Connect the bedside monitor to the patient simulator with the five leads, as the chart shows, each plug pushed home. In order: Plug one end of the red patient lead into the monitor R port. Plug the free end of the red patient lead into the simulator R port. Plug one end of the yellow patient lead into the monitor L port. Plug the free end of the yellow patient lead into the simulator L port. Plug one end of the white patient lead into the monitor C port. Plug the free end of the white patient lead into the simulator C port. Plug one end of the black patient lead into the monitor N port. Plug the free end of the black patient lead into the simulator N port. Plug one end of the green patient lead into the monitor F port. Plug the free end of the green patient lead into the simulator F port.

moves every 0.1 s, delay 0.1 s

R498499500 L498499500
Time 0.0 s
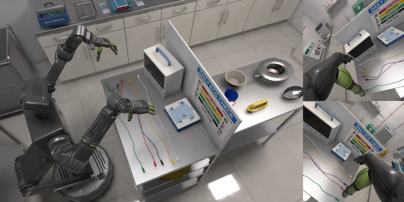C554 R486727394499600500586501551096t515488623i521606624m504606625r487607622l472604602e421714331 L435718489500600499414500450096t515512623i521394624m504394625r487393622l472396602e368725504

Lm500502500
Li498500500m500519499r500511501l500502501
Li496500500m500544485r500542494l502524507
Li495500500m502556462r502564467l506554496
Lm502543456r503553448l507562468
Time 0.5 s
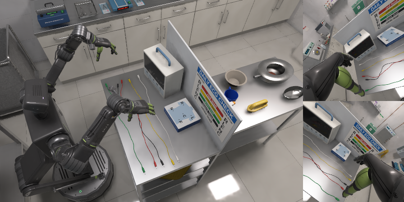C554 R486727394499600500586501551096t515488623i521606624m504606625r487607622l472604602e421714331 L434718489500600499414500450087t515512623i518395624m504426618r487421621l473409608e368725504

Li498500500m502519468r502525453l504539454
Lm501505486l502513462
Lm500501494l500499483
Lm500500495r500499497
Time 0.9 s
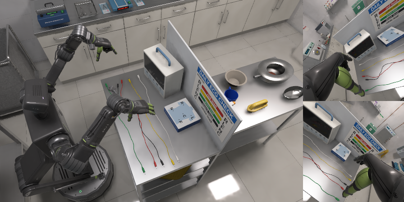C554 R486727394499600500586501551096t515488623i521606624m504606625r487607622l472604602e421714331 L434718489500600499414500450072t515512623i516395624m506457579r490460568l478461563e368725504

Rm500498500 Lr500500498l501500498
Ri498500500m500481499r500489501l500498501 Ll501500499
Ri496500500m500456485r500458494l502476507
Ri495500500m502444462r502436467l506446496
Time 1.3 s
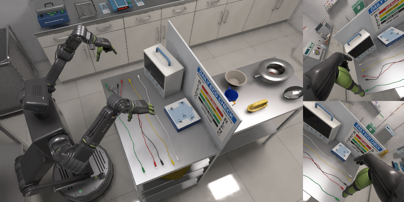C554 R486727394499600500586501551096t515488623i520606624m504595625r487600622l472603603e421714331 L434718489500600499414500450072t515512623i516395624m506456574r490460566l479461560e368725504

Rm502457456r503448447l507438468
Ri498500500m502481468r502476454l504461454
Rm501495486r501496475l502487462
Rm500499494r500500493l500501484
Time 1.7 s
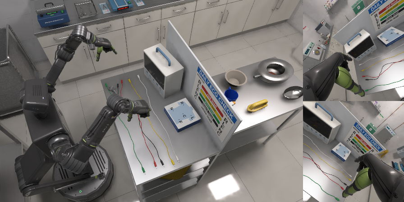C554 R486727394499600500586501551071t515488623i516604624m506544580r490540571l478538570e421714331 L434718489500600499414500450072t515512623i516395624m506456574r490460566l479461560e368725504

Rm500500495l501500495
R499496501r500500498 L498497501
R498491501l501500498e500492501 L498491501e500493500
R498487501e500487499 L498487500e500488501
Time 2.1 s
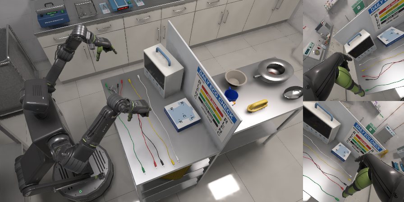C554 R486726394499600500586501551072t515488623i516605624m506544575r490540567l479539561e421714331 L434718490500600499414500450072t515512623i516395624m506456574r490460566l479461560e368725504

R498488500l500500499e500489499 L498489500e500490501
hold
hold
hold
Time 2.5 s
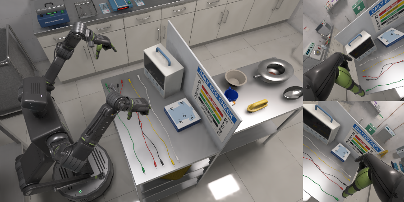C554 R486723394499600500586501551072t515488623i516605624m506544574r490540566l479539560e421710331 L434714489500600499414500450072t515512623i516395624m506456574r490460566l479461560e368721504

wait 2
B500498499
B502492497
R499499500 B504482493
B507470489
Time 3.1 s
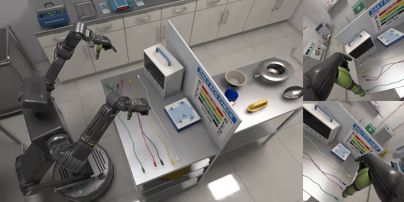C554 R486722393499600500586501551072t515488623i516605624m506544574r490540566l479539560e422710330 L435714489501600499413500450072t515512623i516395624m506456574r490460566l479461560e369721503

B509460486
B510453483
B511448481
L498499500 B512444479
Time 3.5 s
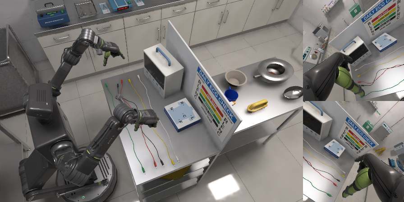C554 R497723374499600500588501547072t515488623i516605624m506544574r490540566l479539560e430710314 L450714472500600499411500454072t515512623i516395624m506456574r490460566l479461560e385721489

B512443479
B512444479
B511447481
B510453483
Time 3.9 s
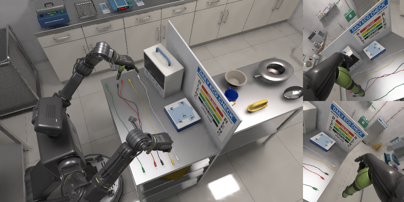C554 R512723346499600500591501542072t515488623i516605624m506544574r490540566l479539560e441710290 L471714446500600499409500459072t515512623i516395624m506456574r490460566l479461560e407721468

B508461485
B506470488
B504480493
B502491497
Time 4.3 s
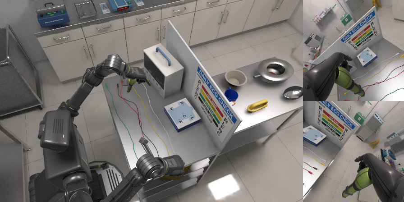C554 R521723324499600500593501537072t515488623i516605624m506544574r490540566l479539560e447710272 L485714426500600500407500464072t515512623i516395624m506456574r490460566l479461560e421721452

hold
hold
hold
hold
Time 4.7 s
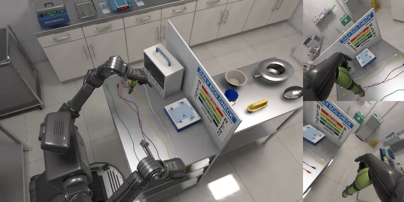C554 R521722322499600500593501537072t515488623i516605624m506544574r490540566l479539560e448710270 L486714425500600499407500464072t515512623i516395624m506456574r490460566l479461560e423721450

hold
hold
hold
hold
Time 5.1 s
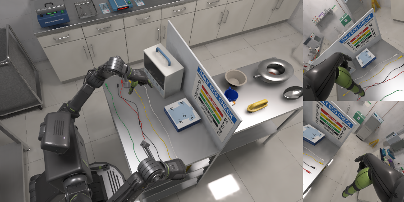C554 R522723321499600500593501537072t515488623i516605624m506544574r490540566l479539560e448710270 L487714424500600500407500464072t515512623i516395624m506456574r490460566l479461560e424721449

hold
R495506502500496498500t500503501i500497501 L507507497499502497500t500497501i500503501e499503505
R492514503500492495500t500512501i499489501 L517517493498504495500t500488501i499511501e497506511
R489521504499489492500i499489501 L526525491497506493500e500513514
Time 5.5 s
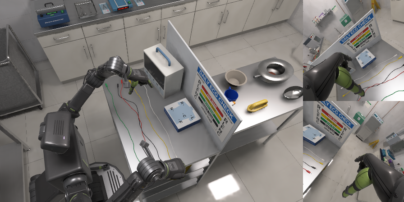C554 R521724322500600500592500539071t515488623i516605624m506544574r490540566l479539560e448711268 L488715423502600499406501465071t515512623i516395624m506456574r490460566l479461560e423722450

R486526506499486491500t500512500i500487497 L530530489496507491500t500488500i500513497e506522515
R484529507500485491500t500509496i500488489 L529537486495508491500t500491496i500512489e510530516
R484529507500485490500t500511490i501486483 L525540484494509492500t500489490i501515483
R484529507499484490500t501512483i501489486 L516542481492509494500t501488483i501511486
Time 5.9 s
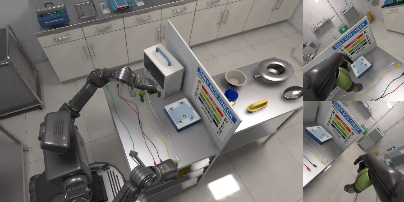C554 R516735324513599501582489556047t515503624i515587622m506544574r490540566l479539560e446720256 L501729418513599493404511475047t515497624i515413622m506456574r490460566l479461560e425730456

R484529507499484490500t500509486i501490493 L507544479492509496500t500491486i501510493
R484528507499484490500t501511491i501496498 L497544478493509499500t500489491i501510498
R485526506499484490500t501509497i501494500 L489543477493507501500t501489497i501506500
R486525505500485491500t500505499i501494498m500500499r500501499l500500499 L483543478495504502500t502490499i501506500
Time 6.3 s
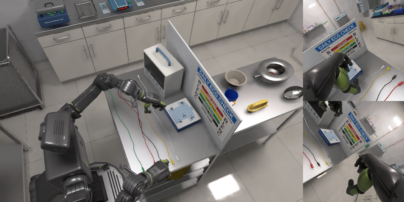C554 R511748327528596504563478574027t516517608i516574608m506544574r490540566l479539560e445733246 L506749408516597480402514487027t516483608i516427608m506456574r490460566l479461560e428746462

R487524504500485491500t500501500i500497500m501500500r500501500l501500500 L481543481497500502500t500499499i500502499
R488523504499484490500t500501500m501500500 L487545483497495502500t500494498i502510496m500500498r500499498l500500498
R489523505499484490500t500500499i500498500m500500501 L497547485495491501500t500502500i500502500m501500500r500499500l500500499
R489523505499484491500t501509497i502490496m500500498r500500498l500501498 L504547482493491500500t501498500m500500501
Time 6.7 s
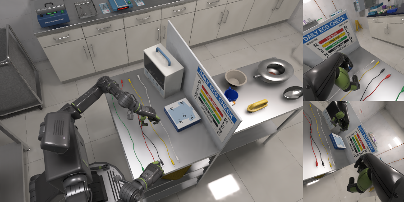C554 R506759329540591512540471587020t517522607i517570608m507544574r490541566l479539559e446749240 L499768399514596474402511486015t517475606i517434607m506456574r490460566l479461560e429757466

R489521504499484491500t500501500i500501500m499500500r500499500l499500500 L507546479492493500500i499500501m500500501r500500501
R489520503499484490500 L506544475492495500500t501490497i502510496m500500498r500500498l500500499
R489520503499484490500r500500501l500500501 L504542472491497500500t500497499i501503499m500500499r500501500l501500500
R490519504499485491500 L501540470491498500500t500500501i500497501m500500501l500500501
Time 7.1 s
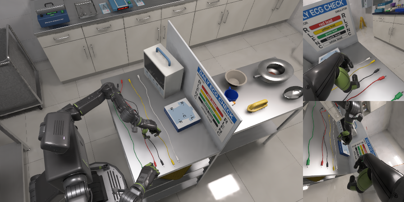C554 R502769331549584522513468594015t517525606i517568607m506544574r490540565l478539559e445765237 L502789389517592465404507474010t518472606i518437607m506457574r490459566l479461559e433770463

R491518504499485491500t500499500 L499540470491499500500r500500501e506528488
R490518503499484491500 L499539474492500500500m500500501l500500501
R491518503499484490500 L499538479494500500500
R491517503499484490500 L499533489
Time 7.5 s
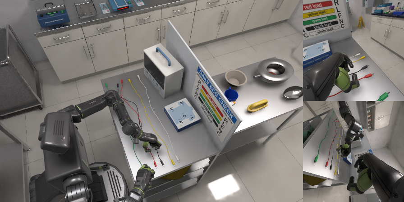C554 R498777333554577534486469594018t517524606i517571608m506544574r490540566l479539559e443778236 L503807376517587454404503472011t518472606i518435608m506457574r490460566l478461560e435783458

R491517503499484490500e494520502 L498525497
R492517503499484490500e495517502 L498513501
R492517503499484490500e496517503 L499504501
R492516503499484490500
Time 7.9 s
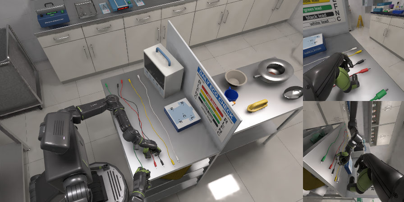C554 R495785335556569546459474588018t517523606i517571608m506544574r490540566l479539559e441787237 L503818372517586452404503471011t518472607i518435608m506457574r490460566l479461560e434790456

R492516502499484490500
R492517503499484490500
R492517503499484490500
R493516503499484491500
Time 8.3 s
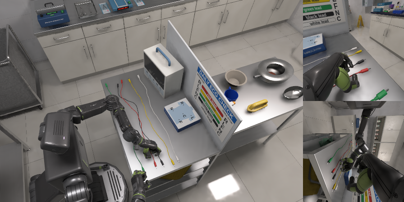C554 R491792336553561559436483575018t517523606i517571608m506544574r490540566l479539559e440795239 L503818372517586452404503471011t518472607i518435608m506457574r490460566l479461560e434791456

R493516503499484491500
R493516503499485491500e503505503
R493514503499487491500
R495510502499490493500
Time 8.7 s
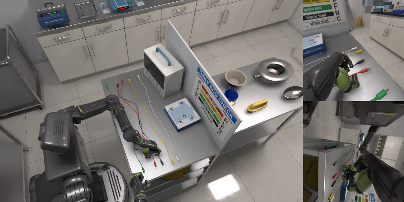C554 R488799338546554571418494557018t517523606i517571608m506544574r490540566l479539559e441799241 L503818372517586452404503471011t518472607i518435608m506457574r490460566l479461560e434791456

R496505502499493496500
R497502501
R499500500500499499500
R499499500
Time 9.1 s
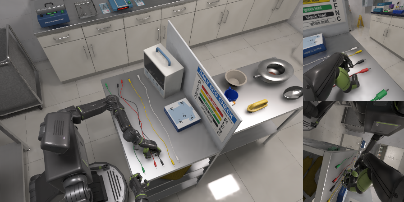C554 R487803338541552575412500548018t517523606i517571608m506544574r490540566l479539559e442800242 L503818372517586452404503471011t518472607i518435608m506457574r490460566l479461560e434791456

hold
hold
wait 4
R498498501 L498497501
hold
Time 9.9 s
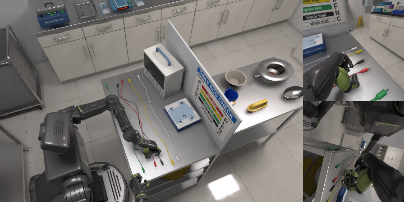C554 R487803338541551575412500548018t517523606i517571608m506544574r490540566l479539559e442800242 L503818372517586452404503471011t518472607i518435608m506457574r490460566l479461560e434791456

hold
L499499501
hold
L500500499
L503504491
L506508483
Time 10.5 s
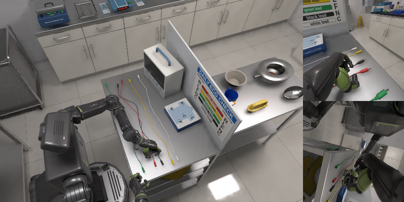C554 R487803338541551575412500548018t517523606i517571608m506544574r490540566l479539559e442800242 L503818372517586452404503471011t518472607i518435608m506457574r490460566l479461560e434791456

L507512479
L507513481e509505482
L504513488e505505488
L501511495e501506494
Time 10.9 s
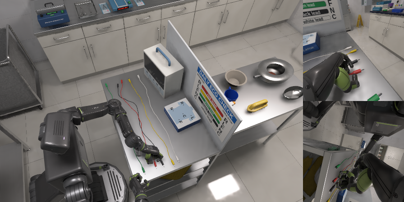C554 R487803338541551575412500548018t517523606i517571608m506544574r490540566l479539559e442800242 L506823364516586452404502471011t518472607i518435608m506457574r490460566l479461560e438793448

L499508499e499505498
Li499498501
hold
hold
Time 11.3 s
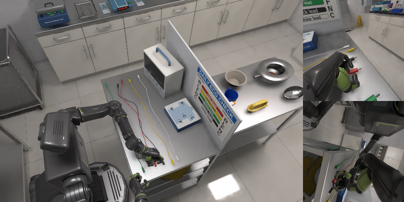C554 R487802338541551575412501548018t517523606i517571608m506544574r490540566l479539559e442800242 L507826363517586452404503471011t518472606i518435608m506457574r490460566l479461560e438795447

Lt499495501i500505500
hold
Li501505500
Li501505500
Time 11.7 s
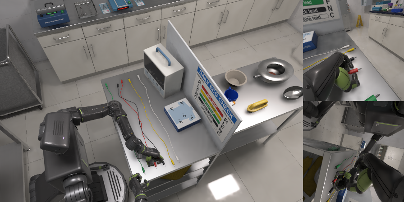C554 R487803338541551575412500548018t517523606i517571608m506544574r490540566l479539559e442800242 L507826362517586451404503471007t519469606i518437608m506457574r490460566l479461560e439795447

Li501505500
Lt498503500i500505500
Lt499502500i500501500
Lt499499499i500503498m500500499l500500499
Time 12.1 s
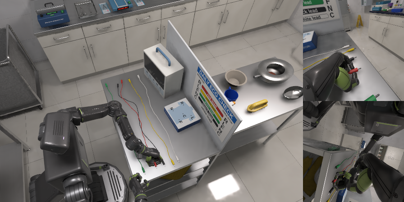C554 R487803338541551575412500548018t517523606i517571608m506544574r490540566l479539559e442800242 L507826362517586452404503471003t519467606i519442608m506457574r490460566l479461560e439795447

Lt499495499i501504498m500500497r500500497l501500497
L498499502t499494499i501505498
L499495503m500500497r500500497
L499489503i501505498m500500497r500500497l501500497
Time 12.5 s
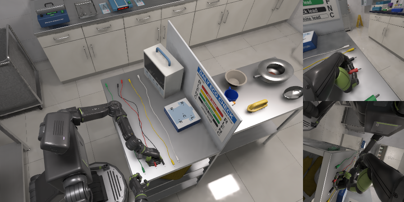C554 R487803338541551575412500548018t517523606i517571608m506544574r490540566l479539559e442800242 L507826362517586452404503471001t519466606i519444607m506457572r490460564l479461557e439795447

L498483503t500497499i500504499m500500497
L498485503t500498499i500502499m500500497r500500497
L498492502m500500497r500499498l500499499
hold
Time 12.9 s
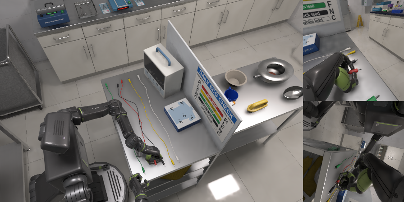C554 R487803338541551575412500548018t517523606i517571608m506544574r490540566l479539559e442800242 L507821364517586452404503471001t517466606i518444608m507457568r490460561l479461555e439792448

Lm500499500
hold
R498499508 L499495500500500498500t500497499i501505498r500499500
R496499521 L498488500501500494500t500497498m500500499r500499499l500499499
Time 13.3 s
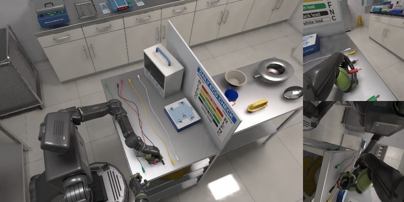C554 R487803339541551575412500548018t517523606i517571608m506544574r490540566l479539559e442800242 L507821364517586452404503471002t517466606i518443608m507456567r490459560l479460554e439792448

R495498529 L498480500503499489500t500496498i501506497m500500498r500499498
R495498529 L497474500505499486500m500500497l500499498e503490501
R496498522 L496471499506500484500r499499498e504487500
L496469499506500482500
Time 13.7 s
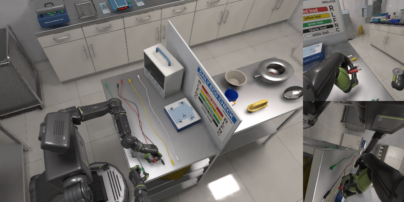C554 R485803350541552575412500548018t517523606i517571608m506544574r490540566l479539559e449799246 L507812364532584457407521471001t517466606i519444608m507456565r490458558l478459552e439790448

R498499502 L496469499506499482500
L497469499506499482500
R499499501 L497469500506500483500e503490499
L497469500506500483500e503488500
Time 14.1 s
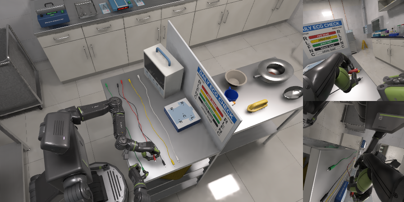C554 R485802351541551575412500548018t517523606i517571608m506544574r490540566l479539559e450800247 L506798363555576465416548474001t517466606i519444608m507456564r490458557l478458552e440786448

L497468500506499482500e503490499
L497467500506499482500e503490499
L496466500506500482500e503486498
L497465500506500482500
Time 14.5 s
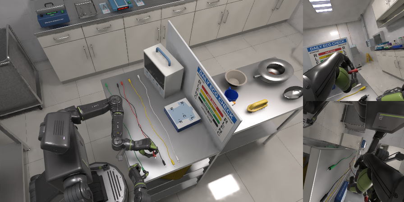C554 R485803351541551575412500548018t517523606i517571608m506544574r490540566l479539559e451800247 L506784364573562472432571479001t517466606i519444608m507456564r490458557l478458552e442781448

L497464500506499483500
L497462500506499483500e503484497
L497459500506500482500e502480499
Re500496498 L498457500506500482500e501481500
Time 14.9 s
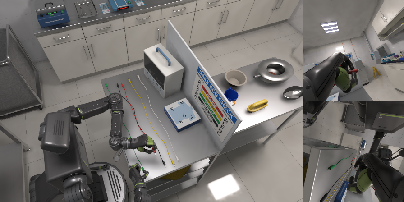C554 R485802351541551575412500548018t517523606i517571608m506544574r490540566l479539559e451800247 L506767363588543477454587486001t517466606i519444608m507456564r490458557l478458552e443775447

L498455501506500482500e500482500
L497451501506500482500e499478501
L497452501506499483500t500495498e499478500
L498450501506499482500t500496498e498478501
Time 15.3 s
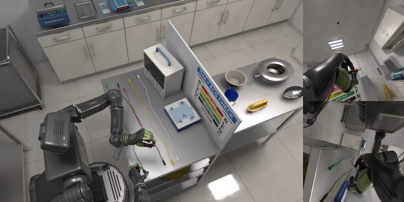C554 R485803351541551575412500548018t517523606i517571608m506544574r490540566l479539559e451799247 L506746364596520481479598494001t517466606i519444608m507456564r490458557l478458552e443766448

L498450500506500482500e497478501
L498451501506500482500e497481500
L498451501505500483500e497481499
L497449500505500484500e497478496
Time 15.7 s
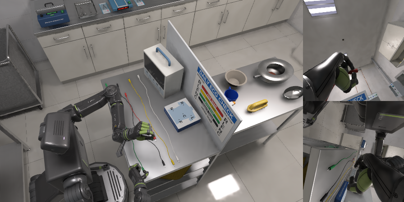C554 R485802351541551575412500548018t517523606i517571608m506544574r490540566l479539559e451799247 L506724364598495482505600503001t517466606i519444608m507456564r490458557l478458552e441756448

L496449497505500486500e497478495
L496450495504500488500e497476492
L495451494503500491500t501495498e497476490
L494452493502500494500t501496498e497476488
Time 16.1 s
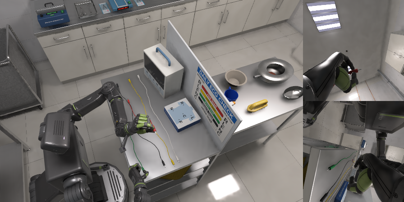C554 R485802351541551575412500548018t517523606i517571608m506544574r490540566l479539559e451799247 L505701362596477482525596510001t517466606i519444608m507456564r490458557l478458552e440746446

L494453493501500495500t501495498m500499499e496476487
L494455493501500496500t500495498e496477487
L495459494501500497500r500499499l500500499e496479487
L497463496e495482489
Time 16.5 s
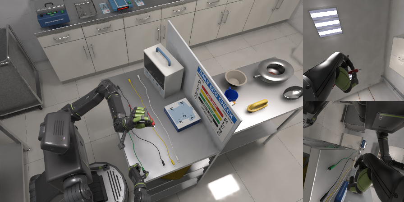C554 R485802351541551575412500548018t517523606i517571608m506544574r490540566l479539559e451799247 L503681358594471481531594512002t518466606i519444608m507455563r490458557l478458552e438736442

L498468498e495485489
L498470498t500496498e495485489
L498471498
L499473499
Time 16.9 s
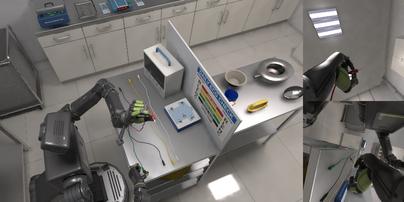C554 R485802351541551575412500548018t517523606i517571608m506544574r490540566l479539559e451800247 L503667357594471481532594512002t517466606i519444608m507455563r490457556l478458551e436728437

L499475499
L499478499
L498481499e496489490
L498482499
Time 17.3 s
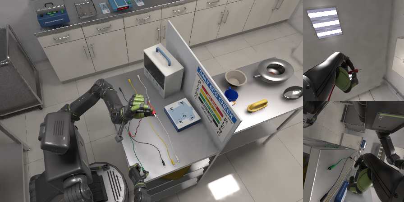C554 R485802351541551575412500548018t517523606i517571608m506544574r490540566l479539559e451799247 L503657356594471481532594512002t517466606i519444608m507455563r490457556l478458551e434724433

L498484499
L499486499
L498488500
L498490500
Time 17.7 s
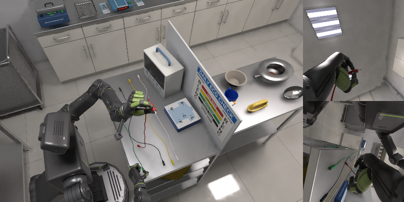C554 R485802351541551575412500548018t517523606i517571608m506544574r490540566l479539559e451799247 L503651355594471481532594512002t517466606i519444608m507455563r490457556l478458551e433720429

L498491501
L498492501
L498493501
L498496500
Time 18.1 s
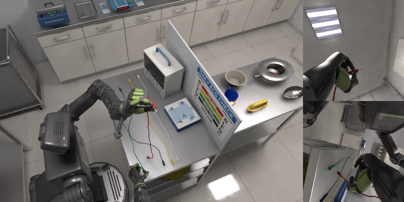C554 R485802351541551575412500548018t517523606i517571608m506544574r490540566l479539559e451799247 L503647355594471481532594512002t517466606i519444608m507455563r490457556l478458551e432719427

hold
hold
hold
hold
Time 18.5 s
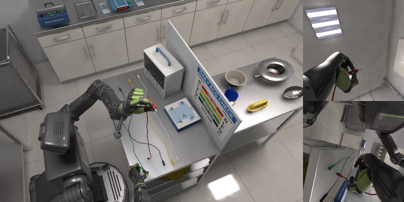C554 R485802351541551575412500548018t517523606i517571608m506544574r490540566l479539559e451799247 L503647354594471481532594512002t517466606i519444608m507455563r490457556l478458551e432719427

hold
L498499502
hold
hold
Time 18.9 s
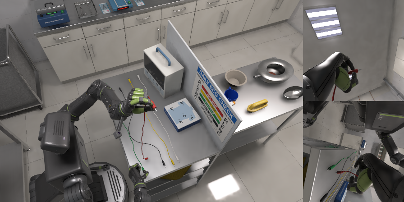C554 R485802351541551575412500548018t517523606i517571608m506544574r490540566l479539559e451799247 L503647355594471481532594512002t517466606i519444608m507455563r490457556l478458551e432719427

hold
hold
hold
hold
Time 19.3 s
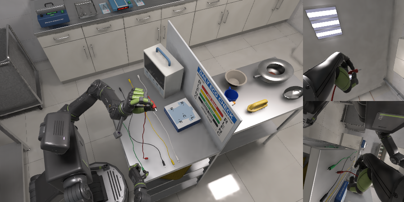C554 R485802351541551575412500548018t517523606i517571608m506544574r490540566l479539559e451799247 L503647355594471481532594512002t517466606i519444608m507455563r490457556l478458551e432719427

hold
hold
hold
hold
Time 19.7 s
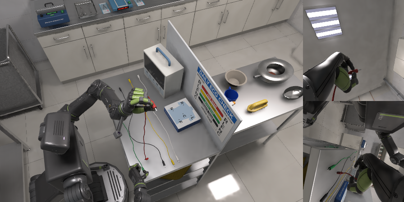C554 R485802351541551575412500548018t517523606i517571608m506544574r490540566l479539559e451799247 L503647355594471481532594512001t517466606i519444608m507455563r490457556l478458551e432719427

hold
hold
hold
hold
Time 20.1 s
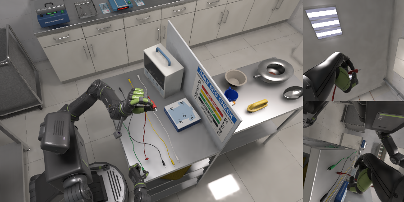C554 R485802351541551575412500548018t517523606i517571608m506544574r490540566l479539559e451799247 L503647355594471481532594512001t517466606i519444608m507455563r490457556l478458551e432719427

hold
hold
hold
hold
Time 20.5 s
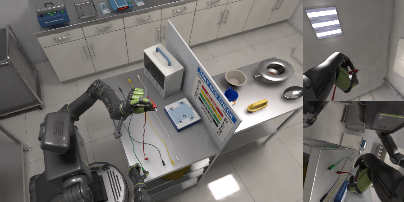C554 R485802351541551575412500548018t517523606i517571608m506544574r490540566l479539559e451799247 L503647355594471481532594512001t517466606i519444608m507455563r490457556l478458551e432719427

hold
hold
hold
hold
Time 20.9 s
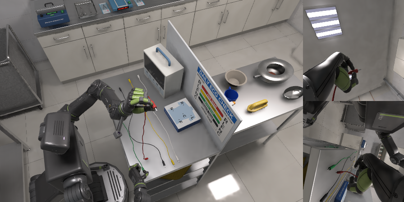C554 R485802351541551575412500548018t517523606i517571608m506544574r490540566l479539559e451799247 L503647355594471481532594512001t517466606i519444608m507455563r490457556l478458551e432719427

hold
hold
hold
hold
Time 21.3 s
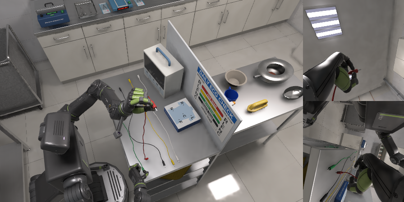C554 R485802351541551575412500548018t517523606i517571608m506544574r490540566l479539559e451799247 L503647355594471481532594512001t517466607i519445608m507455563r490457556l478458551e432719427

hold
hold
hold
hold
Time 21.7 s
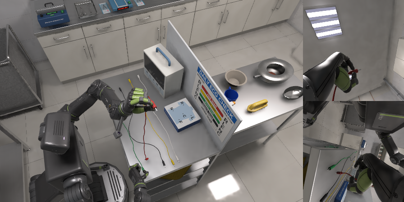C554 R485802351541551575412500548018t517523606i517571608m506544574r490540566l479539559e451799247 L503647355594471481532594512001t517466607i519444608m507455563r490457556l478458551e432719427

hold
hold
hold
hold
hold
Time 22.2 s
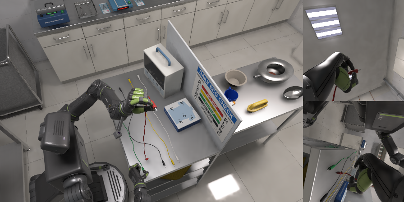C554 R485802351541551575412500548018t517523606i517571608m506544574r490540566l479539559e451799247 L503647355594471481532594512002t517466607i519444608m507455563r490457556l478458551e432719427

R502502509 L492497509e494496508
R504505517 L486495517
R505507523 L483494522500499500500t500495497
R506507524 L485495519t500496498
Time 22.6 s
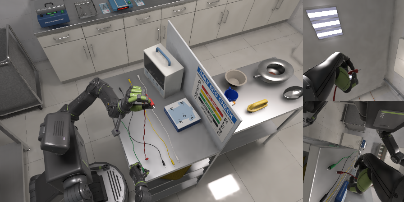C554 R486804354541551575412500548018t517523606i517571608m506544574r490540566l479539559e454802250 L501646358594471481532594512002t517466607i519444608m507455563r490457556l478458551e430718431

R507507524 L491496511
R506507523
R505507520
R504505516
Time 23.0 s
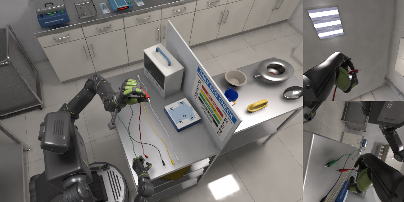C554 R490808365541551575412500548018t517523606i517571608m506544574r490540566l479539559e460808259 L497645363594471482532594512002t517466607i519444608m507455563r490457556l478458551e428717436

R501502509 L497499501
hold
hold
hold
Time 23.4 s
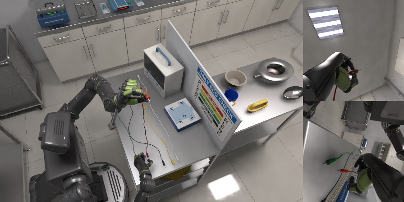C554 R491809369541551575412500548018t517523606i517571608m506544574r490540566l479539559e462810263 L497645363594471482532594512002t517466607i519444608m507455563r490457556l478458551e428717436

R499499501
hold
hold
hold
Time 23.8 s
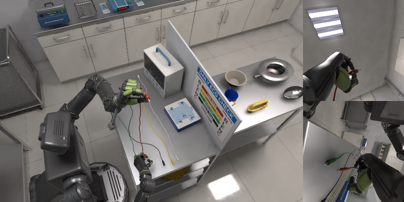C554 R491809369541551575412500548018t517523606i517571608m506544574r490540566l479539559e462810263 L497645363594471481532594513002t517466607i519444608m507455563r490457556l478458551e428717436

hold
R499498499 L498495499
R500498498 L498493498
R499498498 L498494499
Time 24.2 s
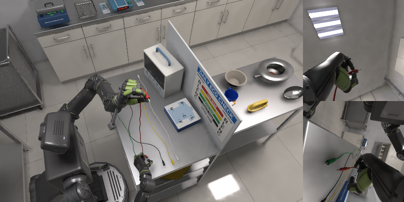C554 R491809369541551575412500548018t517523606i517571608m506544574r490540566l479539559e462810263 L497645363594471482532594512002t517466607i519444608m507455563r490457556l478458551e428717435

hold
hold
hold
hold
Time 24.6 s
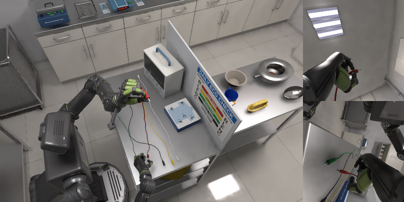C554 R491809368541551575412500548018t517523606i517571608m506544574r490540566l479539559e462810263 L497643362594471481532594513002t517466607i519444608m507455563r490457556l478458551e428717434

hold
hold
R500507506498500500500
R502515511496500500500
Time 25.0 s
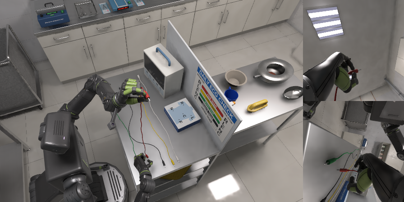C554 R491809368541551575412500548018t517523606i517571608m506544574r490540566l479539559e462810263 L497643362594471481532594513002t517466607i519444608m507455563r490457556l478458551e428717434

R504518515496500500500
R504517516496500499500
R504512515
R505506513499501500500
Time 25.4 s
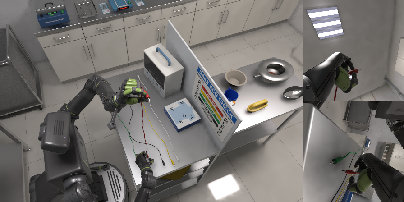C554 R493817374541555572412503548018t517523606i517571608m506544574r490540566l479539559e464813269 L498644362594471482532594512002t517466607i519444608m507455563r490457556l478458551e428717434

R504503510
R502501507
R501499504
hold
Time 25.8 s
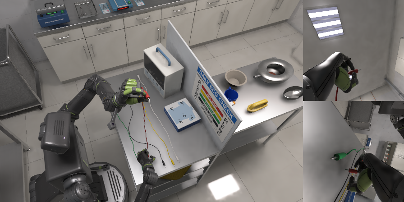C554 R495819379542556571413504548018t517523606i517571608m506544574r490540566l479539559e466814273 L497643362594471481532594512002t517466607i519444608m507455563r490457556l478458551e428717434

hold
Rt501505500i501495500
hold
hold
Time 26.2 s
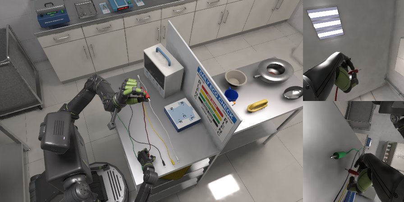C554 R495819379542556571413504548018t517524606i517570608m506544574r490540566l479539559e467814273 L497643362594471481532594513002t517466607i519444608m507455563r490457556l478458551e428717434

Ri500495500
Rt500501500i500495500
Rt500501500i500495500
Rt500503500i501495500
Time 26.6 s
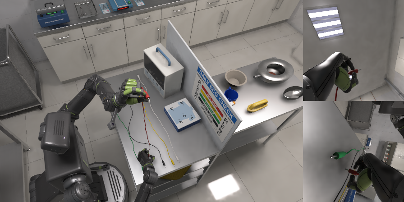C554 R495819379542556571413504548010t518529606i518564608m506543574r490540566l479539559e467814273 L497643362594471481532594513002t517466607i519444608m507455563r490457556l478458551e428717434

Rt500504500i501495500
Rt500504500i501495500
Rt500504500i500495500
Rt500502500i500497500
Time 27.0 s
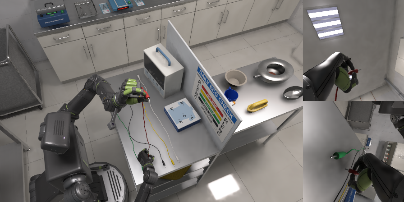C554 R495819379542556571413504548003t518532607i519558608m506543574r490540566l479539559e467814273 L497643362594471481532594513002t517466607i519444608m507455563r490457556l478458551e428717434

Rt500501498i500497498 Lt499495497
Rt501505496i501494495m500500497r500500497l500500497
Rt501508495i502491494l501500497
R499498500m500500497r500500497
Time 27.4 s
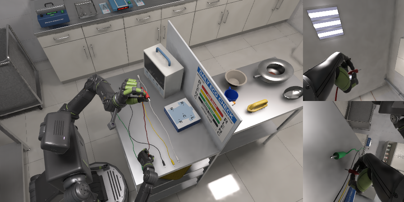C554 R495819379542556571413504548002t518533606i519556608m506543573r490540565l478539559e467814273 L497643362594471481532594513002t517466607i519444608m507455563r490457556l478458551e428717434

R499493500t501508497i502491496m500500497r500500497l501501498
R499487501m500500497l501500498
R498485501m500500497r500500497l500500498
R498486501m500500497r500500497l500500498
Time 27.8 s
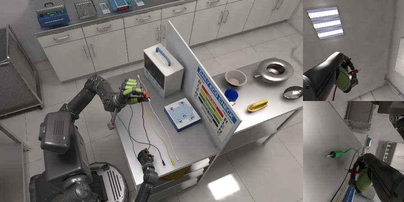C554 R495816379542556571413504548000t518534606i520556608m506544569r490540561l479540555e467813274 L497643362594471481532594513002t517466607i519444608m507455563r490457556l478458551e428717434

R499491500
R499496500t501508496m501500497r500501497l500501498
hold
Rm500500497l500501498
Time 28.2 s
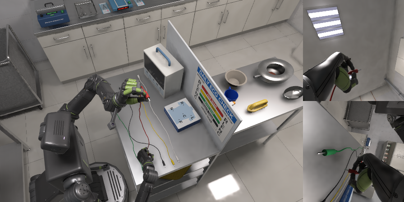C554 R495813379542556571413504548000t518534606i520556608m506544566r490540558l479540553e469812274 L497643362594471481532594513002t517466607i519444608m507455563r490457556l478458551e428717434

hold
R499499499m500501498r499501499l500501499 L498499500
R500499496 L499499496500501500500 B500502502
R501499491500501500500 L500499491 B501505505
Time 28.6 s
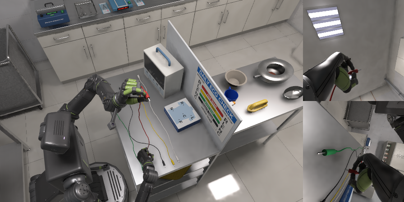C554 R495813379542556571413504548001t518534606i520556608m506544563r490541557l478541551e469812274 L497643362594471481532594513002t517466607i519444608m507455563r490457556l478458551e428717434

R502499488m500501500r500502499 L500499488500502500500e503498489 B501508508
R502499484499502500500 L500499485e503497485 B501510511
R503499480499503500500 L500498481500502499500e505499481 B501512513
R503498477500503500500 L501498476500503499500e507500478 B502513514
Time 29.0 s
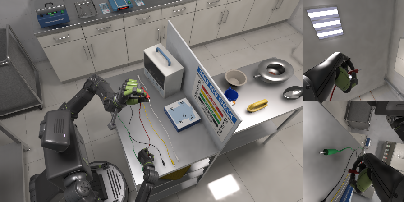C554 R495813378542556571412504548001t518534606i520556608m507545562r490543556l478542551e468811274 L498644362594471481531594513002t517466607i519444608m507455563r490457556l478458551e426716434

R505499475500503499500 L502499475500504500500e507500477 B502514515
R505499475500503500500 L502499475500503500500e506500477 B501514516
R504499475500503500500 L502499475500503500500e506501476 B501514515
R503498476500503500500 L500498477500503500500e505501477 B501514514
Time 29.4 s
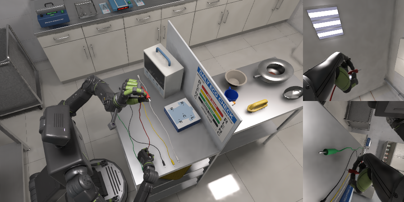C554 R496813378542556571412504548001t518534606i520556608m507545563r490543556l478542551e465807274 L498644362594471481532594513002t517466607i519444608m507455563r490457556l478458551e424716432

R503499478500502500500 L501499479500503500500e504501479 B501513513
R503499483500502500500 L501499483 B501510512
R502499486 L501499486500502499500 B501508509
R501500490500501500500 L500500490 B501506506
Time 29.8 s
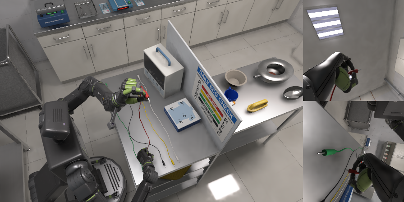C554 R495812379542556572412504548001t518534606i520556608m507545563r490543556l478542551e462803274 L497643363594471481531594513002t517466607i519444608m507455563r490457556l478458551e421716430

R501499495 L499500495 B501503503
hold
hold
hold
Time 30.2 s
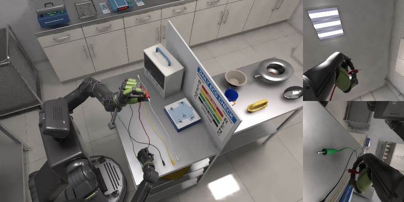C554 R495813379541556572412504548001t518534606i520556608m507545563r490543556l478542551e461802275 L498643363594470481532594513002t517466607i519444608m507455563r490457556l478458551e421717430

R498499501
hold
hold
hold
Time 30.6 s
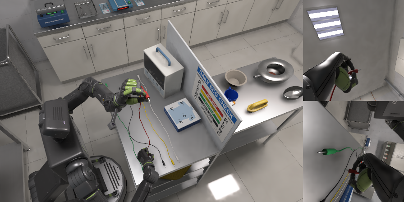C554 R495813379541556572412504548001t518534606i520556608m507545563r490543556l478542551e461802275 L497643362594470481532594513002t517466607i519444608m507455563r490457556l478458551e421717430

hold
L498499498 B500501501
Rt502508496i500491495 L499499494500501500500 B500503503
L499498492 B501505506
L498498494500501500500 B501506506
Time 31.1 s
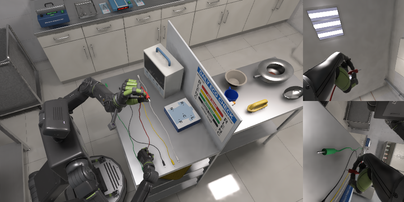C554 R495813380541556572412504547001t518534606i520556608m507545563r490543556l478542551e461802275 L498644362594471481532594513002t517466607i519444608m507455563r490457556l478458551e421717429

L499499498
hold
hold
hold
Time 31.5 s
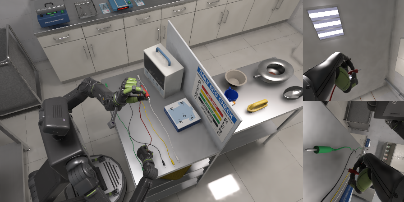C554 R494813383540556572411504546001t519534606i519556608m507545563r490543556l478542551e461802278 L497643363594471481532594513002t517466607i519444608m507455563r490457556l478458551e420717429

hold
hold
hold
hold
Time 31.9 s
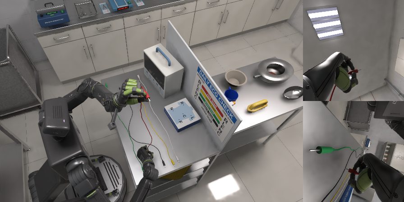C554 R495813382540556572412504546001t519534606i519556608m507545563r490543556l478542551e461802278 L498643362594471481532594513002t517466607i519444608m507455563r490457556l478458551e420717429

hold
L498499500
R500499498 B500501501
R501499494500501500500 B500503503
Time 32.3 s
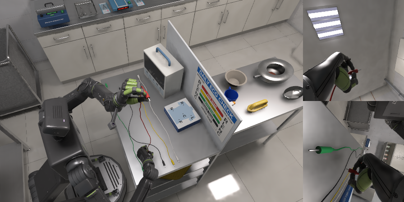C554 R494813382540556572412504546001t519534606i519556608m507545563r490543556l478542551e461802278 L498644362594471481532594513002t517466607i519444608m507455563r490457556l478458551e420717429

R501498490 B500506506
R502498487500502499500 B500508509
R503499484 B501510511
R504499481499502500500 B501512512
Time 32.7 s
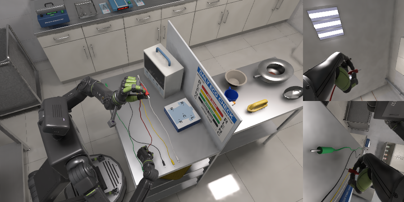C554 R495813382541556572412504547001t519534606i519556608m507545563r490543556l478542551e460800278 L497643366594471483532594513002t517466607i519444608m507455563r490457556l478458551e418717432

R505499479499503500500 B500513513
R505499479500503500500 B500513513
R504499478500503500500 B500513513
R505499479 B500512513
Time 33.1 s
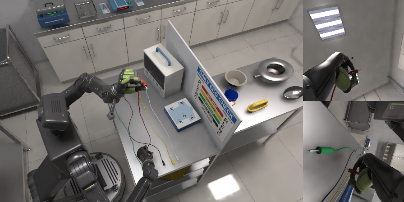C554 R494813382541556572412504547001t519534606i519556608m507545563r490543556l478542551e456795279 L494643376595471486531594515002t517466607i519444608m507455563r490457556l478458551e413717438

R505499481500502500500 B501511512
R505499483500503500500 B501510511
R503500487 B500509509
R501499490 B500506507
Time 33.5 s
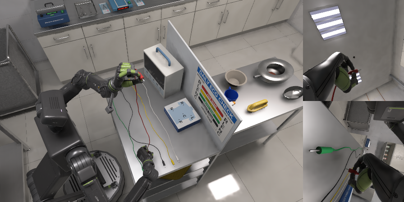C554 R495813382541556572412504547001t519534606i519556608m507545563r490543556l478542551e451797283 L492643385595471490531594516002t517466607i519444608m507455563r490457556l478458551e408717444

R500498494500501500500 B500504504
hold
hold
hold
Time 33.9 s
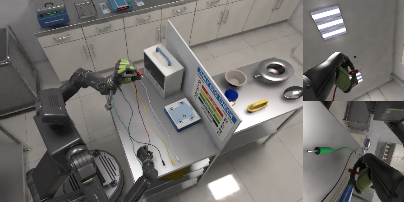C554 R494813383540556572412503546001t519534606i519556608m507545563r490543556l478542551e449798285 L491643388595471491530594516002t517466607i519444608m507455563r490457556l478458551e406717446

R499499501
R499499501
Rt500508496
hold
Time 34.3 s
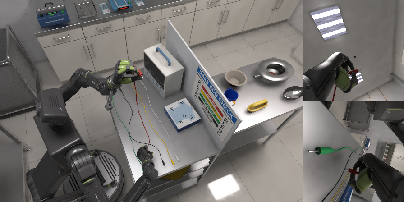C554 R494813383540556572412504547001t519534606i519556608m507545563r490543556l478542551e450798285 L491643388595471491530594516002t517466607i519444608m507455563r490457556l478458551e406717446

hold
hold
hold
R505496511 L498506512497501502500e496498510
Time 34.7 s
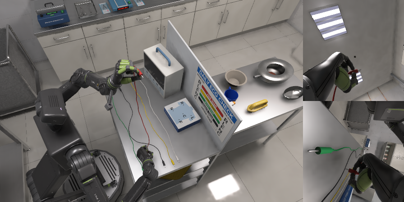C554 R494813383540556572412504547001t518534606i519556608m507545563r490543556l478542551e450798285 L491643388595471491530594516002t517466607i519444608m507455563r490457556l478458551e406717446

R512494521500501501500 L499513524494503504500e491495523
R516492526 L501520538492504507500t500495498e486493532
R517492527501501501500 L502525545490505509500t500494497i501507496e488501537
R517492528501502501500 L502528547489505509500t501493497i502508496e493511540
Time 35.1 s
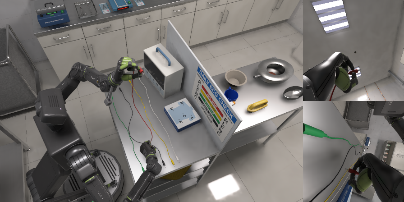C554 R500811391540557572412503547001t518534606i519556608m507545563r490543556l478542551e457792288 L491651400597477489524597506002t517466607i519444608m507455563r490457556l478458551e403715456

R517492528 L502530545489505509500t501492496i502508495e495516539
R517492527500501500500 L501531542489504509500i502509495e493517536
R516492527500501501500 L500533541489503509500t500490495i501510494e492519534
R516492527501502501500 L499535538489503509500e492519531
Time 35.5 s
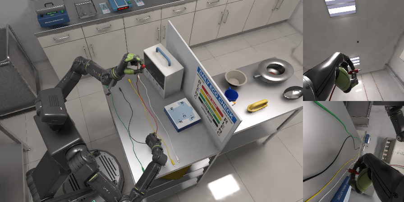C554 R508808403541557571413501549001t518534606i519556608m507545563r490543556l478542551e467797301 L493665419598488486510599488002t517466607i519444608m507455563r490457556l478458551e399722474

R516492527501502501500 L498536537489501509500t501490495m500500499e491520529
R516492526501502501500 L498538535489500509500e491520526
R516491526 L498539534488499509500e491520524
R516491527500502501500 L498541534488498509500e492520521
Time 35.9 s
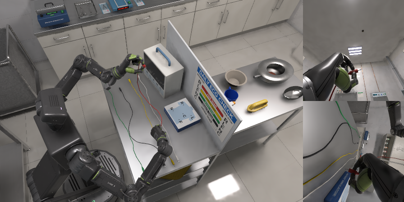C554 R516805415542557571414499551001t518534606i519556608m507545563r490543556l478542551e474801315 L493682435599499485497596471002t517466607i518444608m507455562r490457556l478458551e396731487

R516492527500502501500 L498541533488497509500e492520519
R516492526501502501500 L499541532487496509500e493519516
R516491526501503501500 L499541531487495509500e494518513
R516492527501503501500 L500541531487493509500e495517511
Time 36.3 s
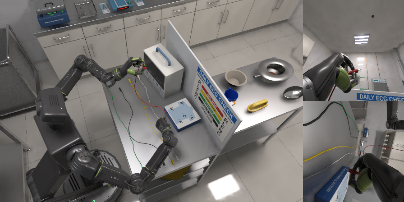C554 R524802427542557570416497553001t518534606i519556608m507545563r490543556l478542551e480800329 L493702450599510489486587452002t517466607i519444608m507455562r490457556l478458551e392740496

R516492527501502501500 L500541532486492509500e497517509
R516492526500502501500 L501540531486492509500e498515507
R515491527500503501500 L501540530486491509500
R515492527501503501500 L501538530487490509500
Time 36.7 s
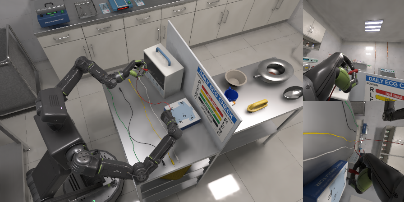C554 R532799438543558569417494556001t518534606i519556608m507545563r490543556l478542551e484796342 L494721464598522497482572434002t517466607i519444608m507455562r490457556l478458551e390747500

R515492526501502501500 L500537529487490509500e501514503
R514492523501502501500 L500537529486490509500t501492496i502509495e500512503
R511493520501502501500 L500537528487490509500t500493496i501508495e501511502
R506496511 L499537527487489509500t501492496i502509495e503514501
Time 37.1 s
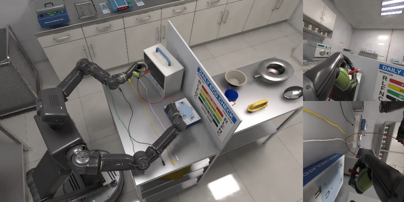C554 R539796449544558569419492559001t518534606i519556608m507545563r490543556l478542551e486790357 L495738477593535506484555418002t517466607i519444608m507455562r490457556l478458551e390754502

R501498503500501500500 L499537526487488508500t500495497i501506496r500500499e504514500
L498538525487489508500t500496498i501505497e503513500
Rt500507496i502490494 L497538525488489508500t500495497e504513499
L496538526488488509500t500496498m500500501e504514499
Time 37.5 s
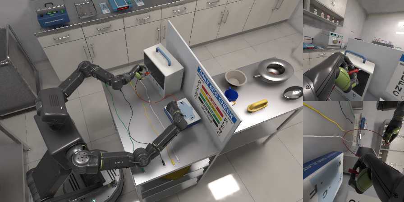C554 R540796451544558568420491559001t518534606i519556608m507545563r490543556l478542551e486788360 L495756489587549512493536407002t517466607i519444608m507455562r490457556l478458551e391759503

L496538525488488509500r500500501e505514498
L495538525489488508500e504511498
L493539524489487508500
L491539525489487508500
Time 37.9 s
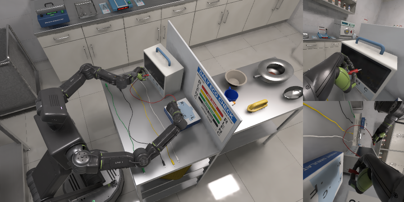C554 R540796451544558568420491559001t518534606i519556608m507545563r490543556l478542551e486788360 L493774501577562518507519402002t517466607i518444608m507455563r490457556l478458551e392765502

L490538526490487508500t500495497i501506496
L488539528490486508500t500496498i501505497
L486538530491485507500e502512498
L484536532492484506500e500509499
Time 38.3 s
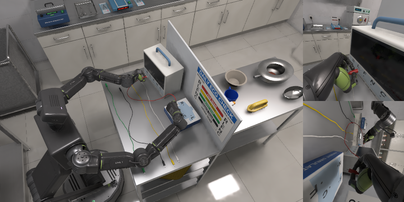C554 R540796451544558568420491559001t518534606i519556608m507545563r490543556l478542551e486788360 L488792513564574521526505404002t517466607i518444608m507455563r490457557l478458551e393772502

L483534534493485506500
L482534534494485506500
L484531532495486505500
L494527523497491503500
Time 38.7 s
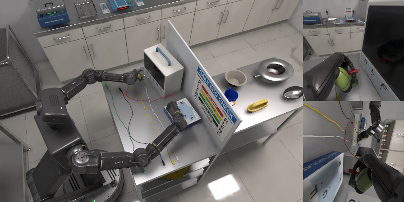C554 R540796451544558568420491559001t518534606i519556608m507545563r490543556l478542551e486788360 L481809528552581527548499412002t517466607i518444608m507455563r490457557l478458551e393777501

L503521513
L504512504t500495497i501506496
Lt500496498r500500499
hold
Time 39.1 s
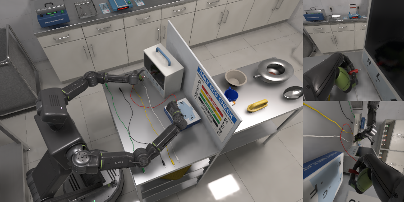C554 R540796451544558568420491559001t518534606i519556608m507545563r490543556l478542551e486788360 L482817533549583528552498415002t517466607i518444608m507455563r490457557l478458551e395781499

hold
Li501505497
hold
hold
hold
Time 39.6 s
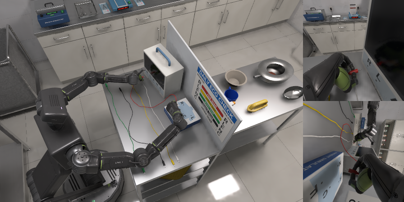C554 R540796451544558568420491559001t518534606i519556608m507545563r490543556l478542551e486788360 L481817533549583528552498415002t517466607i519444608m507455563r490457556l478458551e395781499

hold
hold
L500498499
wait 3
L504496504
L510493508
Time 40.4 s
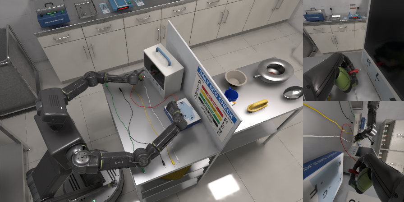C554 R540796451544558568420491559001t518534606i519556608m507545563r490543556l478542551e486788360 L482816533549583528552498415002t517466607i519444608m507455563r490457556l478458551e395781499

L511494507
L508496505
L506497505
L504497504
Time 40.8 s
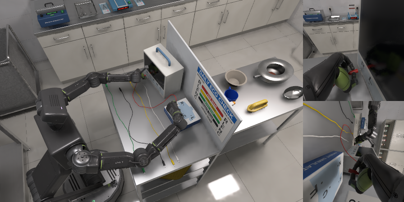C554 R540796451544558568420491559001t518534606i519556608m507545563r490543556l478542551e486788360 L486815536549583528552498415002t517466607i519444608m507455563r490457556l478458551e399779495

L502498502
Li501506497
Lt501495498i502507496
Lt501494497i502508495
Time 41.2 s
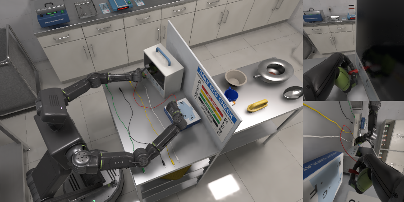C554 R540796451544558568420491559001t518534606i519556608m507545563r490543556l478542551e486788360 L488814537549583528552498415002t516466607i518444608m507455563r490457556l478458551e401778494

Lt501493496
Lt501492496i501509494
Lt501491496i501510494
Lm500500499
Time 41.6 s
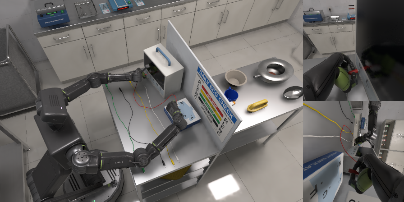C554 R540796451544558568420491559001t518534606i519556608m507545563r490543556l478542551e486788360 L488814537549583528552498415002t516466606i519444608m507455563r490457556l478458551e401778494

Rt499507497 Lt502494497i502508495
L499498500t502490495i502511493
Lt502489494i502512492
L502499501t502486492i502514490
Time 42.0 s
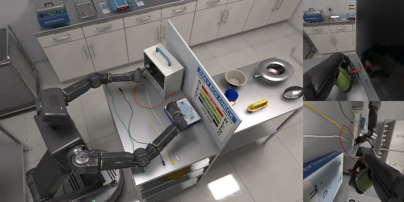C554 R540796451544558568420491559001t517534606i519556608m507545563r490543556l478542551e486788360 L488814537549583528552498415002t516466607i519444608m507455562r490457556l478458551e401778494

L505499503t503483491i503516489
L507498502500500500500t503481489i501518487
L507498503t505479487i503520485
L507499505t506477485i506522483
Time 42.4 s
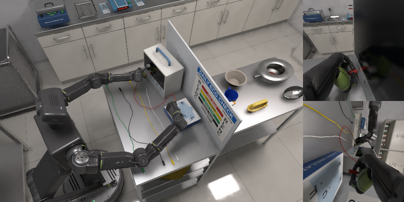C554 R540796451544558568420491559001t516534606i519555607m507545563r490543556l478542551e486788360 L489814538549583528552498415001t515466607i518444608m507455562r490457556l478458551e403778492

L507499505t506476484i506523482
L506499504t506476483
L506499504
hold
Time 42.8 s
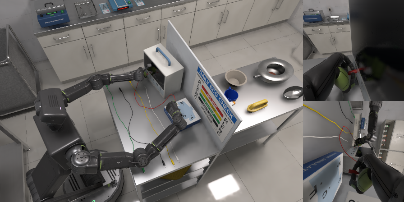C554 R540795451544558568420491559001t516534606i519555607m507545563r490543556l478542551e486788361 L491814539548583528553498415001t514466606i518444608m507455562r490457556l478458551e406777489

hold
L504499503
Rt502508496
hold
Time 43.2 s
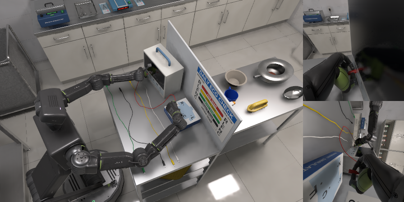C554 R540795451544558568420491559001t516534606i519555607m507545563r490543556l478542551e486788361 L491814539548583528553498415001t513465606i518443609m507455562r490457556l478458551e407777488

hold
hold
R506500506500504499500 L501499501t507478485i505522483
R512501512501508499500 L497499499t506481489i504519487
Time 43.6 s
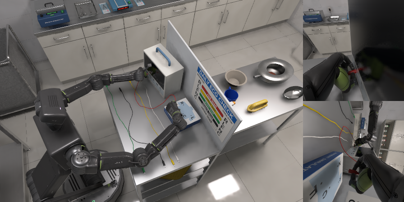C554 R540795451545558568421491560001t517534606i519555607m507545563r490543556l478542551e486788361 L491814539548583528553498415001t513465606i518443609m507455562r490457556l478458551e407777488

R516502516501511498500 L498499499t506484490i504517489
R518501516501513497500 L500499500t504488493i502512492
R517500516502515497500 Lt501496498i500504498
R516501515502516497500 Lt500501500i500499500
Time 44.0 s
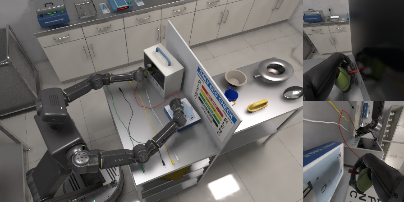C554 R549797458558556560432492573001t517534606i519555607m507545563r490543556l478542551e485787365 L491814539548583528553498415001t514465606i520444609m507455562r490457556l478458551e405777490

R515501514502516497500 Lt499503500i498497500
R513500513502516497500 L498497499t500506501i499495500
R511500512502516497500 L494488497t501510501i498489499m500501505r500500503l500501504e496491506
R510500511502515497500 L489477494t503505500m500502507r500501504l500501503e491488511
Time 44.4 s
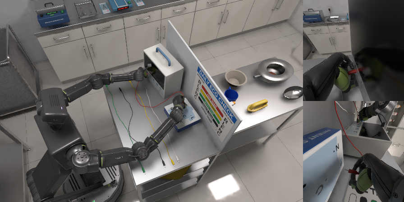C554 R557798464572552545451492587001t517534606i519555607m507545563r490543556l478542551e484787369 L491813539549583528552498415007t513469607i518440609m507455562r490457556l478459551e405777490

R506504508502510498500 L483471488500504500500i499495499m500501508r500502507l501502506
R502508505501506498500 L479471482500508500500t502498500m500500506l501500503
R500507501500503499500 L484479481500513501500t501499500i500501500m500500505r500500503l500500503
L493487482499517501500t501499500i500501500r500500502l500500502
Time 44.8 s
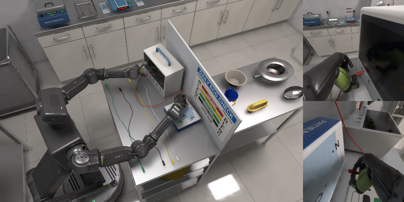C554 R560800467579549536463492593001t517534606i519555607m507545563r490543556l478542551e482788373 L484802533551582525545499411013t516473607i517433608m507456571r490459563l479460557e396773499

R499500499 L497493483499519501500r500500502
L499494484500520501500
Rt502508496i502491495 L499494484500519501500l501500501
L499495484500519501500r500501501e486498508
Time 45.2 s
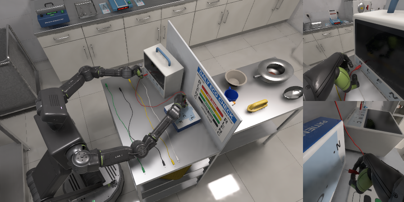C554 R560801467579549536463492593001t517534606i519555607m507545563r490543556l478542551e482788373 L483799525555583509518499402012t517472607i517434608m507457574r490459565l478460558e387773505

L499497483500519500500e486497508
L500498483499519500500l500501501
L500501482499520501500
L500502481500520501500
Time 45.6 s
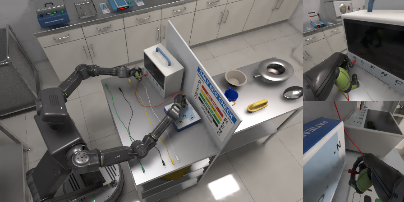C554 R560801467579549536463492593001t517534606i520555608m507545563r490543556l478542551e482789373 L483798517554584493489499401012t517472607i517434608m507457574r490460566l479461559e381773509

L499507480500519500500
L500510478500519500500
L500514477500519501500
L501519476500519501500
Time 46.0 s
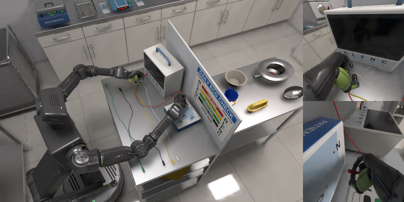C554 R560801467579549536463492593001t517534606i520555608m507545563r490543556l478542551e482788373 L483802507549584478460499408012t517472606i517434608m507457574r490460566l479461560e376776511

L501520477500518500500
L500519478499517500500
L500515481499514500500
L500510486500510500500e499501500
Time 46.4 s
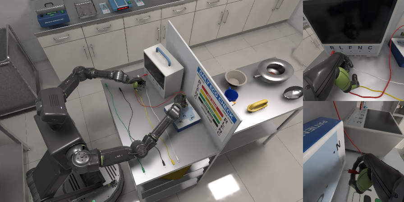C554 R560801467579549536463492593001t517534606i520555608m507545563r490543556l478542551e482788373 L484811497541585466438499422012t517472606i517434608m507457574r490460566l479461560e373780511

L500505492500505500500e500499500
L499500498500502500500
hold
hold
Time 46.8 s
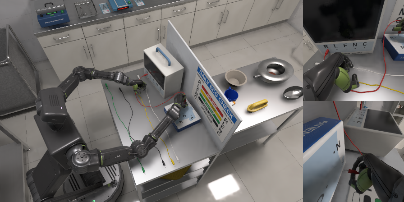C554 R560801467579549536463492593001t517534606i520555608m507545563r490543556l478542551e482788373 L484813495538585463432499427012t517472606i517434608m507457574r490460566l479461560e373781511

Rt503509495
hold
hold
hold
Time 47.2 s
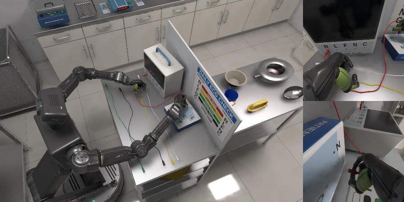C554 R560801467579549536463492593001t518534606i520555608m507545563r490543556l478542551e482788373 L484813495538585463432499427012t517472606i517434608m507457574r490460566l479461560e373781511

R499498499
R499498498
hold
hold
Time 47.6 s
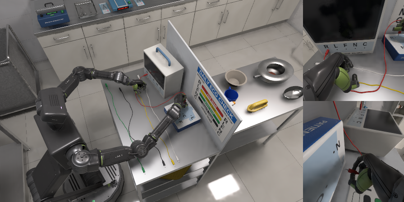C554 R560801467579549536463492593001t519534606i520556608m507545563r490543556l478542551e482788373 L484813495538585463432499427012t517472606i517434608m507457574r490460566l479461560e373781511

hold
R499504502501500499500
R498509504501500498500
R498509503501500498500
R498505499
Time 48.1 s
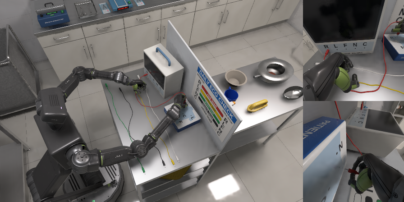C554 R560803468580548536463491593001t519534606i520556608m507545563r490543556l478542551e482790374 L484813495538585463432499427012t517472606i517434608m507457574r490460566l479461560e373781511

R496504497
R496503496
R497502497t500509495i500490495
hold
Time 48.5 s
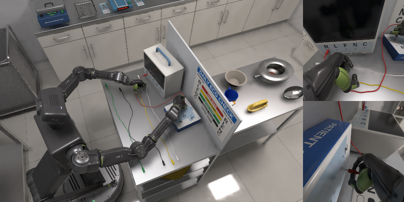C554 R559805467580547537463491593001t519534606i520556608m507545563r490543556l478542551e481792372 L484813495538585463432499427012t517472607i517434608m507457574r490460566l479461560e373781511

hold
hold
hold
R498500499t502516491i504484490m500499501r500499501
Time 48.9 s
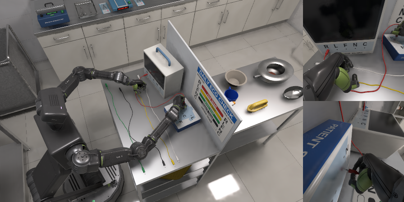C554 R559806467580547537463491593001t518534606i519556608m507545563r490543556l478542551e481792372 L484813495538585463432499427012t517472606i517434608m507457574r490460566l479461560e373781511

R499501499t503523485i505478484
R499504499502500501500t503524484i505477483
R499506499503500501500r500501500
R499508498503500501500m500501499
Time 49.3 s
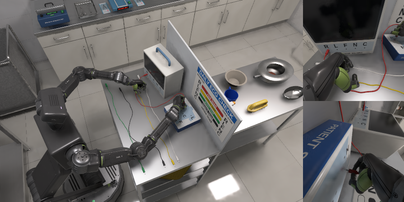C554 R559806467580547537463490592000t517535606i519555608m507544563r490542556l478542551e481793372 L484813495538585463432499427012t517472606i517434608m507457574r490460566l479461560e373781511

R499509498502500501500i505477483
R499510498
R499512498
hold
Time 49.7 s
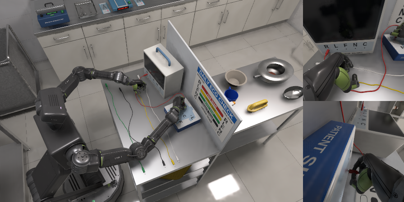C554 R559808467580546539463486592000t515536605i519555608m507545563r490543556l478542551e480795372 L483813495538585463432499427012t517472606i517434608m507457574r490460566l479461560e373781511

R499508498
hold
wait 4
R499502498
R499497498
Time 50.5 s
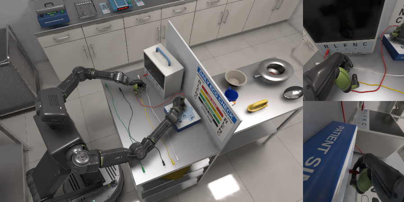C554 R559808467580546539463486592000t515536605i519555608m507545562r490543556l478542551e480795372 L484813495538585463432499427012t517472606i517434608m507457574r490460566l479461560e373781511

R499498498
R499500498
Rt504517491i503484489m500499503r500499501l500499501
Rt503504498i501498497m500498507r500498506l501497503
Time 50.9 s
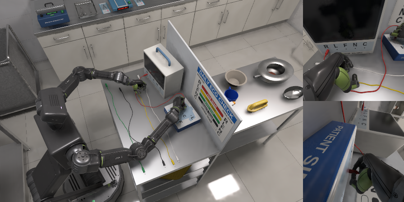C554 R559808467580547539463486592000t516536605i519555608m507545562r490543556l478542551e481795372 L484813495538585463432499427012t517472606i517434608m507457574r490460566l479461560e373781511

Rt502494501i499509500m500499507r500498508l501498507
Rt501492501i498511499m500499508r500498507
Rt501491502i498510500m500500506r500499506l500500504
Rt501495500i499505500l500500502
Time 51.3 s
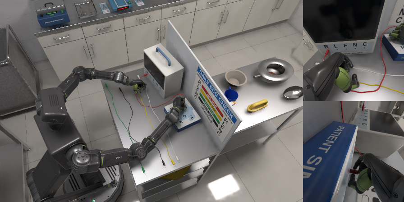C554 R559809467580547538463487592009t517530606i518564607m507543571r490540564l479539558e480795372 L484813495538585463432499427012t517472606i517434608m507457574r490460566l479461560e373781511

Rt501499500i500501501
Rt500501499i500499500r499500500l500500501
Rm499501501r500500499
R498497499 L500499497
R490493495m499501502 L500498487500501500500
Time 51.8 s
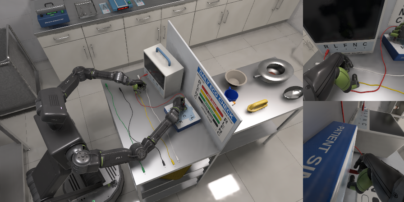C554 R559809467580547539463486592012t517528606i517567608m506544574r490540566l478539559e480795372 L484813495538585463432499427012t517472606i517434608m507457574r490460566l479461560e373781511

R480489489t499496500i499504500m500500501 L500497474500502500500
R472481481500499500500e506506464 L500495460501503500500
R469475474500497500500i500503500m500500499 L500494451501503500500
R471482464499493500500i500501500 L500494447501504500500
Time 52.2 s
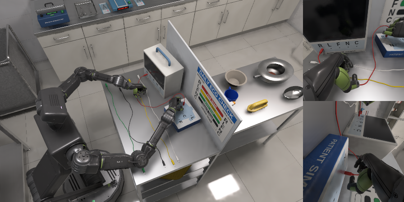C554 R549802462579546540462487592017t517524606i517570608m506544575r490540566l478539559e482798361 L484812482537585462430499429012t517472606i517434608m507457574r490460566l479461560e376781510

R474494455498489500500 L500495447500504500500
R476499451498487499500 L501495447500504499500e522500489
R476500450498487499500 L500495446500505499500e524498487
R476500450498487499500 L500495447501505500500
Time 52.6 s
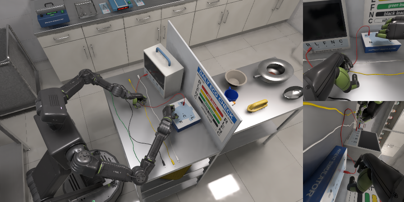C554 R538800442573547550448490585018t517524606i517571608m506544574r490540566l478539559e482799339 L484810458535585460426500433012t517472606i517434608m507457574r490460566l479461560e385782505

R476499450498486499500 L500494447501506500500
R476499451498486500500 L500494447500506500500
R476500451498487500500 L500495448500506499500e527498478
R476500451498488499500 L499495448500507499500e526496477
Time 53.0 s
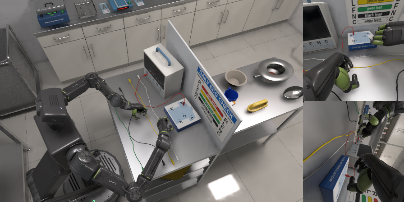C554 R527801421562548562433493573018t517524606i517571608m506544574r490540566l478539559e477798317 L484808434532585458420500440012t517472606i517434608m507457574r490460566l479461560e397782497

R476499450498488499500 L499495447501507500500e528496472
R476499451499489499500 L500494448501507500500e526495472
R477499453499489499500 L500494450500507499500
R482499465499492499500 L499496464500505499500
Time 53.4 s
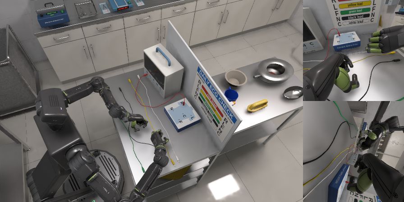C554 R516802400552548570421495562018t517524606i517571608m506544574r490540566l478539559e467792298 L484806411528585456414501449012t517472606i517434608m507457574r490460566l479461560e408780486

R488498478499495500500e488478481 L499497477500504500500
R491498483499496500500e491475485 L499498484500503500500
R491498483500496499500e491472486 L499498484500502500500e508492489
R490499485500496500500e491487490 L499497483500502499500e508486490
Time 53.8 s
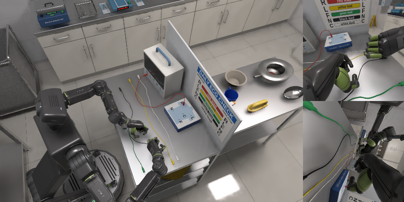C554 R510802389547549574417497555018t517524606i517571608m506544574r490540566l478539559e461782288 L484806400525586455411502454012t517472607i517434608m507457574r490460566l479461560e414779478

R489499482499496500500e489512493 L499496483500503499500e506485490
R486499473499495500500 L499498483500503500500e507487489
R483500466499494500500 L499498484500502500500e507486488
R481500461499493499500 L499497487500502500500e506489489
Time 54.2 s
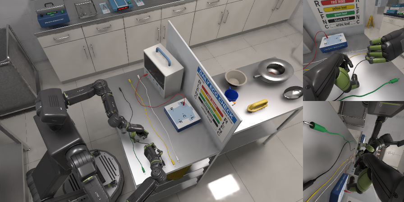C554 R505802380541550577413497549018t516524606i517571608m506544574r490540566l478539559e455784284 L484805392524586454410502457012t517472606i517434608m507457574r490460566l479461560e417773474

R478500457498493499500 L499498495e503493495
R476501454498492500500 Le501499498
R476501454498492500500
R479500461498493500500
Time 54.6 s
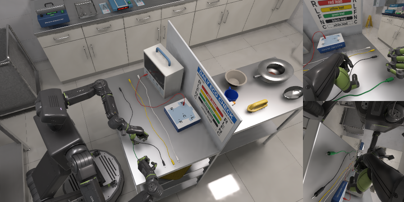C554 R495802360533550580408499539018t516524606i517571608m506544574r490540566l478539559e444798282 L484804390523586454409502458012t517472607i517434608m507457574r490460566l479461560e418770472

R484501471498494500500 L499500500
R490500483499496500500
R496499494
R499499500
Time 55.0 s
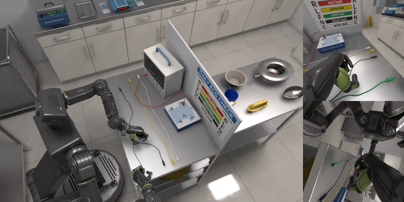C554 R489803349528551581405500532018t516524606i517571608m506544574r490540566l478539559e437803281 L484805390523586454409502458012t517472607i517434608m507457574r490460566l479461560e418770472

hold
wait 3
R499499502 L499500501
hold
hold
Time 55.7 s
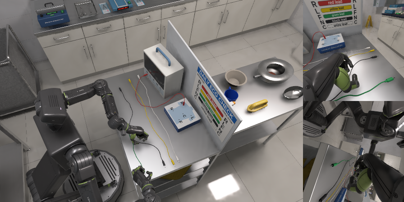C554 R489803349528552581405500532018t516524606i517571608m506544574r490540566l478539559e437803281 L484805390523586454409502458012t517472606i517434608m507457574r490460566l479461560e418770472

L499499501
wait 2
R499499502 L498499502 B500499500
R498499504500499500500 L497499504 B500498499
R498499506 L497499506500499500500 B500496497
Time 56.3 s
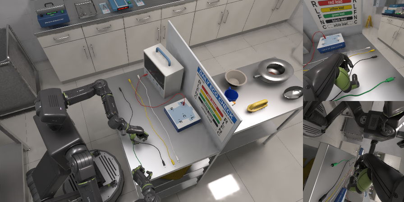C554 R490803350528552581405500532018t516524606i517571608m506544574r490540566l478539559e437803281 L484805390523586454409502458012t517472606i517434608m507457574r490460566l479461560e418770472

R497499508 L496499508 B500494496
R496499510500499500500 L495499510 B500492496
R495499512 L493499512500499500500 B500490496
R495498514500499500500e502497498 L493499514 B500489495
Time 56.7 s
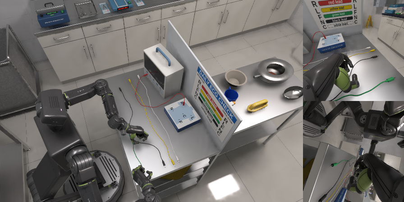C554 R489803350527552581405500532018t516524606i517571608m506544574r490540566l478539559e439803279 L484805390523586454409502458012t517472606i517434608m507457574r490460566l479461560e419771473

R494499516e503496498 L492499515500499500500e493497512 B500488494
R493499517500499500500 L491499517500498500500 B499487493
R492498518500498499500 L490498518 B499486492
R492499518 L490499518500499500500 B500486492
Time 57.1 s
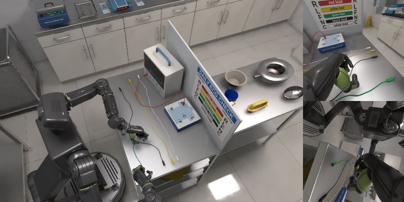C554 R490803350527552581405500532018t516524606i517571608m506544574r490540566l478539559e441801273 L484805391523586454409502458012t517472606i517434608m507457574r490460566l479461560e420770473

R493499519500498500500 L490500519500498500500 B500485492
R493499521 L490500521 B500484492
R493499521501498500500e507493500 L490499520500499500500 B500484492
R492499520e506491499 L489499519500498500500 B500484491
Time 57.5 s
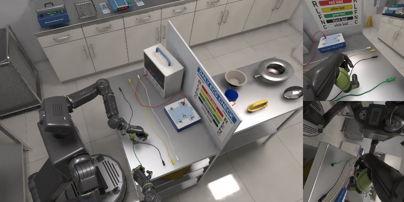C554 R489803350527552581405500532018t516524606i517571608m506544574r490540566l478539559e444800266 L484805391524586454409502458012t517472607i517434608m507457574r490460566l479461560e421771474

R491498520500498500500e507492500 L489499520 B499484491
R492498520 L489498520500499500500 B499484492
R493499519500499499500 L490498519500498500500 B500485493
R493499518500498499500 L490499518e488498512 B500486493
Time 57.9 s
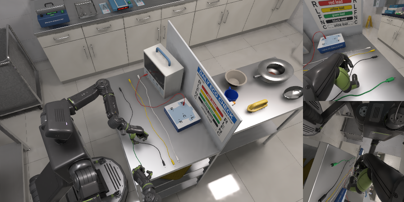C554 R489803350527552581405500532018t516524606i517571608m506544574r490540566l478539559e449796258 L484805391523585454409502458012t517472607i517434608m507457574r490460566l479461560e421771474

R493499518 L491500517500499500500e488495512 B500486493
R494498516501499500500 L492499516500499500500e488498512 B500487493
R494499514501499500500 L493499514500499500500 B500489494
R495499513500499500500 L493499512500499500500 B500490495
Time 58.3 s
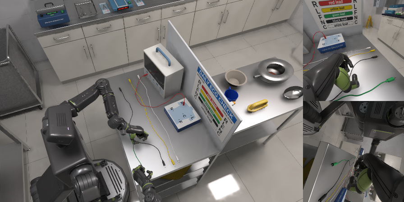C554 R490803350527552581405500532018t516524606i517571608m506544574r490540566l478539559e453793252 L484805391523585454409502458012t517472607i517434608m507457574r490460566l479461560e421771474

R495499511 L493500511500499500500 B500492496
R496498508500499500500 L495499509 B500493496
R496498507 L496499506 B500495497
R497499505 L497499504 B500497498
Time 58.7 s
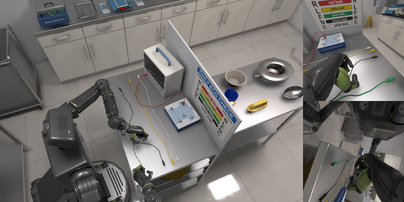C554 R490803350527552581405500532018t516524606i517571608m506544574r490540566l478539559e456789248 L484805390523586454409502458012t517472607i517434608m507457574r490460566l479461560e420771473

L498499503
L498499502500499500500
hold
hold
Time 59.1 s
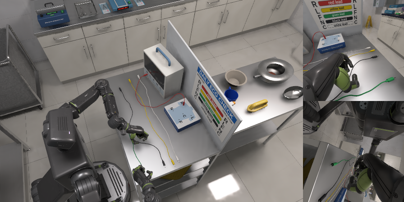C554 R489803350527552581405500532018t516524606i517571608m506544574r490540566l478539559e457788247 L484805391523586454409502458012t517472606i517434608m507457574r490460566l479461560e420771473

R499499500 L511500496
L524501492
L535503488
L542503486
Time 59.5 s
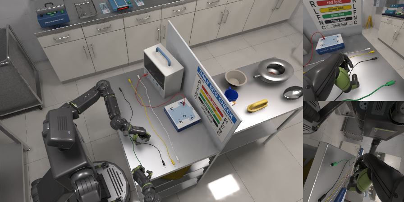C554 R489803350527552581405500532018t516524606i517571608m506544574r490540566l478539559e457788247 L489805389523586454409502458012t517472607i517434608m507457574r490460566l479461560e423772470

L545503485e524500473
L546502485e524499470
L547502485e523500468
L546504485500500499500e521502467
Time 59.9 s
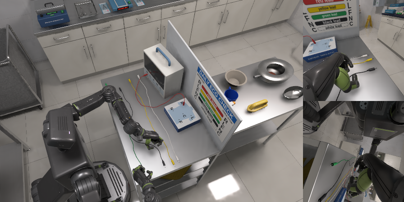C554 R489803350527552581405500532018t516524606i517571608m506544574r490540566l478539559e457788247 L509807382523586454409502458012t517472607i517434608m507457574r490460566l479461560e434772459

L540509486e518504468
L532515489
L518519494
L506520499
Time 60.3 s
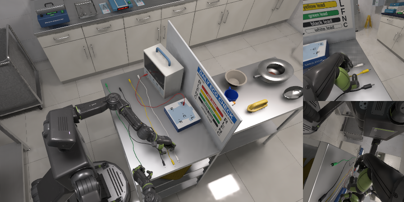C554 R489803350527552581405500532018t516524606i517571608m506544574r490540566l478539559e457788247 L527811376523586454409502459012t517472607i517434608m507457574r490460566l479461560e441774445

L499512501
L498503501
hold
hold
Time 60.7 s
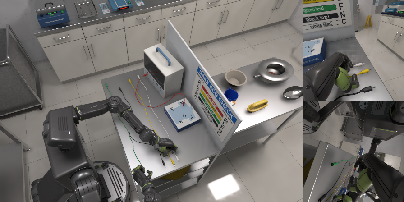C554 R489803350527552581405500532018t516524606i517571608m506544574r490540566l478539559e457788247 L529817375524586454409502458012t517472607i517434608m507457574r490460566l479461560e442778443

hold
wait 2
L503504491
L508510482
L510514478
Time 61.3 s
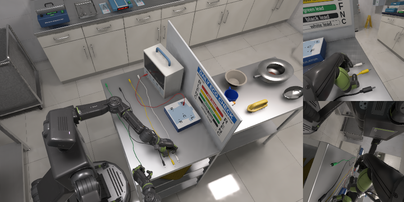C554 R489803350527552581405500532018t516524606i517571608m506544574r490540566l478539559e457788247 L530818374524585454409502458012t517472606i517434608m507457574r490460566l479461560e442778442

L509514481500499500500
L505514488
L502511495e502504490
L499509499500500500500
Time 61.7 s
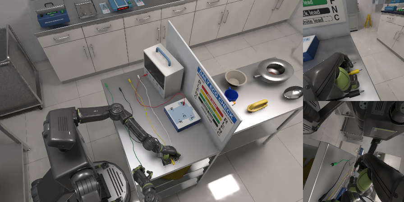C554 R489803350527552581405500532018t516524606i517571608m506544574r490540566l478539559e457788247 L534824366524586454410502457012t517472607i517434607m507457574r490460566l479461560e445782432

hold
hold
L496502506
L493495512i499501502
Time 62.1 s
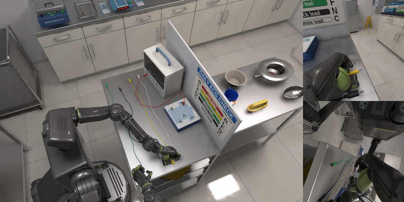C554 R489802350527552581405500532018t516524606i517571608m506544574r490540566l478539559e457788247 L534824365526585455410504457012t517472607i518434607m507457574r490460566l479461560e445782432

L492490517
L491485516
L491483515i500500499
L492485513
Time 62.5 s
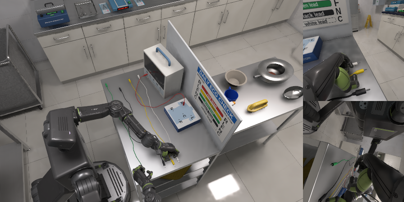C554 R490803350527552581405500532018t516524606i517571608m506544574r490540566l478539559e457788247 L532821371524586454410503457012t517472607i517434609m507457574r490460566l479461560e444780438

L495491507
L498496502
hold
hold
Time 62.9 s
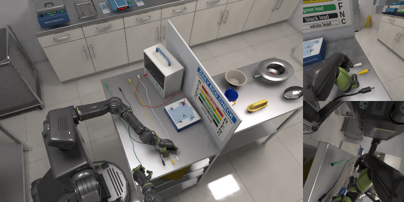C554 R489803350527552581405500532018t516524606i517571608m506544574r490540566l478539559e457788247 L530817374524586454410502458012t517472607i517434608m507457574r490460566l479461560e442778442

hold
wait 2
L495499496t499510501i499488500
L492498492499500501500t498516509i498479513e501496498
L491498490499500502500t499523516i498469518
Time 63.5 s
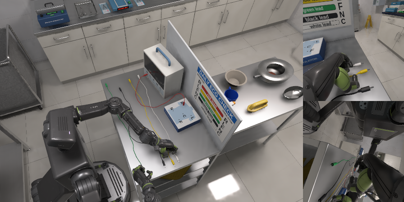C554 R489803350527552581405500532018t516524606i517571608m506544574r490540566l478539559e457788247 L529817373524586454410502457019t517477607i517428608m507457574r490460566l479461560e442778442

L491497490499500502500t500531514i499473513
L491498490499500502500
L491498490499500502500t500516501i501493498
L491499490t499505500i500496499
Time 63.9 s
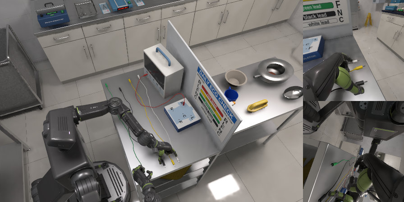C554 R489803350527552581405500532018t516524606i517571608m506544574r490540566l478539559e457788247 L525817369521586453410499457067t516509623i515398624m507457574r490460566l479461560e443777441

L492501492499500501500t499502500
L494505495
L497508498500500501500
L499510500
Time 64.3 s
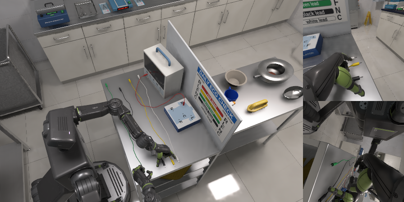C554 R489803350527552581405500532018t516524606i517571608m506544574r490540566l478539559e457788247 L523819365520585452410497457072t515512623i515394624m507457574r490460566l479461560e443778440

L500509501
L502505502
L505501503
L507499504
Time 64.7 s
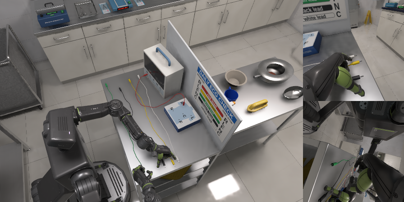C554 R489803350527552581405500532018t516524606i517571608m506544574r490540566l478539559e457788247 L524822366519586452410496457072t515512623i515394624m507457574r490460566l479461560e443780439

L507499505
L507499505
L506498504e502497496
L502492502e502492498
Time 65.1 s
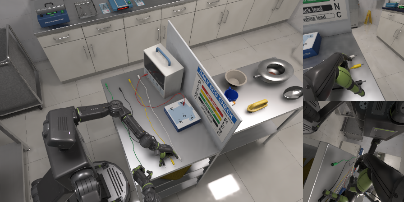C554 R489803350527552581405500532018t516524606i517571608m506544574r490540566l478539559e457788247 L528822368519586452410496457072t515512623i515394624m507457574r490460566l479461560e444781438

L499485501t500495501i500510502
L498485503500500499500t500489501i500517499
L499488507501500498500t500488501i500516497
L501495510501500497500t500489499i500513490
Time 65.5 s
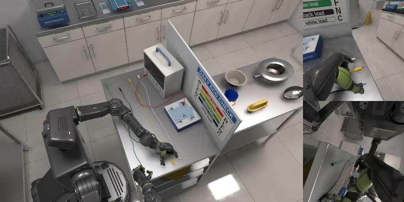C554 R489803350527552581405500532018t516524606i517571608m506544574r490540566l478539559e457788247 L528817369520586452410497457057t515505624i515408625m507457574r490460566l479461560e444777438

L502499511501500497500t500489493i501512484
L502501511501500498500t500488486i501511487
L502501510501500498500t500489484i501510492
L501500507t501489488i501510498
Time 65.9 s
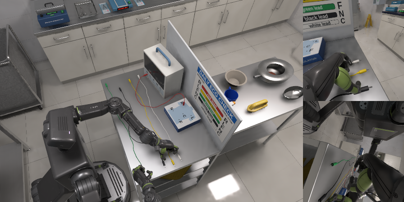C554 R489803350527552581405500532018t516524606i517571608m506544574r490540566l478539559e457788247 L530817373523586454410501457034t516489615i516424608m507457574r490460566l479461560e443777441

Lt501488494i501505500
Lt501489498i500505500
L499499500t500495500i500501500
Lt500501499i501503499m500500499r500500499l500499499
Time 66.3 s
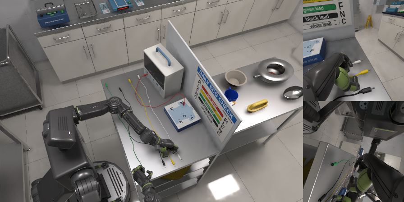C554 R489803350527552581405500532018t516524606i517571608m506544574r490540566l478539559e457788247 L530817374524586454410502457017t517476607i517431608m507457574r490460566l479461560e442778442

Lt500502500i500502500m499500501r500500501l500499500
Lt500498500
Lt501496500m500500501r500500501
Lt501496500
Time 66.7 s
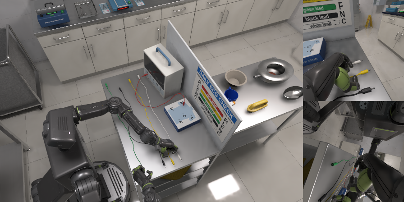C554 R489803350527552581405500532018t516524606i517571608m506544574r490540566l478539559e457788247 L530817374524586454410502457016t517476607i517433608m506457574r490460567l478460560e442778442

Lt501498499i501504499m500500499r500500499l501500499
L499499499i500501500m500499500l501501500
L503504492t500497499i501504499m500500499l500500499
L507509485t500500501i500498500m500500501l500500501
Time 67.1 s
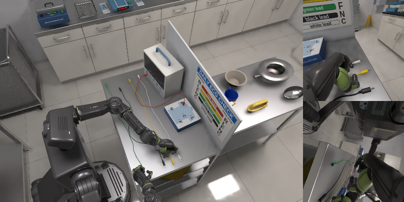C554 R489803350527552581405500532018t516524606i517571608m506544574r490540566l478539559e457788247 L530818374524586454410502457012t518473606i518435607m506456574r490460566l479461559e442778442

L509513481t500500501
L508514483
L504514489500500499500
L501511496e502503492
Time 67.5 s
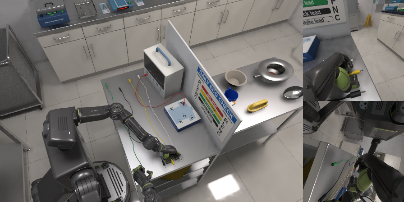C554 R490803350527552581405500532018t516524606i517571608m506544574r490540566l478539559e457788247 L534824366523586454410502457012t518472607i518434607m506457575r490460566l479461560e445781433

L499506499e501500496
hold
hold
Lt499501500
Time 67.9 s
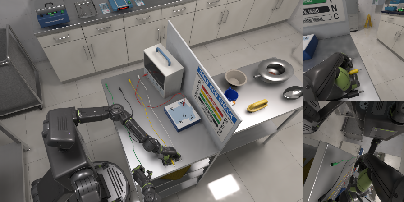C554 R489803350527552581405500532018t516524606i517571608m506544574r490540566l478539559e457788247 L534826366524585454410503457012t518472606i518434607m506457575r490460566l479461560e445782431

Lt499496500i500504500
hold
Lt499496501i500505500
Li500505500
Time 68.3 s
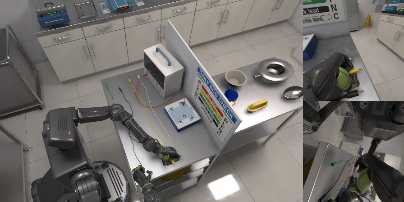C554 R489803350527552581405500532018t516524606i517571608m506544574r490540566l478539559e457788247 L534826365524585454410503457007t518469606i518437608m506457575r490460566l479461560e445782431

Lt499498501
Li500505500
Lt499498500i500505500
Lt499497500i501505500
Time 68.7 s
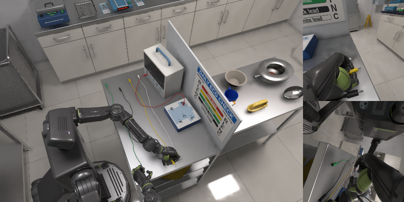C554 R489803350527552581405500532018t516524606i517571608m506544574r490540566l478539559e457788247 L534826365524585454410503457003t518467606i518442608m506457575r490460566l479461560e445782431

Lt499500499i500501499m500500499l500500499
Lt500498499i501502498m500500498r500499498l500500498
Lt500496498i501504497m500500497r500500497l501500497
Lt500494498i501505497m500500497r500500497
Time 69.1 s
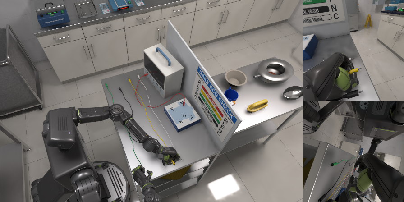C554 R489803350527552581405500532018t516524606i517571608m506544574r490540566l478539559e457788247 L535826365524585454410503457002t519467605i519443608m506457573r490460565l479460559e445782431

Lm500500497r500500497l501500497
Lm500500497r500500497
Li501505498m500500497r500500497l500500498
Lm500500497r500500497l500500498
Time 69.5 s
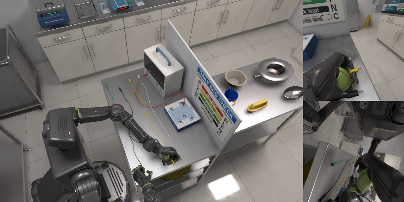C554 R489803350527552581405500532018t516524606i517571608m506544574r490540566l478539559e457788247 L535826365524585454410503457001t519465605i519443607m506457569r490460561l479460555e445782431

Lm500500497l500500498
Lm500500497r500499497l500499498
L499496502
L499492502m500500497l500499498
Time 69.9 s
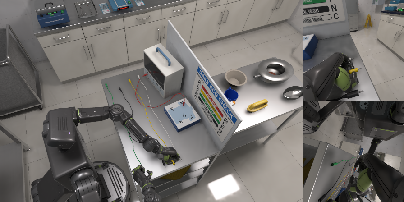C554 R489803350527552581405500532018t516524606i517571608m506544574r490540566l478539559e457788247 L534826365524586454410503457000t519465605i519443608m506456566r490460558l479460553e445782431

L498486502t500498499i500504498m500499498r499499499
L497482503t500499500i500503499m500499499r499498500l500499500
L498486503m500499502r500499501l500500501
Lm500500503r500500502l500500502
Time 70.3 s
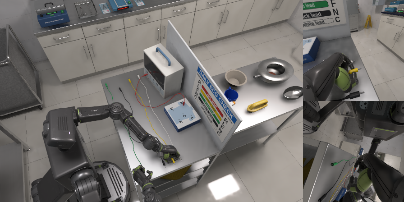C554 R489803350527552581405500532018t516524606i517571608m506544574r490540566l478539559e457788247 L534821366524585454410503457001t518466606i518443608m506456564r490458557l478459552e445780433

Lr500500502
hold
hold
hold
L498499500
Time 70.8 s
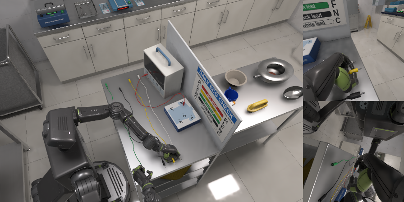C554 R489803350527552581405500532018t516524606i517571608m506544574r490540566l478539559e457788247 L534820366524586454410503457002t518466606i519443608m506456566r490458559l478459554e445779433

Lm500500501r500500501l501501501
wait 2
L498491500502500496500t500497499
L497483500504500492500t500496498i501504497m500500499r500500499l500499499
L496476500505500488500t500495498i501505497m500500498r500500498l500499498
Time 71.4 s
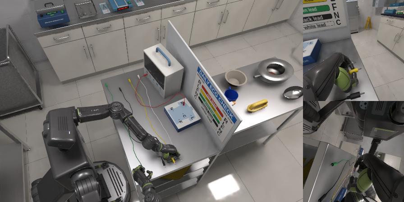C554 R489803350527552581405500532018t516524606i517571608m506544574r490540566l478539559e457788247 L534818366527585456410507457002t518466606i519443608m506456567r490458560l479460555e445779433

L496471500506501484500e499488508
L496469500507501483500m500500498r500499498e499488507
L496469500508500483500i501505498l500500499
L497470500508500483500t501495498
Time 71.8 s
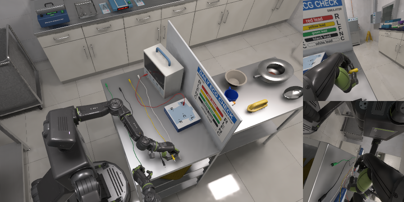C554 R489803350527552581405500532018t516524606i517571608m506544574r490540566l478539559e457788247 L534806367546581464414531460001t518466606i519443608m506456565r490458558l478459553e445774437

L497469500507501482500t501494497i501506497m500499499r500499499l500499499
L496469501507501483500t501495498i500505498m500499498r500499498l500499499
L496469500507501483500t501494497
L496467500508500482500t501495498e499502502
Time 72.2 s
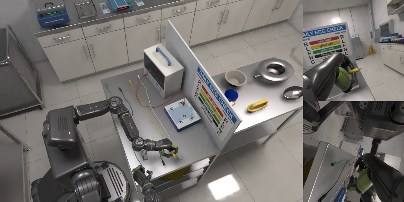C554 R489803350527552581405500532018t516524606i517571608m506544574r490540566l478539559e457788247 L533792367566570472425557466001t518465606i518444608m506455563r490457556l478458551e444772439

L496466501507500482500t501494497i501506497
L496465502507500483500t501495498i501505497
L497464502508500483500t501496498i501504498
L497462502508501483500m500500501e500487502
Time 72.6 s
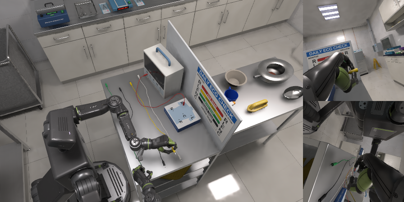C554 R489803350527552581405500532018t516524606i517571608m506544574r490540566l478539559e457788247 L533777368582553479443578474001t518466606i519444608m506455562r490457556l478458551e444771440

L496460503507501482500t501495497i501505497e499486503
L496457504507501482500t501495498i501504498e499484502
L496456504507501483500i501505498e498484503
L496452504507500483500t500496498i500504498e498484502
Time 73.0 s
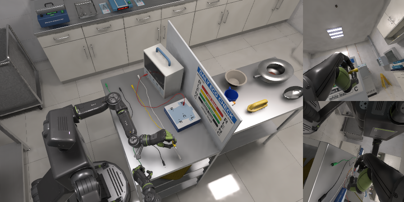C554 R489803350527552581405500532018t516524606i517571608m506544574r490540566l478539559e457788247 L532759369593532483466593484001t519466606i519444608m506455563r490457556l478458551e443765442

L496450505507500482500i500504498r500501501e498482501
L496450505508501482500e497482502
L496451506508501483500e497484502
L496450506507501483500e497483500
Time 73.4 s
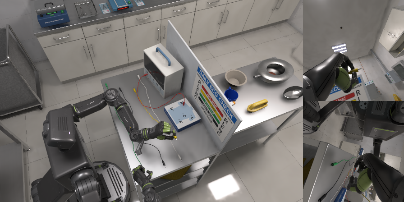C554 R489803350527552581405500532018t516524606i517571608m506544574r490540566l478539559e457788247 L531736371598508485491600496001t518466606i518444608m506455563r490458557l478458551e442757443

L496448505507501483500e497481498
L497449502506500484500t501495498i501505497e498482494
L498447500506500486500e499480490
L499447497505501488500e499479487
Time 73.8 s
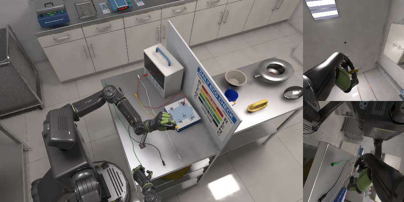C554 R489803350527552581405500532018t516524606i517571608m506544574r490540566l478539559e457788247 L531713372598486484516599506001t518466606i519444608m506455563r490458557l478458551e440749443

L500446496504501491500i501504498e500478483
L501447493503500493500t500495498e498474478
L502447491502500495500t500494497i501505497r499499499e498473473
L502448490501500496500t500493497i501506496e498477470
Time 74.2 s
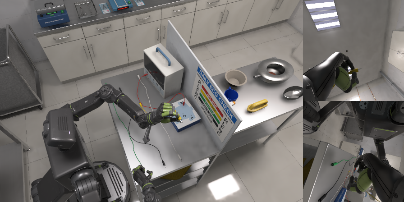C554 R489803350527552581405500532018t516524606i517571608m506544574r490540566l478539559e457788247 L532690370595474482528595511001t519466606i519444608m506455563r490458557l478458551e439739436

L502449491501500497500t500492497i501507496m500500499e498481468
L501454492t501491496i502508496e498484468
L499459493500500499500t501490495i502509495e497485469
L495463494
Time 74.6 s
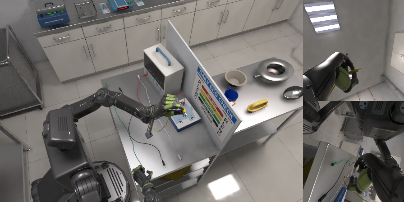C554 R489803350527552581405500532018t516524606i517571608m506544574r490540566l478539559e457788247 L533669365594471481531594513001t518465606i519444608m506455563r489457556l478458551e438730423

L489466494
L481474493t501492496i501508495
L474481494t501493497i501507496
L470487495t500496498i500504498e487484514
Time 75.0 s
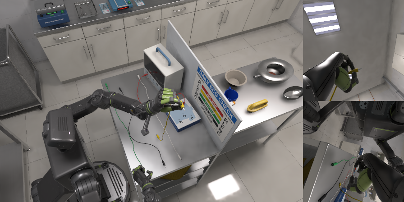C554 R489803350527552581405500532018t516524606i517571608m506544574r490540566l478539559e457788247 L528656362594471481532594513001t518465606i519444608m506455562r489457556l478458551e435724416

L469491495e485482514
L468492495e486485513
L469492495t501494497i501506497e487487511
L470491494t501496498i501504498e485485508
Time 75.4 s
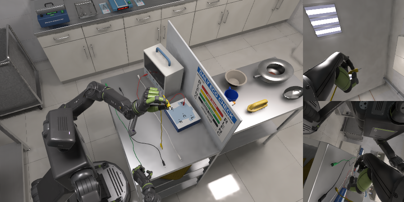C554 R489803350527552581405500532018t516524606i517571608m506544574r490540566l478539559e457788247 L515652360594471481532594512001t518465606i519444608m506455562r489457556l478458551e429717423

L470491494m500500501e480480505
L469492495e479481504
L469492496t500495498i501505497e483486505
L473492496e486489503
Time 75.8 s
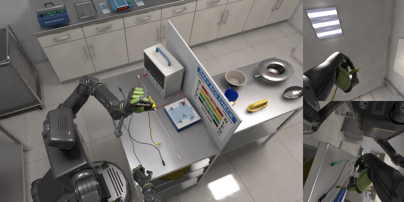C554 R489803350527552581405500532018t516524606i517571608m506544574r490540566l478539559e457788247 L502649357594471481532594513001t519466606i519444608m506455563r489457556l478458551e421710427

L478493497e488491501
L487496498i500504498
L495498500
hold
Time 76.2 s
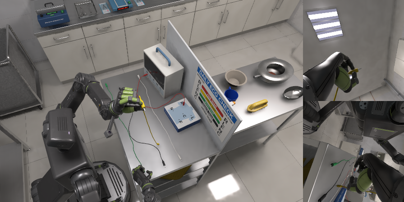C554 R489803350527552581405500532018t516524606i517571608m506544574r490540566l478539559e457788247 L494647355594471481532594513001t519466606i519444608m506455563r489457556l478458551e416706429

hold
hold
hold
L498499502
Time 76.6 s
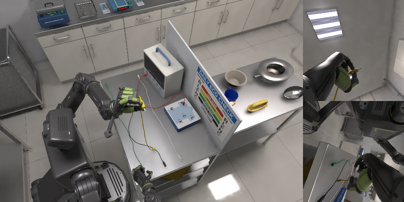C554 R489803350527552581405500532018t516524606i517571608m506544574r490540566l478539559e457788247 L494647355594471481532594513001t519466606i518444608m506455563r489457556l478458551e416706429

hold
L499499502
hold
hold
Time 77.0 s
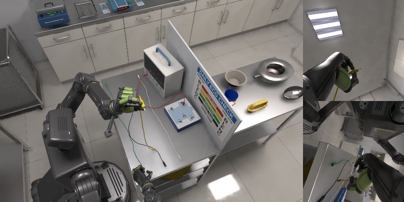C554 R489803350527552581405500532018t516524606i517571608m506544574r490540566l478539559e457788247 L494647355594471481532594513001t519465606i518444608m506455563r489457556l478458551e416706429

hold
hold
hold
hold
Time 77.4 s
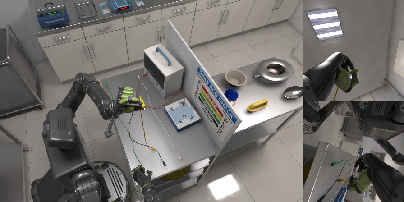C554 R489803350527552581405500532018t516524606i517571608m506544574r490540566l478539559e457788247 L494647355594471481532594513001t519465606i518444608m506455563r489457556l478458551e416706429

hold
hold
hold
hold
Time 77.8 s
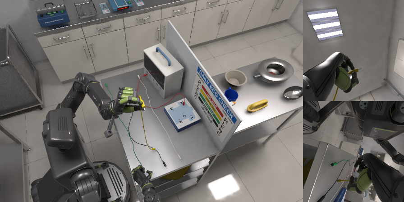C554 R489803350527552581405500532018t516524606i517571608m506544574r490540566l478539559e457788247 L494647355594471481532594513001t519465606i518444608m506455563r489457556l478458551e416706429

hold
hold
hold
hold
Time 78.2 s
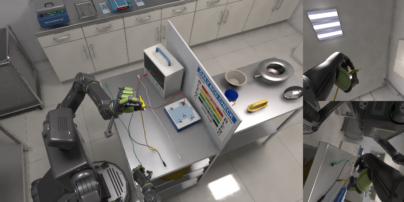C554 R489803350527552581405500532018t516524606i517571608m506544574r490540566l478539559e457788247 L494647355594471481532594513001t519466606i518444608m506455563r489457556l478458551e416706429

hold
hold
hold
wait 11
R502500511 L503498509
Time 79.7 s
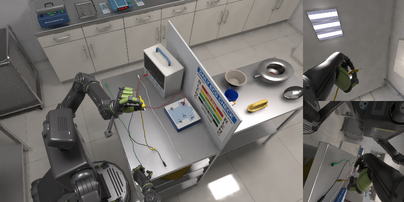C554 R489803350527552581405500532018t516524606i517571608m506544574r490540566l478539559e457788247 L494647355594471481532594513001t519466606i518443608m506455563r489457556l478458551e416706429

R506502520e519475505 L507497517
R508503521e519485508 L509497521
R507502519e514508510 L508498518
R506502518e513527516 L506498514
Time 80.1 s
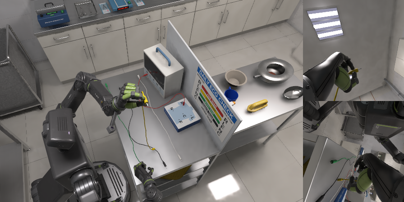C554 R491804356527552581405500532018t516524606i517571608m506544574r490540566l478539559e463781249 L497646361594471481532594513001t519466606i518443608m506455563r489457556l478458551e416707432

R506502518e513531519 L506498514
R507504523 L508497519
R509504529 L510496523
R509504532 L511496526
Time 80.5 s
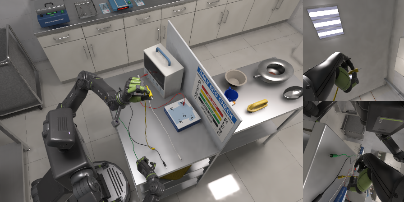C554 R495805364527552581405500532018t516524606i517571608m506544574r490540566l478539559e470794258 L501646367594471481532594513001t519466606i518443608m506455563r489457556l478458551e417709435

R510504532 L511497525e503505506
R510504531 L509496522
R508504528 L507496517
R507503525 L503498510
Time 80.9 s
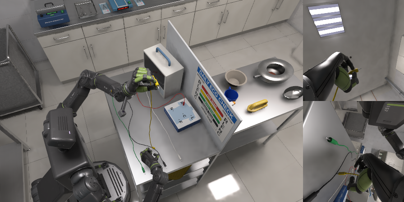C554 R500808378527552581405500532018t516524606i517571608m506544574r490540566l478539559e478803272 L507644378594471481532594513001t519466606i518443608m506455563r489457556l478458551e419712439

R506502520
R502500510
hold
R498498500
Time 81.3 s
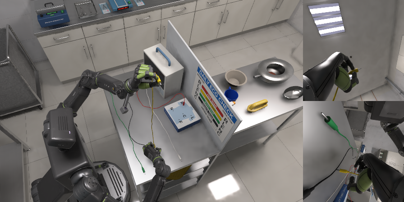C554 R503809387527552581405500532018t516524606i517571608m506544574r490540566l478539559e482806280 L508644381594471481532594513001t519466606i518443608m506455563r489457556l478458551e420713440

hold
R499499501
hold
hold
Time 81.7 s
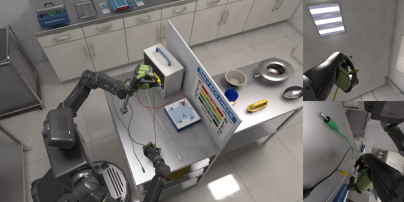C554 R503809386527552581405500532018t516524606i517571608m506544574r490540566l478539559e482806280 L508644380594471481532594513001t519466606i518443608m506455563r489457556l478458551e420713440

hold
hold
hold
L497498500
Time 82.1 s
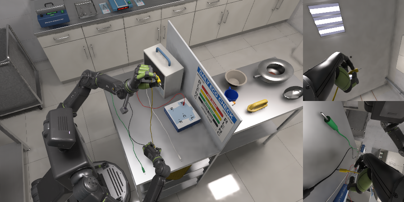C554 R503809387527552581405500532018t516524606i517571608m506544574r490540566l478539559e482806280 L508644380594471481532594513001t519466606i518443608m506455563r489457556l478458551e420713440

R498499499
hold
hold
hold
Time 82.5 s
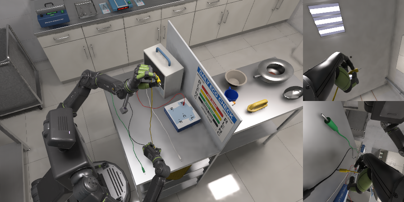C554 R502809386527552581405500532018t516524606i517571608m506544574r490540566l478539559e482806280 L508644380594471481532594513001t519466606i518443608m506455563r489457556l478458551e419713439

R499506503501500497500
R498513506503499493500
R497517509504499491500
R497518511504500491500
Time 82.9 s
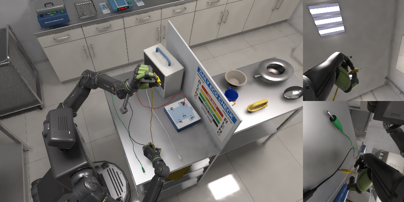C554 R502812387529548582405504531018t516524606i517571608m506544574r490540566l478539559e480808280 L508644380594471481532594513001t519466606i518443608m506455563r489457556l478458551e419713439

R499515513502500494500
R502508514501500497500
R503503512
R501501508
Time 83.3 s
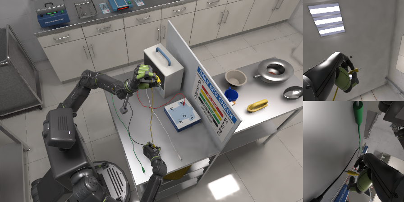C554 R503818393533542584406511532018t516524606i517571608m506544574r490540566l478539559e479812283 L508644380594471481532594513001t519466606i518443608m506455563r489457556l478458551e419713439

R499499504
hold
Lt499495497
Rt501505500i501495500
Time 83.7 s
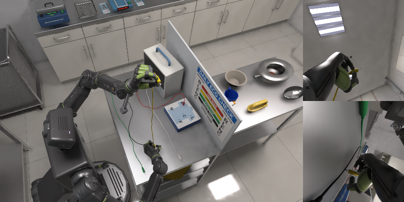C554 R503819395533542584406511532018t516524606i517571608m506544574r490540566l478539559e480813285 L508644380594471481532594513001t519466606i518443608m506455563r489457556l478458551e419713439

hold
Ri501495500
Ri500495500
Ri500495500
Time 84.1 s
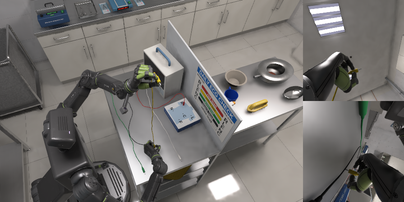C554 R503819395534542584406512532012t517528606i518566608m506544574r490540566l478539559e480813285 L508644380594471481532594513001t518466606i518443608m506455563r489457556l478458551e419713439

Rt500501500i500495500
R499499501t500503500i500495500
Rt500504500i501495500
Rt500504500i501495500
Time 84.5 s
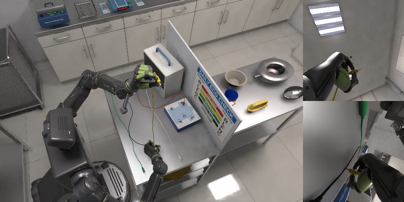C554 R504819395534542584406512532008t517530606i518561608m506544574r490540566l478539559e480813285 L508644380594471481532594513001t518466606i518443608m506455563r489457556l478458551e419713439

R499499500t500504500i501495500
Rt500503500i500495500
Rt500499499i500499499
Rt501502498i501496497m500500499r500500499l500500499
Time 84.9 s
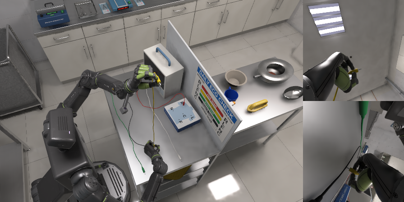C554 R504819395534542584406512532001t517533607i519556609m506544574r490540566l478539559e480813285 L508644380594471481532594513001t518466606i518443608m506455563r489457556l478458551e419713439

Rt501506496i501493495m500500497r500500497l501500497
R499498500t501509496i501492495
R499492500m500500497r500500497
R499486501t500509497i501492497m500500497r500500497l501500498
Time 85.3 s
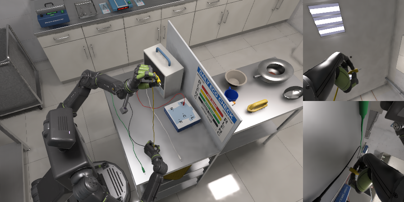C554 R504819395534542584406512532000t518535605i519554607m506544571r490540564l479539557e480813285 L508644380594471481532594513001t518466606i518443608m506455563r489457556l478458551e419713439

R498485501m500500497l500500498
R498486500t500505498m500500497r500500497l500500498
R499491500t500504499i501496499m500500497r500500497l500500498
Rl500501498
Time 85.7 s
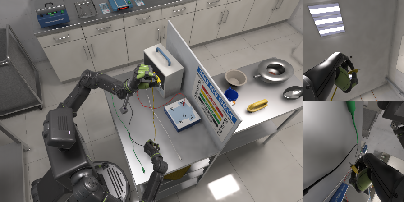C554 R504813395534542584406512532000t518539605i520550606m506544567r491540561l479539555e481811285 L508644380594471481532594513001t518466606i518443608m506455563r489457556l478458551e419713439

Rt500505498i501495498m500500497r500501497l500501498
Rt501507497i501494497m500501498l500501498
Rt501509496i501492496
R498504500i501492495m500501499r499501499l500501499e500498498
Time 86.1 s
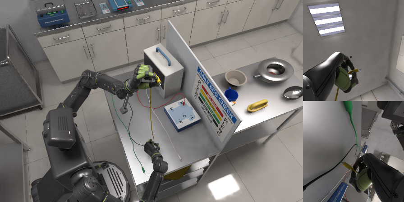C554 R504813395534542584406512532000t518539605i520549607m506544564r491540557l479540552e482811286 L508644380594471481532594513001t518465606i518443608m506455563r489457556l478458551e419713439

R498510500i502492495
R499512500t501510495r499502499
R499512501
R499508501t501505497i501497497m500500502r500500501l500500501
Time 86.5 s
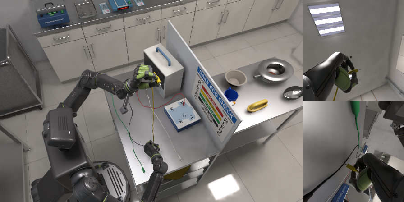C554 R504816395533542584406512532000t517539606i520549607m506545563r490542556l478541551e481811285 L508644380594471481532594513001t518465606i518443608m506455563r489457556l478458551e419713439

Rt500495501i499509500m500501504r500500504l501499503
Rt500487501i498519500m500497508r500498508l501498507
Rt499485502i497520501m500499506r500499505l500499504
R499499500t499488501
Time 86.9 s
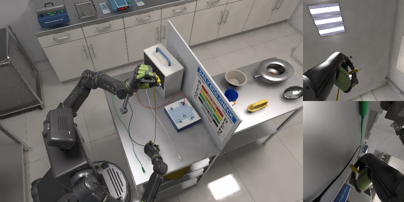C554 R504819395534542584406511532001t518535606i519557607m506545567r490541560l479540554e480812285 L508644380594471481532594513001t518466606i518443608m506455563r489457556l478458551e419713439

Rm500500505r500500502l500500502
Rt500498499
Rr500500502
Rr500500502l500500501
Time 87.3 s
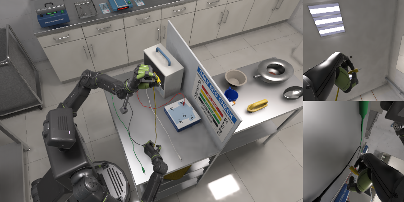C554 R504819395534542584406512532018t517524607i517571608m506543573r490541564l478540558e480812285 L508644380594471481532594513001t518466606i518443608m506455563r489457556l478458551e419713439

hold
R498494495499500502500
R497487489498500504500l501499501
R497482486497500506500 Lt501496498
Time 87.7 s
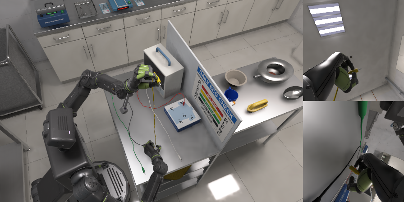C554 R503818394533543584406510532018t517524606i517571608m506543574r490540566l478540559e480812284 L508644380594471481532594513001t518466606i518443608m506455563r489457556l478458551e419713439

R496481484497500507500
R497482485497500507500
R498485488498500505500
R498491493499500503500
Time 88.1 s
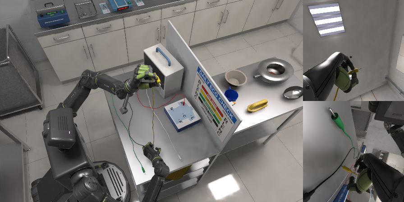C554 R502811387529550582405503531018t517524606i517571608m506543574r490540566l479539560e481807280 L508644380594471481532594513001t518466606i518443608m506455563r489457556l478458551e419713439

R498496498
hold
hold
hold
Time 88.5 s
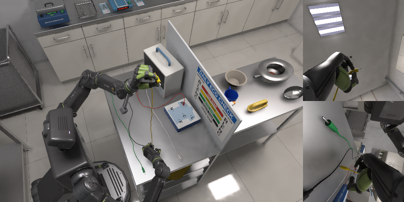C554 R502809385527551582405500531018t517524606i517571608m506543574r490540566l479539560e481806279 L508644380594471481532594513001t518466606i518443608m506455563r489457556l478458551e419713440

hold
hold
hold
hold
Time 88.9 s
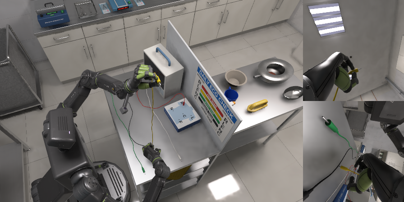C554 R502809385527551582405500531018t517524606i517571608m506543574r490540566l479539560e481806279 L508644380594471481532594513001t518466606i518444608m506455563r489457556l478458551e419713440

hold
hold
hold
hold
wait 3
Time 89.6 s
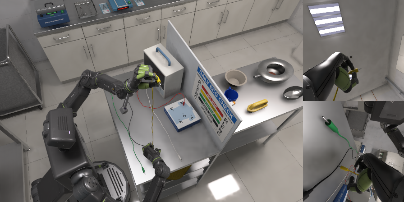C554 R502809385527551582405500531018t517524606i517571608m506543574r490540566l479539560e481806279 L508644380594471481532594513001t518466606i518444608m506455563r489457556l478458551e419713439

hold
hold
R498502502495501501500
R497506503491501502500
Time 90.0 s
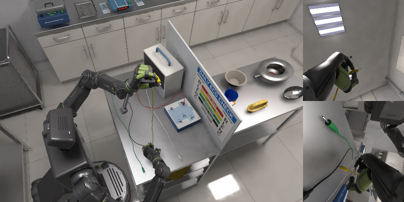C554 R502809385527552581405500532018t517524606i517571608m506543574r490540566l479539560e481806279 L508644380594471481532594513002t518466606i518443608m506455563r489457556l478458551e419713439

R496509505487500503500
R496511506484500503500
R495511507483501503500
R496511507484501502500
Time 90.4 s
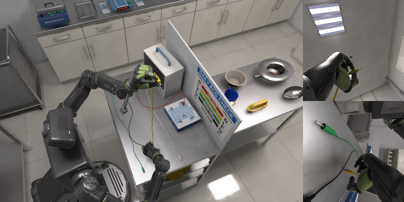C554 R501815387525569568405503532018t517524606i517571608m506543574r490540566l479539560e485803284 L508644380594471481532594513002t518466606i518443608m506455563r489457556l478458551e419713440

R498510510488500502500
R500508513492500502500
R501505513
R502502510
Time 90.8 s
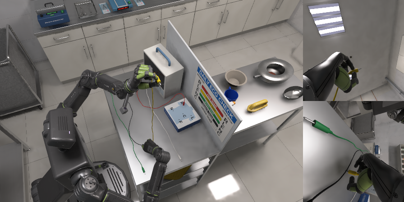C554 R501820391523580556405505532018t517524606i517571608m506543574r490540566l479539560e490802293 L508644380594471481532594513002t518466606i518443608m506455563r489457556l478458551e419713439

R501499506
hold
hold
Rt501505500i501495500
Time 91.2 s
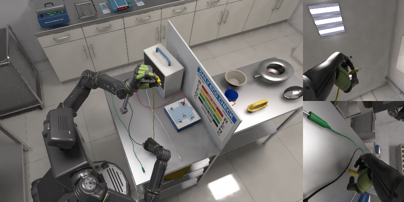C554 R501820393523580556405505532018t517524606i517571608m506543574r490540566l479539560e491802296 L508644380594471481532594513002t518466606i518443608m506455563r489457556l478458551e419713439

hold
Ri500495500
Rt500502500i500495500
Ri501495500
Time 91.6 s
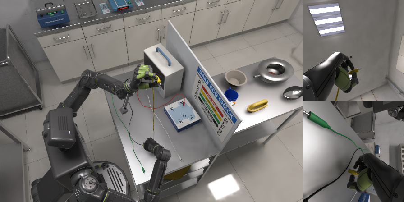C554 R501820393523580556405505532011t518528606i517566608m506543574r490540566l479539560e491802296 L508644380594471481532594513002t518466606i518443608m506455563r489457556l478458551e419713439

Rt500501500i501495500
Rt500502500i501495500
Rt500504500i500495500
Rt500504500i500495500
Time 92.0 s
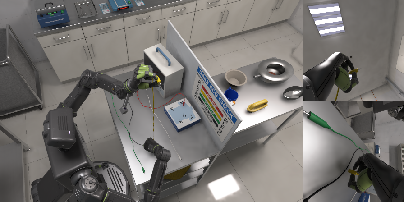C554 R501820393523580556405505532006t518530606i519560608m506543574r490540566l479539560e491802296 L508644380594471481532594513002t518466606i518443608m506455563r489457556l478458551e419713439

Rt500504500i500495500
Rt500501500i500499500
Rt500502498i501497498m500500499r500500499l500501499
Rt501505496i502494495m500500497r500500497l500500497
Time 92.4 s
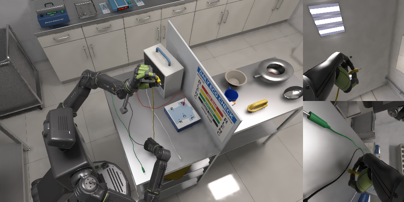C554 R501820393523580556405505532002t518533607i518557609m506543574r490540566l479539560e491802296 L508644380594471481532594513002t518466606i518443608m506455563r489457556l478458551e419713439

Rt501508495i502491494l501500497
Rt501509496i502490495m500500497r500500497l501500497
R499493500m500500497r500500497l501501497
R499487500m500500497
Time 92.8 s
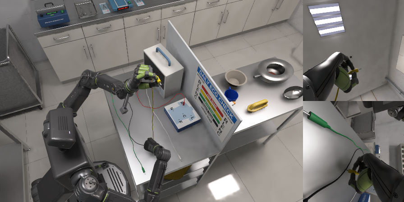C554 R501820393523580556405505532000t518534606i521556608m506543571r490540563l479539556e491802296 L508644380594471481532594513002t518466606i518443608m506455563r489457556l478458551e419713439

R498484501i499490495m500500497r500500497l500500498
R498486501m500500497r500500497l500500498
R498491500
R499496500m500500497r500501497l500501498
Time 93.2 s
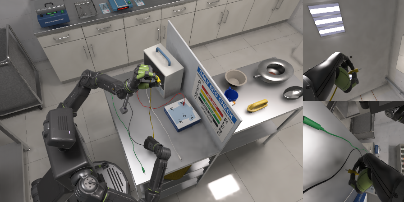C554 R501814393523580556405505532000t518534606i519555608m506543567r490540559l479540553e492800297 L508644380594471481532594513002t518466606i518443608m506455563r489457556l478458551e419713439

hold
hold
Rm500501498r500501499l500501499
hold
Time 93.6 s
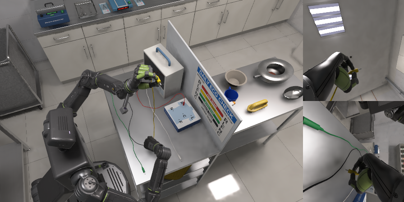C554 R501814393523580556405505532000t518534606i519555608m506543565r490541557l479541552e492800297 L508644380594471481532594513002t518466606i518443608m506455563r489457556l478458551e419713439

hold
Rm500501499r499501499
hold
hold
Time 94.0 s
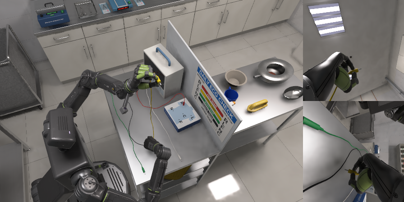C554 R501814393523580556405505532001t518534606i519555608m506545563r490542556l478541551e492800297 L508644380594471481532594513002t518466606i518443608m506455563r489457556l478458551e419713439

hold
hold
hold
hold
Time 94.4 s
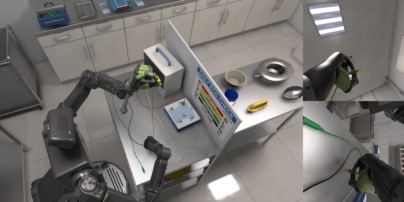C554 R501814393523580556405505532001t518534606i519555608m506545563r489542556l478541551e492800297 L508644380594471481532594513002t518466606i518443608m506455563r489457556l478458551e419713439

hold
hold
hold
hold
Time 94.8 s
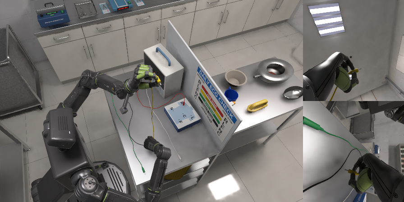C554 R501814393523580556405505532001t518534606i519555608m506545563r489542556l478541551e492800297 L508644380594471481532594513002t518466606i518443608m506455563r489457556l478458551e419713439

R504496510501501500500 L498508510496498500500
R510493519502502499500 L498519520492497501500
R514492524502503499500 L499528531488496502500e498512522
R515491525503503500500 L499533536486496502500t501495498i501506497e498514524
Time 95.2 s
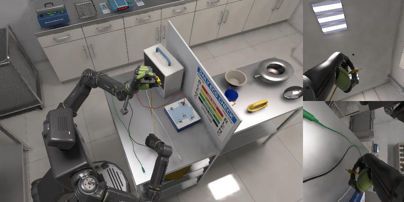C554 R505812398524578557406505534001t518534606i519555608m506545563r489542556l478541551e493799301 L508650386595471486530595506002t518466606i518443608m506455563r489457556l478458551e419715443

R514491525503503500500 L498536536486495503500t501494497e498516524
R514491525503503499500 L497537536486495505500t501492497i502507496e498517524
R514491525503503499500 L496537536486495506500t501491496i502508495m500500499e496517523
R514491525503503499500 L495536536487495506500i502509494e495516522
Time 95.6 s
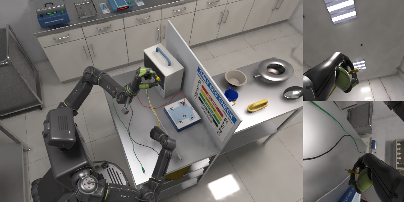C554 R512809410527576559408503538001t518534606i519555608m506545563r489542556l478541551e495798311 L508666403597475499525596487001t519466606i519444608m506455563r489457556l478458551e418722454

R514491525503503500500 L495537536487495507500t501490495e494516521
R514491525504503500500 L494537536487495508500e493516520
R514492524504504499500 L494537535487495508500e493517519
R514491524504504499500 L494537534487495508500e493516517
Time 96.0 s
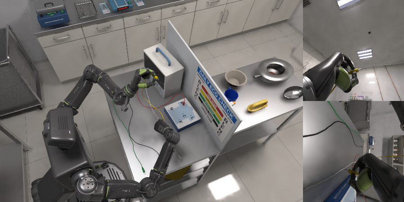C554 R519805421529573562409501542001t518534606i519555608m506545563r489542556l478541551e496795322 L506684419599487510516594470001t519466606i519444608m506455562r489457556l478458551e415729464

R514491524505504499500 L494537533487495508500e492516516
R515491524505505499500 L494537534487494509500e491516516
R515492524505505499500 L493538534487494509500e491516515
R514491525505505499500 L493537533488494508500e491516514
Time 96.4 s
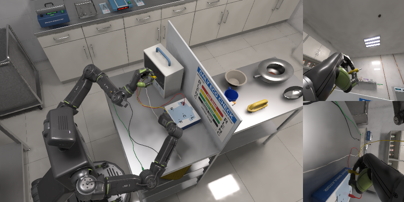C554 R526802432534569564412499548001t518534606i519555608m506545563r489542556l478541551e496791331 L504701435598502519508588452001t519466606i519444608m506455562r489457556l478458551e412736471

R514492524505505499500 L493538533487494509500e491517513
R514491524506505500500 L493538533487493509500e491516512
R514492524506505500500 L493537533487492508500t501491495i501509495e492516511
R514492524506505499500 L494537533487492508500t501490495e492516510
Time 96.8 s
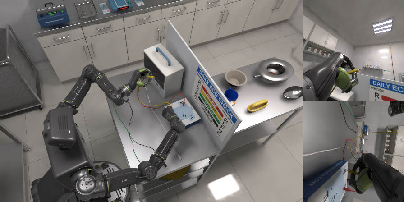C554 R533799443539563567416495554001t518534606i519555608m506545563r489542556l478541551e494787341 L501719450595519527502577437001t519466606i519444608m506455562r489457556l478458551e407743477

R513492521505505499500 L494537533487492508500e492516509
R510493517504504499500 L493537533487492507500e491516509
R505495509502503499500 L494537533486491507500t501491495e493514507
L495538533486490507500t501494497i501506497e495515506
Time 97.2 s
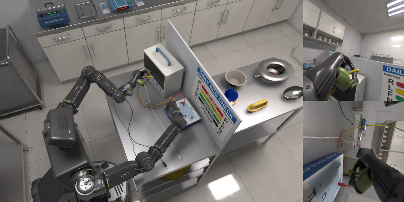C554 R539796453544559568420492559001t518534606i519555608m506545563r489542556l478541551e491781352 L498737466588535532503563423001t518466606i519444608m506455562r489457556l478458551e403750482

L495537533487490507500t501493496i501507496e494515506
L495537532487490506500t501495498i501504498e495515505
L494538533487489506500e496515504
L494538533488489506500m500500501e497514503
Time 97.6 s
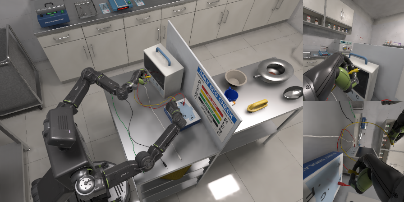C554 R539796453545558568420492560001t518534606i519555608m506545563r489542556l478541551e491781352 L496755481578551536510546412001t519466606i519443608m506455562r489457556l478458551e400757484

L494538533488489505500i500505497e498513502
L494538532488488505500
L494539531488488505500t501495497
L493540531489488505500
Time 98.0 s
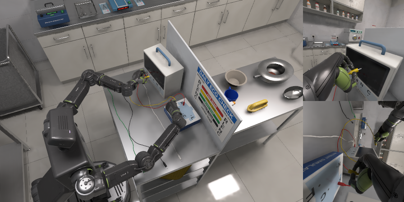C554 R539796453545558568420492560001t518534606i519555608m506545563r489542556l478541551e491781352 L494773496567563538523531408001t519466607i518444608m506455563r489457556l478458551e399763486

L492540530490488504500e501514500
L490541528490488504500e500511500
L489541527490488505500t500495498
L490541527491488505500t500494497
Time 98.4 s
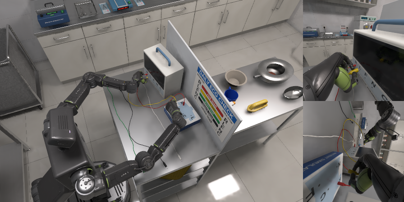C554 R539796453545558568420492560001t518534606i519555608m506545563r489542556l478541551e491781352 L490792510556574538538518409002t519466606i518444608m506455563r489457556l478458551e398769486

L491540526491489504500t500495498
L492538524492490503500t501494497
L498532517495494502500t501493497i501506497e510511495
L504523509t501492496i502507496m500500499e511507495
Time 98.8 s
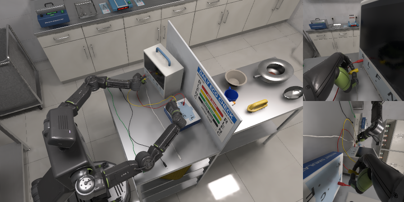C554 R539796453545558568420492560001t518534606i519555608m506545563r489542556l478541551e491781352 L486811522545582535551509415002t519466606i518444608m506455563r489457556l478458551e400776485

Rt500509496i502490494 L505511503500499500500t501491495i502508495
Lt500492496i501507496
Lt500495498i500504498
hold
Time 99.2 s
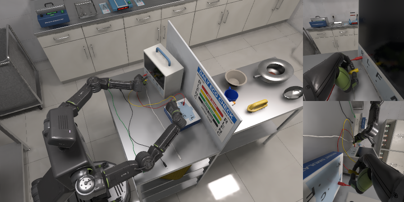C554 R539796453545558568420492560001t517534606i519555608m506545562r489542556l478541551e491781352 L488816523545582535552508415001t519466606i519444608m507455562r489457556l478458551e403778483

L499498499m500500501
hold
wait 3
L500498498
R499499497 L501498497
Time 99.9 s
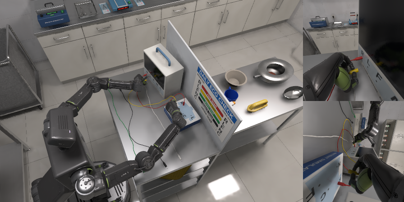C554 R539796453545558568420492560001t517534606i519555608m506545563r489542556l478541551e491781352 L488816524545582536552508415001t518466607i519443609m506455563r489457556l478458551e403778484

R499499496 L502498497
hold
hold
hold
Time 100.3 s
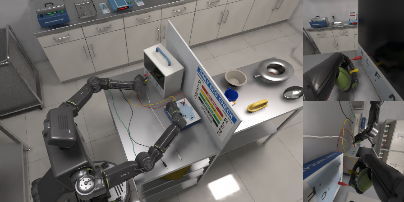C554 R539796452545558568420492560001t517534606i519555608m506545562r489542556l478541551e491781352 L488816523545582536552508415001t518466607i519443609m506455563r489457556l478458551e404778483

L505496502499500502500
L511495505498500504500
L511495505
L508497504
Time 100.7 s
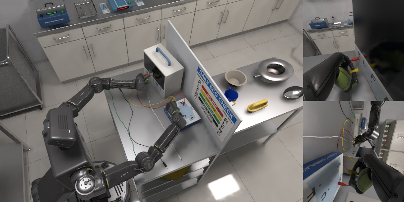C554 R539796452545558568420492560001t517534606i519555608m506545563r489542556l478541551e491781352 L491815525542584534552508415001t518466607i519443609m506455563r489457556l478458551e407777481

L505497503500500500500
L504496502
L503496500
Lt501495497i501505497
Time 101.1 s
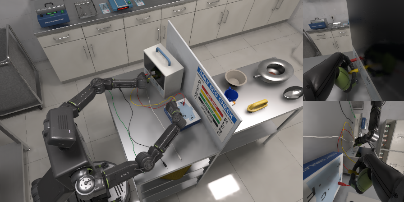C554 R539796452545558568420492560001t517534606i519555608m506545563r489542556l478541551e491781352 L494814526541585534552508415001t518465607i519443609m506455563r489457556l478458551e410776480

Lt501494497i501506497
R499498499 Lt501493496i501507496
Lt501492496i501508496
Lt502491495i502509495m500500499
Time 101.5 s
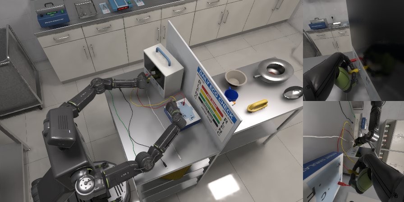C554 R539796452545558568420492560001t517534606i519555608m506545563r489542556l478541551e491781352 L494814526541585534552508415001t518466606i518443608m506455563r489457556l478458551e411776479

Lt502490495
hold
Lt502488493i502512492
L501499499t503481488i504519487m500500501r500501501
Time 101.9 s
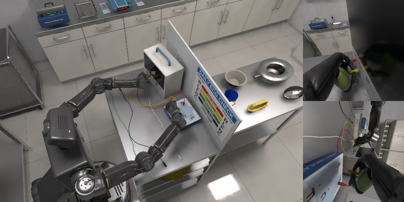C554 R539796452545558568420492560001t517534606i519555608m506545563r489542556l478541551e491781352 L494814526541585534552508415001t518465606i519443609m507455562r489457556l478458551e411776479

L502499500t503476483i504522482
L504498500i504523482r501500500
L505498502t504475483r500499499
L506498503m500500499
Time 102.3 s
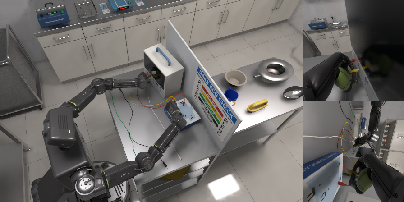C554 R539795452545558568420492560001t517534606i519555608m506545563r489542556l478541551e491781352 L495814527541585534552508415001t518465606i519443609m506455563r490457557l478458551e412776479

L507498503
L508498504
L508498504
L507497503t505476483
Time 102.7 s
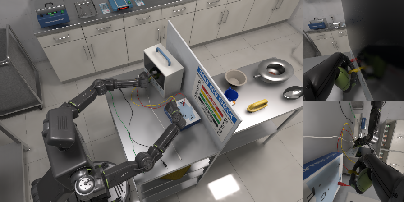C554 R539795452545558568420492560001t517534606i519555608m506545563r489542556l478541551e491781352 L496815528541585534552508415000t516464606i518443609m507455562r490457556l478458551e414776477

hold
hold
hold
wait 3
R507496497501504500500 L501497500t505480488i505521485
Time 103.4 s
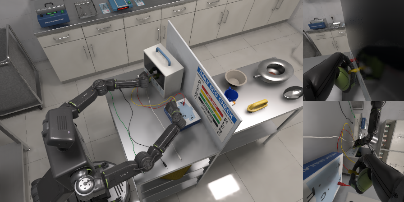C554 R539795452545558568420492560001t517534606i519555608m506545563r489542556l478541551e491781352 L497815528541585534552508415000t515464606i518443609m507455562r490457556l478458551e415776476

R515493495501509499500 L497497497t505483490i504518487
R521490493501514498500 L498497498t505486492i504516489
R524487492501517498500 L500497499t503490494i503512492
R523487491502518498500 Lt501496498i501504498
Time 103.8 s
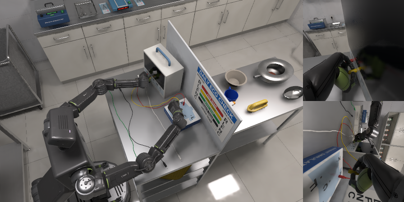C554 R546793451554557562428492569001t517534606i519555608m506545563r489542556l478541551e492781350 L497815528541585534552508415000t515464606i518443609m507455562r490457556l478458551e414776478

R521488493502519497500 Lt500501500i500499500
R520490494501519497500 Lt499503500i498497500
R518490495501518497500 L500496498t500505501i499494500
R517491495501519497500 L496488495t500510501i498490499m500501505r500502503l501502503
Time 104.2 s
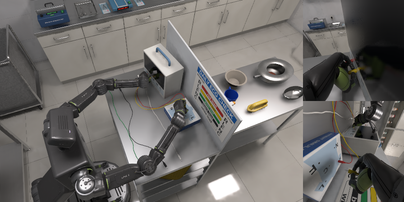C554 R556789447571554546450493586001t517534606i519555608m506545563r489542556l478541551e494780347 L497814528542584534552508415002t515465606i519442609m507455562r490457556l478458551e414776477

R515492495502519498500 L491478491t502506501i499493499m500502507r500501503l500501503e493490506
R514492495502519498500 L485471484500502499500t502503500m500502508r500502507l501502505e482486512
R513494496501518497500 L482471476499505498500m500500506r500500504l500501503
R513502497501517497500 L489481471498510497500i500501500m500500505r500500504l500500502
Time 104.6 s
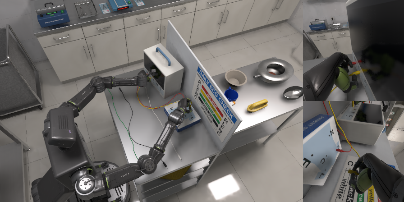C554 R564786445582551525476493597001t517534606i519555608m506545562r489542556l478541551e493777348 L494806525543584533551508414013t516473607i517433608m507457569r490458560l478460554e409772481

R512511497501516498500t501510495 L499490470497514495500r500500502l500500502
R508520497501510499500 L505497472496516494500r500500502
R503526497501504499500 L505498473497517494500r500500502
R500527498 L505497475497517494500r500500502l501500501
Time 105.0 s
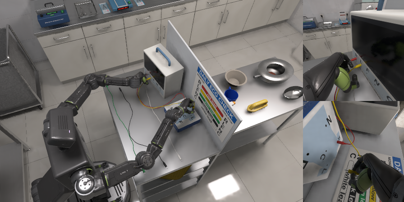C554 R570790444587548507496492600001t517534606i519555608m506545562r489542556l478541551e491778353 L492801512554582521534502406012t517473607i517434608m507457574r490459564l478460557e399772486

R499522498e499508501 L504498478497517494500r500501501l501500501
R498512498500500500500 L503498480497517494500r500501501
R499503498 L503498482497517494500l500501501
L503498483497517494500e484501504
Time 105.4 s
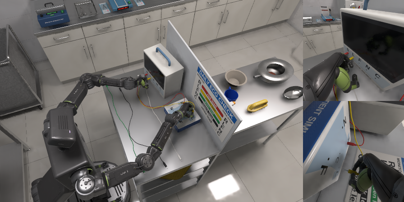C554 R570800444588548507497491600001t517534606i519555608m506545562r489542556l478541551e491783352 L495800502564577503509496401012t517473607i517434608m507457574r490459566l479460559e391774488

L503498484497517494500
L503498484497517494500
L503498485497516494500
L504499485497516494500
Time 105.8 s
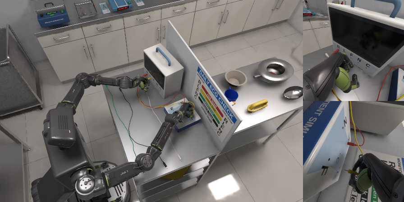C554 R570800444587548507497491600001t517534606i519555608m506545562r489542556l478541551e491783352 L496800494569570482483492402012t517473607i517434608m507457574r490460566l478461559e384775490

L503498486497515494500
L502498489497512495500
L502498492498509497500
L501499495
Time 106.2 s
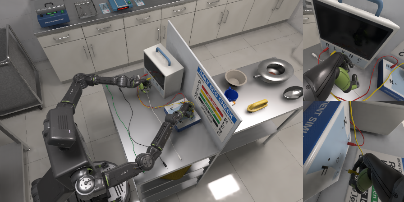C554 R570800444587548507497491600001t517534606i519555608m506545562r489542556l478541551e491783352 L498799488569563464461490408012t517473607i517434608m507457574r490460566l478461559e379777490

L500499497500501499500
hold
hold
hold
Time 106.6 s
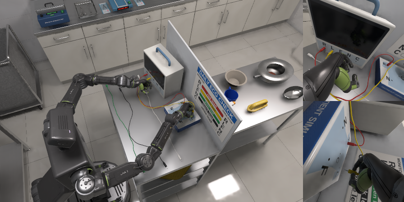C554 R570800444587548507497491600001t517534606i519555608m506545562r489542556l478541551e491783352 L498799487568562461458490410012t517473607i517434608m507457574r490460566l478461559e379777490

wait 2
R498506499
R498512500
R498512499
R499507499
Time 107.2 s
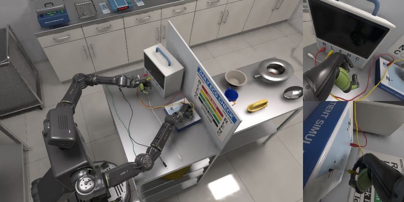C554 R570803444587548507497491600001t517534606i519555608m506545562r489542556l478541551e490784352 L498799487568562461458490410012t517473607i517434608m507457574r490460566l478461559e379777490

R499506498
R498505499
R498503499
hold
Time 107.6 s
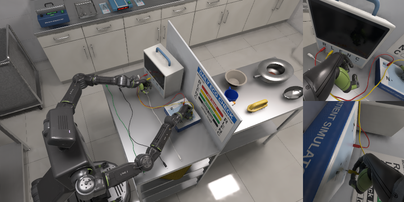C554 R569806444588548507497491600001t516534606i519555608m506545562r489542556l478541551e490786352 L498799487568562461458490410012t517473607i517434608m507457574r490460566l478461559e379777490

hold
hold
hold
R499501498t503516491i503484490m500500501
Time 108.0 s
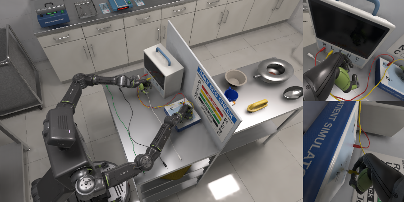C554 R569806444588548507497491600001t516534606i519555608m506545562r489542556l478541551e489786353 L498799487568562461458490410012t517473607i517434608m507457574r490460566l478461559e379777490

R499502498t505524485i505478483
R499504498502500500500t505525484i506477482
R499506498504500500500t504525483i505476481r500501500
R499508498504500501500t505525483
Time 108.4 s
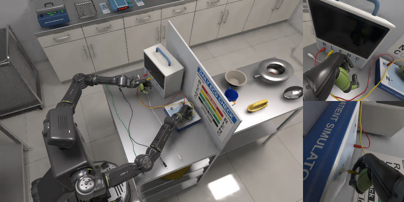C554 R569807444588548508497489599001t516534607i519555609m506545563r489542556l478541551e490787352 L498799487568562461458490410012t517473607i517434608m507457574r490460566l478461559e379777490

R499510499m500500499
R500512499501501501500
R500511499
R499510499
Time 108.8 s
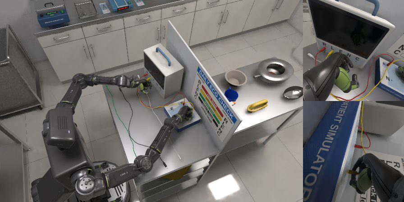C554 R569808444588547509497486599000t515535606i519556609m506545563r490543556l478541551e489789352 L498799487568562461458490410012t517473607i517434608m507457574r490460566l478461559e379777490

hold
hold
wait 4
R500503499
R500498499
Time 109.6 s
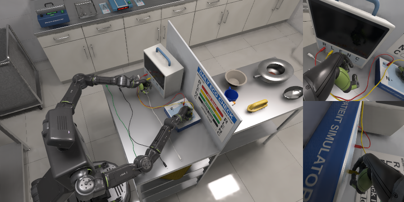C554 R569809444587548509497486599000t515535606i519556609m506545562r490543556l478541551e489789352 L498799487568562461458490410012t517473607i517434608m507457574r490460566l478461559e379777490

hold
R499500499t505519488i504481485
Rt501507497i501493496
Rt500499500i500501500 L499498499
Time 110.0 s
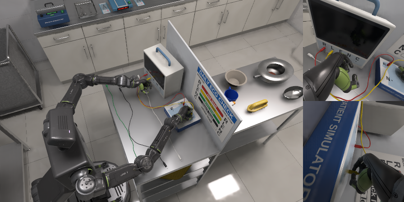C554 R569808444587548509498486599000t515535606i519555609m506545562r490543556l478541551e489789352 L498799487568562461458490410012t517473607i517434608m507457574r490460566l478461559e379777490

Rt500496500i500503500
Rt500494501i500505500
Rt501489501i499513499m500499505r500498503l500499501
Rt502494500i499510498m500498507r500499503l501498505
Rt502499499i499505499m500498508r500498507l500499504
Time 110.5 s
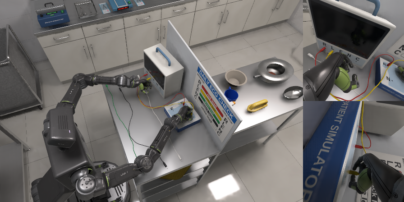C554 R569809444587548509498486599010t515528607i518561609m506545563r490543557l478541551e489789352 L498799487568562461458490410012t517473607i517434608m507457574r490460566l478461559e379777490

Rm500500506r500500504l500499503
Rm500501505r500500504l500500502
R498498498r500500502 L501498497
R488494498t500501500m500500502r500500502l501500502 L504496488501502500500
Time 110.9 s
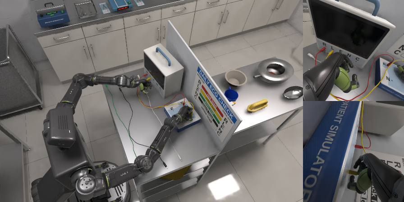C554 R569809444587548509498486599013t517527606i517566608m506543572r490541563l478540556e489789351 L498799487568562461458490410012t517473607i517434608m507457574r490460566l478461559e379777490

R477488496t500496500i500504500r500500502 L509493476502504501500
R469480489500498499500l500500502 L514490464502505501500e522494497
R466475482500495499500r500499501l500500502 L518488457503506501500
R467483470499489500500r500499501 L519487453504506501500
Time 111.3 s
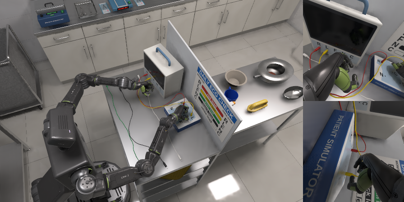C554 R560804443587548510496486599017t517525606i517569608m506544574r490541565l478539558e491793345 L502797478565563459453491412012t517473607i517434608m507457574r490460566l478461559e384776490

R469493460498483500500i499500499 L519487452503507501500
R471500455497481499500 L520488452503507501500
R471501455497481499500e507490436 L520489452503507501500e534493487
R470501456497481500500 L520492452504508501500e535492485
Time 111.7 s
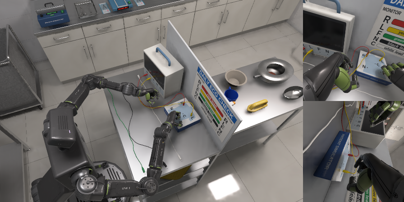C554 R546800428584547528474489596018t517523606i517570607m506543574r490540566l478539559e496795320 L510792457560567456445494417012t517473607i517434608m507457574r490460566l478461559e398775486

R470500455498481500500 L520495452504509502500e536494482
R470501454498481500500 L519499452504509502500e535496480
R470500453498481500500 L519502452504510502500e534496478
R469500453497481500500 L520505452504510502500e533497476
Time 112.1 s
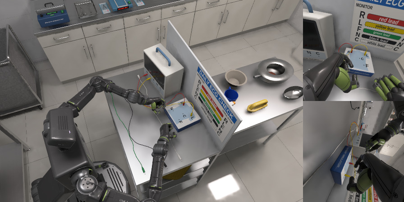C554 R532801409574547548449493585018t517523606i517570607m506543574r490540566l478539559e495787293 L519790436552571452434497425012t517473607i517434608m507457574r490460566l478461559e413772479

R469500454498482500500 L520508453505511501500e530500475
R469500454498483500500 L519511454505511501500e529502473
R470500454498484499500 L518514455505511502500e528501471
R469500455498484500500 L518516456505512502500e528503468
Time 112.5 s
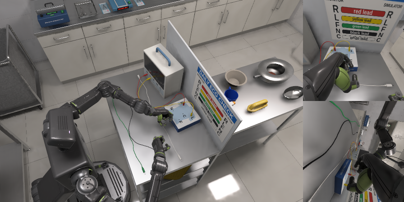C554 R518802389559549564428496569018t517523606i517570607m506543574r490540566l478539559e486781271 L528794415542576450423501436012t517473607i517434608m507457574r490460566l478461559e426771467

R469499455498485500500 L518516456505512501500e525504467
R469499455499486499500 L518517456505512502500e523504464
R469499456499486499500 L518518457505512502500e522504461
R470500457498486500500 L515521462504510501500e519507463
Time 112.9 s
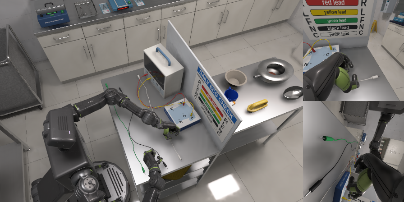C554 R504802369544550575414499551018t517523606i517570607m506543574r490540566l478539559e473776255 L536802395529581449412502452012t517473607i517434608m507457574r490460566l478461559e438772453

R472500459498487500500 L512524470504508501500e514511467
R478499467499490500500 L506524483e508510479
R484499478500493500500 L501523495500501500500
R491499489500496500500 L499514502
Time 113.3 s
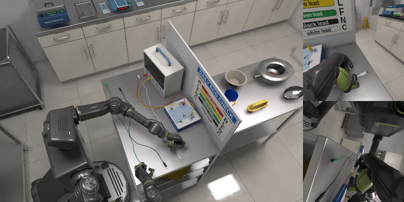C554 R491803352530551580406500535018t517523606i517570607m506543574r490540566l478539559e460766246 L541813381521585451407502463012t517473607i517434608m507457574r490460566l478461559e444776439

hold
hold
hold
hold
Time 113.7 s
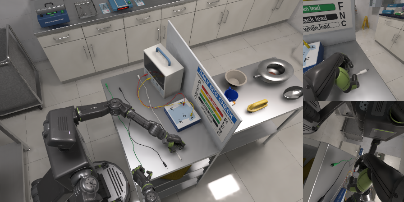C554 R489803349527551581405500532018t517523606i517570607m506543574r490540566l478539559e458764245 L541817381522584450407502463012t517473607i517434608m507457574r490460566l478461559e443778439

hold
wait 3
R499499502 L498499502
hold
R499499502
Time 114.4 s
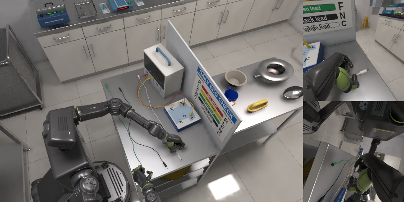C554 R489803350527551581405500532018t517523606i517570607m506543574r490540566l478539559e458764245 L541817382522584451407502463012t517473607i517434608m507457574r490460566l478461559e443778440

hold
hold
R499499500 L502504492
L506510484
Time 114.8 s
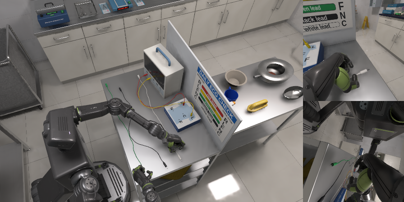C554 R489803350527551581405500532018t517523606i517570607m506543574r490540566l478539559e458764245 L541817381522584451407502463012t517473607i517434608m507457574r490460566l478461559e443778440

L507514481
L507515484
L504514490
L501511496
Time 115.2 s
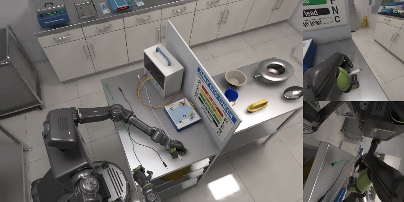C554 R490803350527551581405500532018t517523606i517570607m506543574r490540566l478539559e458764245 L545824374521584450407502463012t517473607i517434608m507457574r490460566l478461559e446781431

L499506499
L498502500
hold
hold
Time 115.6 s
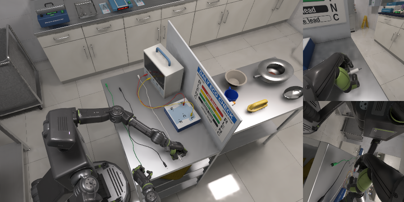C554 R489803350527551581405500532018t517523606i517570607m506543574r490540566l478539559e458764245 L545826373522584450407502463011t518472606i517434608m507457574r490460566l478461559e446783429

Lt500496501i501505500
hold
Li501505500
Lt499497500i500505499
Li500505500
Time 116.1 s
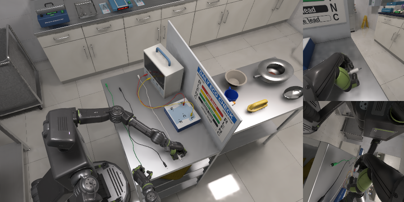C554 R489803350527551581405500532018t517523606i517570607m506543574r490540566l478539559e458764245 L545826373522584450407502463006t519469606i518439608m507457574r490460566l478461559e446783429

Lt499501500i501505500
Lt499504500i500502500
Lt499499500i500502499
Lt499495499i500504498m500500498r500500497l501499498
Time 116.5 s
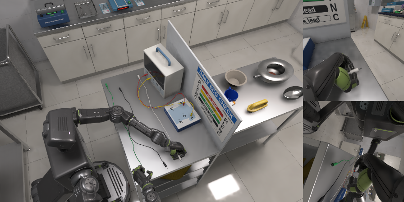C554 R489803350527551581405500532018t517523606i517570607m506543574r490540566l478539559e458764245 L545826373522584450407502463003t519468606i519443608m507457574r490460566l478461559e446783429

L498499501t500493499i501505498m500500497
L499495502m500500497r500500497l501499497
L499489502t500495498m500500497r500500497
L497483502t500496498i501504498m500500497r500500497l500500498
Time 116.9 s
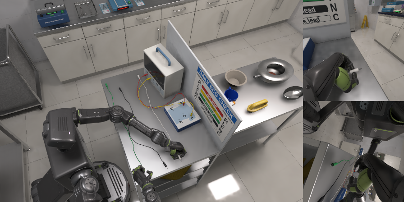C554 R489803350527551581405500532018t517523606i517570607m506543574r490540566l478539559e458764245 L545826373522584451407502463001t518466606i519444608m507457571r490460563l479460557e446782429

L497484503t499498499i500502499m500500497r500500497l500500498
L498491502m500500497r500499498l500500498
Lt500499499m500499498l500499499
hold
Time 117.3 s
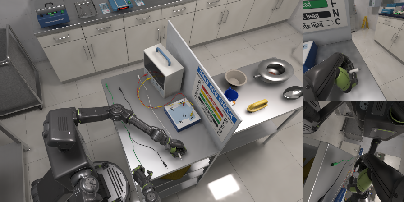C554 R489803350527551581405500532018t517523606i517570607m506543574r490540566l478539559e458764245 L545820374522584451407502463001t517466606i518443608m507457568r490460560l479460554e446780430

hold
L497491500502500496500t500498499i501504498m500500501
L495484500504500491500t500497499i501505498m499500500r500499499l500500499e499491510
L493477499505500487500t500496498i501506497m500500499r500499498
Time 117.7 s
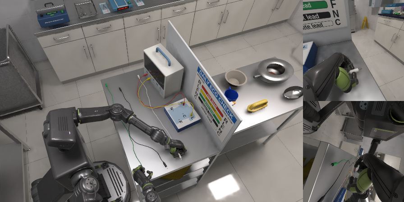C554 R490803350527551581405500532018t517523606i517570607m506543574r490540566l478539559e458764245 L545819374524584452407505463001t518466606i518443608m507456567r490459560l478459554e446780431

L493472499506500485500m500499498l500500498
L493470498506500484500m500499498r500499498
L493469498506500483500t500495498i501506497m500499498l500499499
L492469498507500483500t501494497m500500498l500499499
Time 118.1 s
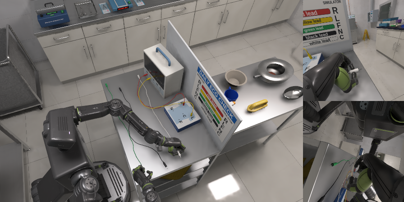C554 R489803350527551581405500532018t517523606i517570607m506543574r490540566l478539559e458764245 L543808374542581459411528464001t518466606i519444608m506455565r490458558l478459552e444776438

L492469498507499483500t501493497i502508496r499500499e498496506
L492469498507499483500t501492496i502508495e498497505
L492469498507500483500t501491496i502509495e499499503
L492469498507500483500i501510494e499497503
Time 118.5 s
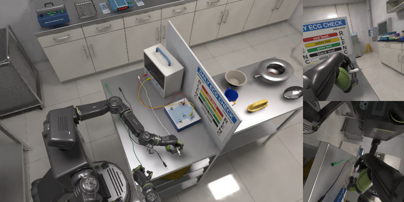C554 R489803350527551581405500532018t517523606i517570607m506543574r490540566l478539559e458764245 L541795373562572468422553468001t518466606i519444608m506455563r490457557l478458551e443775441

L492468499507500482500r500499499e499496503
L491466499507500482500t501492496i501508495e499496503
L491464498506500483500t501491496i502509495e500495501
L490463498506500483500e500494501
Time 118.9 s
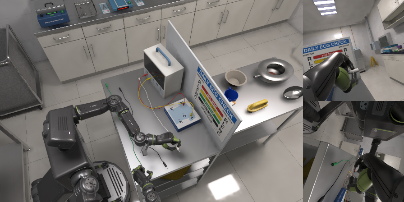C554 R490803350527551581405500532018t517523606i517570607m506543574r490540566l478539559e458764245 L538780373579556475439575475001t518466606i519444608m506455563r490457556l478458551e442773443

L490462498507500483500t501492496i501508495e500491501
L489459499507500483500t501495498i501505497e499489502
L488457499507500483500t501496498i501504497e499489503
L487454499507500483500e499486502
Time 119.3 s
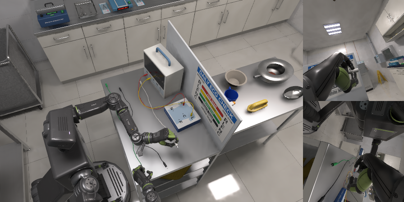C554 R489803350527551581405500532018t517523606i517570607m506543574r490540566l478539559e458764245 L535763372591536480460590483001t518466606i519444608m506455563r490457556l478458551e442769444

L487452499507500483500e499483501
L487451499507500483500e498483502
L486451499507500482500e498483501
L486450499507500482500e498482500
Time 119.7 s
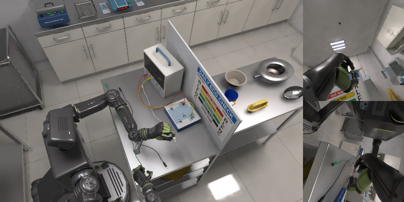C554 R489803350527551581405500532018t517523606i517570607m506543574r490540566l478539559e458764245 L530742371597514483485599494001t518466606i519444608m506455563r490457556l478458551e441762446

L487451499506500483500i500505498e498482499
L488450499506500484500e498480497
L490450499506500485500r500500501e498478495
L492449499505500488500e498477493
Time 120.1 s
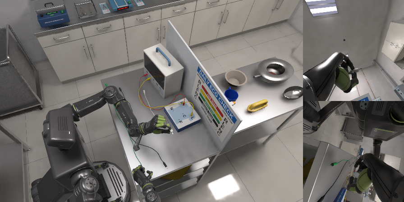C554 R490803350527551581405500532018t517523606i517570607m506543574r490540566l478539559e458764245 L525719371598490483510599504001t518466606i519444608m506455563r490457556l478458551e440754446

L493447498504500490500e498477491
L496447497503500492500e498477488
L498447497502500494500e495469485
L499447498502500495500i501505497e492464483
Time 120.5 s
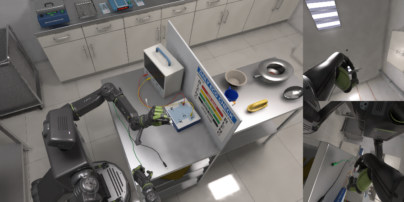C554 R489803350527551581405500532018t517523606i517570607m506543574r490540566l478539559e458764245 L522696370595476482526596510001t518466606i519444608m506455563r490457557l478458551e439744443

L499448498501500496500t500494498i501506497r500500499e490464480
L499452498501500498500t500493497i501507496e490468479
L498455498e492476480
L496460498500500499500t501492496i502509495e495482481
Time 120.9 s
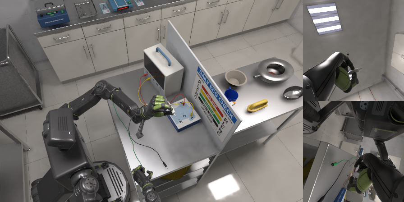C554 R489803350527551581405500532018t517523606i517570607m506543574r490540566l478539559e458764245 L523674368594471481531594512001t518466606i519444608m506455563r490457556l478458551e434728435

L493465497t501491495i502509494e495485483
L486470495t501492496i502508495e493485489
L479476493t500495498i501505497
L474481492t500496498e487483499
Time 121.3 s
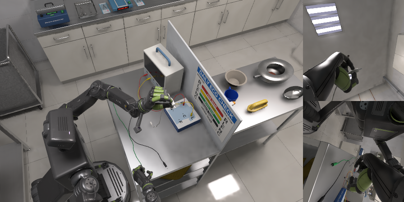C554 R490803350527551581405500532018t517523606i517570607m506543574r490540566l478539559e458764245 L520658366594471481532594512001t518466606i519444608m506455563r490457556l478458551e431721429

L472486491e482479499
L471489491e482481500
L471490491e484485501
L472490492e486487501
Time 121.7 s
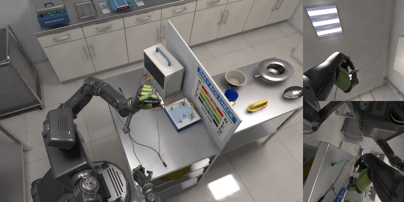C554 R489803350527551581405500532018t517523606i517570607m506543574r490540566l478539559e458764245 L509652362594470481532594512001t518466606i519444608m506455563r490457556l478458551e424713429

L472489492e487488500
L474490492e488489499
L479492493e493494499
L487495496e499498499
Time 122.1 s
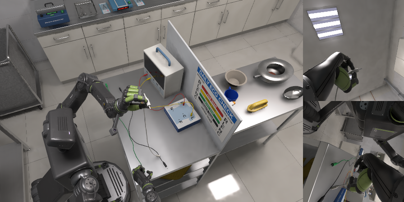C554 R489803350527551581405500532018t517523606i517570607m506543574r490540566l478539559e458764245 L497648358594471481532594512001t518466606i519444608m506455563r490457556l478458551e418708430

hold
hold
hold
hold
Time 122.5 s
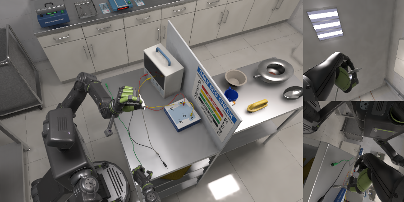C554 R489803350527551581405500532018t517523606i517570607m506543574r490540566l478539559e458764245 L494647357594471481532594513001t518466606i519444608m506455563r490457556l478458551e417707431

hold
hold
hold
hold
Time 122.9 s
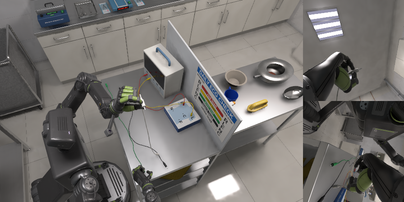C554 R489803350527551581405500532018t517523606i517570607m506543574r490540566l478539559e458764245 L494647357594471481532594513001t518466606i519444608m506455563r490457556l478458551e417707431

hold
hold
hold
hold
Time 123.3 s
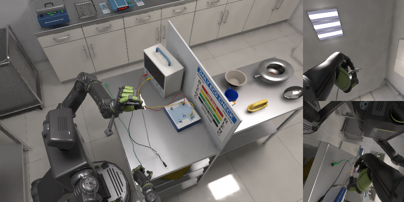C554 R489803350527551581405500532018t517523606i517570607m506543574r490540566l478539559e458764245 L495647357594471481532594512001t518466606i519444608m506455563r490457556l478458551e417707431

hold
hold
hold
hold
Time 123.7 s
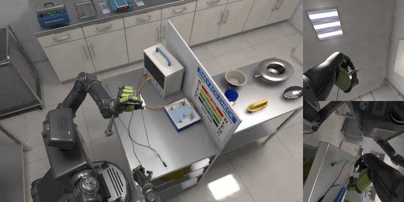C554 R489803350527551581405500532018t517523606i517570607m506543574r490540566l478539559e458764245 L495647357594471481532594512001t518466606i519444608m506455563r490457556l478458551e417707431

hold
hold
hold
hold
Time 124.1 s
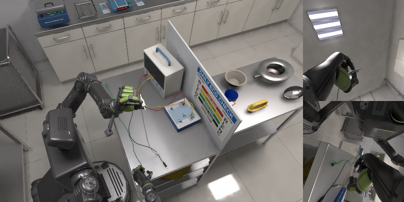C554 R489803350527551581405500532018t517523606i517570607m506543574r490540566l478539559e458764245 L495647357594471481532594512001t518466606i519444608m506455563r490457556l478458551e417707431

hold
hold
hold
hold
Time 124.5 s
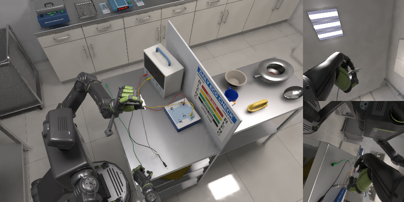C554 R489803350527551581405500532018t517523606i517570607m506543574r490540566l478539559e458764245 L495647357594471481532594513001t518466606i519444608m506455563r490457556l478458551e417707431

hold
hold
Li500504498
hold
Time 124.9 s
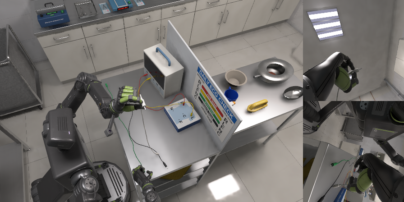C554 R489803350527551581405500532018t517523606i517570607m506543574r490540566l478539559e458764245 L495647357594471481532594513001t518466606i519444608m506455563r490457556l478458551e417707431

hold
hold
hold
hold
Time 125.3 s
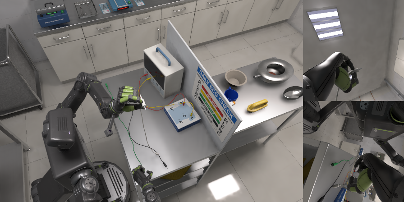C554 R489803350527551581405500532018t517523606i517570607m506543574r490540566l478539559e458764245 L495647357594471481532594513001t518466607i519444608m506455563r490457556l478458551e417707431

hold
hold
hold
hold
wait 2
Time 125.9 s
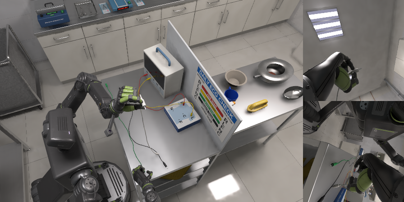C554 R489803350527551581405500532018t517523606i517570607m506543574r490540566l478539559e458764245 L495647357594471481532594513001t518466607i518444608m506455563r490457556l478458551e417707431

hold
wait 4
R506501509 L508498506
R513504518 L518497511e505503494
R517505522 L524498513e504501492
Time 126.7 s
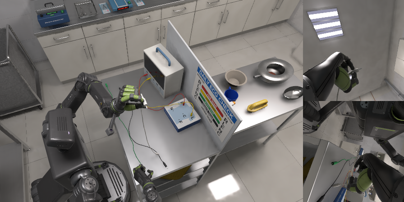C554 R491803352527551581405500532018t517523606i517570607m506543574r490540566l478539559e460765246 L497646358594471481532594512001t518466607i518444608m506455563r490457556l478458551e418708431

R519505523 L523498513e507503492
R519505524 L522497513e511507493
R518505524 L521497513e513509492
R518505523 L520497512e512509492
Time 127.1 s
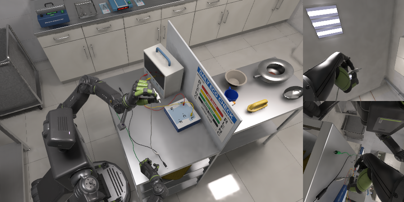C554 R500806362527551582405500531018t517523606i517570607m506543574r490540566l478539559e471776254 L508646363594471481532594512002t518466607i518444608m506455563r490457556l478458551e421710428

R517505522 L517498511
R515504520 L508498506
R512503517
R506500510 L497498500
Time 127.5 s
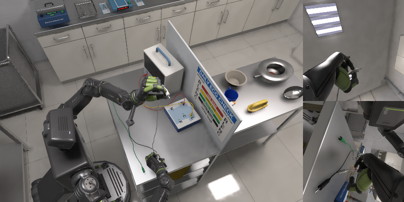C554 R508809371527551581405500531018t517523606i517570607m506543574r490540566l478539559e479783263 L515645367594471481532594512002t518466607i518444608m506455563r490457556l478458551e425713426

hold
hold
hold
hold
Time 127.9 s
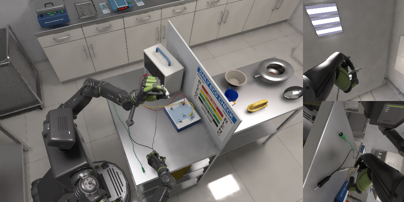C554 R509809373527551581405500532018t517523606i517570607m506543574r490540566l478539559e481784265 L515645367594471481532594512002t518466607i518444608m506455563r490457556l478458551e425713425

hold
hold
hold
hold
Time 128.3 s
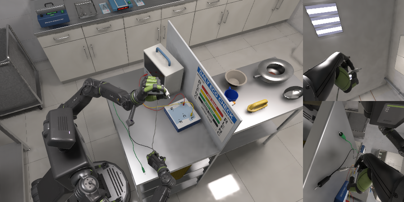C554 R509809373527551581405500532018t517523606i517570607m506543574r490540566l478539559e481784265 L515645367594471481532594512002t518466607i518444608m506455563r490457556l478458551e425713425

L497499500
L496498500
hold
hold
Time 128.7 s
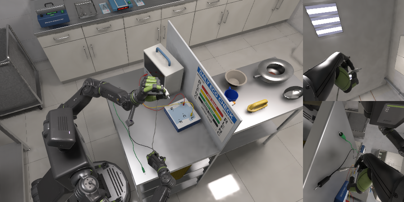C554 R509809373527551581405500532018t517523606i517570607m506543574r490540566l478539559e481784265 L514645367594471481532594512002t518466607i518444608m506455563r490457556l478458551e425713426

hold
hold
hold
hold
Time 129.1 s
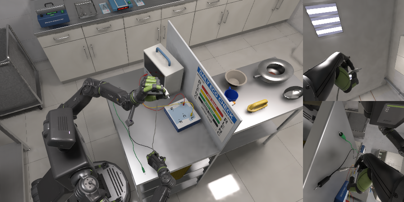C554 R509809373527551581405500532018t517523606i517570607m506543574r490540566l478539559e481784265 L514645367594471481532594512001t518466607i518444608m506455563r490457556l478458551e425713426

hold
hold
hold
hold
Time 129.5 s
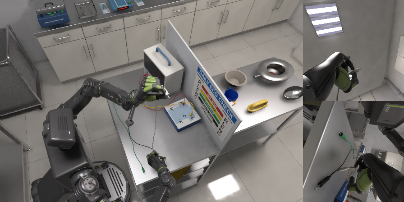C554 R509809373527551581405500532018t517523606i517570607m506543574r490540566l478539559e481784265 L514645367594471481532594512002t518466607i518444608m506455563r490457556l478458551e425713426

hold
hold
hold
hold
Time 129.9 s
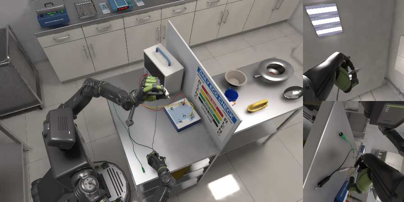C554 R509809373527551581405500532018t517523606i517570607m506543574r490540566l478539559e481784265 L514645367594471481532594512002t518466607i518444608m506455563r490457556l478458551e425713426

hold
R499499504 L498496505
R499499507 L498493508
R499499506 L498494507
hold
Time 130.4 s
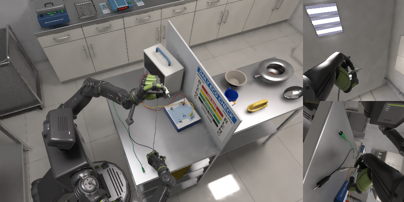C554 R509809374527551581405500532018t517523606i517570607m506543574r490540566l478539559e482785267 L514644368594471481532594512001t518466607i518444608m506455563r490457556l478458551e425713426

hold
hold
hold
hold
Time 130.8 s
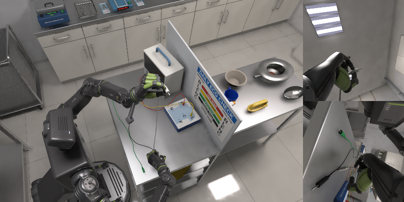C554 R509809375527551581405500532018t517523606i517570607m506543574r490540566l478539559e482785267 L514643369594471481532594512001t518466607i518444608m506455563r490457556l478458551e425713426

hold
hold
R498502501502500497500
R497506501505499493500
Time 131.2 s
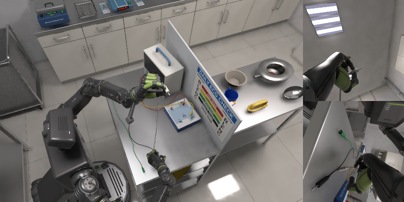C554 R509809375527551581405500532018t517523606i517570607m506543574r490540566l478539559e482785267 L514643369594471481532594512001t518466607i518444608m506455563r490457556l478458551e425713426

R495510501508499490500
R495512502510499488500
R495513503511498487500
R496513505510498488500e491517497
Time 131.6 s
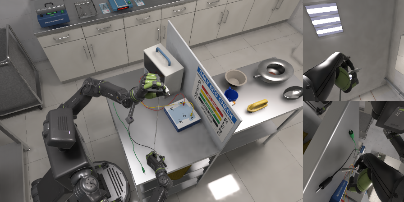C554 R508813375532538587405510531018t517523606i517570607m506543574r490540566l478539559e479787264 L514643369594471481532594512001t518466607i518444608m506455563r490457556l478458551e425713426

R498511509508499491500e494522503
R501508512505500495500e498521508
R502504512502500497500e501517510
R502501510e502512509
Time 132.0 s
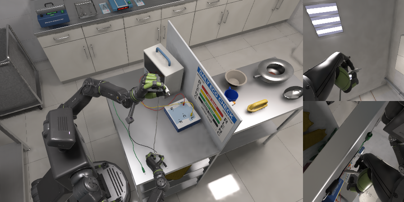C554 R508818379535522591407518531018t517523606i517570607m506543574r490540566l478539559e476796265 L514643369594471481532594512001t518466607i518444608m506455563r490457556l478458551e425713426

R500500506
R499499502
hold
Rt500505500i500495500
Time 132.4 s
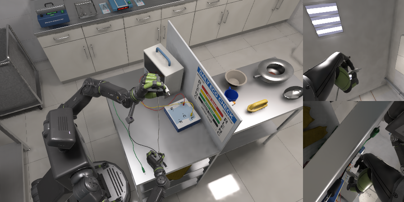C554 R509818382535522591407519531018t517523606i517570607m506543574r490540566l478539559e477799268 L514643369594471481532594512001t518466607i518444608m506455563r490457556l478458551e425713426

hold
hold
Ri500495500
Rt500501500
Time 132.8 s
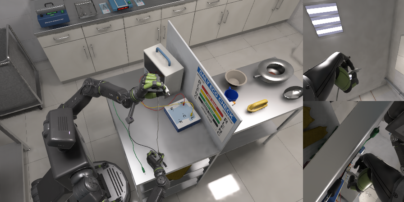C554 R509818382535522591407519531012t517528607i517566607m506543574r490540566l478539559e477799268 L514643369594471481532594512001t518466607i518444608m506455563r490457556l478458551e425713426

Rt501502500i501495500
Rt501503500i501495500
Rt500504500i500495500
Rt500504500i500495500
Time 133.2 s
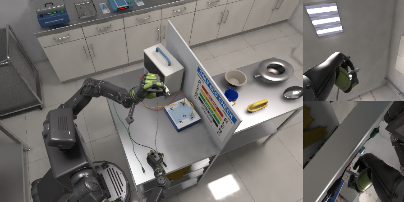C554 R509818382535522591407519531007t518530607i518561608m506543574r490540566l478539559e477799268 L514643369594471481532594512001t518466607i518444608m506455563r490457556l478458551e425713426

Rt500504500i501495500
Rt500503500i501495500
Rt500499500i500499500
Rt500503497i500497497m500500499r500500499l501500499 Lt499495497
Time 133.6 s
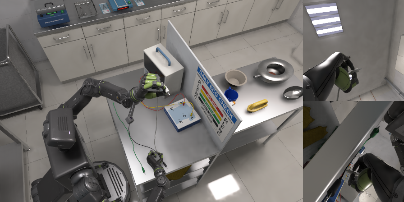C554 R509818382535522591407519531001t517533607i519556609m506543574r490540566l478539559e477799268 L514643369594471481532594512002t518466607i518444608m506455563r490457556l478458551e425713426

Rt501507495i501494495m500500497r500500497l501500497
R499498500t501509495i502492495
R499493500m500500497r500500497e499502500
R499487500t501509495i502490495m500500497r500500497l501500498e499503501
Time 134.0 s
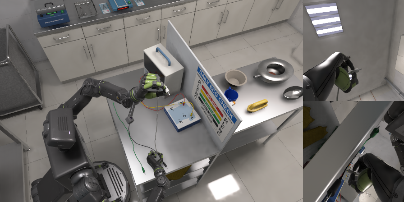C554 R509818382535522591407519531001t518534607i519556608m506544572r490540564l479540557e477799268 L514643369594471481532594512001t517466606i518444609m506455563r490457556l478458551e425713426

R498484501m500500497l501501498
R499485501m500500497r500500497l500501498
R499491500m500500497r500500497l500500498
hold
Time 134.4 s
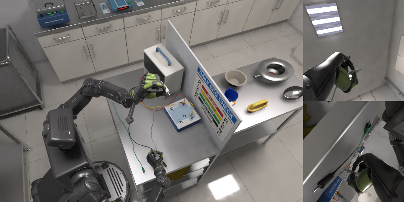C554 R509813382535522591407519531001t519534607i521556608m506544568r490540561l479540555e477798268 L514643369594471481532594512001t517466606i518444609m506455563r490457556l478458551e425713426

Rm500500497r500501497l500501498
hold
hold
Rm500501498r500501499l500501498
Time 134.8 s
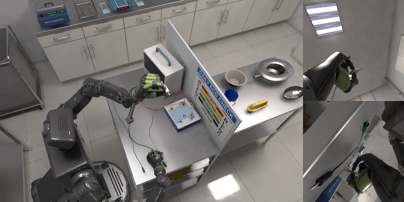C554 R509812381535522591407519531001t519534607i521556608m506544565r490541558l478541552e477798268 L514643369594471481532594512001t517466606i518444609m506455563r490457556l478458551e425713426

hold
hold
Rr499501499
hold
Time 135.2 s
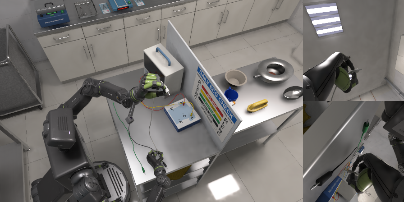C554 R509812381535522591407519531001t519534607i521556608m506545563r490542557l478542551e477798268 L514643369594471481532594512001t517466606i518444609m506455563r490457556l478458551e425713426

hold
hold
R507495508500501501500 L497506510496497502500
R516492515500503502500 L497514520492494504500
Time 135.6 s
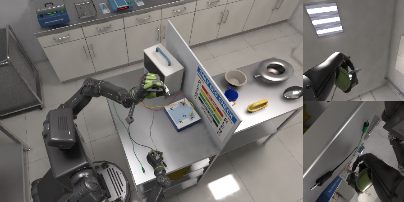C554 R509812381535522591407519531001t519534607i521556608m506545563r489542556l478542550e477798268 L514643369594471481532594512001t517466606i518444609m506455563r490457556l478458551e425713426

R520491518499504503500 L499523531489493507500i501506497e492499521
R521491519499504503500 L502530537488493510500t500494497e492500523
R521490519500504503500 L503533538487493511500t501493496i502507496e494504523
R521490518500504503500 L503534537486493511500t501492496i502508495e497507521
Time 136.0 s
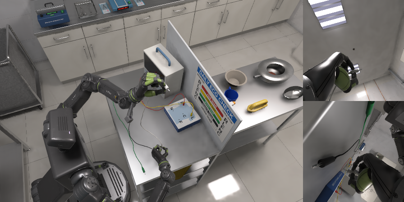C554 R517809389538524589408516535001t519534607i521556608m506545563r489542556l478542550e483800276 L515654381598479494521598500001t517466606i518444609m506455563r490457556l478458551e422713435

R521490518500504503500 L504535537486493510500t501491496i502509495e498508519
R521491519500504503500 L504535537486493510500t500490495i501510494e498509518
R522490519499505503500 L503536538486494510500e499511518
R522490519499505503500 L502535538486494509500t501490495e499512518
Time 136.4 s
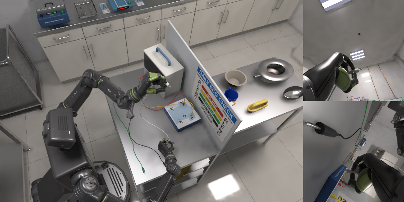C554 R528805397542526587409511540001t519534607i521556608m506545563r489542556l478542550e488800287 L518670398600495507507598481001t518466606i519444609m506455563r490457556l478458551e420717445

R521490519500505504500 L501536537485493509500e501512516
R521490518500505504500 L501537536485493509500e501513514
R521490518499506504500 L500538535485493508500e501514514
R521491519499506504500t502509495i500490493r500501500 L500539535484493508500e502515513
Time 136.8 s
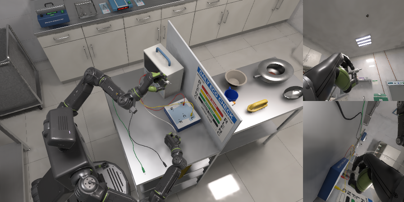C554 R538802405546529584412506547001t519534607i521556608m506545563r489542556l478542550e493797297 L519688415598511516496591460001t517466606i518444609m506455563r490457556l478458551e420722452

R521490519500507504500 L500538534484492508500e503515512
R520491519500507505500 L500539534484492507500e503517512
R521489519500507505500 L499541532484492506500e503518512
R521490519499507505500 L499541532484492506500t501492496i502509495e502518511
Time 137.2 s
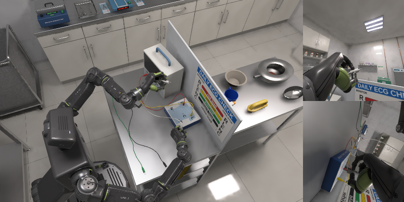C554 R548798413552534579416500555001t520533607i523555608m506545563r490543556l478542550e496793309 L520706430594527522492578438001t517466606i518444609m506455563r490457556l478458551e421729459

R521490519499507505500 L499541532484492506500t501491495i502510494e503519510
R520490518499507505500 L498542531484491506500t501490495e503520510
R518490517500506505500 L497543530484491505500t500493496i501507496e503520509
R514492514500505504500 L497543529485490505500t500494497i501506496e503520508
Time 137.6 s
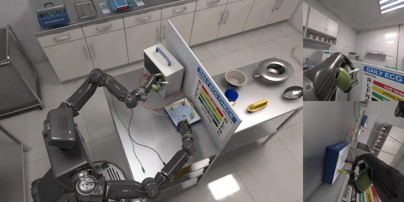C554 R559795421556539573423494563001t520533607i523555608m506545563r490543556l478542550e498787322 L520726444588541525495560420001t518466606i518444609m506455563r490457556l478458551e422737463

R507495507 L497543529485490505500t500496498i501505497e503521507
R502497502500502500500 L497543528485490504500e503522507
L496544527486489504500e503523506
L495544527487489504500e502520505
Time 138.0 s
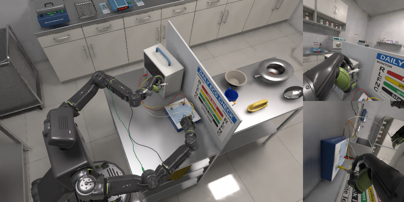C554 R563793425558541570426491567001t520533607i523555608m506545563r490543556l478542550e498783329 L519746457581553527504540408001t517466607i518444609m506455563r490457556l478458551e422747467

R498499499 L493546527487489504500
L491545526488488504500
L489545524488488504500
L488545524489488505500e499519504
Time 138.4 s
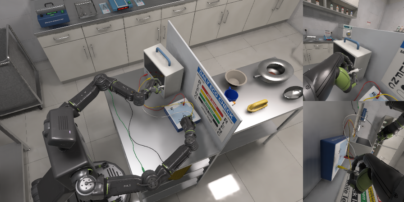C554 R563793425559541570426491567001t520533607i523555608m506545563r490543556l478542550e498783328 L516767469572563528518522404001t517466607i518444609m506455563r490457556l478458551e422756470

L487545523490488505500e499518503
L486545522491488505500e498519503
L485545522491488505500
L485545523490488504500
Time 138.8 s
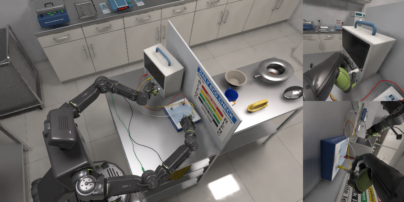C554 R563793425559541570426491567001t520533607i523555608m506545563r490543556l478542550e499784328 L511788480562572530535509407001t517466606i518444609m506455563r490457556l478458551e421765472

Rt502510494 L487544522491488504500
L489542520492490504500e500516499
Rt498506497i498496499 L497535514495494503500
Rt497501503i497501504m500499511r500497510l501497509 L504525510498497501500t501495497
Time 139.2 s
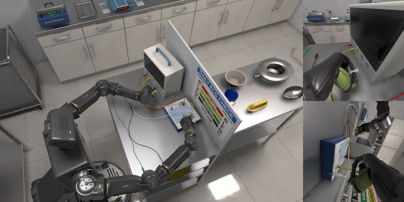C554 R563793425559541570426492567000t521538604i522550604m506545563r490543556l478542550e498783328 L505808489552580529550499413001t517466606i518444609m506455563r490457556l478458551e420774473

Rt497501503 L504513504t501494497i501506497
Rt499503502 Lt501495497
Rt500503500 L499498499t501496498i501505497
Rt500504497i501496497m499500500r500501500
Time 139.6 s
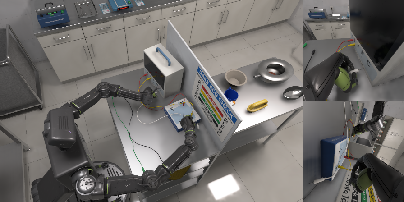C554 R563793425559541570426491567000t518539607i519551608m507543573r490540565l479539559e498783328 L507815492550581529552498415001t518466606i518444609m506455563r490457556l478458551e421777472

Rt501508495i502492495m500500497r500500497l500500498
Rt501510494i502490494l501500497 L499499499
Rm500500497r500500497
Ri502492495m500500497r500500497l501501497
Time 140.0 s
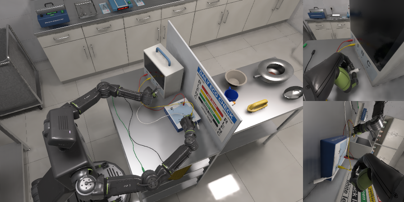C554 R563793425559541570426491567000t518540606i519550607m506543571r490540564l479539558e498783328 L507815492550581529552498415001t518466606i518444609m506455563r490457556l478458551e421777472

Rm500500497r500500497
Rm500500497r500500497l500500498
Rm500500497r500501497l500500498
Rm500500497l500500498
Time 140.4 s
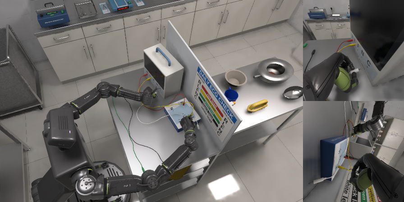C554 R563793425559541570426491567000t518540606i519550607m507544568r490540560l479540555e498783328 L507815492550581529552498415001t518466606i518444609m506455563r490457556l478458551e421777472

Rm500500497r500501497l500501498 L500499499
R498498498m500500497l500501498 L501499499
Rm500501498r500501498
Rl500501499
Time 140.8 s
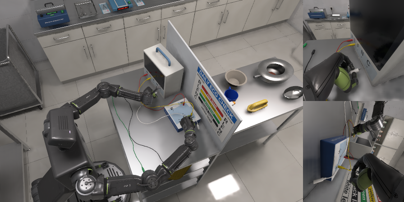C554 R563793425559541570426491567000t518540606i519550607m507544564r490541557l478540552e498783328 L507815492550581529552498415001t518466606i518444609m506455563r490457556l478458551e422777471

Rm500501499r500501499l500501499
Rr500502499
L502498501
L507497505499500501500
L510497506
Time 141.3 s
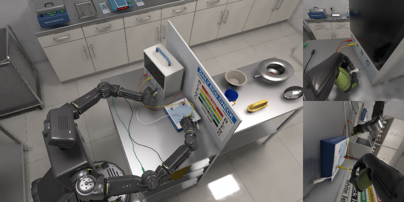C554 R563793425559541570426491567000t518540606i519550607m507545563r490543556l478542551e498783328 L508815492550581529552498415001t518466606i518444609m506455563r490457556l478458551e422777471

L508498505
L505498504
L503497505
L502497503
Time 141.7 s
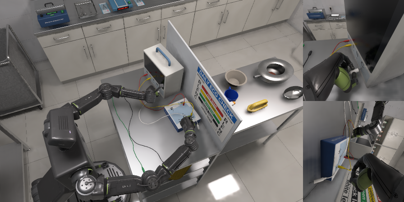C554 R563793425559541570426491567000t518540606i519550607m507545563r490543556l478542551e498783328 L512815495549582528552498415001t518466606i518444609m506455563r490457556l478458551e425776468

L501497501
Lt500495498i501506497
Lt500494497i501507496
R499499500 Lt501493496i502508495
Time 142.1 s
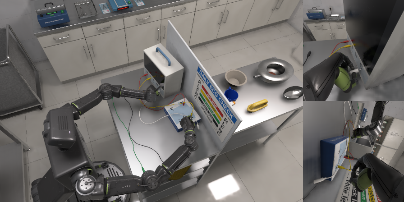C554 R563793425559541570426491567000t518540606i519550607m507545563r490543556l478542551e498783328 L512814496550582528552498415001t518466606i518444608m506455563r490457556l478458551e426776467

Lt501492496i502509495
Lt501491495
Lt501490495i502510494
hold
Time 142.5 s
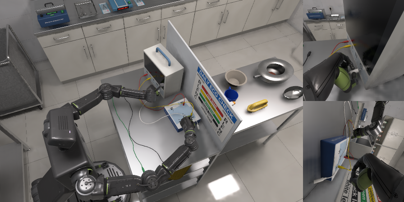C554 R563793425559541570426491567000t518540606i519550607m507545563r490543556l478542551e498783328 L512814496550582529552498415001t518466606i519444608m506455563r490457556l478458551e426776468

Lt502484491i502515490
L501499499t503477485i502522483m500500501
L502499500t504476484i503523482
L503499502t504479486i503521485m500500499
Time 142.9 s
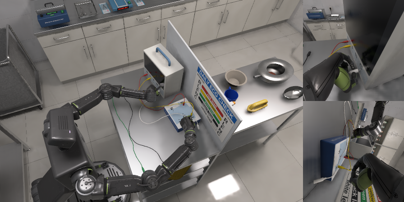C554 R563793425559541570426491567000t518540606i519550607m507545563r490543556l478542551e498783328 L513814496550582529552498415001t517466606i520444609m506455563r490457556l478458551e426776467

L505498504t504479487i504520486
L506499504t505477485i505522484
L507499504t505475482i505523481
L508499505
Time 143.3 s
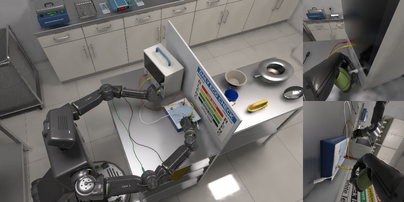C554 R563793425559541570426492567000t518540606i519550607m507545563r490543556l478542551e498783328 L514814497549582528552498415001t516466607i519444609m506455562r490457556l478458551e428776466

L507499504t506475482
Lt506475483
hold
hold
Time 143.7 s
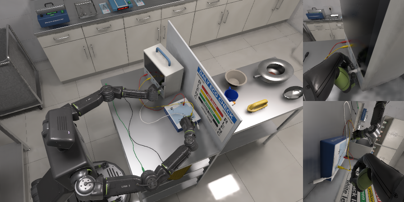C554 R563793424559541570426492567000t518540606i519550607m507545563r490543556l478542551e498783328 L515814497549582528553498415001t515465606i519443609m506455562r490457556l478458551e429776464

hold
hold
L505499503
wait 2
R490501492499498500500t501507496i501495496m500500501r500499501l500500501 L501499501t506479487i505521485
R479503484499497500500t500499499i499505499m500500504r500497503l500500503 L498499499t505482489i504518487
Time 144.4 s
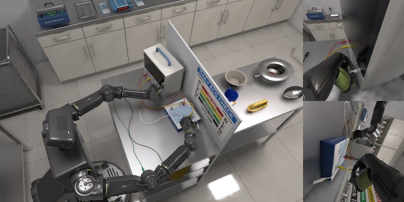C554 R563793425559541570426492567000t518540606i519550607m507545563r490543556l478542551e498783329 L515814497549582528553498415001t514465606i519443609m506455562r490457556l478458551e429776464

R468505475498495500500t500488501i498516500m500499509r500497508l501498506 Lt505484491i504516489
R460505470498494500500t499483501i498519501m500499507r500499505l501498507e497511450 L500499499t503489494i502512493
R456505467498493500500i498515501r500500504 Lt501496498i501505498
R456505467498492500500t499492501m499500504r500500502l501499503 Lt500501500i500499500
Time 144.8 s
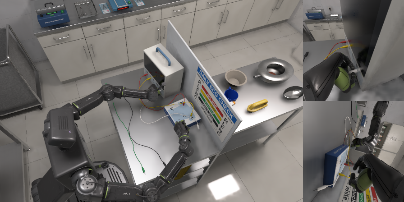C554 R550795415554543572422494562007t517531607i518563607m507544570r490540562l479540556e498789310 L515814497549582528552498415001t515465606i519444609m506455562r490457556l478458551e428776465

R457506468497491500500t500497500r500499503l500500501 Lt499504500i497497500
R457506468497490500500t500499499m500500503r500500502l500500501 L499498499t500506501i499495499
R457506468497489500500r500500502e488499464 L495488498t501508500i498489498m500501505r500502503l501502502
R457505468496489500500 L490477495t502503500i499491499m500501506r500501503l500501503
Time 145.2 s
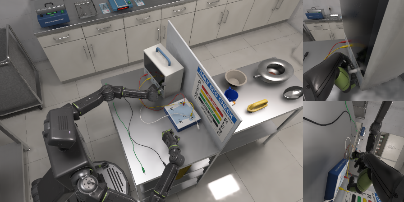C554 R531798401545546577415496553018t517523607i517570608m506544574r490540565l479539559e493792291 L515814497550582528552498415006t515469606i518441609m506455562r490457556l478458551e428776465

R457505469496488499500 L483469488500501500500t501506499i498491499m500500506r500502507l501502505e489484513
R460505471496488499500 L480467479500503500500t501504500m500500506l500500504
R468504476497490500500 L489468470501507499500m500500506r500500504
R477502483498493501500 L502472461501512498500r500500502l500500502
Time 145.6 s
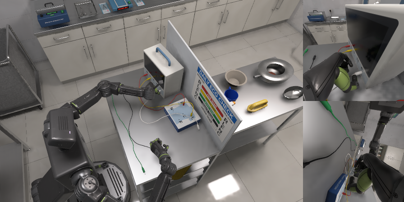C554 R512802387533550580407500538018t517523606i517570608m506544574r490540566l478539559e487790277 L509802491550582528550498414018t516475606i517430608m506456569r490459562l478460556e423770470

R488501491 L509476456501514498500r500500502
L511480454501514497500
L511490454501513497500l501500501e508496492
L511501453501513497500r500501501e509499491
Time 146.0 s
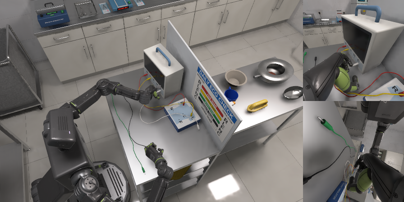C554 R506803383528551581405500532018t517523606i517570608m506544574r490540566l478539559e485790273 L513791473558579519533499406019t517477606i517429607m506456574r490459565l478460558e424767469

L510511453501512498500
L510519455501511498500l500501501
L509525460501509498500
L508526466500507498500
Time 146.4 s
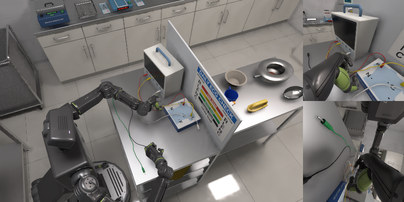C554 R506803383527551581405500532018t517523606i517570608m506544574r490540566l478539559e485789273 L518796451563577509515500401019t517477606i517429607m506456574r490460566l479460559e429769464

L505525477500504499500e508513489
L502522489e505508493
Re501498500 L500513496
hold
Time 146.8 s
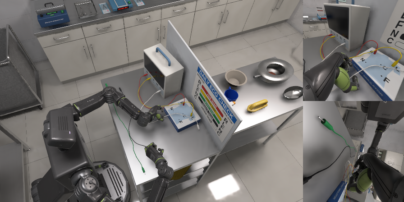C554 R506803383527551581405500532018t517523606i517570608m506544574r490540566l478539559e485790273 L521807440565576506509500400019t517477606i517429607m506456574r490460566l478461559e433775460

hold
hold
hold
hold
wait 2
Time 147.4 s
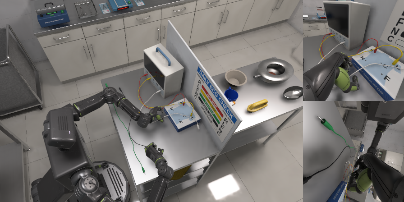C554 R506803383527551581405500532018t517523606i517570608m506544574r490540566l478539559e485789273 L521808440565576506509500400019t517477606i517429607m506456574r490460566l478461559e433775459

hold
R498499501 L499499501
hold
R499499501 L498499501
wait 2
L505506503500497500500
L511513506500495501500
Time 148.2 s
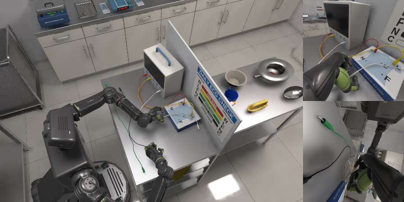C554 R506803383527552581405500532018t517523606i517570608m506544574r490540566l478539559e485789273 L521808440565576506509500400019t517477606i517429607m506456574r490460566l478461559e433775460

L510516505500496501500
L505513502
R498498501 L500508501
hold
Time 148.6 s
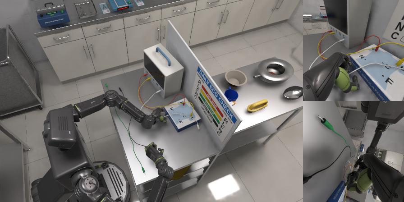C554 R506803383527552581405500532018t517523606i517570608m506544574r490540566l478539559e485789273 L525815442563577509514500401019t517477606i517429607m506456574r490460566l478461559e435778455

hold
L499498500t501495500i501505500
hold
hold
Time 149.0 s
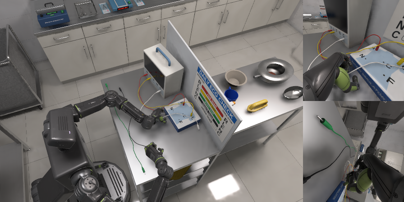C554 R506802383527551581405500532018t517523606i517570608m506544574r490540566l478539559e485789273 L525815442563577509514500401018t517476606i517430607m506456574r490460566l478461559e435779455

Li500505500
Lt500499500i500505500
Lt500499500
Lt500497500i501505500
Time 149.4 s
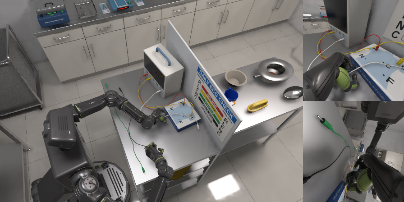C554 R506802383527551581405500532018t517523606i517570608m506544574r490540566l478539559e485789273 L525815442563577509514500401010t518471606i518436608m507456574r490460566l478461559e435779455

Lt500496500i501505500
Lt500496500
Lt500496500i500505500
Lt500497500i500505500
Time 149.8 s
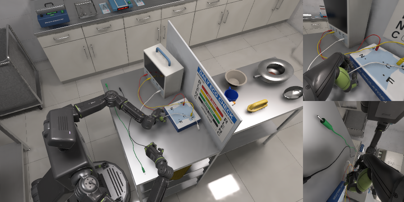C554 R506802383527551581405500532018t517523606i517570608m506544574r490540566l478539559e485789273 L525815442563577509514500401004t518468607i519442608m507456574r490460566l478461559e435779455

Lt500497500i500505500
Lt500497500i501505500
Lt500497500i501505500
Lt500496500i501505499
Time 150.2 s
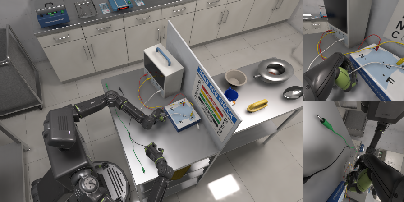C554 R506802383527551581405500532018t517523606i517570608m506544574r490540566l478539559e485789273 L525815442563577509514500401000t517464607i519447608m507456574r490460566l478461559e435779455

Lt500495499
Lt500495499
Lt500498498
Lt501494496i501506495m500500499r500499498l501499499
Lt501491494i502509493m500500497r500500497l501500497
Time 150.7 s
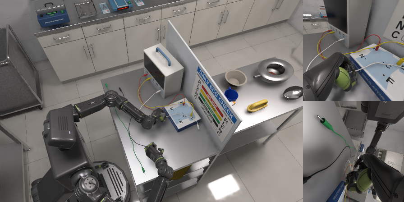C554 R506802383527551581405500532018t517523606i517570608m506544574r490540566l478539559e485789273 L525815442563577509514500401000t518463607i519449609m507456574r490460566l478461559e435779455

L499497500t501489494i502510493l501499497
L499489500m500500497r500500497
L499480500m500500497r500500497l501500498
L498476501m500500497l500500498
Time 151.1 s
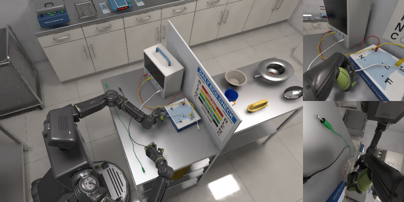C554 R506802383527552581405500532018t517523606i517570608m506544574r490540566l478539559e485789273 L525812442564577509514500401000t518462606i519449608m507456570r490460562l479460556e435778455

L498478501m500500497r500500497l500500498
L499486501m500500497l500500498
L499495500m500500497r500499497l500499498
Lm500500497l500499498
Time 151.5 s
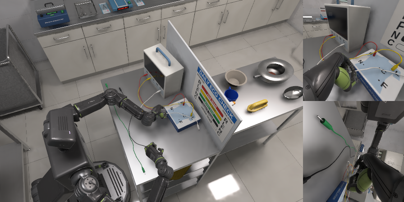C554 R506802383527551581405500532018t517523606i517570608m506544574r490540566l478539559e485789273 L525805443563577509514500401000t518462606i519449608m507456567r490460559l479460554e435774456

Lm500500497r500499498l500499498
Lm500499498r500499498
Lm500499498l500499499
Lr500499499
Lr499498499
L499497500
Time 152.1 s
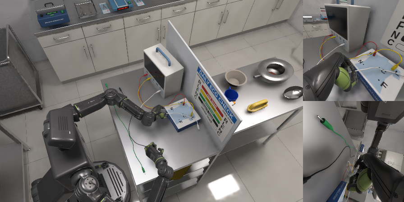C554 R506802383527551581405500532018t517523606i517570608m506544574r490540566l478539559e485789273 L525805442563577509514500401000t518462606i519449608m507455563r490458556l478458551e435774456

L501487498500504502500e502488499
L504476496500508504500
L506468496500510506500
L507465495500512506500
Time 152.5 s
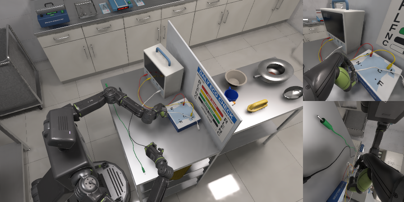C554 R506802383527551581405500532018t517523606i517570608m506544574r490540566l478539559e485789273 L526799441561579504506501400000t518462606i519449608m507455562r490457556l478458551e436770456

L506464494500512506500
L505464494500512506500
L504464495500512505500
L503465496500512505500e499477496
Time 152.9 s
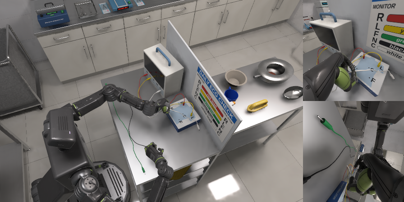C554 R506802383527551581405500532018t517523606i517570608m506544574r490540566l478539559e485789273 L529784438553585494487501401000t518462606i519449608m507455562r490457556l478458551e436761454

L501466496501512504500
L500465496501512503500
L499467497501512503500
L498467498501511503500
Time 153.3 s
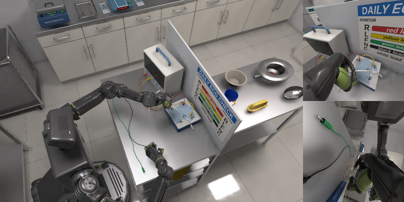C554 R506802383527551581405500532018t517523606i517570608m506544574r490540566l478539559e485789273 L530769436545588486469501405000t518462606i519449608m507455562r490457556l478458551e436752453

L497468498501511503500
L496468497501512503500
L492471494501512503500
L487475492501512502500
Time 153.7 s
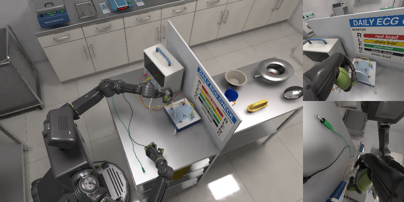C554 R506802383527551581405500532018t517523606i517570608m506544574r490540566l478539559e485789273 L529756434538590480453500412000t518462606i519449608m507455562r490457556l478458551e435745451

L483482490502512502500
L480488489502511503500e491492508
L478494488501509502500
L477498488501507502500
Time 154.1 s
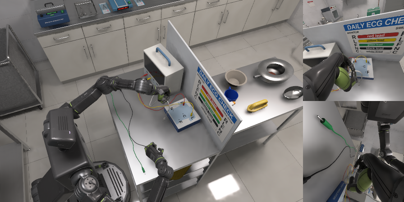C554 R506802383527551581405500532018t517523606i517570608m506544574r490540566l478539559e485789273 L521749429531592477438501421000t518462607i519449608m507455562r490457556l478458551e432741453

L478501488501507502500
L479502489501507502500
L480505490501506502500
L482508491500505501500
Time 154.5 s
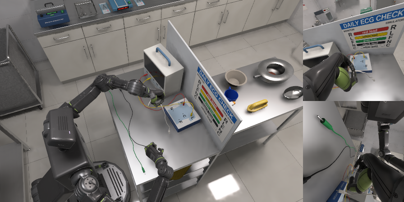C554 R506802383527551581405500532018t517523606i517570608m506544574r490540566l478539559e485789273 L512750423526594476430501428000t518462607i519449608m507455562r490457556l478458551e429742458

L486511493500504501500
L490513495500503501500
L493514496500503500500
L495514498500502500500
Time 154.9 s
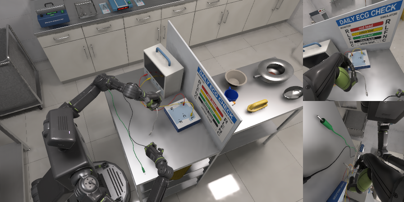C554 R506802383527551581405500532018t517523606i517570608m506544574r490540566l478539559e485789273 L507756420524594475427500432000t518462607i519449608m507455562r490457556l478458551e427745462

L495514499
L495513499500501500500
L497507499
hold
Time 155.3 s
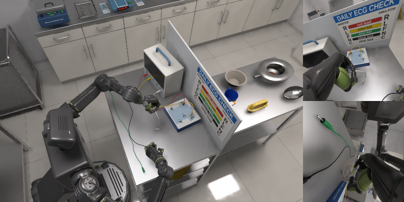C554 R506802383527551581405500532018t517523606i517570608m506544574r490540566l478539559e485789273 L506762420523594475425500434000t518462607i519449608m507455562r490457556l478458551e426750465

hold
L498499500
hold
hold
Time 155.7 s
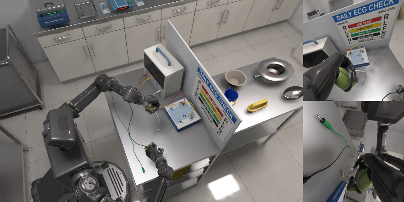C554 R506802383527551581405500532018t517523606i517570608m506544574r490540566l478539559e485789273 L506762419523594474425500434000t518462607i519449608m507455562r490457556l478458551e426750465

hold
R497501511 L495497504
R495503522 L491494507
R494505529 L490493509
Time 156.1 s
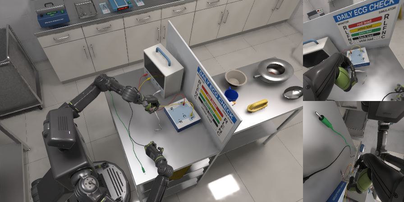C554 R505803386527551581405500532018t517523606i517570608m506544574r490540566l478539559e486789274 L504761420523594474425500434000t518462607i519449608m507455562r490457556l478458551e426750465

R493506531 L490494508e492495506
R494505531500500499500 L490495508
R494505530 L490494507
R493504530 L490494507
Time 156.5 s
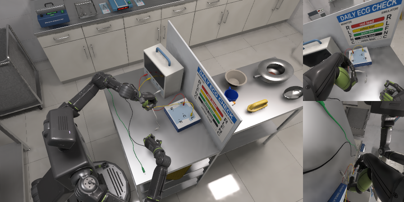C554 R503806400527552581405500532018t517523606i517570608m506544574r490540566l478539559e490793285 L501759424523594474425500434000t518462606i519449608m507455562r490457556l478458551e422749468

R493505530e508502525 L491495507
R494504526 L494496505
R496503521
R497501512
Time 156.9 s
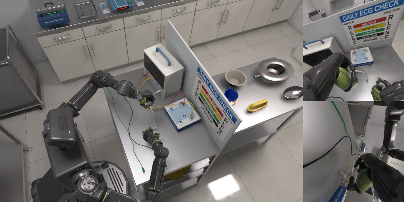C554 R501808412527552581405500532018t517523606i517570608m506544574r490540566l478539559e494795295 L498758426523594474425500434000t518462606i519449608m507455562r490457556l478458551e420748470

hold
hold
hold
hold
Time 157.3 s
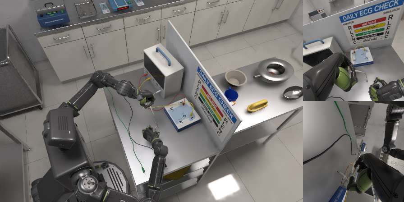C554 R501809414528551581405500532018t517523606i517570608m506544574r490540566l478539559e494795298 L498758426523594474425500434000t518462606i519449608m507455562r490457556l478458551e420748470

hold
hold
hold
R502506504499500504500
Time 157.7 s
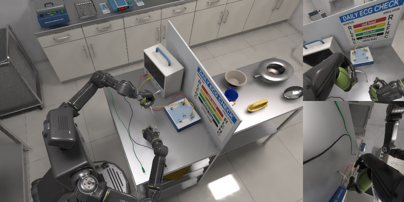C554 R501809414528551581405500532018t517523606i517570608m506544574r490540566l478539559e494795298 L498758426523594474425500434000t518462606i519449608m507455562r490457556l478458551e420748470

R506513509498500507500
R508517514498499509500
R508517516498499509500
R507512516498500506500
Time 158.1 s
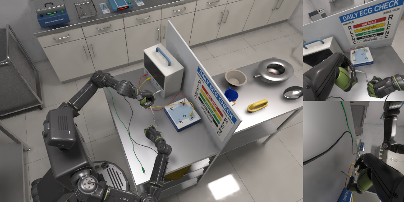C554 R504815418521556580405490531018t517523606i517570608m506544574r490540566l478539559e494798304 L498758426523594474425500434000t518462606i519449608m507455562r490457556l478458551e420748470

R505506514499500503500
R503502511
R502501508
hold
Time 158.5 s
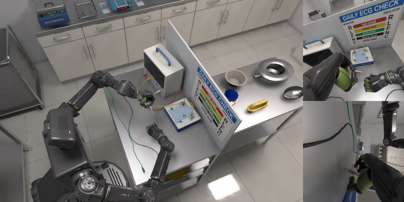C554 R506818424518558579406487531018t517523606i517570608m506544574r490540566l478539559e494800312 L498758426523594474425500434000t518462606i519449608m507455562r490457556l478458551e420748470

R500499501
Rt501505500i501495500
hold
Ri501495500
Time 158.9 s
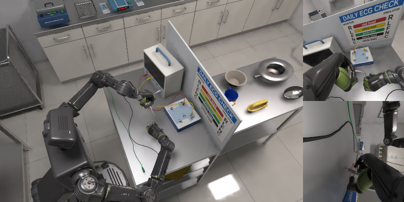C554 R507818425518558579406487531015t517525606i517568608m506544574r490540566l478539559e494800313 L498758426523594474425500434000t518462606i519449608m507455562r490457556l478458551e420748470

Rt500502500i500495500
Rt500501500i500495500
Rt500502500i500495500
Rt500503500i501495500
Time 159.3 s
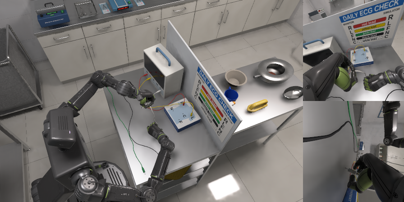C554 R507818425518558579406487531009t518529606i518562608m506544574r490540566l478539559e494800313 L498758426523594474425500434000t518462606i519449608m507455562r490457556l478458551e420748470

Rt500504500i501495500
Rt500504500i501495500
Rt500504500i500495500
Rt500501500i500499500
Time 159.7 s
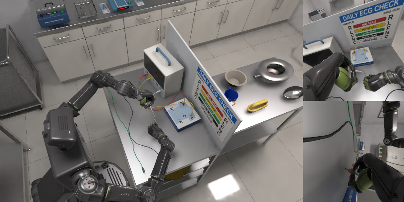C554 R507818425518558579406487531002t517533607i519557608m506544574r490540566l478539559e494800313 L498758426523594474425500434000t518462606i519449608m507455562r490457556l478458551e420748470

Rt500502498i500497497m500500499r500500499
Rt501505496i502494495m500500497r500500497l500500497
Rt501508496i502491495l501500497
R499498500m500500497r500500497
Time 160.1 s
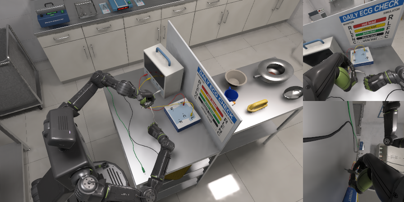C554 R507818425518558579406487531001t518534606i519556608m507544572r490540564l478539558e494800313 L498758426523594474425500434000t518462606i519449608m507455562r490457556l478458551e420748470

R499493500t501508496i501490495m500500497r500500497l501501498
R499487500t501508496i501491495m500500497l501500498
R499484500t501505498i501493497m500500497r500500497l500500498
R499485499t500504498i501494497m500500497r500500497l500500498
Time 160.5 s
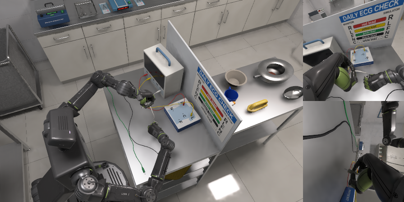C554 R507815425518558579406487531001t518534606i519556608m507544569r491540561l479540555e495799313 L498758426523594474425500434000t518462606i519449608m507455562r490457556l478458551e420748470

R499491499m500500497l500500498e502493499
Ri501494497m500500497r499501498l500501498
R499499500
hold
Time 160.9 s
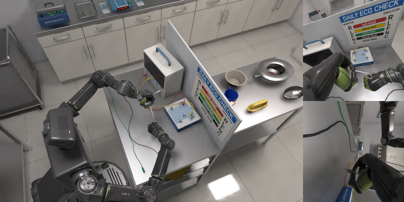C554 R507812425518558579406487531001t517534606i519556609m507544565r490540558l479540553e496796313 L498758426523594474425500434000t518462606i519449608m507455562r490457556l478458551e420748470

Rm500501499r500502499l500501499
hold
Lt500493496i501506495m500500502r500500501l500501501
Lt500502499i500495499m500503504r500500504
Lt499509500i498486500m499501509r500501506l501502505
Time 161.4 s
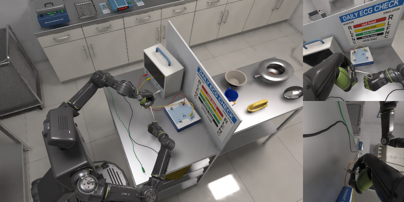C554 R507812425518558579406487531001t517534606i519556609m507545564r490542557l478542552e496797313 L498758426523594474425500434000t518462606i519449608m507455563r490457556l478458551e420748470

Lt499511502i498485501m499501509r500502508l501502507
Lt500510502i498488500
Lt500504500i499495500m500500502r500502503
Li500499500m500500502r500500502l500500502
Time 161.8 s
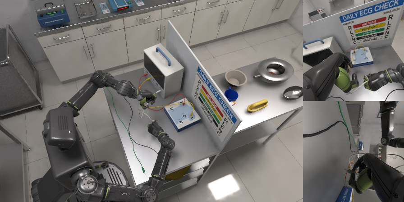C554 R507812425518558579406487531001t517534606i519555609m507545564r490542557l478542552e496797313 L498758426523594474425500434011t517471607i517435608m506457572r490459564l478461558e420748470

R499498500500501500500 Lr500500501
R506494503501504499500 L496494506i500501500
R514489507501508498500 L494489514
R519485511501511498500 L492502524500500499500
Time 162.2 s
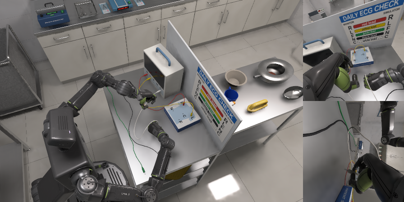C554 R508811425521558579407487534001t517534606i519555609m507545564r490542557l478542552e496796313 L498757427523594474425500434012t517472606i517433608m506457574r490459566l478461560e419748471

R522484513501513498500 L490523533500500498500
R524483514501513498500 L489535537500500498500
R524481515501513498500 L488537538500500497500
R526480514502514498500e505483511 L488538537500500497500
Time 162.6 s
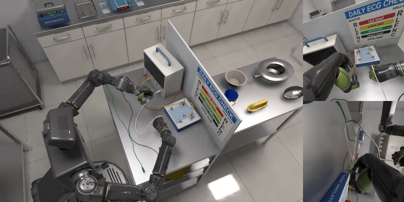C554 R518805430536556575414489550001t517534606i519556609m507545564r490542557l478542552e497792316 L494764440525593475425502434012t517473606i517434608m506457574r490459566l478461560e410756479

R528480515502515497500t500506497i501493496 L489538537501501497500
R531478516502515497500t501507497i502492496m500500499r500501499 L489537537501501497500
R534477517502515497500t501508496i502491495 L489537537500500497500e463521512
R536476519501514497500t501509496i502490495l500500499 L489538537500500496500e463517509
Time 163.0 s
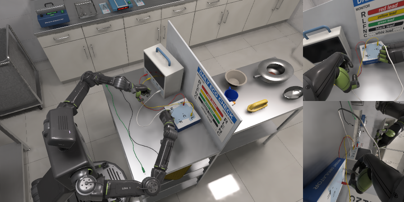C554 R532796437553553566426490567001t517534606i519556609m507545564r490543557l478542552e499785322 L490782457529592475425506434012t517473606i517434608m506457574r490459566l478461560e395768487

R538474520501514498500t501510495i501489493 L489538537501500495500
R536482519501514498500 L489537536501500495500
R533493517501513497500t501511495 L489535534500500496500
R522508510501508498500 L491529529500500497500
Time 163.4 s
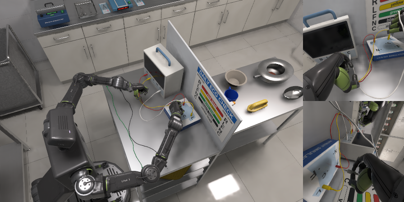C554 R549787446568550554442491581001t517534607i520555609m507545563r490543556l478542551e498776336 L486799474535590475425511434012t517473606i517434608m506457574r490459566l478461560e378776491

R509522503501503499500 L494521521501500497500
R502528498t501510495i500489494 L497510510
R500525498t501507496i500492495 L498502502
R499515498t501505497i501493496 L499499499
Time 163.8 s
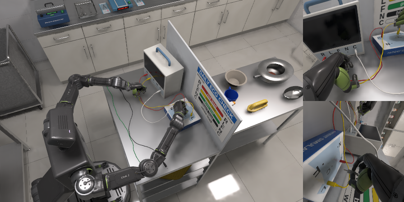C554 R556795449572548549448491585001t517534607i519555609m507545563r490543556l478542551e495779342 L483809484539589476426514435012t517473606i517434608m506457574r490459566l478461560e371780491

Rt501506497
R499499499
Rm500500501l501500501
hold
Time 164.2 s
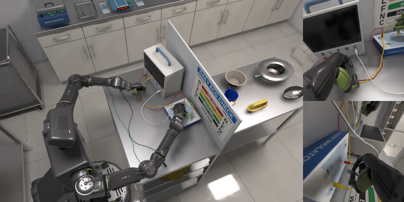C554 R556799449572548549448492585001t517534607i520555609m507545563r490543556l478542551e495782342 L483809484539589476426515435012t517473606i517434608m506457574r490459566l478461560e370780491

hold
hold
hold
L500498498
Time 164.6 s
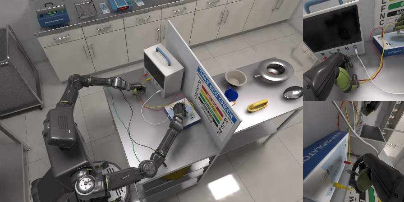C554 R556799449572548549448491585001t517534607i520555609m507545564r490543556l479542551e495782342 L483809484539589476426515434012t517473606i517434608m506457574r490459566l478461560e370780491

R499499497e501497499 L501498497
L501498497
R500498497
L500499498
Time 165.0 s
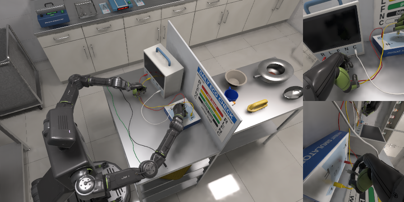C554 R556799449572548549448491585001t517534607i520555609m507545564r490543556l479542551e495781341 L484809484539589476426515435012t517473606i517434608m506457574r490459566l478461560e371779491

hold
hold
Rt501505498i500494497r500499501
Rm500500501l500499501
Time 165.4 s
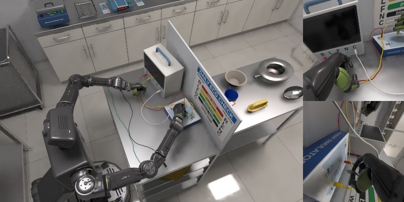C554 R556799449572548549448491585001t517534607i520555609m507545564r490543556l479542551e495781342 L484809484539589476426515435012t517473606i517434608m506457574r490459566l478461560e371780491

Rt500504498i500495497m500500502r500499502l500499502
Rm500499503r500499502
Rr500499502
Rl501500501
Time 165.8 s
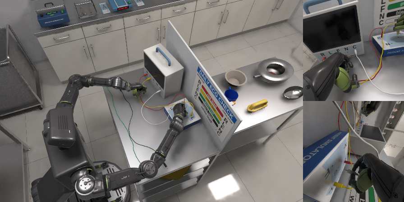C554 R556799449572548549448491585001t517534607i519555609m507544566r490542559l478541553e495781342 L484809484539589476426515434012t517473606i517434608m506457574r490459566l478461560e371780491

Rm500500501r500500501
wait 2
Rt501505498i501494497
Rt501506497i501494496m500500499r499500499l500500499
Rm500501498r499501498
Ri501493496l500501498
Rm500501498r500501498
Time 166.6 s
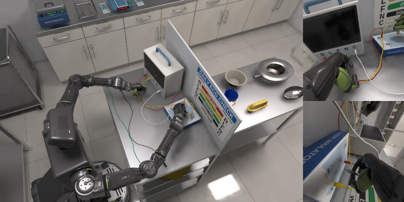C554 R556799449572548549448491585001t517534607i519555609m507544566r490542559l479541553e495781342 L484809484539589476426515434012t517473606i517434608m506457574r490459566l478461560e371780491

hold
hold
R498506498500500499500
R498512498
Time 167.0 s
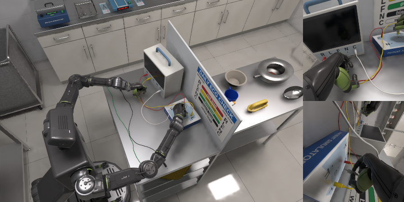C554 R556799449572548549448491585001t517534607i519555609m507545565r490543557l479542552e495781342 L484809484539589476426515434012t517473606i517434608m506457574r490459566l478461560e371780491

R499512499501500499500
R499508499
R496506499
R495504498
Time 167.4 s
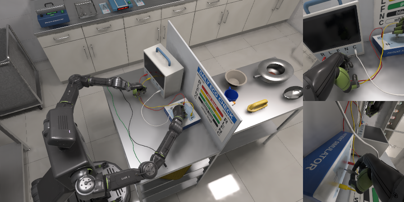C554 R556804449573547550448492585001t517534607i519555609m507545565r490543557l479542552e495785341 L484809484539589476426515434012t517473606i517434608m506457574r490459566l478461560e371780491

hold
Rm500500499
Rt501507496i501492495r500500499l500500499
Rt501508496i501491495
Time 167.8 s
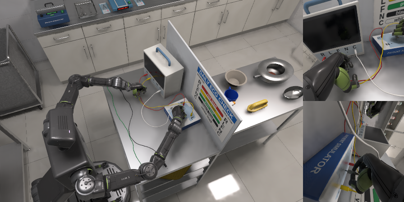C554 R555805448573547550448492585001t517534607i519555609m507545564r490543557l479542552e495785340 L484809484539589476426515435012t517473606i517434608m506457574r490459566l478461560e371780491

Rt501509495i502490494m500500499r500501499
Rt502510495
Rt502511495i503488493
hold
Rt502514493i503486491
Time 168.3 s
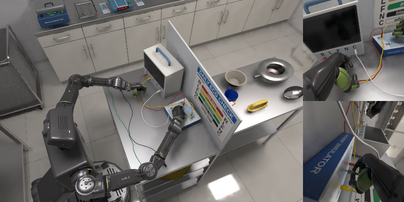C554 R555805448573547550448492585001t517534607i518555609m507545563r490543556l478542551e495785340 L484809484539589476426515434012t517473606i517434608m506457574r490459566l478461560e371780491

R499501499t503521487i505480485m500500501r500499501l500500501
Rt504526482i506476480
R499504499502500501500r499500500
R498506499503500502500i506476479m500500499l500500499
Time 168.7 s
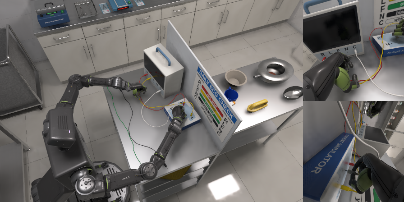C554 R555806448573547550448491585001t517534607i518555610m507545564r490542557l478542552e495786340 L484809484539589476426515434012t517473606i517434608m506457574r490459566l478461560e371780491

R498507499503500502500t504526482r500501499
R498509499502500502500i506475479
R498511500
R499512500
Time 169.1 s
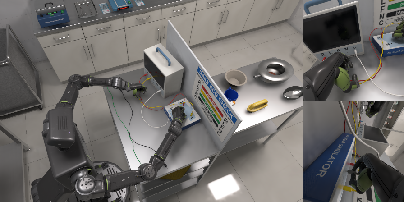C554 R555807448572546551448487584001t516535607i518555610m507545563r490543556l478542551e494788340 L484809484539589476426515434012t517473606i517434608m506457574r490459566l478461560e371780491

hold
hold
hold
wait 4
R499502499
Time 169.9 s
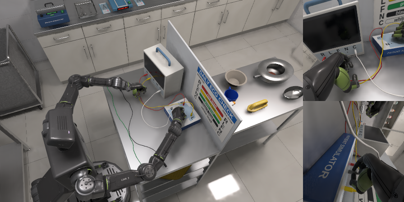C554 R555808448572546552448487584000t515535607i518556610m507545563r490543556l478542551e494789341 L484809484539589476426515435012t517473606i517434608m506457574r490459566l478461560e371780491

R499498499
hold
R499500499
Rt504519489i504482485m500499503r500499502l501500501
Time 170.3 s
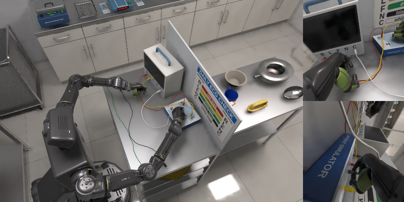C554 R555808448572547551448487584000t515535607i519555610m507545563r490543556l478542551e494788340 L484809484539589476426514434012t517473606i517434608m506457574r490459566l478461560e371780491

Rt503506497i501497494m500499506r500499503l501498505
Rt502495500i499509497m500498508r500498508l500499506
Rt502492501i499511498m500499508r500498507l501498507
Rt502491502i499511499m500500503
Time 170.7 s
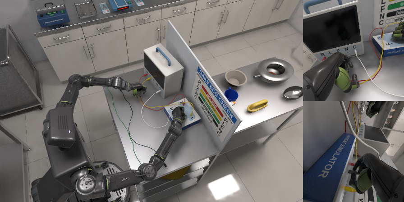C554 R555808448572547551448487584003t517533606i518559607m507543569r490541562l478540556e494789340 L484809484539589476426515434012t517473606i517434608m506457574r490459566l478461560e371780491

R499497499t500495500i499505500m499501504r500499503l501499503
Rt500499499i500501500
Ri500499501 L500498497
L503498487
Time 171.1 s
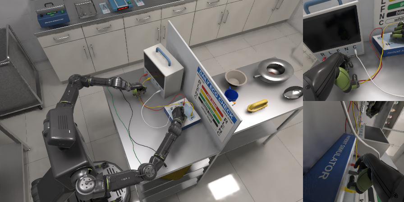C554 R555808449572547551448487584013t517527607i517567607m506544574r490540566l479539559e494789340 L484809484539589476426515434012t517473606i517434608m506457574r490459566l478461560e371780491

R498497497t500501500 L506499475499500500500
R491493492 L510499463499501500500
R482487485t499496500i499504500e510492472 L513498454499502500500
R477476478502500501500e513484463 L514498449
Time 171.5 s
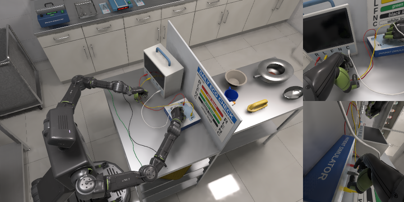C554 R552807447572547551448487584012t518528606i518567608m506544574r490540566l479539560e495789338 L487809472539589474425514435012t517473606i517434608m506457574r490459566l478461560e376781490

R475468473503499504500 L514498448499502501500e533504494
R480467466506498509500 L514498449e535503492
R486470460508497513500 L515499450499502500500e537505489
R490475454509496512500 L515499449498502500500e538506486
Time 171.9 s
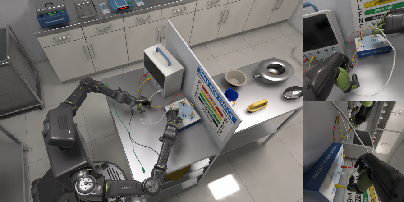C554 R543794434567549556448477582019t517524606i517571608m506544575r490540566l479539560e499782320 L493808449537589472424512437012t517473606i517434608m506457574r490459566l478461560e390783487

R491478450509495509500 L514499449498502501500e539505483
R491484447507495505500 L514498449499502500500e538505481
R490489446505495502500 L514498450498502500500e538504478
R488495446504494499500 L514499450498502501500e537503476
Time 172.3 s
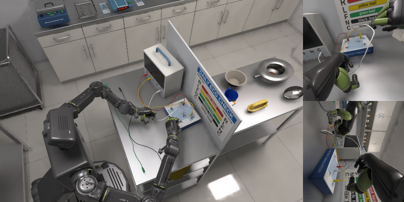C554 R538786413557549566446462575019t517523606i517571608m506544575r490540566l479539560e497785299 L500808427536588469421510439012t517473606i517434608m506457574r490459566l478461560e406786480

R487499447503494496500 L514499450498503501500e536501474
R485503448501494494500 L514499450498503500500
R482506449500493492500 L514499452498503500500
R479508450499493491500 L513498451498503500500
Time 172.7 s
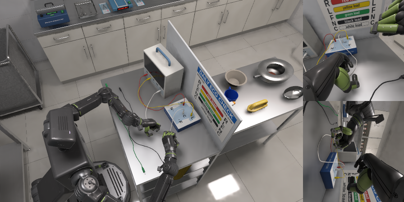C554 R532786390554543572438464569019t517523606i517571608m506544575r490540566l479539560e488790279 L507808405533587464419507442012t517473606i517434608m506457574r490459566l478461560e422786468

R477511451498493491500 L513499451497503500500e528499466
R474512454496492490500 L513499451497503500500
R472513456495491490500 L513499453498503500500
R470514458494489490500e470464465 L512505458498502501500
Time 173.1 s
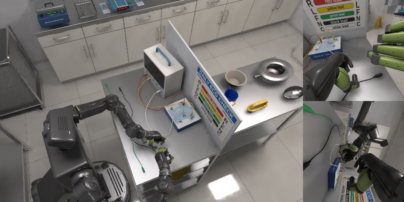C554 R521791369552539576426476563019t517523606i517571608m506544575r490540566l479539560e475789260 L513808382530586460416504446012t517473606i517434608m506457574r490459566l478461560e435787453

R469513462494489491500e473446470 L510510464498502500500e514497473
R477507477496491494500e484455484 L504508479e509495486
R487502490497494497500 L500504495e502497497
R494499493 L499504502
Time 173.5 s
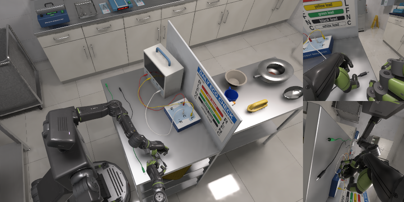C554 R510796356546539580416489554019t517523606i517571608m506544575r490540566l479539560e464770249 L516812370529586458415503447012t517473606i517434608m506457574r490459566l478461560e441786442

R494502493499498499500e495491496 L499503501
R494501493499498499500e494497497 L499503499e499499499
R493501493498498499500e494500497 L499503500e500497500
R492501493498497499500 L499502501
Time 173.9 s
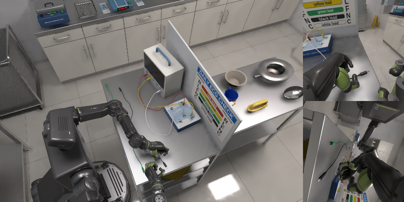C554 R508797353544540580415491552019t517523606i517571608m506544575r490540566l479539560e462766247 L516814370529586457415503448012t517473606i517434608m506457574r490459566l478461560e441786442

R492502493499497499500 L498504501
R493502494498498499500 L498503500
R493502494498498499500 L499503500
R493501494499498499500 L499503500
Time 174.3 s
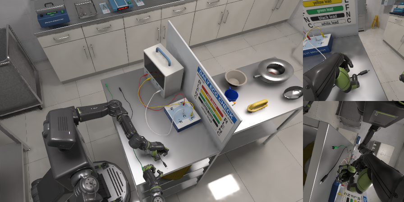C554 R505798350542542581413493548019t517523606i517571608m506544575r490540566l479539560e459765246 L516816370529586457415503447012t517473606i517434608m506457574r490459566l478461560e441786442

R487502489497495499500 L499502500
R475506477493490499500
R470507471491489499500e479488491 L498499501
R474505475492490499500e483495493 L498499501
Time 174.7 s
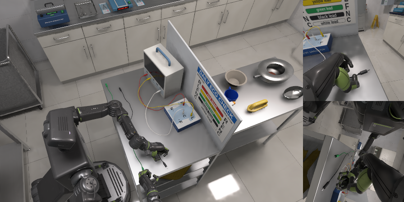C554 R497801342534547582408498540019t517523606i517571608m506544575r490540566l479539560e455761244 L517817370529586457415503448012t517473606i517434608m506457574r490459566l478461560e440787442

R483503484495493500500e490500496
R492502493
R498500499499499500500
hold
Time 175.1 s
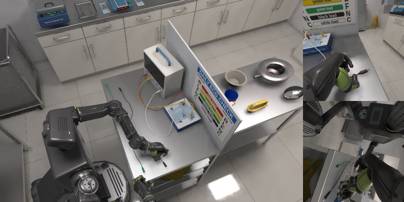C554 R491803336528551581405500532019t517523606i517571608m506544575r490540566l479539560e449760242 L516817370529586458415503447012t517473606i517434608m506457574r490459566l478461560e440787442

hold
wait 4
R498499501
R498499503 L498499502
hold
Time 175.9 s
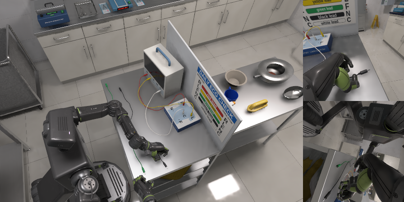C554 R491803336528551581405500532019t517523606i517571608m506544575r490540566l479539560e450760242 L516817370529586457415503447012t517473606i517434608m506457574r490459566l478461560e440787442

R499499502
hold
hold
L504505493e505495491
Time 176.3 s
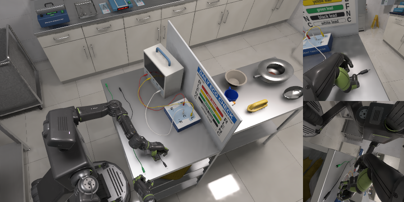C554 R491803337528551581405500532019t517523606i517571608m506544575r490540566l479539560e450760242 L516817370529586457415503447012t517473606i517434608m506457574r490459566l478461560e440787443

L509511485500499500500e509491483
L511514482500498500500e509496478
L510515484500498500500
L506514490
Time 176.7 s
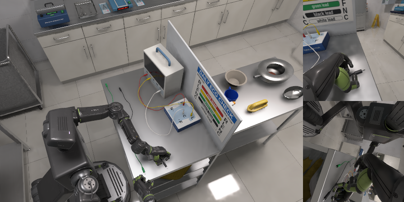C554 R491803337528551581405500532019t517523606i517571608m506544575r490540566l479539560e450760242 L520822364530586458416503446012t517473606i517434608m506457574r490459566l478461560e443785437

L501511497
L499506500
hold
hold
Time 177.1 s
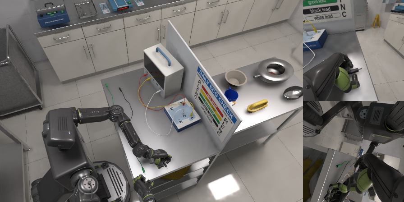C554 R491803337528551581405500532019t517523606i517571608m506544575r490540566l479539560e450760242 L522826362530586458416503445012t518472606i517434608m506457574r490459566l478461560e443788433

hold
Lt500496501i501505500
hold
Li501505500
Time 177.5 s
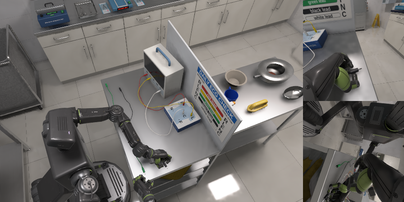C554 R491803337528551581405500532019t517523606i517571608m506544575r490540566l479539560e450760242 L522826362530586458416503446009t518471606i518436608m506457574r490459566l478461560e443788433

Lt499498500i500505500
Lt499498500i500505500
Lt499501500i500505500
Lt499503500i501505500
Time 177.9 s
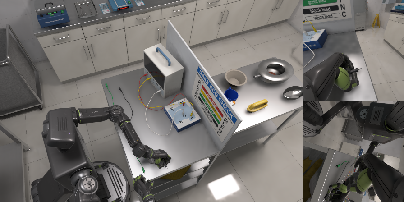C554 R491803337528551581405500532019t517523606i517571608m506544575r490540566l479539560e450760242 L522826362530586458416503446003t518467606i518441608m506457574r490459566l478461560e443788433

Lt499501500i500501499
L499501501t499497499i500502498m500499499r500500499l501500499
Lt500494499i501504497m500500497r500500497l501500497
hold
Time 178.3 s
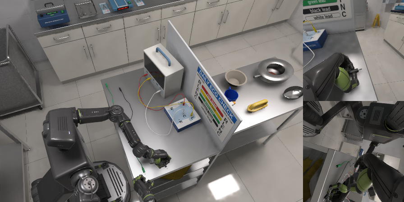C554 R491803337528551581405500532019t517523606i517571608m506544575r490540566l479539560e450760242 L522826362530586458416503446002t518467605i519443607m506457574r490459565l479461559e443788433

Lt500495499i501505498m500500497r500500497
Li501505498m500500497r500500497l501499497
Lm500500497
Lm500500497r500500497
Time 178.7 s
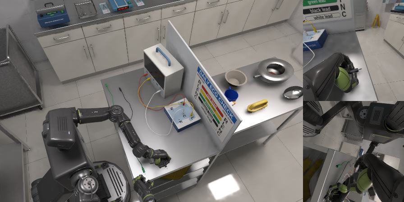C554 R491803337528551581405500532019t517523606i517571608m506544575r490540566l479539560e450760242 L522826362530586458416503446001t518466606i519444608m506457570r490459562l479460556e443788433

Lm500500497r500499497l500500498
hold
L499499501i500506497m500500497r500499497l500500498
L499495502
L499489502i500505498m500499497r500499498l500499498
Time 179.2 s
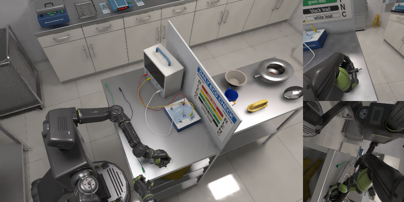C554 R491803337528551581405500532019t517523606i517571608m506544575r490540566l479539560e450760242 L522826362530586458416503445001t518466606i519444608m506457566r490459558l479460553e443788433

L498483503t500498499i501503499l500499499
L497484503t500499499m500499501r500499501l500499501
L498491502m500500503r500500502
Li500503498r500501503l501500502
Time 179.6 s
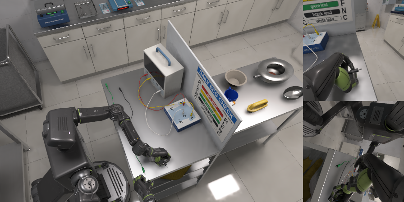C554 R491803337528551581405500532019t517523606i517571608m506544575r490540566l479539560e450760242 L521821363530586458416503445001t518466606i519444608m506456563r490458557l478459552e444786434

Lm500500502l501501502
hold
R498499506 L498496500501500498500t500498499i501505498
R496499519 L498489500502500495500t500497498i501505497m500500499r500499499l500499499
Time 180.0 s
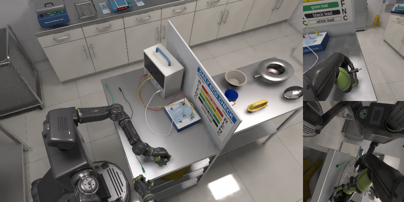C554 R491803337528551581405500532019t517523606i517571608m506544575r490540566l479539560e450760242 L521820363530586458416503445001t518466606i518443608m506456566r490459560l479460554e444785434

R495499528 L497481501504500491500t500496498i501506497r500499498e502489502
R495498530 L497475501507501487500m500500498l500499498
R496498523 L497471500508502484500r500499498
R497498511 L496469499509502483500
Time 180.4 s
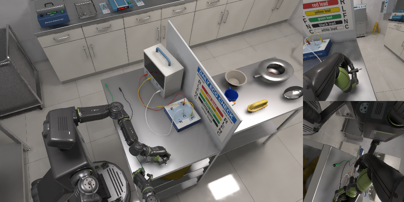C554 R490803347527552581405500532019t517523606i517571608m506544575r490540566l479539560e456764244 L521813363541584464417517447001t518466606i519444608m506456565r490458558l479459553e444782436

L496469500509501483500e502486500
L496469499508501483500e502484500
L497469500508501483500
L497469501509501483500
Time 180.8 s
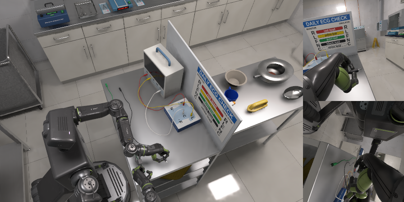C554 R489803350528551581405500532019t517523606i517571608m506544575r490540566l479539560e458765245 L521800363561575473424544453001t518466606i519444608m506456564r490457557l478459552e445776437

L497468501509502484500e500499500
L497467501508502483500
L496466501508501483500m500499499
L496464501509501483500r499500499l500500499e500494501
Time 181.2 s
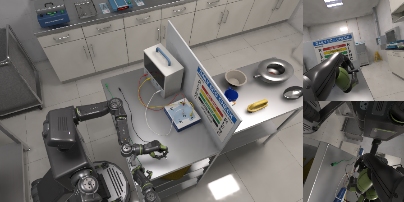C554 R489803350528551581405500532019t517523606i517571608m506544575r490540566l479539560e458765245 L520785364577560480437568462001t518466606i519444608m506456564r490457557l478459552e445773437

L497463502509501483500e499499503
L497462503508501483500t500495498i501506497e499491504
R499499501 L496459503508502483500t500494497i501507496
L496456503509502483500t500496498i501505497m500500499
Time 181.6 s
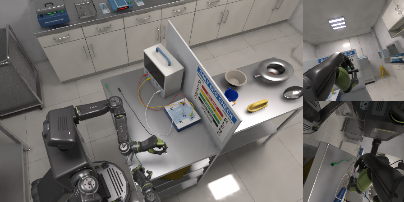C554 R489803350528551581405500532019t517523606i517571608m506544575r490540566l479539560e458765245 L520769365590541486457586473001t518466606i519444608m506455564r490457556l478459551e444770439

L497453503509501483500e497479506
L497451504508501483500e496475506
L496451504508502483500m500500501e495475506
L496451505509502483500e494477506
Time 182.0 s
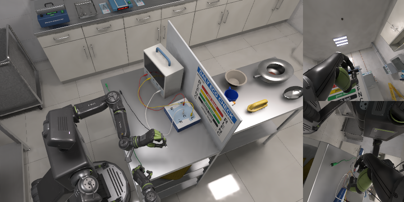C554 R489803350528551581405500532019t517523606i517571608m506544575r490540566l479539560e458765245 L519748366597519488480597486001t518466606i519444608m506455563r490457556l478459551e443760442

L497450505509501483500e494477504
L497449505508501483500e494477502
L497448504508502484500e493478503
L498447502507502486500e494478499
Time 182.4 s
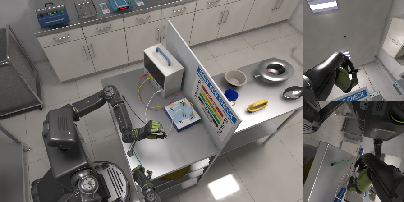C554 R489803350528551581405500532019t517523606i517571608m506544575r490540566l479539560e458765245 L518725368599495487505600499001t518466606i519444608m506455564r490457556l478459551e440750444

L499447499506501488500e495477494
L500446496505501490500e496477489
L501446493504501492500e495473484
L502447491503501494500t500495498i501506497e495472480
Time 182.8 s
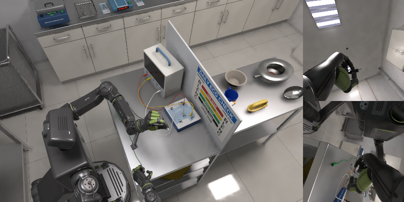C554 R489803350528551581405500532019t517523606i517571608m506544575r490540566l479539560e458765245 L519701367596478483523597509001t518466606i519444608m506455564r490457556l478459551e437740442

L502446491502500495500t500494497i501507496m500500499e496475477
L502449491501500496500t500493497i501508496e497479476
L502452491501500498500t501492496i502509495e497482475
L501456493501500499500t501491496e497484476
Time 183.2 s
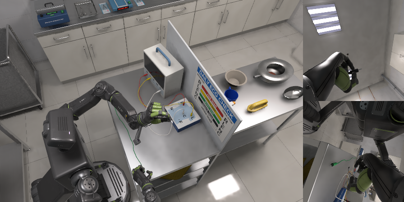C554 R489803350528551581405500532019t517523606i517571608m506544575r490540566l479539560e458765245 L520678363594471482531594512001t518466606i519444608m506455563r490457556l478459551e435729433

L498461494500500499500t501491495i502510494e496486478
L492464495l500499500e493484481
L485469495r500499499e487479487
L478476495t500492496i502508495e484479495
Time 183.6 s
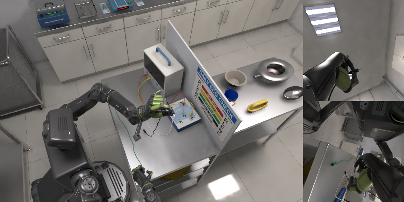C554 R489803350528551581405500532019t517523606i517571608m506544575r490540566l479539560e458765245 L520661359594471481532594512001t518466606i519444608m506455563r490457556l478459551e433722424

L472481496t500495498i501506497e484482502
L470486497t500496498i501505497e485486505
L470488497e485487506
L470488496l501501500e485487505
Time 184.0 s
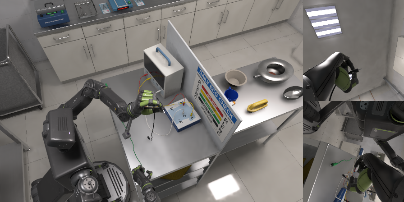C554 R489803350527551581405500532019t517523606i517571608m506544575r490540566l479539560e458765245 L509652357594471481532594512001t518466606i519444608m506455563r490457556l478458551e425713425

L471488496m500500501r500501501e486488504
L474489497e485487503
L481492499e486488500
L490496500
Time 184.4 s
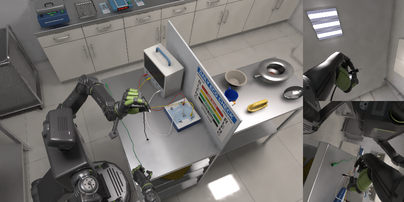C554 R489803350527551581405500532019t517523606i517571608m506544575r490540566l479539560e458765245 L497648355594471481532594512001t518466606i519444608m506455563r490458557l478459551e418708428

hold
hold
hold
hold
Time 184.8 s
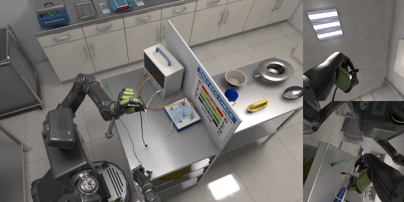C554 R489803350528551581405500532019t517523606i517571608m506544575r490540566l479539560e458765245 L495647355594471482532594513001t518466606i519444608m506455564r490458557l478459551e416706428

hold
L498499502
hold
hold
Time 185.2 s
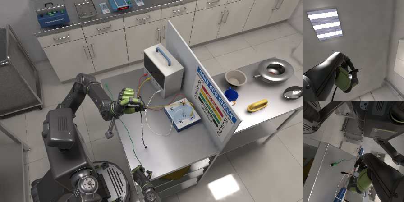C554 R489803350528551581405500532019t517523606i517571608m506544575r490540566l479539560e458765245 L495647355594471482532594513001t518466606i519444608m506455564r490458557l478459551e416706428

hold
hold
hold
hold
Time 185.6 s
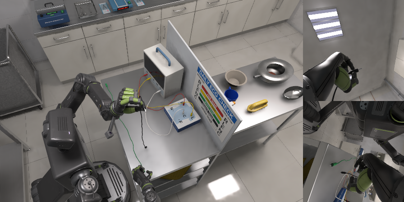C554 R489803350528551581405500532019t517523606i517571608m506544575r490540566l479539560e458765245 L495647355594471482532594513001t518466606i519444608m506455564r490458557l478459551e416706428

hold
hold
hold
hold
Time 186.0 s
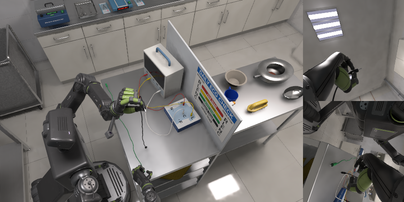C554 R489803350528551581405500532019t517523606i517571608m506544575r490540566l479539560e458765245 L495647355594471482532594513001t518466606i519444608m506455564r490458557l478459551e416706428

hold
hold
hold
hold
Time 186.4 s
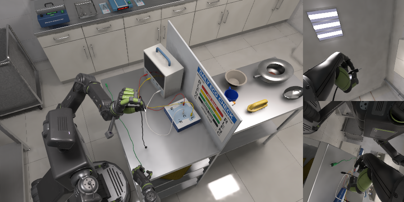C554 R489803350528551581405500532019t517523606i517571608m506544575r490540566l479539560e458765245 L495647355594471482532594513001t518466606i519444608m506455564r490458557l478459551e416706428

hold
hold
hold
hold
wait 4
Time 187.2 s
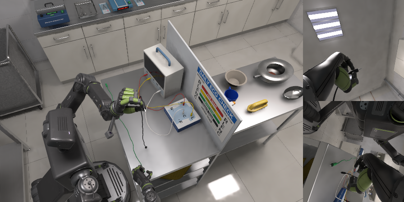C554 R489803350528551581405500532019t517523606i517571608m506544575r490540566l479539560e458765245 L495647355594471482532594513001t518466606i519444608m506455564r490458557l478459551e416706428

hold
hold
hold
hold
hold
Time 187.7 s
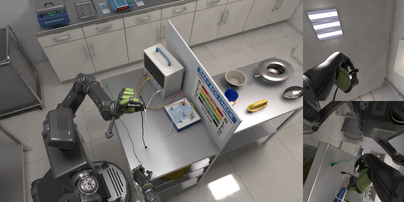C554 R489803350528551581405500532019t517523606i517571608m506544575r490540566l479539560e458765245 L495647355594471482532594513001t518466606i519444608m506455564r490458557l478459551e416706428

hold
hold
hold
hold
hold
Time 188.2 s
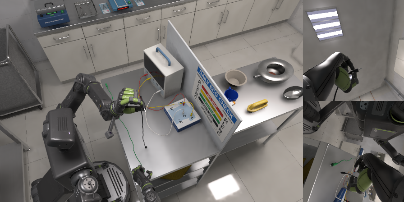C554 R489803350528551581405500532019t517523606i517571608m506544575r490540566l479539560e458765245 L495647355594471482532594513001t518466606i519444608m506455564r490458557l478459551e416706428

hold
hold
hold
hold
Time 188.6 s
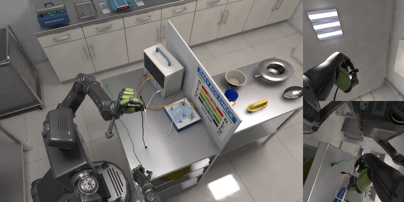C554 R489803350528551581405500532019t517523606i517571608m506544575r490540566l479539560e458765245 L495647355594471482532594513001t518466606i519444608m506455564r490458557l478459551e416706428

hold
hold
R500501511500498500500 L498498511
R500503523500497500500 L498498521
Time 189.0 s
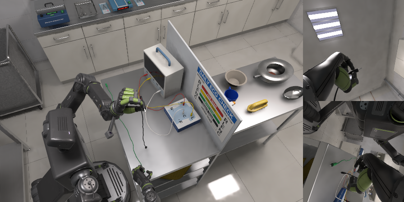C554 R489803350528551581405500532019t517523606i517571608m506544575r490540566l479539560e458765245 L495647355594471482532594513001t518466606i519444608m506455564r490458557l478459551e416706428

R501504530500497500500 L499498528
R501504532500496500500 L499498529e494502518
R501504531500496500500 L498498526e493501516
R500504531500496500500 L497497525
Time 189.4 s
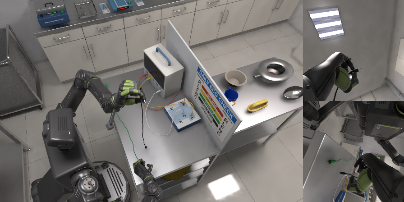C554 R489805361523551583404500527019t517523606i517571608m506544575r490540566l479539560e469772252 L495647365594471482532594512001t518466606i519444608m506455564r490458557l478459551e414707436

R499505531500496500500 L498497525
R500505531500496500500 L498497526
R500504531500496500500 L497498525
R500503530500496499500 L497498521e494502512
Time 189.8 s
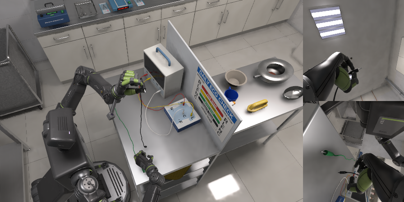C554 R490807375517551584402500520019t517523606i517571608m506544575r490540566l479539560e479780263 L495646376594471482532594513001t518466606i519444608m506455564r490458557l478459551e412709444

R500503526500497499500 L498498512
R499502521500498500500 L497498503
R499501511
R499500504
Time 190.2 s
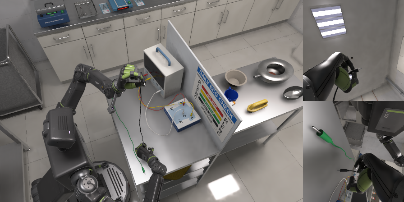C554 R490809386513552585401500515019t517523606i517571608m506544575r490540566l479539560e487785274 L495645382594471481532594513001t518466606i519444608m506455564r490458557l478459551e411710448

hold
hold
hold
hold
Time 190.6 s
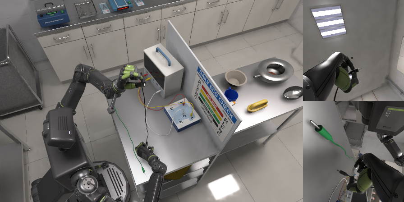C554 R490809387513551585401500515019t517523606i517571608m506544575r490540566l479539560e487785274 L494645381594471481532594513001t518466606i519444608m506455564r490458557l478459551e410710448

hold
hold
hold
hold
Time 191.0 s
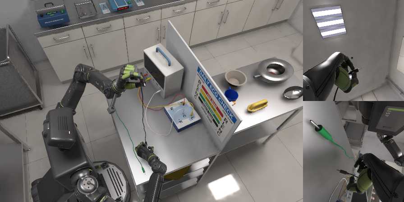C554 R490809387513551585401500515019t517523606i517571608m506544575r490540566l479539560e487785274 L494645382594471482532594513001t518466606i519444608m506455564r490458557l478459551e410710448

hold
hold
R499502502496500500500e504495505
R500506505492500501500
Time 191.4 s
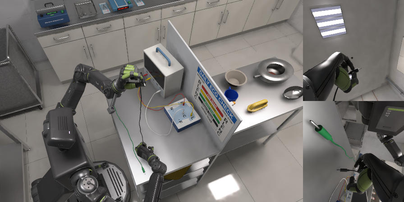C554 R490809387513551585401500515019t517523606i517571608m506544575r490540566l479539560e487785274 L494645382594471482532594512001t518466606i519444608m506455564r490458557l478459551e410710448

R500510509489500502500
R501513511487500502500
R501512511487500502500
R500511511488500502500
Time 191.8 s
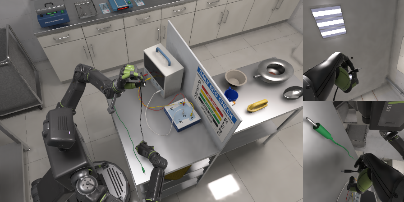C554 R491814390511564576401500515019t517523606i517571608m506544575r490540566l479539560e491784281 L494645382594471482532594512001t518466606i519444608m506455564r490458557l478459551e410710448

R500509513492500501500
R501506515496500500500
R501503513
R500501509
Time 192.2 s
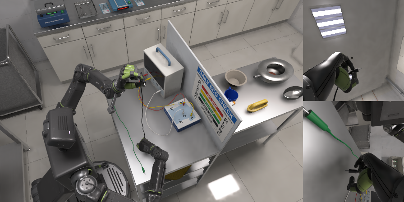C554 R491819395510573567401499515019t517523606i517571608m506544575r490540566l479539560e495784290 L494645382594471482532594512001t518466606i519444608m506455564r490458557l478459551e410710448

R499499505
hold
hold
R499499500t501505500i501494500
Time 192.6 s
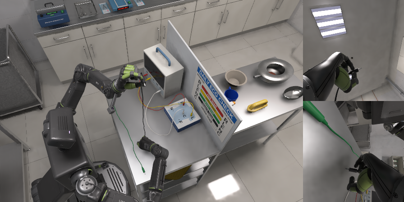C554 R492820398510574567401500515019t517523606i517571608m506544575r490540566l479539560e496784293 L494645382594471482532594512001t518466606i519444608m506455564r490458557l478459551e410710448

hold
hold
Ri500494500
Rt500501500i500494500
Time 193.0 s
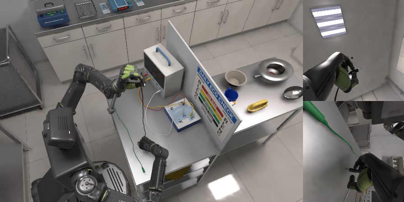C554 R492820398510573567401500515012t517528606i518566608m506544574r490540566l479539560e496784293 L494645382594471482532594513001t518466606i519444608m506455564r490458557l478459551e410710448

Rt500501500
Rt500503500i501494499
Rt500504500i501494499
Rt500504500i501494500
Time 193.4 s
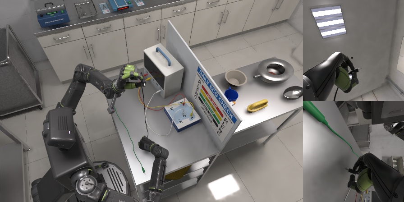C554 R492820398510573567401500515007t517530606i518560608m506544574r490540566l479539560e496784293 L494645382594471482532594513001t518466606i519444608m506455564r490458557l478459551e410710448

Rt500504500i500495500
Rt500501499i500498499
Rt501504497i501495496m500500497r500501498l500501498
Rt501508495i502492494r500500497l500500497
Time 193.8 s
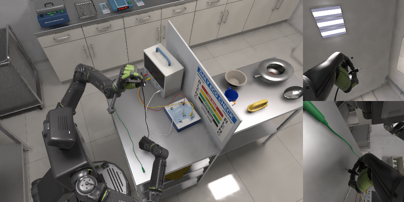C554 R492820398510573567401500515002t517532607i518556609m506544574r490540566l479539560e496784293 L494645382594471482532594512001t518466606i519444608m506455564r490458557l478459551e410710448

Rm500500497l501500497
R499498500t501509496i502490495m500500497r500500497l501500497
R498493500t501508497m500500497r500500497
R498487500m500500497l500500498
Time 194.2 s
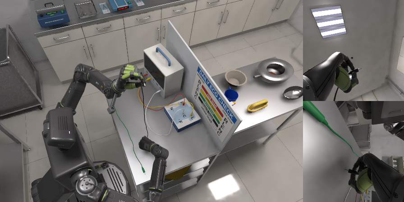C554 R492820398510573567401500515001t518534606i519556608m506544571r490540563l479539556e496784293 L494645382594471482532594512001t518466606i519444608m506455564r490458557l478459551e410710448

R499484501m500500497r500500497l500500498e502491500
R499485501e502491501
R499491500m500500497r500501497l500501498
hold
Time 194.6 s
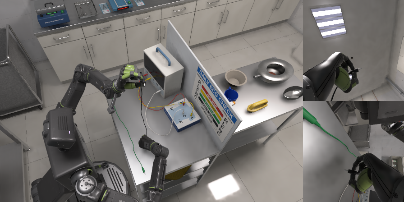C554 R492814398510573567401500515001t518534606i521555609m506544567r490540559l479539554e496781293 L494645382594471482532594513001t518466606i519444608m506455564r490458557l478459551e410710448

Rm501500497l500501498
R499499501r499501498
hold
Rm500501499r499501499l500501499
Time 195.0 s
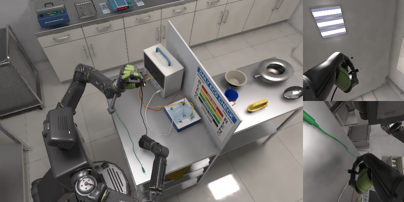C554 R492813398510573567401500515001t518534606i521555609m507544564r490541557l479541552e496781293 L495645382594471482532594513001t518466606i519444608m506455564r490458557l478459551e410710448

hold
Rr500502499
hold
hold
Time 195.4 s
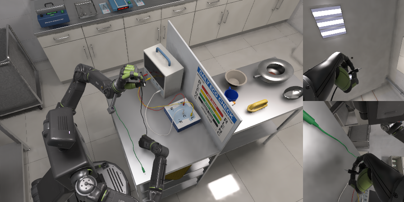C554 R492813398510573567401500515001t518534606i521555609m507545563r490542556l478542551e496781293 L494645382594471482532594512001t518466606i519444608m506455564r490458557l478459551e410710448

R507494505501502500500 L499506512496499503500
R516489511502504499500 L500514525492499506500
R520486515503504499500 L502522536489498508500t499496498i501506497
R521485515503505499500 L504526541487497510500e489509521
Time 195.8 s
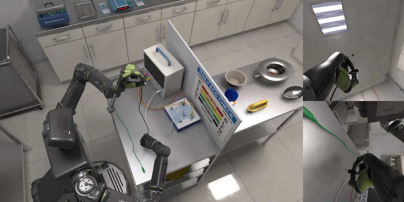C554 R496811400512572568402500518001t518534606i521555609m507545563r490543556l478542551e497781295 L495649387595474484528596507001t518466606i519444608m506455564r490458557l478459551e409711451

R522485514503505499500 L506529542486497511500e489509519
R522485514503505499500t503509496 L506531540485497510500t499495498i501507496m500500499r500499499e493511518
R522485514503505499500 L508533539484496510500t500494497i502508495e496512517
R522485515503505498500 L509533538484495510500t500493497i502509495e498513515
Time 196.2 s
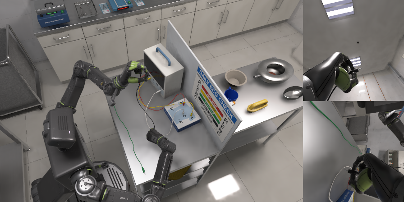C554 R506805407518569570403500525001t518534606i521555609m507545563r490543556l478542551e499779300 L498662405599486492513598487001t518466606i519444608m506455563r490458557l478459551e405716460

R522485515504506498500 L508534538484495509500t500492496i502509494l500499500e498513513
R522485514504506498500 L508535537484495509500t500491495i501510493e499514512
R522485514504506498500 L508535535484494509500e500514511
R522485514504507499500 L507536535484494509500i502510494e501514510
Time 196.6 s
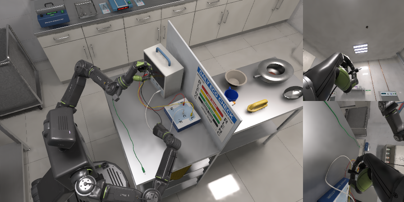C554 R517799413525565572405500532001t518534606i521555609m507545563r490543556l478542551e500777306 L503679422600500501501593464001t517466606i518444608m506455563r490457556l478458551e404722467

R522485515504507499500 L506538534484493508500e501514510
R522485515505507498500 L506539533485493508500e502514509
R522485514505508498500 L505539532485493508500e502514509
R522485514505508498500 L504540532484492508500t500492496i502509494e502514508
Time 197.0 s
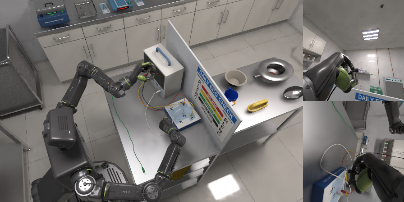C554 R527793420533560573409500542001t518534606i521555609m507545563r490543556l478542551e500776313 L507696438599514509494582442001t517466606i519444608m506455563r490457556l478458551e405729471

R522485514505508498500 L503540530484492508500t500491496i502510494e503515507
R522486514505509498500 L503541530485492507500e503515507
R522485514506509498500 L501542530485491507500t501492496i502509494e502515507
R521485514506509498500 L500542529485491507500t501493496i502508495e502515506
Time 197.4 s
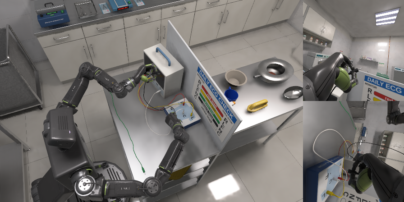C554 R538787426544554572415498553001t518534606i521555609m507545563r490543556l478542551e501773319 L509715452595528515493565424001t517466606i519444608m506455563r490457556l478458551e405735475

R521486515506509498500 L500543527485491507500t501492496i502509494e503516505
R521485514506509498500 L499543527485490507500t500493496i501508495e504516505
R522486514506510497500 L497544526485490507500t500496498i501505497e503516505
R522485514506510497500 L497543525485490507500i501505497e503516504
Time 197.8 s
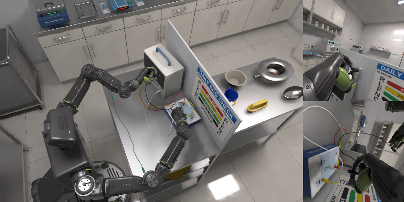C554 R549781433554546570423495563001t518534606i521555609m507545563r490543556l478542551e500772326 L509735465589542520499545411001t518466606i519444608m506455563r490457556l478458551e406742477

R519487513505508498500 L496544525486490507500e503517504
R515489510504507499500 L495544524486490507500e504517503
R508493505503504499500 L494545523486489506500m500500501e503517503
L494545522486489506500e502517503
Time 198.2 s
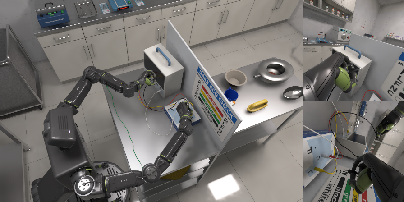C554 R558775439564540566431492572001t518534606i521555609m507545563r490543556l478542551e499770334 L507756476580555522509524403001t518466606i519444608m506455563r490457556l478458551e407749480

L493544522485489506500l501501501e502519503
L492545521485489506500e503519502
L492545521486489505500e501517502
L492546521486489505500e502517501
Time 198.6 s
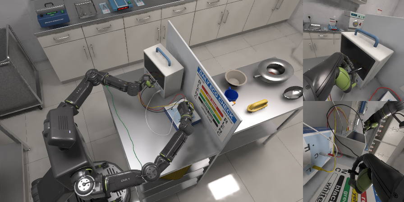C554 R559774439565539566432491573001t518534607i521555609m507545563r490543556l478542551e499770335 L504777486571567521525504403001t518466606i519444608m506455563r490457556l478459551e407757481

L491546520486489504500e502519501
L490545520486488504500e500519501
L490544520486488503500e502519500
L493542518488490503500e502517499
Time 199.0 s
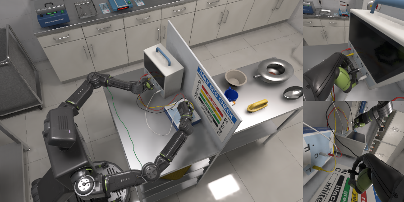C554 R559774439565539566432491573001t519534607i521555609m507545563r490543556l478542551e499770335 L501798496563576517541485410001t518466606i519444608m506455563r490457556l478459552e407765482

L499535513492494502500
L505524508i501506496
L505512503
Rt503509495 L501502500500500500500
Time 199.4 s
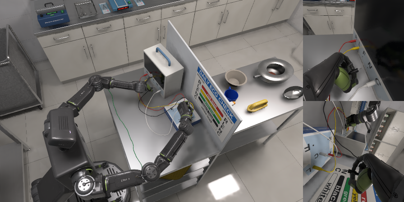C554 R559774439565539566432491573001t519534607i521555609m507545563r490543556l478542551e499770335 L500814502559579513551476417001t518466606i519444608m506455563r490457556l478459552e409772481

Li501506497
hold
hold
hold
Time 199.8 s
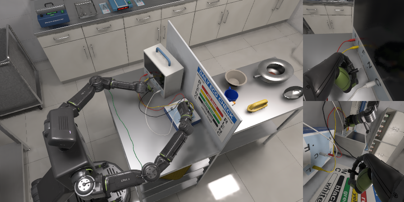C554 R559774439565539566432491573001t520534606i521555609m507545563r490543556l478542551e499770335 L501815502559579513551476417001t518466606i519444608m506455563r490457556l478459552e409772481

hold
hold
hold
R499498498 L500499497
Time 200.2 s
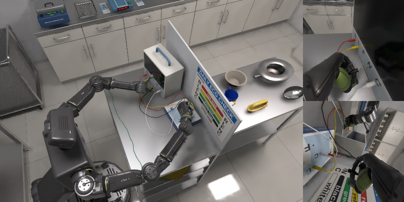C554 R559775439565539566432491573001t520534606i521555609m507545563r490543556l478542551e499770335 L501815502559579513551476417001t518466606i519444608m506455563r490457556l478459552e409772481

hold
L500498497
hold
hold
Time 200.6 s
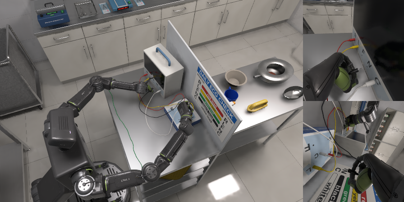C554 R559774439565539566432491573001t520534606i521555609m507545563r490543556l478542551e499770335 L501815502559580513551476417001t518466606i519444608m506455563r490457556l478459552e409772481

L502499502498500503500
R498499498 L506499504496501506500
R499499498 L508498504496502507500
L507498504497502506500
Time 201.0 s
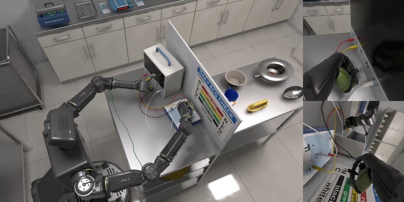C554 R559774439565539566432491573001t520534606i521555609m507545563r490543556l478542551e499770334 L503816503555583509551475418001t518466606i519444608m506455563r490457556l478459552e412772479

L505498504
L504498503
L504496503500500500500
Rt501508497i500490493 L504495503
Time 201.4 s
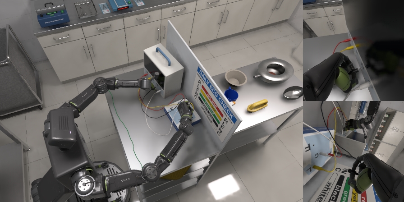C554 R559774439565539566432491573001t520534606i521555609m507545563r490543556l478542551e499770334 L505815505551586507551476417001t518466606i519444608m506455563r490457556l478459552e417771476

hold
hold
Lt501495498i502507496
Lt501494497i502508495m500500499l500499499
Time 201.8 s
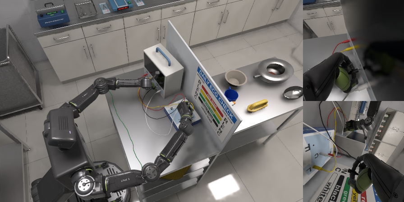C554 R559774439565539566432491573001t520534606i521555609m507545563r490543556l478542551e499770334 L506815505551586506551476417001t517466606i518444608m506455563r490457556l478459552e418770475

Lt501493497
Lt501492496i501510494
Lt501491496i501511493
hold
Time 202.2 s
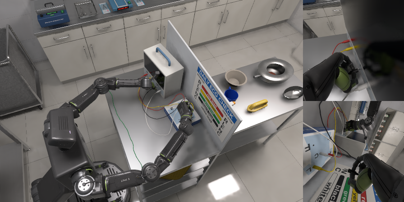C554 R559774439565539566432491573001t520534606i521555609m507545563r490543556l478542551e499770334 L506814505551586506551476417001t517466606i518444608m506455563r490457556l478458551e418770475

Lt502489495m500500501
Lt503482490i504517487r500501501l501501501
L501498500t504477485i505522482
L503498501t504476484i506523481
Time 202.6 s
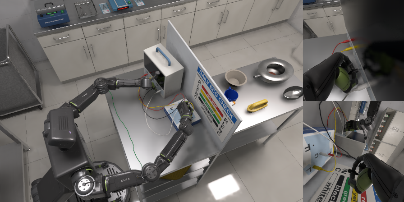C554 R559774439565539566432491573001t520534606i521555609m507545563r490543556l478542551e499770334 L506815505551586506551476417001t517466607i519444608m506455563r490457556l478458551e418770475

L505498502t504475484i506524481r500499499
L506499503m500500499l500499499
L507499504
L508499504
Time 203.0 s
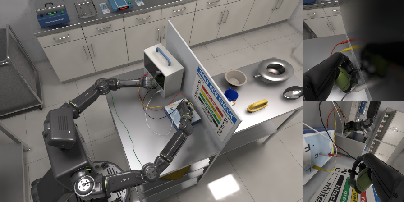C554 R559774439565538566432491573001t520534606i521555609m507545563r490543556l478542551e499770334 L508814507551586506551476418001t517465607i518444609m506455563r490457556l478458551e420770473

L507499504
L506498504
hold
hold
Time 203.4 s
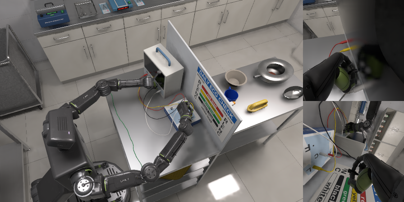C554 R559774438565538566432491573001t520534606i521555609m507545563r490543556l478542551e498770335 L509815507551586506551476418000t514465606i518444609m506455563r490457556l478458551e422771471

hold
hold
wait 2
R491496507499501501500 L501498500t506480487i505521484
R482493516498501502500 L498498498t506483490i504518487
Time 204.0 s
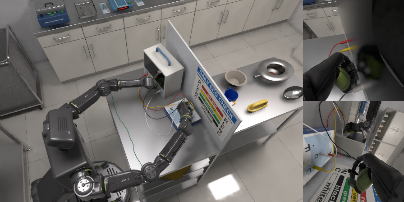C554 R559774438565538566432491573001t520534606i521555609m507545563r490543556l478542551e498770335 L509815507551586506551476418000t514465606i518444609m506455563r490457556l478458551e422771471

R475494521497501503500e498487506 Lt505485491i504516488
R471499522497501503500e498487507 L500498500t504489494i503512492
R470510522497501503500 Lt501496499i501505498
R472524522497500503500 Lt500501500i500499500
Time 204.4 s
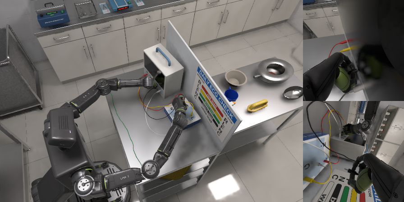C554 R549773447564544563433492574001t520534606i521555609m507545563r490543556l478542551e498765337 L509815507551586506551476417000t514465606i518444609m506455563r490457556l478458551e421770472

R478532517 Lt500503500i500497500
R486533511499500501500 L500498499t500505500i500495500
R493531504 L495489499t501510501i499488498m500501505r500502503l500502504
R497528500 L488479498500501500500t502507501i499491499m500501506r500501503l500501503
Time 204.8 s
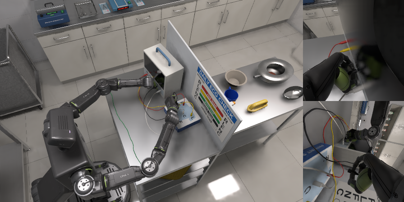C554 R540786455563548561434492575001t520534606i521555609m507545563r490543556l478542551e497770340 L509814507551586506551476417005t514468606i518441609m506455562r490457556l478458551e421770472

R498524498e499514501 L480473494501503500500t503502500i499495499m500500506r500502507l501502506
R498521498 L477473489503506499500m500500506r500501504l500501503
R499512498 L481480489505510499500i500501500m500500505l500500503e475491516
Rt499510495i500489494 L489489489507514499500m500501505r500500502l500500502
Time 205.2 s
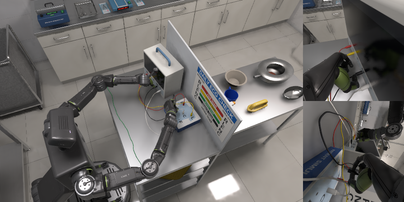C554 R539798455563548561434492575001t520534606i521555609m507545563r490543556l478542551e497776340 L502804505552585506547477415014t517473606i517433608m506456569r490459562l478460556e413766479

L494495489508516499500
L496495490508517499500r500500502
L496497490508516499500r500500502l501500501
L497497490508516499500
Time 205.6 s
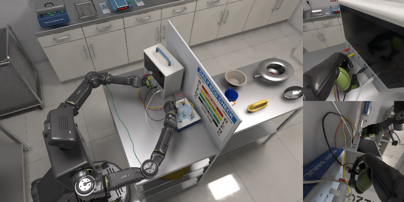C554 R540799455563548561434492575001t518534606i521555609m507545563r490543556l478542551e497777340 L499801501555584504525487404012t517472606i517433608m506457574r490459564l478460558e403765484

L497497491507516499500
L497497491507516499500r500501501l500501501
L497498490508516499500
L497499490508516498500
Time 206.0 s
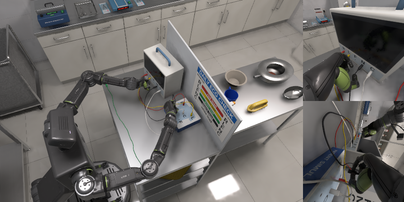C554 R539799455563548561434492575001t518534606i521555609m507545563r490543556l478542551e497777340 L498800497557582500501499400012t517472606i517433608m506457574r490459565l479460559e395766487

L497500490508516498500e483500505
L497501490508516499500
L497502489508515499500
L496505488507515498500
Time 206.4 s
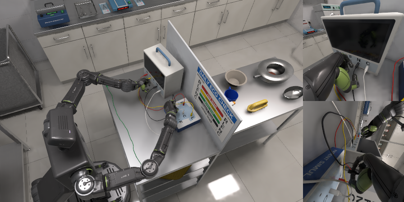C554 R540799455563548561434492575001t518534606i521555609m507545563r490543556l478542551e497776340 L497801493558581496477512403012t517472606i517433608m506457574r490460566l479461560e388767489

L496506488507516498500
L496508488508516499500
L496509487508516499500
L497510486508516498500
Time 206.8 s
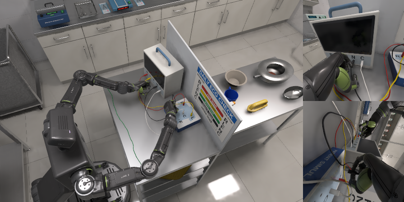C554 R539799455563548561434492575000t518534606i521555609m507545563r490543556l478542551e497777340 L495804488558581492456523413012t517472606i517433608m506457574r490460566l479461560e382769491

L497511487507515498500
L496510488507514499500
L497507490506512499500
L498504493504508499500
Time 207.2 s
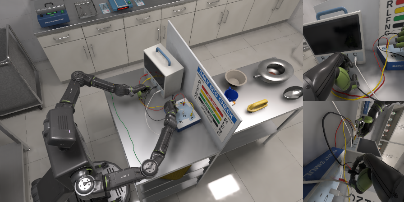C554 R539799455563548561434492575000t517534606i521555609m507545563r490543556l478542551e497777340 L494809483557581488438533429012t517472606i517433608m506457574r490460566l479461560e377772491

L498502496
L499500498500501500500e501497500
hold
hold
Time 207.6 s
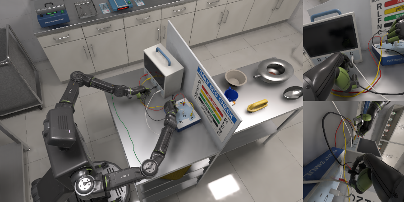C554 R539799455563548561434492575000t517534606i521555609m507545563r490543556l478542551e497777340 L493811481557581487433536435012t517472606i517433608m506457574r490460566l479461560e375772491

hold
hold
hold
Rt501509496i499490494
Rt501507497i499491495
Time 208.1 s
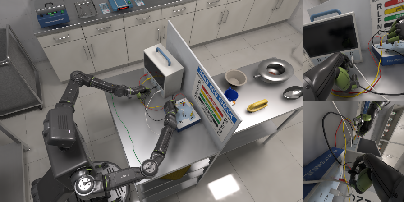C554 R539799455563548561434492575000t517534606i521555609m507545563r490543556l478542551e497777340 L493811481557581486433536435012t517472606i517433608m506457574r490460566l479461560e375772491

Ri500492495
Ri502493496
Rt501506497
Ri501493496
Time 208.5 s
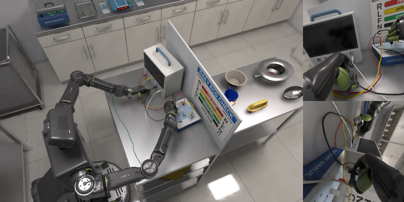C554 R539799455563548561434492575001t518534606i519555609m507545563r490543556l478542551e497777340 L493811481557581486433536435012t517472606i517433608m506457574r490460566l479461560e375772491

Rt500505498
hold
Rt500506497r500500501l500500501
Rt501510495i502490494m500500501
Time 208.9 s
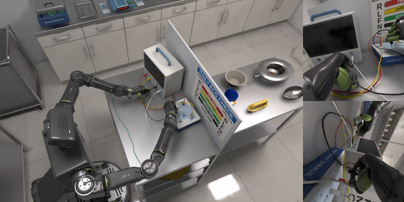C554 R539799455563548561434492575001t517534607i519555609m507545563r490543556l478542551e497777340 L493811481557581486433536435012t517472606i517433608m506457574r490460566l479461560e375772491

Rt501511495i502489493
Rm499500500
Rm500500499r500500499l501500499
hold
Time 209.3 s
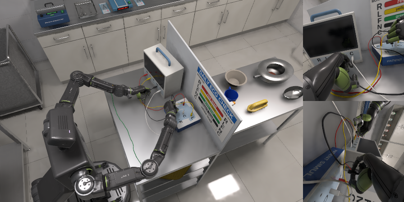C554 R539799455563548561434492575001t517534607i523555609m507545564r490543557l478542552e497777340 L493811481557581486433536435012t517472606i517433608m506457574r490460566l479461560e375772491

hold
hold
Rt503510495i496492496
Rt503508495i496494496
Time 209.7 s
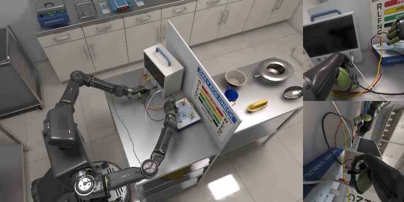C554 R539799455563548561434492575000t516534608i524553608m507545563r490543556l478542551e497777340 L493811481557581486433536435012t517472606i517433608m506457574r490460566l479461560e375772491

Rt502507496i497494497
hold
Rt501506497i501494497m500500501r500500501l500500501
hold
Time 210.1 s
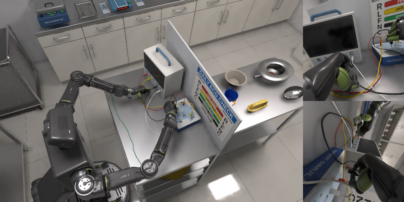C554 R539799455563548561434492575001t517534607i519554609m507545563r490543556l478542551e497777340 L493811481557581486433536435012t517472606i517433608m506457574r490460566l479461560e375772491

Rt501505498m500500502r500499502l500499502
Ri501495497m500500502
Rt501506497i501494497m500499503r500499502l501499502
Rt502509495i502491495
Rt502512494i503489493m499500500r500501500l501500500
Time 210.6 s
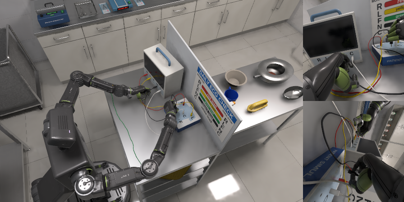C554 R539799455563548561434492575001t517533607i519554609m507544565r490542558l478541553e497777340 L493811481557581486433536435012t517472606i517433608m506457574r490460566l479461560e375772491

Rm500501498r500501498l500501499
Rl500501498
Rm500501498
hold
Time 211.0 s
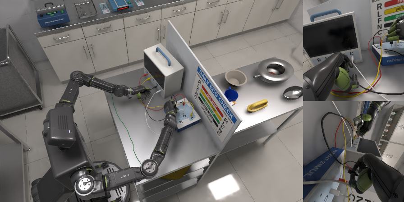C554 R539799455563548561434492575001t517533607i519554609m507545564r490543557l478541552e497777340 L493811481557581486433536435012t517472606i517433608m506457574r490460566l479461560e375772491

hold
hold
hold
hold
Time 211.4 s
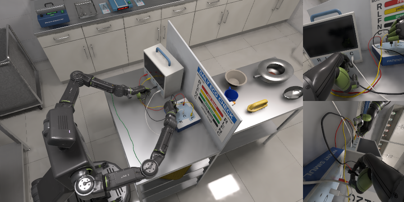C554 R539799455563548561434492575001t517533608i519554609m506545563r490543557l478541552e497777340 L493811481557581486433536435012t517472606i517433608m506457574r490460566l479461560e375772491

hold
hold
Rm500500499r499501499
hold
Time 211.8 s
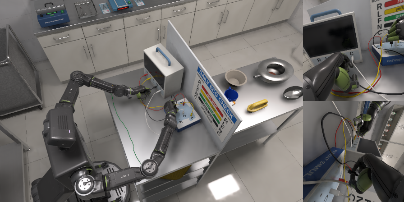C554 R539799455563548561434492575001t517533608i519554609m506545563r490543557l478541552e497777340 L493811481557581486433536435012t517472606i517433608m506457574r490460566l479461560e375772491

hold
R498505498500500499500
R497511498500500498500
R497512498499500498500
R498508499
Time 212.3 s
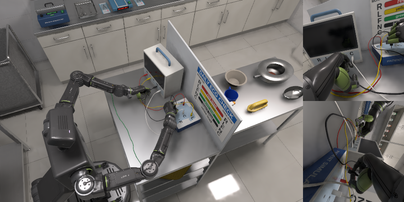C554 R539802455563548561434493575001t517533608i519554609m506545562r490543556l478541551e497778340 L493811481557581486433536435012t517472606i517433608m506457574r490460566l479461560e375772491

R497506498
R497504498
R496503497
R495505497
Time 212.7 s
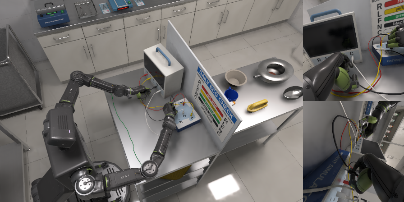C554 R538805455564547561434494575001t517533608i519554608m506545562r490543556l478541551e496779339 L493811481557581486433536435012t517472606i517433608m506457574r490460566l479461560e375772491

R497505498500500500500
hold
hold
hold
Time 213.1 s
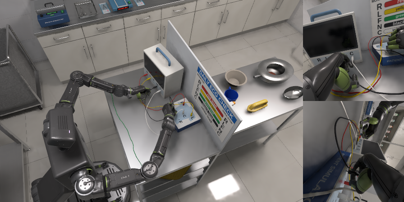C554 R537806455564547561434494575001t516533608i519554609m506545562r490543556l478541551e497780339 L493811481557581486433536435012t517472606i517433608m506457574r490460566l479461560e375772491

R498499498
hold
hold
hold
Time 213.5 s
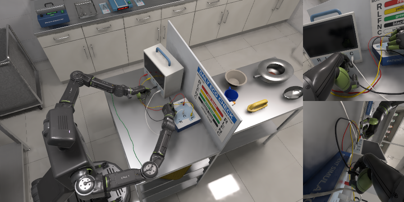C554 R537806455564547561434494575001t516533608i519554609m506545562r490543556l478541551e497780338 L493811481557581486433536435012t517472606i517433608m506457574r490460566l479461560e375772491

Rt503519489i504484489m500500501r500499500
R499500499t505526482i506477482
R499503499502500501500t505527481i506477480
R499506499503500503500i506476480r500501500
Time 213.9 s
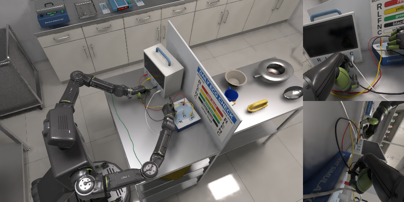C554 R537807455564547561434494575001t516533608i519554609m506545563r490543556l478541551e497780338 L493811481557581486433536435012t517472606i517433608m506457574r490460566l479461560e375772491

R499508498502500503500t505528480
R499510499501500502500r500501499 L500499499
R499512499501500501500
R499511499
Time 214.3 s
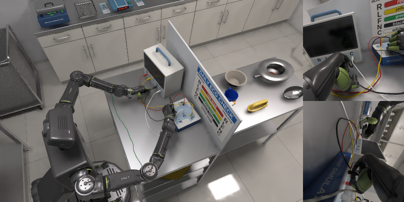C554 R537808455563547562434490574001t516534608i519554610m506545563r490543556l478541551e496784338 L493810481557581486433536435012t517472606i517433608m506457574r490460566l479461560e375772491

R499510499i507475478m500500499
hold
hold
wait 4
R499502500
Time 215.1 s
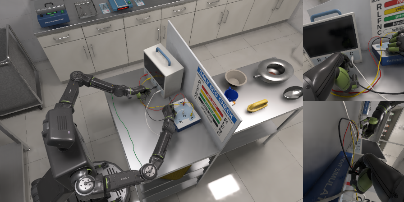C554 R537809454563546563434489574000t514535607i518555611m506545562r490543556l478541551e496785338 L493810481557581486433536435012t517472606i517433608m506457574r490460566l479461560e376772491

R499497500
R499498500
R499499500t507527481i507474478
Rt505520489i504482485m500499503r500499502l500500501
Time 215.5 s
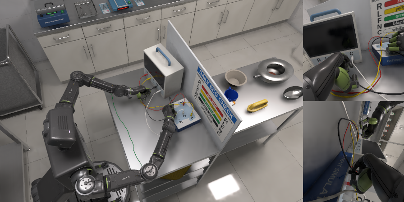C554 R537809454563547562434489574000t515535607i518555611m506545562r490543556l478541551e496784338 L493811481557581486433536435012t517472606i517433608m506457574r490460566l479461560e375772491

R498500500t503505495i501498493m500498507r500499503l501497503
Rt503495500i499510497m500500508r500498508l501498505
Rt503492499i499512497m500500509r500499505l500499504
R497499499t503491501i499511499m500500506l500500503
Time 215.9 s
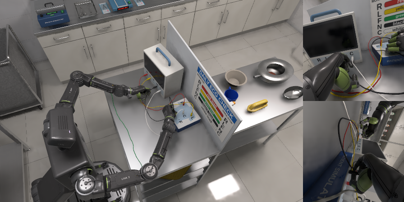C554 R537809455563547562434489574003t516533606i518559607m506544569r490541561l479539555e496785338 L493811481557581486433536435012t517472606i517433608m506457574r490460566l479461560e375772491

Ri499505500r500500502
Rt500499500i500500501r500500502l500500502
Rt499501500r500500502
Rt499502500r500500502l501500502
R499497497r500499501 L500498497
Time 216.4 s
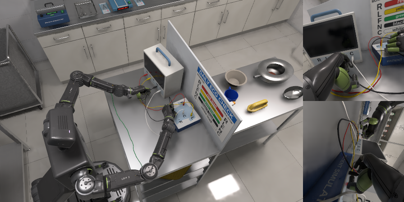C554 R537809455563547562434489574013t518526606i518567608m506543574r490541564l478539558e496785338 L493810481557581486433536435012t517472606i517433608m506457574r490460566l479461560e375772491

R492493491r500499501e506488489 L499495487500501500500
R484487483t499496500i499504500e510479477 L498490474499502501500
R479477474500499500500e511469468 L497486462499502502500
R477471468499498500500t500496500e509463464 L497484453499502502500
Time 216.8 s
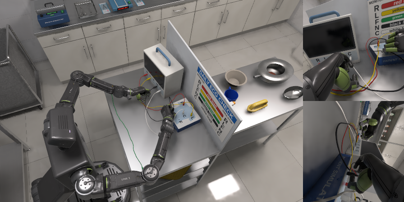C554 R534807451563547562434489574013t517527607i518567608m506543574r490540566l479539559e498780332 L493809476556581485432535436012t517472606i517433608m506457574r490460566l479461560e376771491

R479475459496496500500 L497483449498503502500
R482482453494494500500 L496483449498503503500
R484486450494493500500e501498475 L496484448498503503500e525489495
R483488449494492499500e496497454 L497484447498504502500e528489493
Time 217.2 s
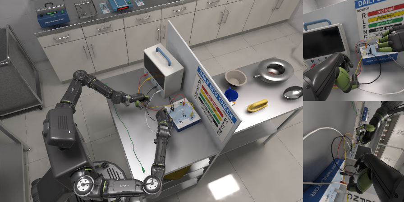C554 R525797434559550563430493571018t517524607i517570608m506543574r490540566l479539559e501767314 L491802455553583481429531437012t517472606i517433608m506457574r490460566l479461560e383769490

R482491447494492498500e493497454 L497487447498504503500e532491491
R481494447493492498500e490500456 L496490447498504503500e534492489
R481497448493491498500e487501457 L496493447497504503500e535492487
R481500449493491497500 L496497447497504504500e538493483
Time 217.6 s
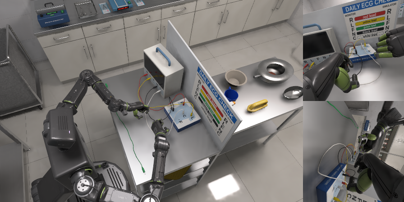C554 R517793412553554565422501563018t517523607i517570608m506543574r490540566l479539559e498766293 L489797432548584476424527441012t517472606i517433608m506457574r490460566l479461560e396764487

R481502449493491496500 L497500447497505504500e538496481
R481504449494490496500 L496502447497505504500e538498478
R481507449494490497500 L496506448496505504500e537501475
R481508450494490497500 L496509449496505504500e535502473
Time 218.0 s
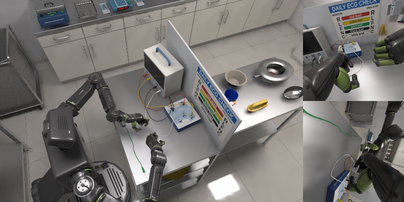C554 R508795389548557566415511552018t517523607i517570608m506543574r490540566l479539559e490766275 L488797408541586469419519445012t517472606i517433608m506457574r490460566l479461560e413762478

R481509451494490497500 L496511449496505504500e534505471
R481511450495489498500 L496513449496506504500e532508469
R481511451497489499500 L496513450496506504500e529510469
R481511451498489500500 L496514451497506504500e527509467
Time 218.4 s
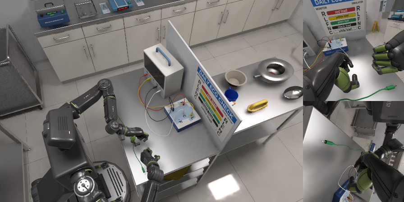C554 R500799367540561568409518538018t517523607i517570608m506543574r490540566l479539559e477768259 L486802385533586461414511451012t517472606i517433608m506457574r490460566l479461560e428764465

R480510451500489502500 L496517456497505504500
R478507450503489505500 L496521464497504503500
R476502452507490507500 L497523479498502502500
R476499456509491508500 L498523493
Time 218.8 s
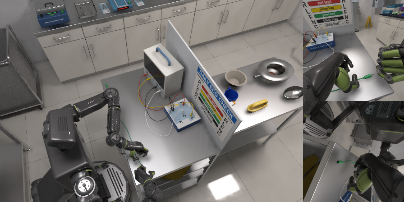C554 R491804346527561574404514524018t517523607i517570608m506543574r490540566l479539559e460768246 L484810365524586455410503457012t517472606i517433608m506457574r490460566l479461560e438770452

R480497466509493507500 L499514501
R486496476508496506500 L499505502
R493496487505498504500
hold
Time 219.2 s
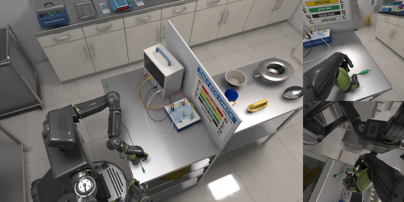C554 R482803331514552584401502516018t517523607i517570608m506543574r490540566l479539559e446766240 L484817363524586454409502458012t517472606i517433608m506457574r490460566l479461560e439775450

R500499501500499500500
hold
hold
hold
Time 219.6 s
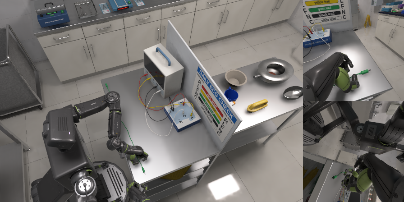C554 R481803330513551585401500515018t517523607i517570608m506543574r490540566l479539559e445766240 L484817363524586454409502458012t517472606i517433608m506457574r490460566l479461560e439775450

hold
hold
hold
R500500502 L499499502
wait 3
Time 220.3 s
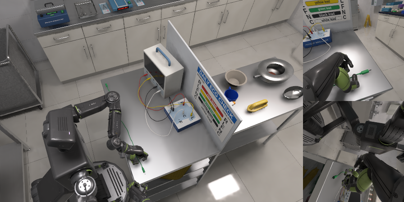C554 R482803330513551585401500515018t517523607i517570608m506543574r490540566l479539559e446766240 L484817363524586454409502458012t517472606i517433608m506457574r490460566l479461560e438775451

L504505492e505501491
L508511483e509505483
L508515480
L507516482e507517479
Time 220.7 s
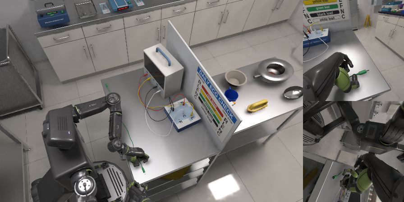C554 R482803330513551585401500515018t517523607i517570608m506543574r490540566l479539559e446766240 L486819360524586454409502458012t517472606i517433608m506457574r490460566l479461560e440776447

L504514488e502522488
L501512495e499521493
L500507500e499510497
hold
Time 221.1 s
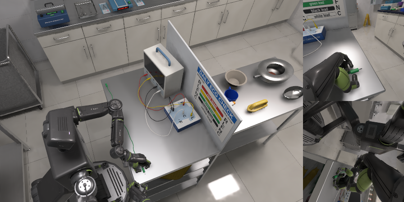C554 R482803330513551585401500515018t517523607i517570608m506543574r490540566l479539559e446766240 L488826354523586454409502458012t517472606i517433608m506457574r490460566l479461560e442784441

hold
hold
Lt500496501i501505500
hold
Li500505500
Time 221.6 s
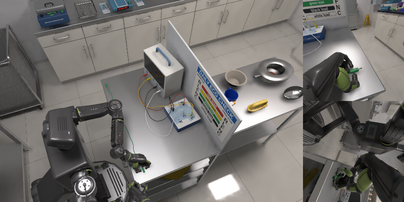C554 R482803330513551585401500515018t517523607i517570608m506543574r490540566l479539559e446766240 L488826354524586454409502458011t518472606i518434608m506457574r490460566l479461560e441784441

Lt499497501i500505500
Li500505500
Lt499502500i501505500
Lt499504500i501505500
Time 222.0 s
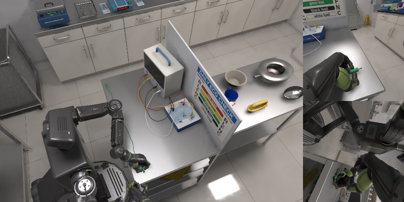C554 R482803330513551585401500515018t517523607i517570608m506543574r490540566l479539559e446766240 L488826354524586454409502458003t519467606i518441608m506457574r490460566l479461560e442784441

Lt499500500i500502499
R499499501 L499501501t499496499i500503498m500500498r500499498l500499499
L499499501t500493498i501504497m500500497r500500497l501500497
L499494502m500500497e499505500
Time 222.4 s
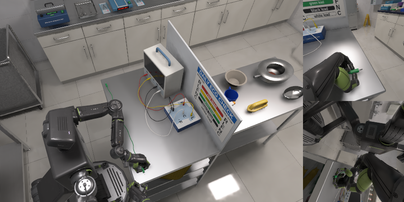C554 R482803330513551585401500515018t517523607i517570608m506543574r490540566l479539559e446766240 L488826354524586454409502458003t519468606i519444608m506457574r490460566l479461559e442784441

L499488503m500500497r500500497l501499497e498507501
L498484503t499498500i500503499m500500497r500500497l501500497e499503501
L498485503m500500497
Lm500500497r500499498l500499498
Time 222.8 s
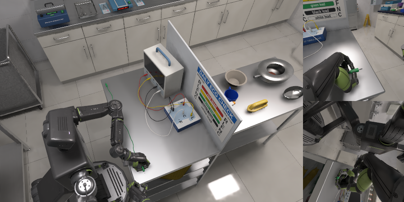C554 R482803330513551585401500515018t517523607i517570608m506543574r490540566l479539559e446766240 L488822355524586454409502458001t518466606i519444608m506457570r490460562l479460556e441786442

Lm500499498
hold
hold
R497499514 L499492500501500496500t500497498i501504498
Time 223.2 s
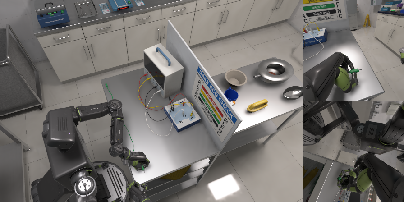C554 R482803330513551585401500515018t517523607i517570608m506543574r490540566l479539559e446766240 L488821355524586454409502458002t518466607i518443608m507456567r491459560l479459554e441785442

R496499527 L498484500503500491500m500500499r499499499l500500499
R496499531 L497477500505500488500t500495498i501506498m500500498r499499498
R496499527 L497473500507500485500i501506497
R496499516 L497470500507500483500m500500498r500499498l500499499
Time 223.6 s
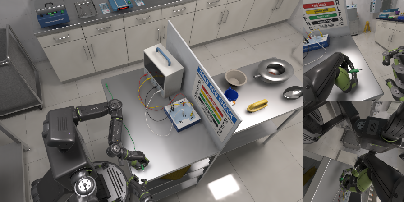C554 R481803339513551585401500515018t517523607i517570608m506543574r490540566l479539559e451767242 L488815355533584458410514458001t518466606i519444608m507456566r490458559l479459553e442782441

R498499505 L497469499507501483500l500499499e504493492
L497469499508501483500t501495498e504493492
L497470499508500483500t501494497i501506497m500499499l500500499e504495491
L497470500507500483500t501495498i501505498r500499499e503497492
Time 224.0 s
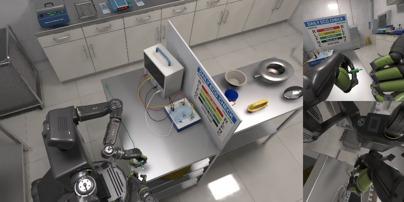C554 R480803343513551585401500515018t517523607i517570608m506543574r490540566l479539559e454767243 L488801355554578467417541462001t517466607i519444608m507456564r490457557l478458552e444778438

L497469500507500483500t501494497i501506497e503498494
L497468500507500482500i501507496m500500499e503496494
L497467500507501483500t501495497i501505497e501499495
L497466501507501483500e501496498
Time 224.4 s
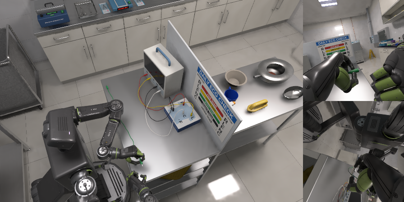C554 R480803343513551585401500515018t517523607i517570608m506543574r490540566l479539559e454767243 L487788355572564475431565468002t518466607i519444608m507455563r490457556l478458551e445776435

L498465501507500483500t500494497i501505497e501496497
Re500501500 L497464500507500483500t500495497e501494498
L497461501507500482500t500495498i501505498
L498459502508501482500i501506497
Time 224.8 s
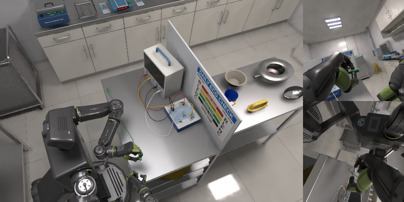C554 R480803343513551585401500515018t517523607i517570608m506543574r490540566l479539559e454767243 L487771355586546480450584477001t518466606i519444608m507455563r490457556l478459551e445774435

L498455501507501483500i501505498e499472504
L498454502507500483500m500500501e497468503
L498452502507500483500e496469505
L498451502507501483500r500501500e493468507
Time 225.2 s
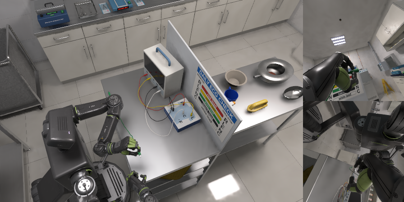C554 R480803343513551585401500515018t517523607i517570608m506543574r490540566l479539559e454768243 L487752356596524484474596488001t518466607i519444609m507455563r490457556l478459551e445762437

L498450502507501483500e490461507
L498452502508500483500i501505497e489466507
L498451502507501483500e488470507
L499450502507501484500e487473508
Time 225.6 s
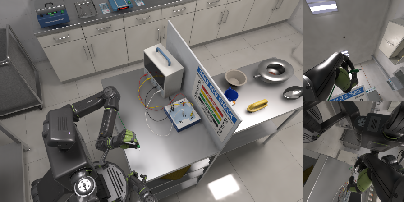C554 R480803343513551585401500515018t517523607i517570608m506543574r490540566l479539559e454767243 L487729356599501485499600499001t518466607i519444609m507455564r490458556l478459551e441747440

L500450501506501485500e487474505
L501450499505500487500e489477501
L502450498504500490500t501494497i501506497m500500499r500499500e491480498
L503452497503500493500t501493496i501507496e491480496
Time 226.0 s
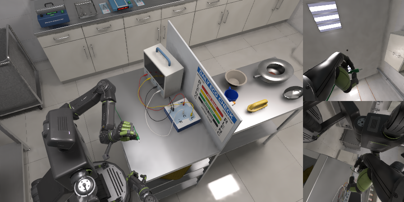C554 R480803343513551585401500515018t517523607i517570608m506543574r490540566l479539559e454768243 L487707356597480483521597508001t518466607i519444608m507455564r490458556l478459551e435735443

L503452496502501495500t501492496i501508496r500499499e491480493
L503454496502501496500t501491495i501509495e492481491
L503456496501500496500t501490495e493483490
L501462497e494485490
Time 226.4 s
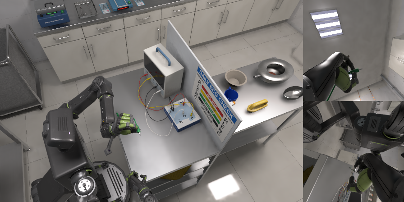C554 R480803343513551585401500515018t517523607i517570608m506543574r490540566l479539559e454768243 L489686354595473482529595512001t518466606i519445608m507455563r490457556l478459551e431727441

L500467498e494487491
L500469499t501492496i502508496e494488492
L500471499t500495497i501505497e494488491
L499473499501500499500t500496498i501504498e490484491
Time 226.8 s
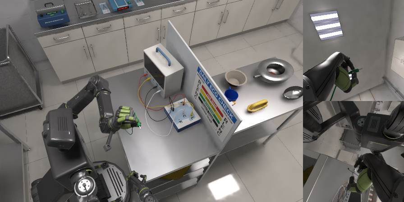C554 R480803343513551585401500515018t517523607i517570608m506543574r490540566l479539559e454768243 L490670352594471482531594512001t518466606i519445608m507455563r490457556l478459551e428720437

L499474499e486480490
L500477499m500500501e485480488
L500480499r500501501e486482488
L500482499e487484488
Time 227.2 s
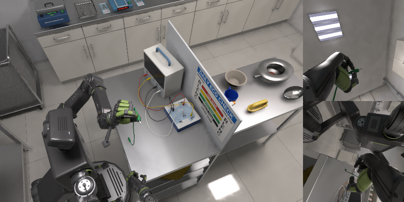C554 R480803343513551585401500515018t517523607i517570608m506543574r490540566l479539559e454767243 L490659351594470482532594513001t518466606i519444608m507455563r490457556l478459551e422713433

L499483499e487486488
L499486500e489489489
L499488500e492491491
L499490501e494492492
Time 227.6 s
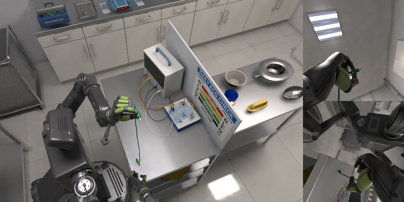C554 R480803343513551585401500515018t517523607i517570608m506543574r490540566l479539559e454768243 L490652350594471482532594513001t518466606i519444608m507455564r490458557l478459551e417707428

L500491501e494494492
L500491501e496496493
L499492500
L499495501
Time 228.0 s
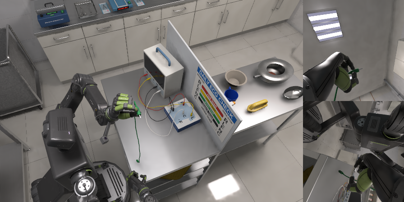C554 R480803343513551585401500515018t517523607i517570608m506543574r490540566l479539559e454768243 L491648350594471481532594513001t518466606i519444608m507455564r490458557l478459551e414704426

hold
L499499502
hold
hold
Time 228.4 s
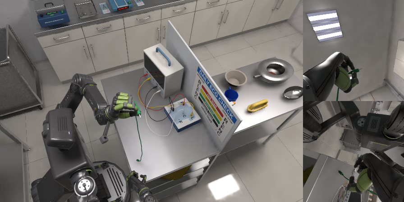C554 R480803343513551585401500515018t517523607i517570608m506543574r490540566l479539559e454767243 L491647350594471482532594513001t518466606i519444608m507455564r490458557l478459551e414704426

hold
hold
L499500502
hold
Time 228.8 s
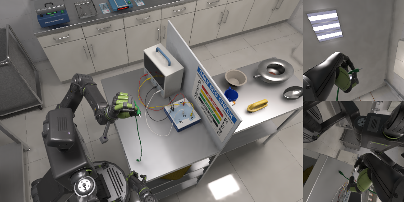C554 R480803343513551585401500515018t517523607i517570608m506543574r490540566l479539559e454767243 L491647350594471482532594513001t518466606i519444608m507455564r490458557l478459551e414704426

hold
hold
hold
hold
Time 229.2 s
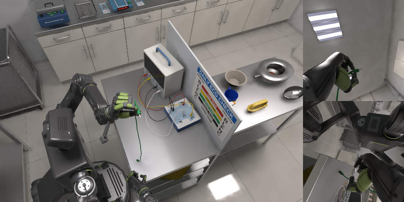C554 R480803343513551585401500515018t517523607i517570608m506543574r490540566l479539559e454767243 L491647350594471482532594513001t518466606i519444608m507455564r490458557l478459551e414704426

hold
hold
hold
hold
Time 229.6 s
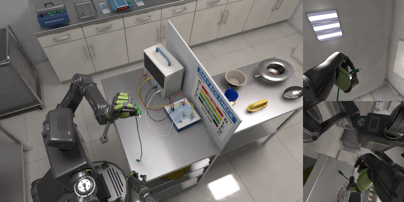C554 R480803343513551585401500515018t517523607i517570608m506543574r490540566l479539559e454767243 L491647350594471482532594513001t518466606i519444608m507455564r490458557l478459551e414704426

hold
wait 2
R497502512 L491498508
R495505523 L484496515
R493506529 L480495520
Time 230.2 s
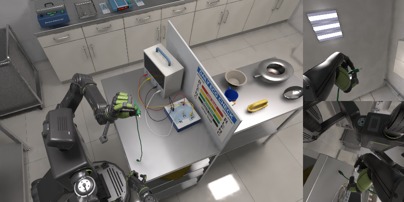C554 R480803345513551585401500515018t517523607i517570608m506543574r490540566l479539559e455768244 L489647351594471481532594513001t518466606i519444608m507455564r490458557l478459551e413703427

R493507530 L481496519e485496516
R493507530 L482496516e484495514
R493507529 L484496513
R493506526 L490497508
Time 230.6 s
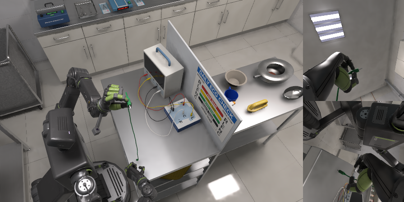C554 R477807357513552585401500515018t517523607i517570608m506543574r490540566l479539559e465769249 L481646359594470482532594513001t518466606i519444609m507455564r490458557l478459551e407702435

R494505521
R497502512
hold
R499499501
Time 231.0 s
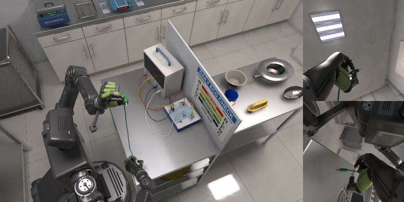C554 R475809366513552585401500515018t517523607i517570608m506543574r490540566l479539559e472771254 L479645360594471482532594513001t518466606i519444609m507455564r490458557l478459551e405702437

hold
L498499502
hold
hold
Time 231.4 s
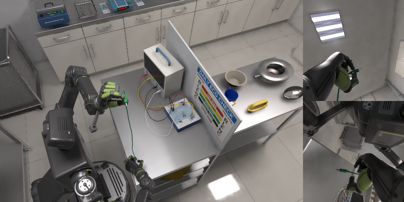C554 R475809366513551585401500515018t517523607i517570608m506543574r490540566l479539559e472771254 L479645360594471482532594513001t518466606i519444609m507455564r490458557l478459551e405702437

hold
R498511504500500496500
R497522509499500493500
R498521514499500494500
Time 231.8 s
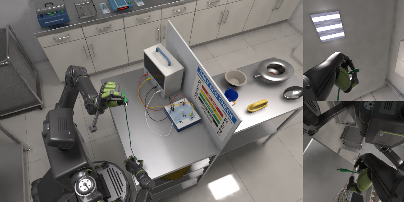C554 R475811367514551585401502515018t517523607i517570608m506543574r490540566l479539559e472771255 L479645360594471482532594513001t518466606i519444609m507455564r490458557l478459551e405702438

R500515517
R501509515500500499500
R501503511500500499500
R500500506
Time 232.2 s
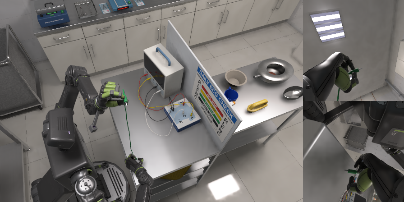C554 R475819373516551585401508515018t517523607i517570608m506543574r490540566l479539559e478774260 L479645361594471482532594513001t518466606i519444609m507455564r490458557l478459551e405702438

hold
hold
Rt501505500i501495500
hold
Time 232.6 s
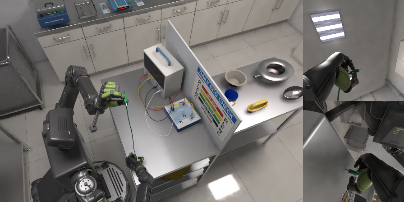C554 R475819374517551584401508515018t517523607i517570608m506543574r490540566l479539559e479774261 L479645360594471482532594513001t518466606i519444609m507455564r490458557l478459551e405702437

Rt500505500i500495500
Ri501495500
Ri501495500
Rt500501500i501494500
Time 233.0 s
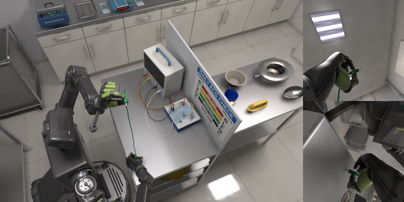C554 R475819374517551584401508515010t517529607i517564608m506543574r490540566l479539559e479774261 L479645360594471482532594513001t518466606i519444609m507455564r490458557l478459551e405702437

Rt500503500i500495500
Rt500504500i500495500
Rt500504500i500494500
Rt500504500i501494500
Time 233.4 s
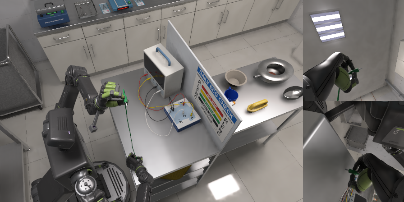C554 R475819374517551584401508515004t517531607i518558608m506543574r490540566l479539559e479774261 L479645360594471482532594513001t518466606i519444609m507455564r490458557l478459551e405702437

Rt500501498i500498498
Rt501505497i501495496m500500498r500500498l500500498
Rt502508495i502492494m500500497r500500497
Rm500500497l501500497
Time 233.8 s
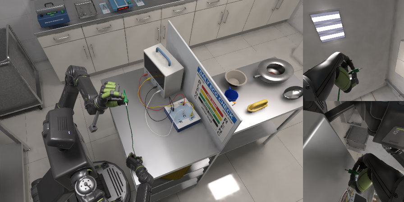C554 R475819374517551584401508515002t517532606i519556608m506543574r490540566l479539559e479774261 L479645360594471482532594513001t518466606i519444609m507455564r490458557l478459551e405702438

R499498501t501509496i502490495m500500497r500500497
R499492501m500500497r500500497l501501498
R499487501m500500497l500500498
R499485500m500500497r500500497l500500498
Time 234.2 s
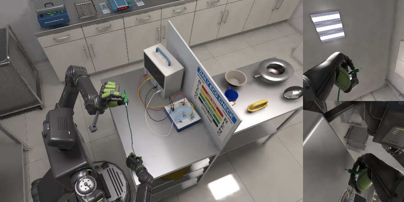C554 R475818375517551584401508515001t518534606i520555608m506544570r490540562l479539556e479774261 L479645360594471482532594513001t518466606i519444609m507455564r490458557l478459551e405702438

R499486500
R499491501m500500497r500501497l500501498
hold
Rm500500497r500501498l500501498
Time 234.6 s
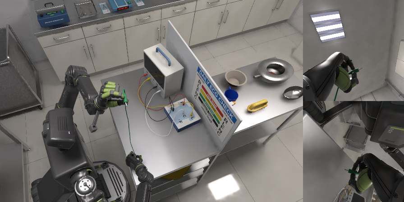C554 R475812374517551584401508515001t518534606i520555608m507544567r490540559l479540554e478772260 L479645360594471482532594513001t518466606i519444609m507455564r490458557l478459551e405702438

hold
Rm500501498r500501498l500501499
hold
hold
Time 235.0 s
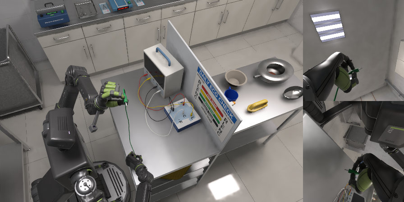C554 R475812374517551584401508515001t518534606i520555608m507544564r490541557l478541552e478773260 L479645360594471482532594513001t518466606i519444609m507455564r490458557l478459551e405702438

Rr499502499l500501499
hold
L499500501
R504496506500501500500 L501506507498499502500
R511492515500503500500 L503514516496498504500
R516490521500503501500e515496516 L506522527494497506500e497506516
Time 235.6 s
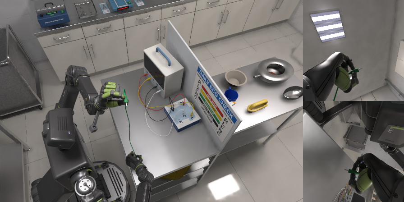C554 R476812375517551584401508515001t518534606i520555608m507545563r490543555l478542551e479773261 L480647361594472482531594512001t518466606i519444609m507455564r490458557l478459551e405702438

R517489523500503501500 L509528536492496508500e496508520
R518489524500504501500 L509531539491496508500i501506496e498510521
R518488524500505501500 L509531539490495508500t501494498i501507496r499499499e499511521
R518488523501504501500 L509530539490494507500t501493497i501508495m500500499e499511520
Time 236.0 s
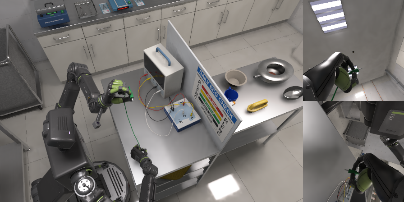C554 R484808385521551583402507520001t518534606i520555608m507545563r490543555l478542551e486771269 L484659376597480490520598503001t518466606i519444608m507455564r490458557l478459551e404706447

R517488523501504501500 L508530539490494506500t501492496e499512519
R517489523500504501500 L507531540490494506500t501491495i502509494e499513519
R518488524500504500500 L506531540490493506500t501490495e499514518
R518488524501505500500 L506531539490493506500e500514517
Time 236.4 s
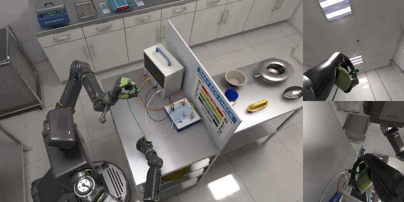C554 R492803395525552582404505526001t518534606i520555608m507545563r490543555l478542551e492770278 L488673393599489501511599489001t518466606i519444608m507455563r489457556l478459551e403711456

R517488523501505501500 L506532539490493506500i502510494e500515517
R517488523500505501500 L505531538489493506500e500515516
R517489523500505501500 L505532538489493506500t501491496i501509495e500515515
R517488523501505501500 L505532538489493506500i499509494e500515514
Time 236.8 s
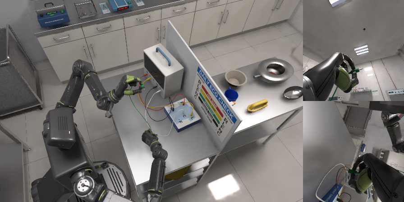C554 R501799405530552580406503533001t518534606i520555608m507545563r490543555l478542551e496767288 L492688411599500512504596474001t518466607i522444609m507455563r489457556l478459551e403718463

R517488523501505501500 L505533538488492506500t501494497i498507496e501516513
R517489523500506501500t503509496 L505533537488492506500t500495497i498506496e501516512
R517488523500506501500 L505533537488492505500t501495498i499505497e501516511
R517488523501506501500 L505534537488491505500e502516510
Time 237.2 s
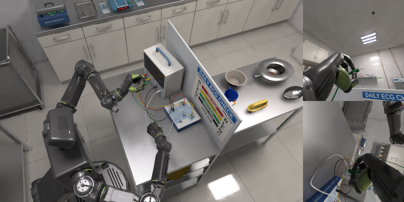C554 R509794416535552578408501540001t518534606i520555608m507545563r490543555l478542551e499765298 L495704428597512522499590457001t518466607i519445608m507455563r489457556l478459551e403725470

R518488523501506502500 L505535537488491506500m500500501e502517510
R518488523500507501500 L505534535488491506500e502517509
R517488523500507501500 L505535535487491506500e502517509
R516488522501507502500 L504535535487491505500e502517508
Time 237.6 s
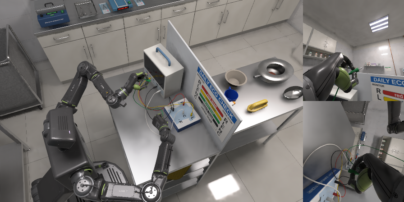C554 R518790426541553575413499549001t519534606i520555608m507545563r490543555l478542550e500762308 L497720445592525531498581441001t519466607i519445608m507455563r489457556l478459551e404732474

R517488523501507502500 L504536534487491505500e502516507
R517489523501507501500 L503537534487490506500
R517488523501507501500 L502537534487490506500
R518488522500508502500 L502537533487490505500
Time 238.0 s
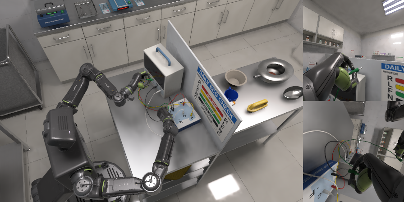C554 R526785436546554571418496557001t519534606i520555608m507545563r490543555l478542551e500759320 L499737461584539537501567426001t519466607i519445608m507455564r489457556l478459551e405740477

R518488522500508502500 L501538532487490504500e503516504
R517488523501507501500 L500539532487489504500e502515504
R517488522501507501500 L499539531487489505500e502517504
R515489520501507501500 L499539530487489505500e503517503
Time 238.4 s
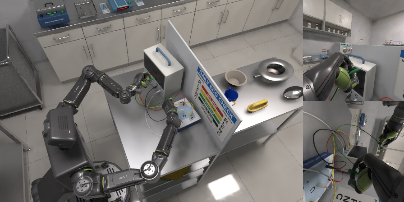C554 R535781447552555565425493566001t519534606i520555608m507545563r490543555l478542550e498757333 L500755476575552540510552415001t519466607i519445608m507455564r489457556l478459551e405748480

R513490517501506501500 L497539529487489504500e502517503
R508493510500504501500 L495540528487489503500e501517503
R503497503 L494541528487488503500
R500498499 L493541527487488503500
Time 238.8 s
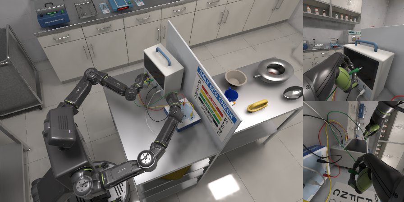C554 R541777454556556561431491572001t519534606i520555608m507545563r490543555l478542550e494756344 L499774489565565540522534409001t519466607i519444608m507455564r489457556l478459551e406755482

L491541526487488503500
L490542526488488503500t500495497e501517501
L490542525488487502500e501514500
L491541524488488502500
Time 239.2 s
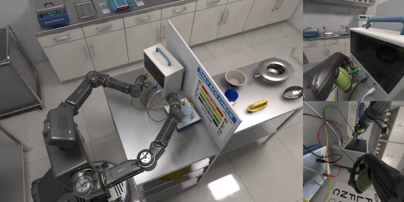C554 R542777454557556561431492572001t519534606i520555608m507545563r490543555l478542551e494756345 L495793502554575537537518409001t519466607i519444608m507455564r489457556l478459551e406764483

L492539523488489502500t500494497i501506497
L497533518492492502500m500500499
L504526511497496501500t500495497i501505497
L505515504499499500500
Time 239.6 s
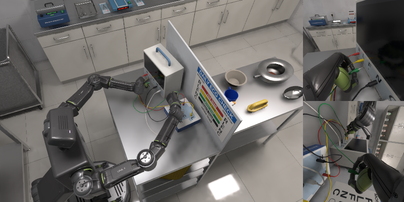C554 R541777454557556561431492572001t519534606i520555608m507545563r490543555l478542551e494756345 L492811512546583532552504414001t519466607i519444609m507455564r489457556l478459551e407771482

Lt500494497
L499498499t500496498
hold
Lm500500501
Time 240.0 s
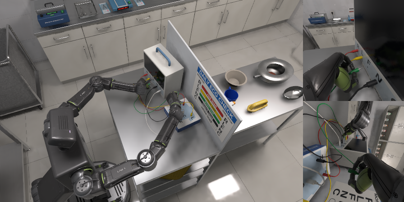C554 R542777454557556561431492572001t519534606i520555608m507545563r490543555l478542551e494756345 L494816513546583531552503415001t519466606i519444609m507455563r489457556l478459551e409773481

hold
hold
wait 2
R499499497 L500498497
R499498496 L500497496
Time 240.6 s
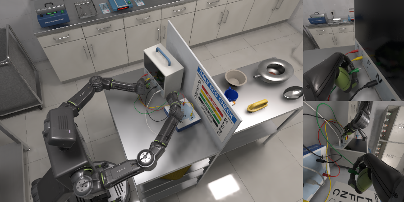C554 R541777454557556561431492572001t519534606i520555608m507545563r490543555l478542550e494756345 L494816513546583531552503415001t519466607i519444608m507455564r489457556l478459551e409773481

hold
hold
hold
L503499501499500503500
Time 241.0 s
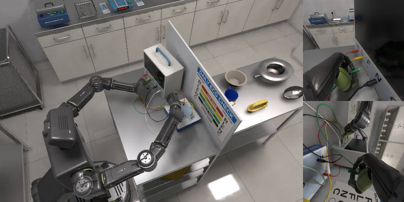C554 R542777454557556561431492572001t519534606i520555608m507545563r490543555l478542550e495756344 L494815513546583531552503415001t519466607i519444608m507455564r489457556l478459551e409773481

L507499503497500506500
R499499498 L509499503496500506500
L508499502497499505500
L506497502
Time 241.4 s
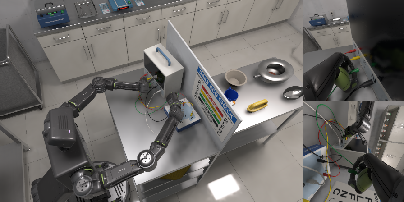C554 R541777454557556561431492572001t519534606i520555608m507545563r490543555l478542550e495756344 L497816514540588528552503415001t519466607i519444608m507455564r489457556l478459551e414772478

L504496502
L503495502
L503494501
Lt501495497
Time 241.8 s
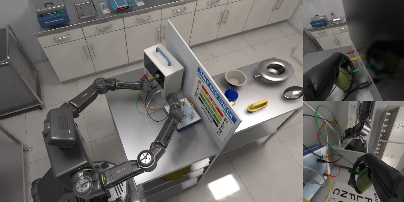C554 R541777454557556561431492572001t519534606i520555608m507545563r490543555l478542551e495756344 L499815515538588527553504415001t517466606i519444609m507455564r489457556l478459551e417771476

Lt501494497i501507496m500500499
Lt501493496i501508495
Lt502492496i502509495
Lt502491496i502510494
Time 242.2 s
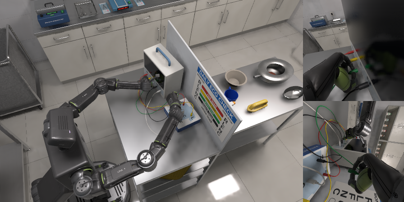C554 R541777454557556561431492572001t519534606i520555608m507545563r490543555l478542551e495756344 L499814515538588527553504415001t517466606i518444608m507455563r489457556l478459551e417771475

hold
hold
L496500496
L491501493e493498505
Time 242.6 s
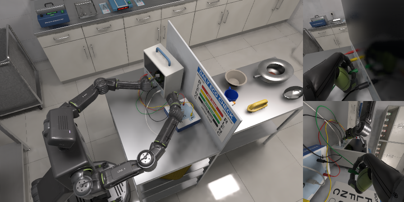C554 R541777454557556561431492572001t519534606i520555608m507545563r490543555l478542550e495756344 L499814515538588527553504415001t517466606i518444608m507455563r489457556l478459551e417771475

L488502493t502492496i502509495
L488501493t501495498i501506497
L492502495t501496498i501505497
Rt500509496i501490494 L497499497
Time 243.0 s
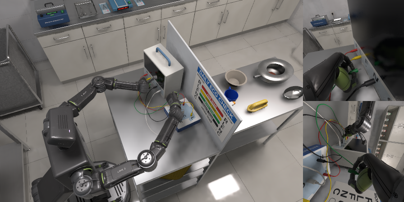C554 R541777454557556561431492572001t519534606i520555608m507545563r490543555l478542550e495755344 L495816513538588528553504415001t518466606i519444609m507455563r489457556l478459551e413771478

Lm500500501
hold
hold
hold
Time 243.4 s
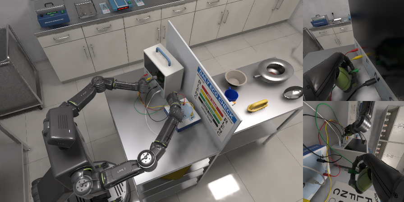C554 R542777454557556561431492572001t518534606i522555608m507545563r490543555l478542550e495755344 L494816513538588527553504415001t518466606i519444608m507455563r489457556l478459551e413771479

hold
L506497502
L511495506
L510496506
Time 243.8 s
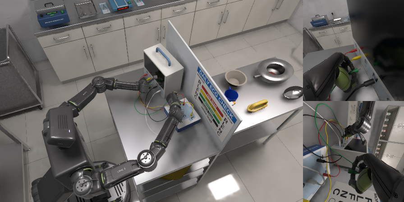C554 R541777454557556561431492572001t517534607i522555608m507545563r490543555l478542551e495755344 L496815514538588527553503415001t518466606i519444608m507455564r489457556l478459551e414771478

Rt503509495 L507497504
L505498503
L503498503
L502498502
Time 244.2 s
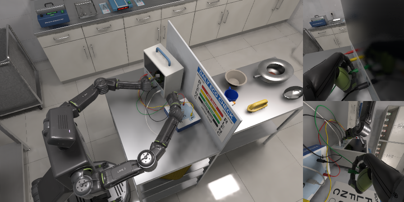C554 R541777454557556561431492572001t518534606i522555608m507545563r490543555l478542550e495755344 L499815516538588527553504415001t518466606i519444608m507455564r489457556l478459551e418771475

L501498500t501495498
Lt501494497i501506496
Lt501493497i501507496m500500499
Li502508495
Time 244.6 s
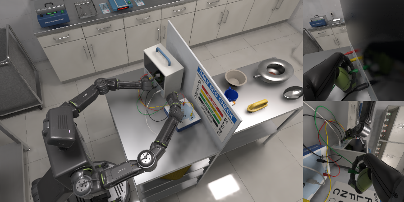C554 R541777454557556561431492572001t519534606i522555608m507545563r490543555l478542550e495755344 L500815516538588527553504415001t518466606i518444608m507455564r489457556l478459551e418771475

Lt502491496i502509495
Lt502490495i502510494
Rt503509496i499489493
Lt501488493i502512492
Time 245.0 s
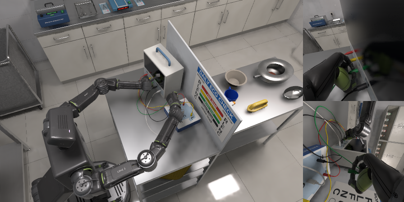C554 R541777454557556561431492572001t519534606i522555608m507545563r490543555l478542551e495755344 L500815516538588527553504415001t518466606i519444608m507455563r489457556l478459551e418771475

L500498499t502481489i504518487m500500501
Ri502491495 L501498500t502483491i503516489
L503498500t502482490i503517488
L505498502t503480488i504519486m500500499
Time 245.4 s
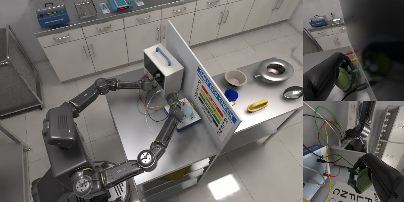C554 R541777454557556561431492572001t521534607i519555608m507545563r490543555l478542550e495755344 L500815517538588527553504415001t518466607i519444609m507455563r489457556l478459551e419771474

L506498503t504478486i505521484m500500499
L507499504t505476484i506523482
L507499504
L507498504
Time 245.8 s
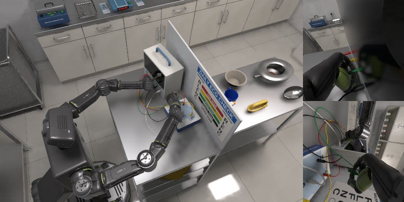C554 R541777453557556561431492572001t521534607i519555608m507545563r490543555l478542550e495755344 L502815518538588527553504415001t517465606i518444609m507455563r489457556l478459551e421771472

Lt504476484
hold
hold
Rt500509496 L504498503
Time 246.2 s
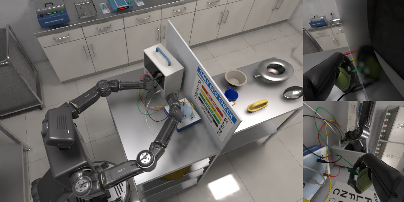C554 R541777453557556561431492572001t521534607i519555608m507545563r490543555l478542550e495755344 L503815518538588527553504415000t514465606i518444609m507455563r489457556l478459551e423771471

hold
hold
hold
R498496487502497499500 L500498501t506481488i505521484
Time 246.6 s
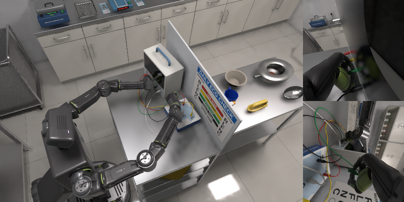C554 R541777453557556561431492572001t520534607i519555608m507545563r490543555l478542550e495755344 L503815518538588527553504415000t514464606i518444609m507455563r489457556l478459551e423771471

R497495475503495497500 L497498499t506484490i504518487
R507503466503493497500 L498498499t505486492i503516489
R515514466503492497500 L500498500t503490495i502512493
R517526474503494498500 L501498500t501496499i501504498
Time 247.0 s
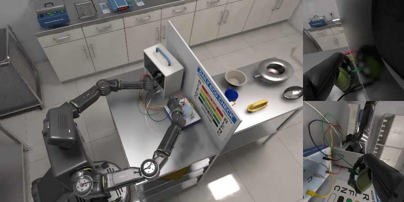C554 R543778443553551567425492566001t520534607i519555608m507545563r490543555l478542550e498758334 L503815518538588527553504415000t515465606i519444609m507455563r489457556l478459551e422771472

R515533484502497499500 Lt499501500i498499500
R509534493501498499500 Lt498503499i495497499
R503530498t499509495 L499497500t500505500i498495500
R499527499 L495487496t502506501i499492499m500501505r500502503l501502502
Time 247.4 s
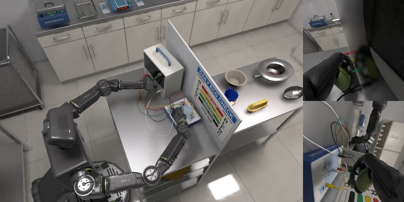C554 R548791438551548571422491562001t520534607i519555608m507545563r490543555l478542550e500770330 L503815518538588528553504415003t514467605i519442609m507455563r489457556l478459551e422771471

R498522499 L490476491500501500500t503509501i499492499m500501506r500501503l501503503
R498512498 L483469484501503500500t503505501m500500506r500502506l501502505
R498503499e499504503 L479468475502506499500t501501500i499498499m500500506e474485519
Re499499502 L485475470504511499500t501498500m500500505
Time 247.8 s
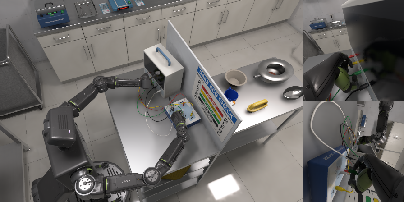C554 R548799437551548571422491562001t519534606i519555608m507545563r490543555l478542550e499776330 L498804513540588527550504413015t517474607i518433608m507456569r490459561l479461555e417768476

L494483468506516499500m500501504r500500502l500500502
L499487468506518499500r500500502
L500488468506518498500m500500501l500500502
L500489467506518498500r500500502l501500502
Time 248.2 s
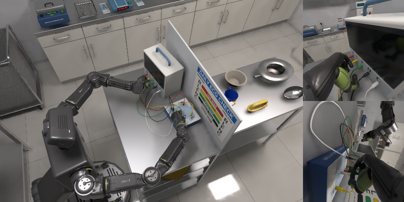C554 R548799438551548571422491562001t519534606i519555608m507545563r490543555l478542550e499775330 L496797499548584525528512405012t517472606i517434608m507457573r490459564l478461558e407764482

L500491466506518498500
L500494466507518498500
L500498464507518498500r500501501e493499503
L500504463506517499500e494500503
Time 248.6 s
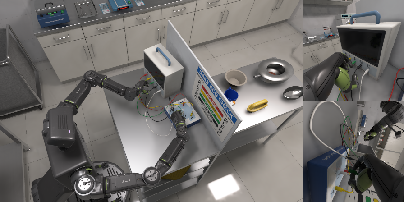C554 R548799438551548571422491562001t519534606i519555608m507545563r490543555l478542550e499775330 L496794484556580519502522402012t517472606i517434608m507456574r490459565l479461559e402764485

L500509460506518498500e498506501
L500518458506518498500e502510499
L501525456506517498500e506512498
L501528456506517498500
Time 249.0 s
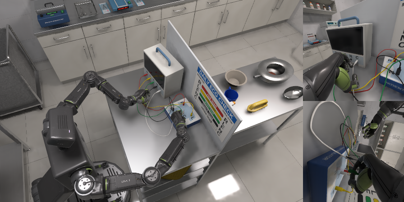C554 R548799438551548571422491562001t519534606i519555608m507545563r490543555l478542550e499775330 L497800467562577511477531408012t517472606i517434608m507456574r490460566l479461559e401765485

L501527458506516498500
L500522466505513499500
L500517475503509499500
L499508487501505499500
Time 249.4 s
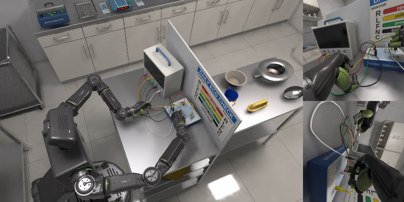C554 R548799438551548571422491562001t519534606i519555608m507545563r490543555l478542550e499776330 L498811450566575504459539417012t517472606i517434608m507456574r490460566l479461559e404772483

R499499499 L499502496
hold
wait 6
R499498500 L499499500
hold
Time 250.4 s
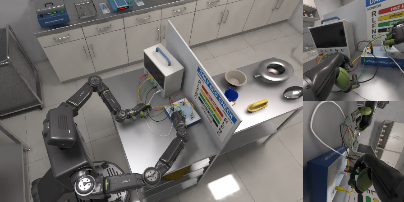C554 R548799438551548571422491562001t519534606i519555608m507545563r490543555l478542550e499776330 L498812448566575502457540419012t517472606i517434608m507456574r490460566l479461559e405774483

L499499500
Rt499508496i501490494
hold
R499500500
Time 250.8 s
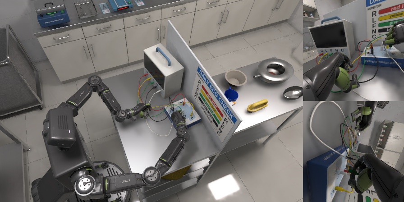C554 R548799438551548571422491562001t519534606i519555608m507545563r490543555l478542550e499776330 L498812449566575502457540419012t517472606i517434608m507456574r490460566l479461559e405774483

R499507501500500499500
R498513501500500498500
R499512500t501510495
R499508499500500499500
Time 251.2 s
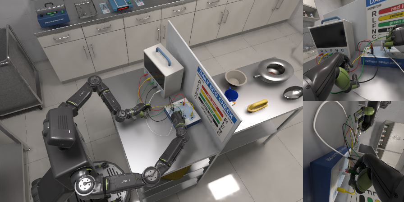C554 R548803438552548571422493562001t518534606i519555608m507545563r490543555l478542550e499778331 L498812449566575502457540419012t517472606i517434608m507456574r490460566l479461559e405774483

R497507499
R495505498
hold
hold
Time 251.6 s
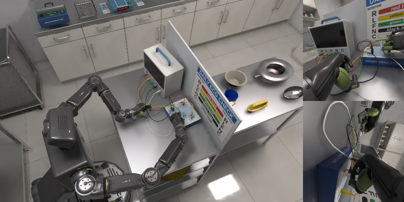C554 R547806438552547571422493562001t518534606i519555608m507545563r490543555l478542550e499780330 L497812449566575502457540419012t517472606i517434608m507456574r490460566l479461559e405774483

hold
hold
hold
R499501499t502516491i503484490m500500501r500499501l501499501
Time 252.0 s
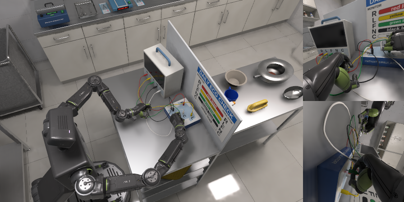C554 R547806438552547571422493562001t517534606i519555608m507545563r490543555l478542550e499780330 L498812449566575502457540419012t517472606i517434608m507456574r490460566l479461559e405774483

R499502499t503523485i505478484
R499504499501500502500t503524484i505477483
R499507499502500503500t504524484i505477482m500500499r500501500
R499508499502500503500
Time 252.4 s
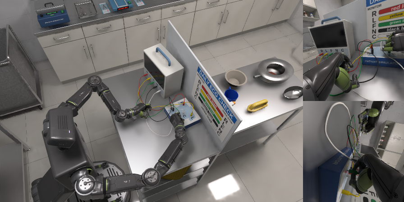C554 R547807438551547572422491562000t516535606i519555608m507545564r490542556l478541551e498781330 L497812449566575502457540419012t517472606i517434608m507456574r490460566l479461559e405774483

R499509499502500502500r500501499
R499511499
R499513499
hold
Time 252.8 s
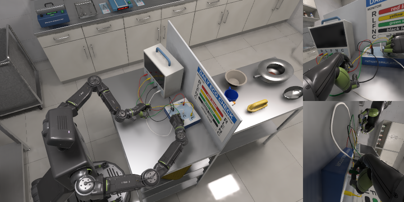C554 R547809438550546573422488562000t515535606i519555608m507545563r490543556l478541551e498783331 L497812448566575502457540419012t517472606i517434608m507456574r490460566l479461559e405774483

R499509499
hold
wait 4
R499503499 L496491500e498492501
R499498499e499500500 L493482500e496487504
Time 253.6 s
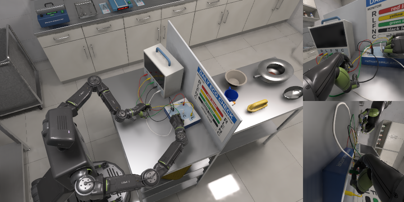C554 R547809438550546573422487562000t514536605i519555608m507545563r490543556l478541551e498784331 L497812448566575502457540419012t517472606i517434608m507456574r490460566l479461559e405774483

L491476500e493487504
R499501499i505477483l500501500 L489474499e493487504
Rt504517490i503484489m500500502r500499502l500500501 L489472499
Rt503504497i501499497m500499507r500499503l501497503 L489474500
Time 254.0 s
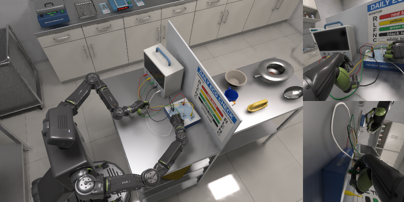C554 R547809438550547573422488562000t515535606i519555608m507545563r490543556l478541551e498784331 L494803449566575502458540419012t517472606i517434608m507456574r490460566l479461559e402768485

Rt502494502i498510500m500500508r500498508l501497506 L490473500
R498500498t502491502i498511500m500501507r500499505l501498506 L490475500
R492496492t502490503i498511500m500500506l500500505 L491478499e493486502
R488489483t501494500i499506500m500500502r500500502 L492481499
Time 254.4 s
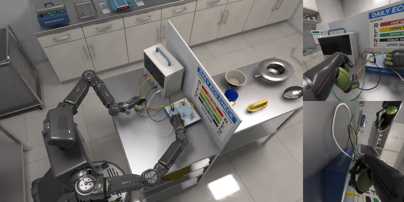C554 R547809438550547573422488562007t517531607i518563607m507544570r490541562l479539557e498784330 L490792449566575502457540419012t517472606i517434608m507456574r490460566l479461559e398763486

R484480475t499495499i499505500m500499502r500500502 L495489499
R480473471t499498498r500500502 L498496499
R477474467e502482456
R474480464r500499501
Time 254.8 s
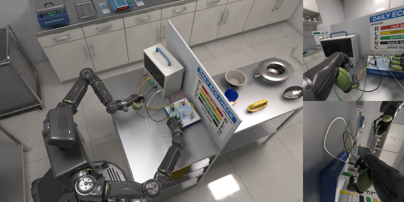C554 R540802428551547573422488562018t517523607i517570608m507544574r490541565l479539559e500781315 L487787449566575502457540419012t517472606i517434608m507456574r490460566l479461559e396760486

R474483463
R475486464r500499501
R480488472
R486492481e494491478
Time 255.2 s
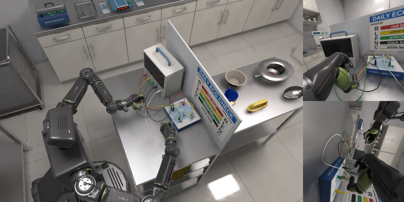C554 R530795412551547573422488562018t517524606i517571608m507544574r490540566l479539559e498775294 L488788449566575502457540419012t517472606i517434608m507456574r490460566l479461559e396760486

R492495490e497493489
Re499499497
hold
hold
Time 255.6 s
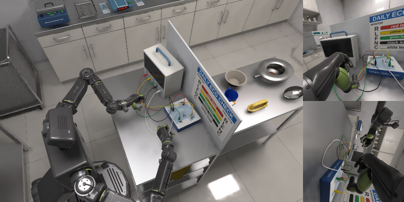C554 R526793407550547573422488562018t517524606i517571608m507544574r490540566l479539559e496773288 L488787449566575502457540419012t517472606i517434608m507456574r490460566l479461559e396760486

hold
R499499500
hold
hold
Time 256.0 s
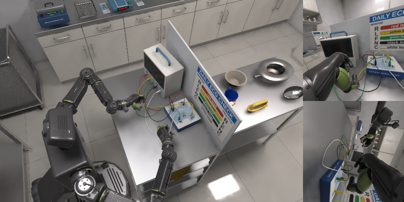C554 R526793407550547573422488562018t517524606i517571608m507544574r490540566l479539559e496773289 L488788449566575502457540419012t517472606i517434608m507456574r490460566l479461559e396760486

hold
hold
hold
hold
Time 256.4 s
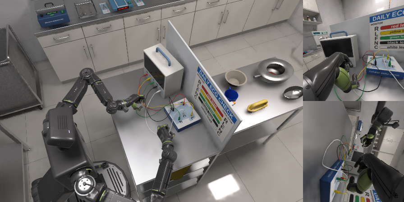C554 R526793407550547573422488562018t517524606i517571608m507544574r490540566l479539559e496773289 L488788449566575502457540419012t517472606i517434608m507456574r490460566l479461559e396760486

done
